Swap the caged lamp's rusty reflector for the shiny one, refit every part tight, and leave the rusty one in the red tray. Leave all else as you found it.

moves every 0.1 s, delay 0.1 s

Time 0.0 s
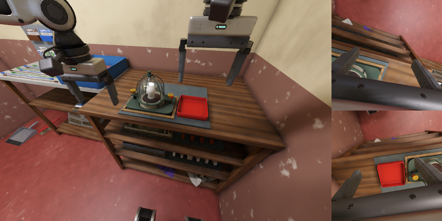C541 R525535317500600500401500514110e585492279 L445555322500600500401500514110e393490273 E508542

hold
R500497500 L500497500
R500490500e500491500 L500490500e500491500
R500483500e500482500 L500484500e500482500
R500482500e501480500 L500482500e500480501
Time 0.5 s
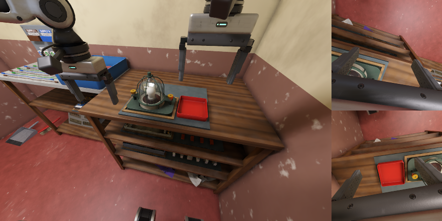C541 R525534317500600500401500514110e585493279 L445555322500600500401500514110e393492273 E508542

R500487500e501486500 L500487500e500485501
R500494500 L500494500
hold
hold
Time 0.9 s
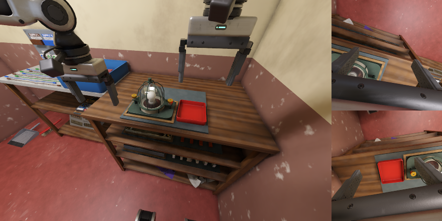C541 R525535317500600500401500514110e585492279 L445556322500600500401500514110e393490273 E508541

hold
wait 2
B501500504
B502500512
B503500521
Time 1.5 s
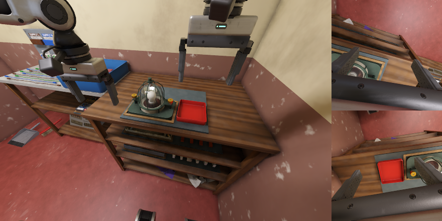C541 R525535317500600500401500514110e585492279 L445555322500600500401500514110e393490273 E508542

B504500530
R499500500 B506500538
L499500500 B507500545
L499500500 B508501552
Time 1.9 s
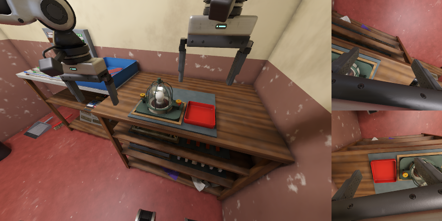C541 R525535317500600500401500514110e585492279 L445555322500600500401500514110e393490273 E508542

B509501559
R499500500 B510501565
B510500570
B511500574
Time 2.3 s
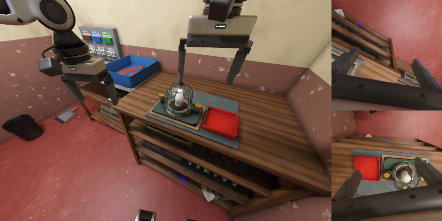C541 R525535317500600500401500514110e585492279 L445555322500600500401500514110e393490273 E508542

L499500499 B512501577
B512501579
B512501581
B512501581
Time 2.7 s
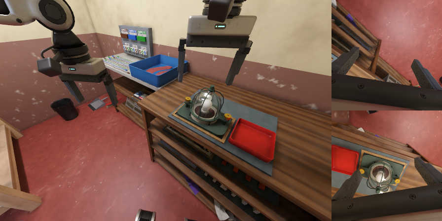C541 R524535317500600500401500515110e585492279 L445555322500600500401500514110e393491273 E508542

B512501581
B512501579
B512501577
B512501574
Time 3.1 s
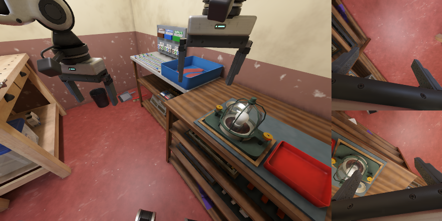C541 R525535317500600500401500514110e585492279 L445555322500600500401500514110e393491273 E508542

B511500570
B510500565
B509501559
B508501553
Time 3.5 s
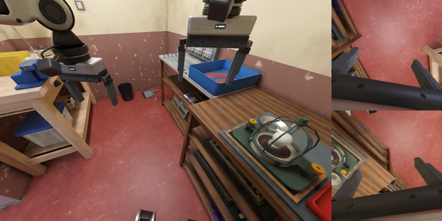C541 R525535317500600500401500514110e585492279 L445555322500600500401500514110e393491273 E508542

B506500546
L501500500 B505500538
B505500530
L501500501 B504500521
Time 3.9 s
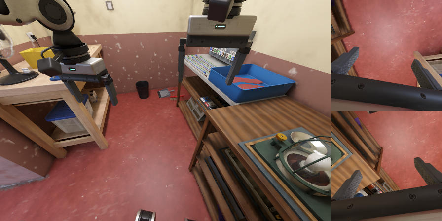C541 R525535317500600500401500514110e585492279 L445555322500600500401500514110e393491273 E508542

R501500501 B502500513
B502500505
R501500499 B510500501
B524500500
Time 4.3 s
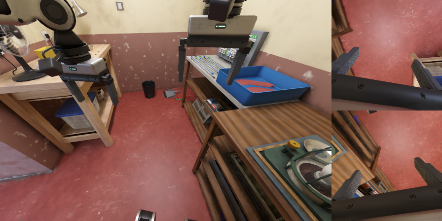C541 R525534317500600500401500514110e585492279 L445555322500600500401500514110e393490273 E508542

L501501502 B540500500
B551500500
B555500500
B553500501
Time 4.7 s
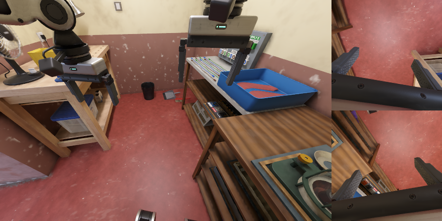C541 R525535317500600500401500515110e585492279 L445555322500600500401500514110e393490273 E508541

B545500501
B533500500
B517500500
B503500497
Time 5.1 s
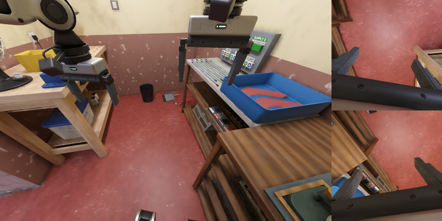C541 R525535317500600500401500515110e585492278 L445555322500600500401500514110e393490273 E508542

B498500489
B498500478
B500500466
R501500501 L501500501 B500500456
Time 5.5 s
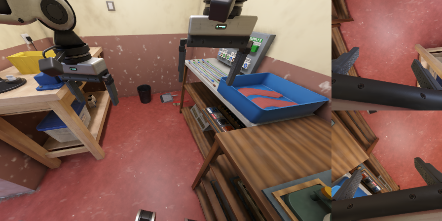C541 R525535317500600500401500514110e585492279 L445555322500600500401500514110e393490273 E508541

B501500447
R501500500 L501500500 B501500440
R501500500 B500500433
B500500427
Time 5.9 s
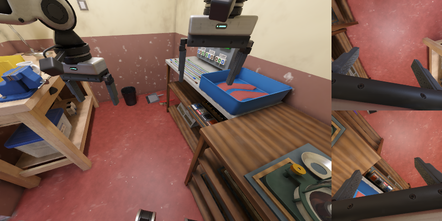C541 R525535317500600500401500515110e585492279 L446555322500600500401500514110e394490273 E508541

B500500424
B500500422
L500500501 B500500422
B500500424
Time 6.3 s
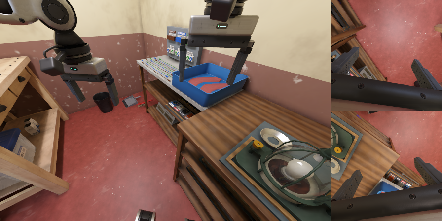C541 R525534316500600500401500515110e585492279 L446555322500600500401500514110e394490273 E508542

B500500427
B500500431
B500500437
B500500445
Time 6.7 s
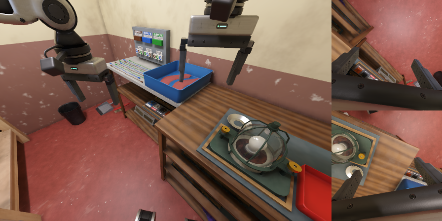C541 R525534316500600500401500514110e585492279 L446555322500600500401500514110e394490273 E508542

B500500454
L499500499 B500500464
B500500474
R499500500 B500500485
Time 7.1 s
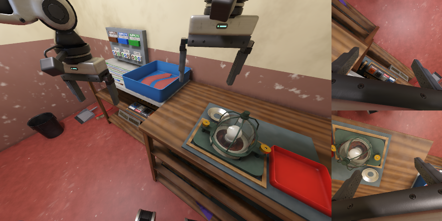C541 R525534317500600500401500514110e585492279 L446555322500600500401500514110e394490273 E508542

L499500500
hold
R499500500
hold
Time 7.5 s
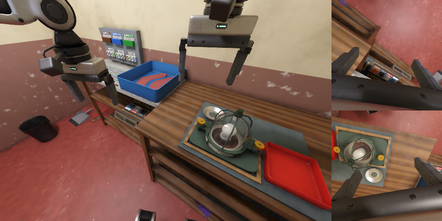C541 R525534317500600500401500514110e585492279 L445555322500600500401500514110e393490273 E508542

hold
E499500
E486500
E459501
E426501
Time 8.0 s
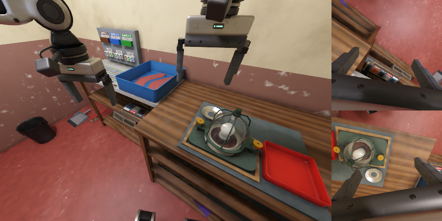C541 R522534317500600500401500512110e583492281 L443555321500600500401500511110e392490270 E507542

E402501
E395501
E409501
E441501
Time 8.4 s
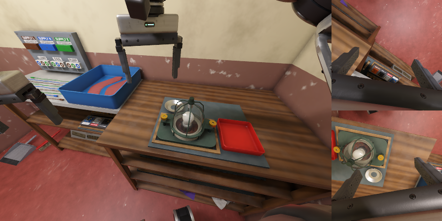C541 R486534319500600500404500472110e557492310 L411555291500600500404500472110e385490225 E484542

hold
hold
hold
hold
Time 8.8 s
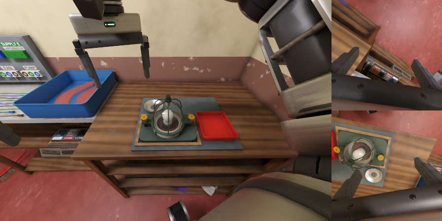C542 R473534316500600500409500458110e544492317 L403555277500600500409500458110e387490208 E475542

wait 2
R500500502500515500460
R501500504500532500460
R501500505500544500460
R501500506500552500466e503488492
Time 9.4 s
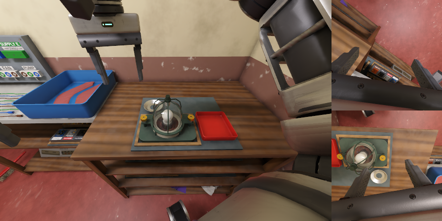C542 R473534317500600500402500480070e544491317 L403555277500600500409500458110e387490208 E475542

R501500506500555500500e502486490
R501499506500556500500e502488491
R501500507500556500500e501489491
R501501507500556500500e500489491
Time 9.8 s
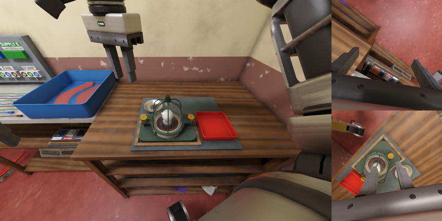C542 R473534320500600500418500557036e545486313 L403555277500600500409500458110e387490208 E475542

R501503506500556500500e500489491
R502505506501557500500e499490491
R502508507501557500500e499491491
R501512507500556500500e497492491
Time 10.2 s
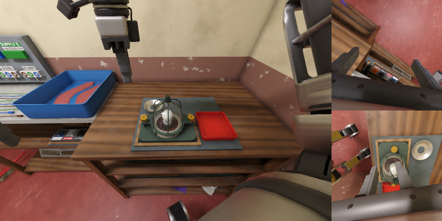C542 R474536322500600500489500599036e545481309 L403555277500600500409500458110e387490208 E475542

R501516506500556500500e496492492
R501517506500556500500e495493493
R501517507500556500500e497499498
R501517507500556500500e500505505
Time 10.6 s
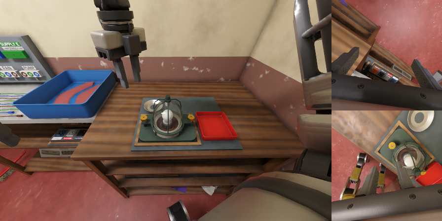C542 R474542325500600500567500574036e543478306 L403555277500600500409500458110e387490208 E475542

R502515507500556500500e501508509
R502513506500556500500e501506506
R501511506500556500500e500506505
R501509507501557500500e500506506
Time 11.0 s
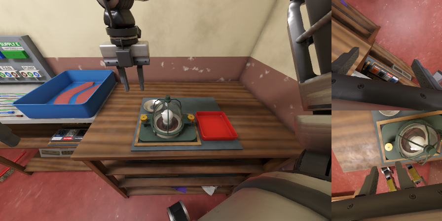C542 R475549328500600500600500499036e543480308 L403555277500600500409500458110e387490208 E475542

R501507507500557500500e501507507
R501506506500555500500e501506506
R501504505500548500500e500504503
R501502504500538500500
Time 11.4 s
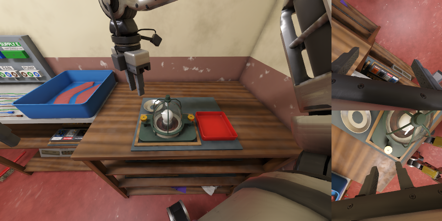C542 R476552331500600500565500424036e543483311 L403555277500600500409500458110e387490208 E475542

R501501503500522500500
hold
R500500500
hold
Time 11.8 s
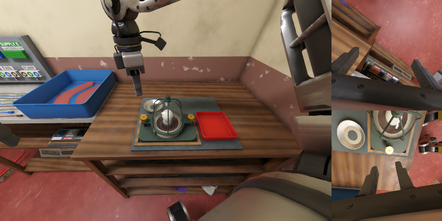C542 R476553332500600500534500406036e543483310 L403555277500600500409500458110e387490208 E475542

R500501500
R500506499500501500500
R501513498500502500500
R501523498500503500500
R502531497500505500500
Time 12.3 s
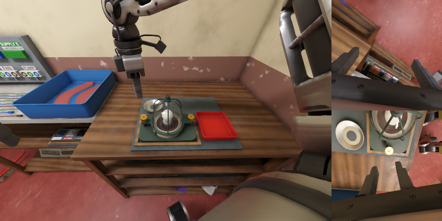C542 R476555332500600500533500406036e543483311 L403555277500600500409500458110e387490208 E475542

R502533496500506500500
R502530496500505500500
R502522498500503500500
R501513499500502500500
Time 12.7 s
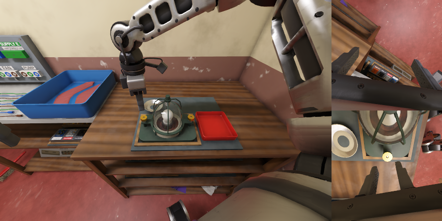C542 R477569330500600500526500403036e541486313 L403555277500600500409500458110e387490208 E475542

R500506499
hold
R500500500
hold
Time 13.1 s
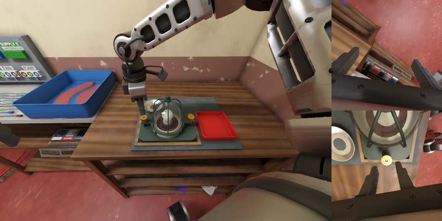C542 R477572330500600500524500403036e540487314 L403555277500600500409500458110e387490208 E475542

R500501500
R500507500
R501514500
R500519500
R500521500
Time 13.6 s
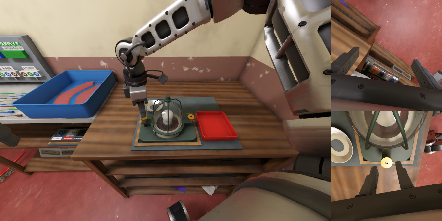C542 R477576330500600500524500403036e540488315 L403555277500600500409500458110e387490208 E475542

R500518500
R501513500
R500507500
hold
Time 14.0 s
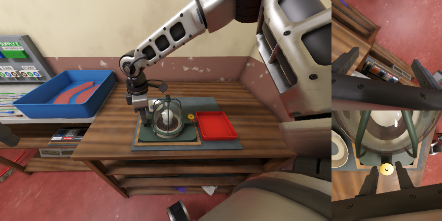C542 R477583330500600500524500403036e538491316 L403555277500600500409500458110e387490208 E475542

hold
hold
R500499500500500500464
hold
R500500500
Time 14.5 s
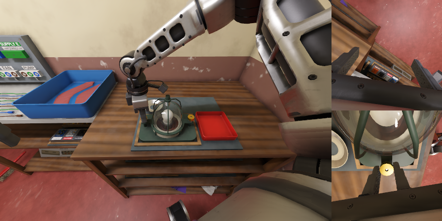C542 R477584330500600500524500403026e537492316 L403555277500600500409500458110e387490208 E475542

hold
R500500500500487500500
R500500500500464500500e510513510
R500500500500448500500
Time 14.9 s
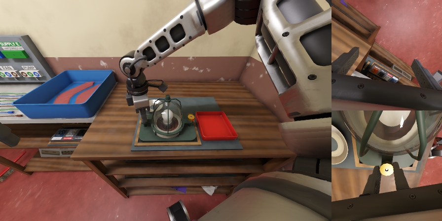C542 R477584330500600500538500408025e538492317 L403555277500600500409500458110e387490208 E475542

R500500500500444500500
R500500500500443500500
R500500500500443500500
R500500500500443500500
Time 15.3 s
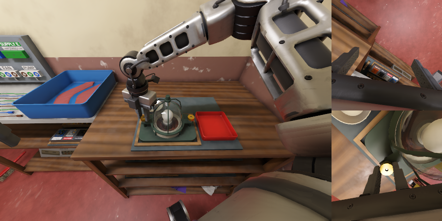C542 R477584330500600500594500467025e542499321 L403555277500600500409500458110e387490208 E475542

R500500500499443500500
R500500500499442500500
R500500500500442500500
R500500500500443500500
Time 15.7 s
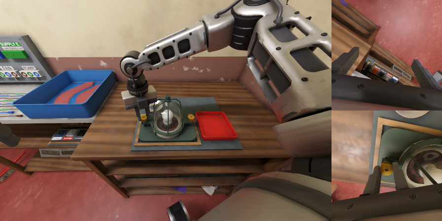C542 R477584330500600500586500551025e545505324 L403555277500600500409500458110e387490208 E475542

R500500500500443500500
R500500500500443500500e502506502
R500500500500443500500
R500500500500443500500
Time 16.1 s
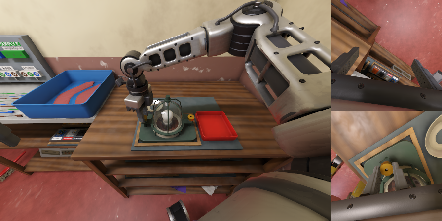C542 R477584330500600500518500598025e546509326 L403555277500600500409500458110e387490208 E475542

R500500500500442500500
R500500500500442500500e501506502
R500500500500443500500
R500500500500443500500
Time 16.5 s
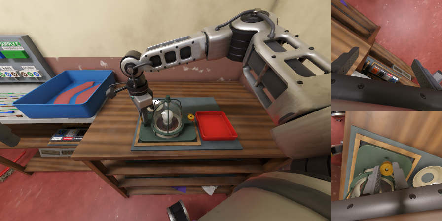C542 R477584330500600500437500577025e547512327 L403555277500600500409500458110e387490208 E475542

R500500500500443500500
R500500500500443500500e501505501
R500500500500443500500
R500500500500442500500
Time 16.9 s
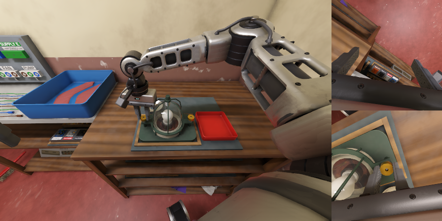C542 R477583330500600500400500503025e548515328 L403555277500600500409500458110e387490208 E475542

R500500500500442500500
R500500500500443500500e500504501
R500500500500443500500
R500500500500456500500
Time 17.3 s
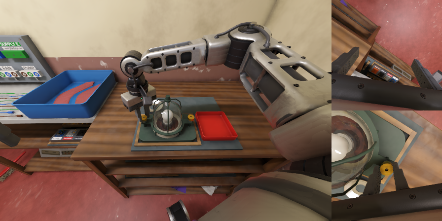C542 R477584330500600500433500426025e548518328 L403555277500600500409500458110e387490208 E475542

R500500500500478500500
hold
hold
R500500500500508500511
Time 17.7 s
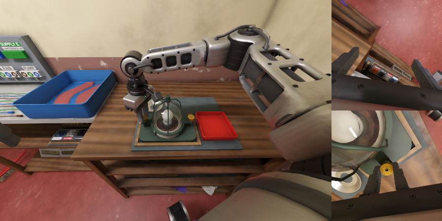C542 R477584330500600500458500409025e549519328 L403555277500600500409500458110e387490208 E475542

R500500500500519500500
R500500500500536500500e499495499
R500500500500551500500
R500500500500557500500
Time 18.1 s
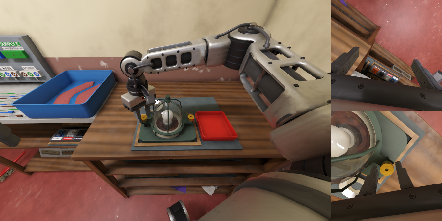C542 R477584330500600500426500433036e548518328 L403555277500600500409500458110e387490208 E475542

R500500500500559500500e499491498
R500500500500560500500
R500500500500559500500
R500500500500559500500
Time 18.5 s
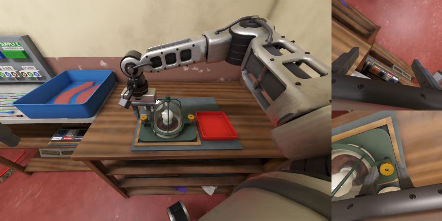C542 R477584330500600500401500515036e548515328 L403555277500600500409500458110e387490208 E475542

R500500500500559500500
R500500500500559500500e498492498
R500500500500560500500
R500499500500560500500
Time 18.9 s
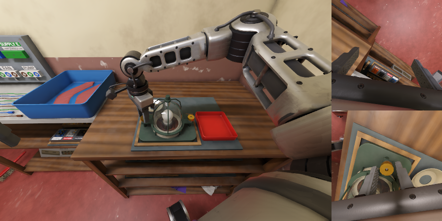C542 R477584330500600500449500586036e547513327 L403555277500600500409500458110e387490208 E475542

R500500500500559500500e498491497
R500500500501559500500
R500500500501559500500
R500500499500559500500
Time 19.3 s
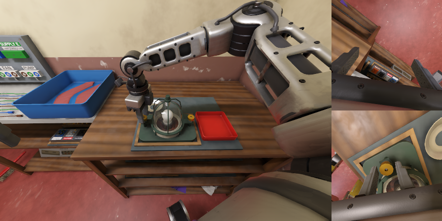C542 R477583330500600500536500593036e546509326 L403555277500600500409500458110e387490208 E475542

R500500500500559500500e496489496
R500499500500559500500
R500500500500560500500
R500500500500560500500
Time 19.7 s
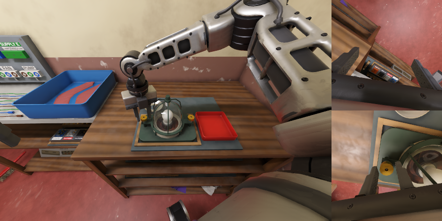C542 R477584330500600500595500531036e545505324 L403555277500600500409500458110e387490208 E475542

R500500500500559500500e494487494
R500500500500559500500
R500500500500559500500
R500500500500559500500
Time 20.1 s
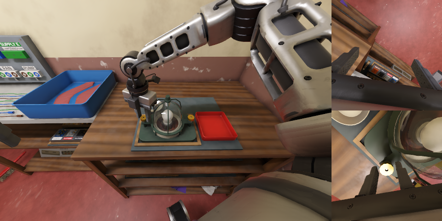C542 R477584330500600500584500445036e543500322 L403555277500600500409500458110e387490208 E475542

R500500500500555500500
R500500500500535500500
hold
hold
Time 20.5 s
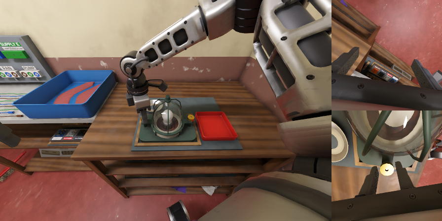C542 R477584330500600500534500406036e541496319 L403555277500600500409500458110e387490208 E475542

hold
R500500500500492500464
R500500500500482500500
R500500500500464500500
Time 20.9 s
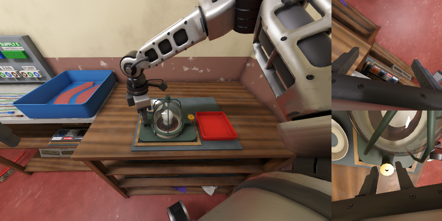C542 R477584330500600500542500409026e541496320 L403555277500600500409500458110e387490208 E475542

R500500500500449500500
R500500500500442500500
R500500500500440500500e504510505
R500500500500440500500
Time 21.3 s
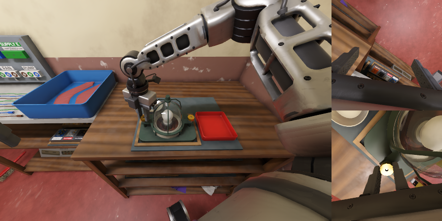C542 R477584330500600500593500463025e543501322 L403555277500600500409500458110e387490208 E475542

R500500500500440500500
R500500500500440500500
R500500500500441500500
R500500500500441500500e503508503
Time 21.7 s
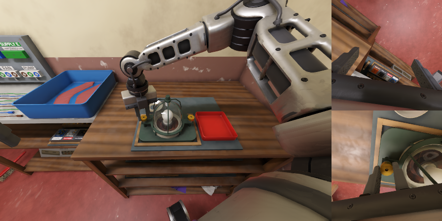C542 R477584330500600500587500550025e545505324 L403555277500600500409500458110e387490208 E475542

R501500500500440500500
R501500500500440500500
R501500500500440500500
R501500500500440500500e502506502
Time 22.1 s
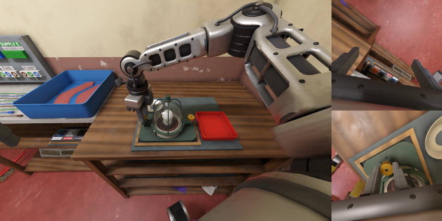C542 R477583330500600500515500599025e547509326 L403555277500600500409500458110e387490208 E475542

R501500500500440500500
R501500500500440500500
R501500500500440500500
R501500500500440500500
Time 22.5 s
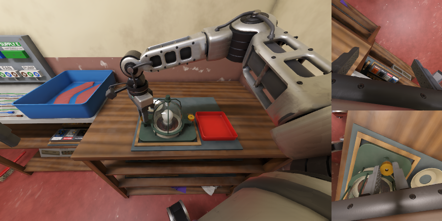C542 R477583330500600500432500573025e548513327 L403555277500600500409500458110e387490208 E475542

R501500500500441500500e501504501
R500500500500441500500
R500500500500440500500
R500500500500440500500
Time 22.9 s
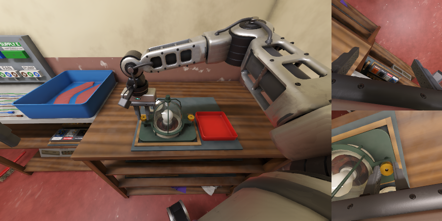C542 R477583330500600500400500493025e548516328 L403555277500600500409500458110e387490208 E475542

R500500500500440500500e502505501
R500500500500440500500
R500500500500444500500
R500500500500465500500
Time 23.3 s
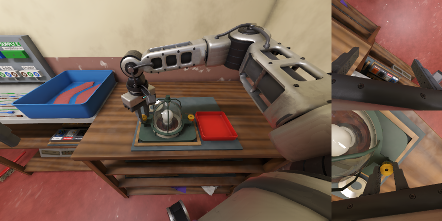C542 R477583330500600500443500418025e549518328 L403555277500600500409500458110e387490208 E475542

R500500500500487500500
hold
hold
R500500500500508500511
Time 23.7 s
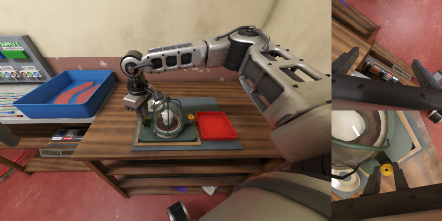C542 R477583330500600500462500408025e549520328 L403555277500600500409500458110e387490208 E475542

R500500500500519500500e499495499
R500500500500536500500
R500500500500551500500
R500500500500558500500
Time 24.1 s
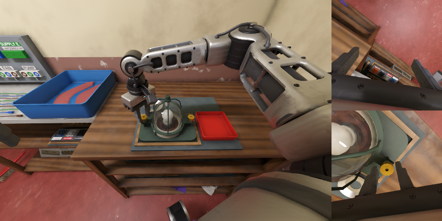C542 R477583330500600500429500430036e549518328 L403555277500600500409500458110e387490208 E475542

R500500500500559500500e498491498
R500500500500559500500
R500500500500559500500
R500500500500559500500
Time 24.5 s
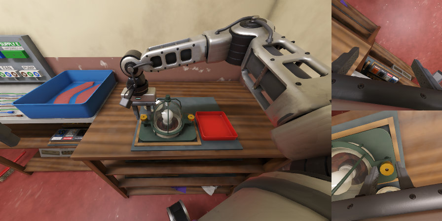C542 R477583330500600500401500511036e548515328 L403555277500600500409500458110e387490208 E475542

R499500500500559500500
R500500500500559500500e498492498
R500500500500560500500
R500499500500560500500
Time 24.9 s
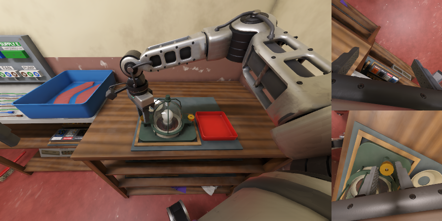C542 R477583330500600500446500584036e547513327 L403555277500600500409500458110e387490208 E475542

R500500500501559500500
R500500500501559500500e498490497
R500500500500559500500
R500500500500559500500
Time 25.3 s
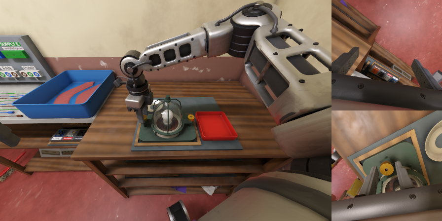C542 R477583330500600500532500595036e547510326 L403555277500600500409500458110e387490208 E475542

R500500500500559500500e497489496
R500500500500559500500
R500500500500560500500
R500500500500560500500
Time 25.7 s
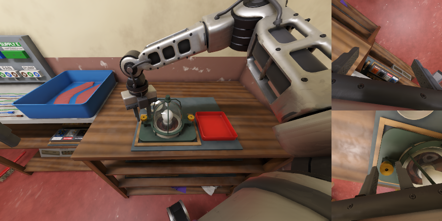C542 R477583330500600500594500535036e545505324 L403555277500600500409500458110e387490208 E475542

R500500500500559500500e495487494
R500500500500559500500
R500500500501559500500
R500500500500559500500
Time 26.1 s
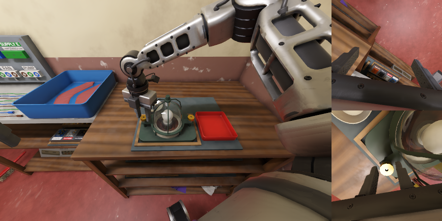C542 R477583330500600500586500449036e543500322 L403555277500600500409500458110e387490208 E475542

R500500500500555500500
R500500500500535500500
hold
hold
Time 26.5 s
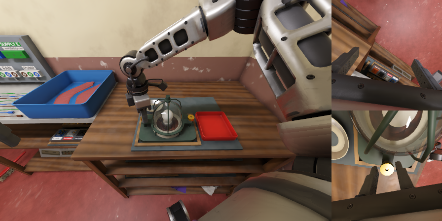C542 R477583330500600500538500407036e541496320 L403555277500600500409500458110e387490208 E475542

hold
R500500500500492500464
R500500500500482500500
R500500500500465500500
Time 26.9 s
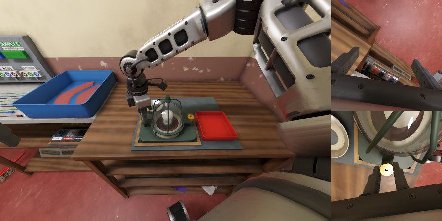C542 R477583330500600500546500411025e541496320 L403555277500600500409500458110e387490208 E475542

R500500500500449500500
R500500500500441500500
R500500500500440500500e504510505
R500500500500440500500
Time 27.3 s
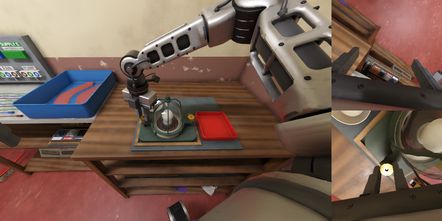C542 R477583330500600500594500467025e544501322 L403555277500600500409500458110e387490208 E475542

R500500500500440500500
R500500500500441499500
R500500500500441500500
R500500500500440500500e503508503
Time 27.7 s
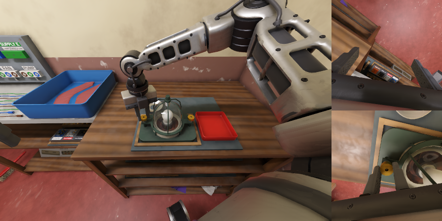C542 R477583330500600500585500553025e545506325 L403555277500600500409500458110e387490208 E475542

R500500500500440500500
R500500500500440500500
R500500500500440500500
R501500500500440500500e502506502
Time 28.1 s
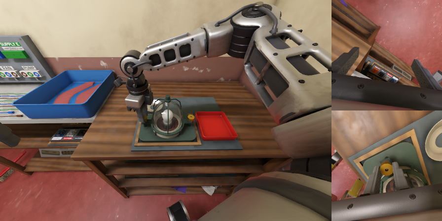C542 R477583330500600500511500599025e547510326 L403555277500600500409500458110e387490208 E475542

R501500500500440500500
R500500500500440500500
R500500500500440500500
R500500500500441500500e501505501
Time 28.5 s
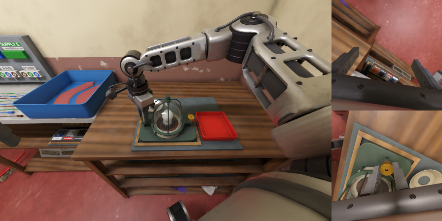C542 R477583330500600500429500570025e548513327 L403555277500600500409500458110e387490208 E475542

R500500500500441500500
R500500500500440500500
R500500500500440500500
R500500500500440500500e501504501
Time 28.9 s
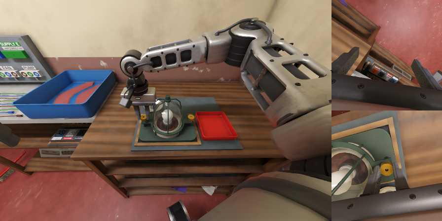C542 R477583330500600500401500489025e548516328 L403555277500600500409500458110e387490208 E475542

R500500500500440500500
R500500500500440500500
R500500500500444500500
R500500500500465500500
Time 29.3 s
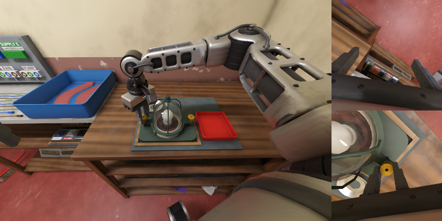C542 R477583330500600500447500415025e549519328 L403555277500600500409500458110e387490208 E475542

hold
R500500500500498500500
hold
hold
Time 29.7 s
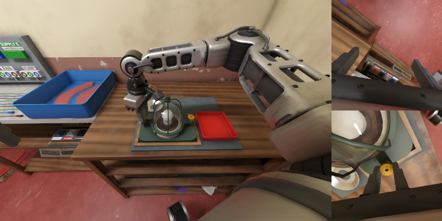C542 R477583330500600500465500406025e549520328 L403555277500600500409500458110e387490208 E475542

R500500500500508500511
R500500500500518500500e499495499
R500500500500534500500
R500499500500549500500
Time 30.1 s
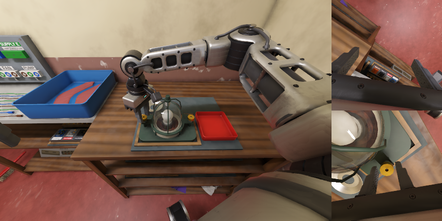C542 R477583330500600500448500415036e549519328 L403555277500600500409500458110e387490208 E475542

R500500500500556500500
R500500500500557500500e499494499
R500500500500557500500
R500500500500557500500
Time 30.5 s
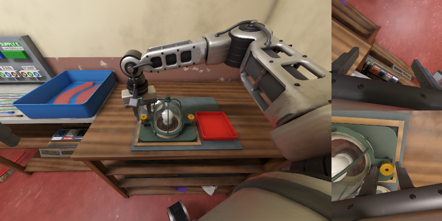C542 R477583330500600500402500481036e548517328 L403555277500600500409500458110e387490208 E475542

R500500500500557500500e499493498
R500500500500557500500
R500500500500557500500
R500500500500557500500e498492498
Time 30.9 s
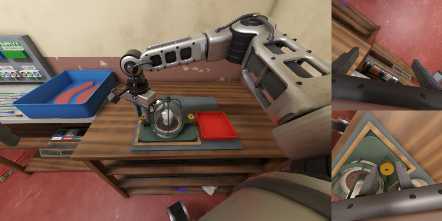C542 R477583330500600500421500562036e548514327 L403555277500600500409500458110e387490208 E475542

R500500500500557500500
R500500500501557500500
R500500500501557500500
R500500500500553500500e498491497
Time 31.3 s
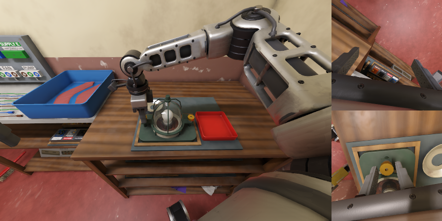C542 R477583330500600500495500600036e547511326 L403555277500600500409500458110e387490208 E475542

R500500500500533500500
hold
hold
hold
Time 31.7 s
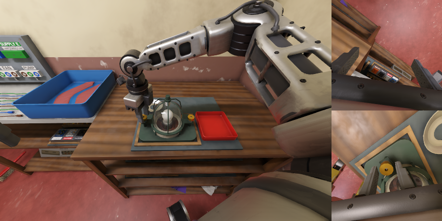C542 R477583330500600500535500594036e546508326 L403555277500600500409500458110e387490208 E475542

R500500499500492500464
R500500499500482500500
R500500500500466500500
R500500500499452500500
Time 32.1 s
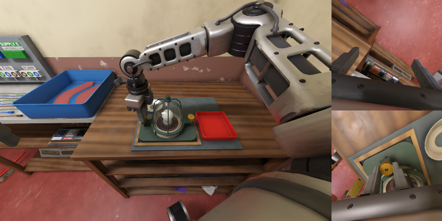C542 R477583330500600500516500599025e547509326 L403555277500600500409500458110e387490208 E475542

R500500500499446500500
R500500500500445500500e502506502
R500500500500444500500
R500500500500444500500
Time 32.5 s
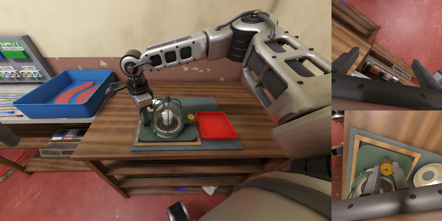C542 R477583330500600500440500580025e548513327 L403555277500600500409500458110e387490208 E475542

R500500500500444500500
R500500500500444500500e500504501
R500500499500445500500
R500500499500445499500
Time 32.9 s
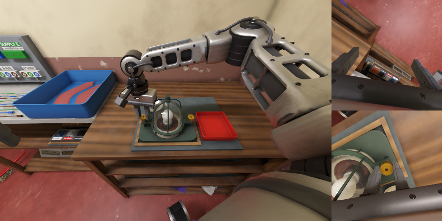C542 R477583330500600500400500508025e548516328 L403555277500600500409500458110e387490208 E475542

R500500499500444499500
R500500500500444500500e500505501
R500499500500444499500
R500498500500448499500
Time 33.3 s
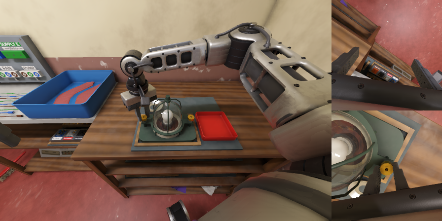C542 R477583330500600500427500432025e549518328 L403555277500600500409500458110e387490208 E475542

R500499500500468500500
R501499500500489500500
R500499500500498500500
hold
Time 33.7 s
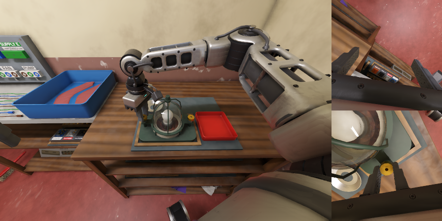C542 R477583330500600500459500409025e549519328 L403555277500600500409500458110e387490208 E475542

hold
R500490500
R499480499500503500500
R491472494500516500500e493482496
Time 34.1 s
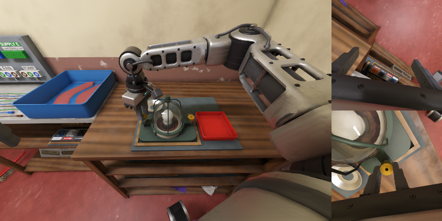C542 R477580330500600500459500409025e549519328 L403555277500600500409500458110e387490208 E475542

R482470488500531500500e483479494
R475480483500544500500e476481493
R471495480500553500500
R469513479500557500500
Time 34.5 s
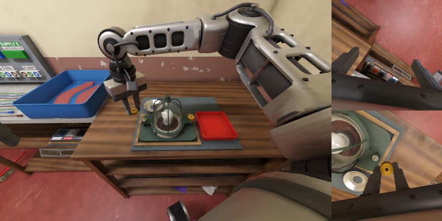C542 R469570324501600500419501442025e542511326 L403555277500600500409500458110e387490208 E475542

R469528479500557501500
R473539482500550501500
R479544486500539501500
R488542492500522501500e482516498
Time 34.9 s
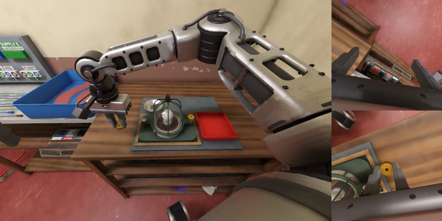C542 R456583316501600500401501516025e528512324 L403555277500600500409500458110e387490208 E475542

R496536497500508500500
R500528500
R500522500
R500514501
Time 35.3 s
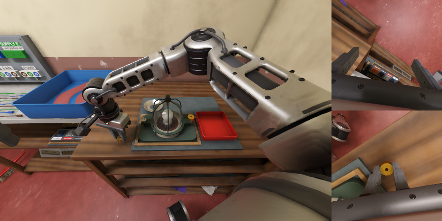C542 R454597315501600500404501529025e522519323 L403555277500600500409500458110e387490208 E475542

R500509500
hold
R501501500
hold
R501501500500500500500
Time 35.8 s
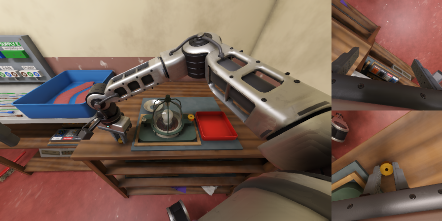C542 R454601315500600500404500528025e522522323 L403555277500600500409500458110e387490208 E475542

R501501500500500500511
hold
R500501500
hold
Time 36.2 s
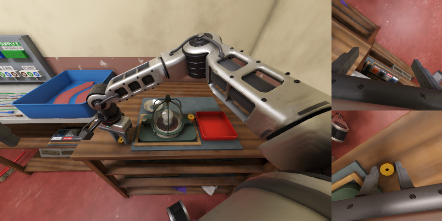C542 R454601315500600500404500529036e522522323 L403555277500600500409500458110e387490208 E475542

R500498500
R500490500
R501480501500503500500
R509468506500516500500
R518460512500531500500
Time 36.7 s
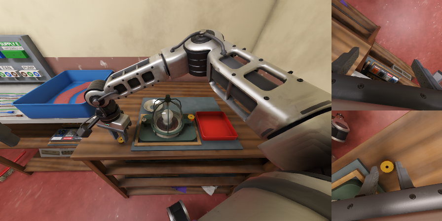C542 R455597315500600500405500530036e523519323 L403555277500600500409500458110e387490208 E475542

R525458517500545500500
R529463519500553500500e532471499
R531473521500556500500e532475498
R531484521500556500500e530483498
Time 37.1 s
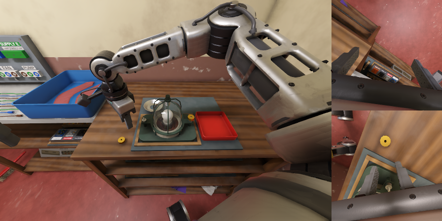C542 R464579322500600500440500580036e535508324 L403555277500600500409500458110e387490208 E475542

R527494518500550500500e524490499
R521500514500539500500e517494499
R512502508500522499500
R504501503500508499500
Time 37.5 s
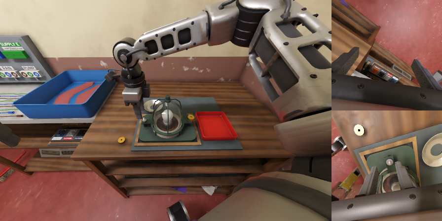C542 R476576329499600500509500600036e546503323 L403555277500600500409500458110e387490208 E475542

hold
hold
R500501500500499500493
hold
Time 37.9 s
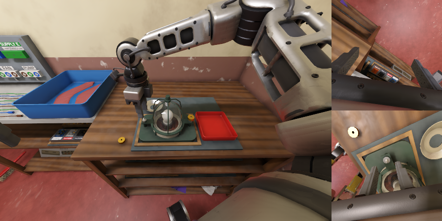C542 R477576330500600500516500599036e546502323 L403555277500600500409500458110e387490208 E475542

R500500500
hold
R500501500
R500507500
R500514500
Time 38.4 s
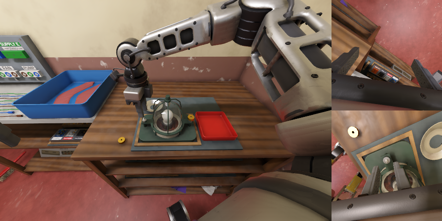C542 R477576330500600500516500599029e546503323 L403555277500600500409500458110e387490208 E475542

R500520500
R500522500
R500518500
R499512500
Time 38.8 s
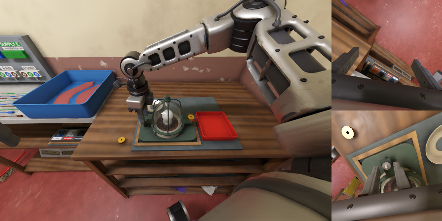C542 R477585330500600500516500599029e545506325 L403555277500600500409500458110e387490208 E475542

R500507500
hold
R500500500
hold
R500500500500500500471
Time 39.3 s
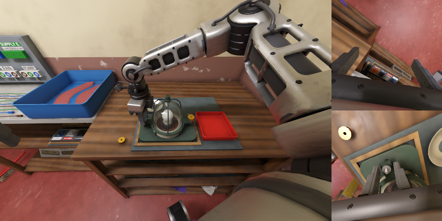C542 R477587330500600500516500599029e545508325 L403555277500600500409500458110e387490208 E475542

hold
R500500500
hold
R500499500
R500494500
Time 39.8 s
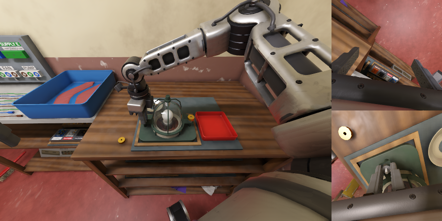C542 R477587330500600500516500599016e545508325 L403555277500600500409500458110e387490208 E475542

R500487500
R500476500
R500466501500501500500
R502461505500504500500
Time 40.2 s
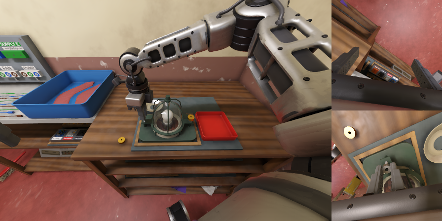C542 R477580330500600500516500599016e546505324 L403555277500600500409500458110e387490208 E475542

R506462509499509500500e509483492
R512471519499518500500
R518482528500526500500
R523492536500533500500
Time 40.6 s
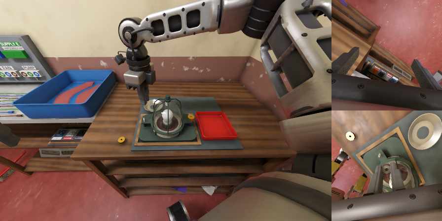C542 R481565336500600500535500594016e550499322 L403555277500600500409500458110e387490208 E475542

R525499541500537500500
R526504543500539500500
R527510542500540499500
R526524541501539499500
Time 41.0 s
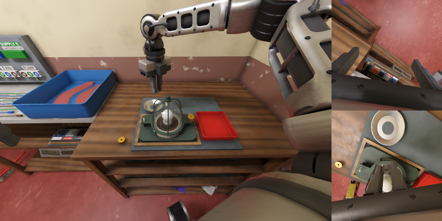C542 R492565354499600499580501560016e556500322 L403555277500600500409500458110e387490208 E475542

R524539540501536500500e503524510
R521547534501531500500
R517548527500525500500e499530510
R511542518501517500500e499528508
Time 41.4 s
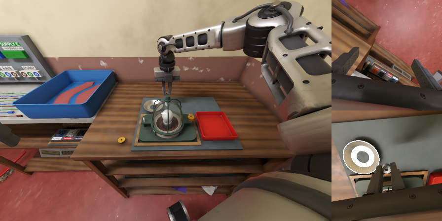C542 R502582370500600500599500512016e557509325 L403555277500600500409500458110e387490208 E475542

R506536511501510500500e499523505
R503528505
R500521501500501500500
R499514499
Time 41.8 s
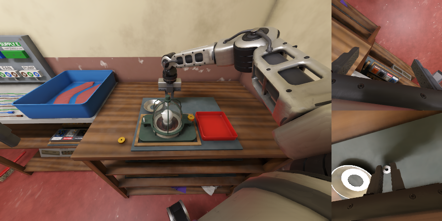C542 R505597374500600500600500499016e556520328 L403555277500600500409500458110e387490208 E475542

R499509500
hold
R500501500
hold
hold
R500501500500500500520
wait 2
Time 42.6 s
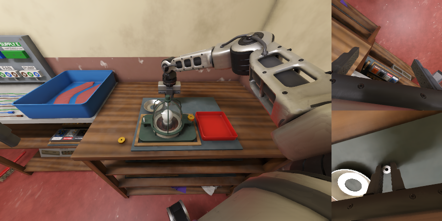C542 R504600374500600500600500499016e555522329 L403555277500600500409500458110e387490208 E475542

hold
hold
hold
R500494500
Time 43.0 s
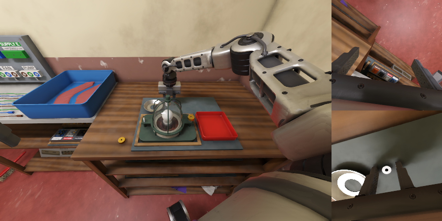C542 R504600374500600500600500499036e555522329 L403555277500600500409500458110e387490208 E475542

R500485500
R501471499500501500500
R501456497500502500500
R505447489500509500500
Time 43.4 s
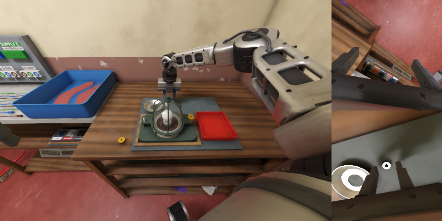C542 R505594374500600500600500498036e556519328 L403555277500600500409500458110e387490208 E475542

R511444478500521500500
R518450465500533500500
R523462454499544500500e541471477
R527478447499550500500e543479475
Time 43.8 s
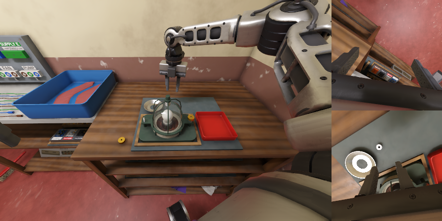C542 R509570365500600501595500470036e567506322 L403555277500600500409500458110e387490208 E475542

R528492445499552500500e543488474
R526505448499550500500e540504480
R523517454499544500500e536521488
R518521464499534500500e527526493
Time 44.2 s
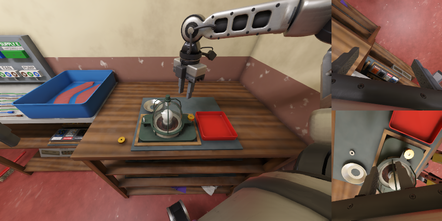C542 R520565342499600501549501413036e586501312 L403555277500600500409500458110e387490208 E475542

R511517476499522500500e517521496
R506510487499512499500e508513499
R503505495499505499500
hold
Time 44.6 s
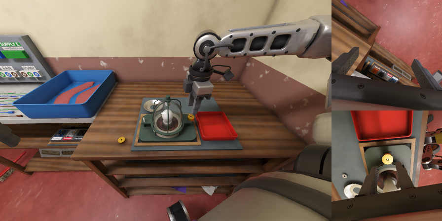C542 R526572331500600501514501401036e595510310 L403555277500600500409500458110e387490208 E475542

hold
R499507500
R500515501
R500520501
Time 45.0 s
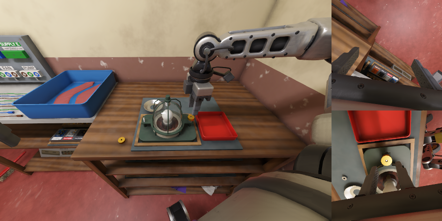C542 R526574331500600500513500401036e594511310 L403555277500600500409500458110e387490208 E475542

R500521500
R500518500
R500513500
R500506500
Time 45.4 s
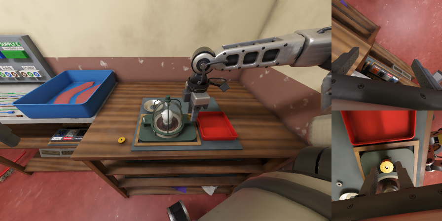C542 R526582331500600500513500401036e594513311 L403555277500600500409500458110e387490208 E475542

hold
R500500500
hold
R500500500500500500464
hold
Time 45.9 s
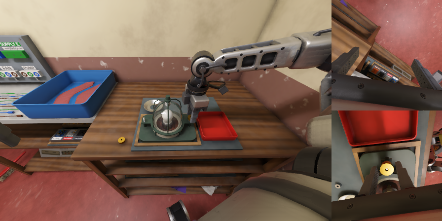C542 R526584331500600500514500401036e594514312 L403555277500600500409500458110e387490208 E475542

hold
hold
R500500500500496500500
R500500500500476500500
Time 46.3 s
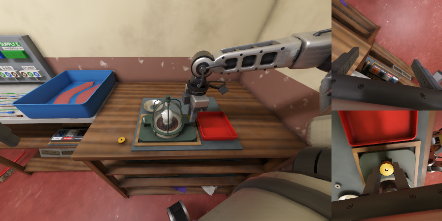C542 R526584331500600500514500401027e594514312 L403555277500600500409500458110e387490208 E475542

R500500500500454500500
R500500500500444500500
R500500500500442500500
R500500500500442500500
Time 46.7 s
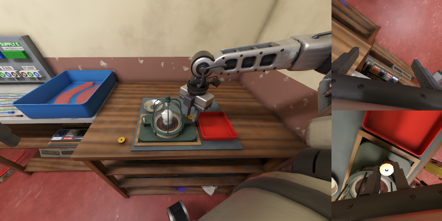C542 R526584331500600500573500431027e594515312 L403555277500600500409500458110e387490208 E475542

R500500500500442500500e500500500
R500500500500442500500
R500500501500442500500
R500500500500442500500
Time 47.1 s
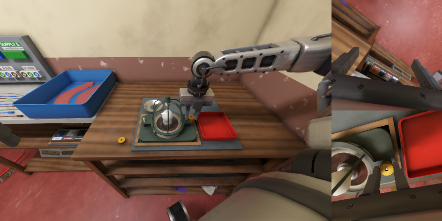C542 R526584331500600500599500511027e595517312 L403555277500600500409500458110e387490208 E475542

R500500500500442500500e499500500
R500500500500442500500
R500500500500442500500
R500500500500442500500
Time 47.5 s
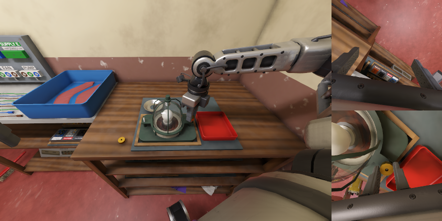C542 R526584331500600500555500583027e595517312 L403555277500600500409500458110e387490208 E475542

R500500500500442500500e499498500
R500500500500442500500
R500500500500442500500
R500500500500442500500
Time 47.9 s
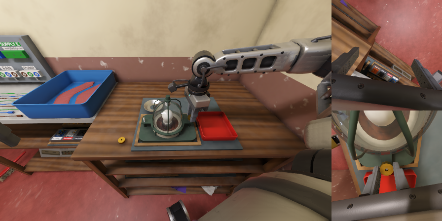C542 R526584331500600500472500596027e595518312 L403555277500600500409500458110e387490208 E475542

R500500500500442500500
R500500500500443500500e499498500
R500500500500443500500
R500500500500442500500
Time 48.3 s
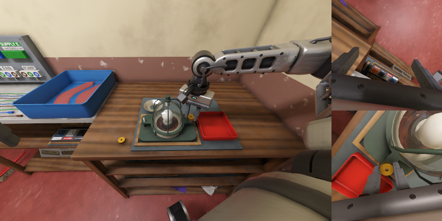C542 R526584331500600500409500541027e595519312 L403555277500600500409500458110e387490208 E475542

R500500500500442500500
R500500500500442500500e500499500
R500500500500442500500
R500500500500442500500
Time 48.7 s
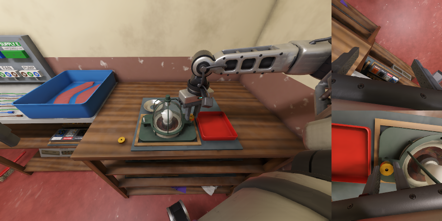C542 R526584331500600500410500456027e595519312 L403555277500600500409500458110e387490208 E475542

R500500500500446500500
R500500500500466500500
R500500500500488500500
hold
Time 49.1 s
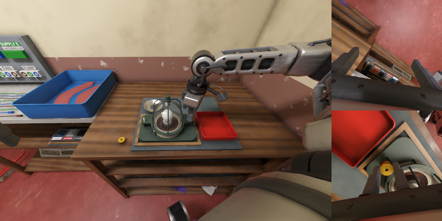C542 R526584331500600500453500412027e595520312 L403555277500600500409500458110e387490208 E475542

hold
R500500500500508500510
R500500500500518500500
R500500500500535500500e501496499
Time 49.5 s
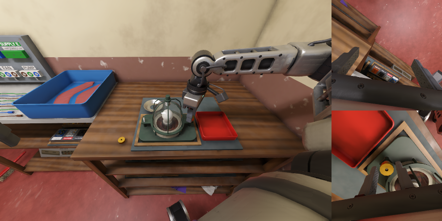C542 R526583331500600500446500416037e595520312 L403555277500600500409500458110e387490208 E475542

R500500500500551500500
R500499500500558500500
R500500500500560500500e499498500
R500500500500560500500
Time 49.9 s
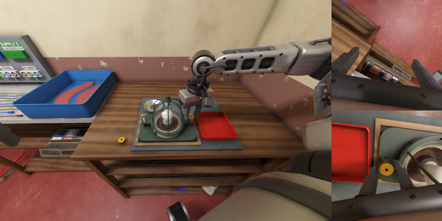C542 R526583331500600500403500476037e595520312 L403555277500600500409500458110e387490208 E475542

R500500500500560500500
R500500500500560500500e499498500
R500500500500560500500
R500500500500559500500
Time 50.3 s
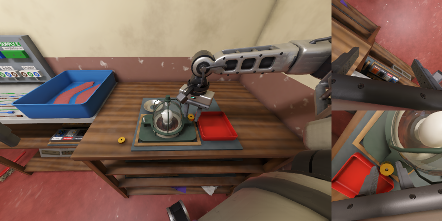C542 R526584331500600500421500561037e595519312 L403555277500600500409500458110e387490208 E475542

R500500500500559500500e498497500
R500500500500560500500
R499500500500560500500
R500500500500560500500e499497500
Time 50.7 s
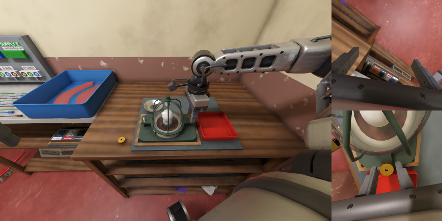C542 R526583331500600500498500600037e595518312 L403555277500600500409500458110e387490208 E475542

R500500501500560499500
R500500500500560500500
R500500500500560500500
R500500500500559500500e500496499
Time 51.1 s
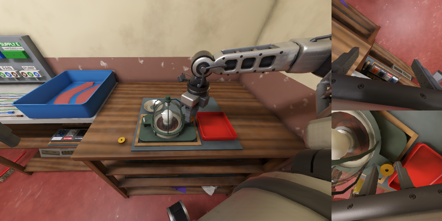C542 R526584331500600500578501563037e595517312 L403555277500600500409500458110e387490208 E475542

R500500500500559500500
R500500500500560500500
R500500500500560499500
R500500500500560499500e497496501
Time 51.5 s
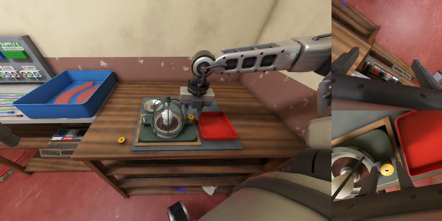C542 R526584331500600500598500479037e595517312 L403555277500600500409500458110e387490208 E475542

R500500500500556500500
R500500500500535500500
R500500500500512500500
hold
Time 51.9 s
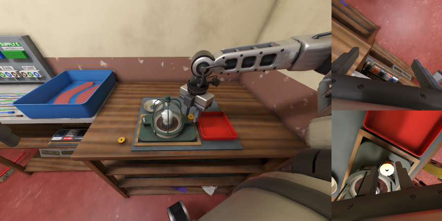C542 R526584331500600500565500424037e594516312 L403555277500600500409500458110e387490208 E475542

hold
R500500500500492500463
R500500500500482500500
R500500500500465500500e499499500
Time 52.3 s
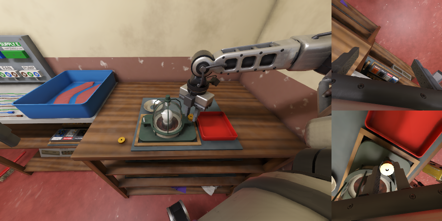C542 R526584331500600500571500430026e594516312 L403555277500600500409500458110e387490208 E475542

R500500500500449500500
R500500500500441500500
R500500500500440500500e501502500
R500500500500440500500
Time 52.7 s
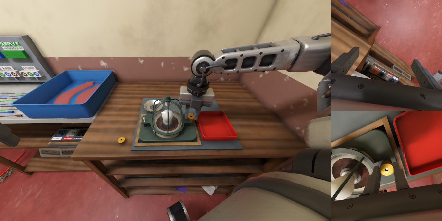C542 R526583331500600500600500498026e594516312 L403555277500600500409500458110e387490208 E475542

R500500500500440500500
R500500500500440500500e500500500
R500500500500440500500
R500500500500440500500
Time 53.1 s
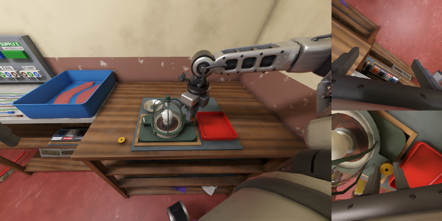C542 R526584331500600500564500577026e595517312 L403555277500600500409500458110e387490208 E475542

R500500500500440500500
R500500500500440500500e499500500
R500500500500440500500
R500500500500440500500
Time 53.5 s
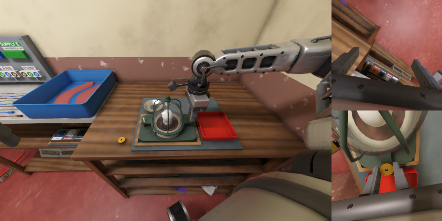C542 R526583331500600500479500598026e595518312 L403555277500600500409500458110e387490208 E475542

R500500500500440500500e498501501
R500500500500441500500
R500500500500441500500
R500500500500440500500e499499500
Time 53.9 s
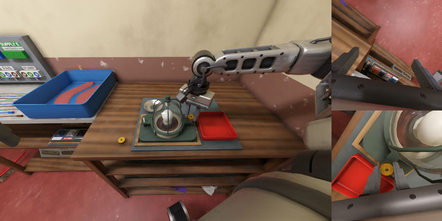C542 R526583331500600500411500545026e595519312 L403555277500600500409500458110e387490208 E475542

R500500500500440500500
R500500500500440500500
R500500500500440500500
R500500500500440500500
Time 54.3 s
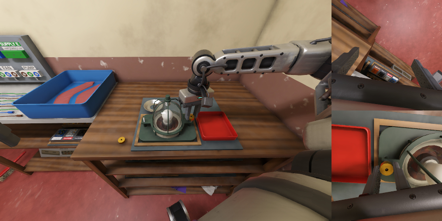C542 R526583331500600500409500458026e595519312 L403555277500600500409500458110e387490208 E475542

R500500500500444500500e500499500
R500500500500465500500
hold
R500500500500498500500
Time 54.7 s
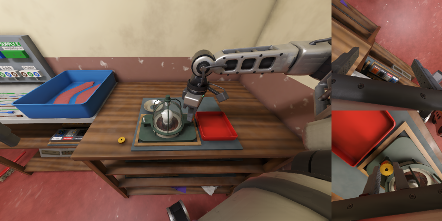C542 R526583331500600500453500412026e595519312 L403555277500600500409500458110e387490208 E475542

hold
hold
R500500500500508500510
R500500500500519500500
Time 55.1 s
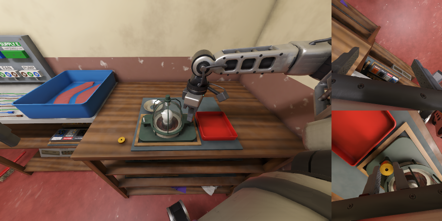C542 R526583331500600500452500412026e595520312 L403555277500600500409500458110e387490208 E475542

R500500500500536500500
R500500500500551500500
R500500500500557500500e499497500
R500500500500559500500
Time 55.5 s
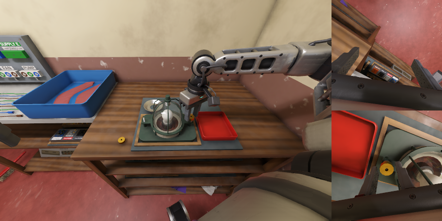C542 R526583331500600500411500455036e595520312 L403555277500600500409500458110e387490208 E475542

R500500500500559500500
R500500500500559500500e498497500
R500500500500559500500
R500500500500560500500
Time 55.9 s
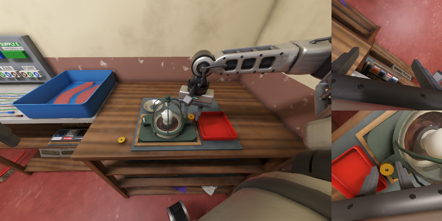C542 R526583331500600500409500540036e595519312 L403555277500600500409500458110e387490208 E475542

R500500500500560500500
R500500500500559500500e499496500
R500500500500559500500
R500500500500559500500
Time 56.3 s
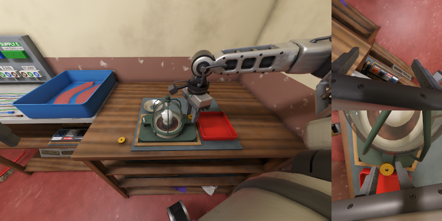C542 R526584331500600500474500597036e595518312 L403555277500600500409500458110e387490208 E475542

R500500500500559500500e498498500
R500500500500559500500
R500500500500560500500
R500500500500560500500e499497500
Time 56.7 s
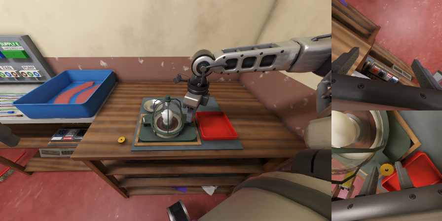C542 R526583331500600500559500581036e595517312 L403555277500600500409500458110e387490208 E475542

R500500500500559500500
R500500500500559500500
R500500500500559500500e498497500
R500500500500559500500
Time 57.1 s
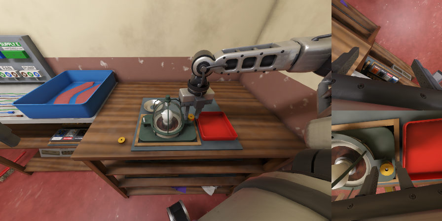C542 R526584331500600500600500504036e595517312 L403555277500600500409500458110e387490208 E475542

R500500500500559500500
R500500500500560500500
R500500500500560500500e498496500
R500500500500555500500
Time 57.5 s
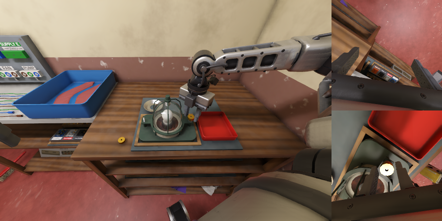C542 R526583331500600500566500425036e595516312 L403555277500600500409500458110e387490208 E475542

R500500500500534500500
R500500500499512500500
hold
R500500500500500500500
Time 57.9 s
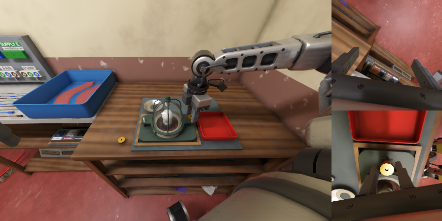C542 R526583331500600500530500405036e594515312 L403555277500600500409500458110e387490208 E475542

hold
hold
R500500500500492500464
R500500500500482500500
R500500500500465500500
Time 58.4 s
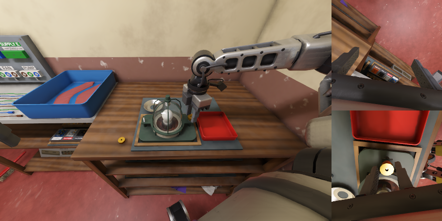C542 R526583331500600500538500407027e594515312 L403555277500600500409500458110e387490208 E475542

R500500500500449500500e500499500
R500500500500442500500
R500500500500440500500
R500500500500440500500
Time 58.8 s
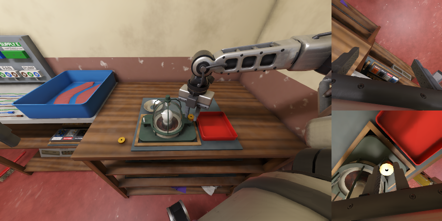C542 R526584331500600500591500458027e594516312 L403555277500600500409500458110e387490208 E475542

R500500500500440500500e500500500
R500500500500440500500
R500500500500440500500
R500500500500440500500e500501500
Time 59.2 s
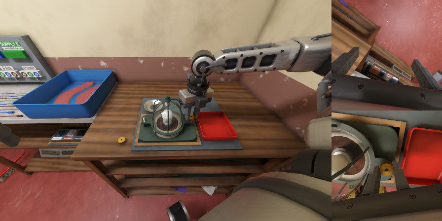C542 R526583331500600500589500545027e595517312 L403555277500600500409500458110e387490208 E475542

R500500500500440500500
R500500500500440500500
R500500500500441500500e501501500
R500500500500441500500
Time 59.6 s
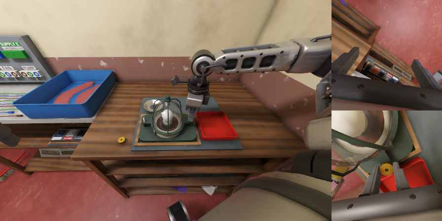C542 R526583331500600500520500598027e595518312 L403555277500600500409500458110e387490208 E475542

R500500500500440500500
R500500500500440500500e500501500
R500500500500440500500
R500500500500440500500
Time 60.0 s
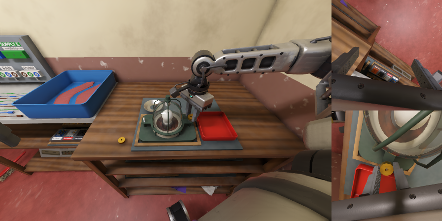C542 R526583331500600500436500577027e595518312 L403555277500600500409500458110e387490208 E475542

R500500500500440500500e500501500
R500500500500440500500
R500500500500440500500
R500500500500441500500e499500500
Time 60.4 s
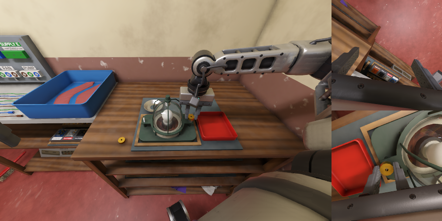C542 R526583331500600500400500498027e595519312 L403555277500600500409500458110e387490208 E475542

R500500500500441500500
R500500500500440500500
R500500500500444500500
R500500500500465500500
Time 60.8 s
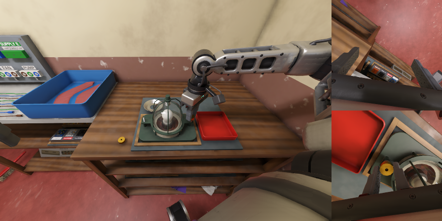C542 R526583331500600500439500421027e595520312 L403555277500600500409500458110e387490208 E475542

hold
R500500500500498500500
hold
hold
R500500500500508500510
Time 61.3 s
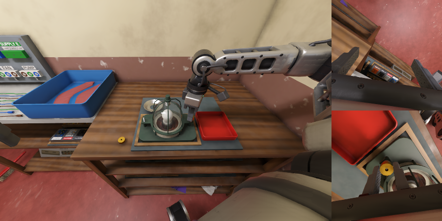C542 R526583331500600500456500410027e595520312 L403555277500600500409500458110e387490208 E475542

R500500500500518500500e499496500
R500500500500534500500
R500500500500548500500
R500500500500555500500
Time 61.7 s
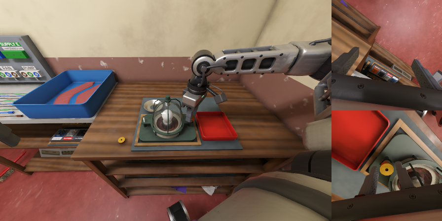C542 R526583331500600500433500426037e595520312 L403555277500600500409500458110e387490208 E475542

R500500500500556500500e498496500
R500500500500556500500
R500499500500556500500
R500500500500556500500
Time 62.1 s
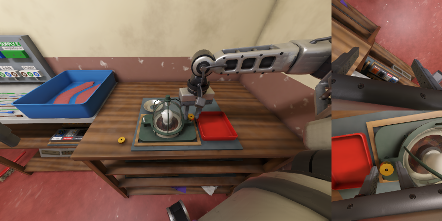C542 R526583331500600500400500499037e595519312 L403555277500600500409500458110e387490208 E475542

R500500500500556500500e499497500
R500500500500556500500
R500500500500556500500
R500500500500556500500e500499500
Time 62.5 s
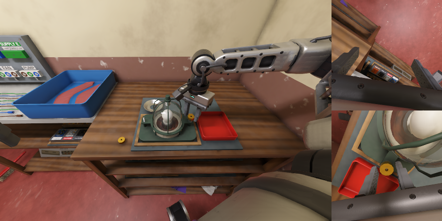C542 R526583331500600500433500574037e595518312 L403555277500600500409500458110e387490208 E475542

R500500500500556500500
R500500500500556500500e501496499
R500500500500556500500
R500500500501556500500
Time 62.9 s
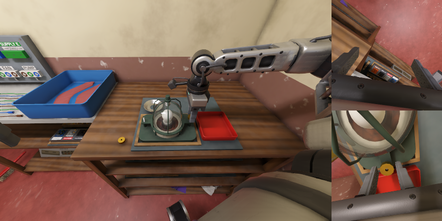C542 R526583331500600500511500599037e595518312 L403555277500600500409500458110e387490208 E475542

R500500500501552500500
R500500500500533500500e501497499
hold
hold
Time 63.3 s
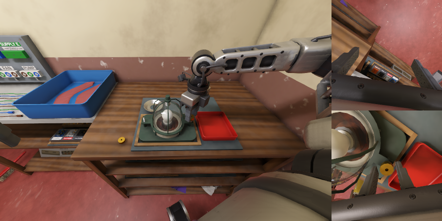C542 R526583331500600500573500569037e595517312 L403555277500600500409500458110e387490208 E475542

R500500500500500500500
hold
R500500500500498500463
R500500500500492500500
R500500500500483500500
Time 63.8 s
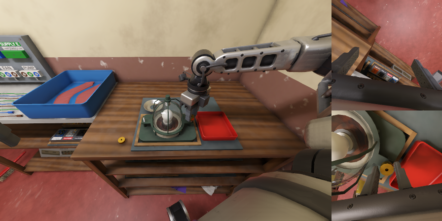C542 R526583331500600500573500568025e595517312 L403555277500600500409500458110e387490208 E475542

R500500500500467500500
R500500500500452500500
R500500500500446500500e500500500
R500500500500445500500
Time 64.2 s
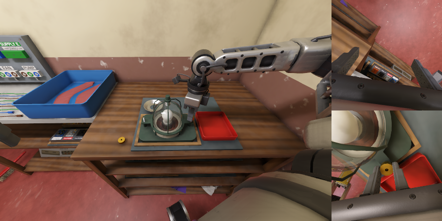C542 R526583331500600500534500594025e595518312 L403555277500600500409500458110e387490208 E475542

R500500500500445500500
R500500500500444500500e500501500
R500500500500444500500
R500500500500445500500
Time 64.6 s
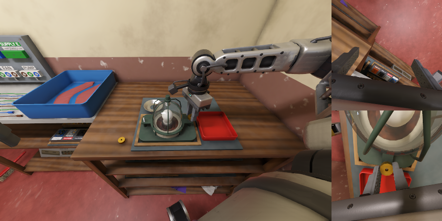C542 R526583331500600500453500588025e595518312 L403555277500600500409500458110e387490208 E475542

R500500500500445500500e500500500
R500500500500444500500
R500500500500444500500
R500500500500445500500
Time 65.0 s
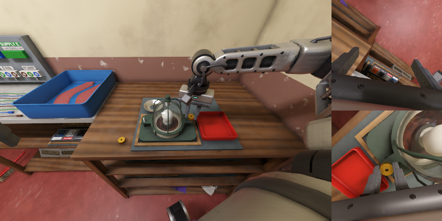C542 R526583331500600500403500525025e595519312 L403555277500600500409500458110e387490208 E475542

R500500500500445500500e500500500
R500500500500445500500
R500499500500444500500
R500498500500448500500
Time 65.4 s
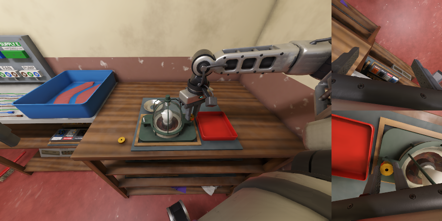C542 R526583331500600500416500445025e595519312 L403555277500600500409500458110e387490208 E475542

R500498500500468500500e499498500
R500499500500489500500
hold
R500500500500500500500
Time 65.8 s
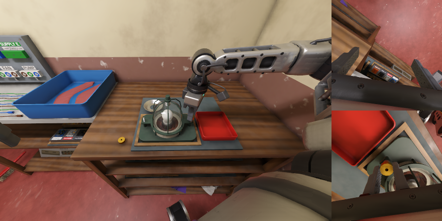C542 R526582331500600500453500412025e595519312 L403555277500600500409500458110e387490208 E475542

R500499500
R500491500
R500480500
R500469500
R500465502500503500500
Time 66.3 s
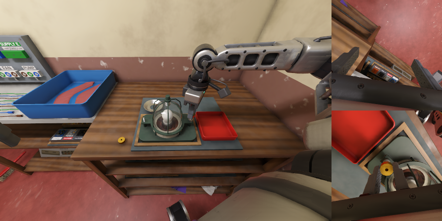C542 R526578331500600500453500412025e596518312 L403555277500600500409500458110e387490208 E475542

R501475510500515500500
R503489519500530500500e496493501
R505497527500543500500e495494502
R506500532500552500500e493496504
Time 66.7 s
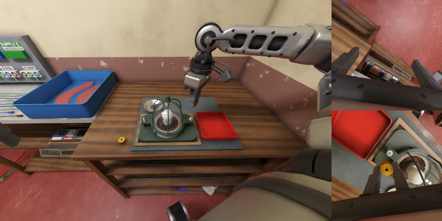C542 R527568335500600500434500425025e595515311 L403555277500600500409500458110e387490208 E475542

R506500534500555500500e492497505
R506501535500556500500e491497506
R506504535500556500500e490499507
R506508534501556500500e489499507
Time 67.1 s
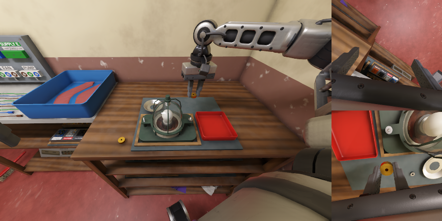C542 R529568350500600499400500497025e591514313 L403555277500600500409500458110e387490208 E475542

R506518534501556499500e487501509
R506528534500556500500e485505511
R507535535500556500500
R506536534501554500500
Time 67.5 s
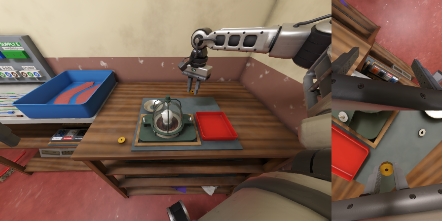C542 R532575365500600499432501573025e586514317 L403555277500600500409500458110e387490208 E475542

R505533529501547500500
R504529523501538500500
R502525513501522500500
R501521503
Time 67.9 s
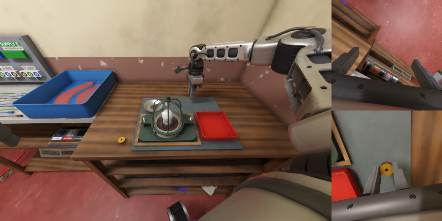C542 R534590378500600500496500600025e578520322 L403555277500600500409500458110e387490208 E475542

R500517500
R500513500
R500508500
R500505499
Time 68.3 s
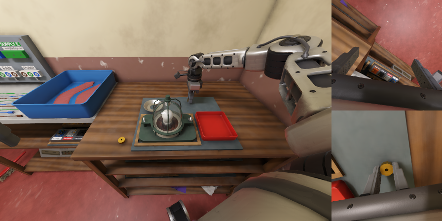C542 R534597379500600500502500600025e577523323 L403555277500600500409500458110e387490208 E475542

hold
R500501500
hold
hold
R500501500500500500511
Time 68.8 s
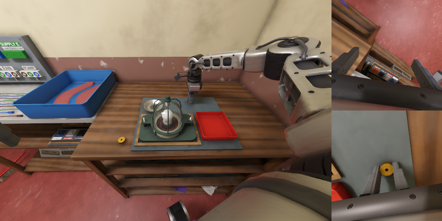C542 R535598379500600500502500600025e577524324 L403555277500600500409500458110e387490208 E475542

hold
hold
hold
R500494500
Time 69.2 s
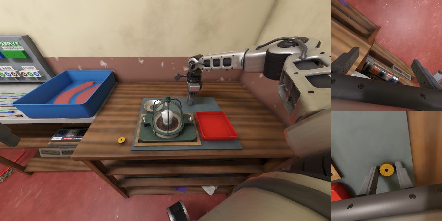C542 R535599379500600500502500600036e577524324 L403555277500600500409500458110e387490208 E475542

R500485500e500490499
R499471495500508500500
R497456486500523500500
R496449477500538500500
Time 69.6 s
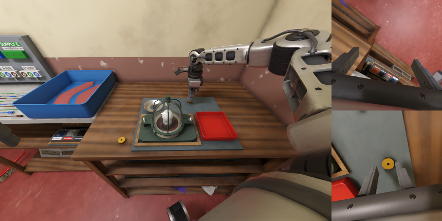C542 R534590377500600500511500599036e578520323 L403555277500600500409500458110e387490208 E475542

R495450470499548500500
R494462466499554500500e514480486
R494478465499556500500e513485487
R494491465499557500500e513492489
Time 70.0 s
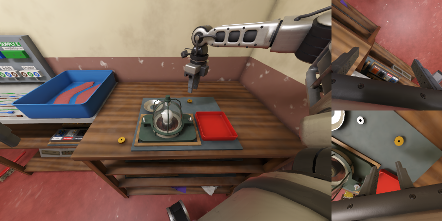C542 R532571364500600500575500566036e585510317 L403555277500600500409500458110e387490208 E475542

R494498465500557500500e512495490
R494500466500557500500e510495491
R493500466499557500500e508495492
R494500465499557500500e508495492
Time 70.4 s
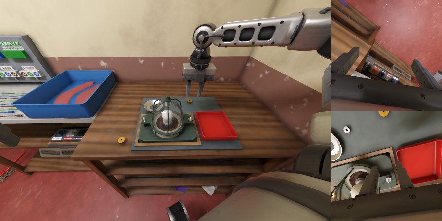C542 R529569349500600501599500487036e590507312 L403555277500600500409500458110e387490208 E475542

R494500465500556500500e507494492
R494500469500552500500e506499495
R495500474499544500500e505509500
R497505482499531500500e505512502
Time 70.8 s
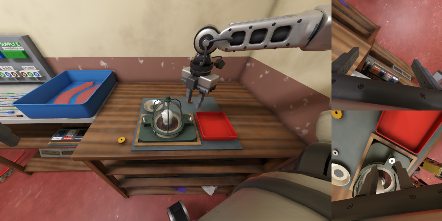C542 R527569334500600501560500420036e593506309 L403555277500600500409500458110e387490208 E475542

R499512492e503511503
R500515498500504500500e502511503
R500513500e501510503
R500509500e501507502
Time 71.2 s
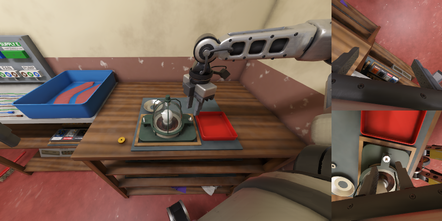C542 R526574331500600500543500410036e595511310 L403555277500600500409500458110e387490208 E475542

hold
R500501501
hold
hold
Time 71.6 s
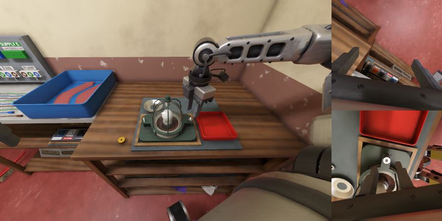C542 R526576331500600500543500410036e595513311 L403555277500600500409500458110e387490208 E475542

R500500499500500500493
hold
R500500500
hold
R500504501
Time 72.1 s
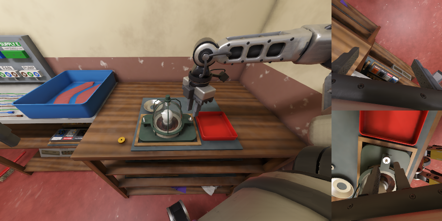C542 R526576331500600500543500410029e595513311 L403555277500600500409500458110e387490208 E475542

R500511500
R500517500
R500521500
R500520500
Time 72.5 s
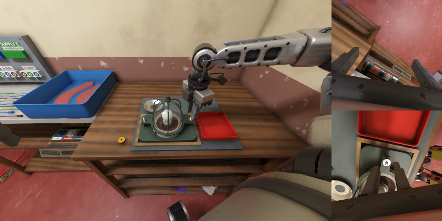C542 R526580331500600500543500410029e594514311 L403555277500600500409500458110e387490208 E475542

R500515500
R500509500
R500504500
hold
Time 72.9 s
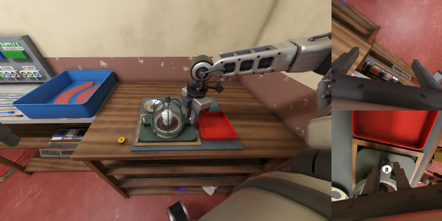C542 R526587331500600500543500410029e594516312 L403555277500600500409500458110e387490208 E475542

hold
R500500500500500500471
hold
hold
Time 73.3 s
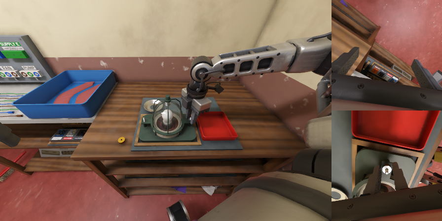C542 R526587331500600500543500410016e594516312 L403555277500600500409500458110e387490208 E475542

hold
R500497500
R500491500
R500481500
R500471500
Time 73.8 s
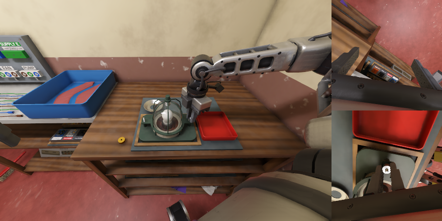C542 R526586331500600500543500410016e594516312 L403555277500600500409500458110e387490208 E475542

R499465503500498500500
R499466508499496500500
R497474517499493500500
R494485528500489500500
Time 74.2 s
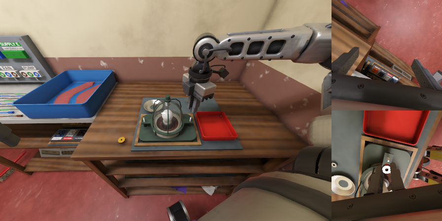C542 R526572333500600500546500411016e594512311 L403555277500600500409500458110e387490208 E475542

R492494538500485500500
R491500546501482500500
R491510549501481500500
R491524549501481500500e472506517
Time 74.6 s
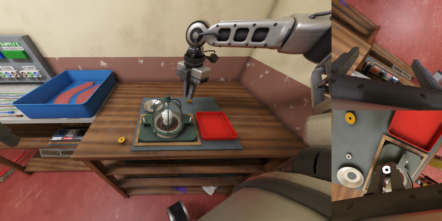C542 R523568348500600499564499423016e587511316 L403555277500600500409500458110e387490208 E475542

R492537544501482500500e473512517
R493545537501485500500e475519516
R495546527501489501500e481520512
R497541518501493501500
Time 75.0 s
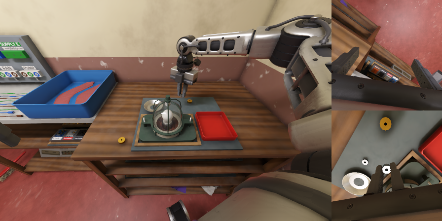C542 R519582367500600499581499442016e575516323 L403555277500600500409500458110e387490208 E475542

R499533510501497500500
R500526504
R500519500
R500512499
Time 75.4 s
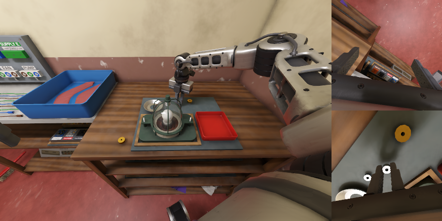C542 R518597372500600500585500447016e570522326 L403555277500600500409500458110e387490208 E475542

R500506500
R500503500
hold
hold
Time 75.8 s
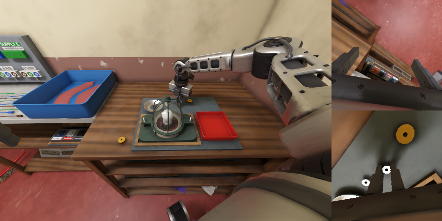C542 R518600372500600500585500447016e570524326 L403555277500600500409500458110e387490208 E475542

R500501500500499500514
hold
hold
hold
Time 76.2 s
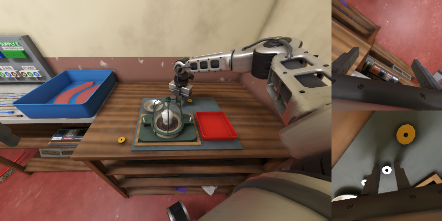C542 R518600372500600500585500448030e570524326 L403555277500600500409500458110e387490208 E475542

R500497500
R500491500
R500481499
R499470498
R497462493500498500500
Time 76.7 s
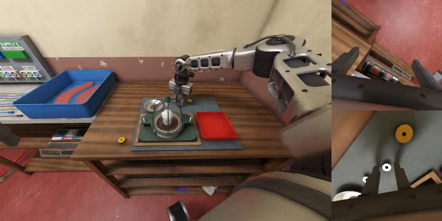C542 R518596372500600500585500448030e570522326 L403555277500600500409500458110e387490208 E475542

R494458485500494500500
R490457475499490500500
R486456466499486500500e506477492
R484456460500484500500
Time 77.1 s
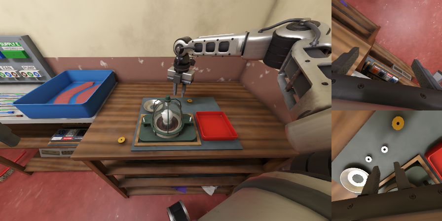C542 R516578366499600500589500455030e574515323 L403555277500600500409500458110e387490208 E475542

R482456456500483500500
R482459455499482500500
R482461456499482500500
R484468461500485500500
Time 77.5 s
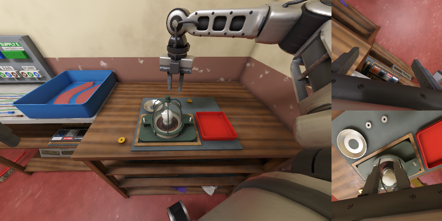C542 R508559347499600500598501480030e575506320 L403555277500600500409500458110e387490208 E475542

R487477468500488500500
R490486476499490500500
R493495485499493500500
R497499492
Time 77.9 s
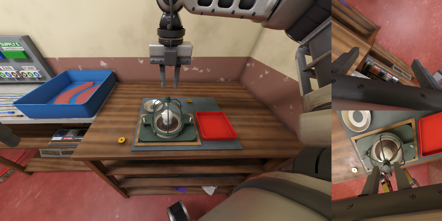C542 R502549333500600500600500499030e573501318 L403555277500600500409500458110e387490208 E475542

hold
hold
hold
R499507500
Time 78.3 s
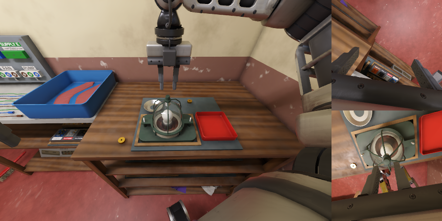C542 R502548331499600500600501502030e573500318 L403555277500600500409500458110e387490208 E475542

R499514500
R500518500e500503501
R500519501
R500516500
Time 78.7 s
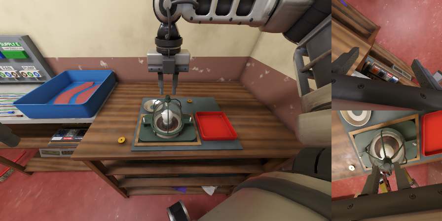C542 R501554331500600500600500502030e573501319 L403555277500600500409500458110e387490208 E475542

R500511500
R500506500
R500502500
hold
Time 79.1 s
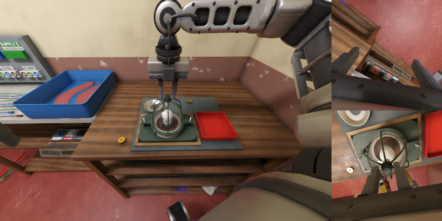C542 R501558331499600500600501502030e573503319 L403555277500600500409500458110e387490208 E475542

hold
R500500500500500500470
hold
hold
hold
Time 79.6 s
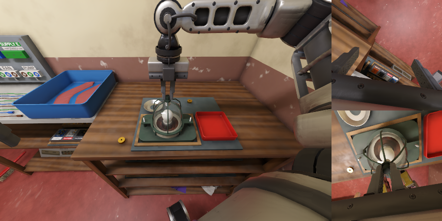C542 R501558331499600500600501502015e573503319 L403555277500600500409500458110e387490208 E475542

R500498500
R500490500
R500479500
R500463500
R500449500
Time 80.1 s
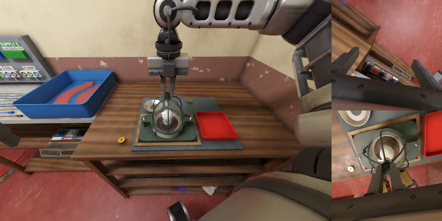C542 R502554331500600500600500502015e573502319 L403555277500600500409500458110e387490208 E475542

R499446500
R500453500
R507469503500502500500
R516484507500505500500e509495493
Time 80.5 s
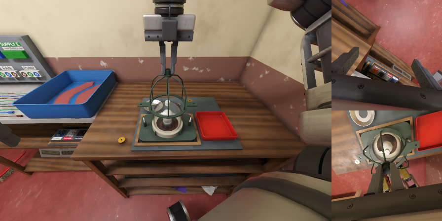C542 R502533331500600500600500502015e570495316 L403555277500600500409500458110e387490208 E475542

R531494514500510500500e522502492
R543498520500514500500
R552500524500516500500
R555500526500517499500
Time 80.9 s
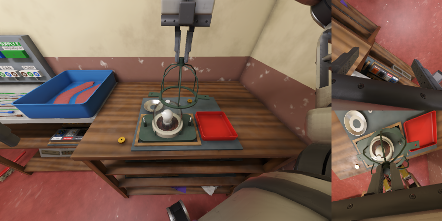C542 R514528336499600500599501488015e579495313 L403555277500600500409500458110e387490208 E475542

R556500525500518499500e529511487
R556500525500518500500e527507484
R557499525500518500500e523509487
R557499526501518499500e518511491
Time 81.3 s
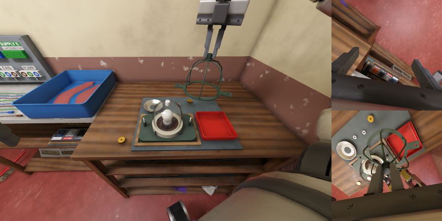C542 R538529347499600499592500462015e592501307 L403555277500600500409500458110e387490208 E475542

R556500526500518499500e513510493
R556500526500518500500e509507495
R556500526501518500500e506504497
R556502526501518499500e502502499
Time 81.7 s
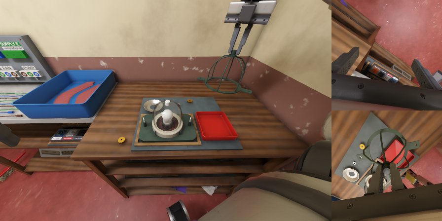C542 R563529359499600499579500438015e598505304 L403555277500600500409500458110e387490208 E475542

R554513525500517499500e501505501
R550527524500516499500e502510503
R542542520500514499500e506518502
R531551515501510499500
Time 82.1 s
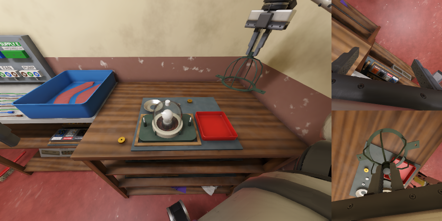C542 R587535369499600499560500420015e599508304 L403555277500600500409500458110e387490208 E475542

R517552509501506500500
R507548504500502500500
R502541501
R500535500
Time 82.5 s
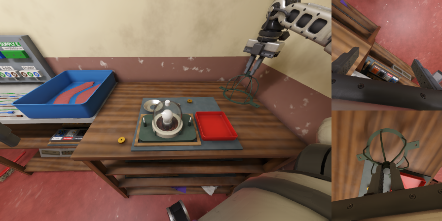C542 R596557374500600500552500414015e604517303 L403555277500600500409500458110e387490208 E475542

R499528500
R499521499
R500513500
R500508500
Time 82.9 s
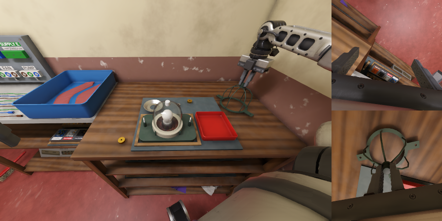C542 R596570373500600500552500414015e606522302 L403555277500600500409500458110e387490208 E475542

hold
R500501499
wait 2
R500501500500500500515
hold
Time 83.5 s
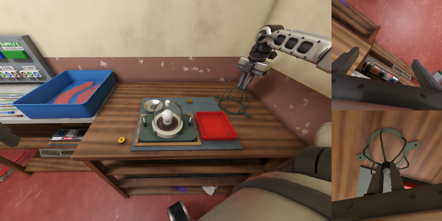C542 R596572374500600500552500414015e606522302 L403555277500600500409500458110e387490208 E475542

hold
hold
R500495500
R500486500
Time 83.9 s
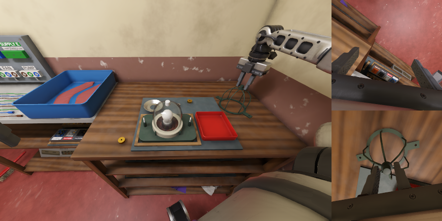C542 R596572374500600500552500414030e606523302 L403555277500600500409500458110e387490208 E475542

R499472500
R497459499
R489460495
R477473489
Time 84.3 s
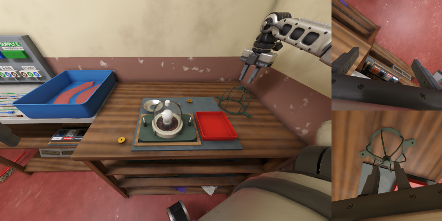C542 R595561373500600500552500414030e605520303 L403555277500600500409500458110e387490208 E475542

R464486483499501500500
R452495479499502500500
R446499476e501497498
R444501474500501500500e498495501
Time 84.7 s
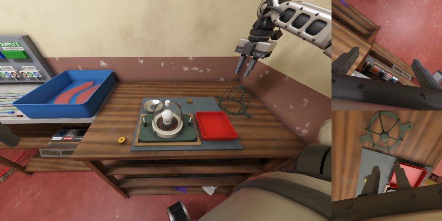C542 R580553367500600500551500414030e605518302 L403555277500600500409500458110e387490208 E475542

R443501474e494494505
R442501474500501501500e490490508
R442500474499501501500
R443500474499501501500
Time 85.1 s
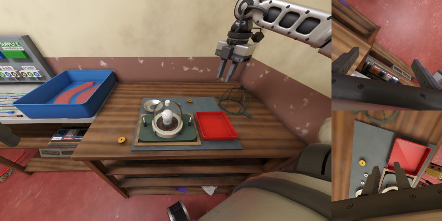C542 R556553355501600501549500413030e603515303 L403555277500600500409500458110e387490208 E475542

R443501474
R442501474500501501500e473480515
R442501474500502501500
R442500474
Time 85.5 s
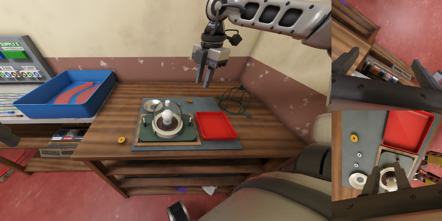C542 R531553344500600500548500412030e594508310 L403555277500600500409500458110e387490208 E475542

R446500476499501501500
R452500479
R463501484
R475500489
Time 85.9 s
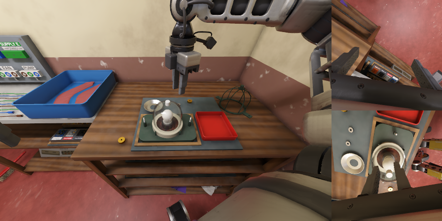C542 R509553334500600500547500412030e578501316 L403555277500600500409500458110e387490208 E475542

R487500495e488493501
R495500498
hold
hold
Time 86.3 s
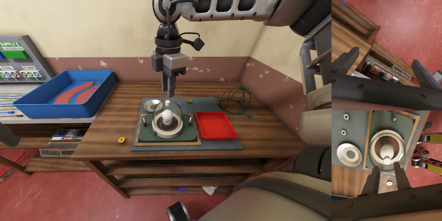C542 R501553331500600500547500411030e572498317 L403555277500600500409500458110e387490208 E475542

hold
R500507500
R500515500
R500520500
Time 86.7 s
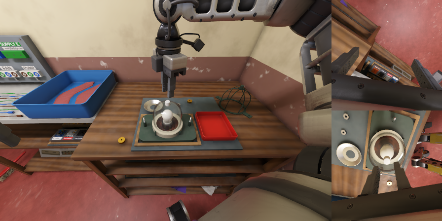C542 R502554331500600500547500412030e573498317 L403555277500600500409500458110e387490208 E475542

R500521500
R500518500
R500513500
R500507500
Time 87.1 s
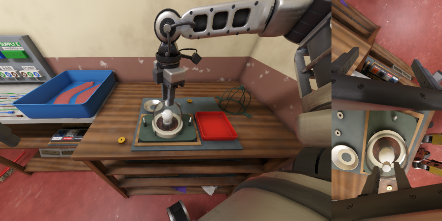C542 R502563331500600500547500412030e573501319 L403555277500600500409500458110e387490208 E475542

hold
hold
hold
R500499500500501500470
hold
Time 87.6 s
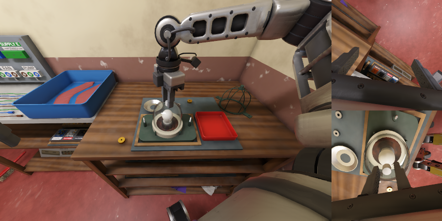C542 R502565331500600500547500412030e573502319 L403555277500600500409500458110e387490208 E475542

hold
hold
R500495500
R500485500
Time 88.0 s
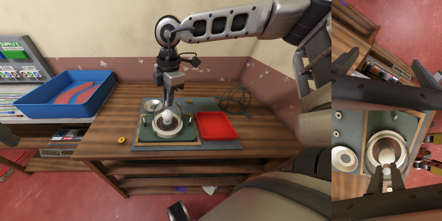C542 R502564331500600500546500411017e573502319 L403555277500600500409500458110e387490208 E475542

R500471500
R502457501
R509457507
R520469515
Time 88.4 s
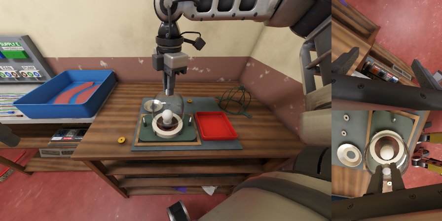C542 R502550331500600500546500411017e573498317 L403555277500600500409500458110e387490208 E475542

R532483524500501500500
R542493531500502499500e525509492
R548499535500502499500e526511492
R549500536e524513493
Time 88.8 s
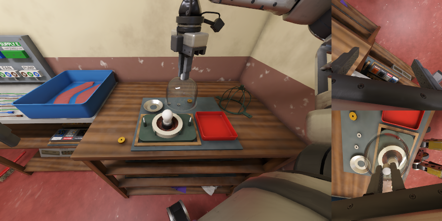C542 R518543342500600500544500410017e581499314 L403555277500600500409500458110e387490208 E475542

R549501537500502500500e520513494
R550501537e516512494
R549508536501502499500e513512496
R547521534e512515498
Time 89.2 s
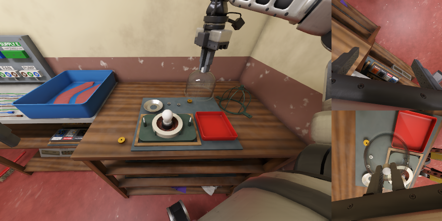C542 R539544358499600499542500409017e590505311 L403555277500600500409500458110e387490208 E475542

R541534530500501500500e510516499
R531543524500501500500
R520544516
R510539508
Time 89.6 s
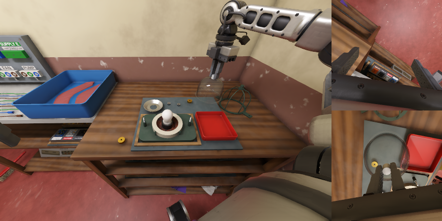C542 R555560370500600499541499409017e594512310 L403555277500600500409500458110e387490208 E475542

R503531503
R500525500
R500518499500501500500
R500511500
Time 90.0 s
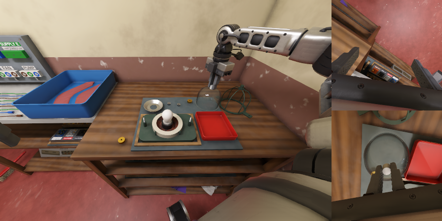C542 R557573371500600500540500409017e596517311 L403555277500600500409500458110e387490208 E475542

R500506500
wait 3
R500500500500500500500
hold
hold
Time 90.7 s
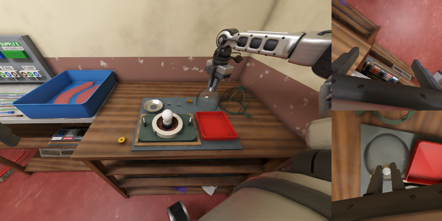C542 R557575371500600500540500408017e596518311 L403555277500600500409500458110e387490208 E475542

hold
R500500500500500500538
hold
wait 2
R500498500
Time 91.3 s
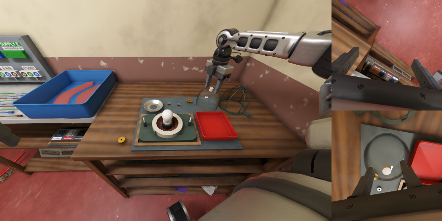C542 R557575371500600500540500408055e596518311 L403555277500600500409500458110e387490208 E475542

R500493500
R499488500
R499483500
R497483499
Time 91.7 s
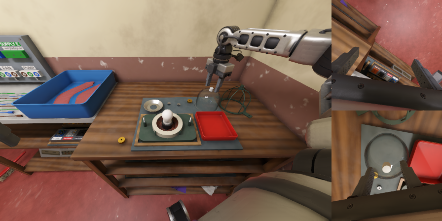C542 R557572371500600500540500408055e596517311 L403555277500600500409500458110e387490208 E475542

R492490494
R483497487
R470499478500501500500
R459499471
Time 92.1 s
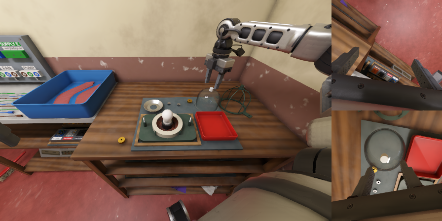C542 R553567369500600500540500408055e596516311 L403555277500600500409500458110e387490208 E475542

R453500466500502500500e490490505
R451501464
R451500464500502500500
R451501464
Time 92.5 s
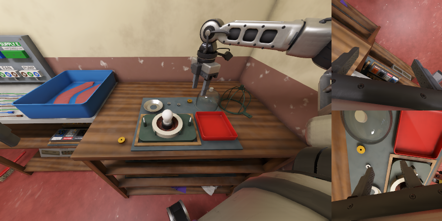C542 R534567355500600500538500407055e592513312 L403555277500600500409500458110e387490208 E475542

R450503464499502501500
R452506465e470487512
R458506469500501500500
R467505475500501500500
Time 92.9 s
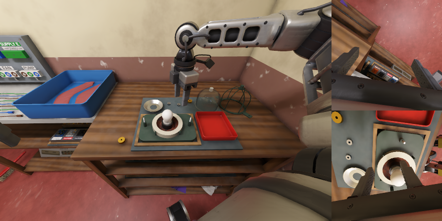C542 R512569339500600500535500406055e581508318 L403555277500600500409500458110e387490208 E475542

R478503484
R487502491
hold
hold
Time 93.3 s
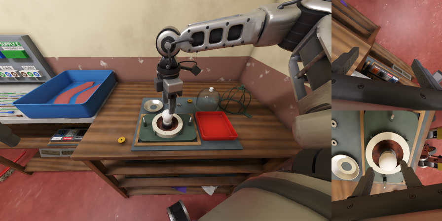C542 R502570331500600500534500406055e572505320 L403555277500600500409500458110e387490208 E475542

hold
R500500500
hold
R500507500
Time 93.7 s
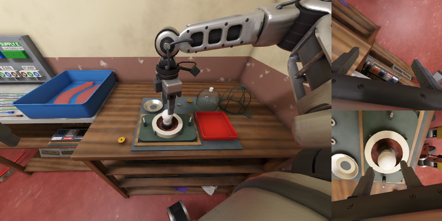C542 R501570331500600500534500406055e572505320 L403555277500600500409500458110e387490208 E475542

R500515500
R500522500
R500526500
R501523500
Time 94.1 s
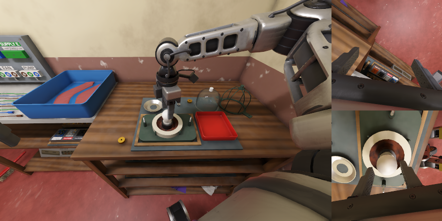C542 R501577331500600500534500406055e571507322 L403555277500600500409500458110e387490208 E475542

R501515500
R500507500
hold
hold
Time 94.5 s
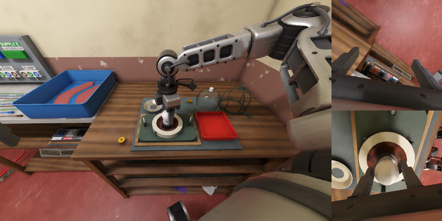C542 R501583331500600500535500406055e571510323 L403555277500600500409500458110e387490208 E475542

R500500500500501500486
hold
R500500500500499500500
R500500500500481500500
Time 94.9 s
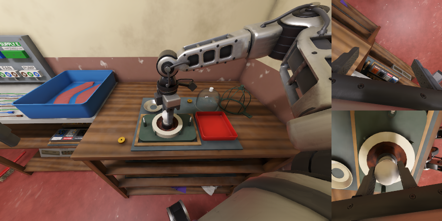C542 R501583331500600500534500406044e571510323 L403555277500600500409500458110e387490208 E475542

R500500500500458500496e501501500
R500500500500445500500
R500500500500442500500
R500500500500442500500
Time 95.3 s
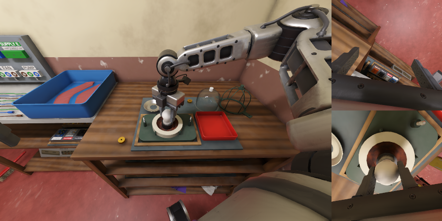C542 R502583331500600500583500444043e571511323 L403555277500600500409500458110e387490208 E475542

R500500500500443500500
R500500500500443500500e500503501
R500500500500442500500
R500500500500442500500
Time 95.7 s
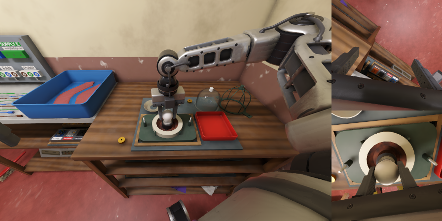C542 R502583331500600500596500526043e572514324 L403555277500600500409500458110e387490208 E475542

R500500500500443500500
R500500500500443500500e500502500
R500500500500443500500
R499500500500443500500
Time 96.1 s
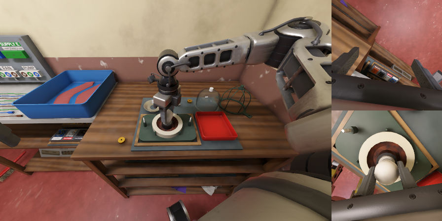C542 R502583331500600500543500590043e572515324 L403555277500600500409500458110e387490208 E475542

R499500500500442500500
R499500500500442500500e499503501
R500500500500443500500
R500500500500443500500
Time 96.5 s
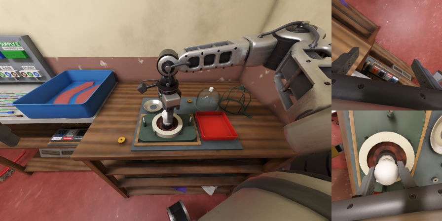C542 R502583331500600500459500591043e573517324 L403555277500600500409500458110e387490208 E475542

R500500500500442500500e499501500
R499500500500442500500
R499500500500443500500
R500500500500443500500
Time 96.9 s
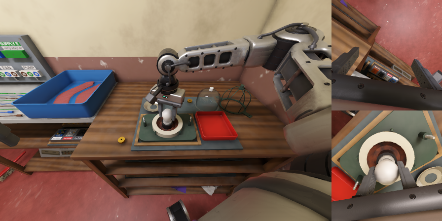C542 R502582331500600500404500528043e573518324 L403555277500600500409500458110e387490208 E475542

R500500500500443500500
R500500500500443500500e501500500
R500500500500442500500
R500500500500442500500
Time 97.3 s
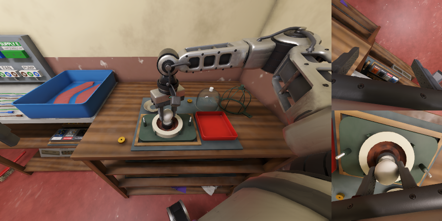C542 R502582331500600500416500446043e573520324 L403555277500600500409500458110e387490208 E475542

R500500500500444500500
R500500500500462500500
R500500500500485500500
hold
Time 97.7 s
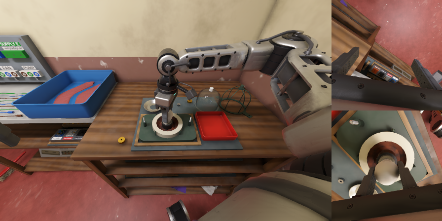C542 R501582331500600500467500405043e573522325 L403555277500600500409500458110e387490208 E475542

hold
R500500500500508500511
R500500500500518500500e498497500
R500500500500535500500
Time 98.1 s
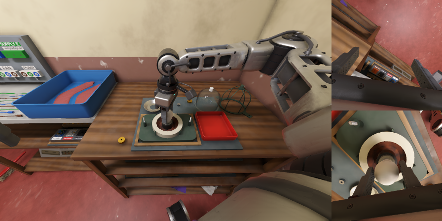C542 R502582331500600500460500408054e573522325 L403555277500600500409500458110e387490208 E475542

R500500500500551500500
R500500500500558500500e500494499
R500500500500559500500
R500500500500559500500
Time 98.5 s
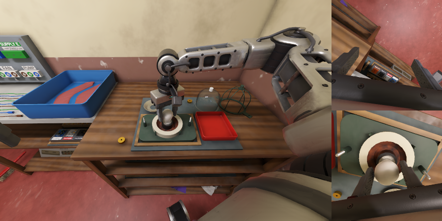C542 R502582331500600500408500460054e573520324 L403555277500600500409500458110e387490208 E475542

R500500500500559500500
R500500500500559500500e500495499
R500500500500559500500
R500500500500559500500
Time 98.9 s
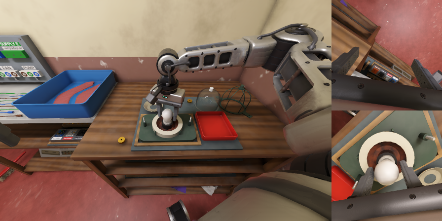C542 R502582331500600500411500546054e573518324 L403555277500600500409500458110e387490208 E475542

R500500500500560500500
R500500500500560500500e499494499
R500500500500559500500
R500499500500559500500
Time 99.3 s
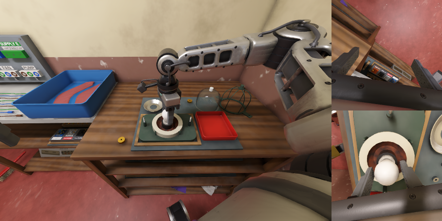C542 R501582331500600500481500598054e572517324 L403555277500600500409500458110e387490208 E475542

R500500500500559500500
R500500500500559500500e499494499
R500500500500559500500
R500500500500559500500
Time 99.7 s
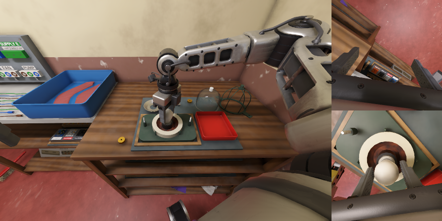C542 R501582331500600500564500577054e572515324 L403555277500600500409500458110e387490208 E475542

R500500500500555499500
R500500500500535499500
hold
R500500500500502500500
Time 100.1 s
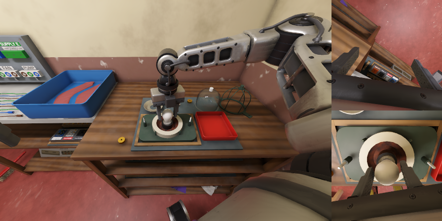C542 R502582331500600499597500523054e572514324 L403555277500600500409500458110e387490208 E475542

hold
hold
R500500500501492500486
R500500500500481500500e499499500
R500500500500464500500
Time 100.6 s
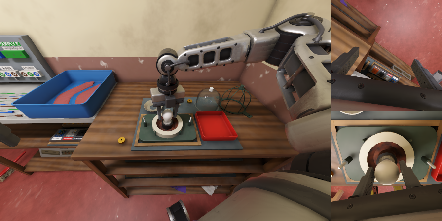C542 R502582331500600500596500527044e572514324 L403555277500600500409500458110e387490208 E475542

R500500500500449500500
R500500500500442500496e502502500
R500500500500440500500
R500500500500440500500
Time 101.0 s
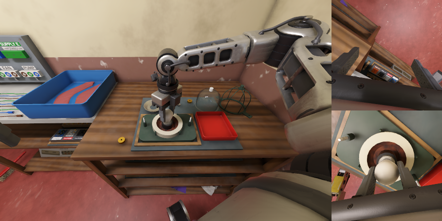C542 R501582331500600500557500582044e572515324 L403555277500600500409500458110e387490208 E475542

R500500500499440500500
R500500500499440500500e500504501
R500500500500441500500
R500500500500441500500
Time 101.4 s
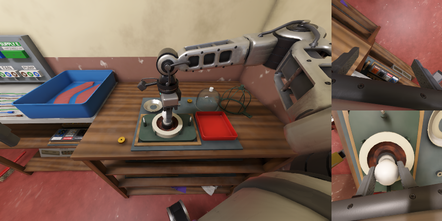C542 R501582331500600500471500596043e572517324 L403555277500600500409500458110e387490208 E475542

R500500500499440500500e500501500
R500500500499440500500
R500500500500440500500
R500500500500440500500
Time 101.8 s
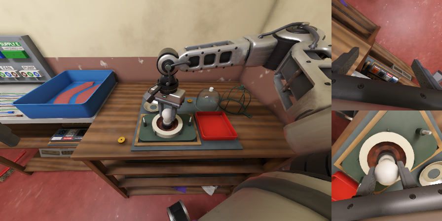C542 R501582331500600500407500537043e573518324 L403555277500600500409500458110e387490208 E475542

R500500501500440500500
R500500501500440500500e500501500
R500500500500440500500
R500500500500440500500
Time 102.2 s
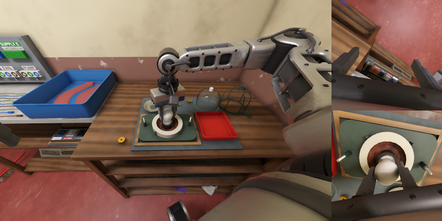C542 R502582331500600500413500450043e573520324 L403555277500600500409500458110e387490208 E475542

R500500500500444500500
R499500500500465500500
hold
R499500500500498500500
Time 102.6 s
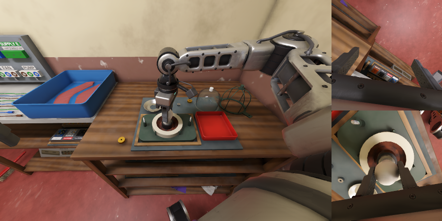C542 R502582331500600500470500405043e573522325 L403555277500600500409500458110e387490208 E475542

hold
hold
R500500500500508500511e498497500
R499500500500519500500
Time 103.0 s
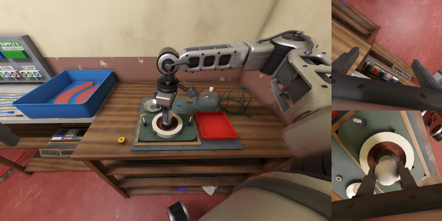C542 R502582331500600500472500404043e573522325 L403555277500600500409500458110e387490208 E475542

R499500500500535500500
R500501500500550500500e501495499
R501500500500557500500
R500499500500559500500
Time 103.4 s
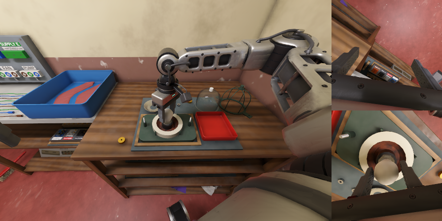C542 R501582331500600500429500429054e573520325 L403555277500600500409500458110e387490208 E475542

R500500500500559500500
R500500500500559500500e498497500
R500500500500559500500
R500500500500559500500e499495499
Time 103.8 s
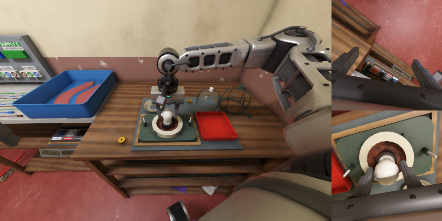C542 R501582331500600500401500510054e573519324 L403555277500600500409500458110e387490208 E475542

R500501500500559500500
R500500500500559500500
R500500500500559500500e500494499
R500500500500559500500
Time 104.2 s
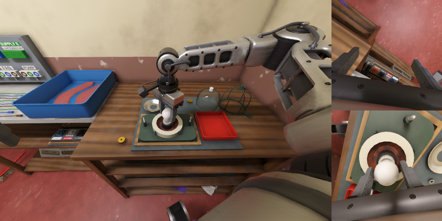C542 R501582331500600500445500584054e573518324 L403555277500600500409500458110e387490208 E475542

R500499500500558500500
R501500500500558500500
R500500500500559500500e499494499
R500500500500555500500
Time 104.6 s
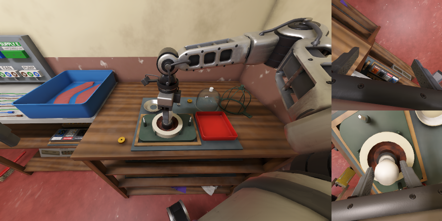C542 R502582331500600500530500595054e573516324 L403555277500600500409500458110e387490208 E475542

R500500500500534500500
R500500500500512500500
hold
hold
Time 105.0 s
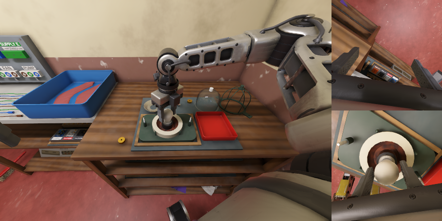C542 R501582331500600500574500567054e572514324 L403555277500600500409500458110e387490208 E475542

R500500500500492500486
R500500500500482500500
R500500500500465500500
R500500500500450500500
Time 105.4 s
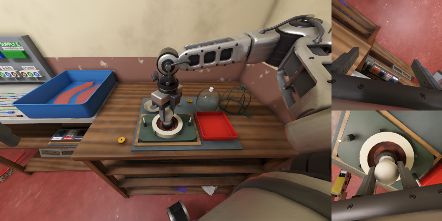C542 R501582331500600500565500576044e572515324 L403555277500600500409500458110e387490208 E475542

R500500500500443500500e500501500
R500500500500441500497
R500500500500441500497
R500500500500441500497
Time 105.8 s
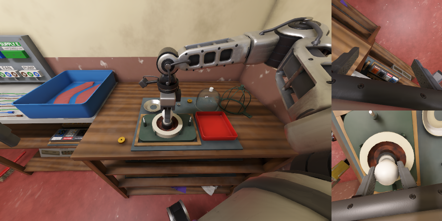C542 R501582331500600500489500599043e572516324 L403555277500600500409500458110e387490208 E475542

R500500500500441500497e499504501
R500500500500441500497
R500500500500441500497
R500500500500441500497e500501500
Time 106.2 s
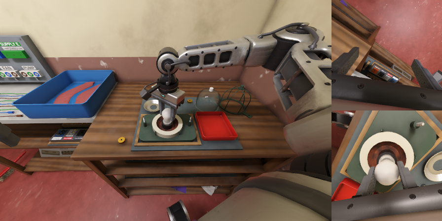C542 R501582331500600500416500555043e573518324 L403555277500600500409500458110e387490208 E475542

R500500500500441500497
R500500500500441500497
R500500501500442500500
R500500500500442500500e500500500
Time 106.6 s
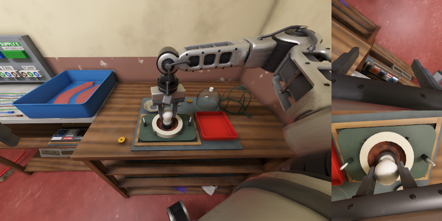C542 R502581331500600500405500470043e573520324 L403555277500600500409500458110e387490208 E475542

R500499500500441500500
R499498500500445500500
R500499500500466500500
R500499500500488500500
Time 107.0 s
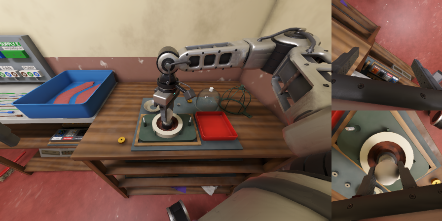C542 R501581331500600500460500408043e573521325 L403555277500600500409500458110e387490208 E475542

hold
hold
R500497500
R500493500
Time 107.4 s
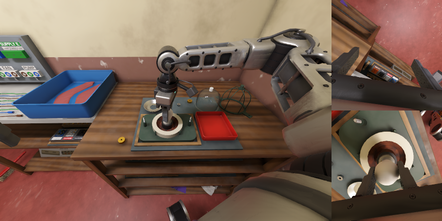C542 R502581331500600500470500404043e573521325 L403555277500600500409500458110e387490208 E475542

R500487500
R501483501
R503486505500505500500
R508492510500512500500
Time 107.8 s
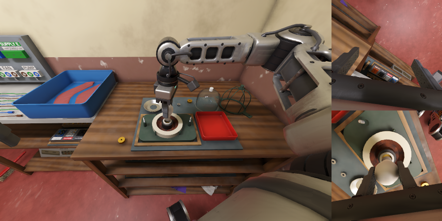C542 R502575331500600500470500405043e573519324 L403555277500600500409500458110e387490208 E475542

R516496519500523500500
R523499528500533500500e517499493
R529501535500541500500e518500492
R532500539500546500500e518502492
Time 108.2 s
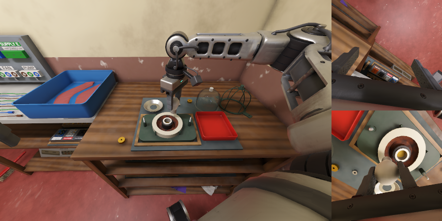C542 R510573341500600500435500424043e578518322 L403555277500600500409500458110e387490208 E475542

R533500540500547500500e513502494
R532501539500546500500
R528508533500540499500
R523516526501532499500
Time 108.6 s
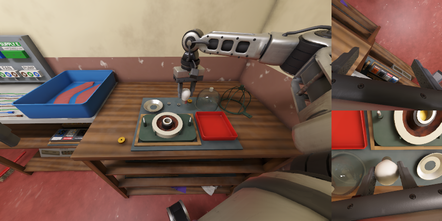C542 R524574358499600499401499484043e584520319 L403555277500600500409500458110e387490208 E475542

R516525518501522500500
R509530511500513500500
R504528505500506500500
R500522502
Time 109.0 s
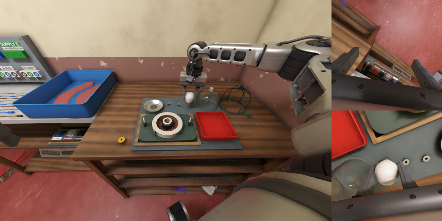C542 R530585365500600499401500514043e586524319 L403555277500600500409500458110e387490208 E475542

R500515500
R500509500
hold
hold
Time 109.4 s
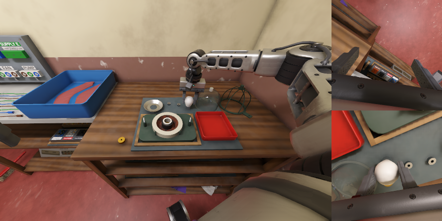C542 R530591365500600500401500514043e585526320 L403555277500600500409500458110e387490208 E475542

hold
R499501499500500500512
hold
R500501500
hold
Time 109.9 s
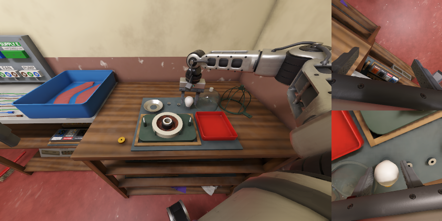C542 R530591365500600500401500514055e585526320 L403555277500600500409500458110e387490208 E475542

R500495500
R500485500
R500474500
R500466500e500485498
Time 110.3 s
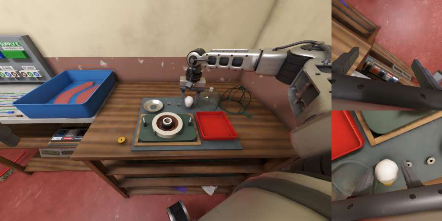C542 R530588365500600500401500514055e586525320 L403555277500600500409500458110e387490208 E475542

R499471500
R498484499500502500500
R494495495500509500500
R487499490500519500500
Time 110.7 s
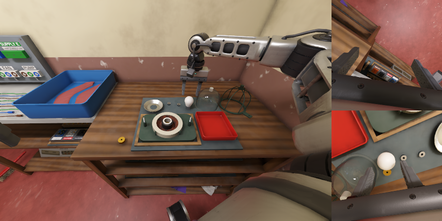C542 R530577365500600500401500515055e586521319 L403555277500600500409500458110e387490208 E475542

R477499485500531500500
R469500480500542500500
R465501476500549500500
R464501474500552500500e479492508
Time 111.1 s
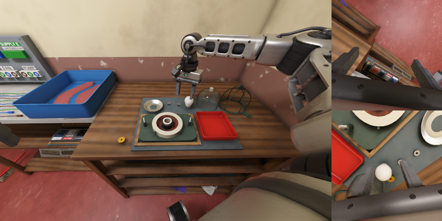C542 R520577358500600500417500556055e582520321 L403555277500600500409500458110e387490208 E475542

R466502476500550500500e479491507
R471504479500544500500e481494506
R477505484499534501500e484497505
R485503490500523501500
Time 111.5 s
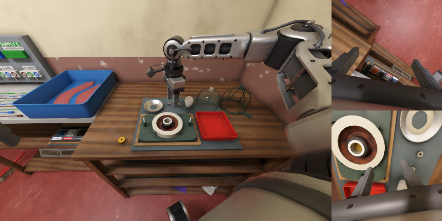C542 R506578348501600500475500597055e573517324 L403555277500600500409500458110e387490208 E475542

R492502494500513500500
R496501497500505500500
hold
hold
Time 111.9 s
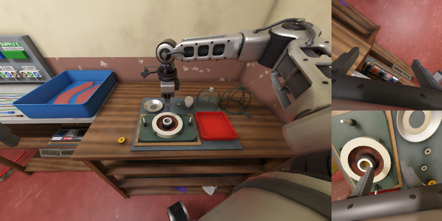C542 R501579345500600500498500600055e570516325 L403555277500600500409500458110e387490208 E475542

R500500500500500500473
hold
hold
hold
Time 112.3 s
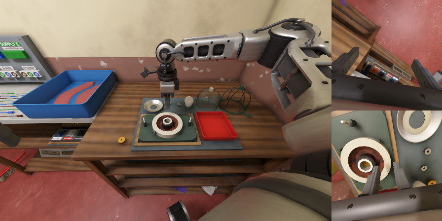C542 R501579345500600500498500600028e570516325 L403555277500600500409500458110e387490208 E475542

hold
R500506501
R500514501
R501521500
R501525500
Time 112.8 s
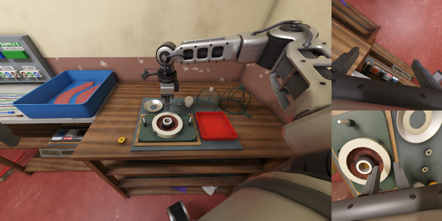C542 R501582345500600500498500600028e570518325 L403555277500600500409500458110e387490208 E475542

R500522500
R500515500
R500507500
hold
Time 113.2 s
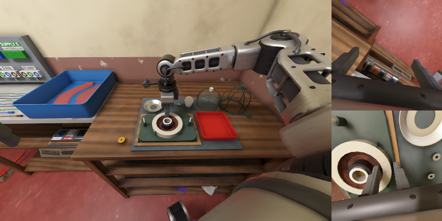C542 R501591345500600500498500600028e569521326 L403555277500600500409500458110e387490208 E475542

hold
R500500500500500500472
hold
hold
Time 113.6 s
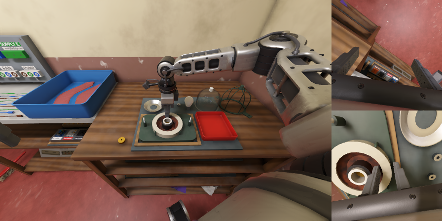C542 R501591345500600500498500600020e569522326 L403555277500600500409500458110e387490208 E475542

hold
hold
R500495500
R500489500
R500478500
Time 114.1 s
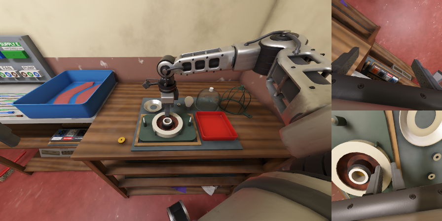C542 R501590345500600500498500600018e569521326 L403555277500600500409500458110e387490208 E475542

R500468500
R495467500500505500500
R487472499500512500500e489483499
R474482497499524500500
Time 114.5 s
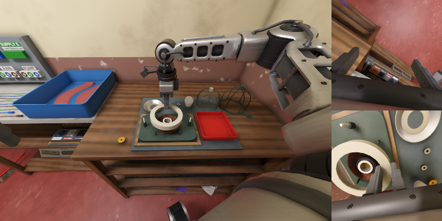C542 R500577345500600500503500600018e569517325 L403555277500600500409500458110e387490208 E475542

R462492495499536500500
R452498494500545500500
R447500494501551500500
R447505493500551500500
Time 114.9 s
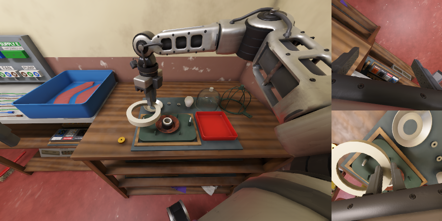C542 R482574343500600500557500582018e555512326 L403555277500600500409500458110e387490208 E475542

R451511493500548500500
R460521495500539500500
R470529497501529501500e469510496
R482532498500518501500
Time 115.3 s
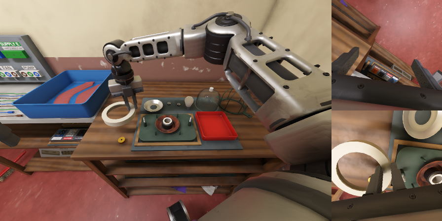C542 R463581340501600499595499531018e533513325 L403555277500600500409500458110e387490208 E475542

R492529499500509501500
R498526500
R500522500
R500517500
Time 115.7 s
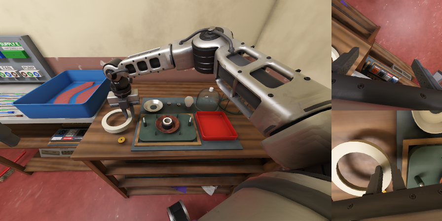C542 R459593340500600500598500518018e527519325 L403555277500600500409500458110e387490208 E475542

R500513500
R501509500
R500506500
hold
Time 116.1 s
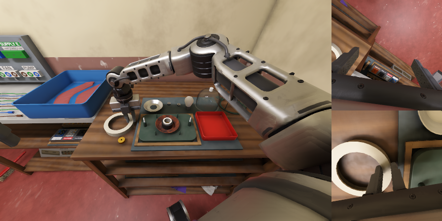C542 R459598340500600500598500519018e527522325 L403555277500600500409500458110e387490208 E475542

hold
R500501500500500500510
hold
hold
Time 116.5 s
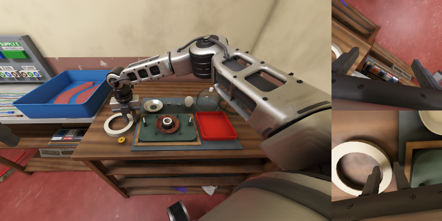C542 R459599340500600500598500519028e527523325 L403555277500600500409500458110e387490208 E475542

R501495500
R501489500
R501478500500501500500
R503468499500504500500
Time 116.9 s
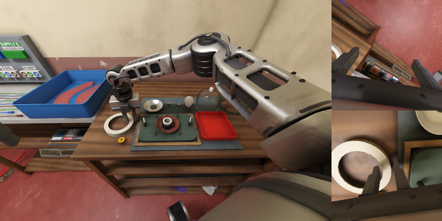C542 R459595340500600500598500518028e527522325 L403555277500600500409500458110e387490208 E475542

R513462497500513500500
R525464495500523500500
R538474492500535500500
R548485490500546500500e547476498
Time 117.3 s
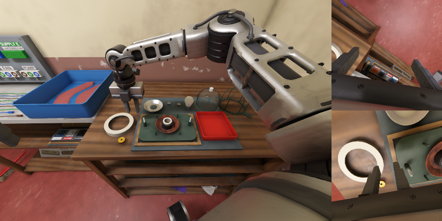C542 R467580338499600500600501493028e535512325 L403555277500600500409500458110e387490208 E475542

R554494489499552500500e550480495
R555498488499553499500
R549502489499548499500
R541505491499540500500
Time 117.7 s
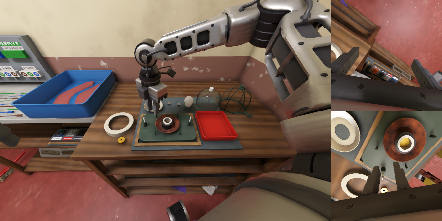C542 R490577333500600500567500426028e556503323 L403555277500600500409500458110e387490208 E475542

R529506494500529500500
R519504496500518499500
R509502498499509499500
hold
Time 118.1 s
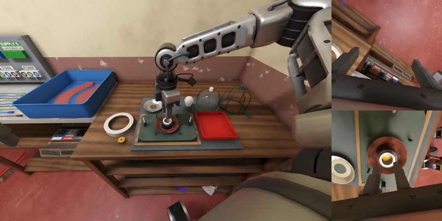C542 R501579331500600500535500406028e569503320 L403555277500600500409500458110e387490208 E475542

R500501500
hold
R500500500500500500532
hold
hold
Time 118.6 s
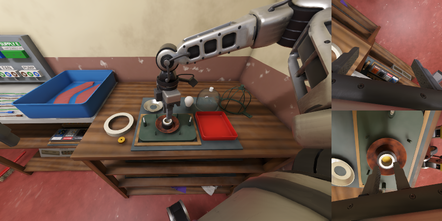C542 R501579331500600499533500406037e569503320 L403555277500600500409500458110e387490208 E475542

hold
R500501500
R500507500
R500514500
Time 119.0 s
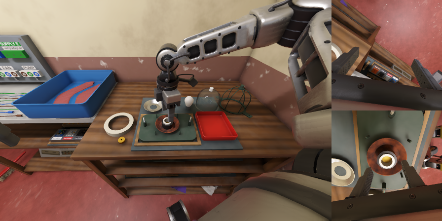C542 R501580331500600500533500406060e569503320 L403555277500600500409500458110e387490208 E475542

R500521500
R500525499
R500522499
R500515500
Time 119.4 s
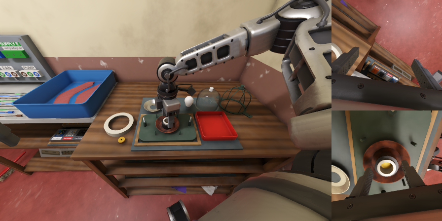C542 R501589330500600499534499406060e568506322 L403555277500600500409500458110e387490208 E475542

R500508501
hold
R500500500
hold
R500499500500500500460
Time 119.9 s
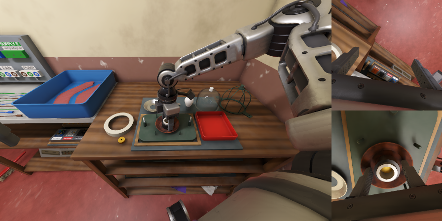C542 R501592331500600499534499406060e567508323 L403555277500600500409500458110e387490208 E475542

R500500500500500500460
R500500500500500500490
R500500500500500500490
R500500500500498500490
R500500500500480500500e500498500
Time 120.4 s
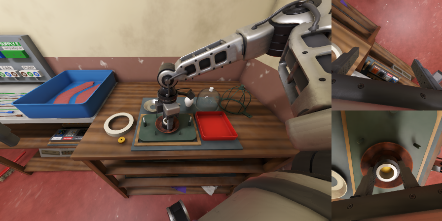C542 R501592331500600499534500406048e567508323 L403555277500600500409500458110e387490208 E475542

R500500500500457500500
R500500500500445500500
R500500500500443500500
R500500500500443500500e503505501
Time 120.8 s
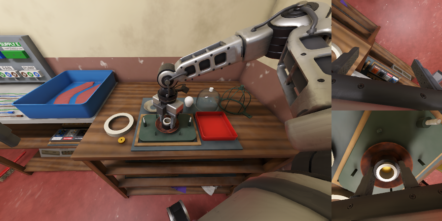C542 R501592331500600499583500444048e567509324 L403555277500600500409500458110e387490208 E475542

R500500500500443501500
R500500500500442501500
R500500500500442501500e502503500
R500500500500443501500
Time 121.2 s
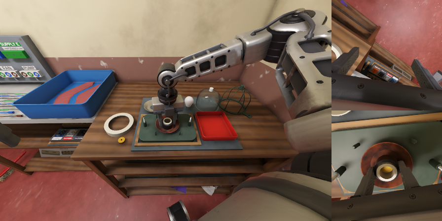C542 R502592331500600500596500526048e569512324 L403555277500600500409500458110e387490208 E475542

R500500500500443501500
R500500500500442501500
R500500500499442501500e502503500
R500500500499443500500
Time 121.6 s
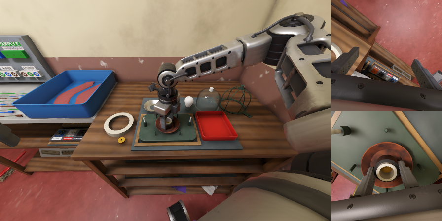C542 R502592331500600500542500591048e569514324 L403555277500600500409500458110e387490208 E475542

R500500500499443500500
R500500500499443500500
R500500500499442500500e500504501
R500500500499442500500
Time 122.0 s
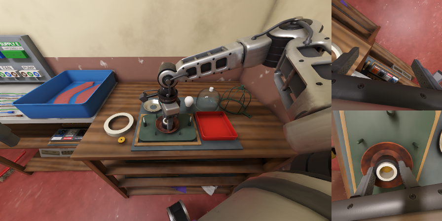C542 R502592331500600500459500591048e570515324 L403555277500600500409500458110e387490208 E475542

R500500500499443500500
R500500500499443500500e500502500
R500500500500443500500
R500500500500442500500
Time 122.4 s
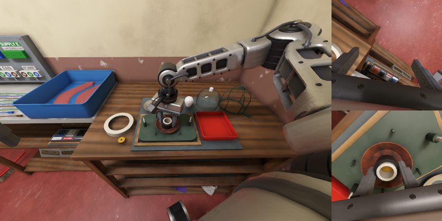C542 R501592331499600500404500528048e571517325 L403555277500600500409500458110e387490208 E475542

R500500500500442500500
R500500500500443500500e499499500
R500500500500443500500
R500500500500442500500
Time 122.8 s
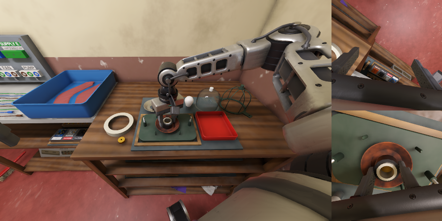C542 R502591331500600500416500445048e571518325 L403555277500600500409500458110e387490208 E475542

R500500500500444500500
R500500500500462500500
R500500500500484500500
hold
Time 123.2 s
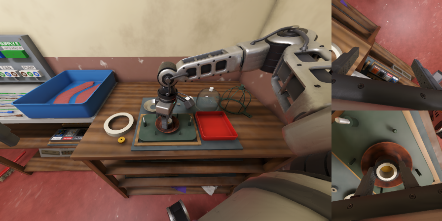C542 R501591331500600499467499405048e571519325 L403555277500600500409500458110e387490208 E475542

hold
R500500500500508500512
R500500500500519500500e498497500
R500500500500536500500
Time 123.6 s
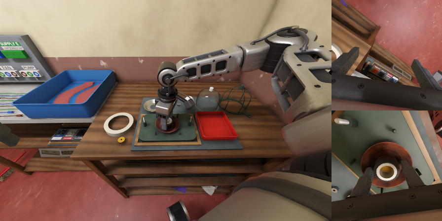C542 R502591331500600499461500408060e571519325 L403555277500600500409500458110e387490208 E475542

R500500500501551500500
R500500500500558500500e500495499
R500500500500559500500
R500500500500559500500
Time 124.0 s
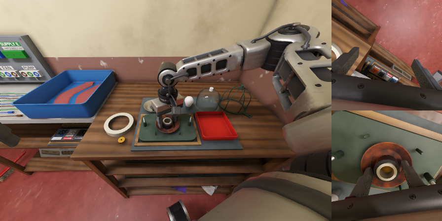C542 R502591331500600500408500460060e571518325 L403555277500600500409500458110e387490208 E475542

R500500500500559500500
R500499500500560500500e499494499
R500500500500560500500
R500500500500559500500
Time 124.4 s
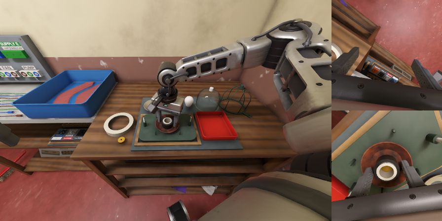C542 R501591331500600500412500547060e571516325 L403555277500600500409500458110e387490208 E475542

R500500500500559500500
R500500500500560500500e498496500
R500500500500560500500
R500500500500559500500e498494499
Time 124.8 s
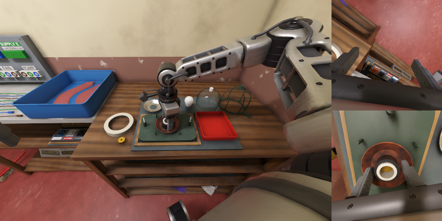C542 R501592331500600500481500598060e570516324 L403555277500600500409500458110e387490208 E475542

R500500500500559500500
R500500500500559500500
R500500500500559500500e498495499
R500500500500560500500
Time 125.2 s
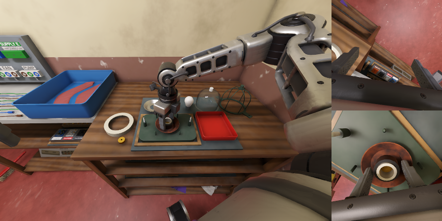C542 R502592331500600500565500576060e570513324 L403555277500600500409500458110e387490208 E475542

R500500500500556500500
R500500500500534500500
R500500500500512500500
hold
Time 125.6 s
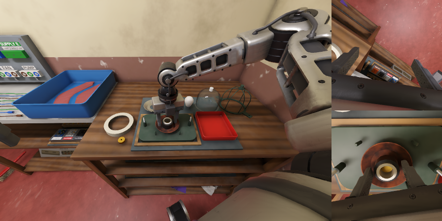C542 R502591331500600500597500523060e569512324 L403555277500600500409500458110e387490208 E475542

hold
R500500500500492500460
R500500500500481500460
R500500500500464500460e500499500
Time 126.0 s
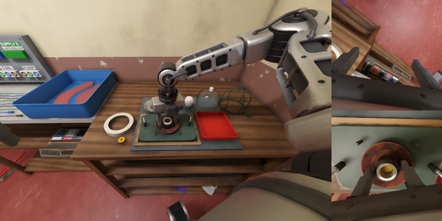C542 R501591331500600500595500530049e569512324 L403555277500600500409500458110e387490208 E475542

R500500500500449500490
R500500500500442500490
R500500500500440500490
R500500500500440500500e501504501
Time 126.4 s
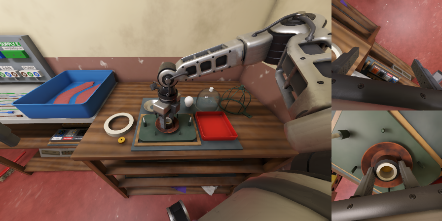C542 R501591331500600500549500587048e570513324 L403555277500600500409500458110e387490208 E475542

R500500500500440500500
R500500500500440500500
R500500500500440500500e501502500
R500500500500440500500
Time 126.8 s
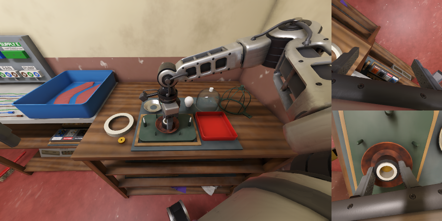C542 R501592331500600500462500592048e570516325 L403555277500600500409500458110e387490208 E475542

R500500500500440500500
R500500500500441500500e503502500
R500500500500441500500
R500500500500440500500
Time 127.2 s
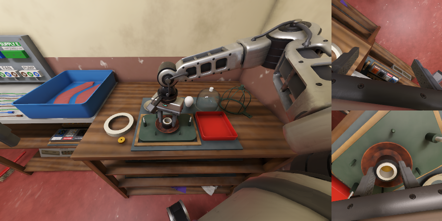C542 R502591331500600500404500528048e570516325 L403555277500600500409500458110e387490208 E475542

R500500500500440500500e502502500
R500500500500440500500
R500500500500440500500
R500500500499440500500e502501500
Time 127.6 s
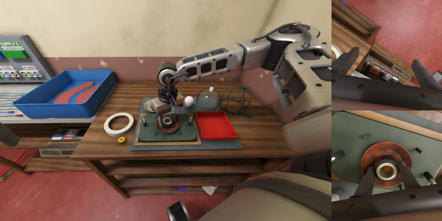C542 R502591331500600500419500442048e571518325 L403555277500600500409500458110e387490208 E475542

R500500500499444500500
R500500500500465500500
hold
R500500500499498500500
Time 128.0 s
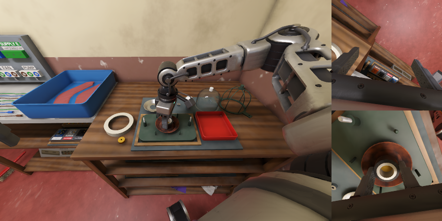C542 R502591331500600500470500405048e571519325 L403555277500600500409500458110e387490208 E475542

hold
hold
R500500500500508500512
R500500500500518500500
R500500500499535500500
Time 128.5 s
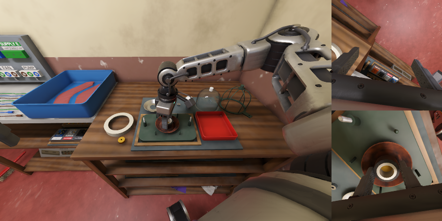C542 R502591331500600501466501406061e571519325 L403555277500600500409500458110e387490208 E475542

R500500500499550500500e499497500
R500500500500557500500
R500500500500558500500
R500500499500558500500e500495499
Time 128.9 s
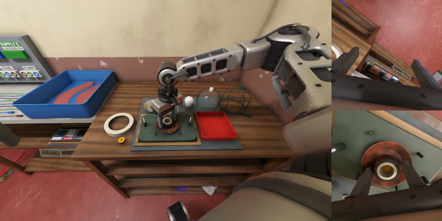C542 R502591331500600500415500447060e571518325 L403555277500600500409500458110e387490208 E475542

R500500500500559500500
R499500500500559500500
R500500500500558500500e498497500
R500500500500558500500
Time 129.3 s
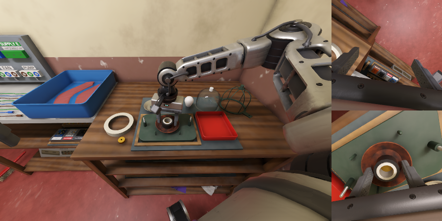C542 R501591331500600500405500532060e571517325 L403555277500600500409500458110e387490208 E475542

R500500500500558500500
R500500500500559500500e499495499
R500500500500559500500
R500499500500558500500
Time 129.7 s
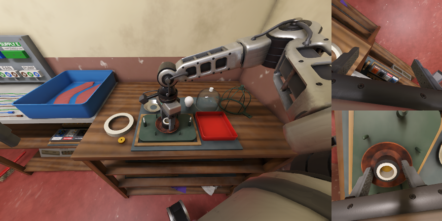C542 R501591331500600500464500593060e570515324 L403555277500600500409500458110e387490208 E475542

R500500500500558500500e499495499
R500500500500559500500
R500500500500554500500
R500500500500534500500
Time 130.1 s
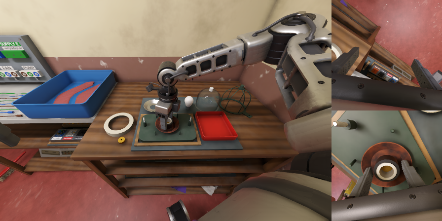C542 R501591331500600500549500587060e570513324 L403555277500600500409500458110e387490208 E475542

hold
hold
hold
R500500500500492500460
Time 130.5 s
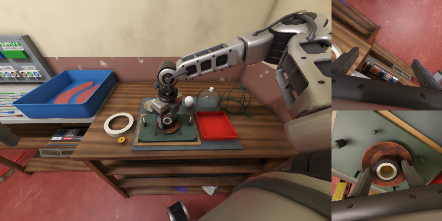C542 R502591331500600500573500568060e570513324 L403555277500600500409500458110e387490208 E475542

R500500500500482500460e499498500
R500500500500465500460
R500500500500450500490
R500500500500443500490
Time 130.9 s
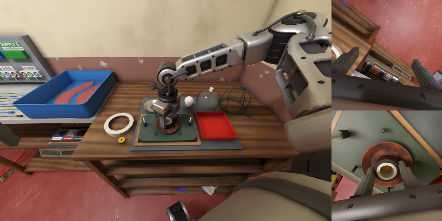C542 R501591331500600500551500586049e569513324 L403555277500600500409500458110e387490208 E475542

R500500500500441500490e502502500
R500500500500441500500
R500500500500441500500
R500500500500442501500e502503500
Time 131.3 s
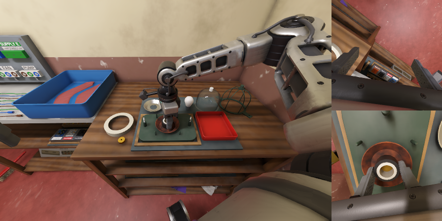C542 R502591331500600500467500594049e570515324 L403555277500600500409500458110e387490208 E475542

R500500500500442501500
R500500500500441500500
R500500500500441500500
R500500500500441501500e501502500
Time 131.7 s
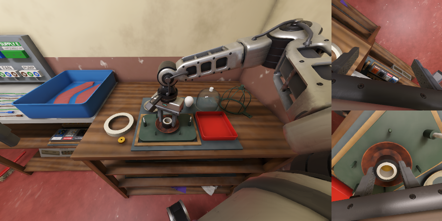C542 R502591331500600500406500534049e571516325 L403555277500600500409500458110e387490208 E475542

R500500500500441500500
R500500500500442500500
R500500500499442500500
R500499500499441500500e501501500
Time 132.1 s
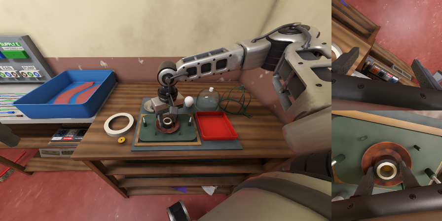C542 R502591331500600500414500449049e571518325 L403555277500600500409500458110e387490208 E475542

R500498500500445500500
R500498500500466500500
R500499500500488500500
hold
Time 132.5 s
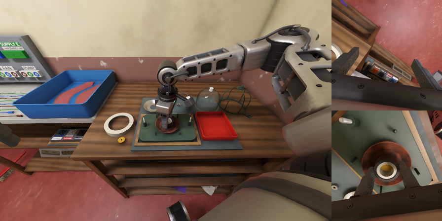C542 R502590331500600500470500405049e571519325 L403555277500600500409500458110e387490208 E475542

R500500500
R500499500
R500495500
R500488500
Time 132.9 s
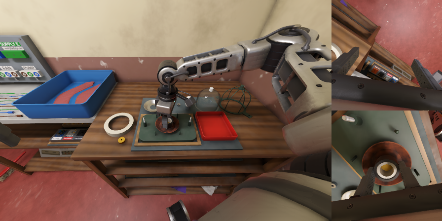C542 R502590331500600500471500404049e572519325 L403555277500600500409500458110e387490208 E475542

R500481500
R500478501
R501484506500503500500
R503492513500506500500
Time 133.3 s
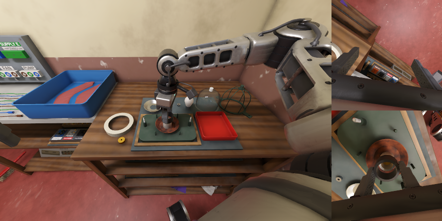C542 R502582331500600500471500404049e572516324 L403555277500600500409500458110e387490208 E475542

R507497525500512500500
R509499536500517500500e502499499
R511501544500521500500e500500500
R512501548501522500500e496502502
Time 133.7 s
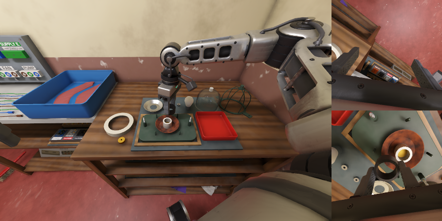C542 R505580343500600499452499413049e573516323 L403555277500600500409500458110e387490208 E475542

R511508543501520500500
R509516535501517500500
R506526524500512500500
R503531514500507500500
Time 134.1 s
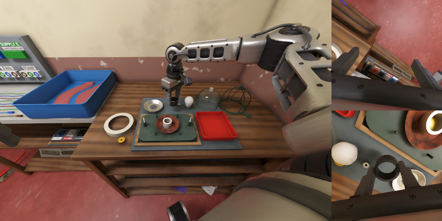C542 R509585361500600500429500430049e571518325 L403555277500600500409500458110e387490208 E475542

R501528506
R501522502
R500514500
R500509500
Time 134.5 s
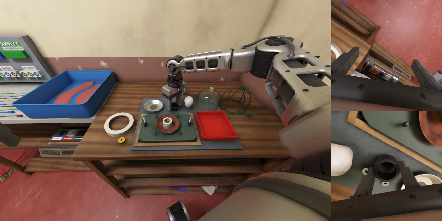C542 R510597363500600500426500433049e569524326 L403555277500600500409500458110e387490208 E475542

hold
hold
hold
R500502499500500500511
hold
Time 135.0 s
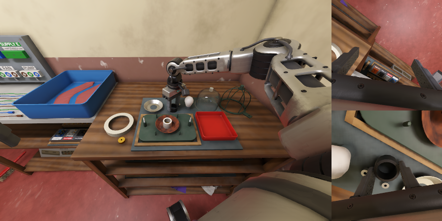C542 R510598363500600500426500433049e569525326 L403555277500600500409500458110e387490208 E475542

hold
hold
R500494500
R500485500
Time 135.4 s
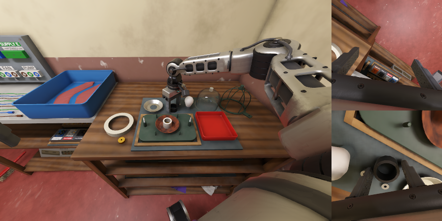C542 R510598363500600500426500433060e569525326 L403555277500600500409500458110e387490208 E475542

R500474499
R499464498500499500500e502483497
R497466490500496500500e503482496
R494480477500492500500
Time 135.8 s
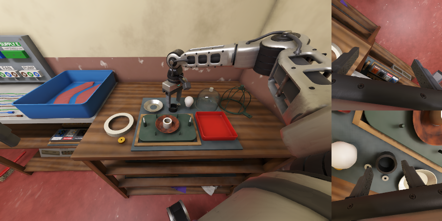C542 R510588363500600500426500432060e570520325 L403555277500600500409500458110e387490208 E475542

R491493463500487500500
R488498452500483499500
R487499449499482499500
R488500453499484500500
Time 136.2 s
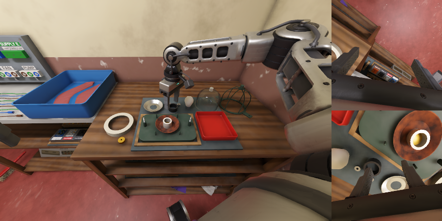C542 R506582348500600501440501420060e573516324 L403555277500600500409500458110e387490208 E475542

R491500464499487500500
R494500477500492500500
R497500488500496500500
R499500495
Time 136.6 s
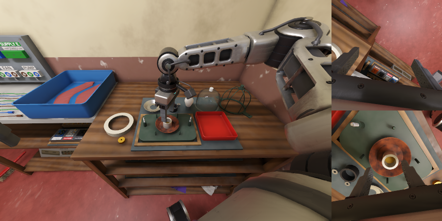C542 R502582332500600501457501410060e572516324 L403555277500600500409500458110e387490208 E475542

hold
hold
hold
R500500500500500500540
R500500500500500500540
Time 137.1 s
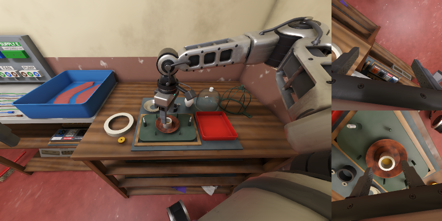C542 R502582331500600500458500409060e572516324 L403555277500600500409500458110e387490208 E475542

R500500500500500500540
R500500500500500500511
hold
hold
R500504501
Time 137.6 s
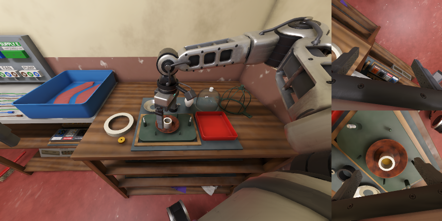C542 R502582330500600500458500409110e572516324 L403555277500600500409500458110e387490208 E475542

R500511501e499501501
R499518500e498504502
R500521500e498507502
R500520500
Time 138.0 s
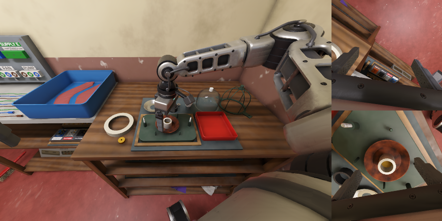C542 R501588331500600500458500409110e572517324 L403555277500600500409500458110e387490208 E475542

R500516500
R499510500
R500504500
hold
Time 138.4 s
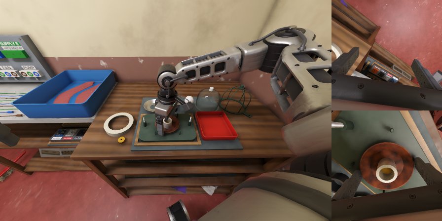C542 R501593331500600500458501409110e571519325 L403555277500600500409500458110e387490208 E475542

hold
R500500500500500500460
R500500500500500500460
R500500500500500500460
R500500500500500500490
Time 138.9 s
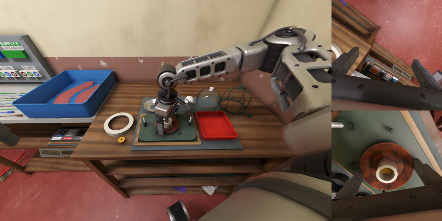C542 R501593331500600500458501409102e571519325 L403555277500600500409500458110e387490208 E475542

R500497500500500500490
R500491500500500500490
R500481500
R500470500
R504465500
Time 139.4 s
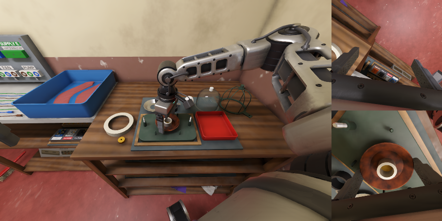C542 R501589331500600500458501409102e571518325 L403555277500600500409500458110e387490208 E475542

R510465501499502500500
R523473502499505500500e524489488
R538484502500509500500
R549493502500511500500
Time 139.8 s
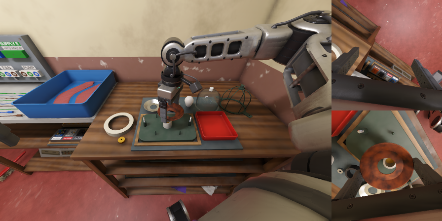C542 R507575331500600500455500411102e578513321 L403555277500600500409500458110e387490208 E475542

R556498503500513500500
R558503503500513500500
R559509503500513499500
R555518503500513499500
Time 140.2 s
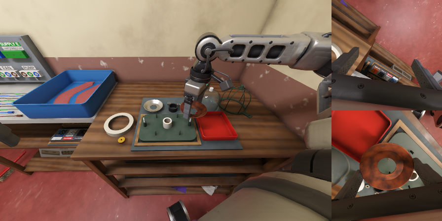C542 R530574332499600500439499421102e599519309 L403555277500600500409500458110e387490208 E475542

R547527503500511499500
R536528502500508499500
R523520501500505500500
R512510501500503500500
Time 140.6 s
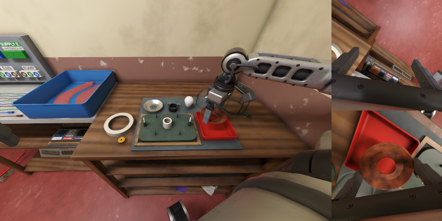C542 R550584333500600500427500432102e612530295 L403555277500600500409500458110e387490208 E475542

R505504500
R501501500
hold
hold
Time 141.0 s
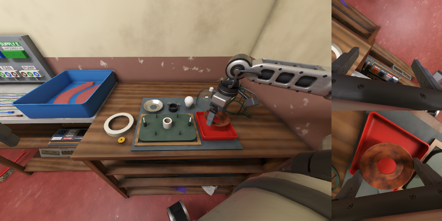C542 R554586333500600500425500434102e613531293 L403555277500600500409500458110e387490208 E475542

R500509500
R501518500
R501522500
R501521500
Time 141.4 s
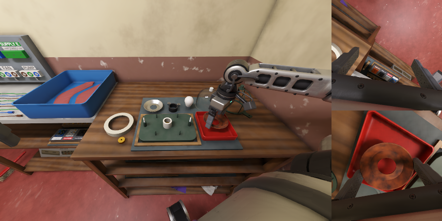C542 R554592333500600500425500434102e613532293 L403555277500600500409500458110e387490208 E475542

R501516500
R501510500
hold
hold
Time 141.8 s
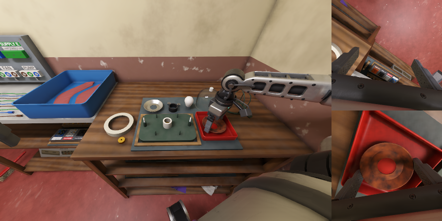C542 R554597333500600500425500434102e613532293 L403555277500600500409500458110e387490208 E475542

R500501500
hold
R500501500500500500510
hold
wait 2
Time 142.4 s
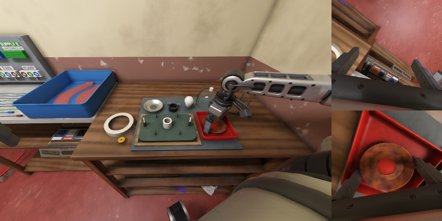C542 R554598333500600500425500434110e613532293 L403555277500600500409500458110e387490208 E475542

R500499500
R500496500
R500492500
R500486500
R499479500
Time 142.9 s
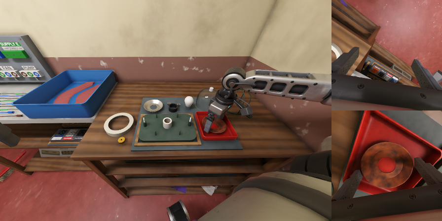C542 R554595333500600500425500434110e613532293 L403555277500600500409500458110e387490208 E475542

R493472503
R485469507
R472472514e480480527
R460476520e470473536
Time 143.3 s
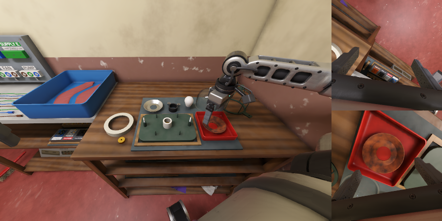C542 R550583336500600500425500434110e612530295 L403555277500600500409500458110e387490208 E475542

R451483524500501500500e460472540
R447491525e455477538
R446496525e451483535
R446500526e450488530
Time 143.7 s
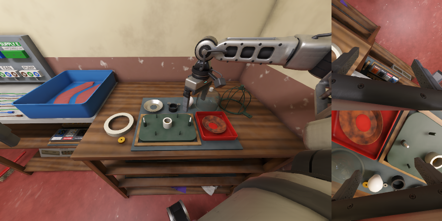C542 R528577346500600500425500434110e595519312 L403555277500600500409500458110e387490208 E475542

R446506526e446493527
R446511526e444499523
R446515526
R448518526
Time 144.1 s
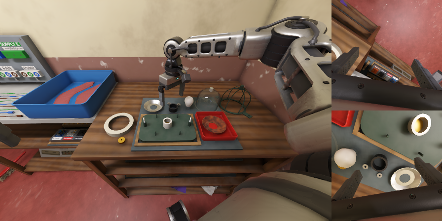C542 R505580357500600499425500434110e571515324 L403555277500600500409500458110e387490208 E475542

R453517523
R461514519501501501500
R474510514
R485506509
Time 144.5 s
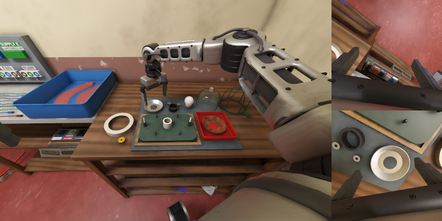C542 R485586366500600500424500435110e548520329 L403555277500600500409500458110e387490208 E475542

R493503505
hold
hold
hold
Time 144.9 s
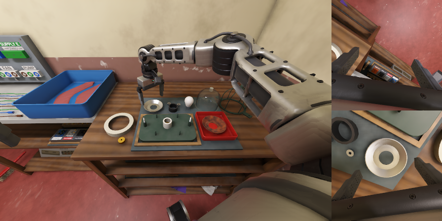C542 R482587368500600500424500435110e542522329 L403555277500600500409500458110e387490208 E475542

hold
R501507500
R501515500
R501521500
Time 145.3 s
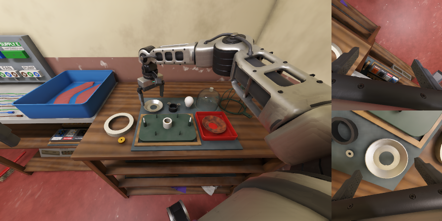C542 R483589368500600500424500435110e543523329 L403555277500600500409500458110e387490208 E475542

R500522500
R500518500
R500512500
R500507500
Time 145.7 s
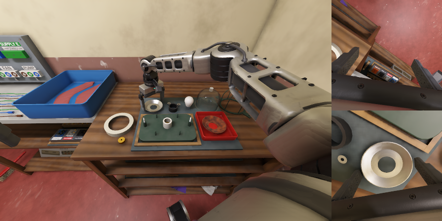C542 R483597368500600500424500435110e542527329 L403555277500600500409500458110e387490208 E475542

hold
hold
R500499500
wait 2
R500500500500500500460
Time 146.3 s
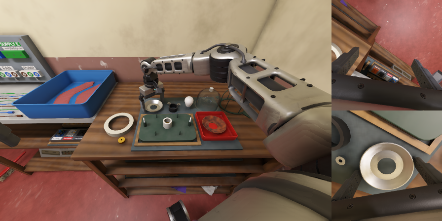C542 R483599368500600500424500435110e542528329 L403555277500600500409500458110e387490208 E475542

R500500500500500500460
R500500500500500500490
R500500500500500500490
R500497500500500500490
R500491500
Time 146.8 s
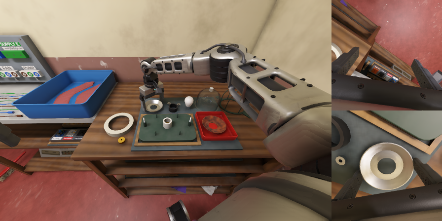C542 R483598368500600500424500435103e542528329 L403555277500600500409500458110e387490208 E475542

R501481497500499500500
R504471493500498500500
R508467485500495500500e515477499
R513470475499492499500
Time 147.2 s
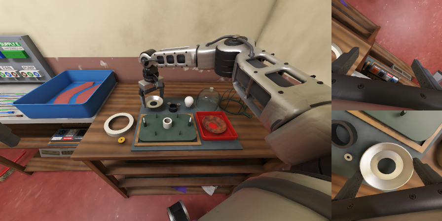C542 R484589366499600501426500433103e544524329 L403555277500600500409500458110e387490208 E475542

R517479465499489500500
R521490459499486500500
R523497456499485500500
R522499456500485500500
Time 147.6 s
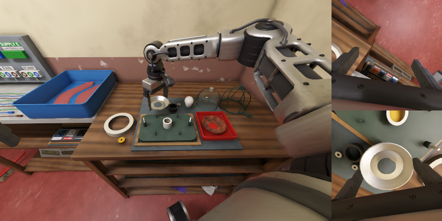C542 R492581350500600500439500421103e558516327 L403555277500600500409500458110e387490208 E475542

R520500460500487499500e526496493
R517500467499489499500e520496494
R512501475499492500500e513500496
R508503484499495500500e509500497
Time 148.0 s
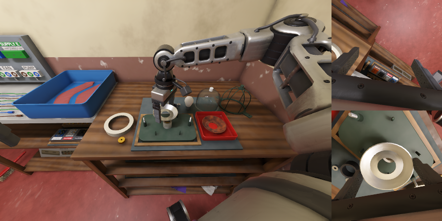C542 R500581334500600500455500411103e570515324 L403555277500600500409500458110e387490208 E475542

R504505492499497500500
R501508497
R501508499
hold
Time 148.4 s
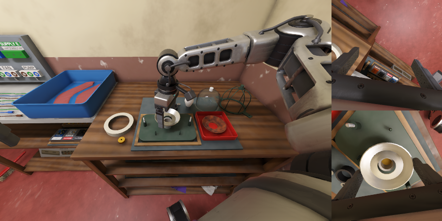C542 R502583331500600499458499409103e572515324 L403555277500600500409500458110e387490208 E475542

R500501500
hold
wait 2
R499502501
R499504501
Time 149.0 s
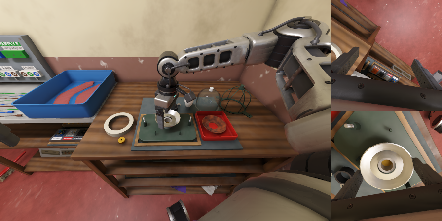C542 R502584331500600499458499409103e572515324 L403555277500600500409500458110e387490208 E475542

R500505500
R500505500
R500506500
R500506500
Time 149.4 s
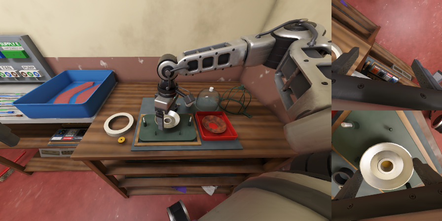C542 R501586331500600499458499409103e572516324 L403555277500600500409500458110e387490208 E475542

R500506499
R500506500
R500505500
R500505500
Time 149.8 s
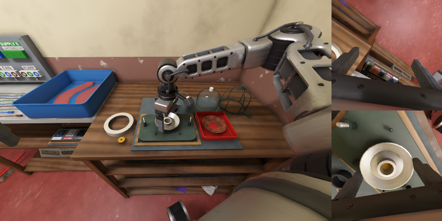C542 R501589331500600499458499409103e571518325 L403555277500600500409500458110e387490208 E475542

R500506500
R500506500
R500505500
R500505500
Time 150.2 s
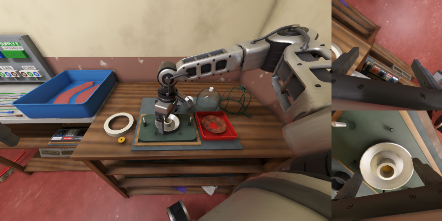C542 R501592331500600499458499409103e571519325 L403555277500600500409500458110e387490208 E475542

R500505500
R500504500
R500502500
hold
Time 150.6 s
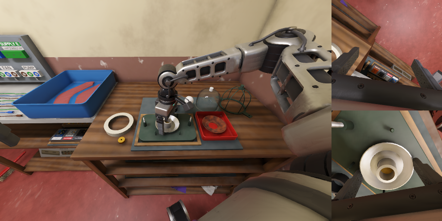C542 R501593331500600500458500409103e571520325 L403555277500600500409500458110e387490208 E475542

R500501500500500500500
hold
R500501500500500500510
hold
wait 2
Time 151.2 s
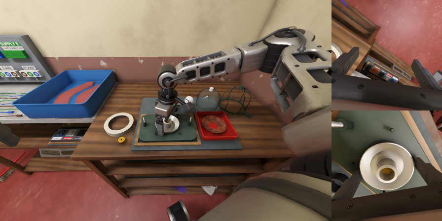C542 R501594331500600500458500409110e571520325 L403555277500600500409500458110e387490208 E475542

R500495500
R500486500
R501473503500501500500
R502461509500503500500
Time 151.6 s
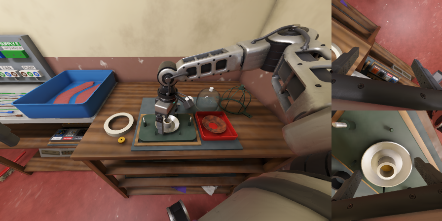C542 R501589331500600500458500409110e571519325 L403555277500600500409500458110e387490208 E475542

R505463519500507500500e504485495
R508477531500511500500e502491497
R511491541500514500500e501498499
R512499547500517500500
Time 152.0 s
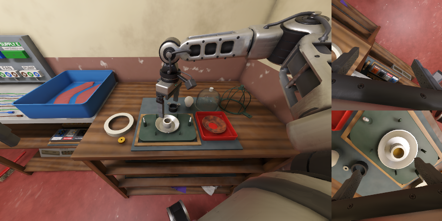C542 R504577341500600500447500415110e573514323 L403555277500600500409500458110e387490208 E475542

R512507546500517499500
R510518539500514499500
R507522530501510500500
R505518519501506500500
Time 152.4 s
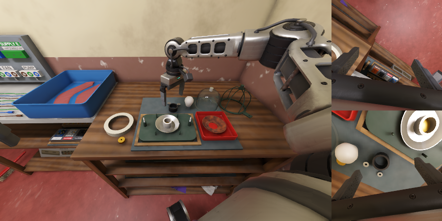C542 R509581360500600499429500430110e571516324 L403555277500600500409500458110e387490208 E475542

R503510510501504500500
R501504504
hold
hold
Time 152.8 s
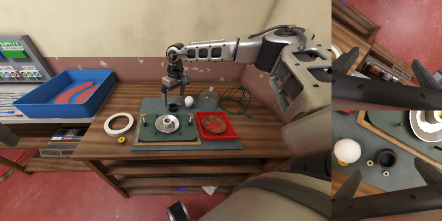C542 R510585364500600500425500433110e570519325 L403555277500600500409500458110e387490208 E475542

R500508499500500500460
R500516500500500500460
R500523500500500500460
R500525500500500500486
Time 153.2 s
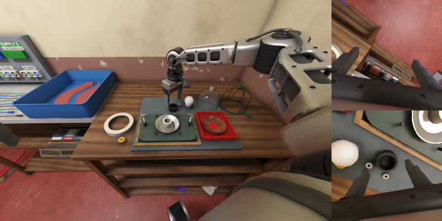C542 R510590364500600500425500433070e570520326 L403555277500600500409500458110e387490208 E475542

R499520500
R500513500
R500507500
hold
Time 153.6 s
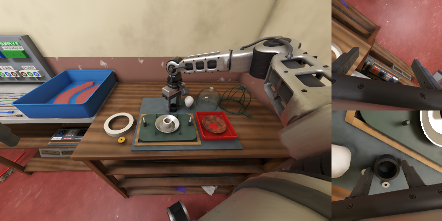C542 R510597363500600500425500434060e569524326 L403555277500600500409500458110e387490208 E475542

hold
hold
R500499499500499500460
R500499499500499500460
R500500500500500500460
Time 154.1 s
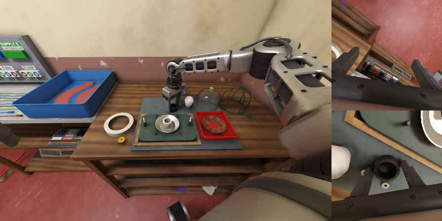C542 R510597363500600500426500433060e569524326 L403555277500600500409500458110e387490208 E475542

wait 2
R500500500500500500460
R500500500500500500490
R500500500500500500490
R500497500500500500490
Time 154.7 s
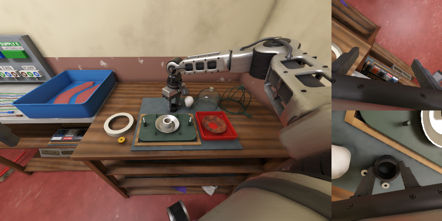C542 R510598363500600500426500433049e569524326 L403555277500600500409500458110e387490208 E475542

R500491500
R499481497500499500500e502488498
R498470491500496500500
R495465481500492500500
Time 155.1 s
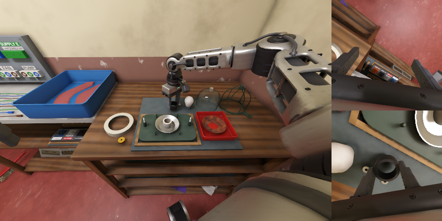C542 R509592362500600500427500432049e569522326 L403555277500600500409500458110e387490208 E475542

R492466469500487500500
R490473459500482500500
R489483453499480500500
R488492454499480500500
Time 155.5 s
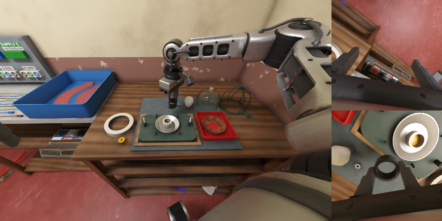C542 R506579348500600501443500418049e573516324 L403555277500600500409500458110e387490208 E475542

R490498460499483500500e498494499
R492504470500487500500
R495510481500492500500
R497514490499496500500
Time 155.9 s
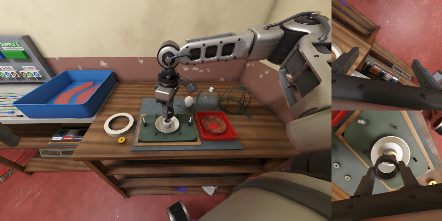C542 R502579332500600501464501407049e573514323 L403555277500600500409500458110e387490208 E475542

R499513497499498500500
R500509499
R500504500
hold
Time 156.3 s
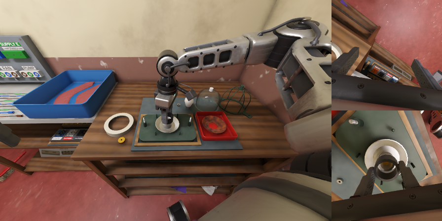C542 R501583330500600500466500406049e572516324 L403555277500600500409500458110e387490208 E475542

hold
R500501501
R500503501
R501504500
R501505500
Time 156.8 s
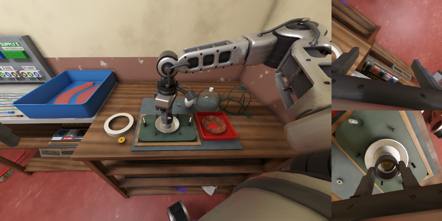C542 R501584331500600500466500406049e572516324 L403555277500600500409500458110e387490208 E475542

R500506500
R500506500
R500506500
R500505500
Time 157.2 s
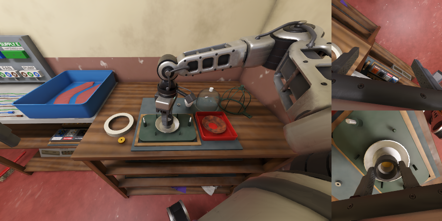C542 R502587331500600500466500406049e572517324 L403555277500600500409500458110e387490208 E475542

R500505500
R500506500
R500506500
R500506500
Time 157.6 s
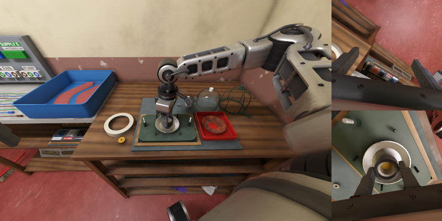C542 R502589331500600500466500406049e572518325 L403555277500600500409500458110e387490208 E475542

R500505500
R500504500
hold
hold
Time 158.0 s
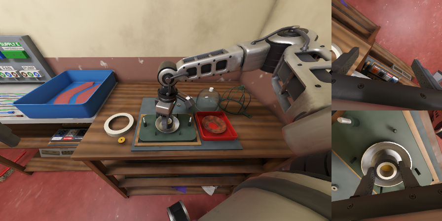C542 R501591331500600500466500406049e571519325 L403555277500600500409500458110e387490208 E475542

R500502500500508500500
R500502500500519500500e497498500
R500502501500536500500
R500502501500551500500
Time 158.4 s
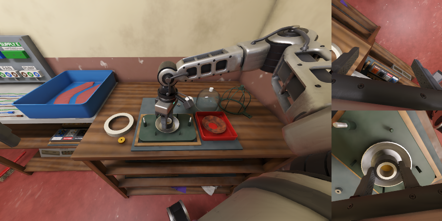C542 R501591331500600500454500411049e571519325 L403555277500600500409500458110e387490208 E475542

R500502501500558500500e497497500
R500502501500560500500
R500502501500561500500
R500502501500561500500e497497500
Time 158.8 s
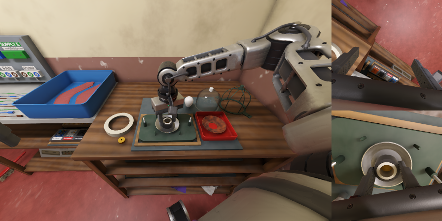C542 R501591331500600500404500472049e571518325 L403555277500600500409500458110e387490208 E475542

R500502501500561500500
R500502501500561500500
R500502501500560500500e498495499
R500502501500560500500
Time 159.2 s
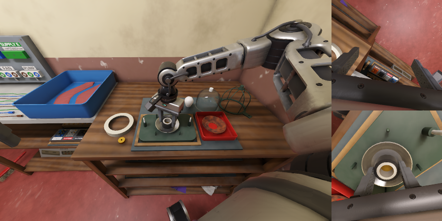C542 R502591331500600500419500558049e571517325 L403555277500600500409500458110e387490208 E475542

R500502501500561500500
R501502501500561500500
R500502501500561500500e499493499
R500502501500561500500
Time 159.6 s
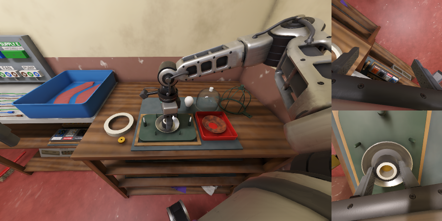C542 R502591331500600500495500600049e570515324 L403555277500600500409500458110e387490208 E475542

R500502501500560500500
R500502500500560500500
R500502500500561500500e498495499
R500502500500561500500
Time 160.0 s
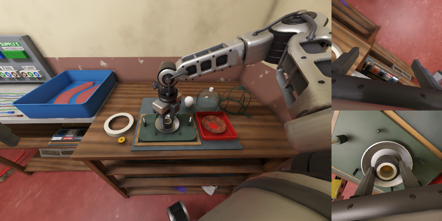C542 R502591331500600500575500566049e569513324 L403555277500600500409500458110e387490208 E475542

R500502500500561500500
R500502500500561500500e498493499
R500502500500560500500
R500502500500560500500
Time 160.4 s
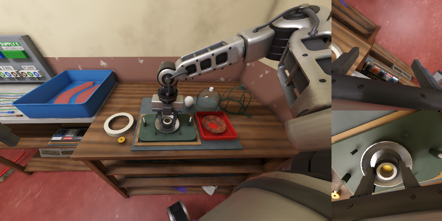C542 R501591331500600500598500482049e568510324 L403555277500600500409500458110e387490208 E475542

R500502500500560500500
R500502500500556500500e496494499
R500502500500536500500
hold
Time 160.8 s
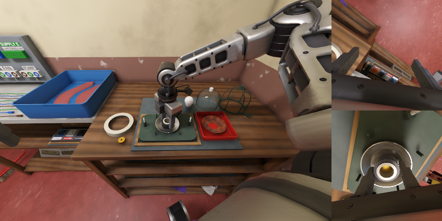C542 R501591331500600500550500413049e567508323 L403555277500600500409500458110e387490208 E475542

hold
hold
R500500500
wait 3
R500501500500493500511
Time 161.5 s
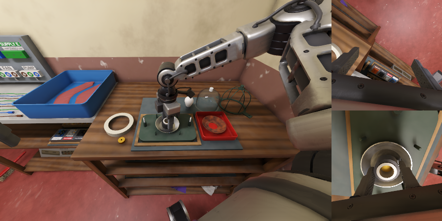C542 R501591331500600500539500408049e567507323 L403555277500600500409500458110e387490208 E475542

R500502500500482500500
R500502500500465500500
R500500500500451500500
R500499500500445500500
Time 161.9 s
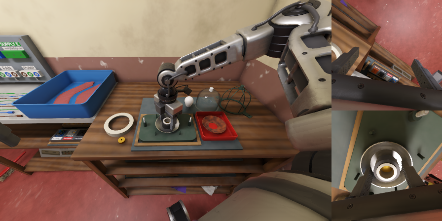C542 R501592331500600500571500429060e567509323 L403555277500600500409500458110e387490208 E475542

R500500500500443500500e501504501
R500500501500443500500
R500500500500443500500
R501500500500442500500e503503500
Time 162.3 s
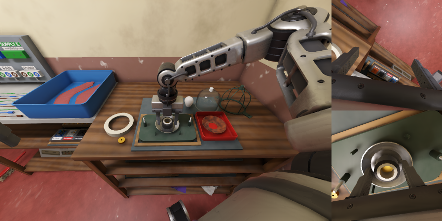C542 R501592331500600500600500507060e568511324 L403555277500600500409500458110e387490208 E475542

R500500500500442500500
R500499500500443500500
R500500500500443500500
R500500500500443500500e501504501
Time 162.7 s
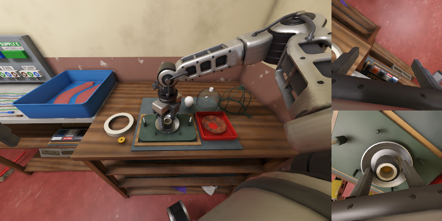C542 R502591331500600500559500580060e569513324 L403555277500600500409500458110e387490208 E475542

R500500500500443500500
R500500500500443500500e501502500
R500500500500443500500
R500500500500443500500
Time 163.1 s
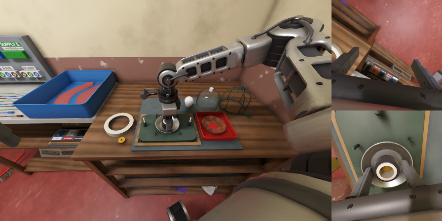C542 R502592331500600500478500598060e570515324 L403555277500600500409500458110e387490208 E475542

R500500500500443500500e501502500
R500500500500442500500
R500500500500446500500
R500500500500467499500
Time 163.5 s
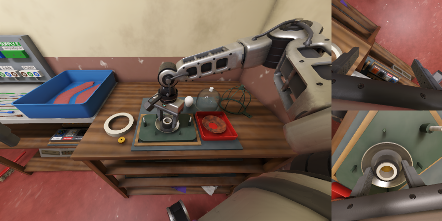C542 R502591331500600500412499547060e571516324 L403555277500600500409500458110e387490208 E475542

R500500500500488499500
hold
hold
R500500500500509500460
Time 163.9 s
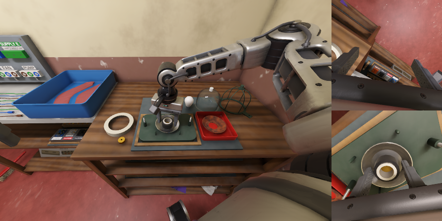C542 R502591331500600501404500528060e571517325 L403555277500600500409500458110e387490208 E475542

R500500500500519500460
R500500500500536500460e500497500
R500500500500551501490
R500500500500558501490e499495499
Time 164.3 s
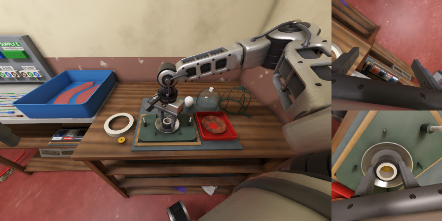C542 R502592331500600500423500564048e570517325 L403555277500600500409500458110e387490208 E475542

R500500500500560500490
R500500500500560500500
R500500500500560500500e499495499
R500500501500560500500
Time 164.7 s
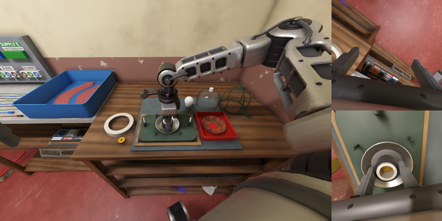C542 R502592331500600500501500600047e570515324 L403555277500600500409500458110e387490208 E475542

R500500501500560500500
R500500501501560500500e499495499
R500500501501560500500
R500500501501559500500
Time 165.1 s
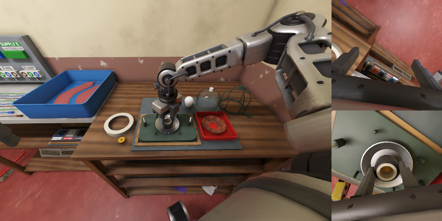C542 R502592331500600500579500561047e569513324 L403555277500600500409500458110e387490208 E475542

R500500501501559500500e497493499
R500500501501560500500
R500500501500560500500
R500500501500560500500e497492498
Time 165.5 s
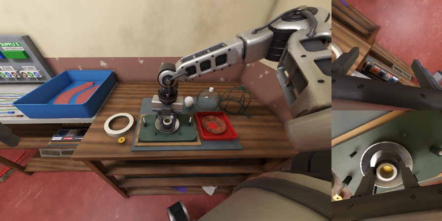C542 R502592331500600500597500476047e569511324 L403555277500600500409500458110e387490208 E475542

R500500501500560499500
R500500501500560499500
R500500501500556499500
R500500501500535499500
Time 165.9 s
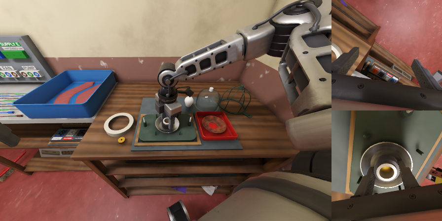C542 R501592331500600500542500409047e567508323 L403555277500600500409500458110e387490208 E475542

hold
R501500501500502499500
hold
hold
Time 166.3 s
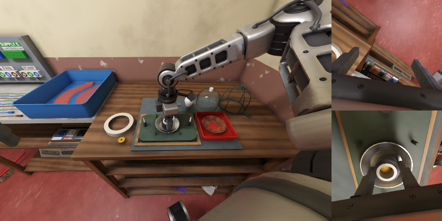C542 R502592331500600500522500403047e567508323 L403555277500600500409500458110e387490208 E475542

R500500501500492499512
R500500501500482499500
R500500501500466500500
R500500499500453500500e502504501
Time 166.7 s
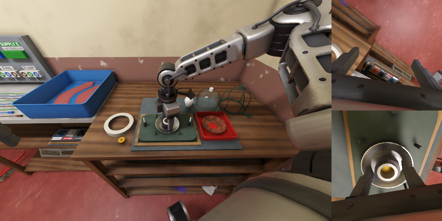C542 R501592331500600500540500408059e567508323 L403555277500600500409500458110e387490208 E475542

R501500499500448499500
R500500500500447499500
R500501500500446500500e501505501
R500500500500446500500
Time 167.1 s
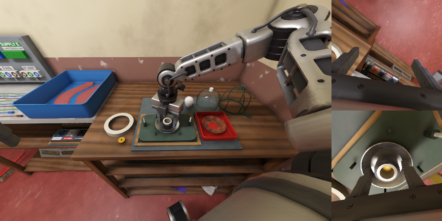C542 R502592331500600500593500463059e568510324 L403555277500600500409500458110e387490208 E475542

R500500500500447500500
R500500500500447500500
R500500500500447500500e502502500
R500500500500447500500
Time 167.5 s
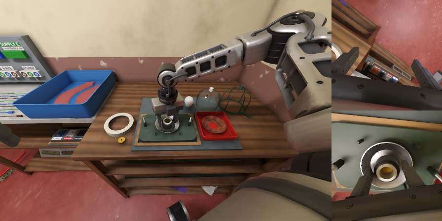C542 R502592331500600500591500542059e569513324 L403555277500600500409500458110e387490208 E475542

R500500500500447500500
R500500500500447500500
R500500500500447500500e502501500
R500500500500446500500
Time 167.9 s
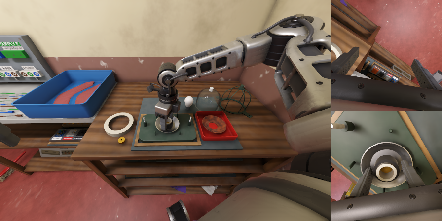C542 R501592331500600500533500594059e570514324 L403555277500600500409500458110e387490208 E475542

R500500500500446500500
R500500500500451500500
R500500500500469500500
hold
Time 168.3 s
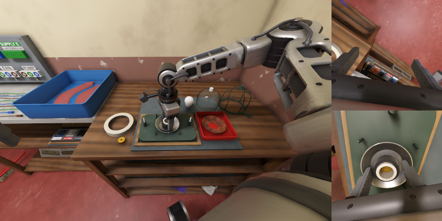C542 R502592331500600500461500592059e570516324 L403555277500600500409500458110e387490208 E475542

hold
hold
R500500500500508500460
R500500500500518500460e497497500
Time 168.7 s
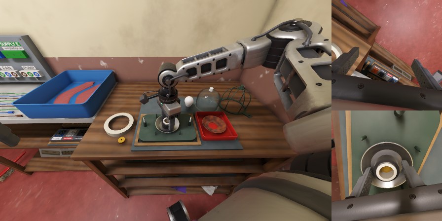C542 R502592331500600500459500591054e571516325 L403555277500600500409500458110e387490208 E475542

R500500500500532500490
R500500500500545500490
R500500500500551500490e498495499
R500500500500552500500
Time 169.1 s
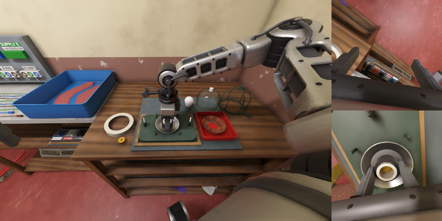C542 R502592331500600500511500599048e570515324 L403555277500600500409500458110e387490208 E475542

R500500500500552500500
R500500501500552500500e497496500
R500500501500551500500
R500500501500552500500
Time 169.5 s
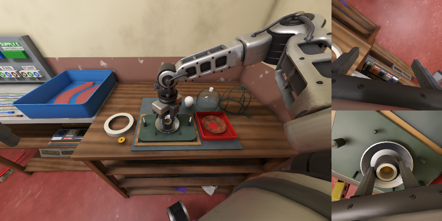C542 R502592331500600500578500563048e569513324 L403555277500600500409500458110e387490208 E475542

R500500501500552500500e498495499
R500500501500552500500
R500500501500552500500
R500500501500552500500
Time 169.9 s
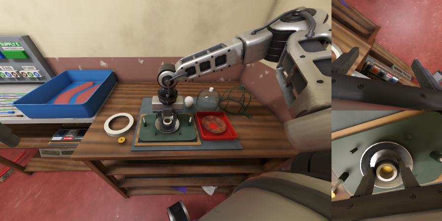C542 R502592331500600500599500490048e568512324 L403555277500600500409500458110e387490208 E475542

R500500501500552500500e499492498
R500500501500550500500
R501500501500542500500
R501500501500531500500
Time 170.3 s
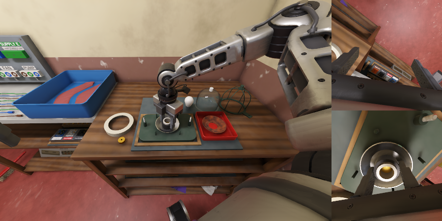C542 R501592331500600500566500425048e567509323 L403555277500600500409500458110e387490208 E475542

R501500501500517500500
hold
hold
R501500501500507500500
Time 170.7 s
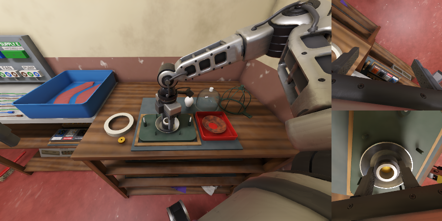C542 R502592331500600500548500413048e567509323 L403555277500600500409500458110e387490208 E475542

R501500501500512500500
R501500501501509500500
hold
R500500500500502500500
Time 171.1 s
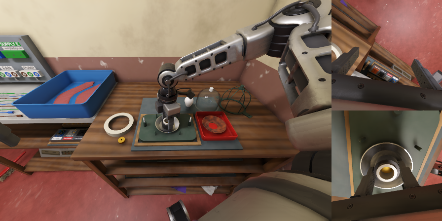C542 R502592331500600500539500408048e567508323 L403555277500600500409500458110e387490208 E475542

hold
hold
R500500500500506500500
R500500500500511500500
R500500500500509500500
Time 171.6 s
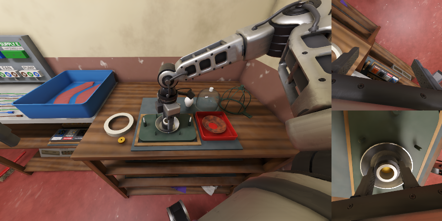C542 R502592331500600500536500407048e567508323 L403555277500600500409500458110e387490208 E475542

hold
hold
R500500500500504500512
hold
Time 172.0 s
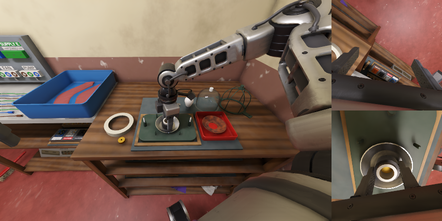C542 R502592331500600500531500405047e567508323 L403555277500600500409500458110e387490208 E475542

R500500500500502500500
hold
R500499500
R500494500
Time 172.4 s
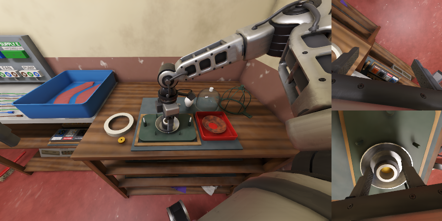C542 R502592331500600500529500404060e567508323 L403555277500600500409500458110e387490208 E475542

R500488500
R500479500
R499473500500499500500
R493478501500494500500
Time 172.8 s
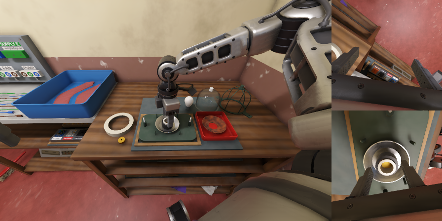C542 R502585331500600500528500404060e569506322 L403555277500600500409500458110e387490208 E475542

R485486503500486500500
R472494506500473499500e473498506
R460499509500461500500e460501508
R450501510500452500500e453508509
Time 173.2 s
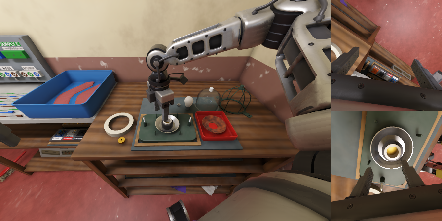C542 R492580333500600500556500417060e563504323 L403555277500600500409500458110e387490208 E475542

R447501511500448500500
R448500511500448500500
R451501510500452501500
R461507508501462501500
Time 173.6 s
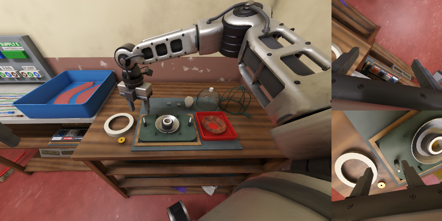C542 R470580337501600499598499478060e542509325 L403555277500600500409500458110e387490208 E475542

R472512506501472501500
R484513504501484500500
R493512503501493500500
hold
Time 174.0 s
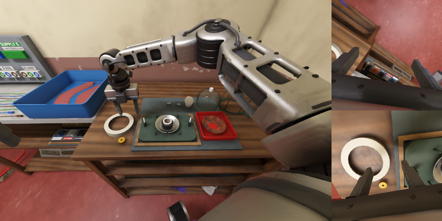C542 R459585339501600500599499514060e529516325 L403555277500600500409500458110e387490208 E475542

R500502501
hold
hold
R501500500500500500469
hold
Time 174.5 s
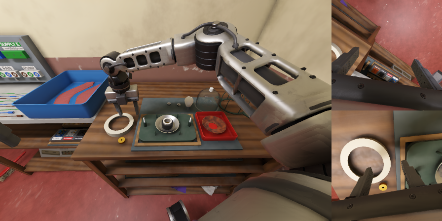C542 R459586340500600500599500515060e528517325 L403555277500600500409500458110e387490208 E475542

hold
hold
R500504500
R500511500
R500519500
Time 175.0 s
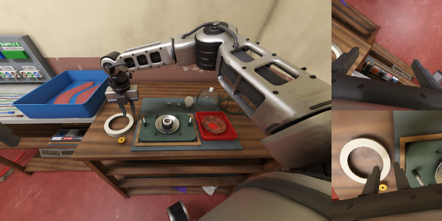C542 R459587340500600501599500515029e528517325 L403555277500600500409500458110e387490208 E475542

R499525500
R500524500
R500517500
R500509500
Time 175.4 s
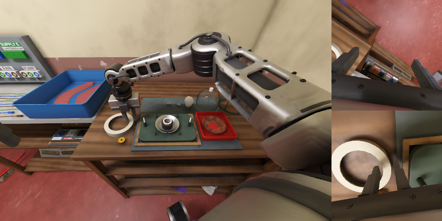C542 R459596340500600500599500515029e527522325 L403555277500600500409500458110e387490208 E475542

hold
hold
hold
R500500500500500500471
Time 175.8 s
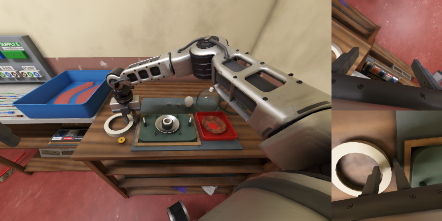C542 R459599340500600500599500515029e527523326 L403555277500600500409500458110e387490208 E475542

hold
hold
hold
R499495500
R499486500
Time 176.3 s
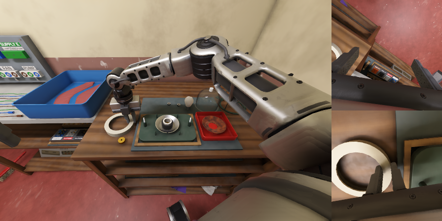C542 R459599340500600501599500515018e527523326 L403555277500600500409500458110e387490208 E475542

R503471500500497500500
R509455501500492500500
R518451503499484501500
R529459503499473500500
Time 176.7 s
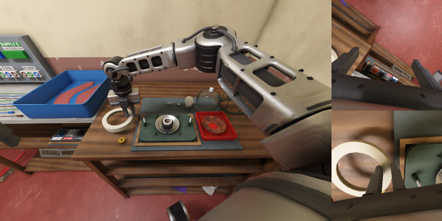C542 R461587340500600501598499520018e530517325 L403555277500600500409500458110e387490208 E475542

R540473505500463500500e541485502
R547488506500456500500
R550497506499452500500
R550500507499452499500
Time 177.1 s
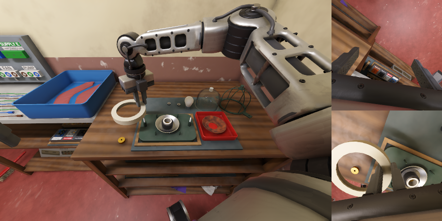C542 R477574342500600501575500567018e547511326 L403555277500600500409500458110e387490208 E475542

R545500506500457499500
R537501504500464500500
R528506503500473500500
R518516503500482500500
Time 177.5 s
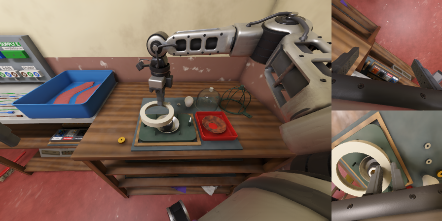C542 R497574344500600500519500598018e566514325 L403555277500600500409500458110e387490208 E475542

R509520501500490500500
R503517500
R500509500
R500504500
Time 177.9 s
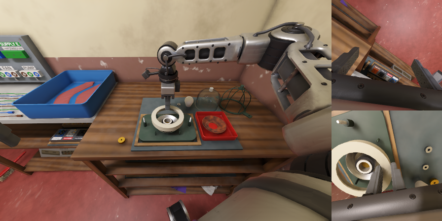C542 R502581345500600500502500600018e571518325 L403555277500600500409500458110e387490208 E475542

hold
hold
R500499500499500500500
hold
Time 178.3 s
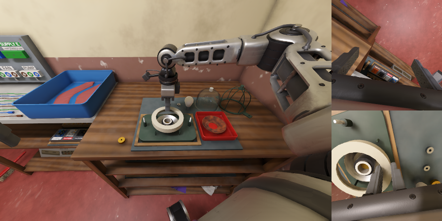C542 R502582345500600501502499600018e571519325 L403555277500600500409500458110e387490208 E475542

hold
R500501500
R500503500e498497500
R500505500
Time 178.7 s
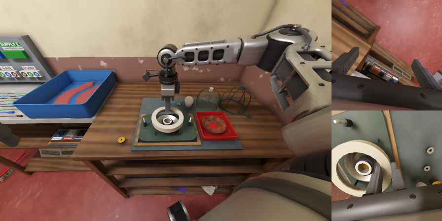C542 R502583345500600500502500600018e571519325 L403555277500600500409500458110e387490208 E475542

R499505500
R500506500
R500506500
R500505500
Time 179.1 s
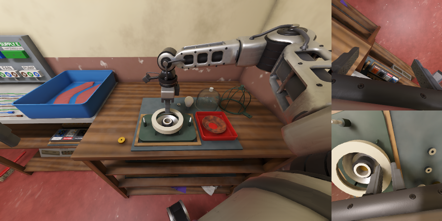C542 R502585345500600500502500600018e570519325 L403555277500600500409500458110e387490208 E475542

R500505500
R500505500
R500506499
R500506499
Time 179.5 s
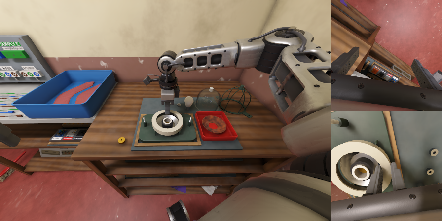C542 R502588345500600500502500600018e570520325 L403555277500600500409500458110e387490208 E475542

R500505500
R500505500
R500505500
R500506500
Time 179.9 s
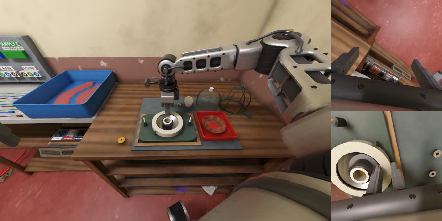C542 R502590345500600500502500600018e570521326 L403555277500600500409500458110e387490208 E475542

R500505500
hold
hold
R500501500500500500510
hold
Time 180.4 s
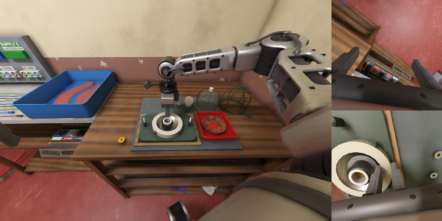C542 R502591345500600500502500600018e570522326 L403555277500600500409500458110e387490208 E475542

hold
hold
R500496500
R500488500
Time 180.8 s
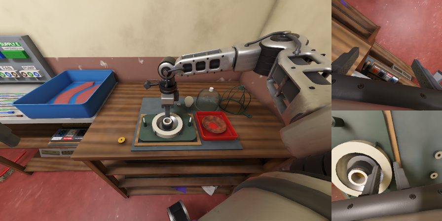C542 R502592345500600500502500600028e570522326 L403555277500600500409500458110e387490208 E475542

R500478500
R501469501500498500500
R505469504500493500500
R512482509500484500500
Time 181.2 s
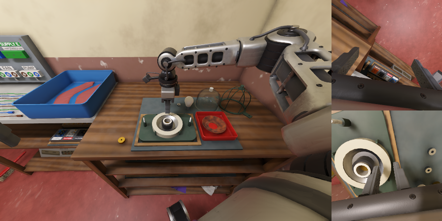C542 R502583345500600500501500600028e571518325 L403555277500600500409500458110e387490208 E475542

R520494514500473500500
R529499521500461499500
R535500525500453500500e519504493
R538501527500449500500e520504492
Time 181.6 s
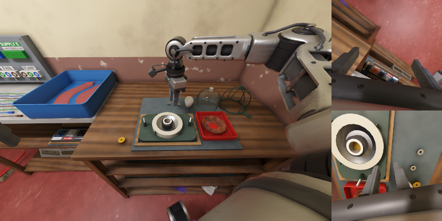C542 R510578351500600500462500593028e577519323 L403555277500600500409500458110e387490208 E475542

R536500525500451500500e517506493
R530500521500459499500e513505494
R523500517500468500500e508503496
R515500511500478500500
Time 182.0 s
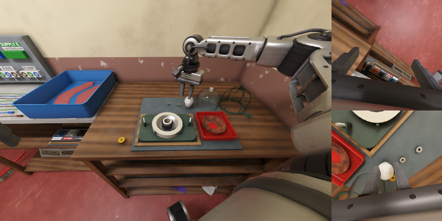C542 R525578362500600500412500547028e584521320 L403555277500600500409500458110e387490208 E475542

R509500506500488500500
R503500502501495499500
hold
R499500500500500500500
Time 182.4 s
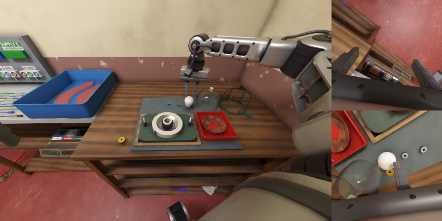C542 R530578365500600500404500527028e586521319 L403555277500600500409500458110e387490208 E475542

hold
hold
R500500500500500500527
hold
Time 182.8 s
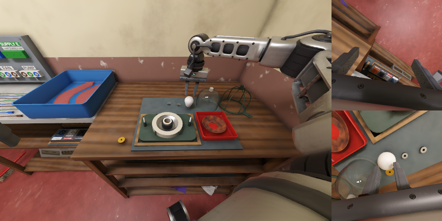C542 R530578365500600500404500526028e585521319 L403555277500600500409500458110e387490208 E475542

hold
hold
R500503500
R500510500
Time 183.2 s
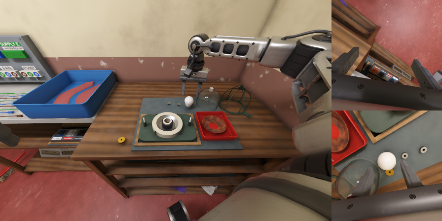C542 R530578365500600500404500526055e585521319 L403555277500600500409500458110e387490208 E475542

R500519500
R500525500
R500525500
R500519500
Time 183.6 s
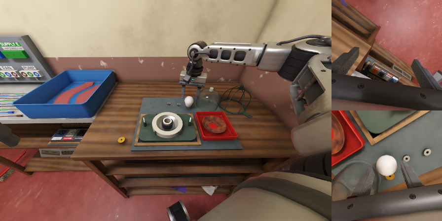C542 R530585365500600500404500526055e585524320 L403555277500600500409500458110e387490208 E475542

R500511500
R500505500
hold
hold
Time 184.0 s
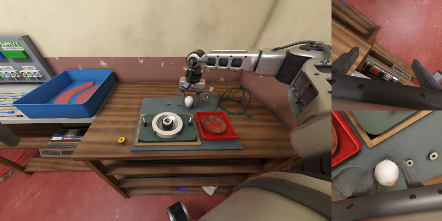C542 R530591365500600500404500526055e585526320 L403555277500600500409500458110e387490208 E475542

R500500500500500500485
hold
R500499500
R500497500
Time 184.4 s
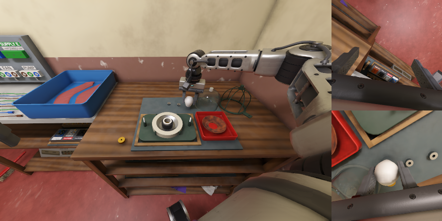C542 R530591365500600500404500526043e585526320 L403555277500600500409500458110e387490208 E475542

R500493500
R499488499500499500500
R497484497500496500500
R491481490500487500500
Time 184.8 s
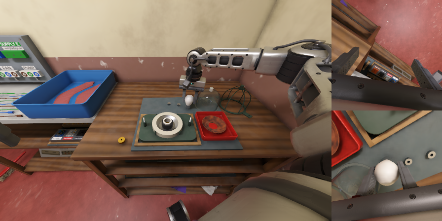C542 R530588365500600500403500526043e585525320 L403555277500600500409500458110e387490208 E475542

R484479480500475500500
R475479469500462500500e495488501
R468481461500452500500
R464485457500446500500
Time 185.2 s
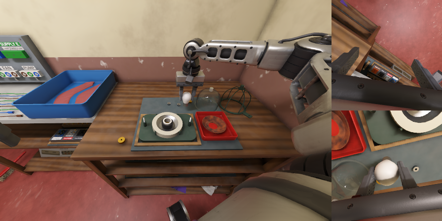C542 R523579357500600500401500490043e585521319 L403555277500600500409500458110e387490208 E475542

R464490456499445500500
R468496460499451500500
R472501466499459500500e482495507
R480502476500470500500
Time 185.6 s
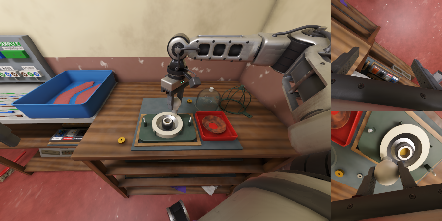C542 R508575338500600500437500422043e578519322 L403555277500600500409500458110e387490208 E475542

R488501485500481500500
R494502493499491500500
R498501498
hold
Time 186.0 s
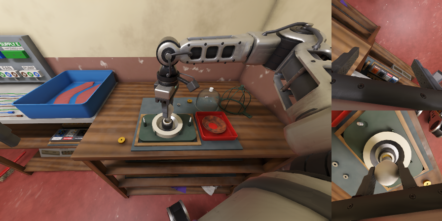C542 R502576331500600500466500406043e573518324 L403555277500600500409500458110e387490208 E475542

hold
R500501500
R500503501
R500505501
R500505500
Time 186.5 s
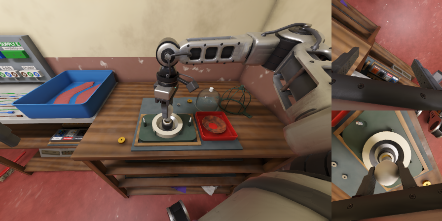C542 R502576331500600500465500406043e573519324 L403555277500600500409500458110e387490208 E475542

R500506500
R500506500
R500506500
R500506500
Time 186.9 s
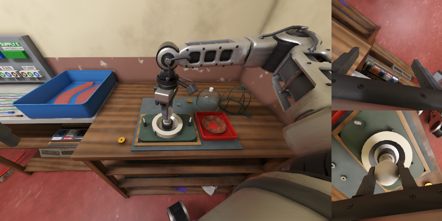C542 R501579331500600500465500406043e573520324 L403555277500600500409500458110e387490208 E475542

R500505500
R500505500
R500505500
R500503500
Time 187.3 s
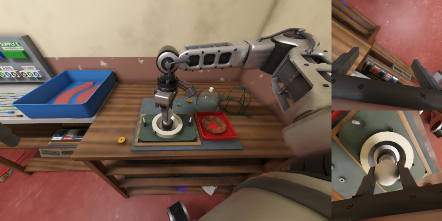C542 R501581331500600500465500406043e573521325 L403555277500600500409500458110e387490208 E475542

R500501500
hold
hold
R500501500501507500500
R500501500501518500500
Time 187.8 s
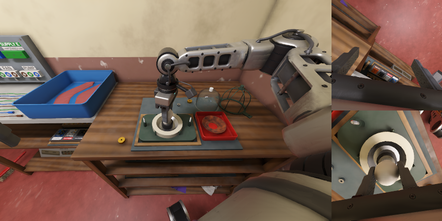C542 R502582331500600500464500407043e573521325 L403555277500600500409500458110e387490208 E475542

R500501500500536500500
R500501500500551500500e501495499
R500501500500558500500
R500501500500559500500
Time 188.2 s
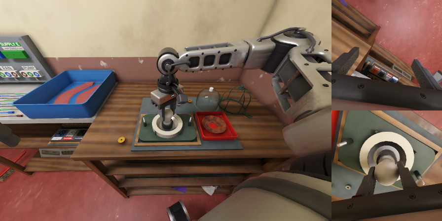C542 R501582331500600500418500443043e573520325 L403555277500600500409500458110e387490208 E475542

R500501500500560500500
R499501500500560500500e499497500
R499501500500560500500
R499501500500560500500
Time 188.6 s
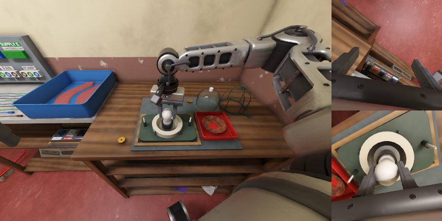C542 R501582331500600500404500529043e573519324 L403555277500600500409500458110e387490208 E475542

R499501500500560500500e500494499
R499501500500560500500
R499501500500560500500
R499501501500560500500
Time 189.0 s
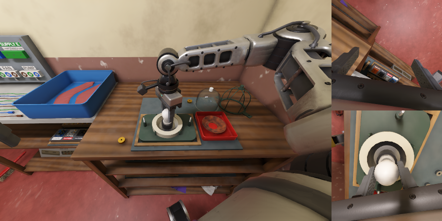C542 R501582331500600500463500593043e573517324 L403555277500600500409500458110e387490208 E475542

R499501501500559500500e499494499
R499501501500560500500
R499501501500560500500
R499501501500560500500
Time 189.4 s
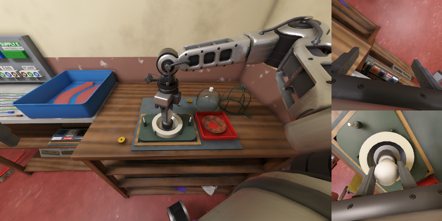C542 R501582331500600500550500587043e572515324 L403555277500600500409500458110e387490208 E475542

R499501501500560500500e500494499
R499501501500560500500
R499501501500560500500
R500501501500560500500
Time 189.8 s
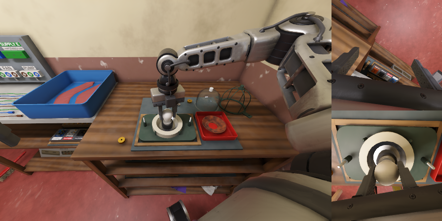C542 R501582331500600500599500515043e572514324 L403555277500600500409500458110e387490208 E475542

R500501501501560500500e498494499
R500501501501560500500
R500501501500560500500
R500501501500556500500e497495499
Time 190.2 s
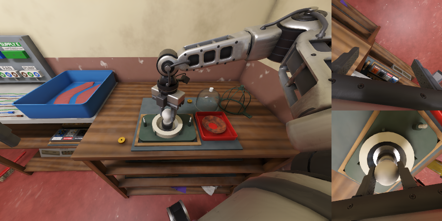C542 R502583331500600500573500432043e571512323 L403555277500600500409500458110e387490208 E475542

R500501501500535500500
hold
hold
R500501501500500500500
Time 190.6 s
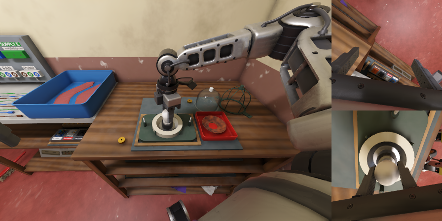C542 R501583331500600500539500408043e571510323 L403555277500600500409500458110e387490208 E475542

hold
R500501501500499500512
R500501501500492500500
R500501500500482500500
R500499500500465500500
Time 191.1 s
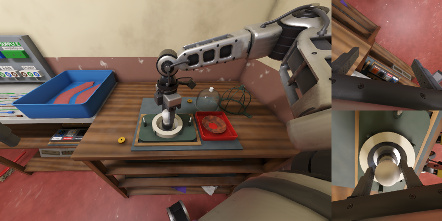C542 R501583331500600500546500411055e571511323 L403555277500600500409500458110e387490208 E475542

R500499500500451500500e501504501
R500500500500444500500
R500500499500443500500
R500500500500443500500e502502500
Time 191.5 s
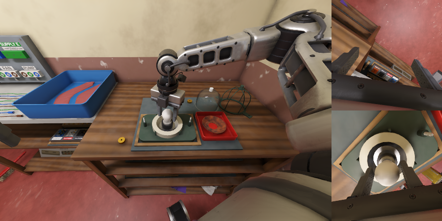C542 R501583331500600500594500465055e571513323 L403555277500600500409500458110e387490208 E475542

R500500500500442500500
R499500500500442500500
R500500500500443500500
R500500500500443500500e502502500
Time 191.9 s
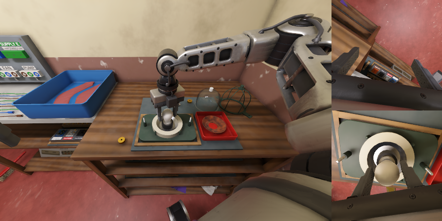C542 R501583331500600500588500548055e572514324 L403555277500600500409500458110e387490208 E475542

R500500500500443500500
R500500500500443500500
R500500500500443500500
R500500500500442500500e501501500
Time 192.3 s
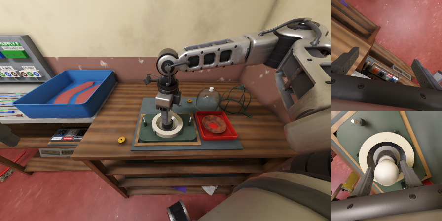C542 R501582331500600500521500598055e572516324 L403555277500600500409500458110e387490208 E475542

R500500500500442500500
R500499500500443500500
R500500500500443500500
R500500500500443500500
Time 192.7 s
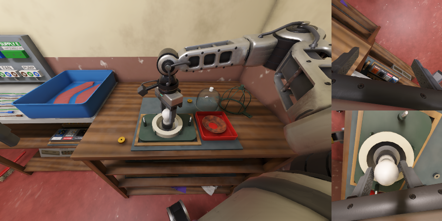C542 R501582331500600500439500579055e573517324 L403555277500600500409500458110e387490208 E475542

R500500500500447499500e499501501
R500500500500466499500
hold
hold
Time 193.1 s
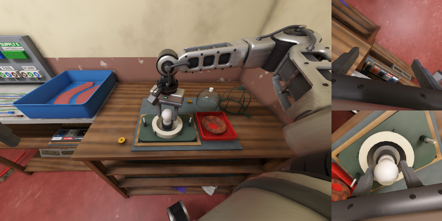C542 R501583331500600500404500529055e573519324 L403555277500600500409500458110e387490208 E475542

hold
R500500500500508500485
R500500500500518500500
R500500500500535501500
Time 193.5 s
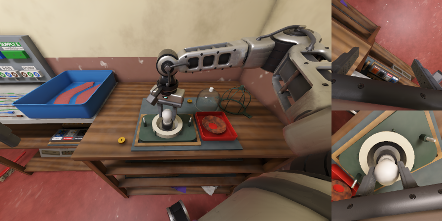C542 R501583331501600500407500536044e572519325 L403555277500600500409500458110e387490208 E475542

R499500500500551501500e500496499
R499500500500559500496
R499500500500560500500
R499500500500560500500e500495499
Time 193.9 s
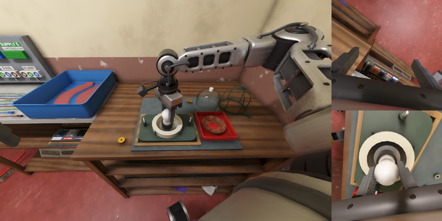C542 R501583331500600500458500591043e572518324 L403555277500600500409500458110e387490208 E475542

R499500500500560500500
R499500501501560500500
R499500501501560500500
R499500501500560500500e499494499
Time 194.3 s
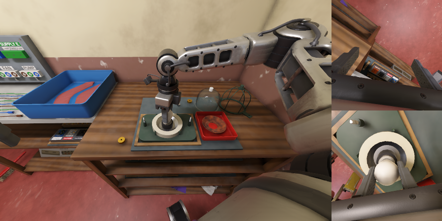C542 R501583331500600500544500590043e572516324 L403555277500600500409500458110e387490208 E475542

R499500501501560500500
R499500501501560500500
R500500501500559500500
R500500501500559500500e498494499
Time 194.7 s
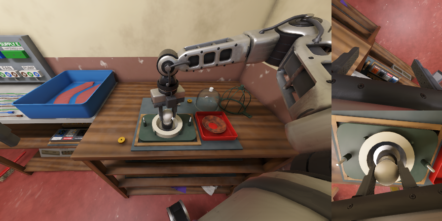C542 R501583331500600500598500521043e572514324 L403555277500600500409500458110e387490208 E475542

R500500501500560500500
R500500501500560499500
R500500501500560499500e497493499
R500500501500560500500
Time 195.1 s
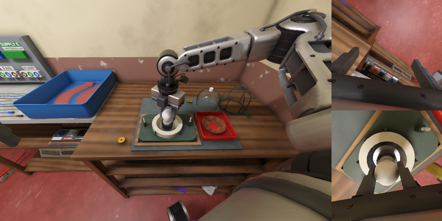C542 R501583331500600500577500437043e572513323 L403555277500600500409500458110e387490208 E475542

R500500501500556500500
R500500501500535499500
R500500501500513500500
hold
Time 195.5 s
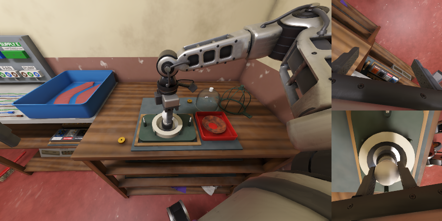C542 R501583331500600500524500403043e571511323 L403555277500600500409500458110e387490208 E475542

hold
R500500501500492500511
R500500501500481500500
R500500500500464500500
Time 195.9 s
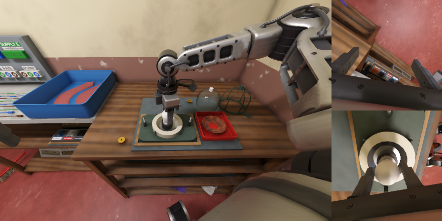C542 R501583331500600500531500405054e571511323 L403555277500600500409500458110e387490208 E475542

R500500499500450500500e501501500
R500500499500443500500
R500500500500441500500
R500500500500441500500
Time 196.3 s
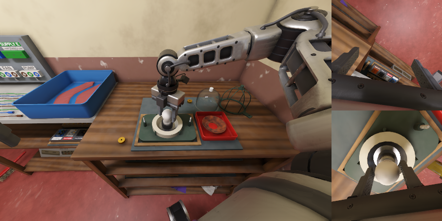C542 R501583331500600500587500451054e571512323 L403555277500600500409500458110e387490208 E475542

R500500500500442500500
R500500500500442499500e500503501
R500500500500441500500
R500500500500441500500
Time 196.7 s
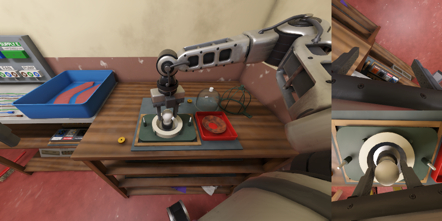C542 R501583331500600500593500536054e572514324 L403555277500600500409500458110e387490208 E475542

R500501500500442500500e501504501
R500500500500442500500
R500500500500441500500
R500500500500441500500e501502500
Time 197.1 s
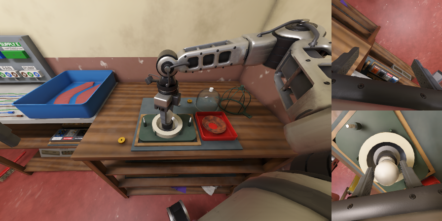C542 R501583331500600500531500595054e572517324 L403555277500600500409500458110e387490208 E475542

R500500500500442500500
R500500500500442500500
R501500500500445500500
R500500500500466500500
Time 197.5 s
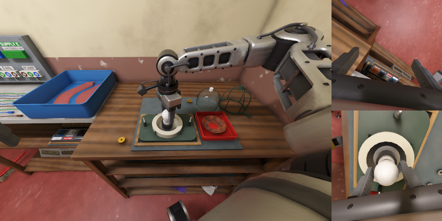C542 R501583331500600500447500585054e572518324 L403555277500600500409500458110e387490208 E475542

R500500500500488500500
hold
hold
R500500500500508500486e498497500
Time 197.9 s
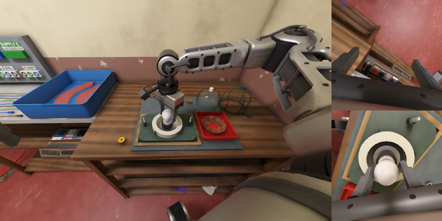C542 R501583331500600500431500572054e573519324 L403555277500600500409500458110e387490208 E475542

R500500500500518500500
R499500500500535500500
R499500500500550500500e500495499
R499500500500556500500
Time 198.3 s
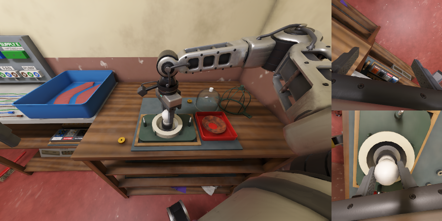C542 R501583331500600500464500593043e572518324 L403555277500600500409500458110e387490208 E475542

R499500500500558500497
R499500500500558501500
R499500501500558501497e500494499
R499500501500558500500
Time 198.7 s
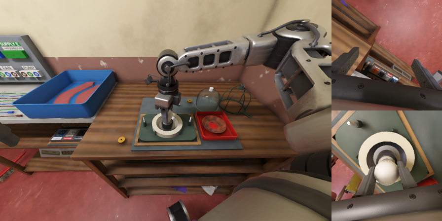C542 R501583331500600500547500588043e572517324 L403555277500600500409500458110e387490208 E475542

R499500501500558500497
R499500501500558500500
R499500501500558500497e499495499
R500500501501558500500
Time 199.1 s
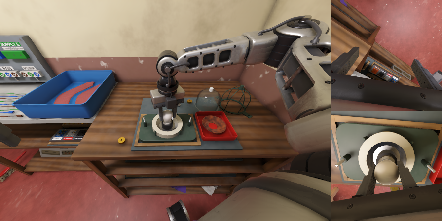C542 R501584331500600500598500520043e572515324 L403555277500600500409500458110e387490208 E475542

R500500501501558500497
R500500501500558500500e498494499
R500500501500556500500
R500500501500546500500
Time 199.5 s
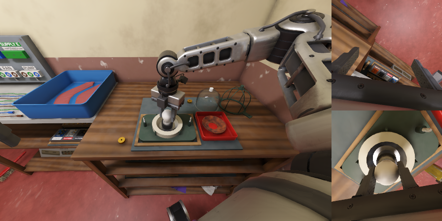C542 R501584331500600500579500439044e571513323 L403555277500600500409500458110e387490208 E475542

R500500500500534500500
R499500500500519500500
R499501500500507500495
hold
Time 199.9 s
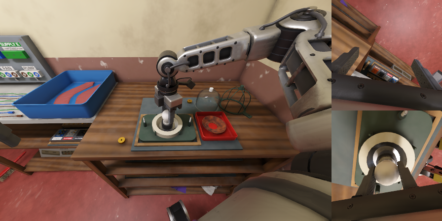C542 R501584331500600500550500413044e571512323 L403555277500600500409500458110e387490208 E475542

hold
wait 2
R500501500500502500512
hold
R500500500
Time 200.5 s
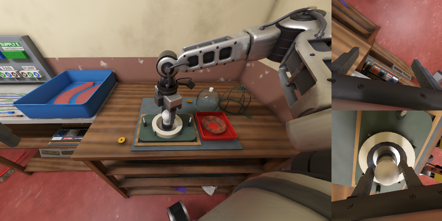C542 R501584331500600500549500413055e571512323 L403555277500600500409500458110e387490208 E475542

R500500500
R500495500
R500486500
R500472500
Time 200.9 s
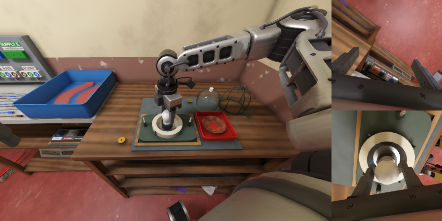C542 R501582331500600500548500412055e571511323 L403555277500600500409500458110e387490208 E475542

R500458500e504482492
R503458502e506482491
R509471507
R520485515
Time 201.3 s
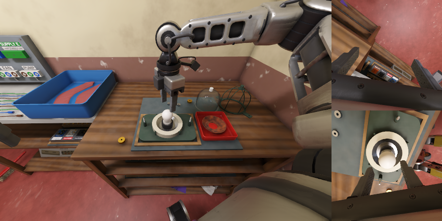C542 R502566332500600500548500412055e573505320 L403555277500600500409500458110e387490208 E475542

R533494524500499500500
R543499531
R548501534
R549501536
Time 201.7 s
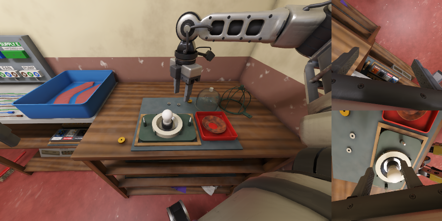C542 R518563343500600500549500413055e583508317 L403555277500600500409500458110e387490208 E475542

R549500536500499500500
R550500536e517507490
R550500536
R546500534
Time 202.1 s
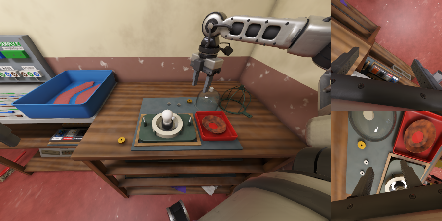C542 R540563358499600499550500413055e593513312 L403555277500600500409500458110e387490208 E475542

R540500530501499499500
R531500524
R520500516
R510500508
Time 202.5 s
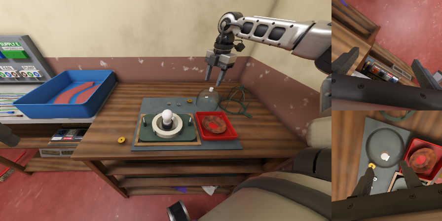C542 R556564370500600500550500414055e596516311 L403555277500600500409500458110e387490208 E475542

R503499503
hold
R500500500
hold
R500504500500500500475
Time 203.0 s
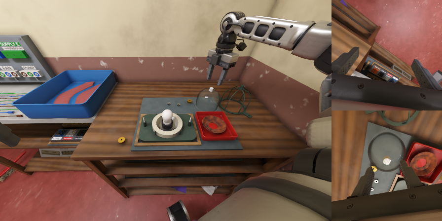C542 R557563371500600500550500414055e596516311 L403555277500600500409500458110e387490208 E475542

R500511500
R500518500
R499522500
R499520500
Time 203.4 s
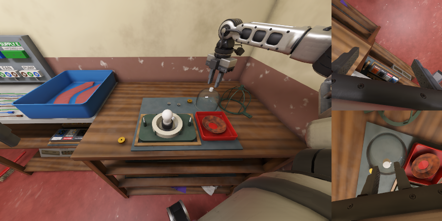C542 R557569371500600500550500414030e596517311 L403555277500600500409500458110e387490208 E475542

R500515500
R500509500
hold
hold
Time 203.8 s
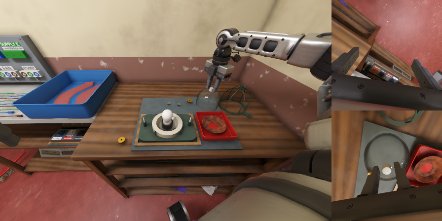C542 R557575371500600500550500414030e597519311 L403555277500600500409500458110e387490208 E475542

R500500500
hold
R500500500500500500470
hold
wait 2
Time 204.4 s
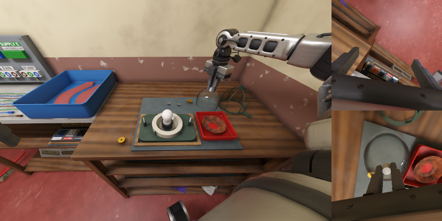C542 R557575371500600500550500414017e597519311 L403555277500600500409500458110e387490208 E475542

R500495500
R500485500
R499470500e497489500
R497455498e495483500
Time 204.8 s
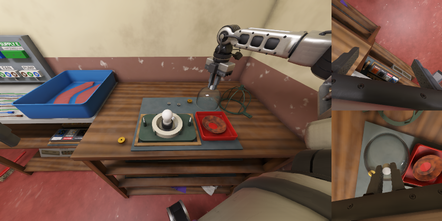C542 R557571371500600500550500414016e597519311 L403555277500600500409500458110e387490208 E475542

R490446493e493480500
R480444485
R468452477
R458466469
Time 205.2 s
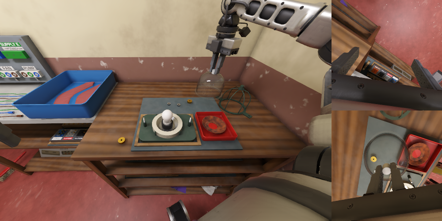C542 R551548367500600501550501414016e594511311 L403555277500600500409500458110e387490208 E475542

R452481465
R451493464e486486503
R450499464
R450501464
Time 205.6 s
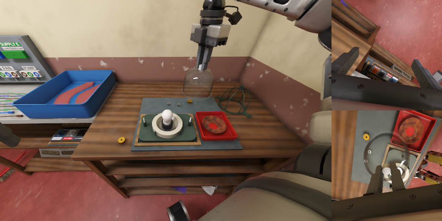C542 R530541352501600501550500414016e589504312 L403555277500600500409500458110e387490208 E475542

R451502464
R452505465499499501500
R458514470e476490507
R468530477
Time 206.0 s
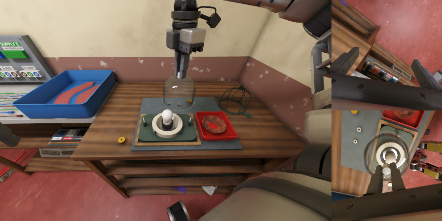C542 R509542336500600500551500414016e579499315 L403555277500600500409500458110e387490208 E475542

R479539485
R489538493
R496530497
R499520499500500500500
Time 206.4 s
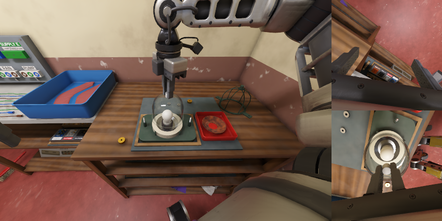C542 R502557331500600500551500414016e573501318 L403555277500600500409500458110e387490208 E475542

R500510500
R500503500
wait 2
R500501501
R500504501
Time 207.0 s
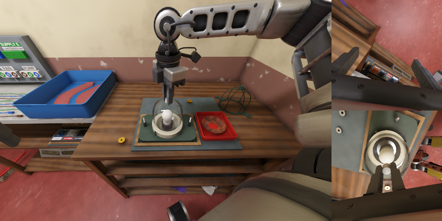C542 R501562331500600500551500414016e573503319 L403555277500600500409500458110e387490208 E475542

R500505500
R500505500
R500505500
R500506500
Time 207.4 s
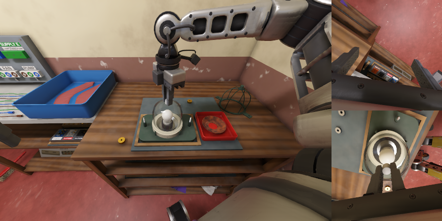C542 R501563331500600500551500414016e573503320 L403555277500600500409500458110e387490208 E475542

hold
hold
R500501500500500500514
hold
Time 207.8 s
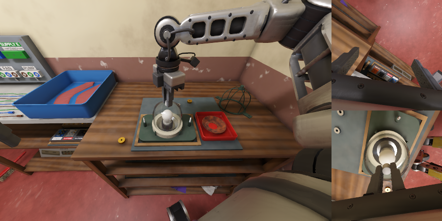C542 R501565331500600500551500414016e572504320 L403555277500600500409500458110e387490208 E475542

hold
hold
R500498500
R500491500
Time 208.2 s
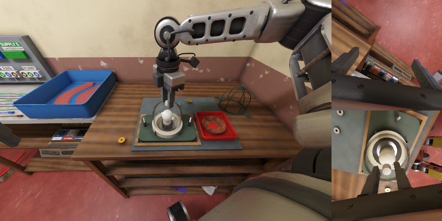C542 R501565331500600500551500414030e572504320 L403555277500600500409500458110e387490208 E475542

R500482500
R502477500
R505476502
R515484507
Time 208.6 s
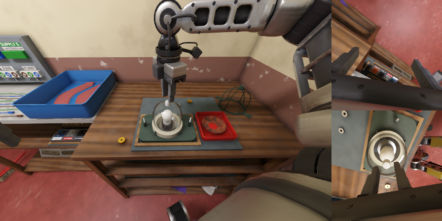C542 R502557331500600500551500414030e573502319 L403555277500600500409500458110e387490208 E475542

R528494513
R542500519e532510488
R551501524e537513485
R555500525
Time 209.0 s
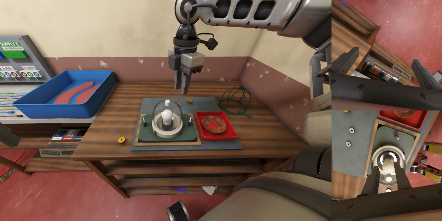C542 R516554338500600500551500414030e582503315 L403555277500600500409500458110e387490208 E475542

R556500525
R556501526
R556501526
R557503526
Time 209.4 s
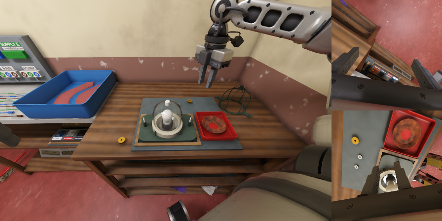C542 R541555349499600500551500414030e597512308 L403555277500600500409500458110e387490208 E475542

R557505526
R556508526
R556511526e509509492
R556511526e506505494
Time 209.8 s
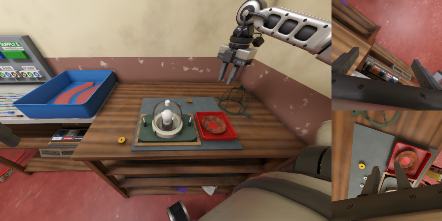C542 R566557360499600499551500414030e605519303 L403555277500600500409500458110e387490208 E475542

R555509526e502503498
R550508524e499501501
R543506521
R530503515501499499500
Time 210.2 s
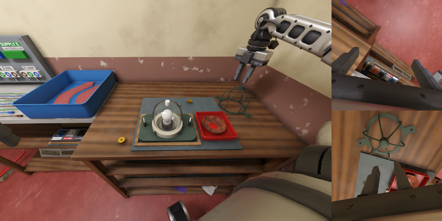C542 R589561370499600499551500414030e606521301 L403555277500600500409500458110e387490208 E475542

R518502510
R508500506
hold
hold
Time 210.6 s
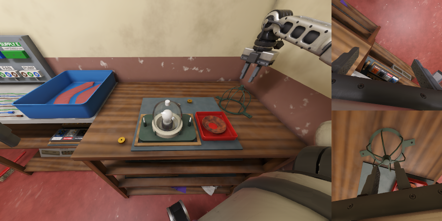C542 R596562373500600500552500415030e605520303 L403555277500600500409500458110e387490208 E475542

hold
hold
R500507500
R500513500
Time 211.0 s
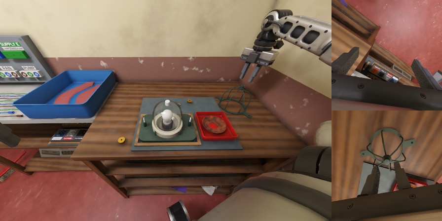C542 R596562374500600500552500415030e605520303 L403555277500600500409500458110e387490208 E475542

R500518500
R500519500
R500516500
R500511500
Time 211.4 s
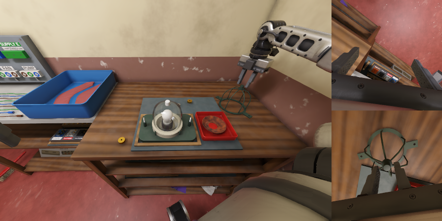C542 R596570374500600500552500415030e606523303 L403555277500600500409500458110e387490208 E475542

R500506500
hold
hold
hold
R500500500500500500470
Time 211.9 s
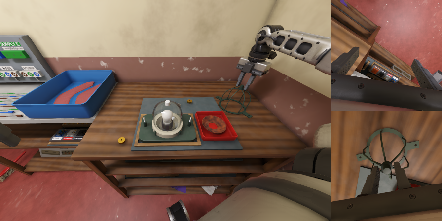C542 R596572374500600500552500415030e606523302 L403555277500600500409500458110e387490208 E475542

hold
hold
hold
R500495500
R500485500
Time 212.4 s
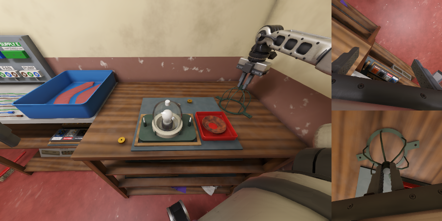C542 R596572374500600500552500415015e606523302 L403555277500600500409500458110e387490208 E475542

R499470500
R499454500
R499445500e490480505
R497443499500499500500e487476506
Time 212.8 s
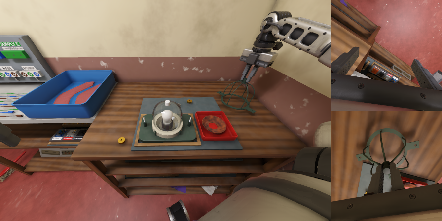C542 R596560373500600500552500414015e604520303 L403555277500600500409500458110e387490208 E475542

R489444495500497500500e486474506
R477446490500493500500
R463456483500489500500e493479498
R452472478500485500500e498484494
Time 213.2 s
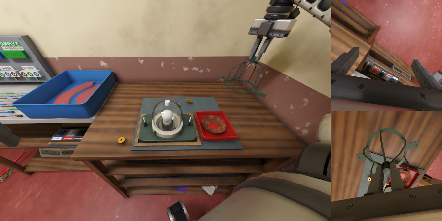C542 R590536371500600500556500417015e599509306 L403555277500600500409500458110e387490208 E475542

R446486476500483500500e500490494
R444496475500482500500e499494498
R443500474500482500500e496495502
R443500474499482501500e492493504
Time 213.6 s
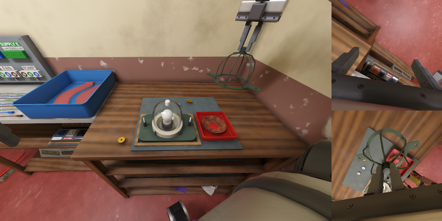C542 R568528361501600501575500434015e598504304 L403555277500600500409500458110e387490208 E475542

R442501474499482501500e488490506
R442501474500482500500e484488507
R443501474500482500500e480487508
R442500475500482501500e476486509
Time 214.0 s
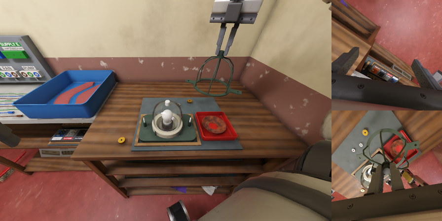C542 R543528350501600500590500456015e593500306 L403555277500600500409500458110e387490208 E475542

R442501475499482501500e472484510
R442501474499482501500
R446501476500483501500
R452501479500485500500
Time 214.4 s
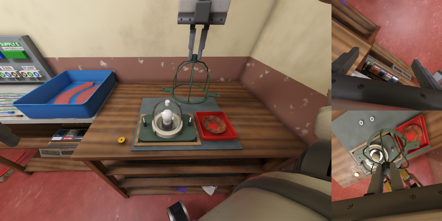C542 R519528339500600500598500482015e581493310 L403555277500600500409500458110e387490208 E475542

R463500484500489500500
R475500489499493501500
R487500494500496501500
hold
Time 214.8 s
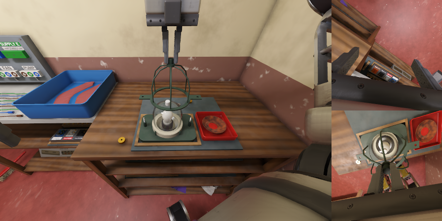C542 R503528331500600500600500499015e570490313 L403555277500600500409500458110e387490208 E475542

hold
hold
hold
R500506500
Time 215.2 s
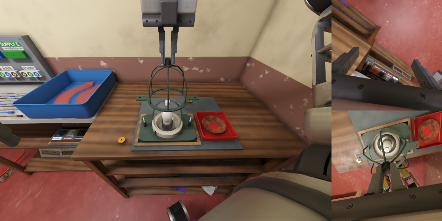C542 R501528331500600500600500501015e569489313 L403555277500600500409500458110e387490208 E475542

R500515500
R500527500499499500500e505507503
R500535500
R500537499
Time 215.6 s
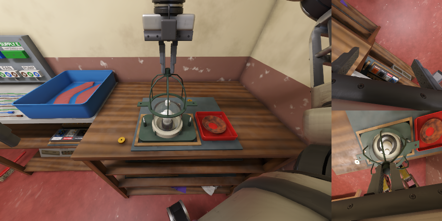C542 R501537331500600500600500502015e570491314 L403555277500600500409500458110e387490208 E475542

R501534499
R501524499
R500514500
R500506500
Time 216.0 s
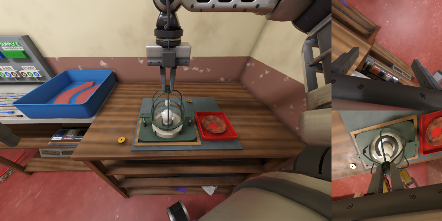C542 R501550331500600500600500502015e572496316 L403555277500600500409500458110e387490208 E475542

hold
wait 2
R499500500
R499501500
R500503500
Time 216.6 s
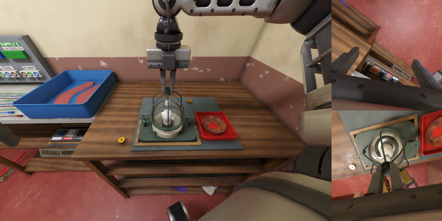C542 R501551331500600500600500502015e572497317 L403555277500600500409500458110e387490208 E475542

R500504500
R500505500
R500505500
R501505500
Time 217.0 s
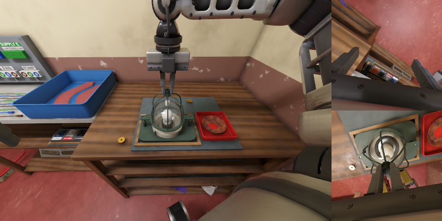C542 R501553331500600500600500502015e572498317 L403555277500600500409500458110e387490208 E475542

R501505500
R500506500
R499505500
R500505500
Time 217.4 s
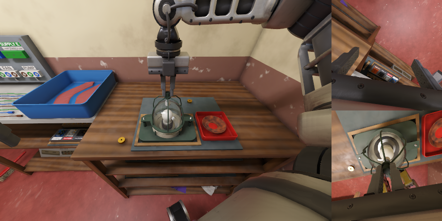C542 R501555331500600500600500502015e572499317 L403555277500600500409500458110e387490208 E475542

R500505499
R500505500
R500505500
hold
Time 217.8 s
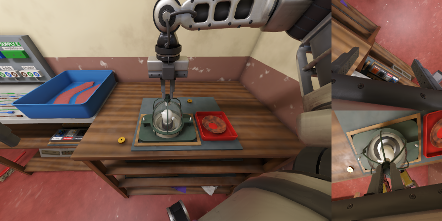C542 R501558331500600500600500502015e572500318 L403555277500600500409500458110e387490208 E475542

hold
R500501500500500500515
hold
hold
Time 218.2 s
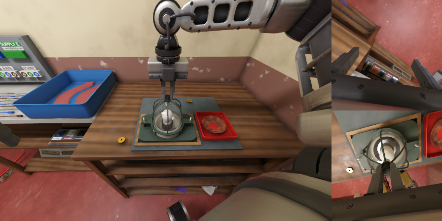C542 R501559331500600500600500502017e572500318 L403555277500600500409500458110e387490208 E475542

hold
R500499500
R500491500
R500481500
R500476501
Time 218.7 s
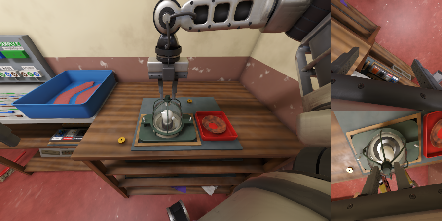C542 R501557331500600500600500502030e572500318 L403555277500600500409500458110e387490208 E475542

R501477502500501500500e499489494
R503487508500504500500
R507500516500506500500
R511516526500510500500
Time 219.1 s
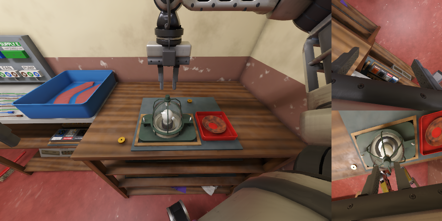C542 R502548332500600500600500499030e572496316 L403555277500600500409500458110e387490208 E475542

R514527534500513500500
R515535539500515500500
R516541541500516500500
R517543542501516500500
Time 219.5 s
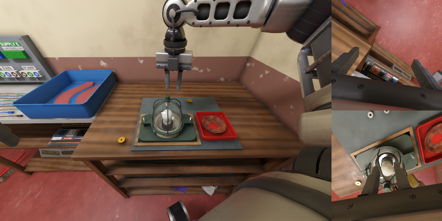C542 R507559346500600499598500481030e574502318 L403555277500600500409500458110e387490208 E475542

R517543541501516500500
R515540537501515500500
R513535532501513500500
R510528525501510500500e492511506
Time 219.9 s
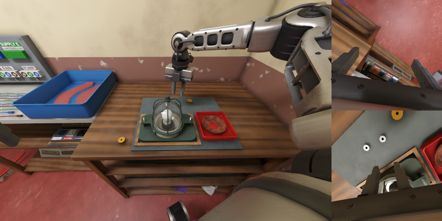C542 R515577363500600499591500458030e573511322 L403555277500600500409500458110e387490208 E475542

R507522518500507500500
R503515510500504500500
R501509504
R501504501
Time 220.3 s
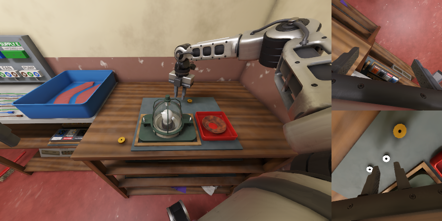C542 R518588372500600499585500448030e570516325 L403555277500600500409500458110e387490208 E475542

hold
R500500500
hold
hold
R499506500
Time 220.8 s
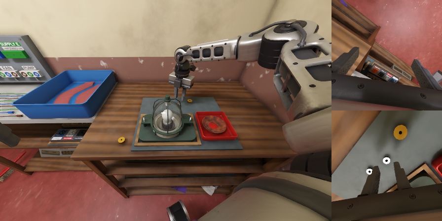C542 R518589372500600500585500448030e570516325 L403555277500600500409500458110e387490208 E475542

R499513500
R500519500
R501522500
R500519500
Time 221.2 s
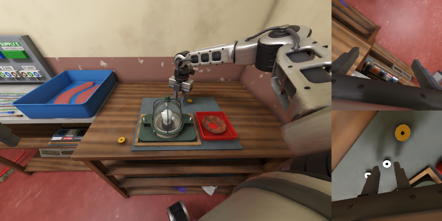C542 R518595372500600500585500448030e569518325 L403555277500600500409500458110e387490208 E475542

R500513500
R500506500
R500502500
hold
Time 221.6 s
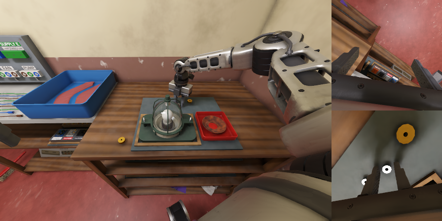C542 R518600372500600500585500448030e568521326 L403555277500600500409500458110e387490208 E475542

hold
R500500500500500500470
hold
hold
hold
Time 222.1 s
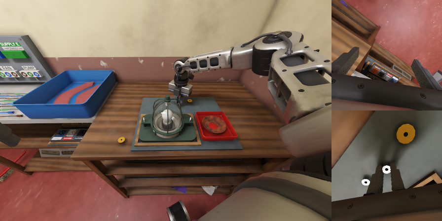C542 R518600372500600500585500448016e568521326 L403555277500600500409500458110e387490208 E475542

R500499500
R500495500
R500488500
R501477496500502500500
R502467491500504500500
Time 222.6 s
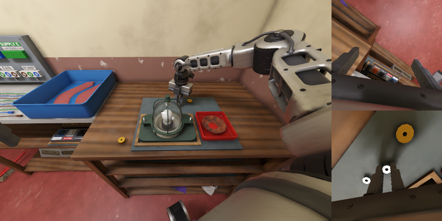C542 R518597372500600500585500448016e569520326 L403555277500600500409500458110e387490208 E475542

R503459482500507500500
R505457472500511500500e521476486
R507459463500515500500
R509463456499517500500
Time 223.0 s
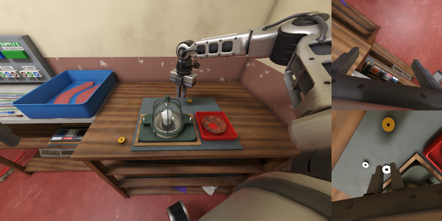C542 R519581365500600501579501439016e576512321 L403555277500600500409500458110e387490208 E475542

R509472454499518500500
R509483454499518499500
R508492457499517499500
R507499463499515500500e518507490
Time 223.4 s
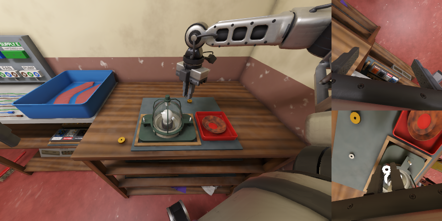C542 R523568345500600501561501421016e588507313 L403555277500600500409500458110e387490208 E475542

R505509471499511500500e514511494
R503518479499508500500
R502518488499505500500
R501513495
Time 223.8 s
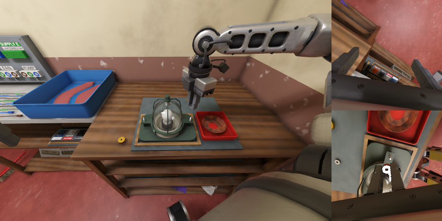C542 R525571332500600501546501411016e594510310 L403555277500600500409500458110e387490208 E475542

R500507499
R500503500500500500500
hold
hold
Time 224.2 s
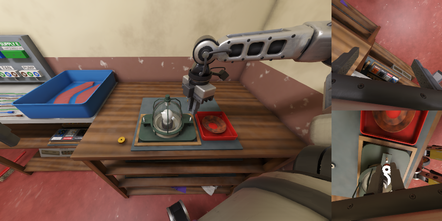C542 R526575331500600500544500410016e594511310 L403555277500600500409500458110e387490208 E475542

hold
R500502500
R500504500
R500506500
R500506500
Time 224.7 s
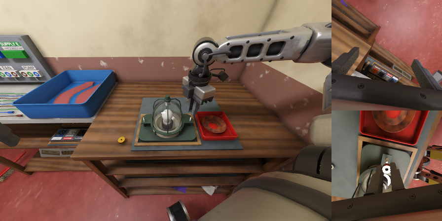C542 R526576331500600500544500410016e594512311 L403555277500600500409500458110e387490208 E475542

R500506500
R500506500
R501506500
R501505500
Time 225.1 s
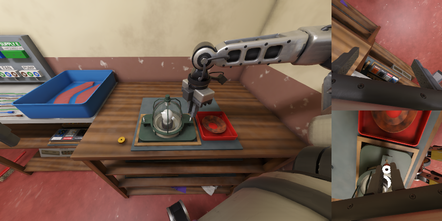C542 R526579331500600500544500410016e594513311 L403555277500600500409500458110e387490208 E475542

R500505500
R500505500
R500506500
R500506500
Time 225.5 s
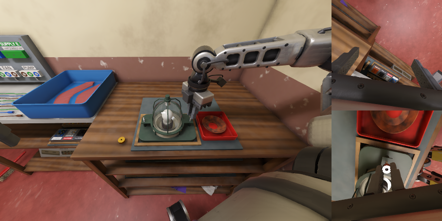C542 R526581331500600500544500410016e594513311 L403555277500600500409500458110e387490208 E475542

R500506500
R500505500
R500505500
R500506500
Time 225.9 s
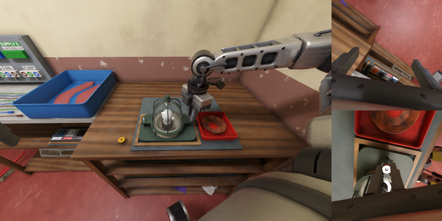C542 R526584331500600500544500410016e594514312 L403555277500600500409500458110e387490208 E475542

R500506499
R500505499e499506502
R500505500
R500506501
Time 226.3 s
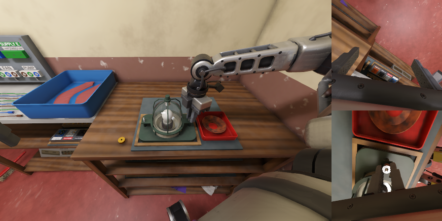C542 R526586331500600500544500410016e594516312 L403555277500600500409500458110e387490208 E475542

hold
R500501500
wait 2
R500501500500500500520
hold
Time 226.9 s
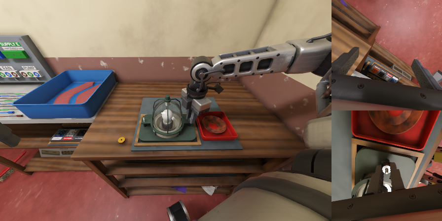C542 R526587331500600500544500410016e594517313 L403555277500600500409500458110e387490208 E475542

hold
hold
R500495500
R500486500
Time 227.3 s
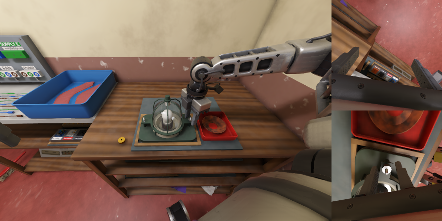C542 R526588331500600500544500410036e594517313 L403555277500600500409500458110e387490208 E475542

R500473500
R500458500
R501454504500493500500
R502463513500479500500
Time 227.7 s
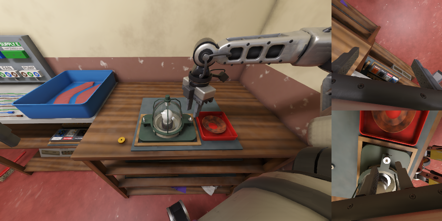C542 R526573331500600500545500411036e595514311 L403555277500600500409500458110e387490208 E475542

R504479523500465500500
R505497530500453500500e493500505
R506512533500446499500e493504507
R506521535500444499500e492508509
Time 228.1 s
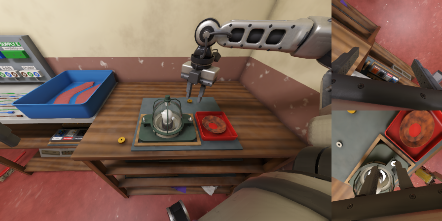C542 R528567342500600500586500450036e594512311 L403555277500600500409500458110e387490208 E475542

R506526535500444500500e492510509
R506528535500444501500e491510509
R506527535501444500500e489510510
R506523535501444500500e488510510
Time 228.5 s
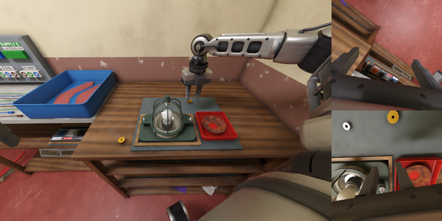C542 R531578357500600499595500531036e590516315 L403555277500600500409500458110e387490208 E475542

R506519534501444500500e486508510
R506515533501445500500
R506511531500449500500
R505507528500456501500
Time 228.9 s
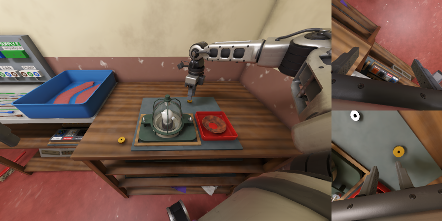C542 R533586372500600500542500591036e584520320 L403555277500600500409500458110e387490208 E475542

R503504520501466501500
R502502510501482500500
hold
hold
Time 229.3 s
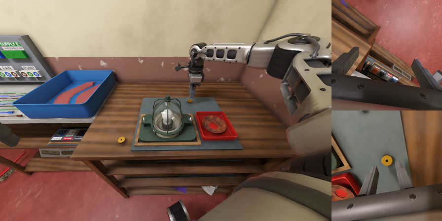C542 R535587379500600500503500600036e579523323 L403555277500600500409500458110e387490208 E475542

R500507500
R500514500
R500520500
R500521500
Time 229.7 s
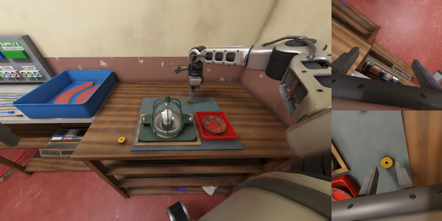C542 R535591379500600500504500600036e579524323 L403555277500600500409500458110e387490208 E475542

R500518500
R500512500
R500506500
R500502500
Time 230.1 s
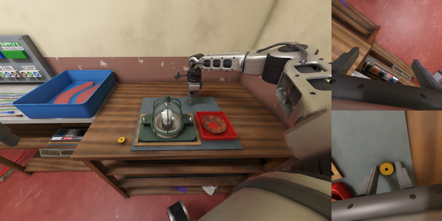C542 R535598379500600500504500600036e578527323 L403555277500600500409500458110e387490208 E475542

hold
hold
R500500500500500500464
hold
hold
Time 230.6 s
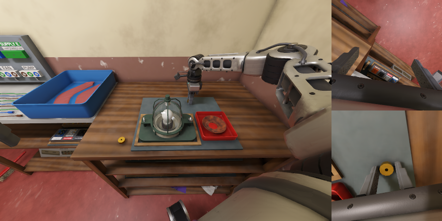C542 R535598379500600500504500600025e578527323 L403555277500600500409500458110e387490208 E475542

hold
R500497500
R500491500
R499481495500492500500
R497470486500478500500e511484493
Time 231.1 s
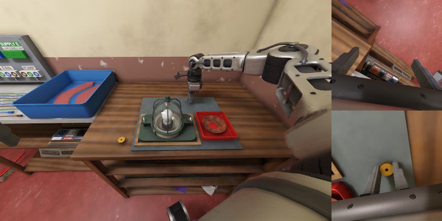C542 R535597379500600500504500600025e578526323 L403555277500600500409500458110e387490208 E475542

R496462476500463500500
R495458469499452500500
R494458466499446500500
R493460465500445500500
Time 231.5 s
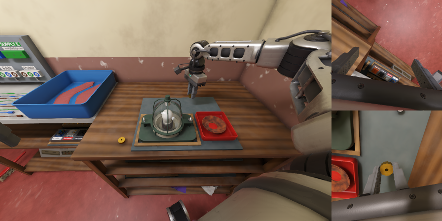C542 R533582369500600500455499589025e585520319 L403555277500600500409500458110e387490208 E475542

R494468465500445499500
R494479465499444499500e510494492
R493489465499444500500e509497493
R493496465499444500500e508500494
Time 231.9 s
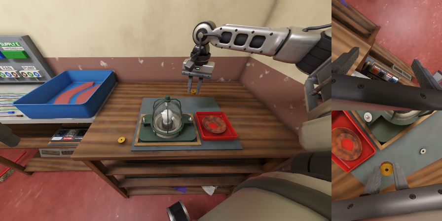C542 R530568354500600501403500526025e591517315 L403555277500600500409500458110e387490208 E475542

R494499466499444500500e507502495
R494500465499445500500e506502496
R495500468500449500500e506502496
R495501473500457500500
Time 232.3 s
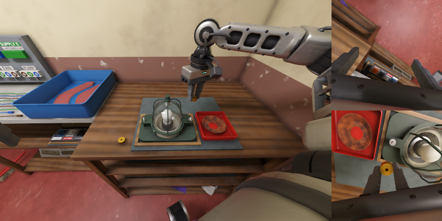C542 R527567339500600500416500445025e594518312 L403555277500600500409500458110e387490208 E475542

R496504482500471500500
R499512492500487500500
R500517499499497500500
R500519501
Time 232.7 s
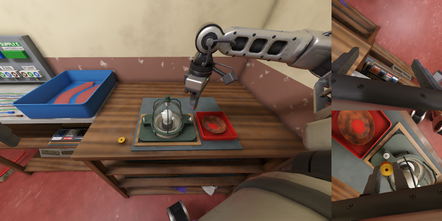C542 R526569331500600501449500414025e596519312 L403555277500600500409500458110e387490208 E475542

R500517500
R500512500
R500506500
R500502500
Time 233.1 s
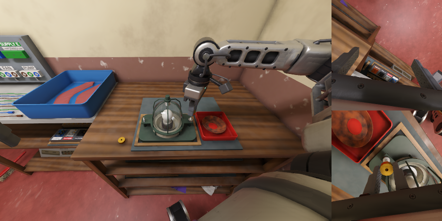C542 R526576331500600500449500414025e596522312 L403555277500600500409500458110e387490208 E475542

hold
hold
R500501500
R500503500
R500505500
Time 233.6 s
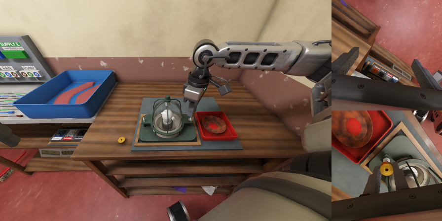C542 R526577331500600500449500414025e596522312 L403555277500600500409500458110e387490208 E475542

R500506500
R500506500
R500505500
R500505500
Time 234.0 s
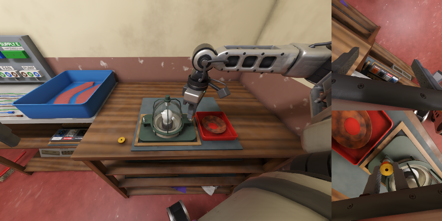C542 R526580331500600500449500414025e596523312 L403555277500600500409500458110e387490208 E475542

R500506500
R500506500
R500505500
R500505500501500500500
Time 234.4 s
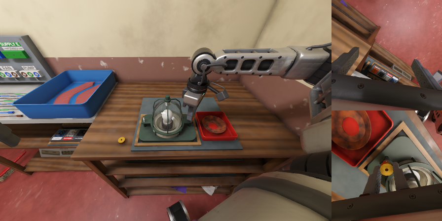C542 R526582331500600499449500414025e596523313 L403555277500600500409500458110e387490208 E475542

hold
hold
R500501500500508500500
R500501500500518500500e499497500
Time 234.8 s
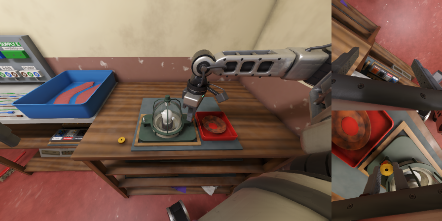C542 R526583331500600500448500415025e596524313 L403555277500600500409500458110e387490208 E475542

R500501500500535500500
R500501500500551500500
R500501500500559500500
R500501500500560500500e499496500
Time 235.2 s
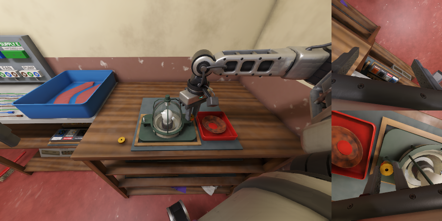C542 R526583331500600500409500459025e596523313 L403555277500600500409500458110e387490208 E475542

R500501500500560500500
R500501500500560500500
R500501500500560500500
R499501500500560500500
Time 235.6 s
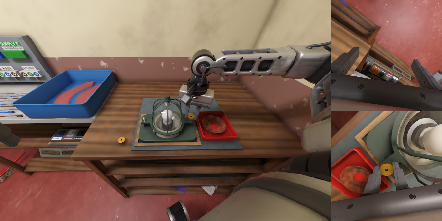C542 R526583331500600500411500546025e595522313 L403555277500600500409500458110e387490208 E475542

R499501500500560500500e500497500
R500501500500560500500
R500501501500560500500
R500501501500560500500e500498500
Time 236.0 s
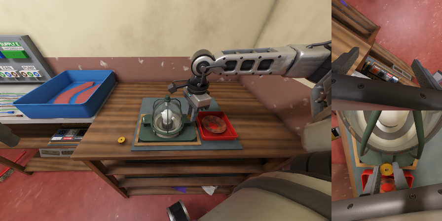C542 R526583331500600500481500598025e595522313 L403555277500600500409500458110e387490208 E475542

R500501501501560500500
R500501501501560500500
R500501501500560500500
R500501501500560500500e499498500
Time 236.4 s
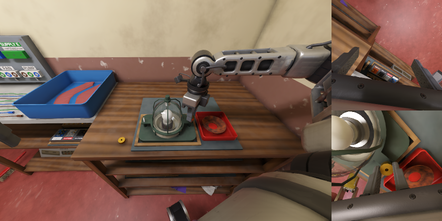C542 R526583331500600500565500576025e595522313 L403555277500600500409500458110e387490208 E475542

R500501501501560500500
R500501501501560500500
R500501501500560500500e499497500
R500501501500560500500
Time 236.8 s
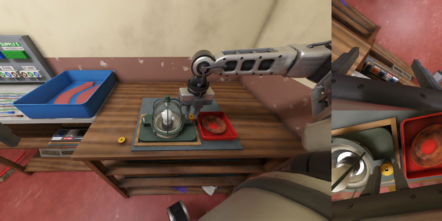C542 R526583331500600500600500496025e595522312 L403555277500600500409500458110e387490208 E475542

R500501501500560500500
R500501501500559500500
R500501500500560500500e499497500
R500501500500556500500
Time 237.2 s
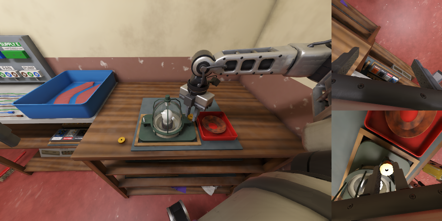C542 R526583331500600500559500420025e595521312 L403555277500600500409500458110e387490208 E475542

R500501500500535500500
hold
R500501500500502500500
hold
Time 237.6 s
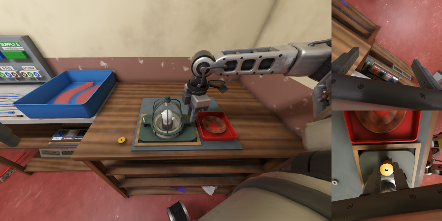C542 R526584331500600500521500402025e595520312 L403555277500600500409500458110e387490208 E475542

hold
R500501500500492500511
R500501500500481500500
R500501500500464500500
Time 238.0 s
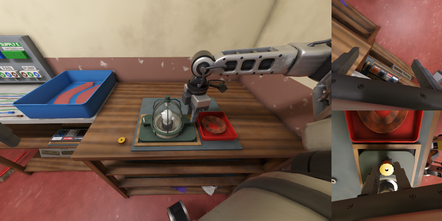C542 R526584331500600500528500404036e595520312 L403555277500600500409500458110e387490208 E475542

R500499500500449500500
R500499501500442500500e500499500
R500500501500441500500
R500500500500441500500
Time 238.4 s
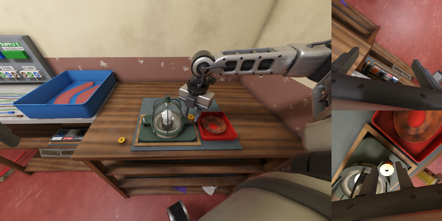C542 R526584331500600500586500450036e595521312 L403555277500600500409500458110e387490208 E475542

R500500500500441500500
R500500500500440500500e500500500
R500500500500440500500
R500500500500441500500
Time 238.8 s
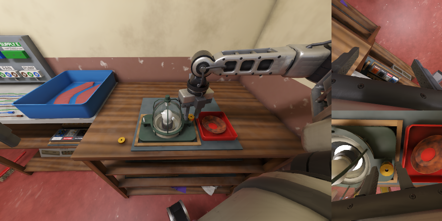C542 R526584331500600500593500536036e595522313 L403555277500600500409500458110e387490208 E475542

R500500500500441500500e500500500
R500500500500441500500
R500500500500440500500
R501500500500440500500e501500499
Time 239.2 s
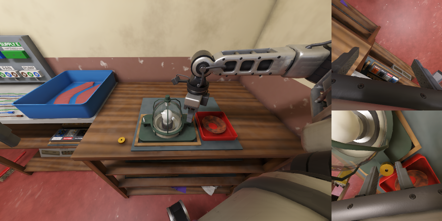C542 R526584331500600500531500595036e595522313 L403555277500600500409500458110e387490208 E475542

R500500500500441500500
R499499500500441500500
R500500500499441500500
R500500500499441500500e500499500
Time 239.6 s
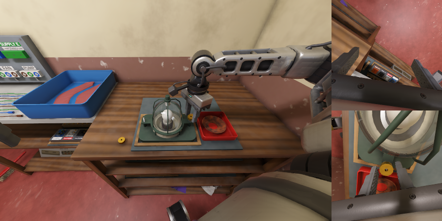C542 R526583331500600500445500584036e595522313 L403555277500600500409500458110e387490208 E475542

R500500500500441500500
R500500500500440500500
R500500500500440500500
R500500500500441500500e500500500
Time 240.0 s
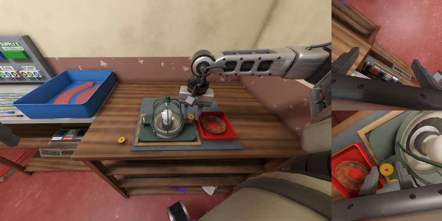C542 R526583331500600500400500509036e595523313 L403555277500600500409500458110e387490208 E475542

R500500500500441500500
R500500500500441500500
R500500500500445500500e499499500
R500500500500465500500
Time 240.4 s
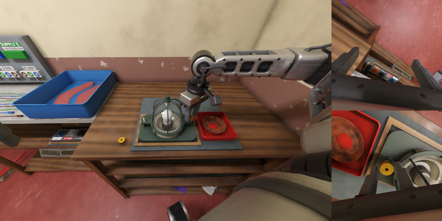C542 R526583331500600500429500429036e596524313 L403555277500600500409500458110e387490208 E475542

hold
R500500500500498500500
hold
hold
R500500500500508500464
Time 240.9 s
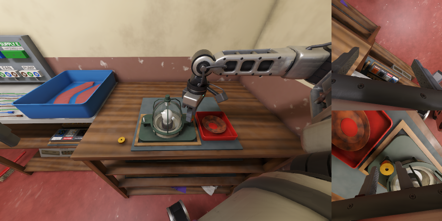C542 R526583331500600500446500416036e595523313 L403555277500600500409500458110e387490208 E475542

R500500500500519500500
R500500500500536500500
R500500500500551500500
R500500500500558500500e499496500
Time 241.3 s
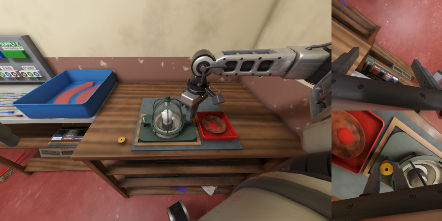C542 R526583331500600500424500435026e595523313 L403555277500600500409500458110e387490208 E475542

R500500500500560500500
R500500500500560500500
R500500500500560500500
R500500500500560500500
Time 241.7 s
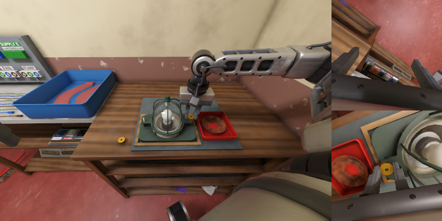C542 R526583331500600500402500518026e595522313 L403555277500600500409500458110e387490208 E475542

R500500500500560500500e499497500
R499500500500560500500
R499500500500560500500
R499500500500559500500
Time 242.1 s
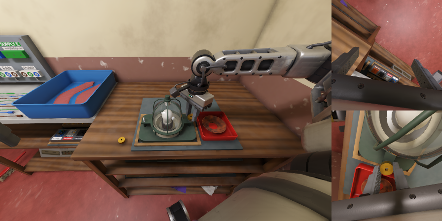C542 R526583331500600500453500588026e595522313 L403555277500600500409500458110e387490208 E475542

R499500500500559500500e500498500
R499500500500560501500
R499500501501560501500
R499500501501560500500e500497500
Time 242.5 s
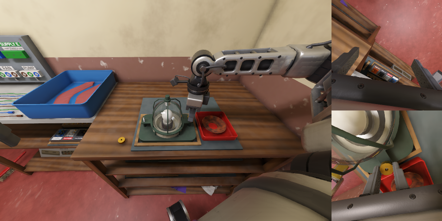C542 R526583331500600500540500592026e595522313 L403555277500600500409500458110e387490208 E475542

R500500501500560500500
R500500500500560500500
R500500500500560500500e499498500
R500500501500560500500
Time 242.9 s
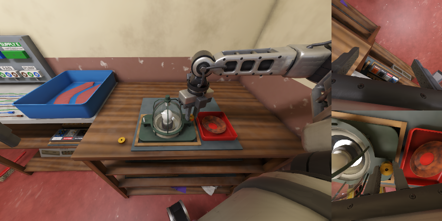C542 R526584331500600500597500526025e595522312 L403555277500600500409500458110e387490208 E475542

R500500501500560500500
R500500501500560500500e499498500
R500500500500560500500
R500500500500560500500
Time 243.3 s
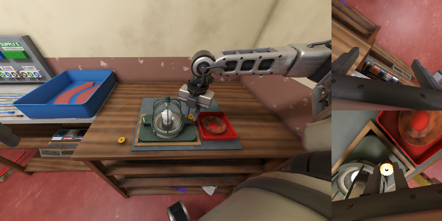C542 R526583331500600500580500440025e595521312 L403555277500600500409500458110e387490208 E475542

R500500500500556500500
R500500500500535500500e499497500
hold
R500500500500502500500
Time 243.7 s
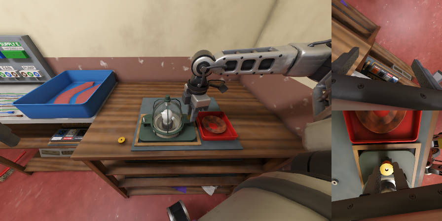C542 R526583331500600500518500402025e595520312 L403555277500600500409500458110e387490208 E475542

hold
hold
R500500500500492500511
R500500500500482500500
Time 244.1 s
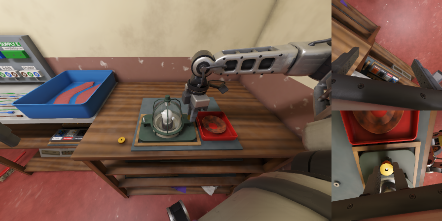C542 R526584331500600500517500401025e595520312 L403555277500600500409500458110e387490208 E475542

R500500500500465500500
R500500500500449500500
R500500500500442500500e500500500
R500500501500441500500
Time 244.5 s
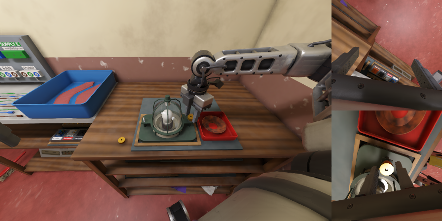C542 R526583331500600500562500422036e595521312 L403555277500600500409500458110e387490208 E475542

R500500500500441500500
R500500500500440500500e500500500
R500500500500440500500
R500500500500441500500
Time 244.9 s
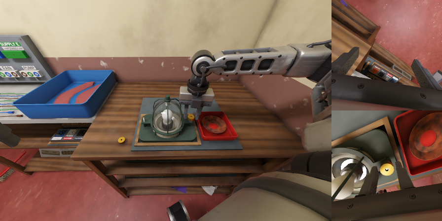C542 R526583331500600500600500499036e595521312 L403555277500600500409500458110e387490208 E475542

R500500500500441500500
R500500500500441500500e500499500
R500500500500441500500
R500500500500440500500
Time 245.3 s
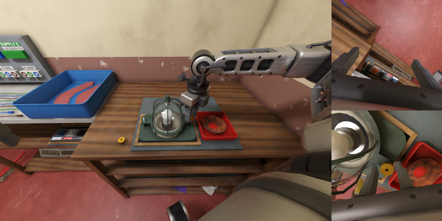C542 R526583331500600500564500577036e595521313 L403555277500600500409500458110e387490208 E475542

R500500500500440500500
R500500500500441500500e502498499
R500500500500441500500
R500500500500441500500
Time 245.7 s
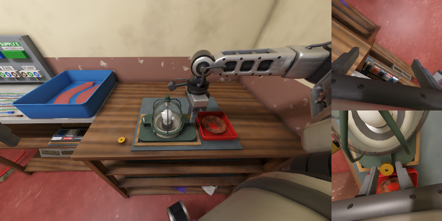C542 R526583331500600500480500598036e595522313 L403555277500600500409500458110e387490208 E475542

R500500500499441500500
R500500500499441500500
R500500500500440500500e499498500
R500500500500440500500
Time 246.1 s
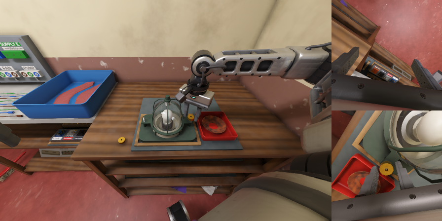C542 R526583331500600500411500546036e595523313 L403555277500600500409500458110e387490208 E475542

R500500500500441500500
R500500500500441500500
R500500500500441500500e500500500
R500500500500445500500
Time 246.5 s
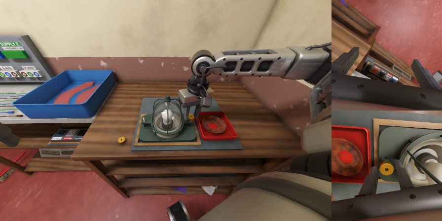C542 R526583331500600500409500459036e595523313 L403555277500600500409500458110e387490208 E475542

R500500500500465500500
hold
R500500500500498500500
hold
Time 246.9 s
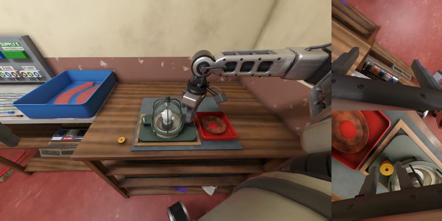C542 R526584331500600500442500418036e596523313 L403555277500600500409500458110e387490208 E475542

hold
R500500500500508500464
R500500500500519500500
R500500500500536500500
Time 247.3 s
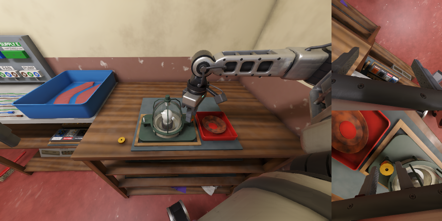C542 R526584331500600500439500421036e596523313 L403555277500600500409500458110e387490208 E475542

R500500500500551500500e499497500
R500500500500558500500
R500500500500560500500
R500500500500560500500
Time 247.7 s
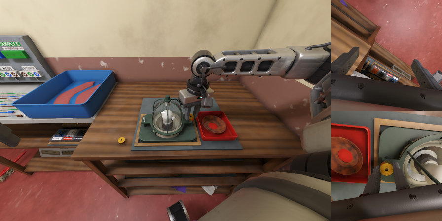C542 R526584331500600500403500478026e595523313 L403555277500600500409500458110e387490208 E475542

R500500500500560500500e499497500
R500500500500560500500
R500500500500560500500
R500500500500560500500
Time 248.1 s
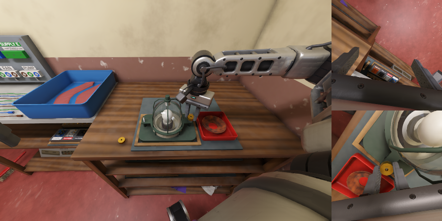C542 R526584331500600500422500563026e595522313 L403555277500600500409500458110e387490208 E475542

R500500500500560500500e499497500
R500500500500560500500
R500500500500559500500
R500500500500559500500e499498500
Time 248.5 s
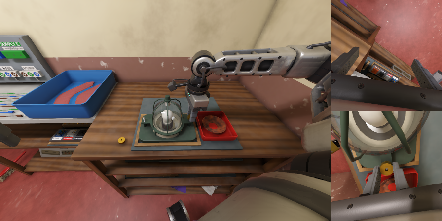C542 R526584331500600500501500600026e595522312 L403555277500600500409500458110e387490208 E475542

R500500500500560500500
R500500500500560500500
R500500500500560500500
R500500501500560500500e499497500
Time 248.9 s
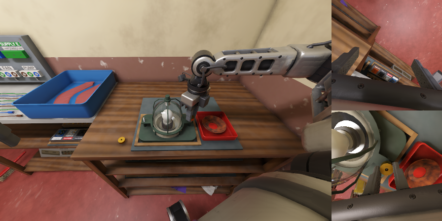C542 R526583331500600500578500562026e595522312 L403555277500600500409500458110e387490208 E475542

R500500501500560500500
R500500501500560500500
R500500501500560500500e499497500
R500500501500560500500
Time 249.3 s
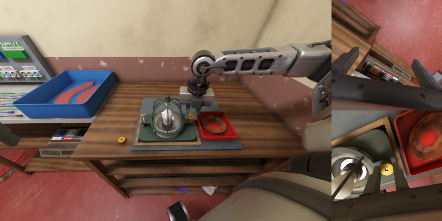C542 R526583331500600500597500477026e595521312 L403555277500600500409500458110e387490208 E475542

R500500501501560500500
R500500500500560499500
R500500500500556500500e499497500
R500500500500535500500
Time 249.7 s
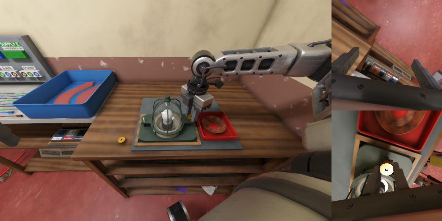C542 R526584331500600500542500409026e595521312 L403555277500600500409500458110e387490208 E475542

hold
R500500500500502500500
hold
hold
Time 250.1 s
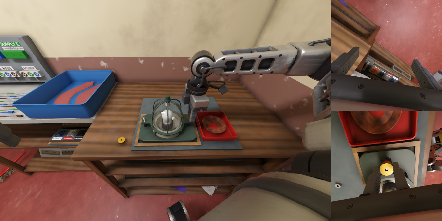C542 R526584331500600500513500401025e595520312 L403555277500600500409500458110e387490208 E475542

R500500500500492500510
R500500500500482500500
R500500500500466500500
R500500500500451500500
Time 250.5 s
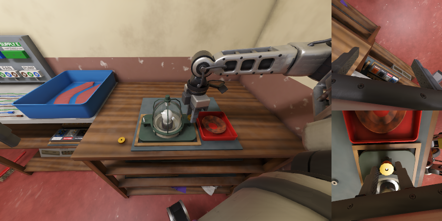C542 R526584331500600500525500403035e595520312 L403555277500600500409500458110e387490208 E475542

R500500500500444500500
R500500501500443500500e500499500
R500500500500443500500
R500500500500443500500
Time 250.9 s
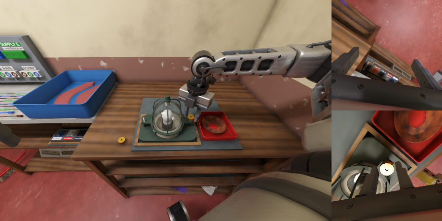C542 R526584331500600500586500450035e595521312 L403555277500600500409500458110e387490208 E475542

R500500500500443500500
R500500500500443500500e500499500
R500500500500443500500
R500500500500443500500
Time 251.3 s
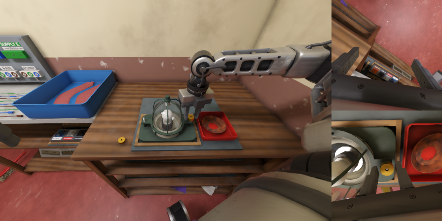C542 R526584331500600500595500532035e595522313 L403555277500600500409500458110e387490208 E475542

R500500500500443500500
R500500500500443500500e502499499
R500500500500443500500
R500500500500447500500
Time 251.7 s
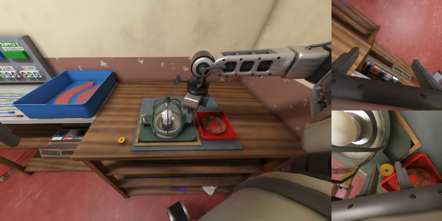C542 R526584331500600500537500593035e595522313 L403555277500600500409500458110e387490208 E475542

R500500500500467500500
hold
R500500500
R500500500500500500500
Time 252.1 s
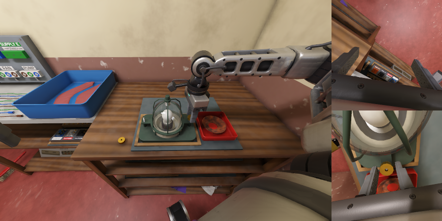C542 R526584331500600500487500599035e595522313 L403555277500600500409500458110e387490208 E475542

hold
R500500500500501500464
R500500500500508500500
R500500500500517500500
R500500500500533500500e499497500
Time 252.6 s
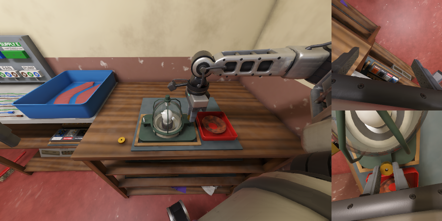C542 R526584331500600500496500600025e595523313 L403555277500600500409500458110e387490208 E475542

R500500500500547500500
R500500500500552500500
R500500500500553500500
R500500500500554500500e499497500
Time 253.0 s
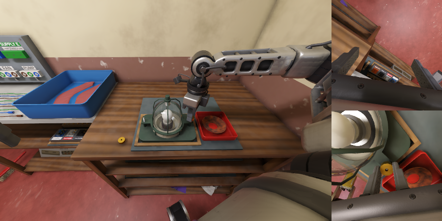C542 R526584331500600500560500580025e595522313 L403555277500600500409500458110e387490208 E475542

R500500500500554500500
R500500500500554500500
R500500500500554500500
R500500500500553500500e501496499
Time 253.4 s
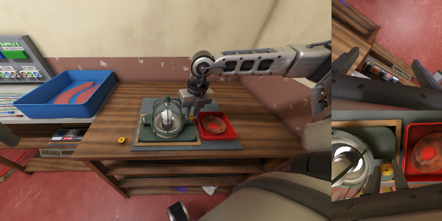C542 R526584331500600500599500512025e595521313 L403555277500600500409500458110e387490208 E475542

R500500500500553500500
R500500500500554500500
R500500500500552500500
R500500500500543500500
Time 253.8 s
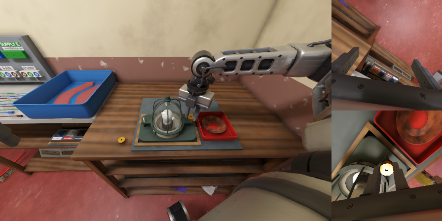C542 R526584331500600500578500437025e595521312 L403555277500600500409500458110e387490208 E475542

R500500500500532500500
R500500500500519500500
hold
hold
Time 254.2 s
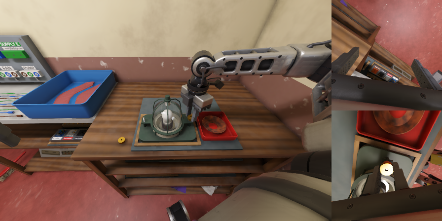C542 R526584331500600500549500413025e595521312 L403555277500600500409500458110e387490208 E475542

R500500500500502500511
hold
hold
hold
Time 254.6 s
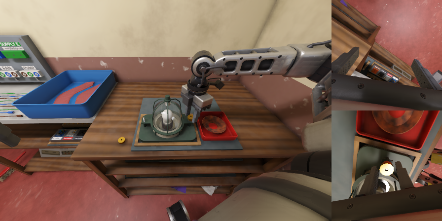C542 R526584331500600500548500412036e595521312 L403555277500600500409500458110e387490208 E475542

R500499500
R500494500
R500487500
R500476500e499490498
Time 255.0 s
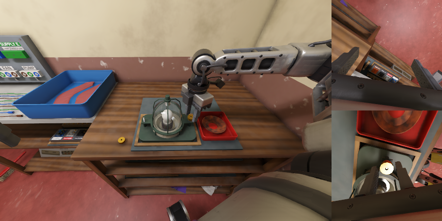C542 R526582331500600500548500412036e595521312 L403555277500600500409500458110e387490208 E475542

R500467500e499486497
R499466501500499500500
R498470504500497500500
R494481512500490500500
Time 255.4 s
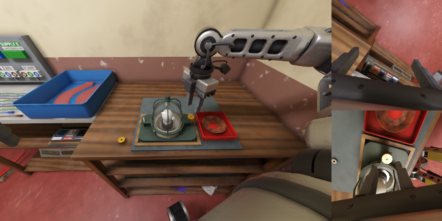C542 R526569331500600500549500413036e595516311 L403555277500600500409500458110e387490208 E475542

R489492521500481499500
R484502531500471499500
R480510540500464500500
R478522545500459501500
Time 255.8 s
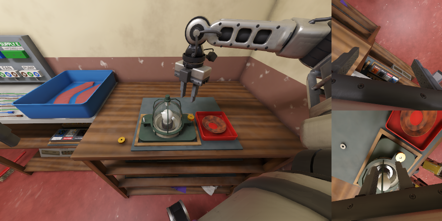C542 R520566342500600500575499434036e589514315 L403555277500600500409500458110e387490208 E475542

R478533546501457501500e467509519
R478536546501458500500
R478534544501460500500
R481530538501465500500
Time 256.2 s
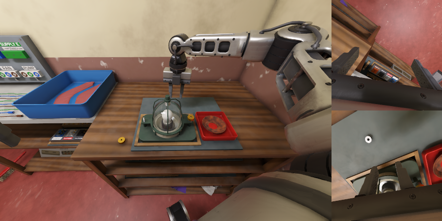C542 R511579362500600499600499490036e574518324 L403555277500600500409500458110e387490208 E475542

R485523531501472500500
R490515521501481501500
R494509513501488501500
R498505506501494500500
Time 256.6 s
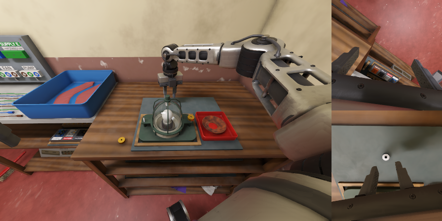C542 R505588373500600499596500527036e561524328 L403555277500600500409500458110e387490208 E475542

hold
R500500500
hold
R500501500500500500493
R500507501
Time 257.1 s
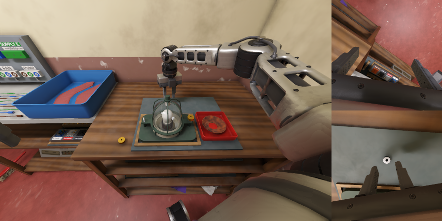C542 R504589374500600500595500530036e559525328 L403555277500600500409500458110e387490208 E475542

R500514501
R500520500
R500521500
R500518500
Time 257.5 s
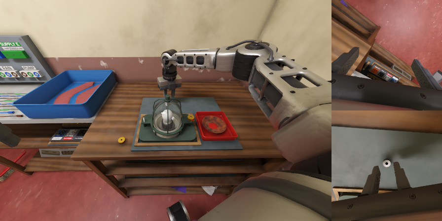C542 R504594374500600500595500531029e559527329 L403555277500600500409500458110e387490208 E475542

R500513500
R500506500
R500502500
hold
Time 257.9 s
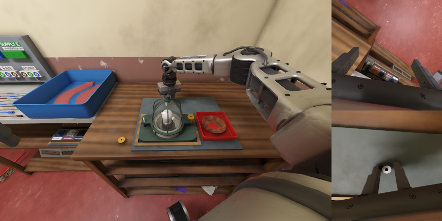C542 R504600375500600500595500531029e558530329 L403555277500600500409500458110e387490208 E475542

hold
R500499500500500500471
hold
R500500500
hold
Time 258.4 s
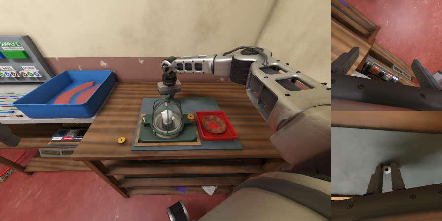C542 R504600375500600500595500531017e558530329 L403555277500600500409500458110e387490208 E475542

R500499500
R500494500
R500487500
R498476496500497500500
R494466491500492500500
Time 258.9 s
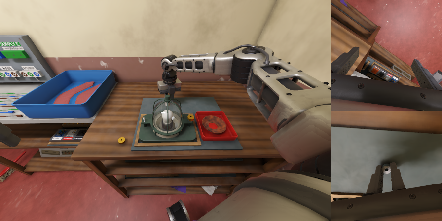C542 R504597375500600500595500531016e559529329 L403555277500600500409500458110e387490208 E475542

R489459483500485500500
R485457475500479500500
R480456468500472500500e499475496
R477457463499467500500
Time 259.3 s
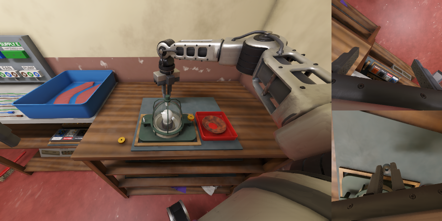C542 R500580367500600501587500550016e560521328 L403555277500600500409500458110e387490208 E475542

R475462461499465500500
R475469460499465500500
R475480460500465500500
R476492461500465500500
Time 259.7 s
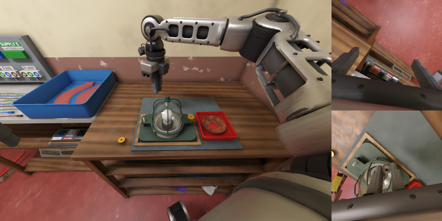C542 R490564351500600500550500586016e557512326 L403555277500600500409500458110e387490208 E475542

R478505465500469500500
R481515470499473500500
R485525477499479500500
R489530484500486500500
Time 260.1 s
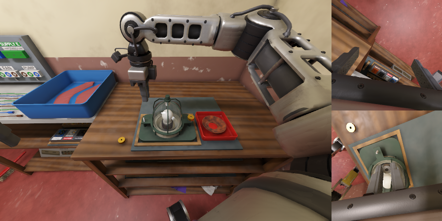C542 R480564335500600500505500600016e552512327 L403555277500600500409500458110e387490208 E475542

R494524491500492500500
R498515496
R500507499500499500500
R500502500
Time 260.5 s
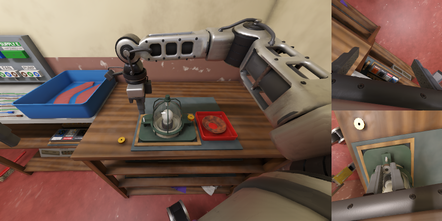C542 R477574330500600500490500600016e549517328 L403555277500600500409500458110e387490208 E475542

hold
hold
R500501500
R500503500
R500505501
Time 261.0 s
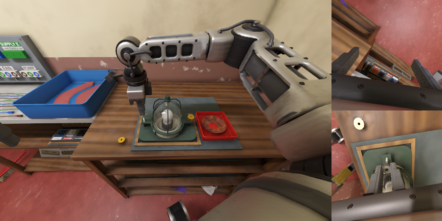C542 R477575330500600500490500599016e549517328 L403555277500600500409500458110e387490208 E475542

R500506501
R500506500
R500506500
R500506500
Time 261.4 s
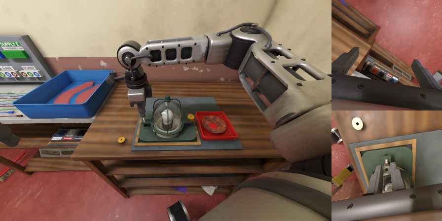C542 R477578330500600500490500599016e549518328 L403555277500600500409500458110e387490208 E475542

R500505500
R500505500
R500506500
R500506500
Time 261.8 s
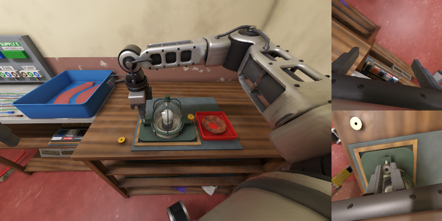C542 R477580331500600500490500599016e549520328 L403555277500600500409500458110e387490208 E475542

R500506500
R500506500
R500506500e500499500
R500505500
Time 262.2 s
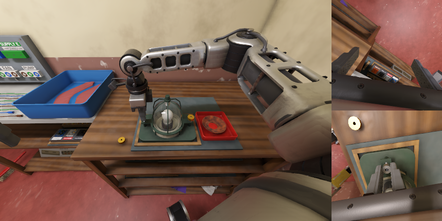C542 R477583331500600500490500600016e548521329 L403555277500600500409500458110e387490208 E475542

R500505500
R500506500
R500505500
R500505500
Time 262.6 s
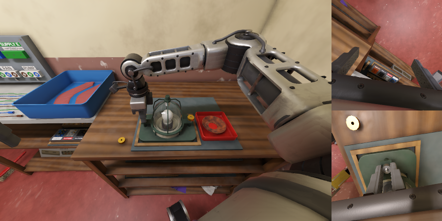C542 R477586331500600500490500599016e548521329 L403555277500600500409500458110e387490208 E475542

R500506500
R500505500
hold
hold
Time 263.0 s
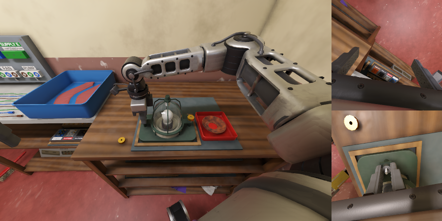C542 R477588331500600501490500599016e548522329 L403555277500600500409500458110e387490208 E475542

R500501500500500500519
hold
hold
hold
R500497500
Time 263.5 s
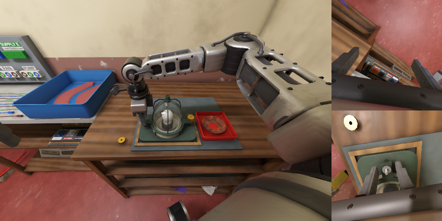C542 R477588331500600501490500599035e548523329 L403555277500600500409500458110e387490208 E475542

R500491500
R500484500
R500479500
R498480499500498500500
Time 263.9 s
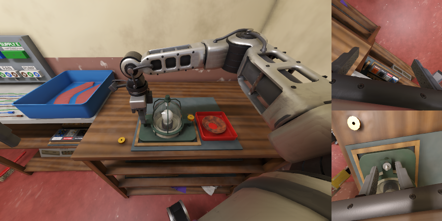C542 R477583330500600500490500599035e548521329 L403555277500600500409500458110e387490208 E475542

R496488497499493500500
R491496494500485500500
R485500490500475500500
R479504486500464500500
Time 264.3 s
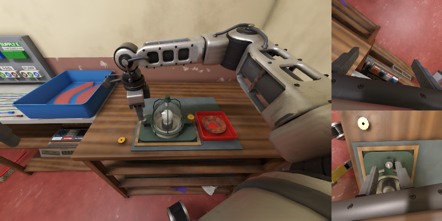C542 R474578329500600500474500596035e547519328 L403555277500600500409500458110e387490208 E475542

R473510482500454500500
R471516480500450500500
R472518480500451500500e472510496
R476518483500457500500e475508495
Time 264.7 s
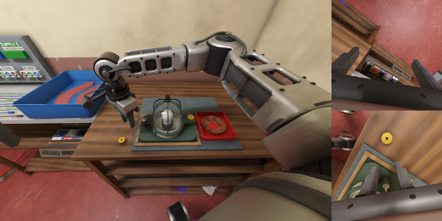C542 R463583321500600500419500558035e536522328 L403555277500600500409500458110e387490208 E475542

R481515487500465500500
R486511491500475500500
R491506494500485501500
R495503496500492501500
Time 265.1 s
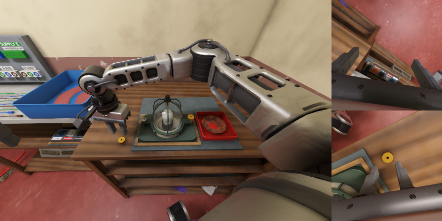C542 R455589316500600500401500515035e526526326 L403555277500600500409500458110e387490208 E475542

hold
R500500500500499500500
hold
hold
R500507500
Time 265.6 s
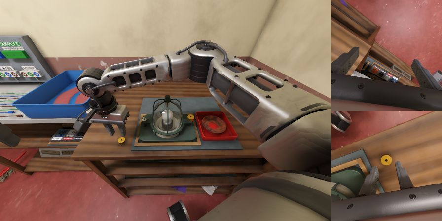C542 R454589315500600500400500510035e525526325 L403555277500600500409500458110e387490208 E475542

R500515500
R500521500
R500522500
R501518500
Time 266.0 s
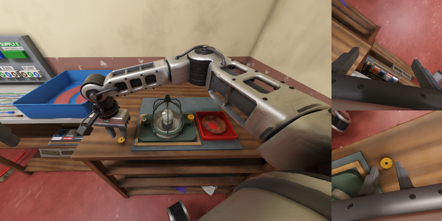C542 R454595315500600500400500510035e525529325 L403555277500600500409500458110e387490208 E475542

R500512500
R500506500
R500502500
hold
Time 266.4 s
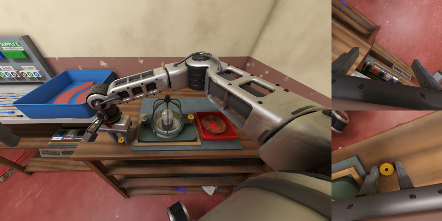C542 R454601315500600500400500510035e524532325 L403555277500600500409500458110e387490208 E475542

hold
R500500500500500500465
hold
hold
hold
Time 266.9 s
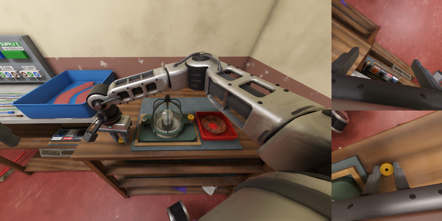C542 R454601315500600500400500510026e524532325 L403555277500600500409500458110e387490208 E475542

R500495500
R500485500
R502472501500498500500
R504459503500493500500
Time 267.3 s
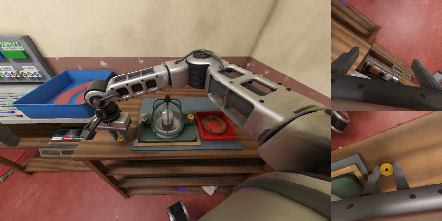C542 R454597315500600500400500509026e525531325 L403555277500600500409500458110e387490208 E475542

R509453507500485500500
R515453510500475499500
R521464514500464499500
R526479518499453500500
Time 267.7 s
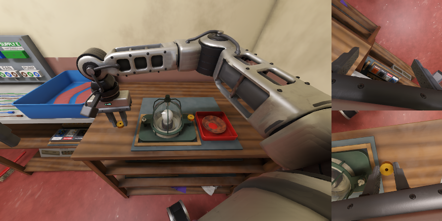C542 R459577318500600501402500480026e530522326 L403555277500600500409500458110e387490208 E475542

R529493520499449500500
R528503520500451499500
R524508517501458499500
R519507513500466500500e519504502
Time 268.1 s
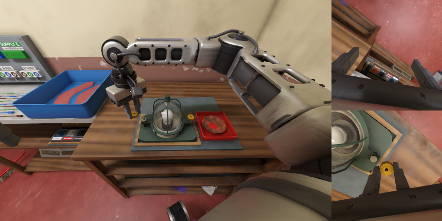C542 R471575327500600500440500420026e542522328 L403555277500600500409500458110e387490208 E475542

R514505509500475500500e514502501
R509503506500483500500e509501500
R504502503500491500500
R501500502
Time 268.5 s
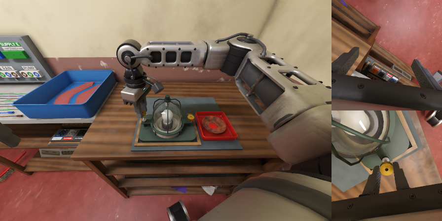C542 R477577330500600500470500405026e549523329 L403555277500600500409500458110e387490208 E475542

hold
R500500500
hold
R500501500
R500504500
R500506500
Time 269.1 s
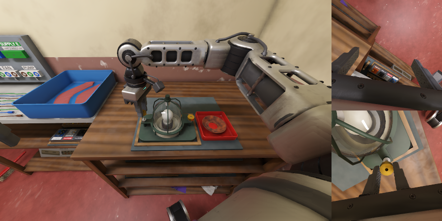C542 R477577331500600500470500404026e549523329 L403555277500600500409500458110e387490208 E475542

R500506500
R500505500
R500505500
R500505500
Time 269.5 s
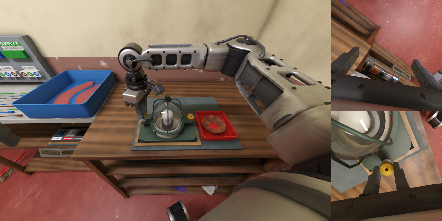C542 R477579331500600500470500405026e549525329 L403555277500600500409500458110e387490208 E475542

R500505500500499500500
R500506500
R500506500500500500500
R500505500
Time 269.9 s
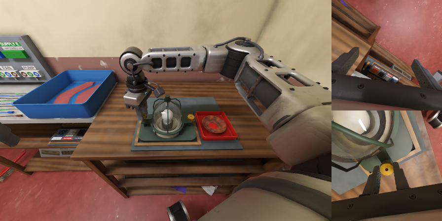C542 R477582331500600500471500404026e549526329 L403555277500600500409500458110e387490208 E475542

R500503500
hold
hold
R500501501500508500500
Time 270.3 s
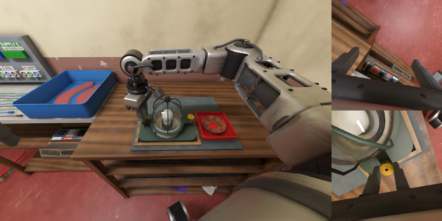C542 R477583331500600500471500404026e549527329 L403555277500600500409500458110e387490208 E475542

R500501501500518500500
R500501501501536500500
R500501501500551500500
R500501501500558500500
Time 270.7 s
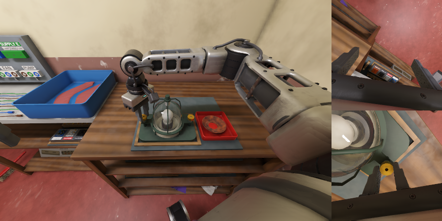C542 R477583331500600500437500423026e549526329 L403555277500600500409500458110e387490208 E475542

R500501501500560500500e500496500
R500501501500560500500
R500501500500560500500
R500501500500560500500
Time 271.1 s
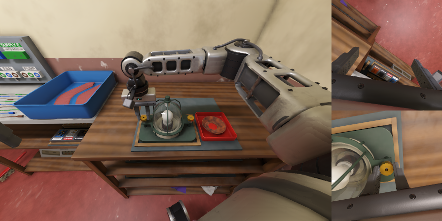C542 R477584331500600500400500501026e549526329 L403556277500600500409500458110e387490208 E475542

R500501500500560500500e500495499
R500501500500560500500
R500501501500560499500
R500501501500560500500
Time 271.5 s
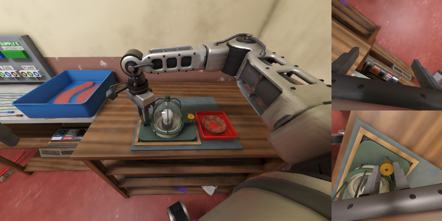C542 R477583331500600500439500579026e549524329 L403555277500600500409500458110e387490208 E475542

R500501501500560500500
R500501501500560500500
R500501501500560500500e499496500
R500501501500560500500
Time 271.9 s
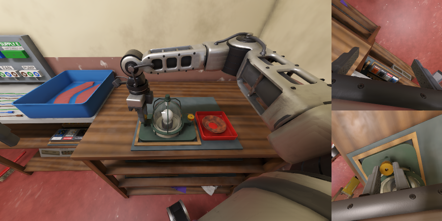C542 R477583331500600500524500597026e549523329 L403555277500600500409500458110e387490208 E475542

R500501501500560500500
R500501501500560500500e499495499
R500501501500560500500
R500501501500560500500
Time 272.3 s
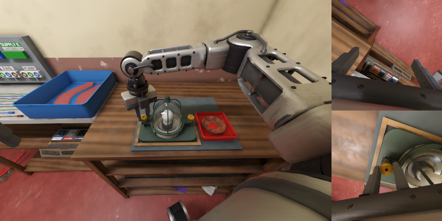C542 R477584330500600500591500541026e549521329 L403555277500600500409500458110e387490208 E475542

R500501501500560500500
R500501501500560500500
R500501501500560500500e499494499
R500501501500560500500
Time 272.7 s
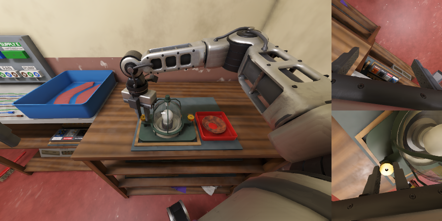C542 R477584330500600500589500454026e548520329 L403555277500600500409500458110e387490208 E475542

R500501501500556500500
R500501501500535500500
hold
hold
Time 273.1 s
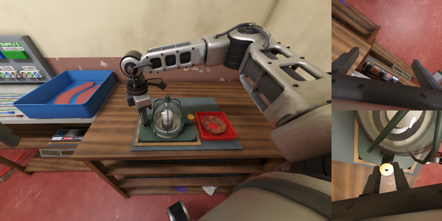C542 R477584330500600500544500410026e548518328 L403555277500600500409500458110e387490208 E475542

R501501501500500500500
R501501501500499500510
R501501501500492500500
R500501500500482500500
R500500499500465500500
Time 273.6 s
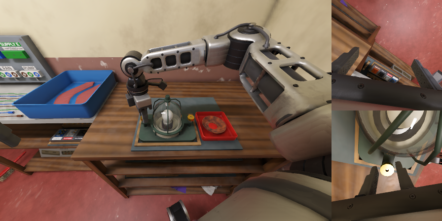C542 R477584331500600500547500412036e548518328 L403555277500600500409500458110e387490208 E475542

R500500500500449500500
R500500500500442500500e501501500
R500499500500441500500
R499499500500440500500
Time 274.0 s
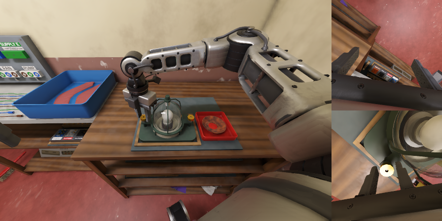C542 R477584331500600500592500461036e548520328 L403555277500600500409500458110e387490208 E475542

R500500500500441500500
R500500500500441500500
R500500500500441500500
R500500500500441500500
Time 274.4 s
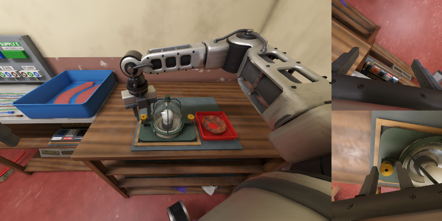C542 R477583330500600500588500547036e549521329 L403555277500600500409500458110e387490208 E475542

R500500500500440500500e501501500
R500500500499440500500
R500500500499441500500
R500500500500441500500
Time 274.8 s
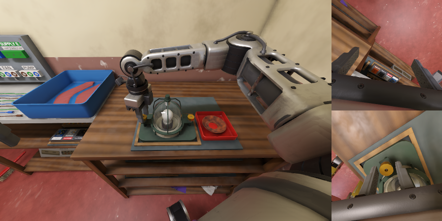C542 R477583331500600500518500598036e549522329 L403555277500600500409500458110e387490208 E475542

R500500500500441501500
R500500500500441500500
R500500500500440500500e500499500
R500500500500440500500
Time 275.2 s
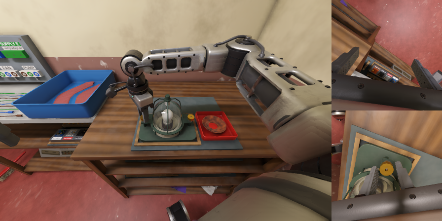C542 R477583331500600500435500576036e549525329 L403555277500600500409500458110e387490208 E475542

R500500500500441500500
R500500500500441500500
R500500500500441500500
R500500500500441500500
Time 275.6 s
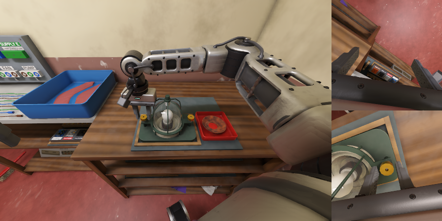C542 R477583331500600500400500497036e549525329 L403555277500600500409500458110e387490208 E475542

R500500500500440500500
R500500500500440500500
R500500500500445500500e501500500
R500500500500466500500
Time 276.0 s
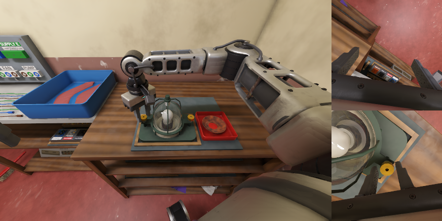C542 R477583331500600500440500420036e549527329 L403555277500600500409500458110e387490208 E475542

R500500500500488500500
hold
hold
R500500500500508500464
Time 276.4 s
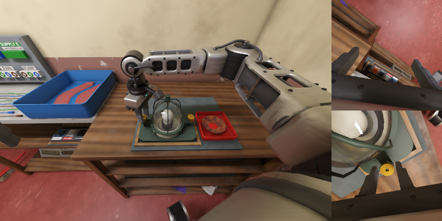C542 R477583331500600500467500406036e549527329 L403555277500600500409500458110e387490208 E475542

R500500500500518500500
R500500500500535500500
R500500501500551500500
R500500501500559500500e500496500
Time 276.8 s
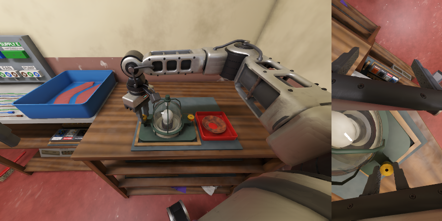C542 R477584330500600500441500419026e549527329 L403555277500600500409500458110e387490208 E475542

R500500501500560499500
R500500501500560499500
R500500501500560500500
R500500501501560500500e500494499
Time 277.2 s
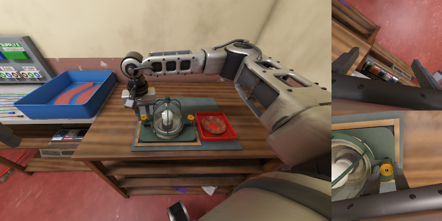C542 R477584331500600499400500494026e549527329 L403556277500600500409500458110e387490208 E475542

R500500500501560500500
R500500500500560500500
R500500500500560500500
R500500500500560500500
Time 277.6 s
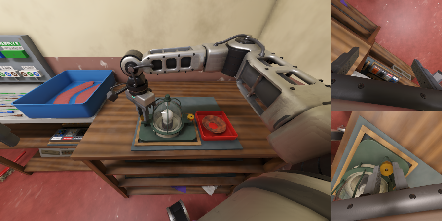C542 R477583331500600500434500575025e549524329 L403555277500600500409500458110e387490208 E475542

R500500501500560500500
R500500501500559500500
R500500501500560500500e499493499
R500500501500560500500
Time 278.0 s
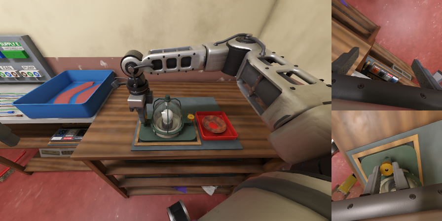C542 R477583331500600500517500599025e549523329 L403555277500600500409500458110e387490208 E475542

R500500501500560500500
R500500501500560500500
R500500501500560500500
R500500501500560500500
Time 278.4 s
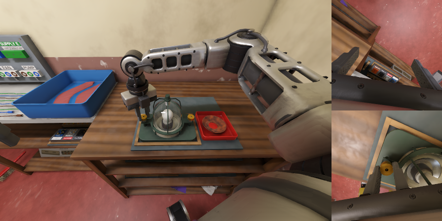C542 R477583330500600500588500548025e549521329 L403555277500600500409500458110e387490208 E475542

R500500501500560500500
R500500501500560500500e499493499
R500500501500560500500
R500500501500560500500
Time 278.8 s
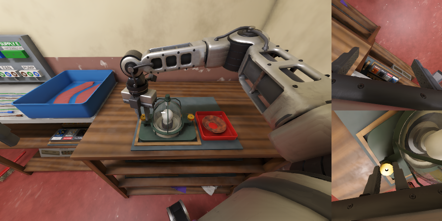C542 R477583330500600500592500461025e549519328 L403555277500600500409500458110e387490208 E475542

R501500501500556500500
R501500501500535500500
R501500501500513500500
hold
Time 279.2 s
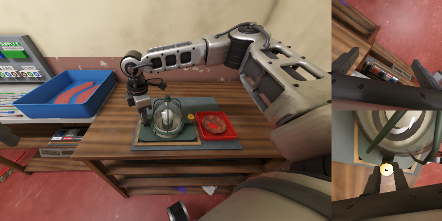C542 R477584330500600500541500409025e548518328 L403555277500600500409500458110e387490208 E475542

hold
R501500501500492500511
R501500501500481500500
R500500500500464500500
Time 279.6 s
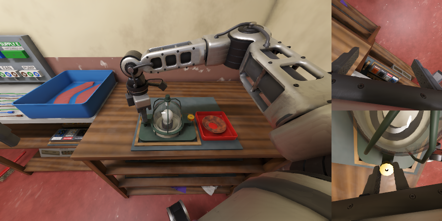C542 R477584331500600500543500410036e548518328 L403555277500600500409500458110e387490208 E475542

R500500500500449500500
R500500500500442500500e500501500
R500500500500441500500
R500499500500440500500
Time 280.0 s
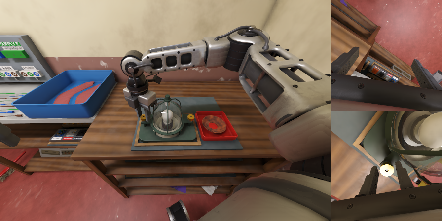C542 R477583331500600500590500457036e549519328 L403555277500600500409500458110e387490208 E475542

R500500500500440500500
R500500500500441500500
R500501500500441500500
R500500500500441500500
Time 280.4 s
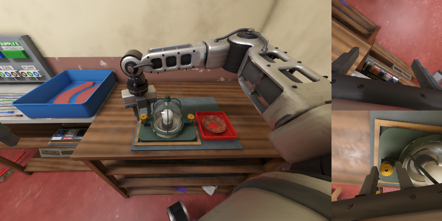C542 R477583331500600500590500544036e549521329 L403555277500600500409500458110e387490208 E475542

R500500500500441500500
R500500500500441500500e500500500
R500500500500440500500
R500500499500440500500
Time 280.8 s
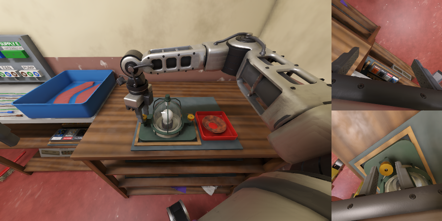C542 R477583331500600500523500597036e549523329 L403555277500600500409500458110e387490208 E475542

R500500500500441500500
R500500500500441500500
R500500500500441500500
R500500500500441500500
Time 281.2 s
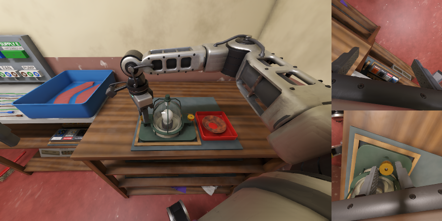C542 R477583331500600500438500579036e549524329 L403555277500600500409500458110e387490208 E475542

R500500500500440500500e500500500
R500500500500440500500
R499500500500441500500
R500500500500441500500
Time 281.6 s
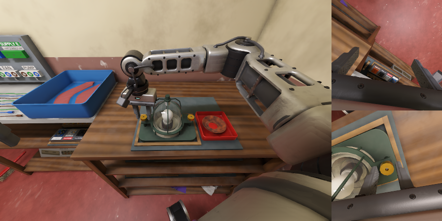C542 R477583331500600500400500501036e549525329 L403555277500600500409500458110e387490208 E475542

R500500500500441500500
R500500500500441499500
R500500500500445499500e499499500
R500500500500465500500
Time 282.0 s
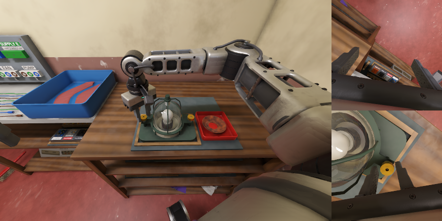C542 R477583331500600500436500423036e549527329 L403555277500600500409500458110e387490208 E475542

R500500500
R500500500500498500500
hold
hold
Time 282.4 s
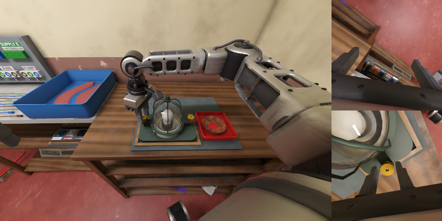C542 R477584331500600500463500407036e549527329 L403555277500600500409500458110e387490208 E475542

R500500500500508500464
R500500500500519500500
R500500500500536500500
R500500501500551500500
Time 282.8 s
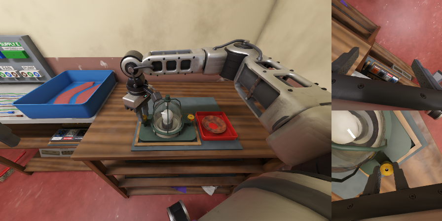C542 R477584331500600500451500413025e549527329 L403555277500600500409500458110e387490208 E475542

R500500501500558500500
R500500501500560500500e500496500
R500500501500560500500
R500500500500560500500
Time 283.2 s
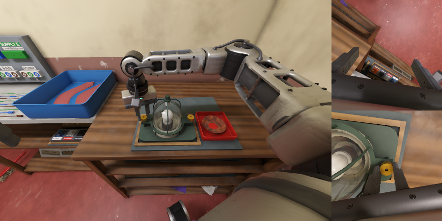C542 R477584331500600500403500476025e549527329 L403555277500600500409500458110e387490208 E475542

R500500501500560500500
R500500501500560500500e499494499
R500500501500560500500
R500500501500560500500
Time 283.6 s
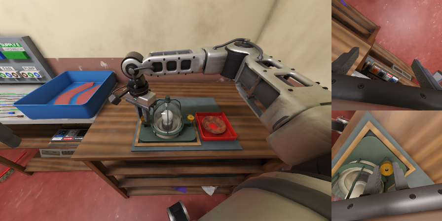C542 R477584331500600500421500561025e549525329 L403555277500600500409500458110e387490208 E475542

R500500501500560500500
R500500501500560500500
R500500501500560500500
R500500501500560500500
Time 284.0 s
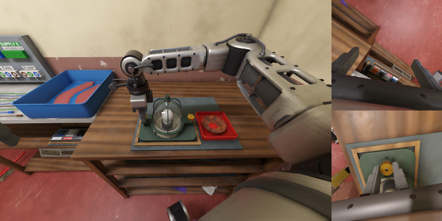C542 R477583331500600500499500600025e549523329 L403555277500600500409500458110e387490208 E475542

R500500501500560500500e499493499
R500500501500560500500
R500500501500560500500
R500500501500559500500
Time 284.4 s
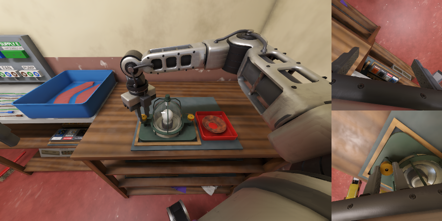C542 R477583331500600500578500563025e549521329 L403555277500600500409500458110e387490208 E475542

R500500501500560500500
R500500501500560500500
R500500501500560500500
R500500501500560500500e499493499
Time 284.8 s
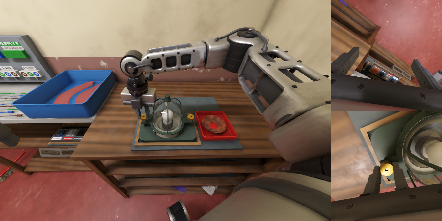C542 R477583331500600500598500479025e549520329 L403555277500600500409500458110e387490208 E475542

R500500501500560500500
R500500501500556500500
R500500501500535500500
R500500501500513500500
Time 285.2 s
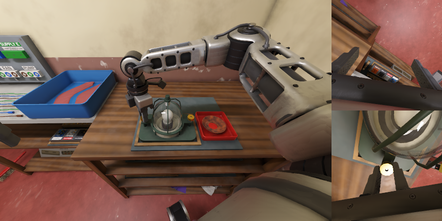C542 R477584331500600500546500411025e548518328 L403555277500600500409500458110e387490208 E475542

hold
hold
R500500501500492500511
R500500501500481500500
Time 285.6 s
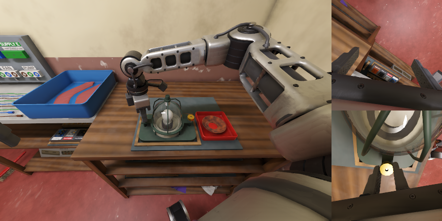C542 R477584331500600500535500406025e548518328 L403555277500600500409500458110e387490208 E475542

R501501500500465500500
R500500499500451500500
R500500500500444500500
R500500500500443500500e500501500
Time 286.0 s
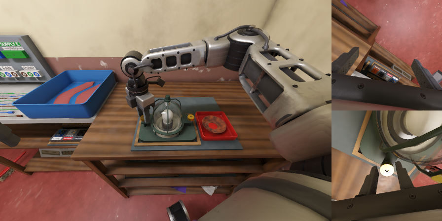C542 R477584331500600500575500434036e549519328 L403555277500600500409500458110e387490208 E475542

R500500500500443500500
R500500499500443500500
R500500500500443500500
R500501500500443500500
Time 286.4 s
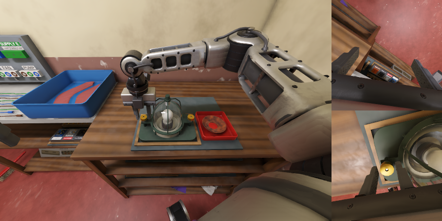C542 R477583331500600500599500514036e549521329 L403555277500600500409500458110e387490208 E475542

R500500500500443500500
R500500500500443500500
R500500500500443500500e500500500
R500500500500443500500
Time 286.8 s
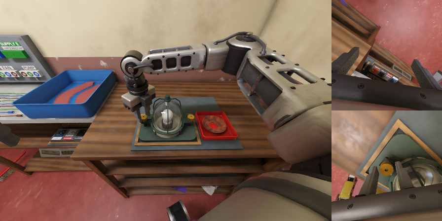C542 R477584331500600500554500584036e549523329 L403555277500600500409500458110e387490208 E475542

R500500500500443500500
R500500500500447500500
R500500500500467500500
R500500500
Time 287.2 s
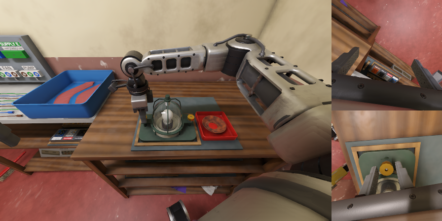C542 R477584331500600500474500597036e549524329 L403555277500600500409500458110e387490208 E475542

R500500500500498500500
hold
hold
R500500500500508500464
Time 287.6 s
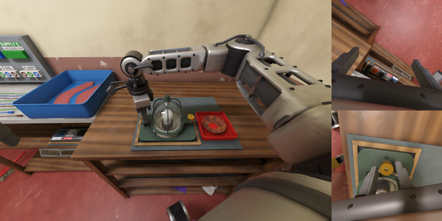C542 R477584331500600500464500593036e549524329 L403555277500600500409500458110e387490208 E475542

R500500500500519500500
R500500501500534500500
R500500501500546500500
R500500501500552500500e500494499
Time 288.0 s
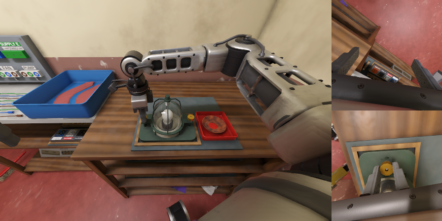C542 R477584331500600500491500600025e549524329 L403555277500600500409500458110e387490208 E475542

R500500501500554500500
R500500501500554500500
R500500501500554500500
R500500501500554500500
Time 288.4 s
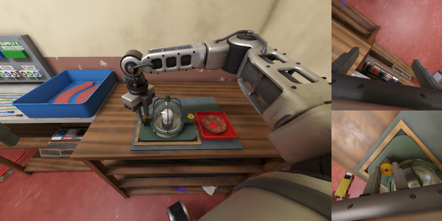C542 R477583331500600500565500576025e549522329 L403554277500600500409500458110e387490208 E475542

R500500501500554500500
R500500501500553500500
R500500501500553500500
R500500501500554500500e499492499
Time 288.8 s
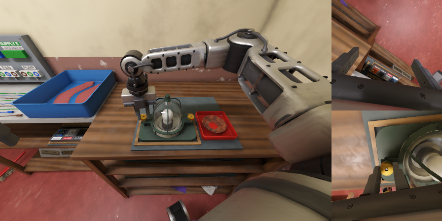C542 R477583331500600500600500506025e549521329 L403554277500600500409500458110e387490208 E475542

R500500501500552500500
R500500501500543499500
R500500501500532499500
R500500501500518500500
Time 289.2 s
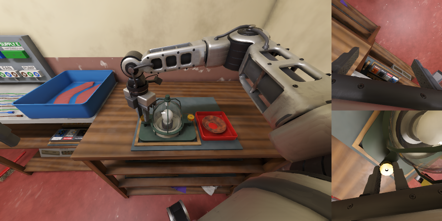C542 R477584331500600500578500437025e548519328 L403555277500600500409500458110e387490208 E475542

R501500501500507500500
hold
hold
R500500501500501500511
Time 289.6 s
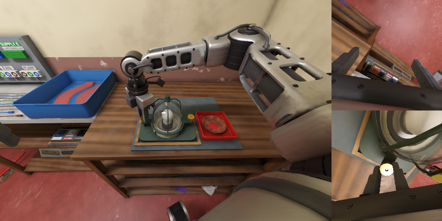C542 R477584331500600500568500426025e549519328 L403555277500600500409500458110e387490208 E475542

hold
hold
hold
R500495499
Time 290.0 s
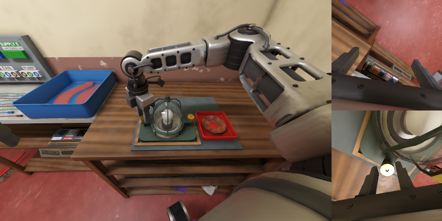C542 R477584331500600500567500426036e548519328 L403555277500600500409500458110e387490208 E475542

R500486500
R500471500
R500456500
R497449497
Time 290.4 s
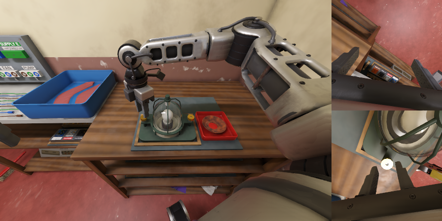C542 R477575331500600500567500426036e549516328 L403555277500600500409500458110e387490208 E475542

R491451491
R480456482
R467462472
R461472466
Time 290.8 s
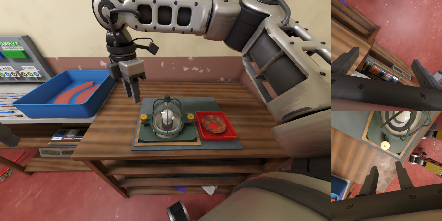C542 R471554325500600500567500426036e545506325 L403555277500600500409500458110e387490208 E475542

R462485466
R469496473
R479501482
R489503490
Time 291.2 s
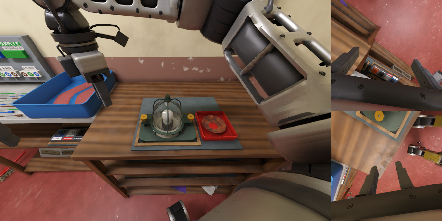C542 R456548312500600500567500426036e528501319 L403555277500600500409500458110e387490208 E475542

hold
hold
hold
hold
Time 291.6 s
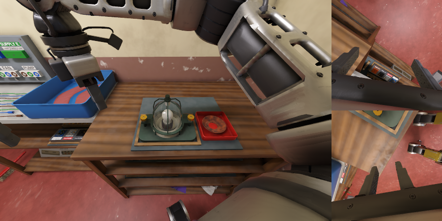C542 R454549310500600500567500426036e526501318 L403555277500600500409500458110e387490208 E475542

hold
hold
hold
hold
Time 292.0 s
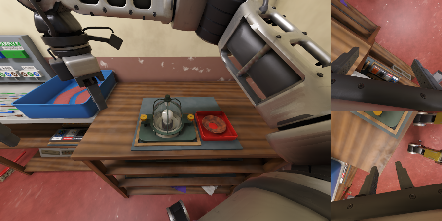C542 R454549310500600500567500426036e526501318 L403555277500600500409500458110e387490208 E475542

hold
hold
hold
hold
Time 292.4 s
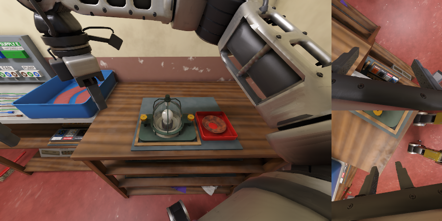C542 R454549310500600500567500426036e526501318 L403555277500600500409500458110e387490208 E475542

done
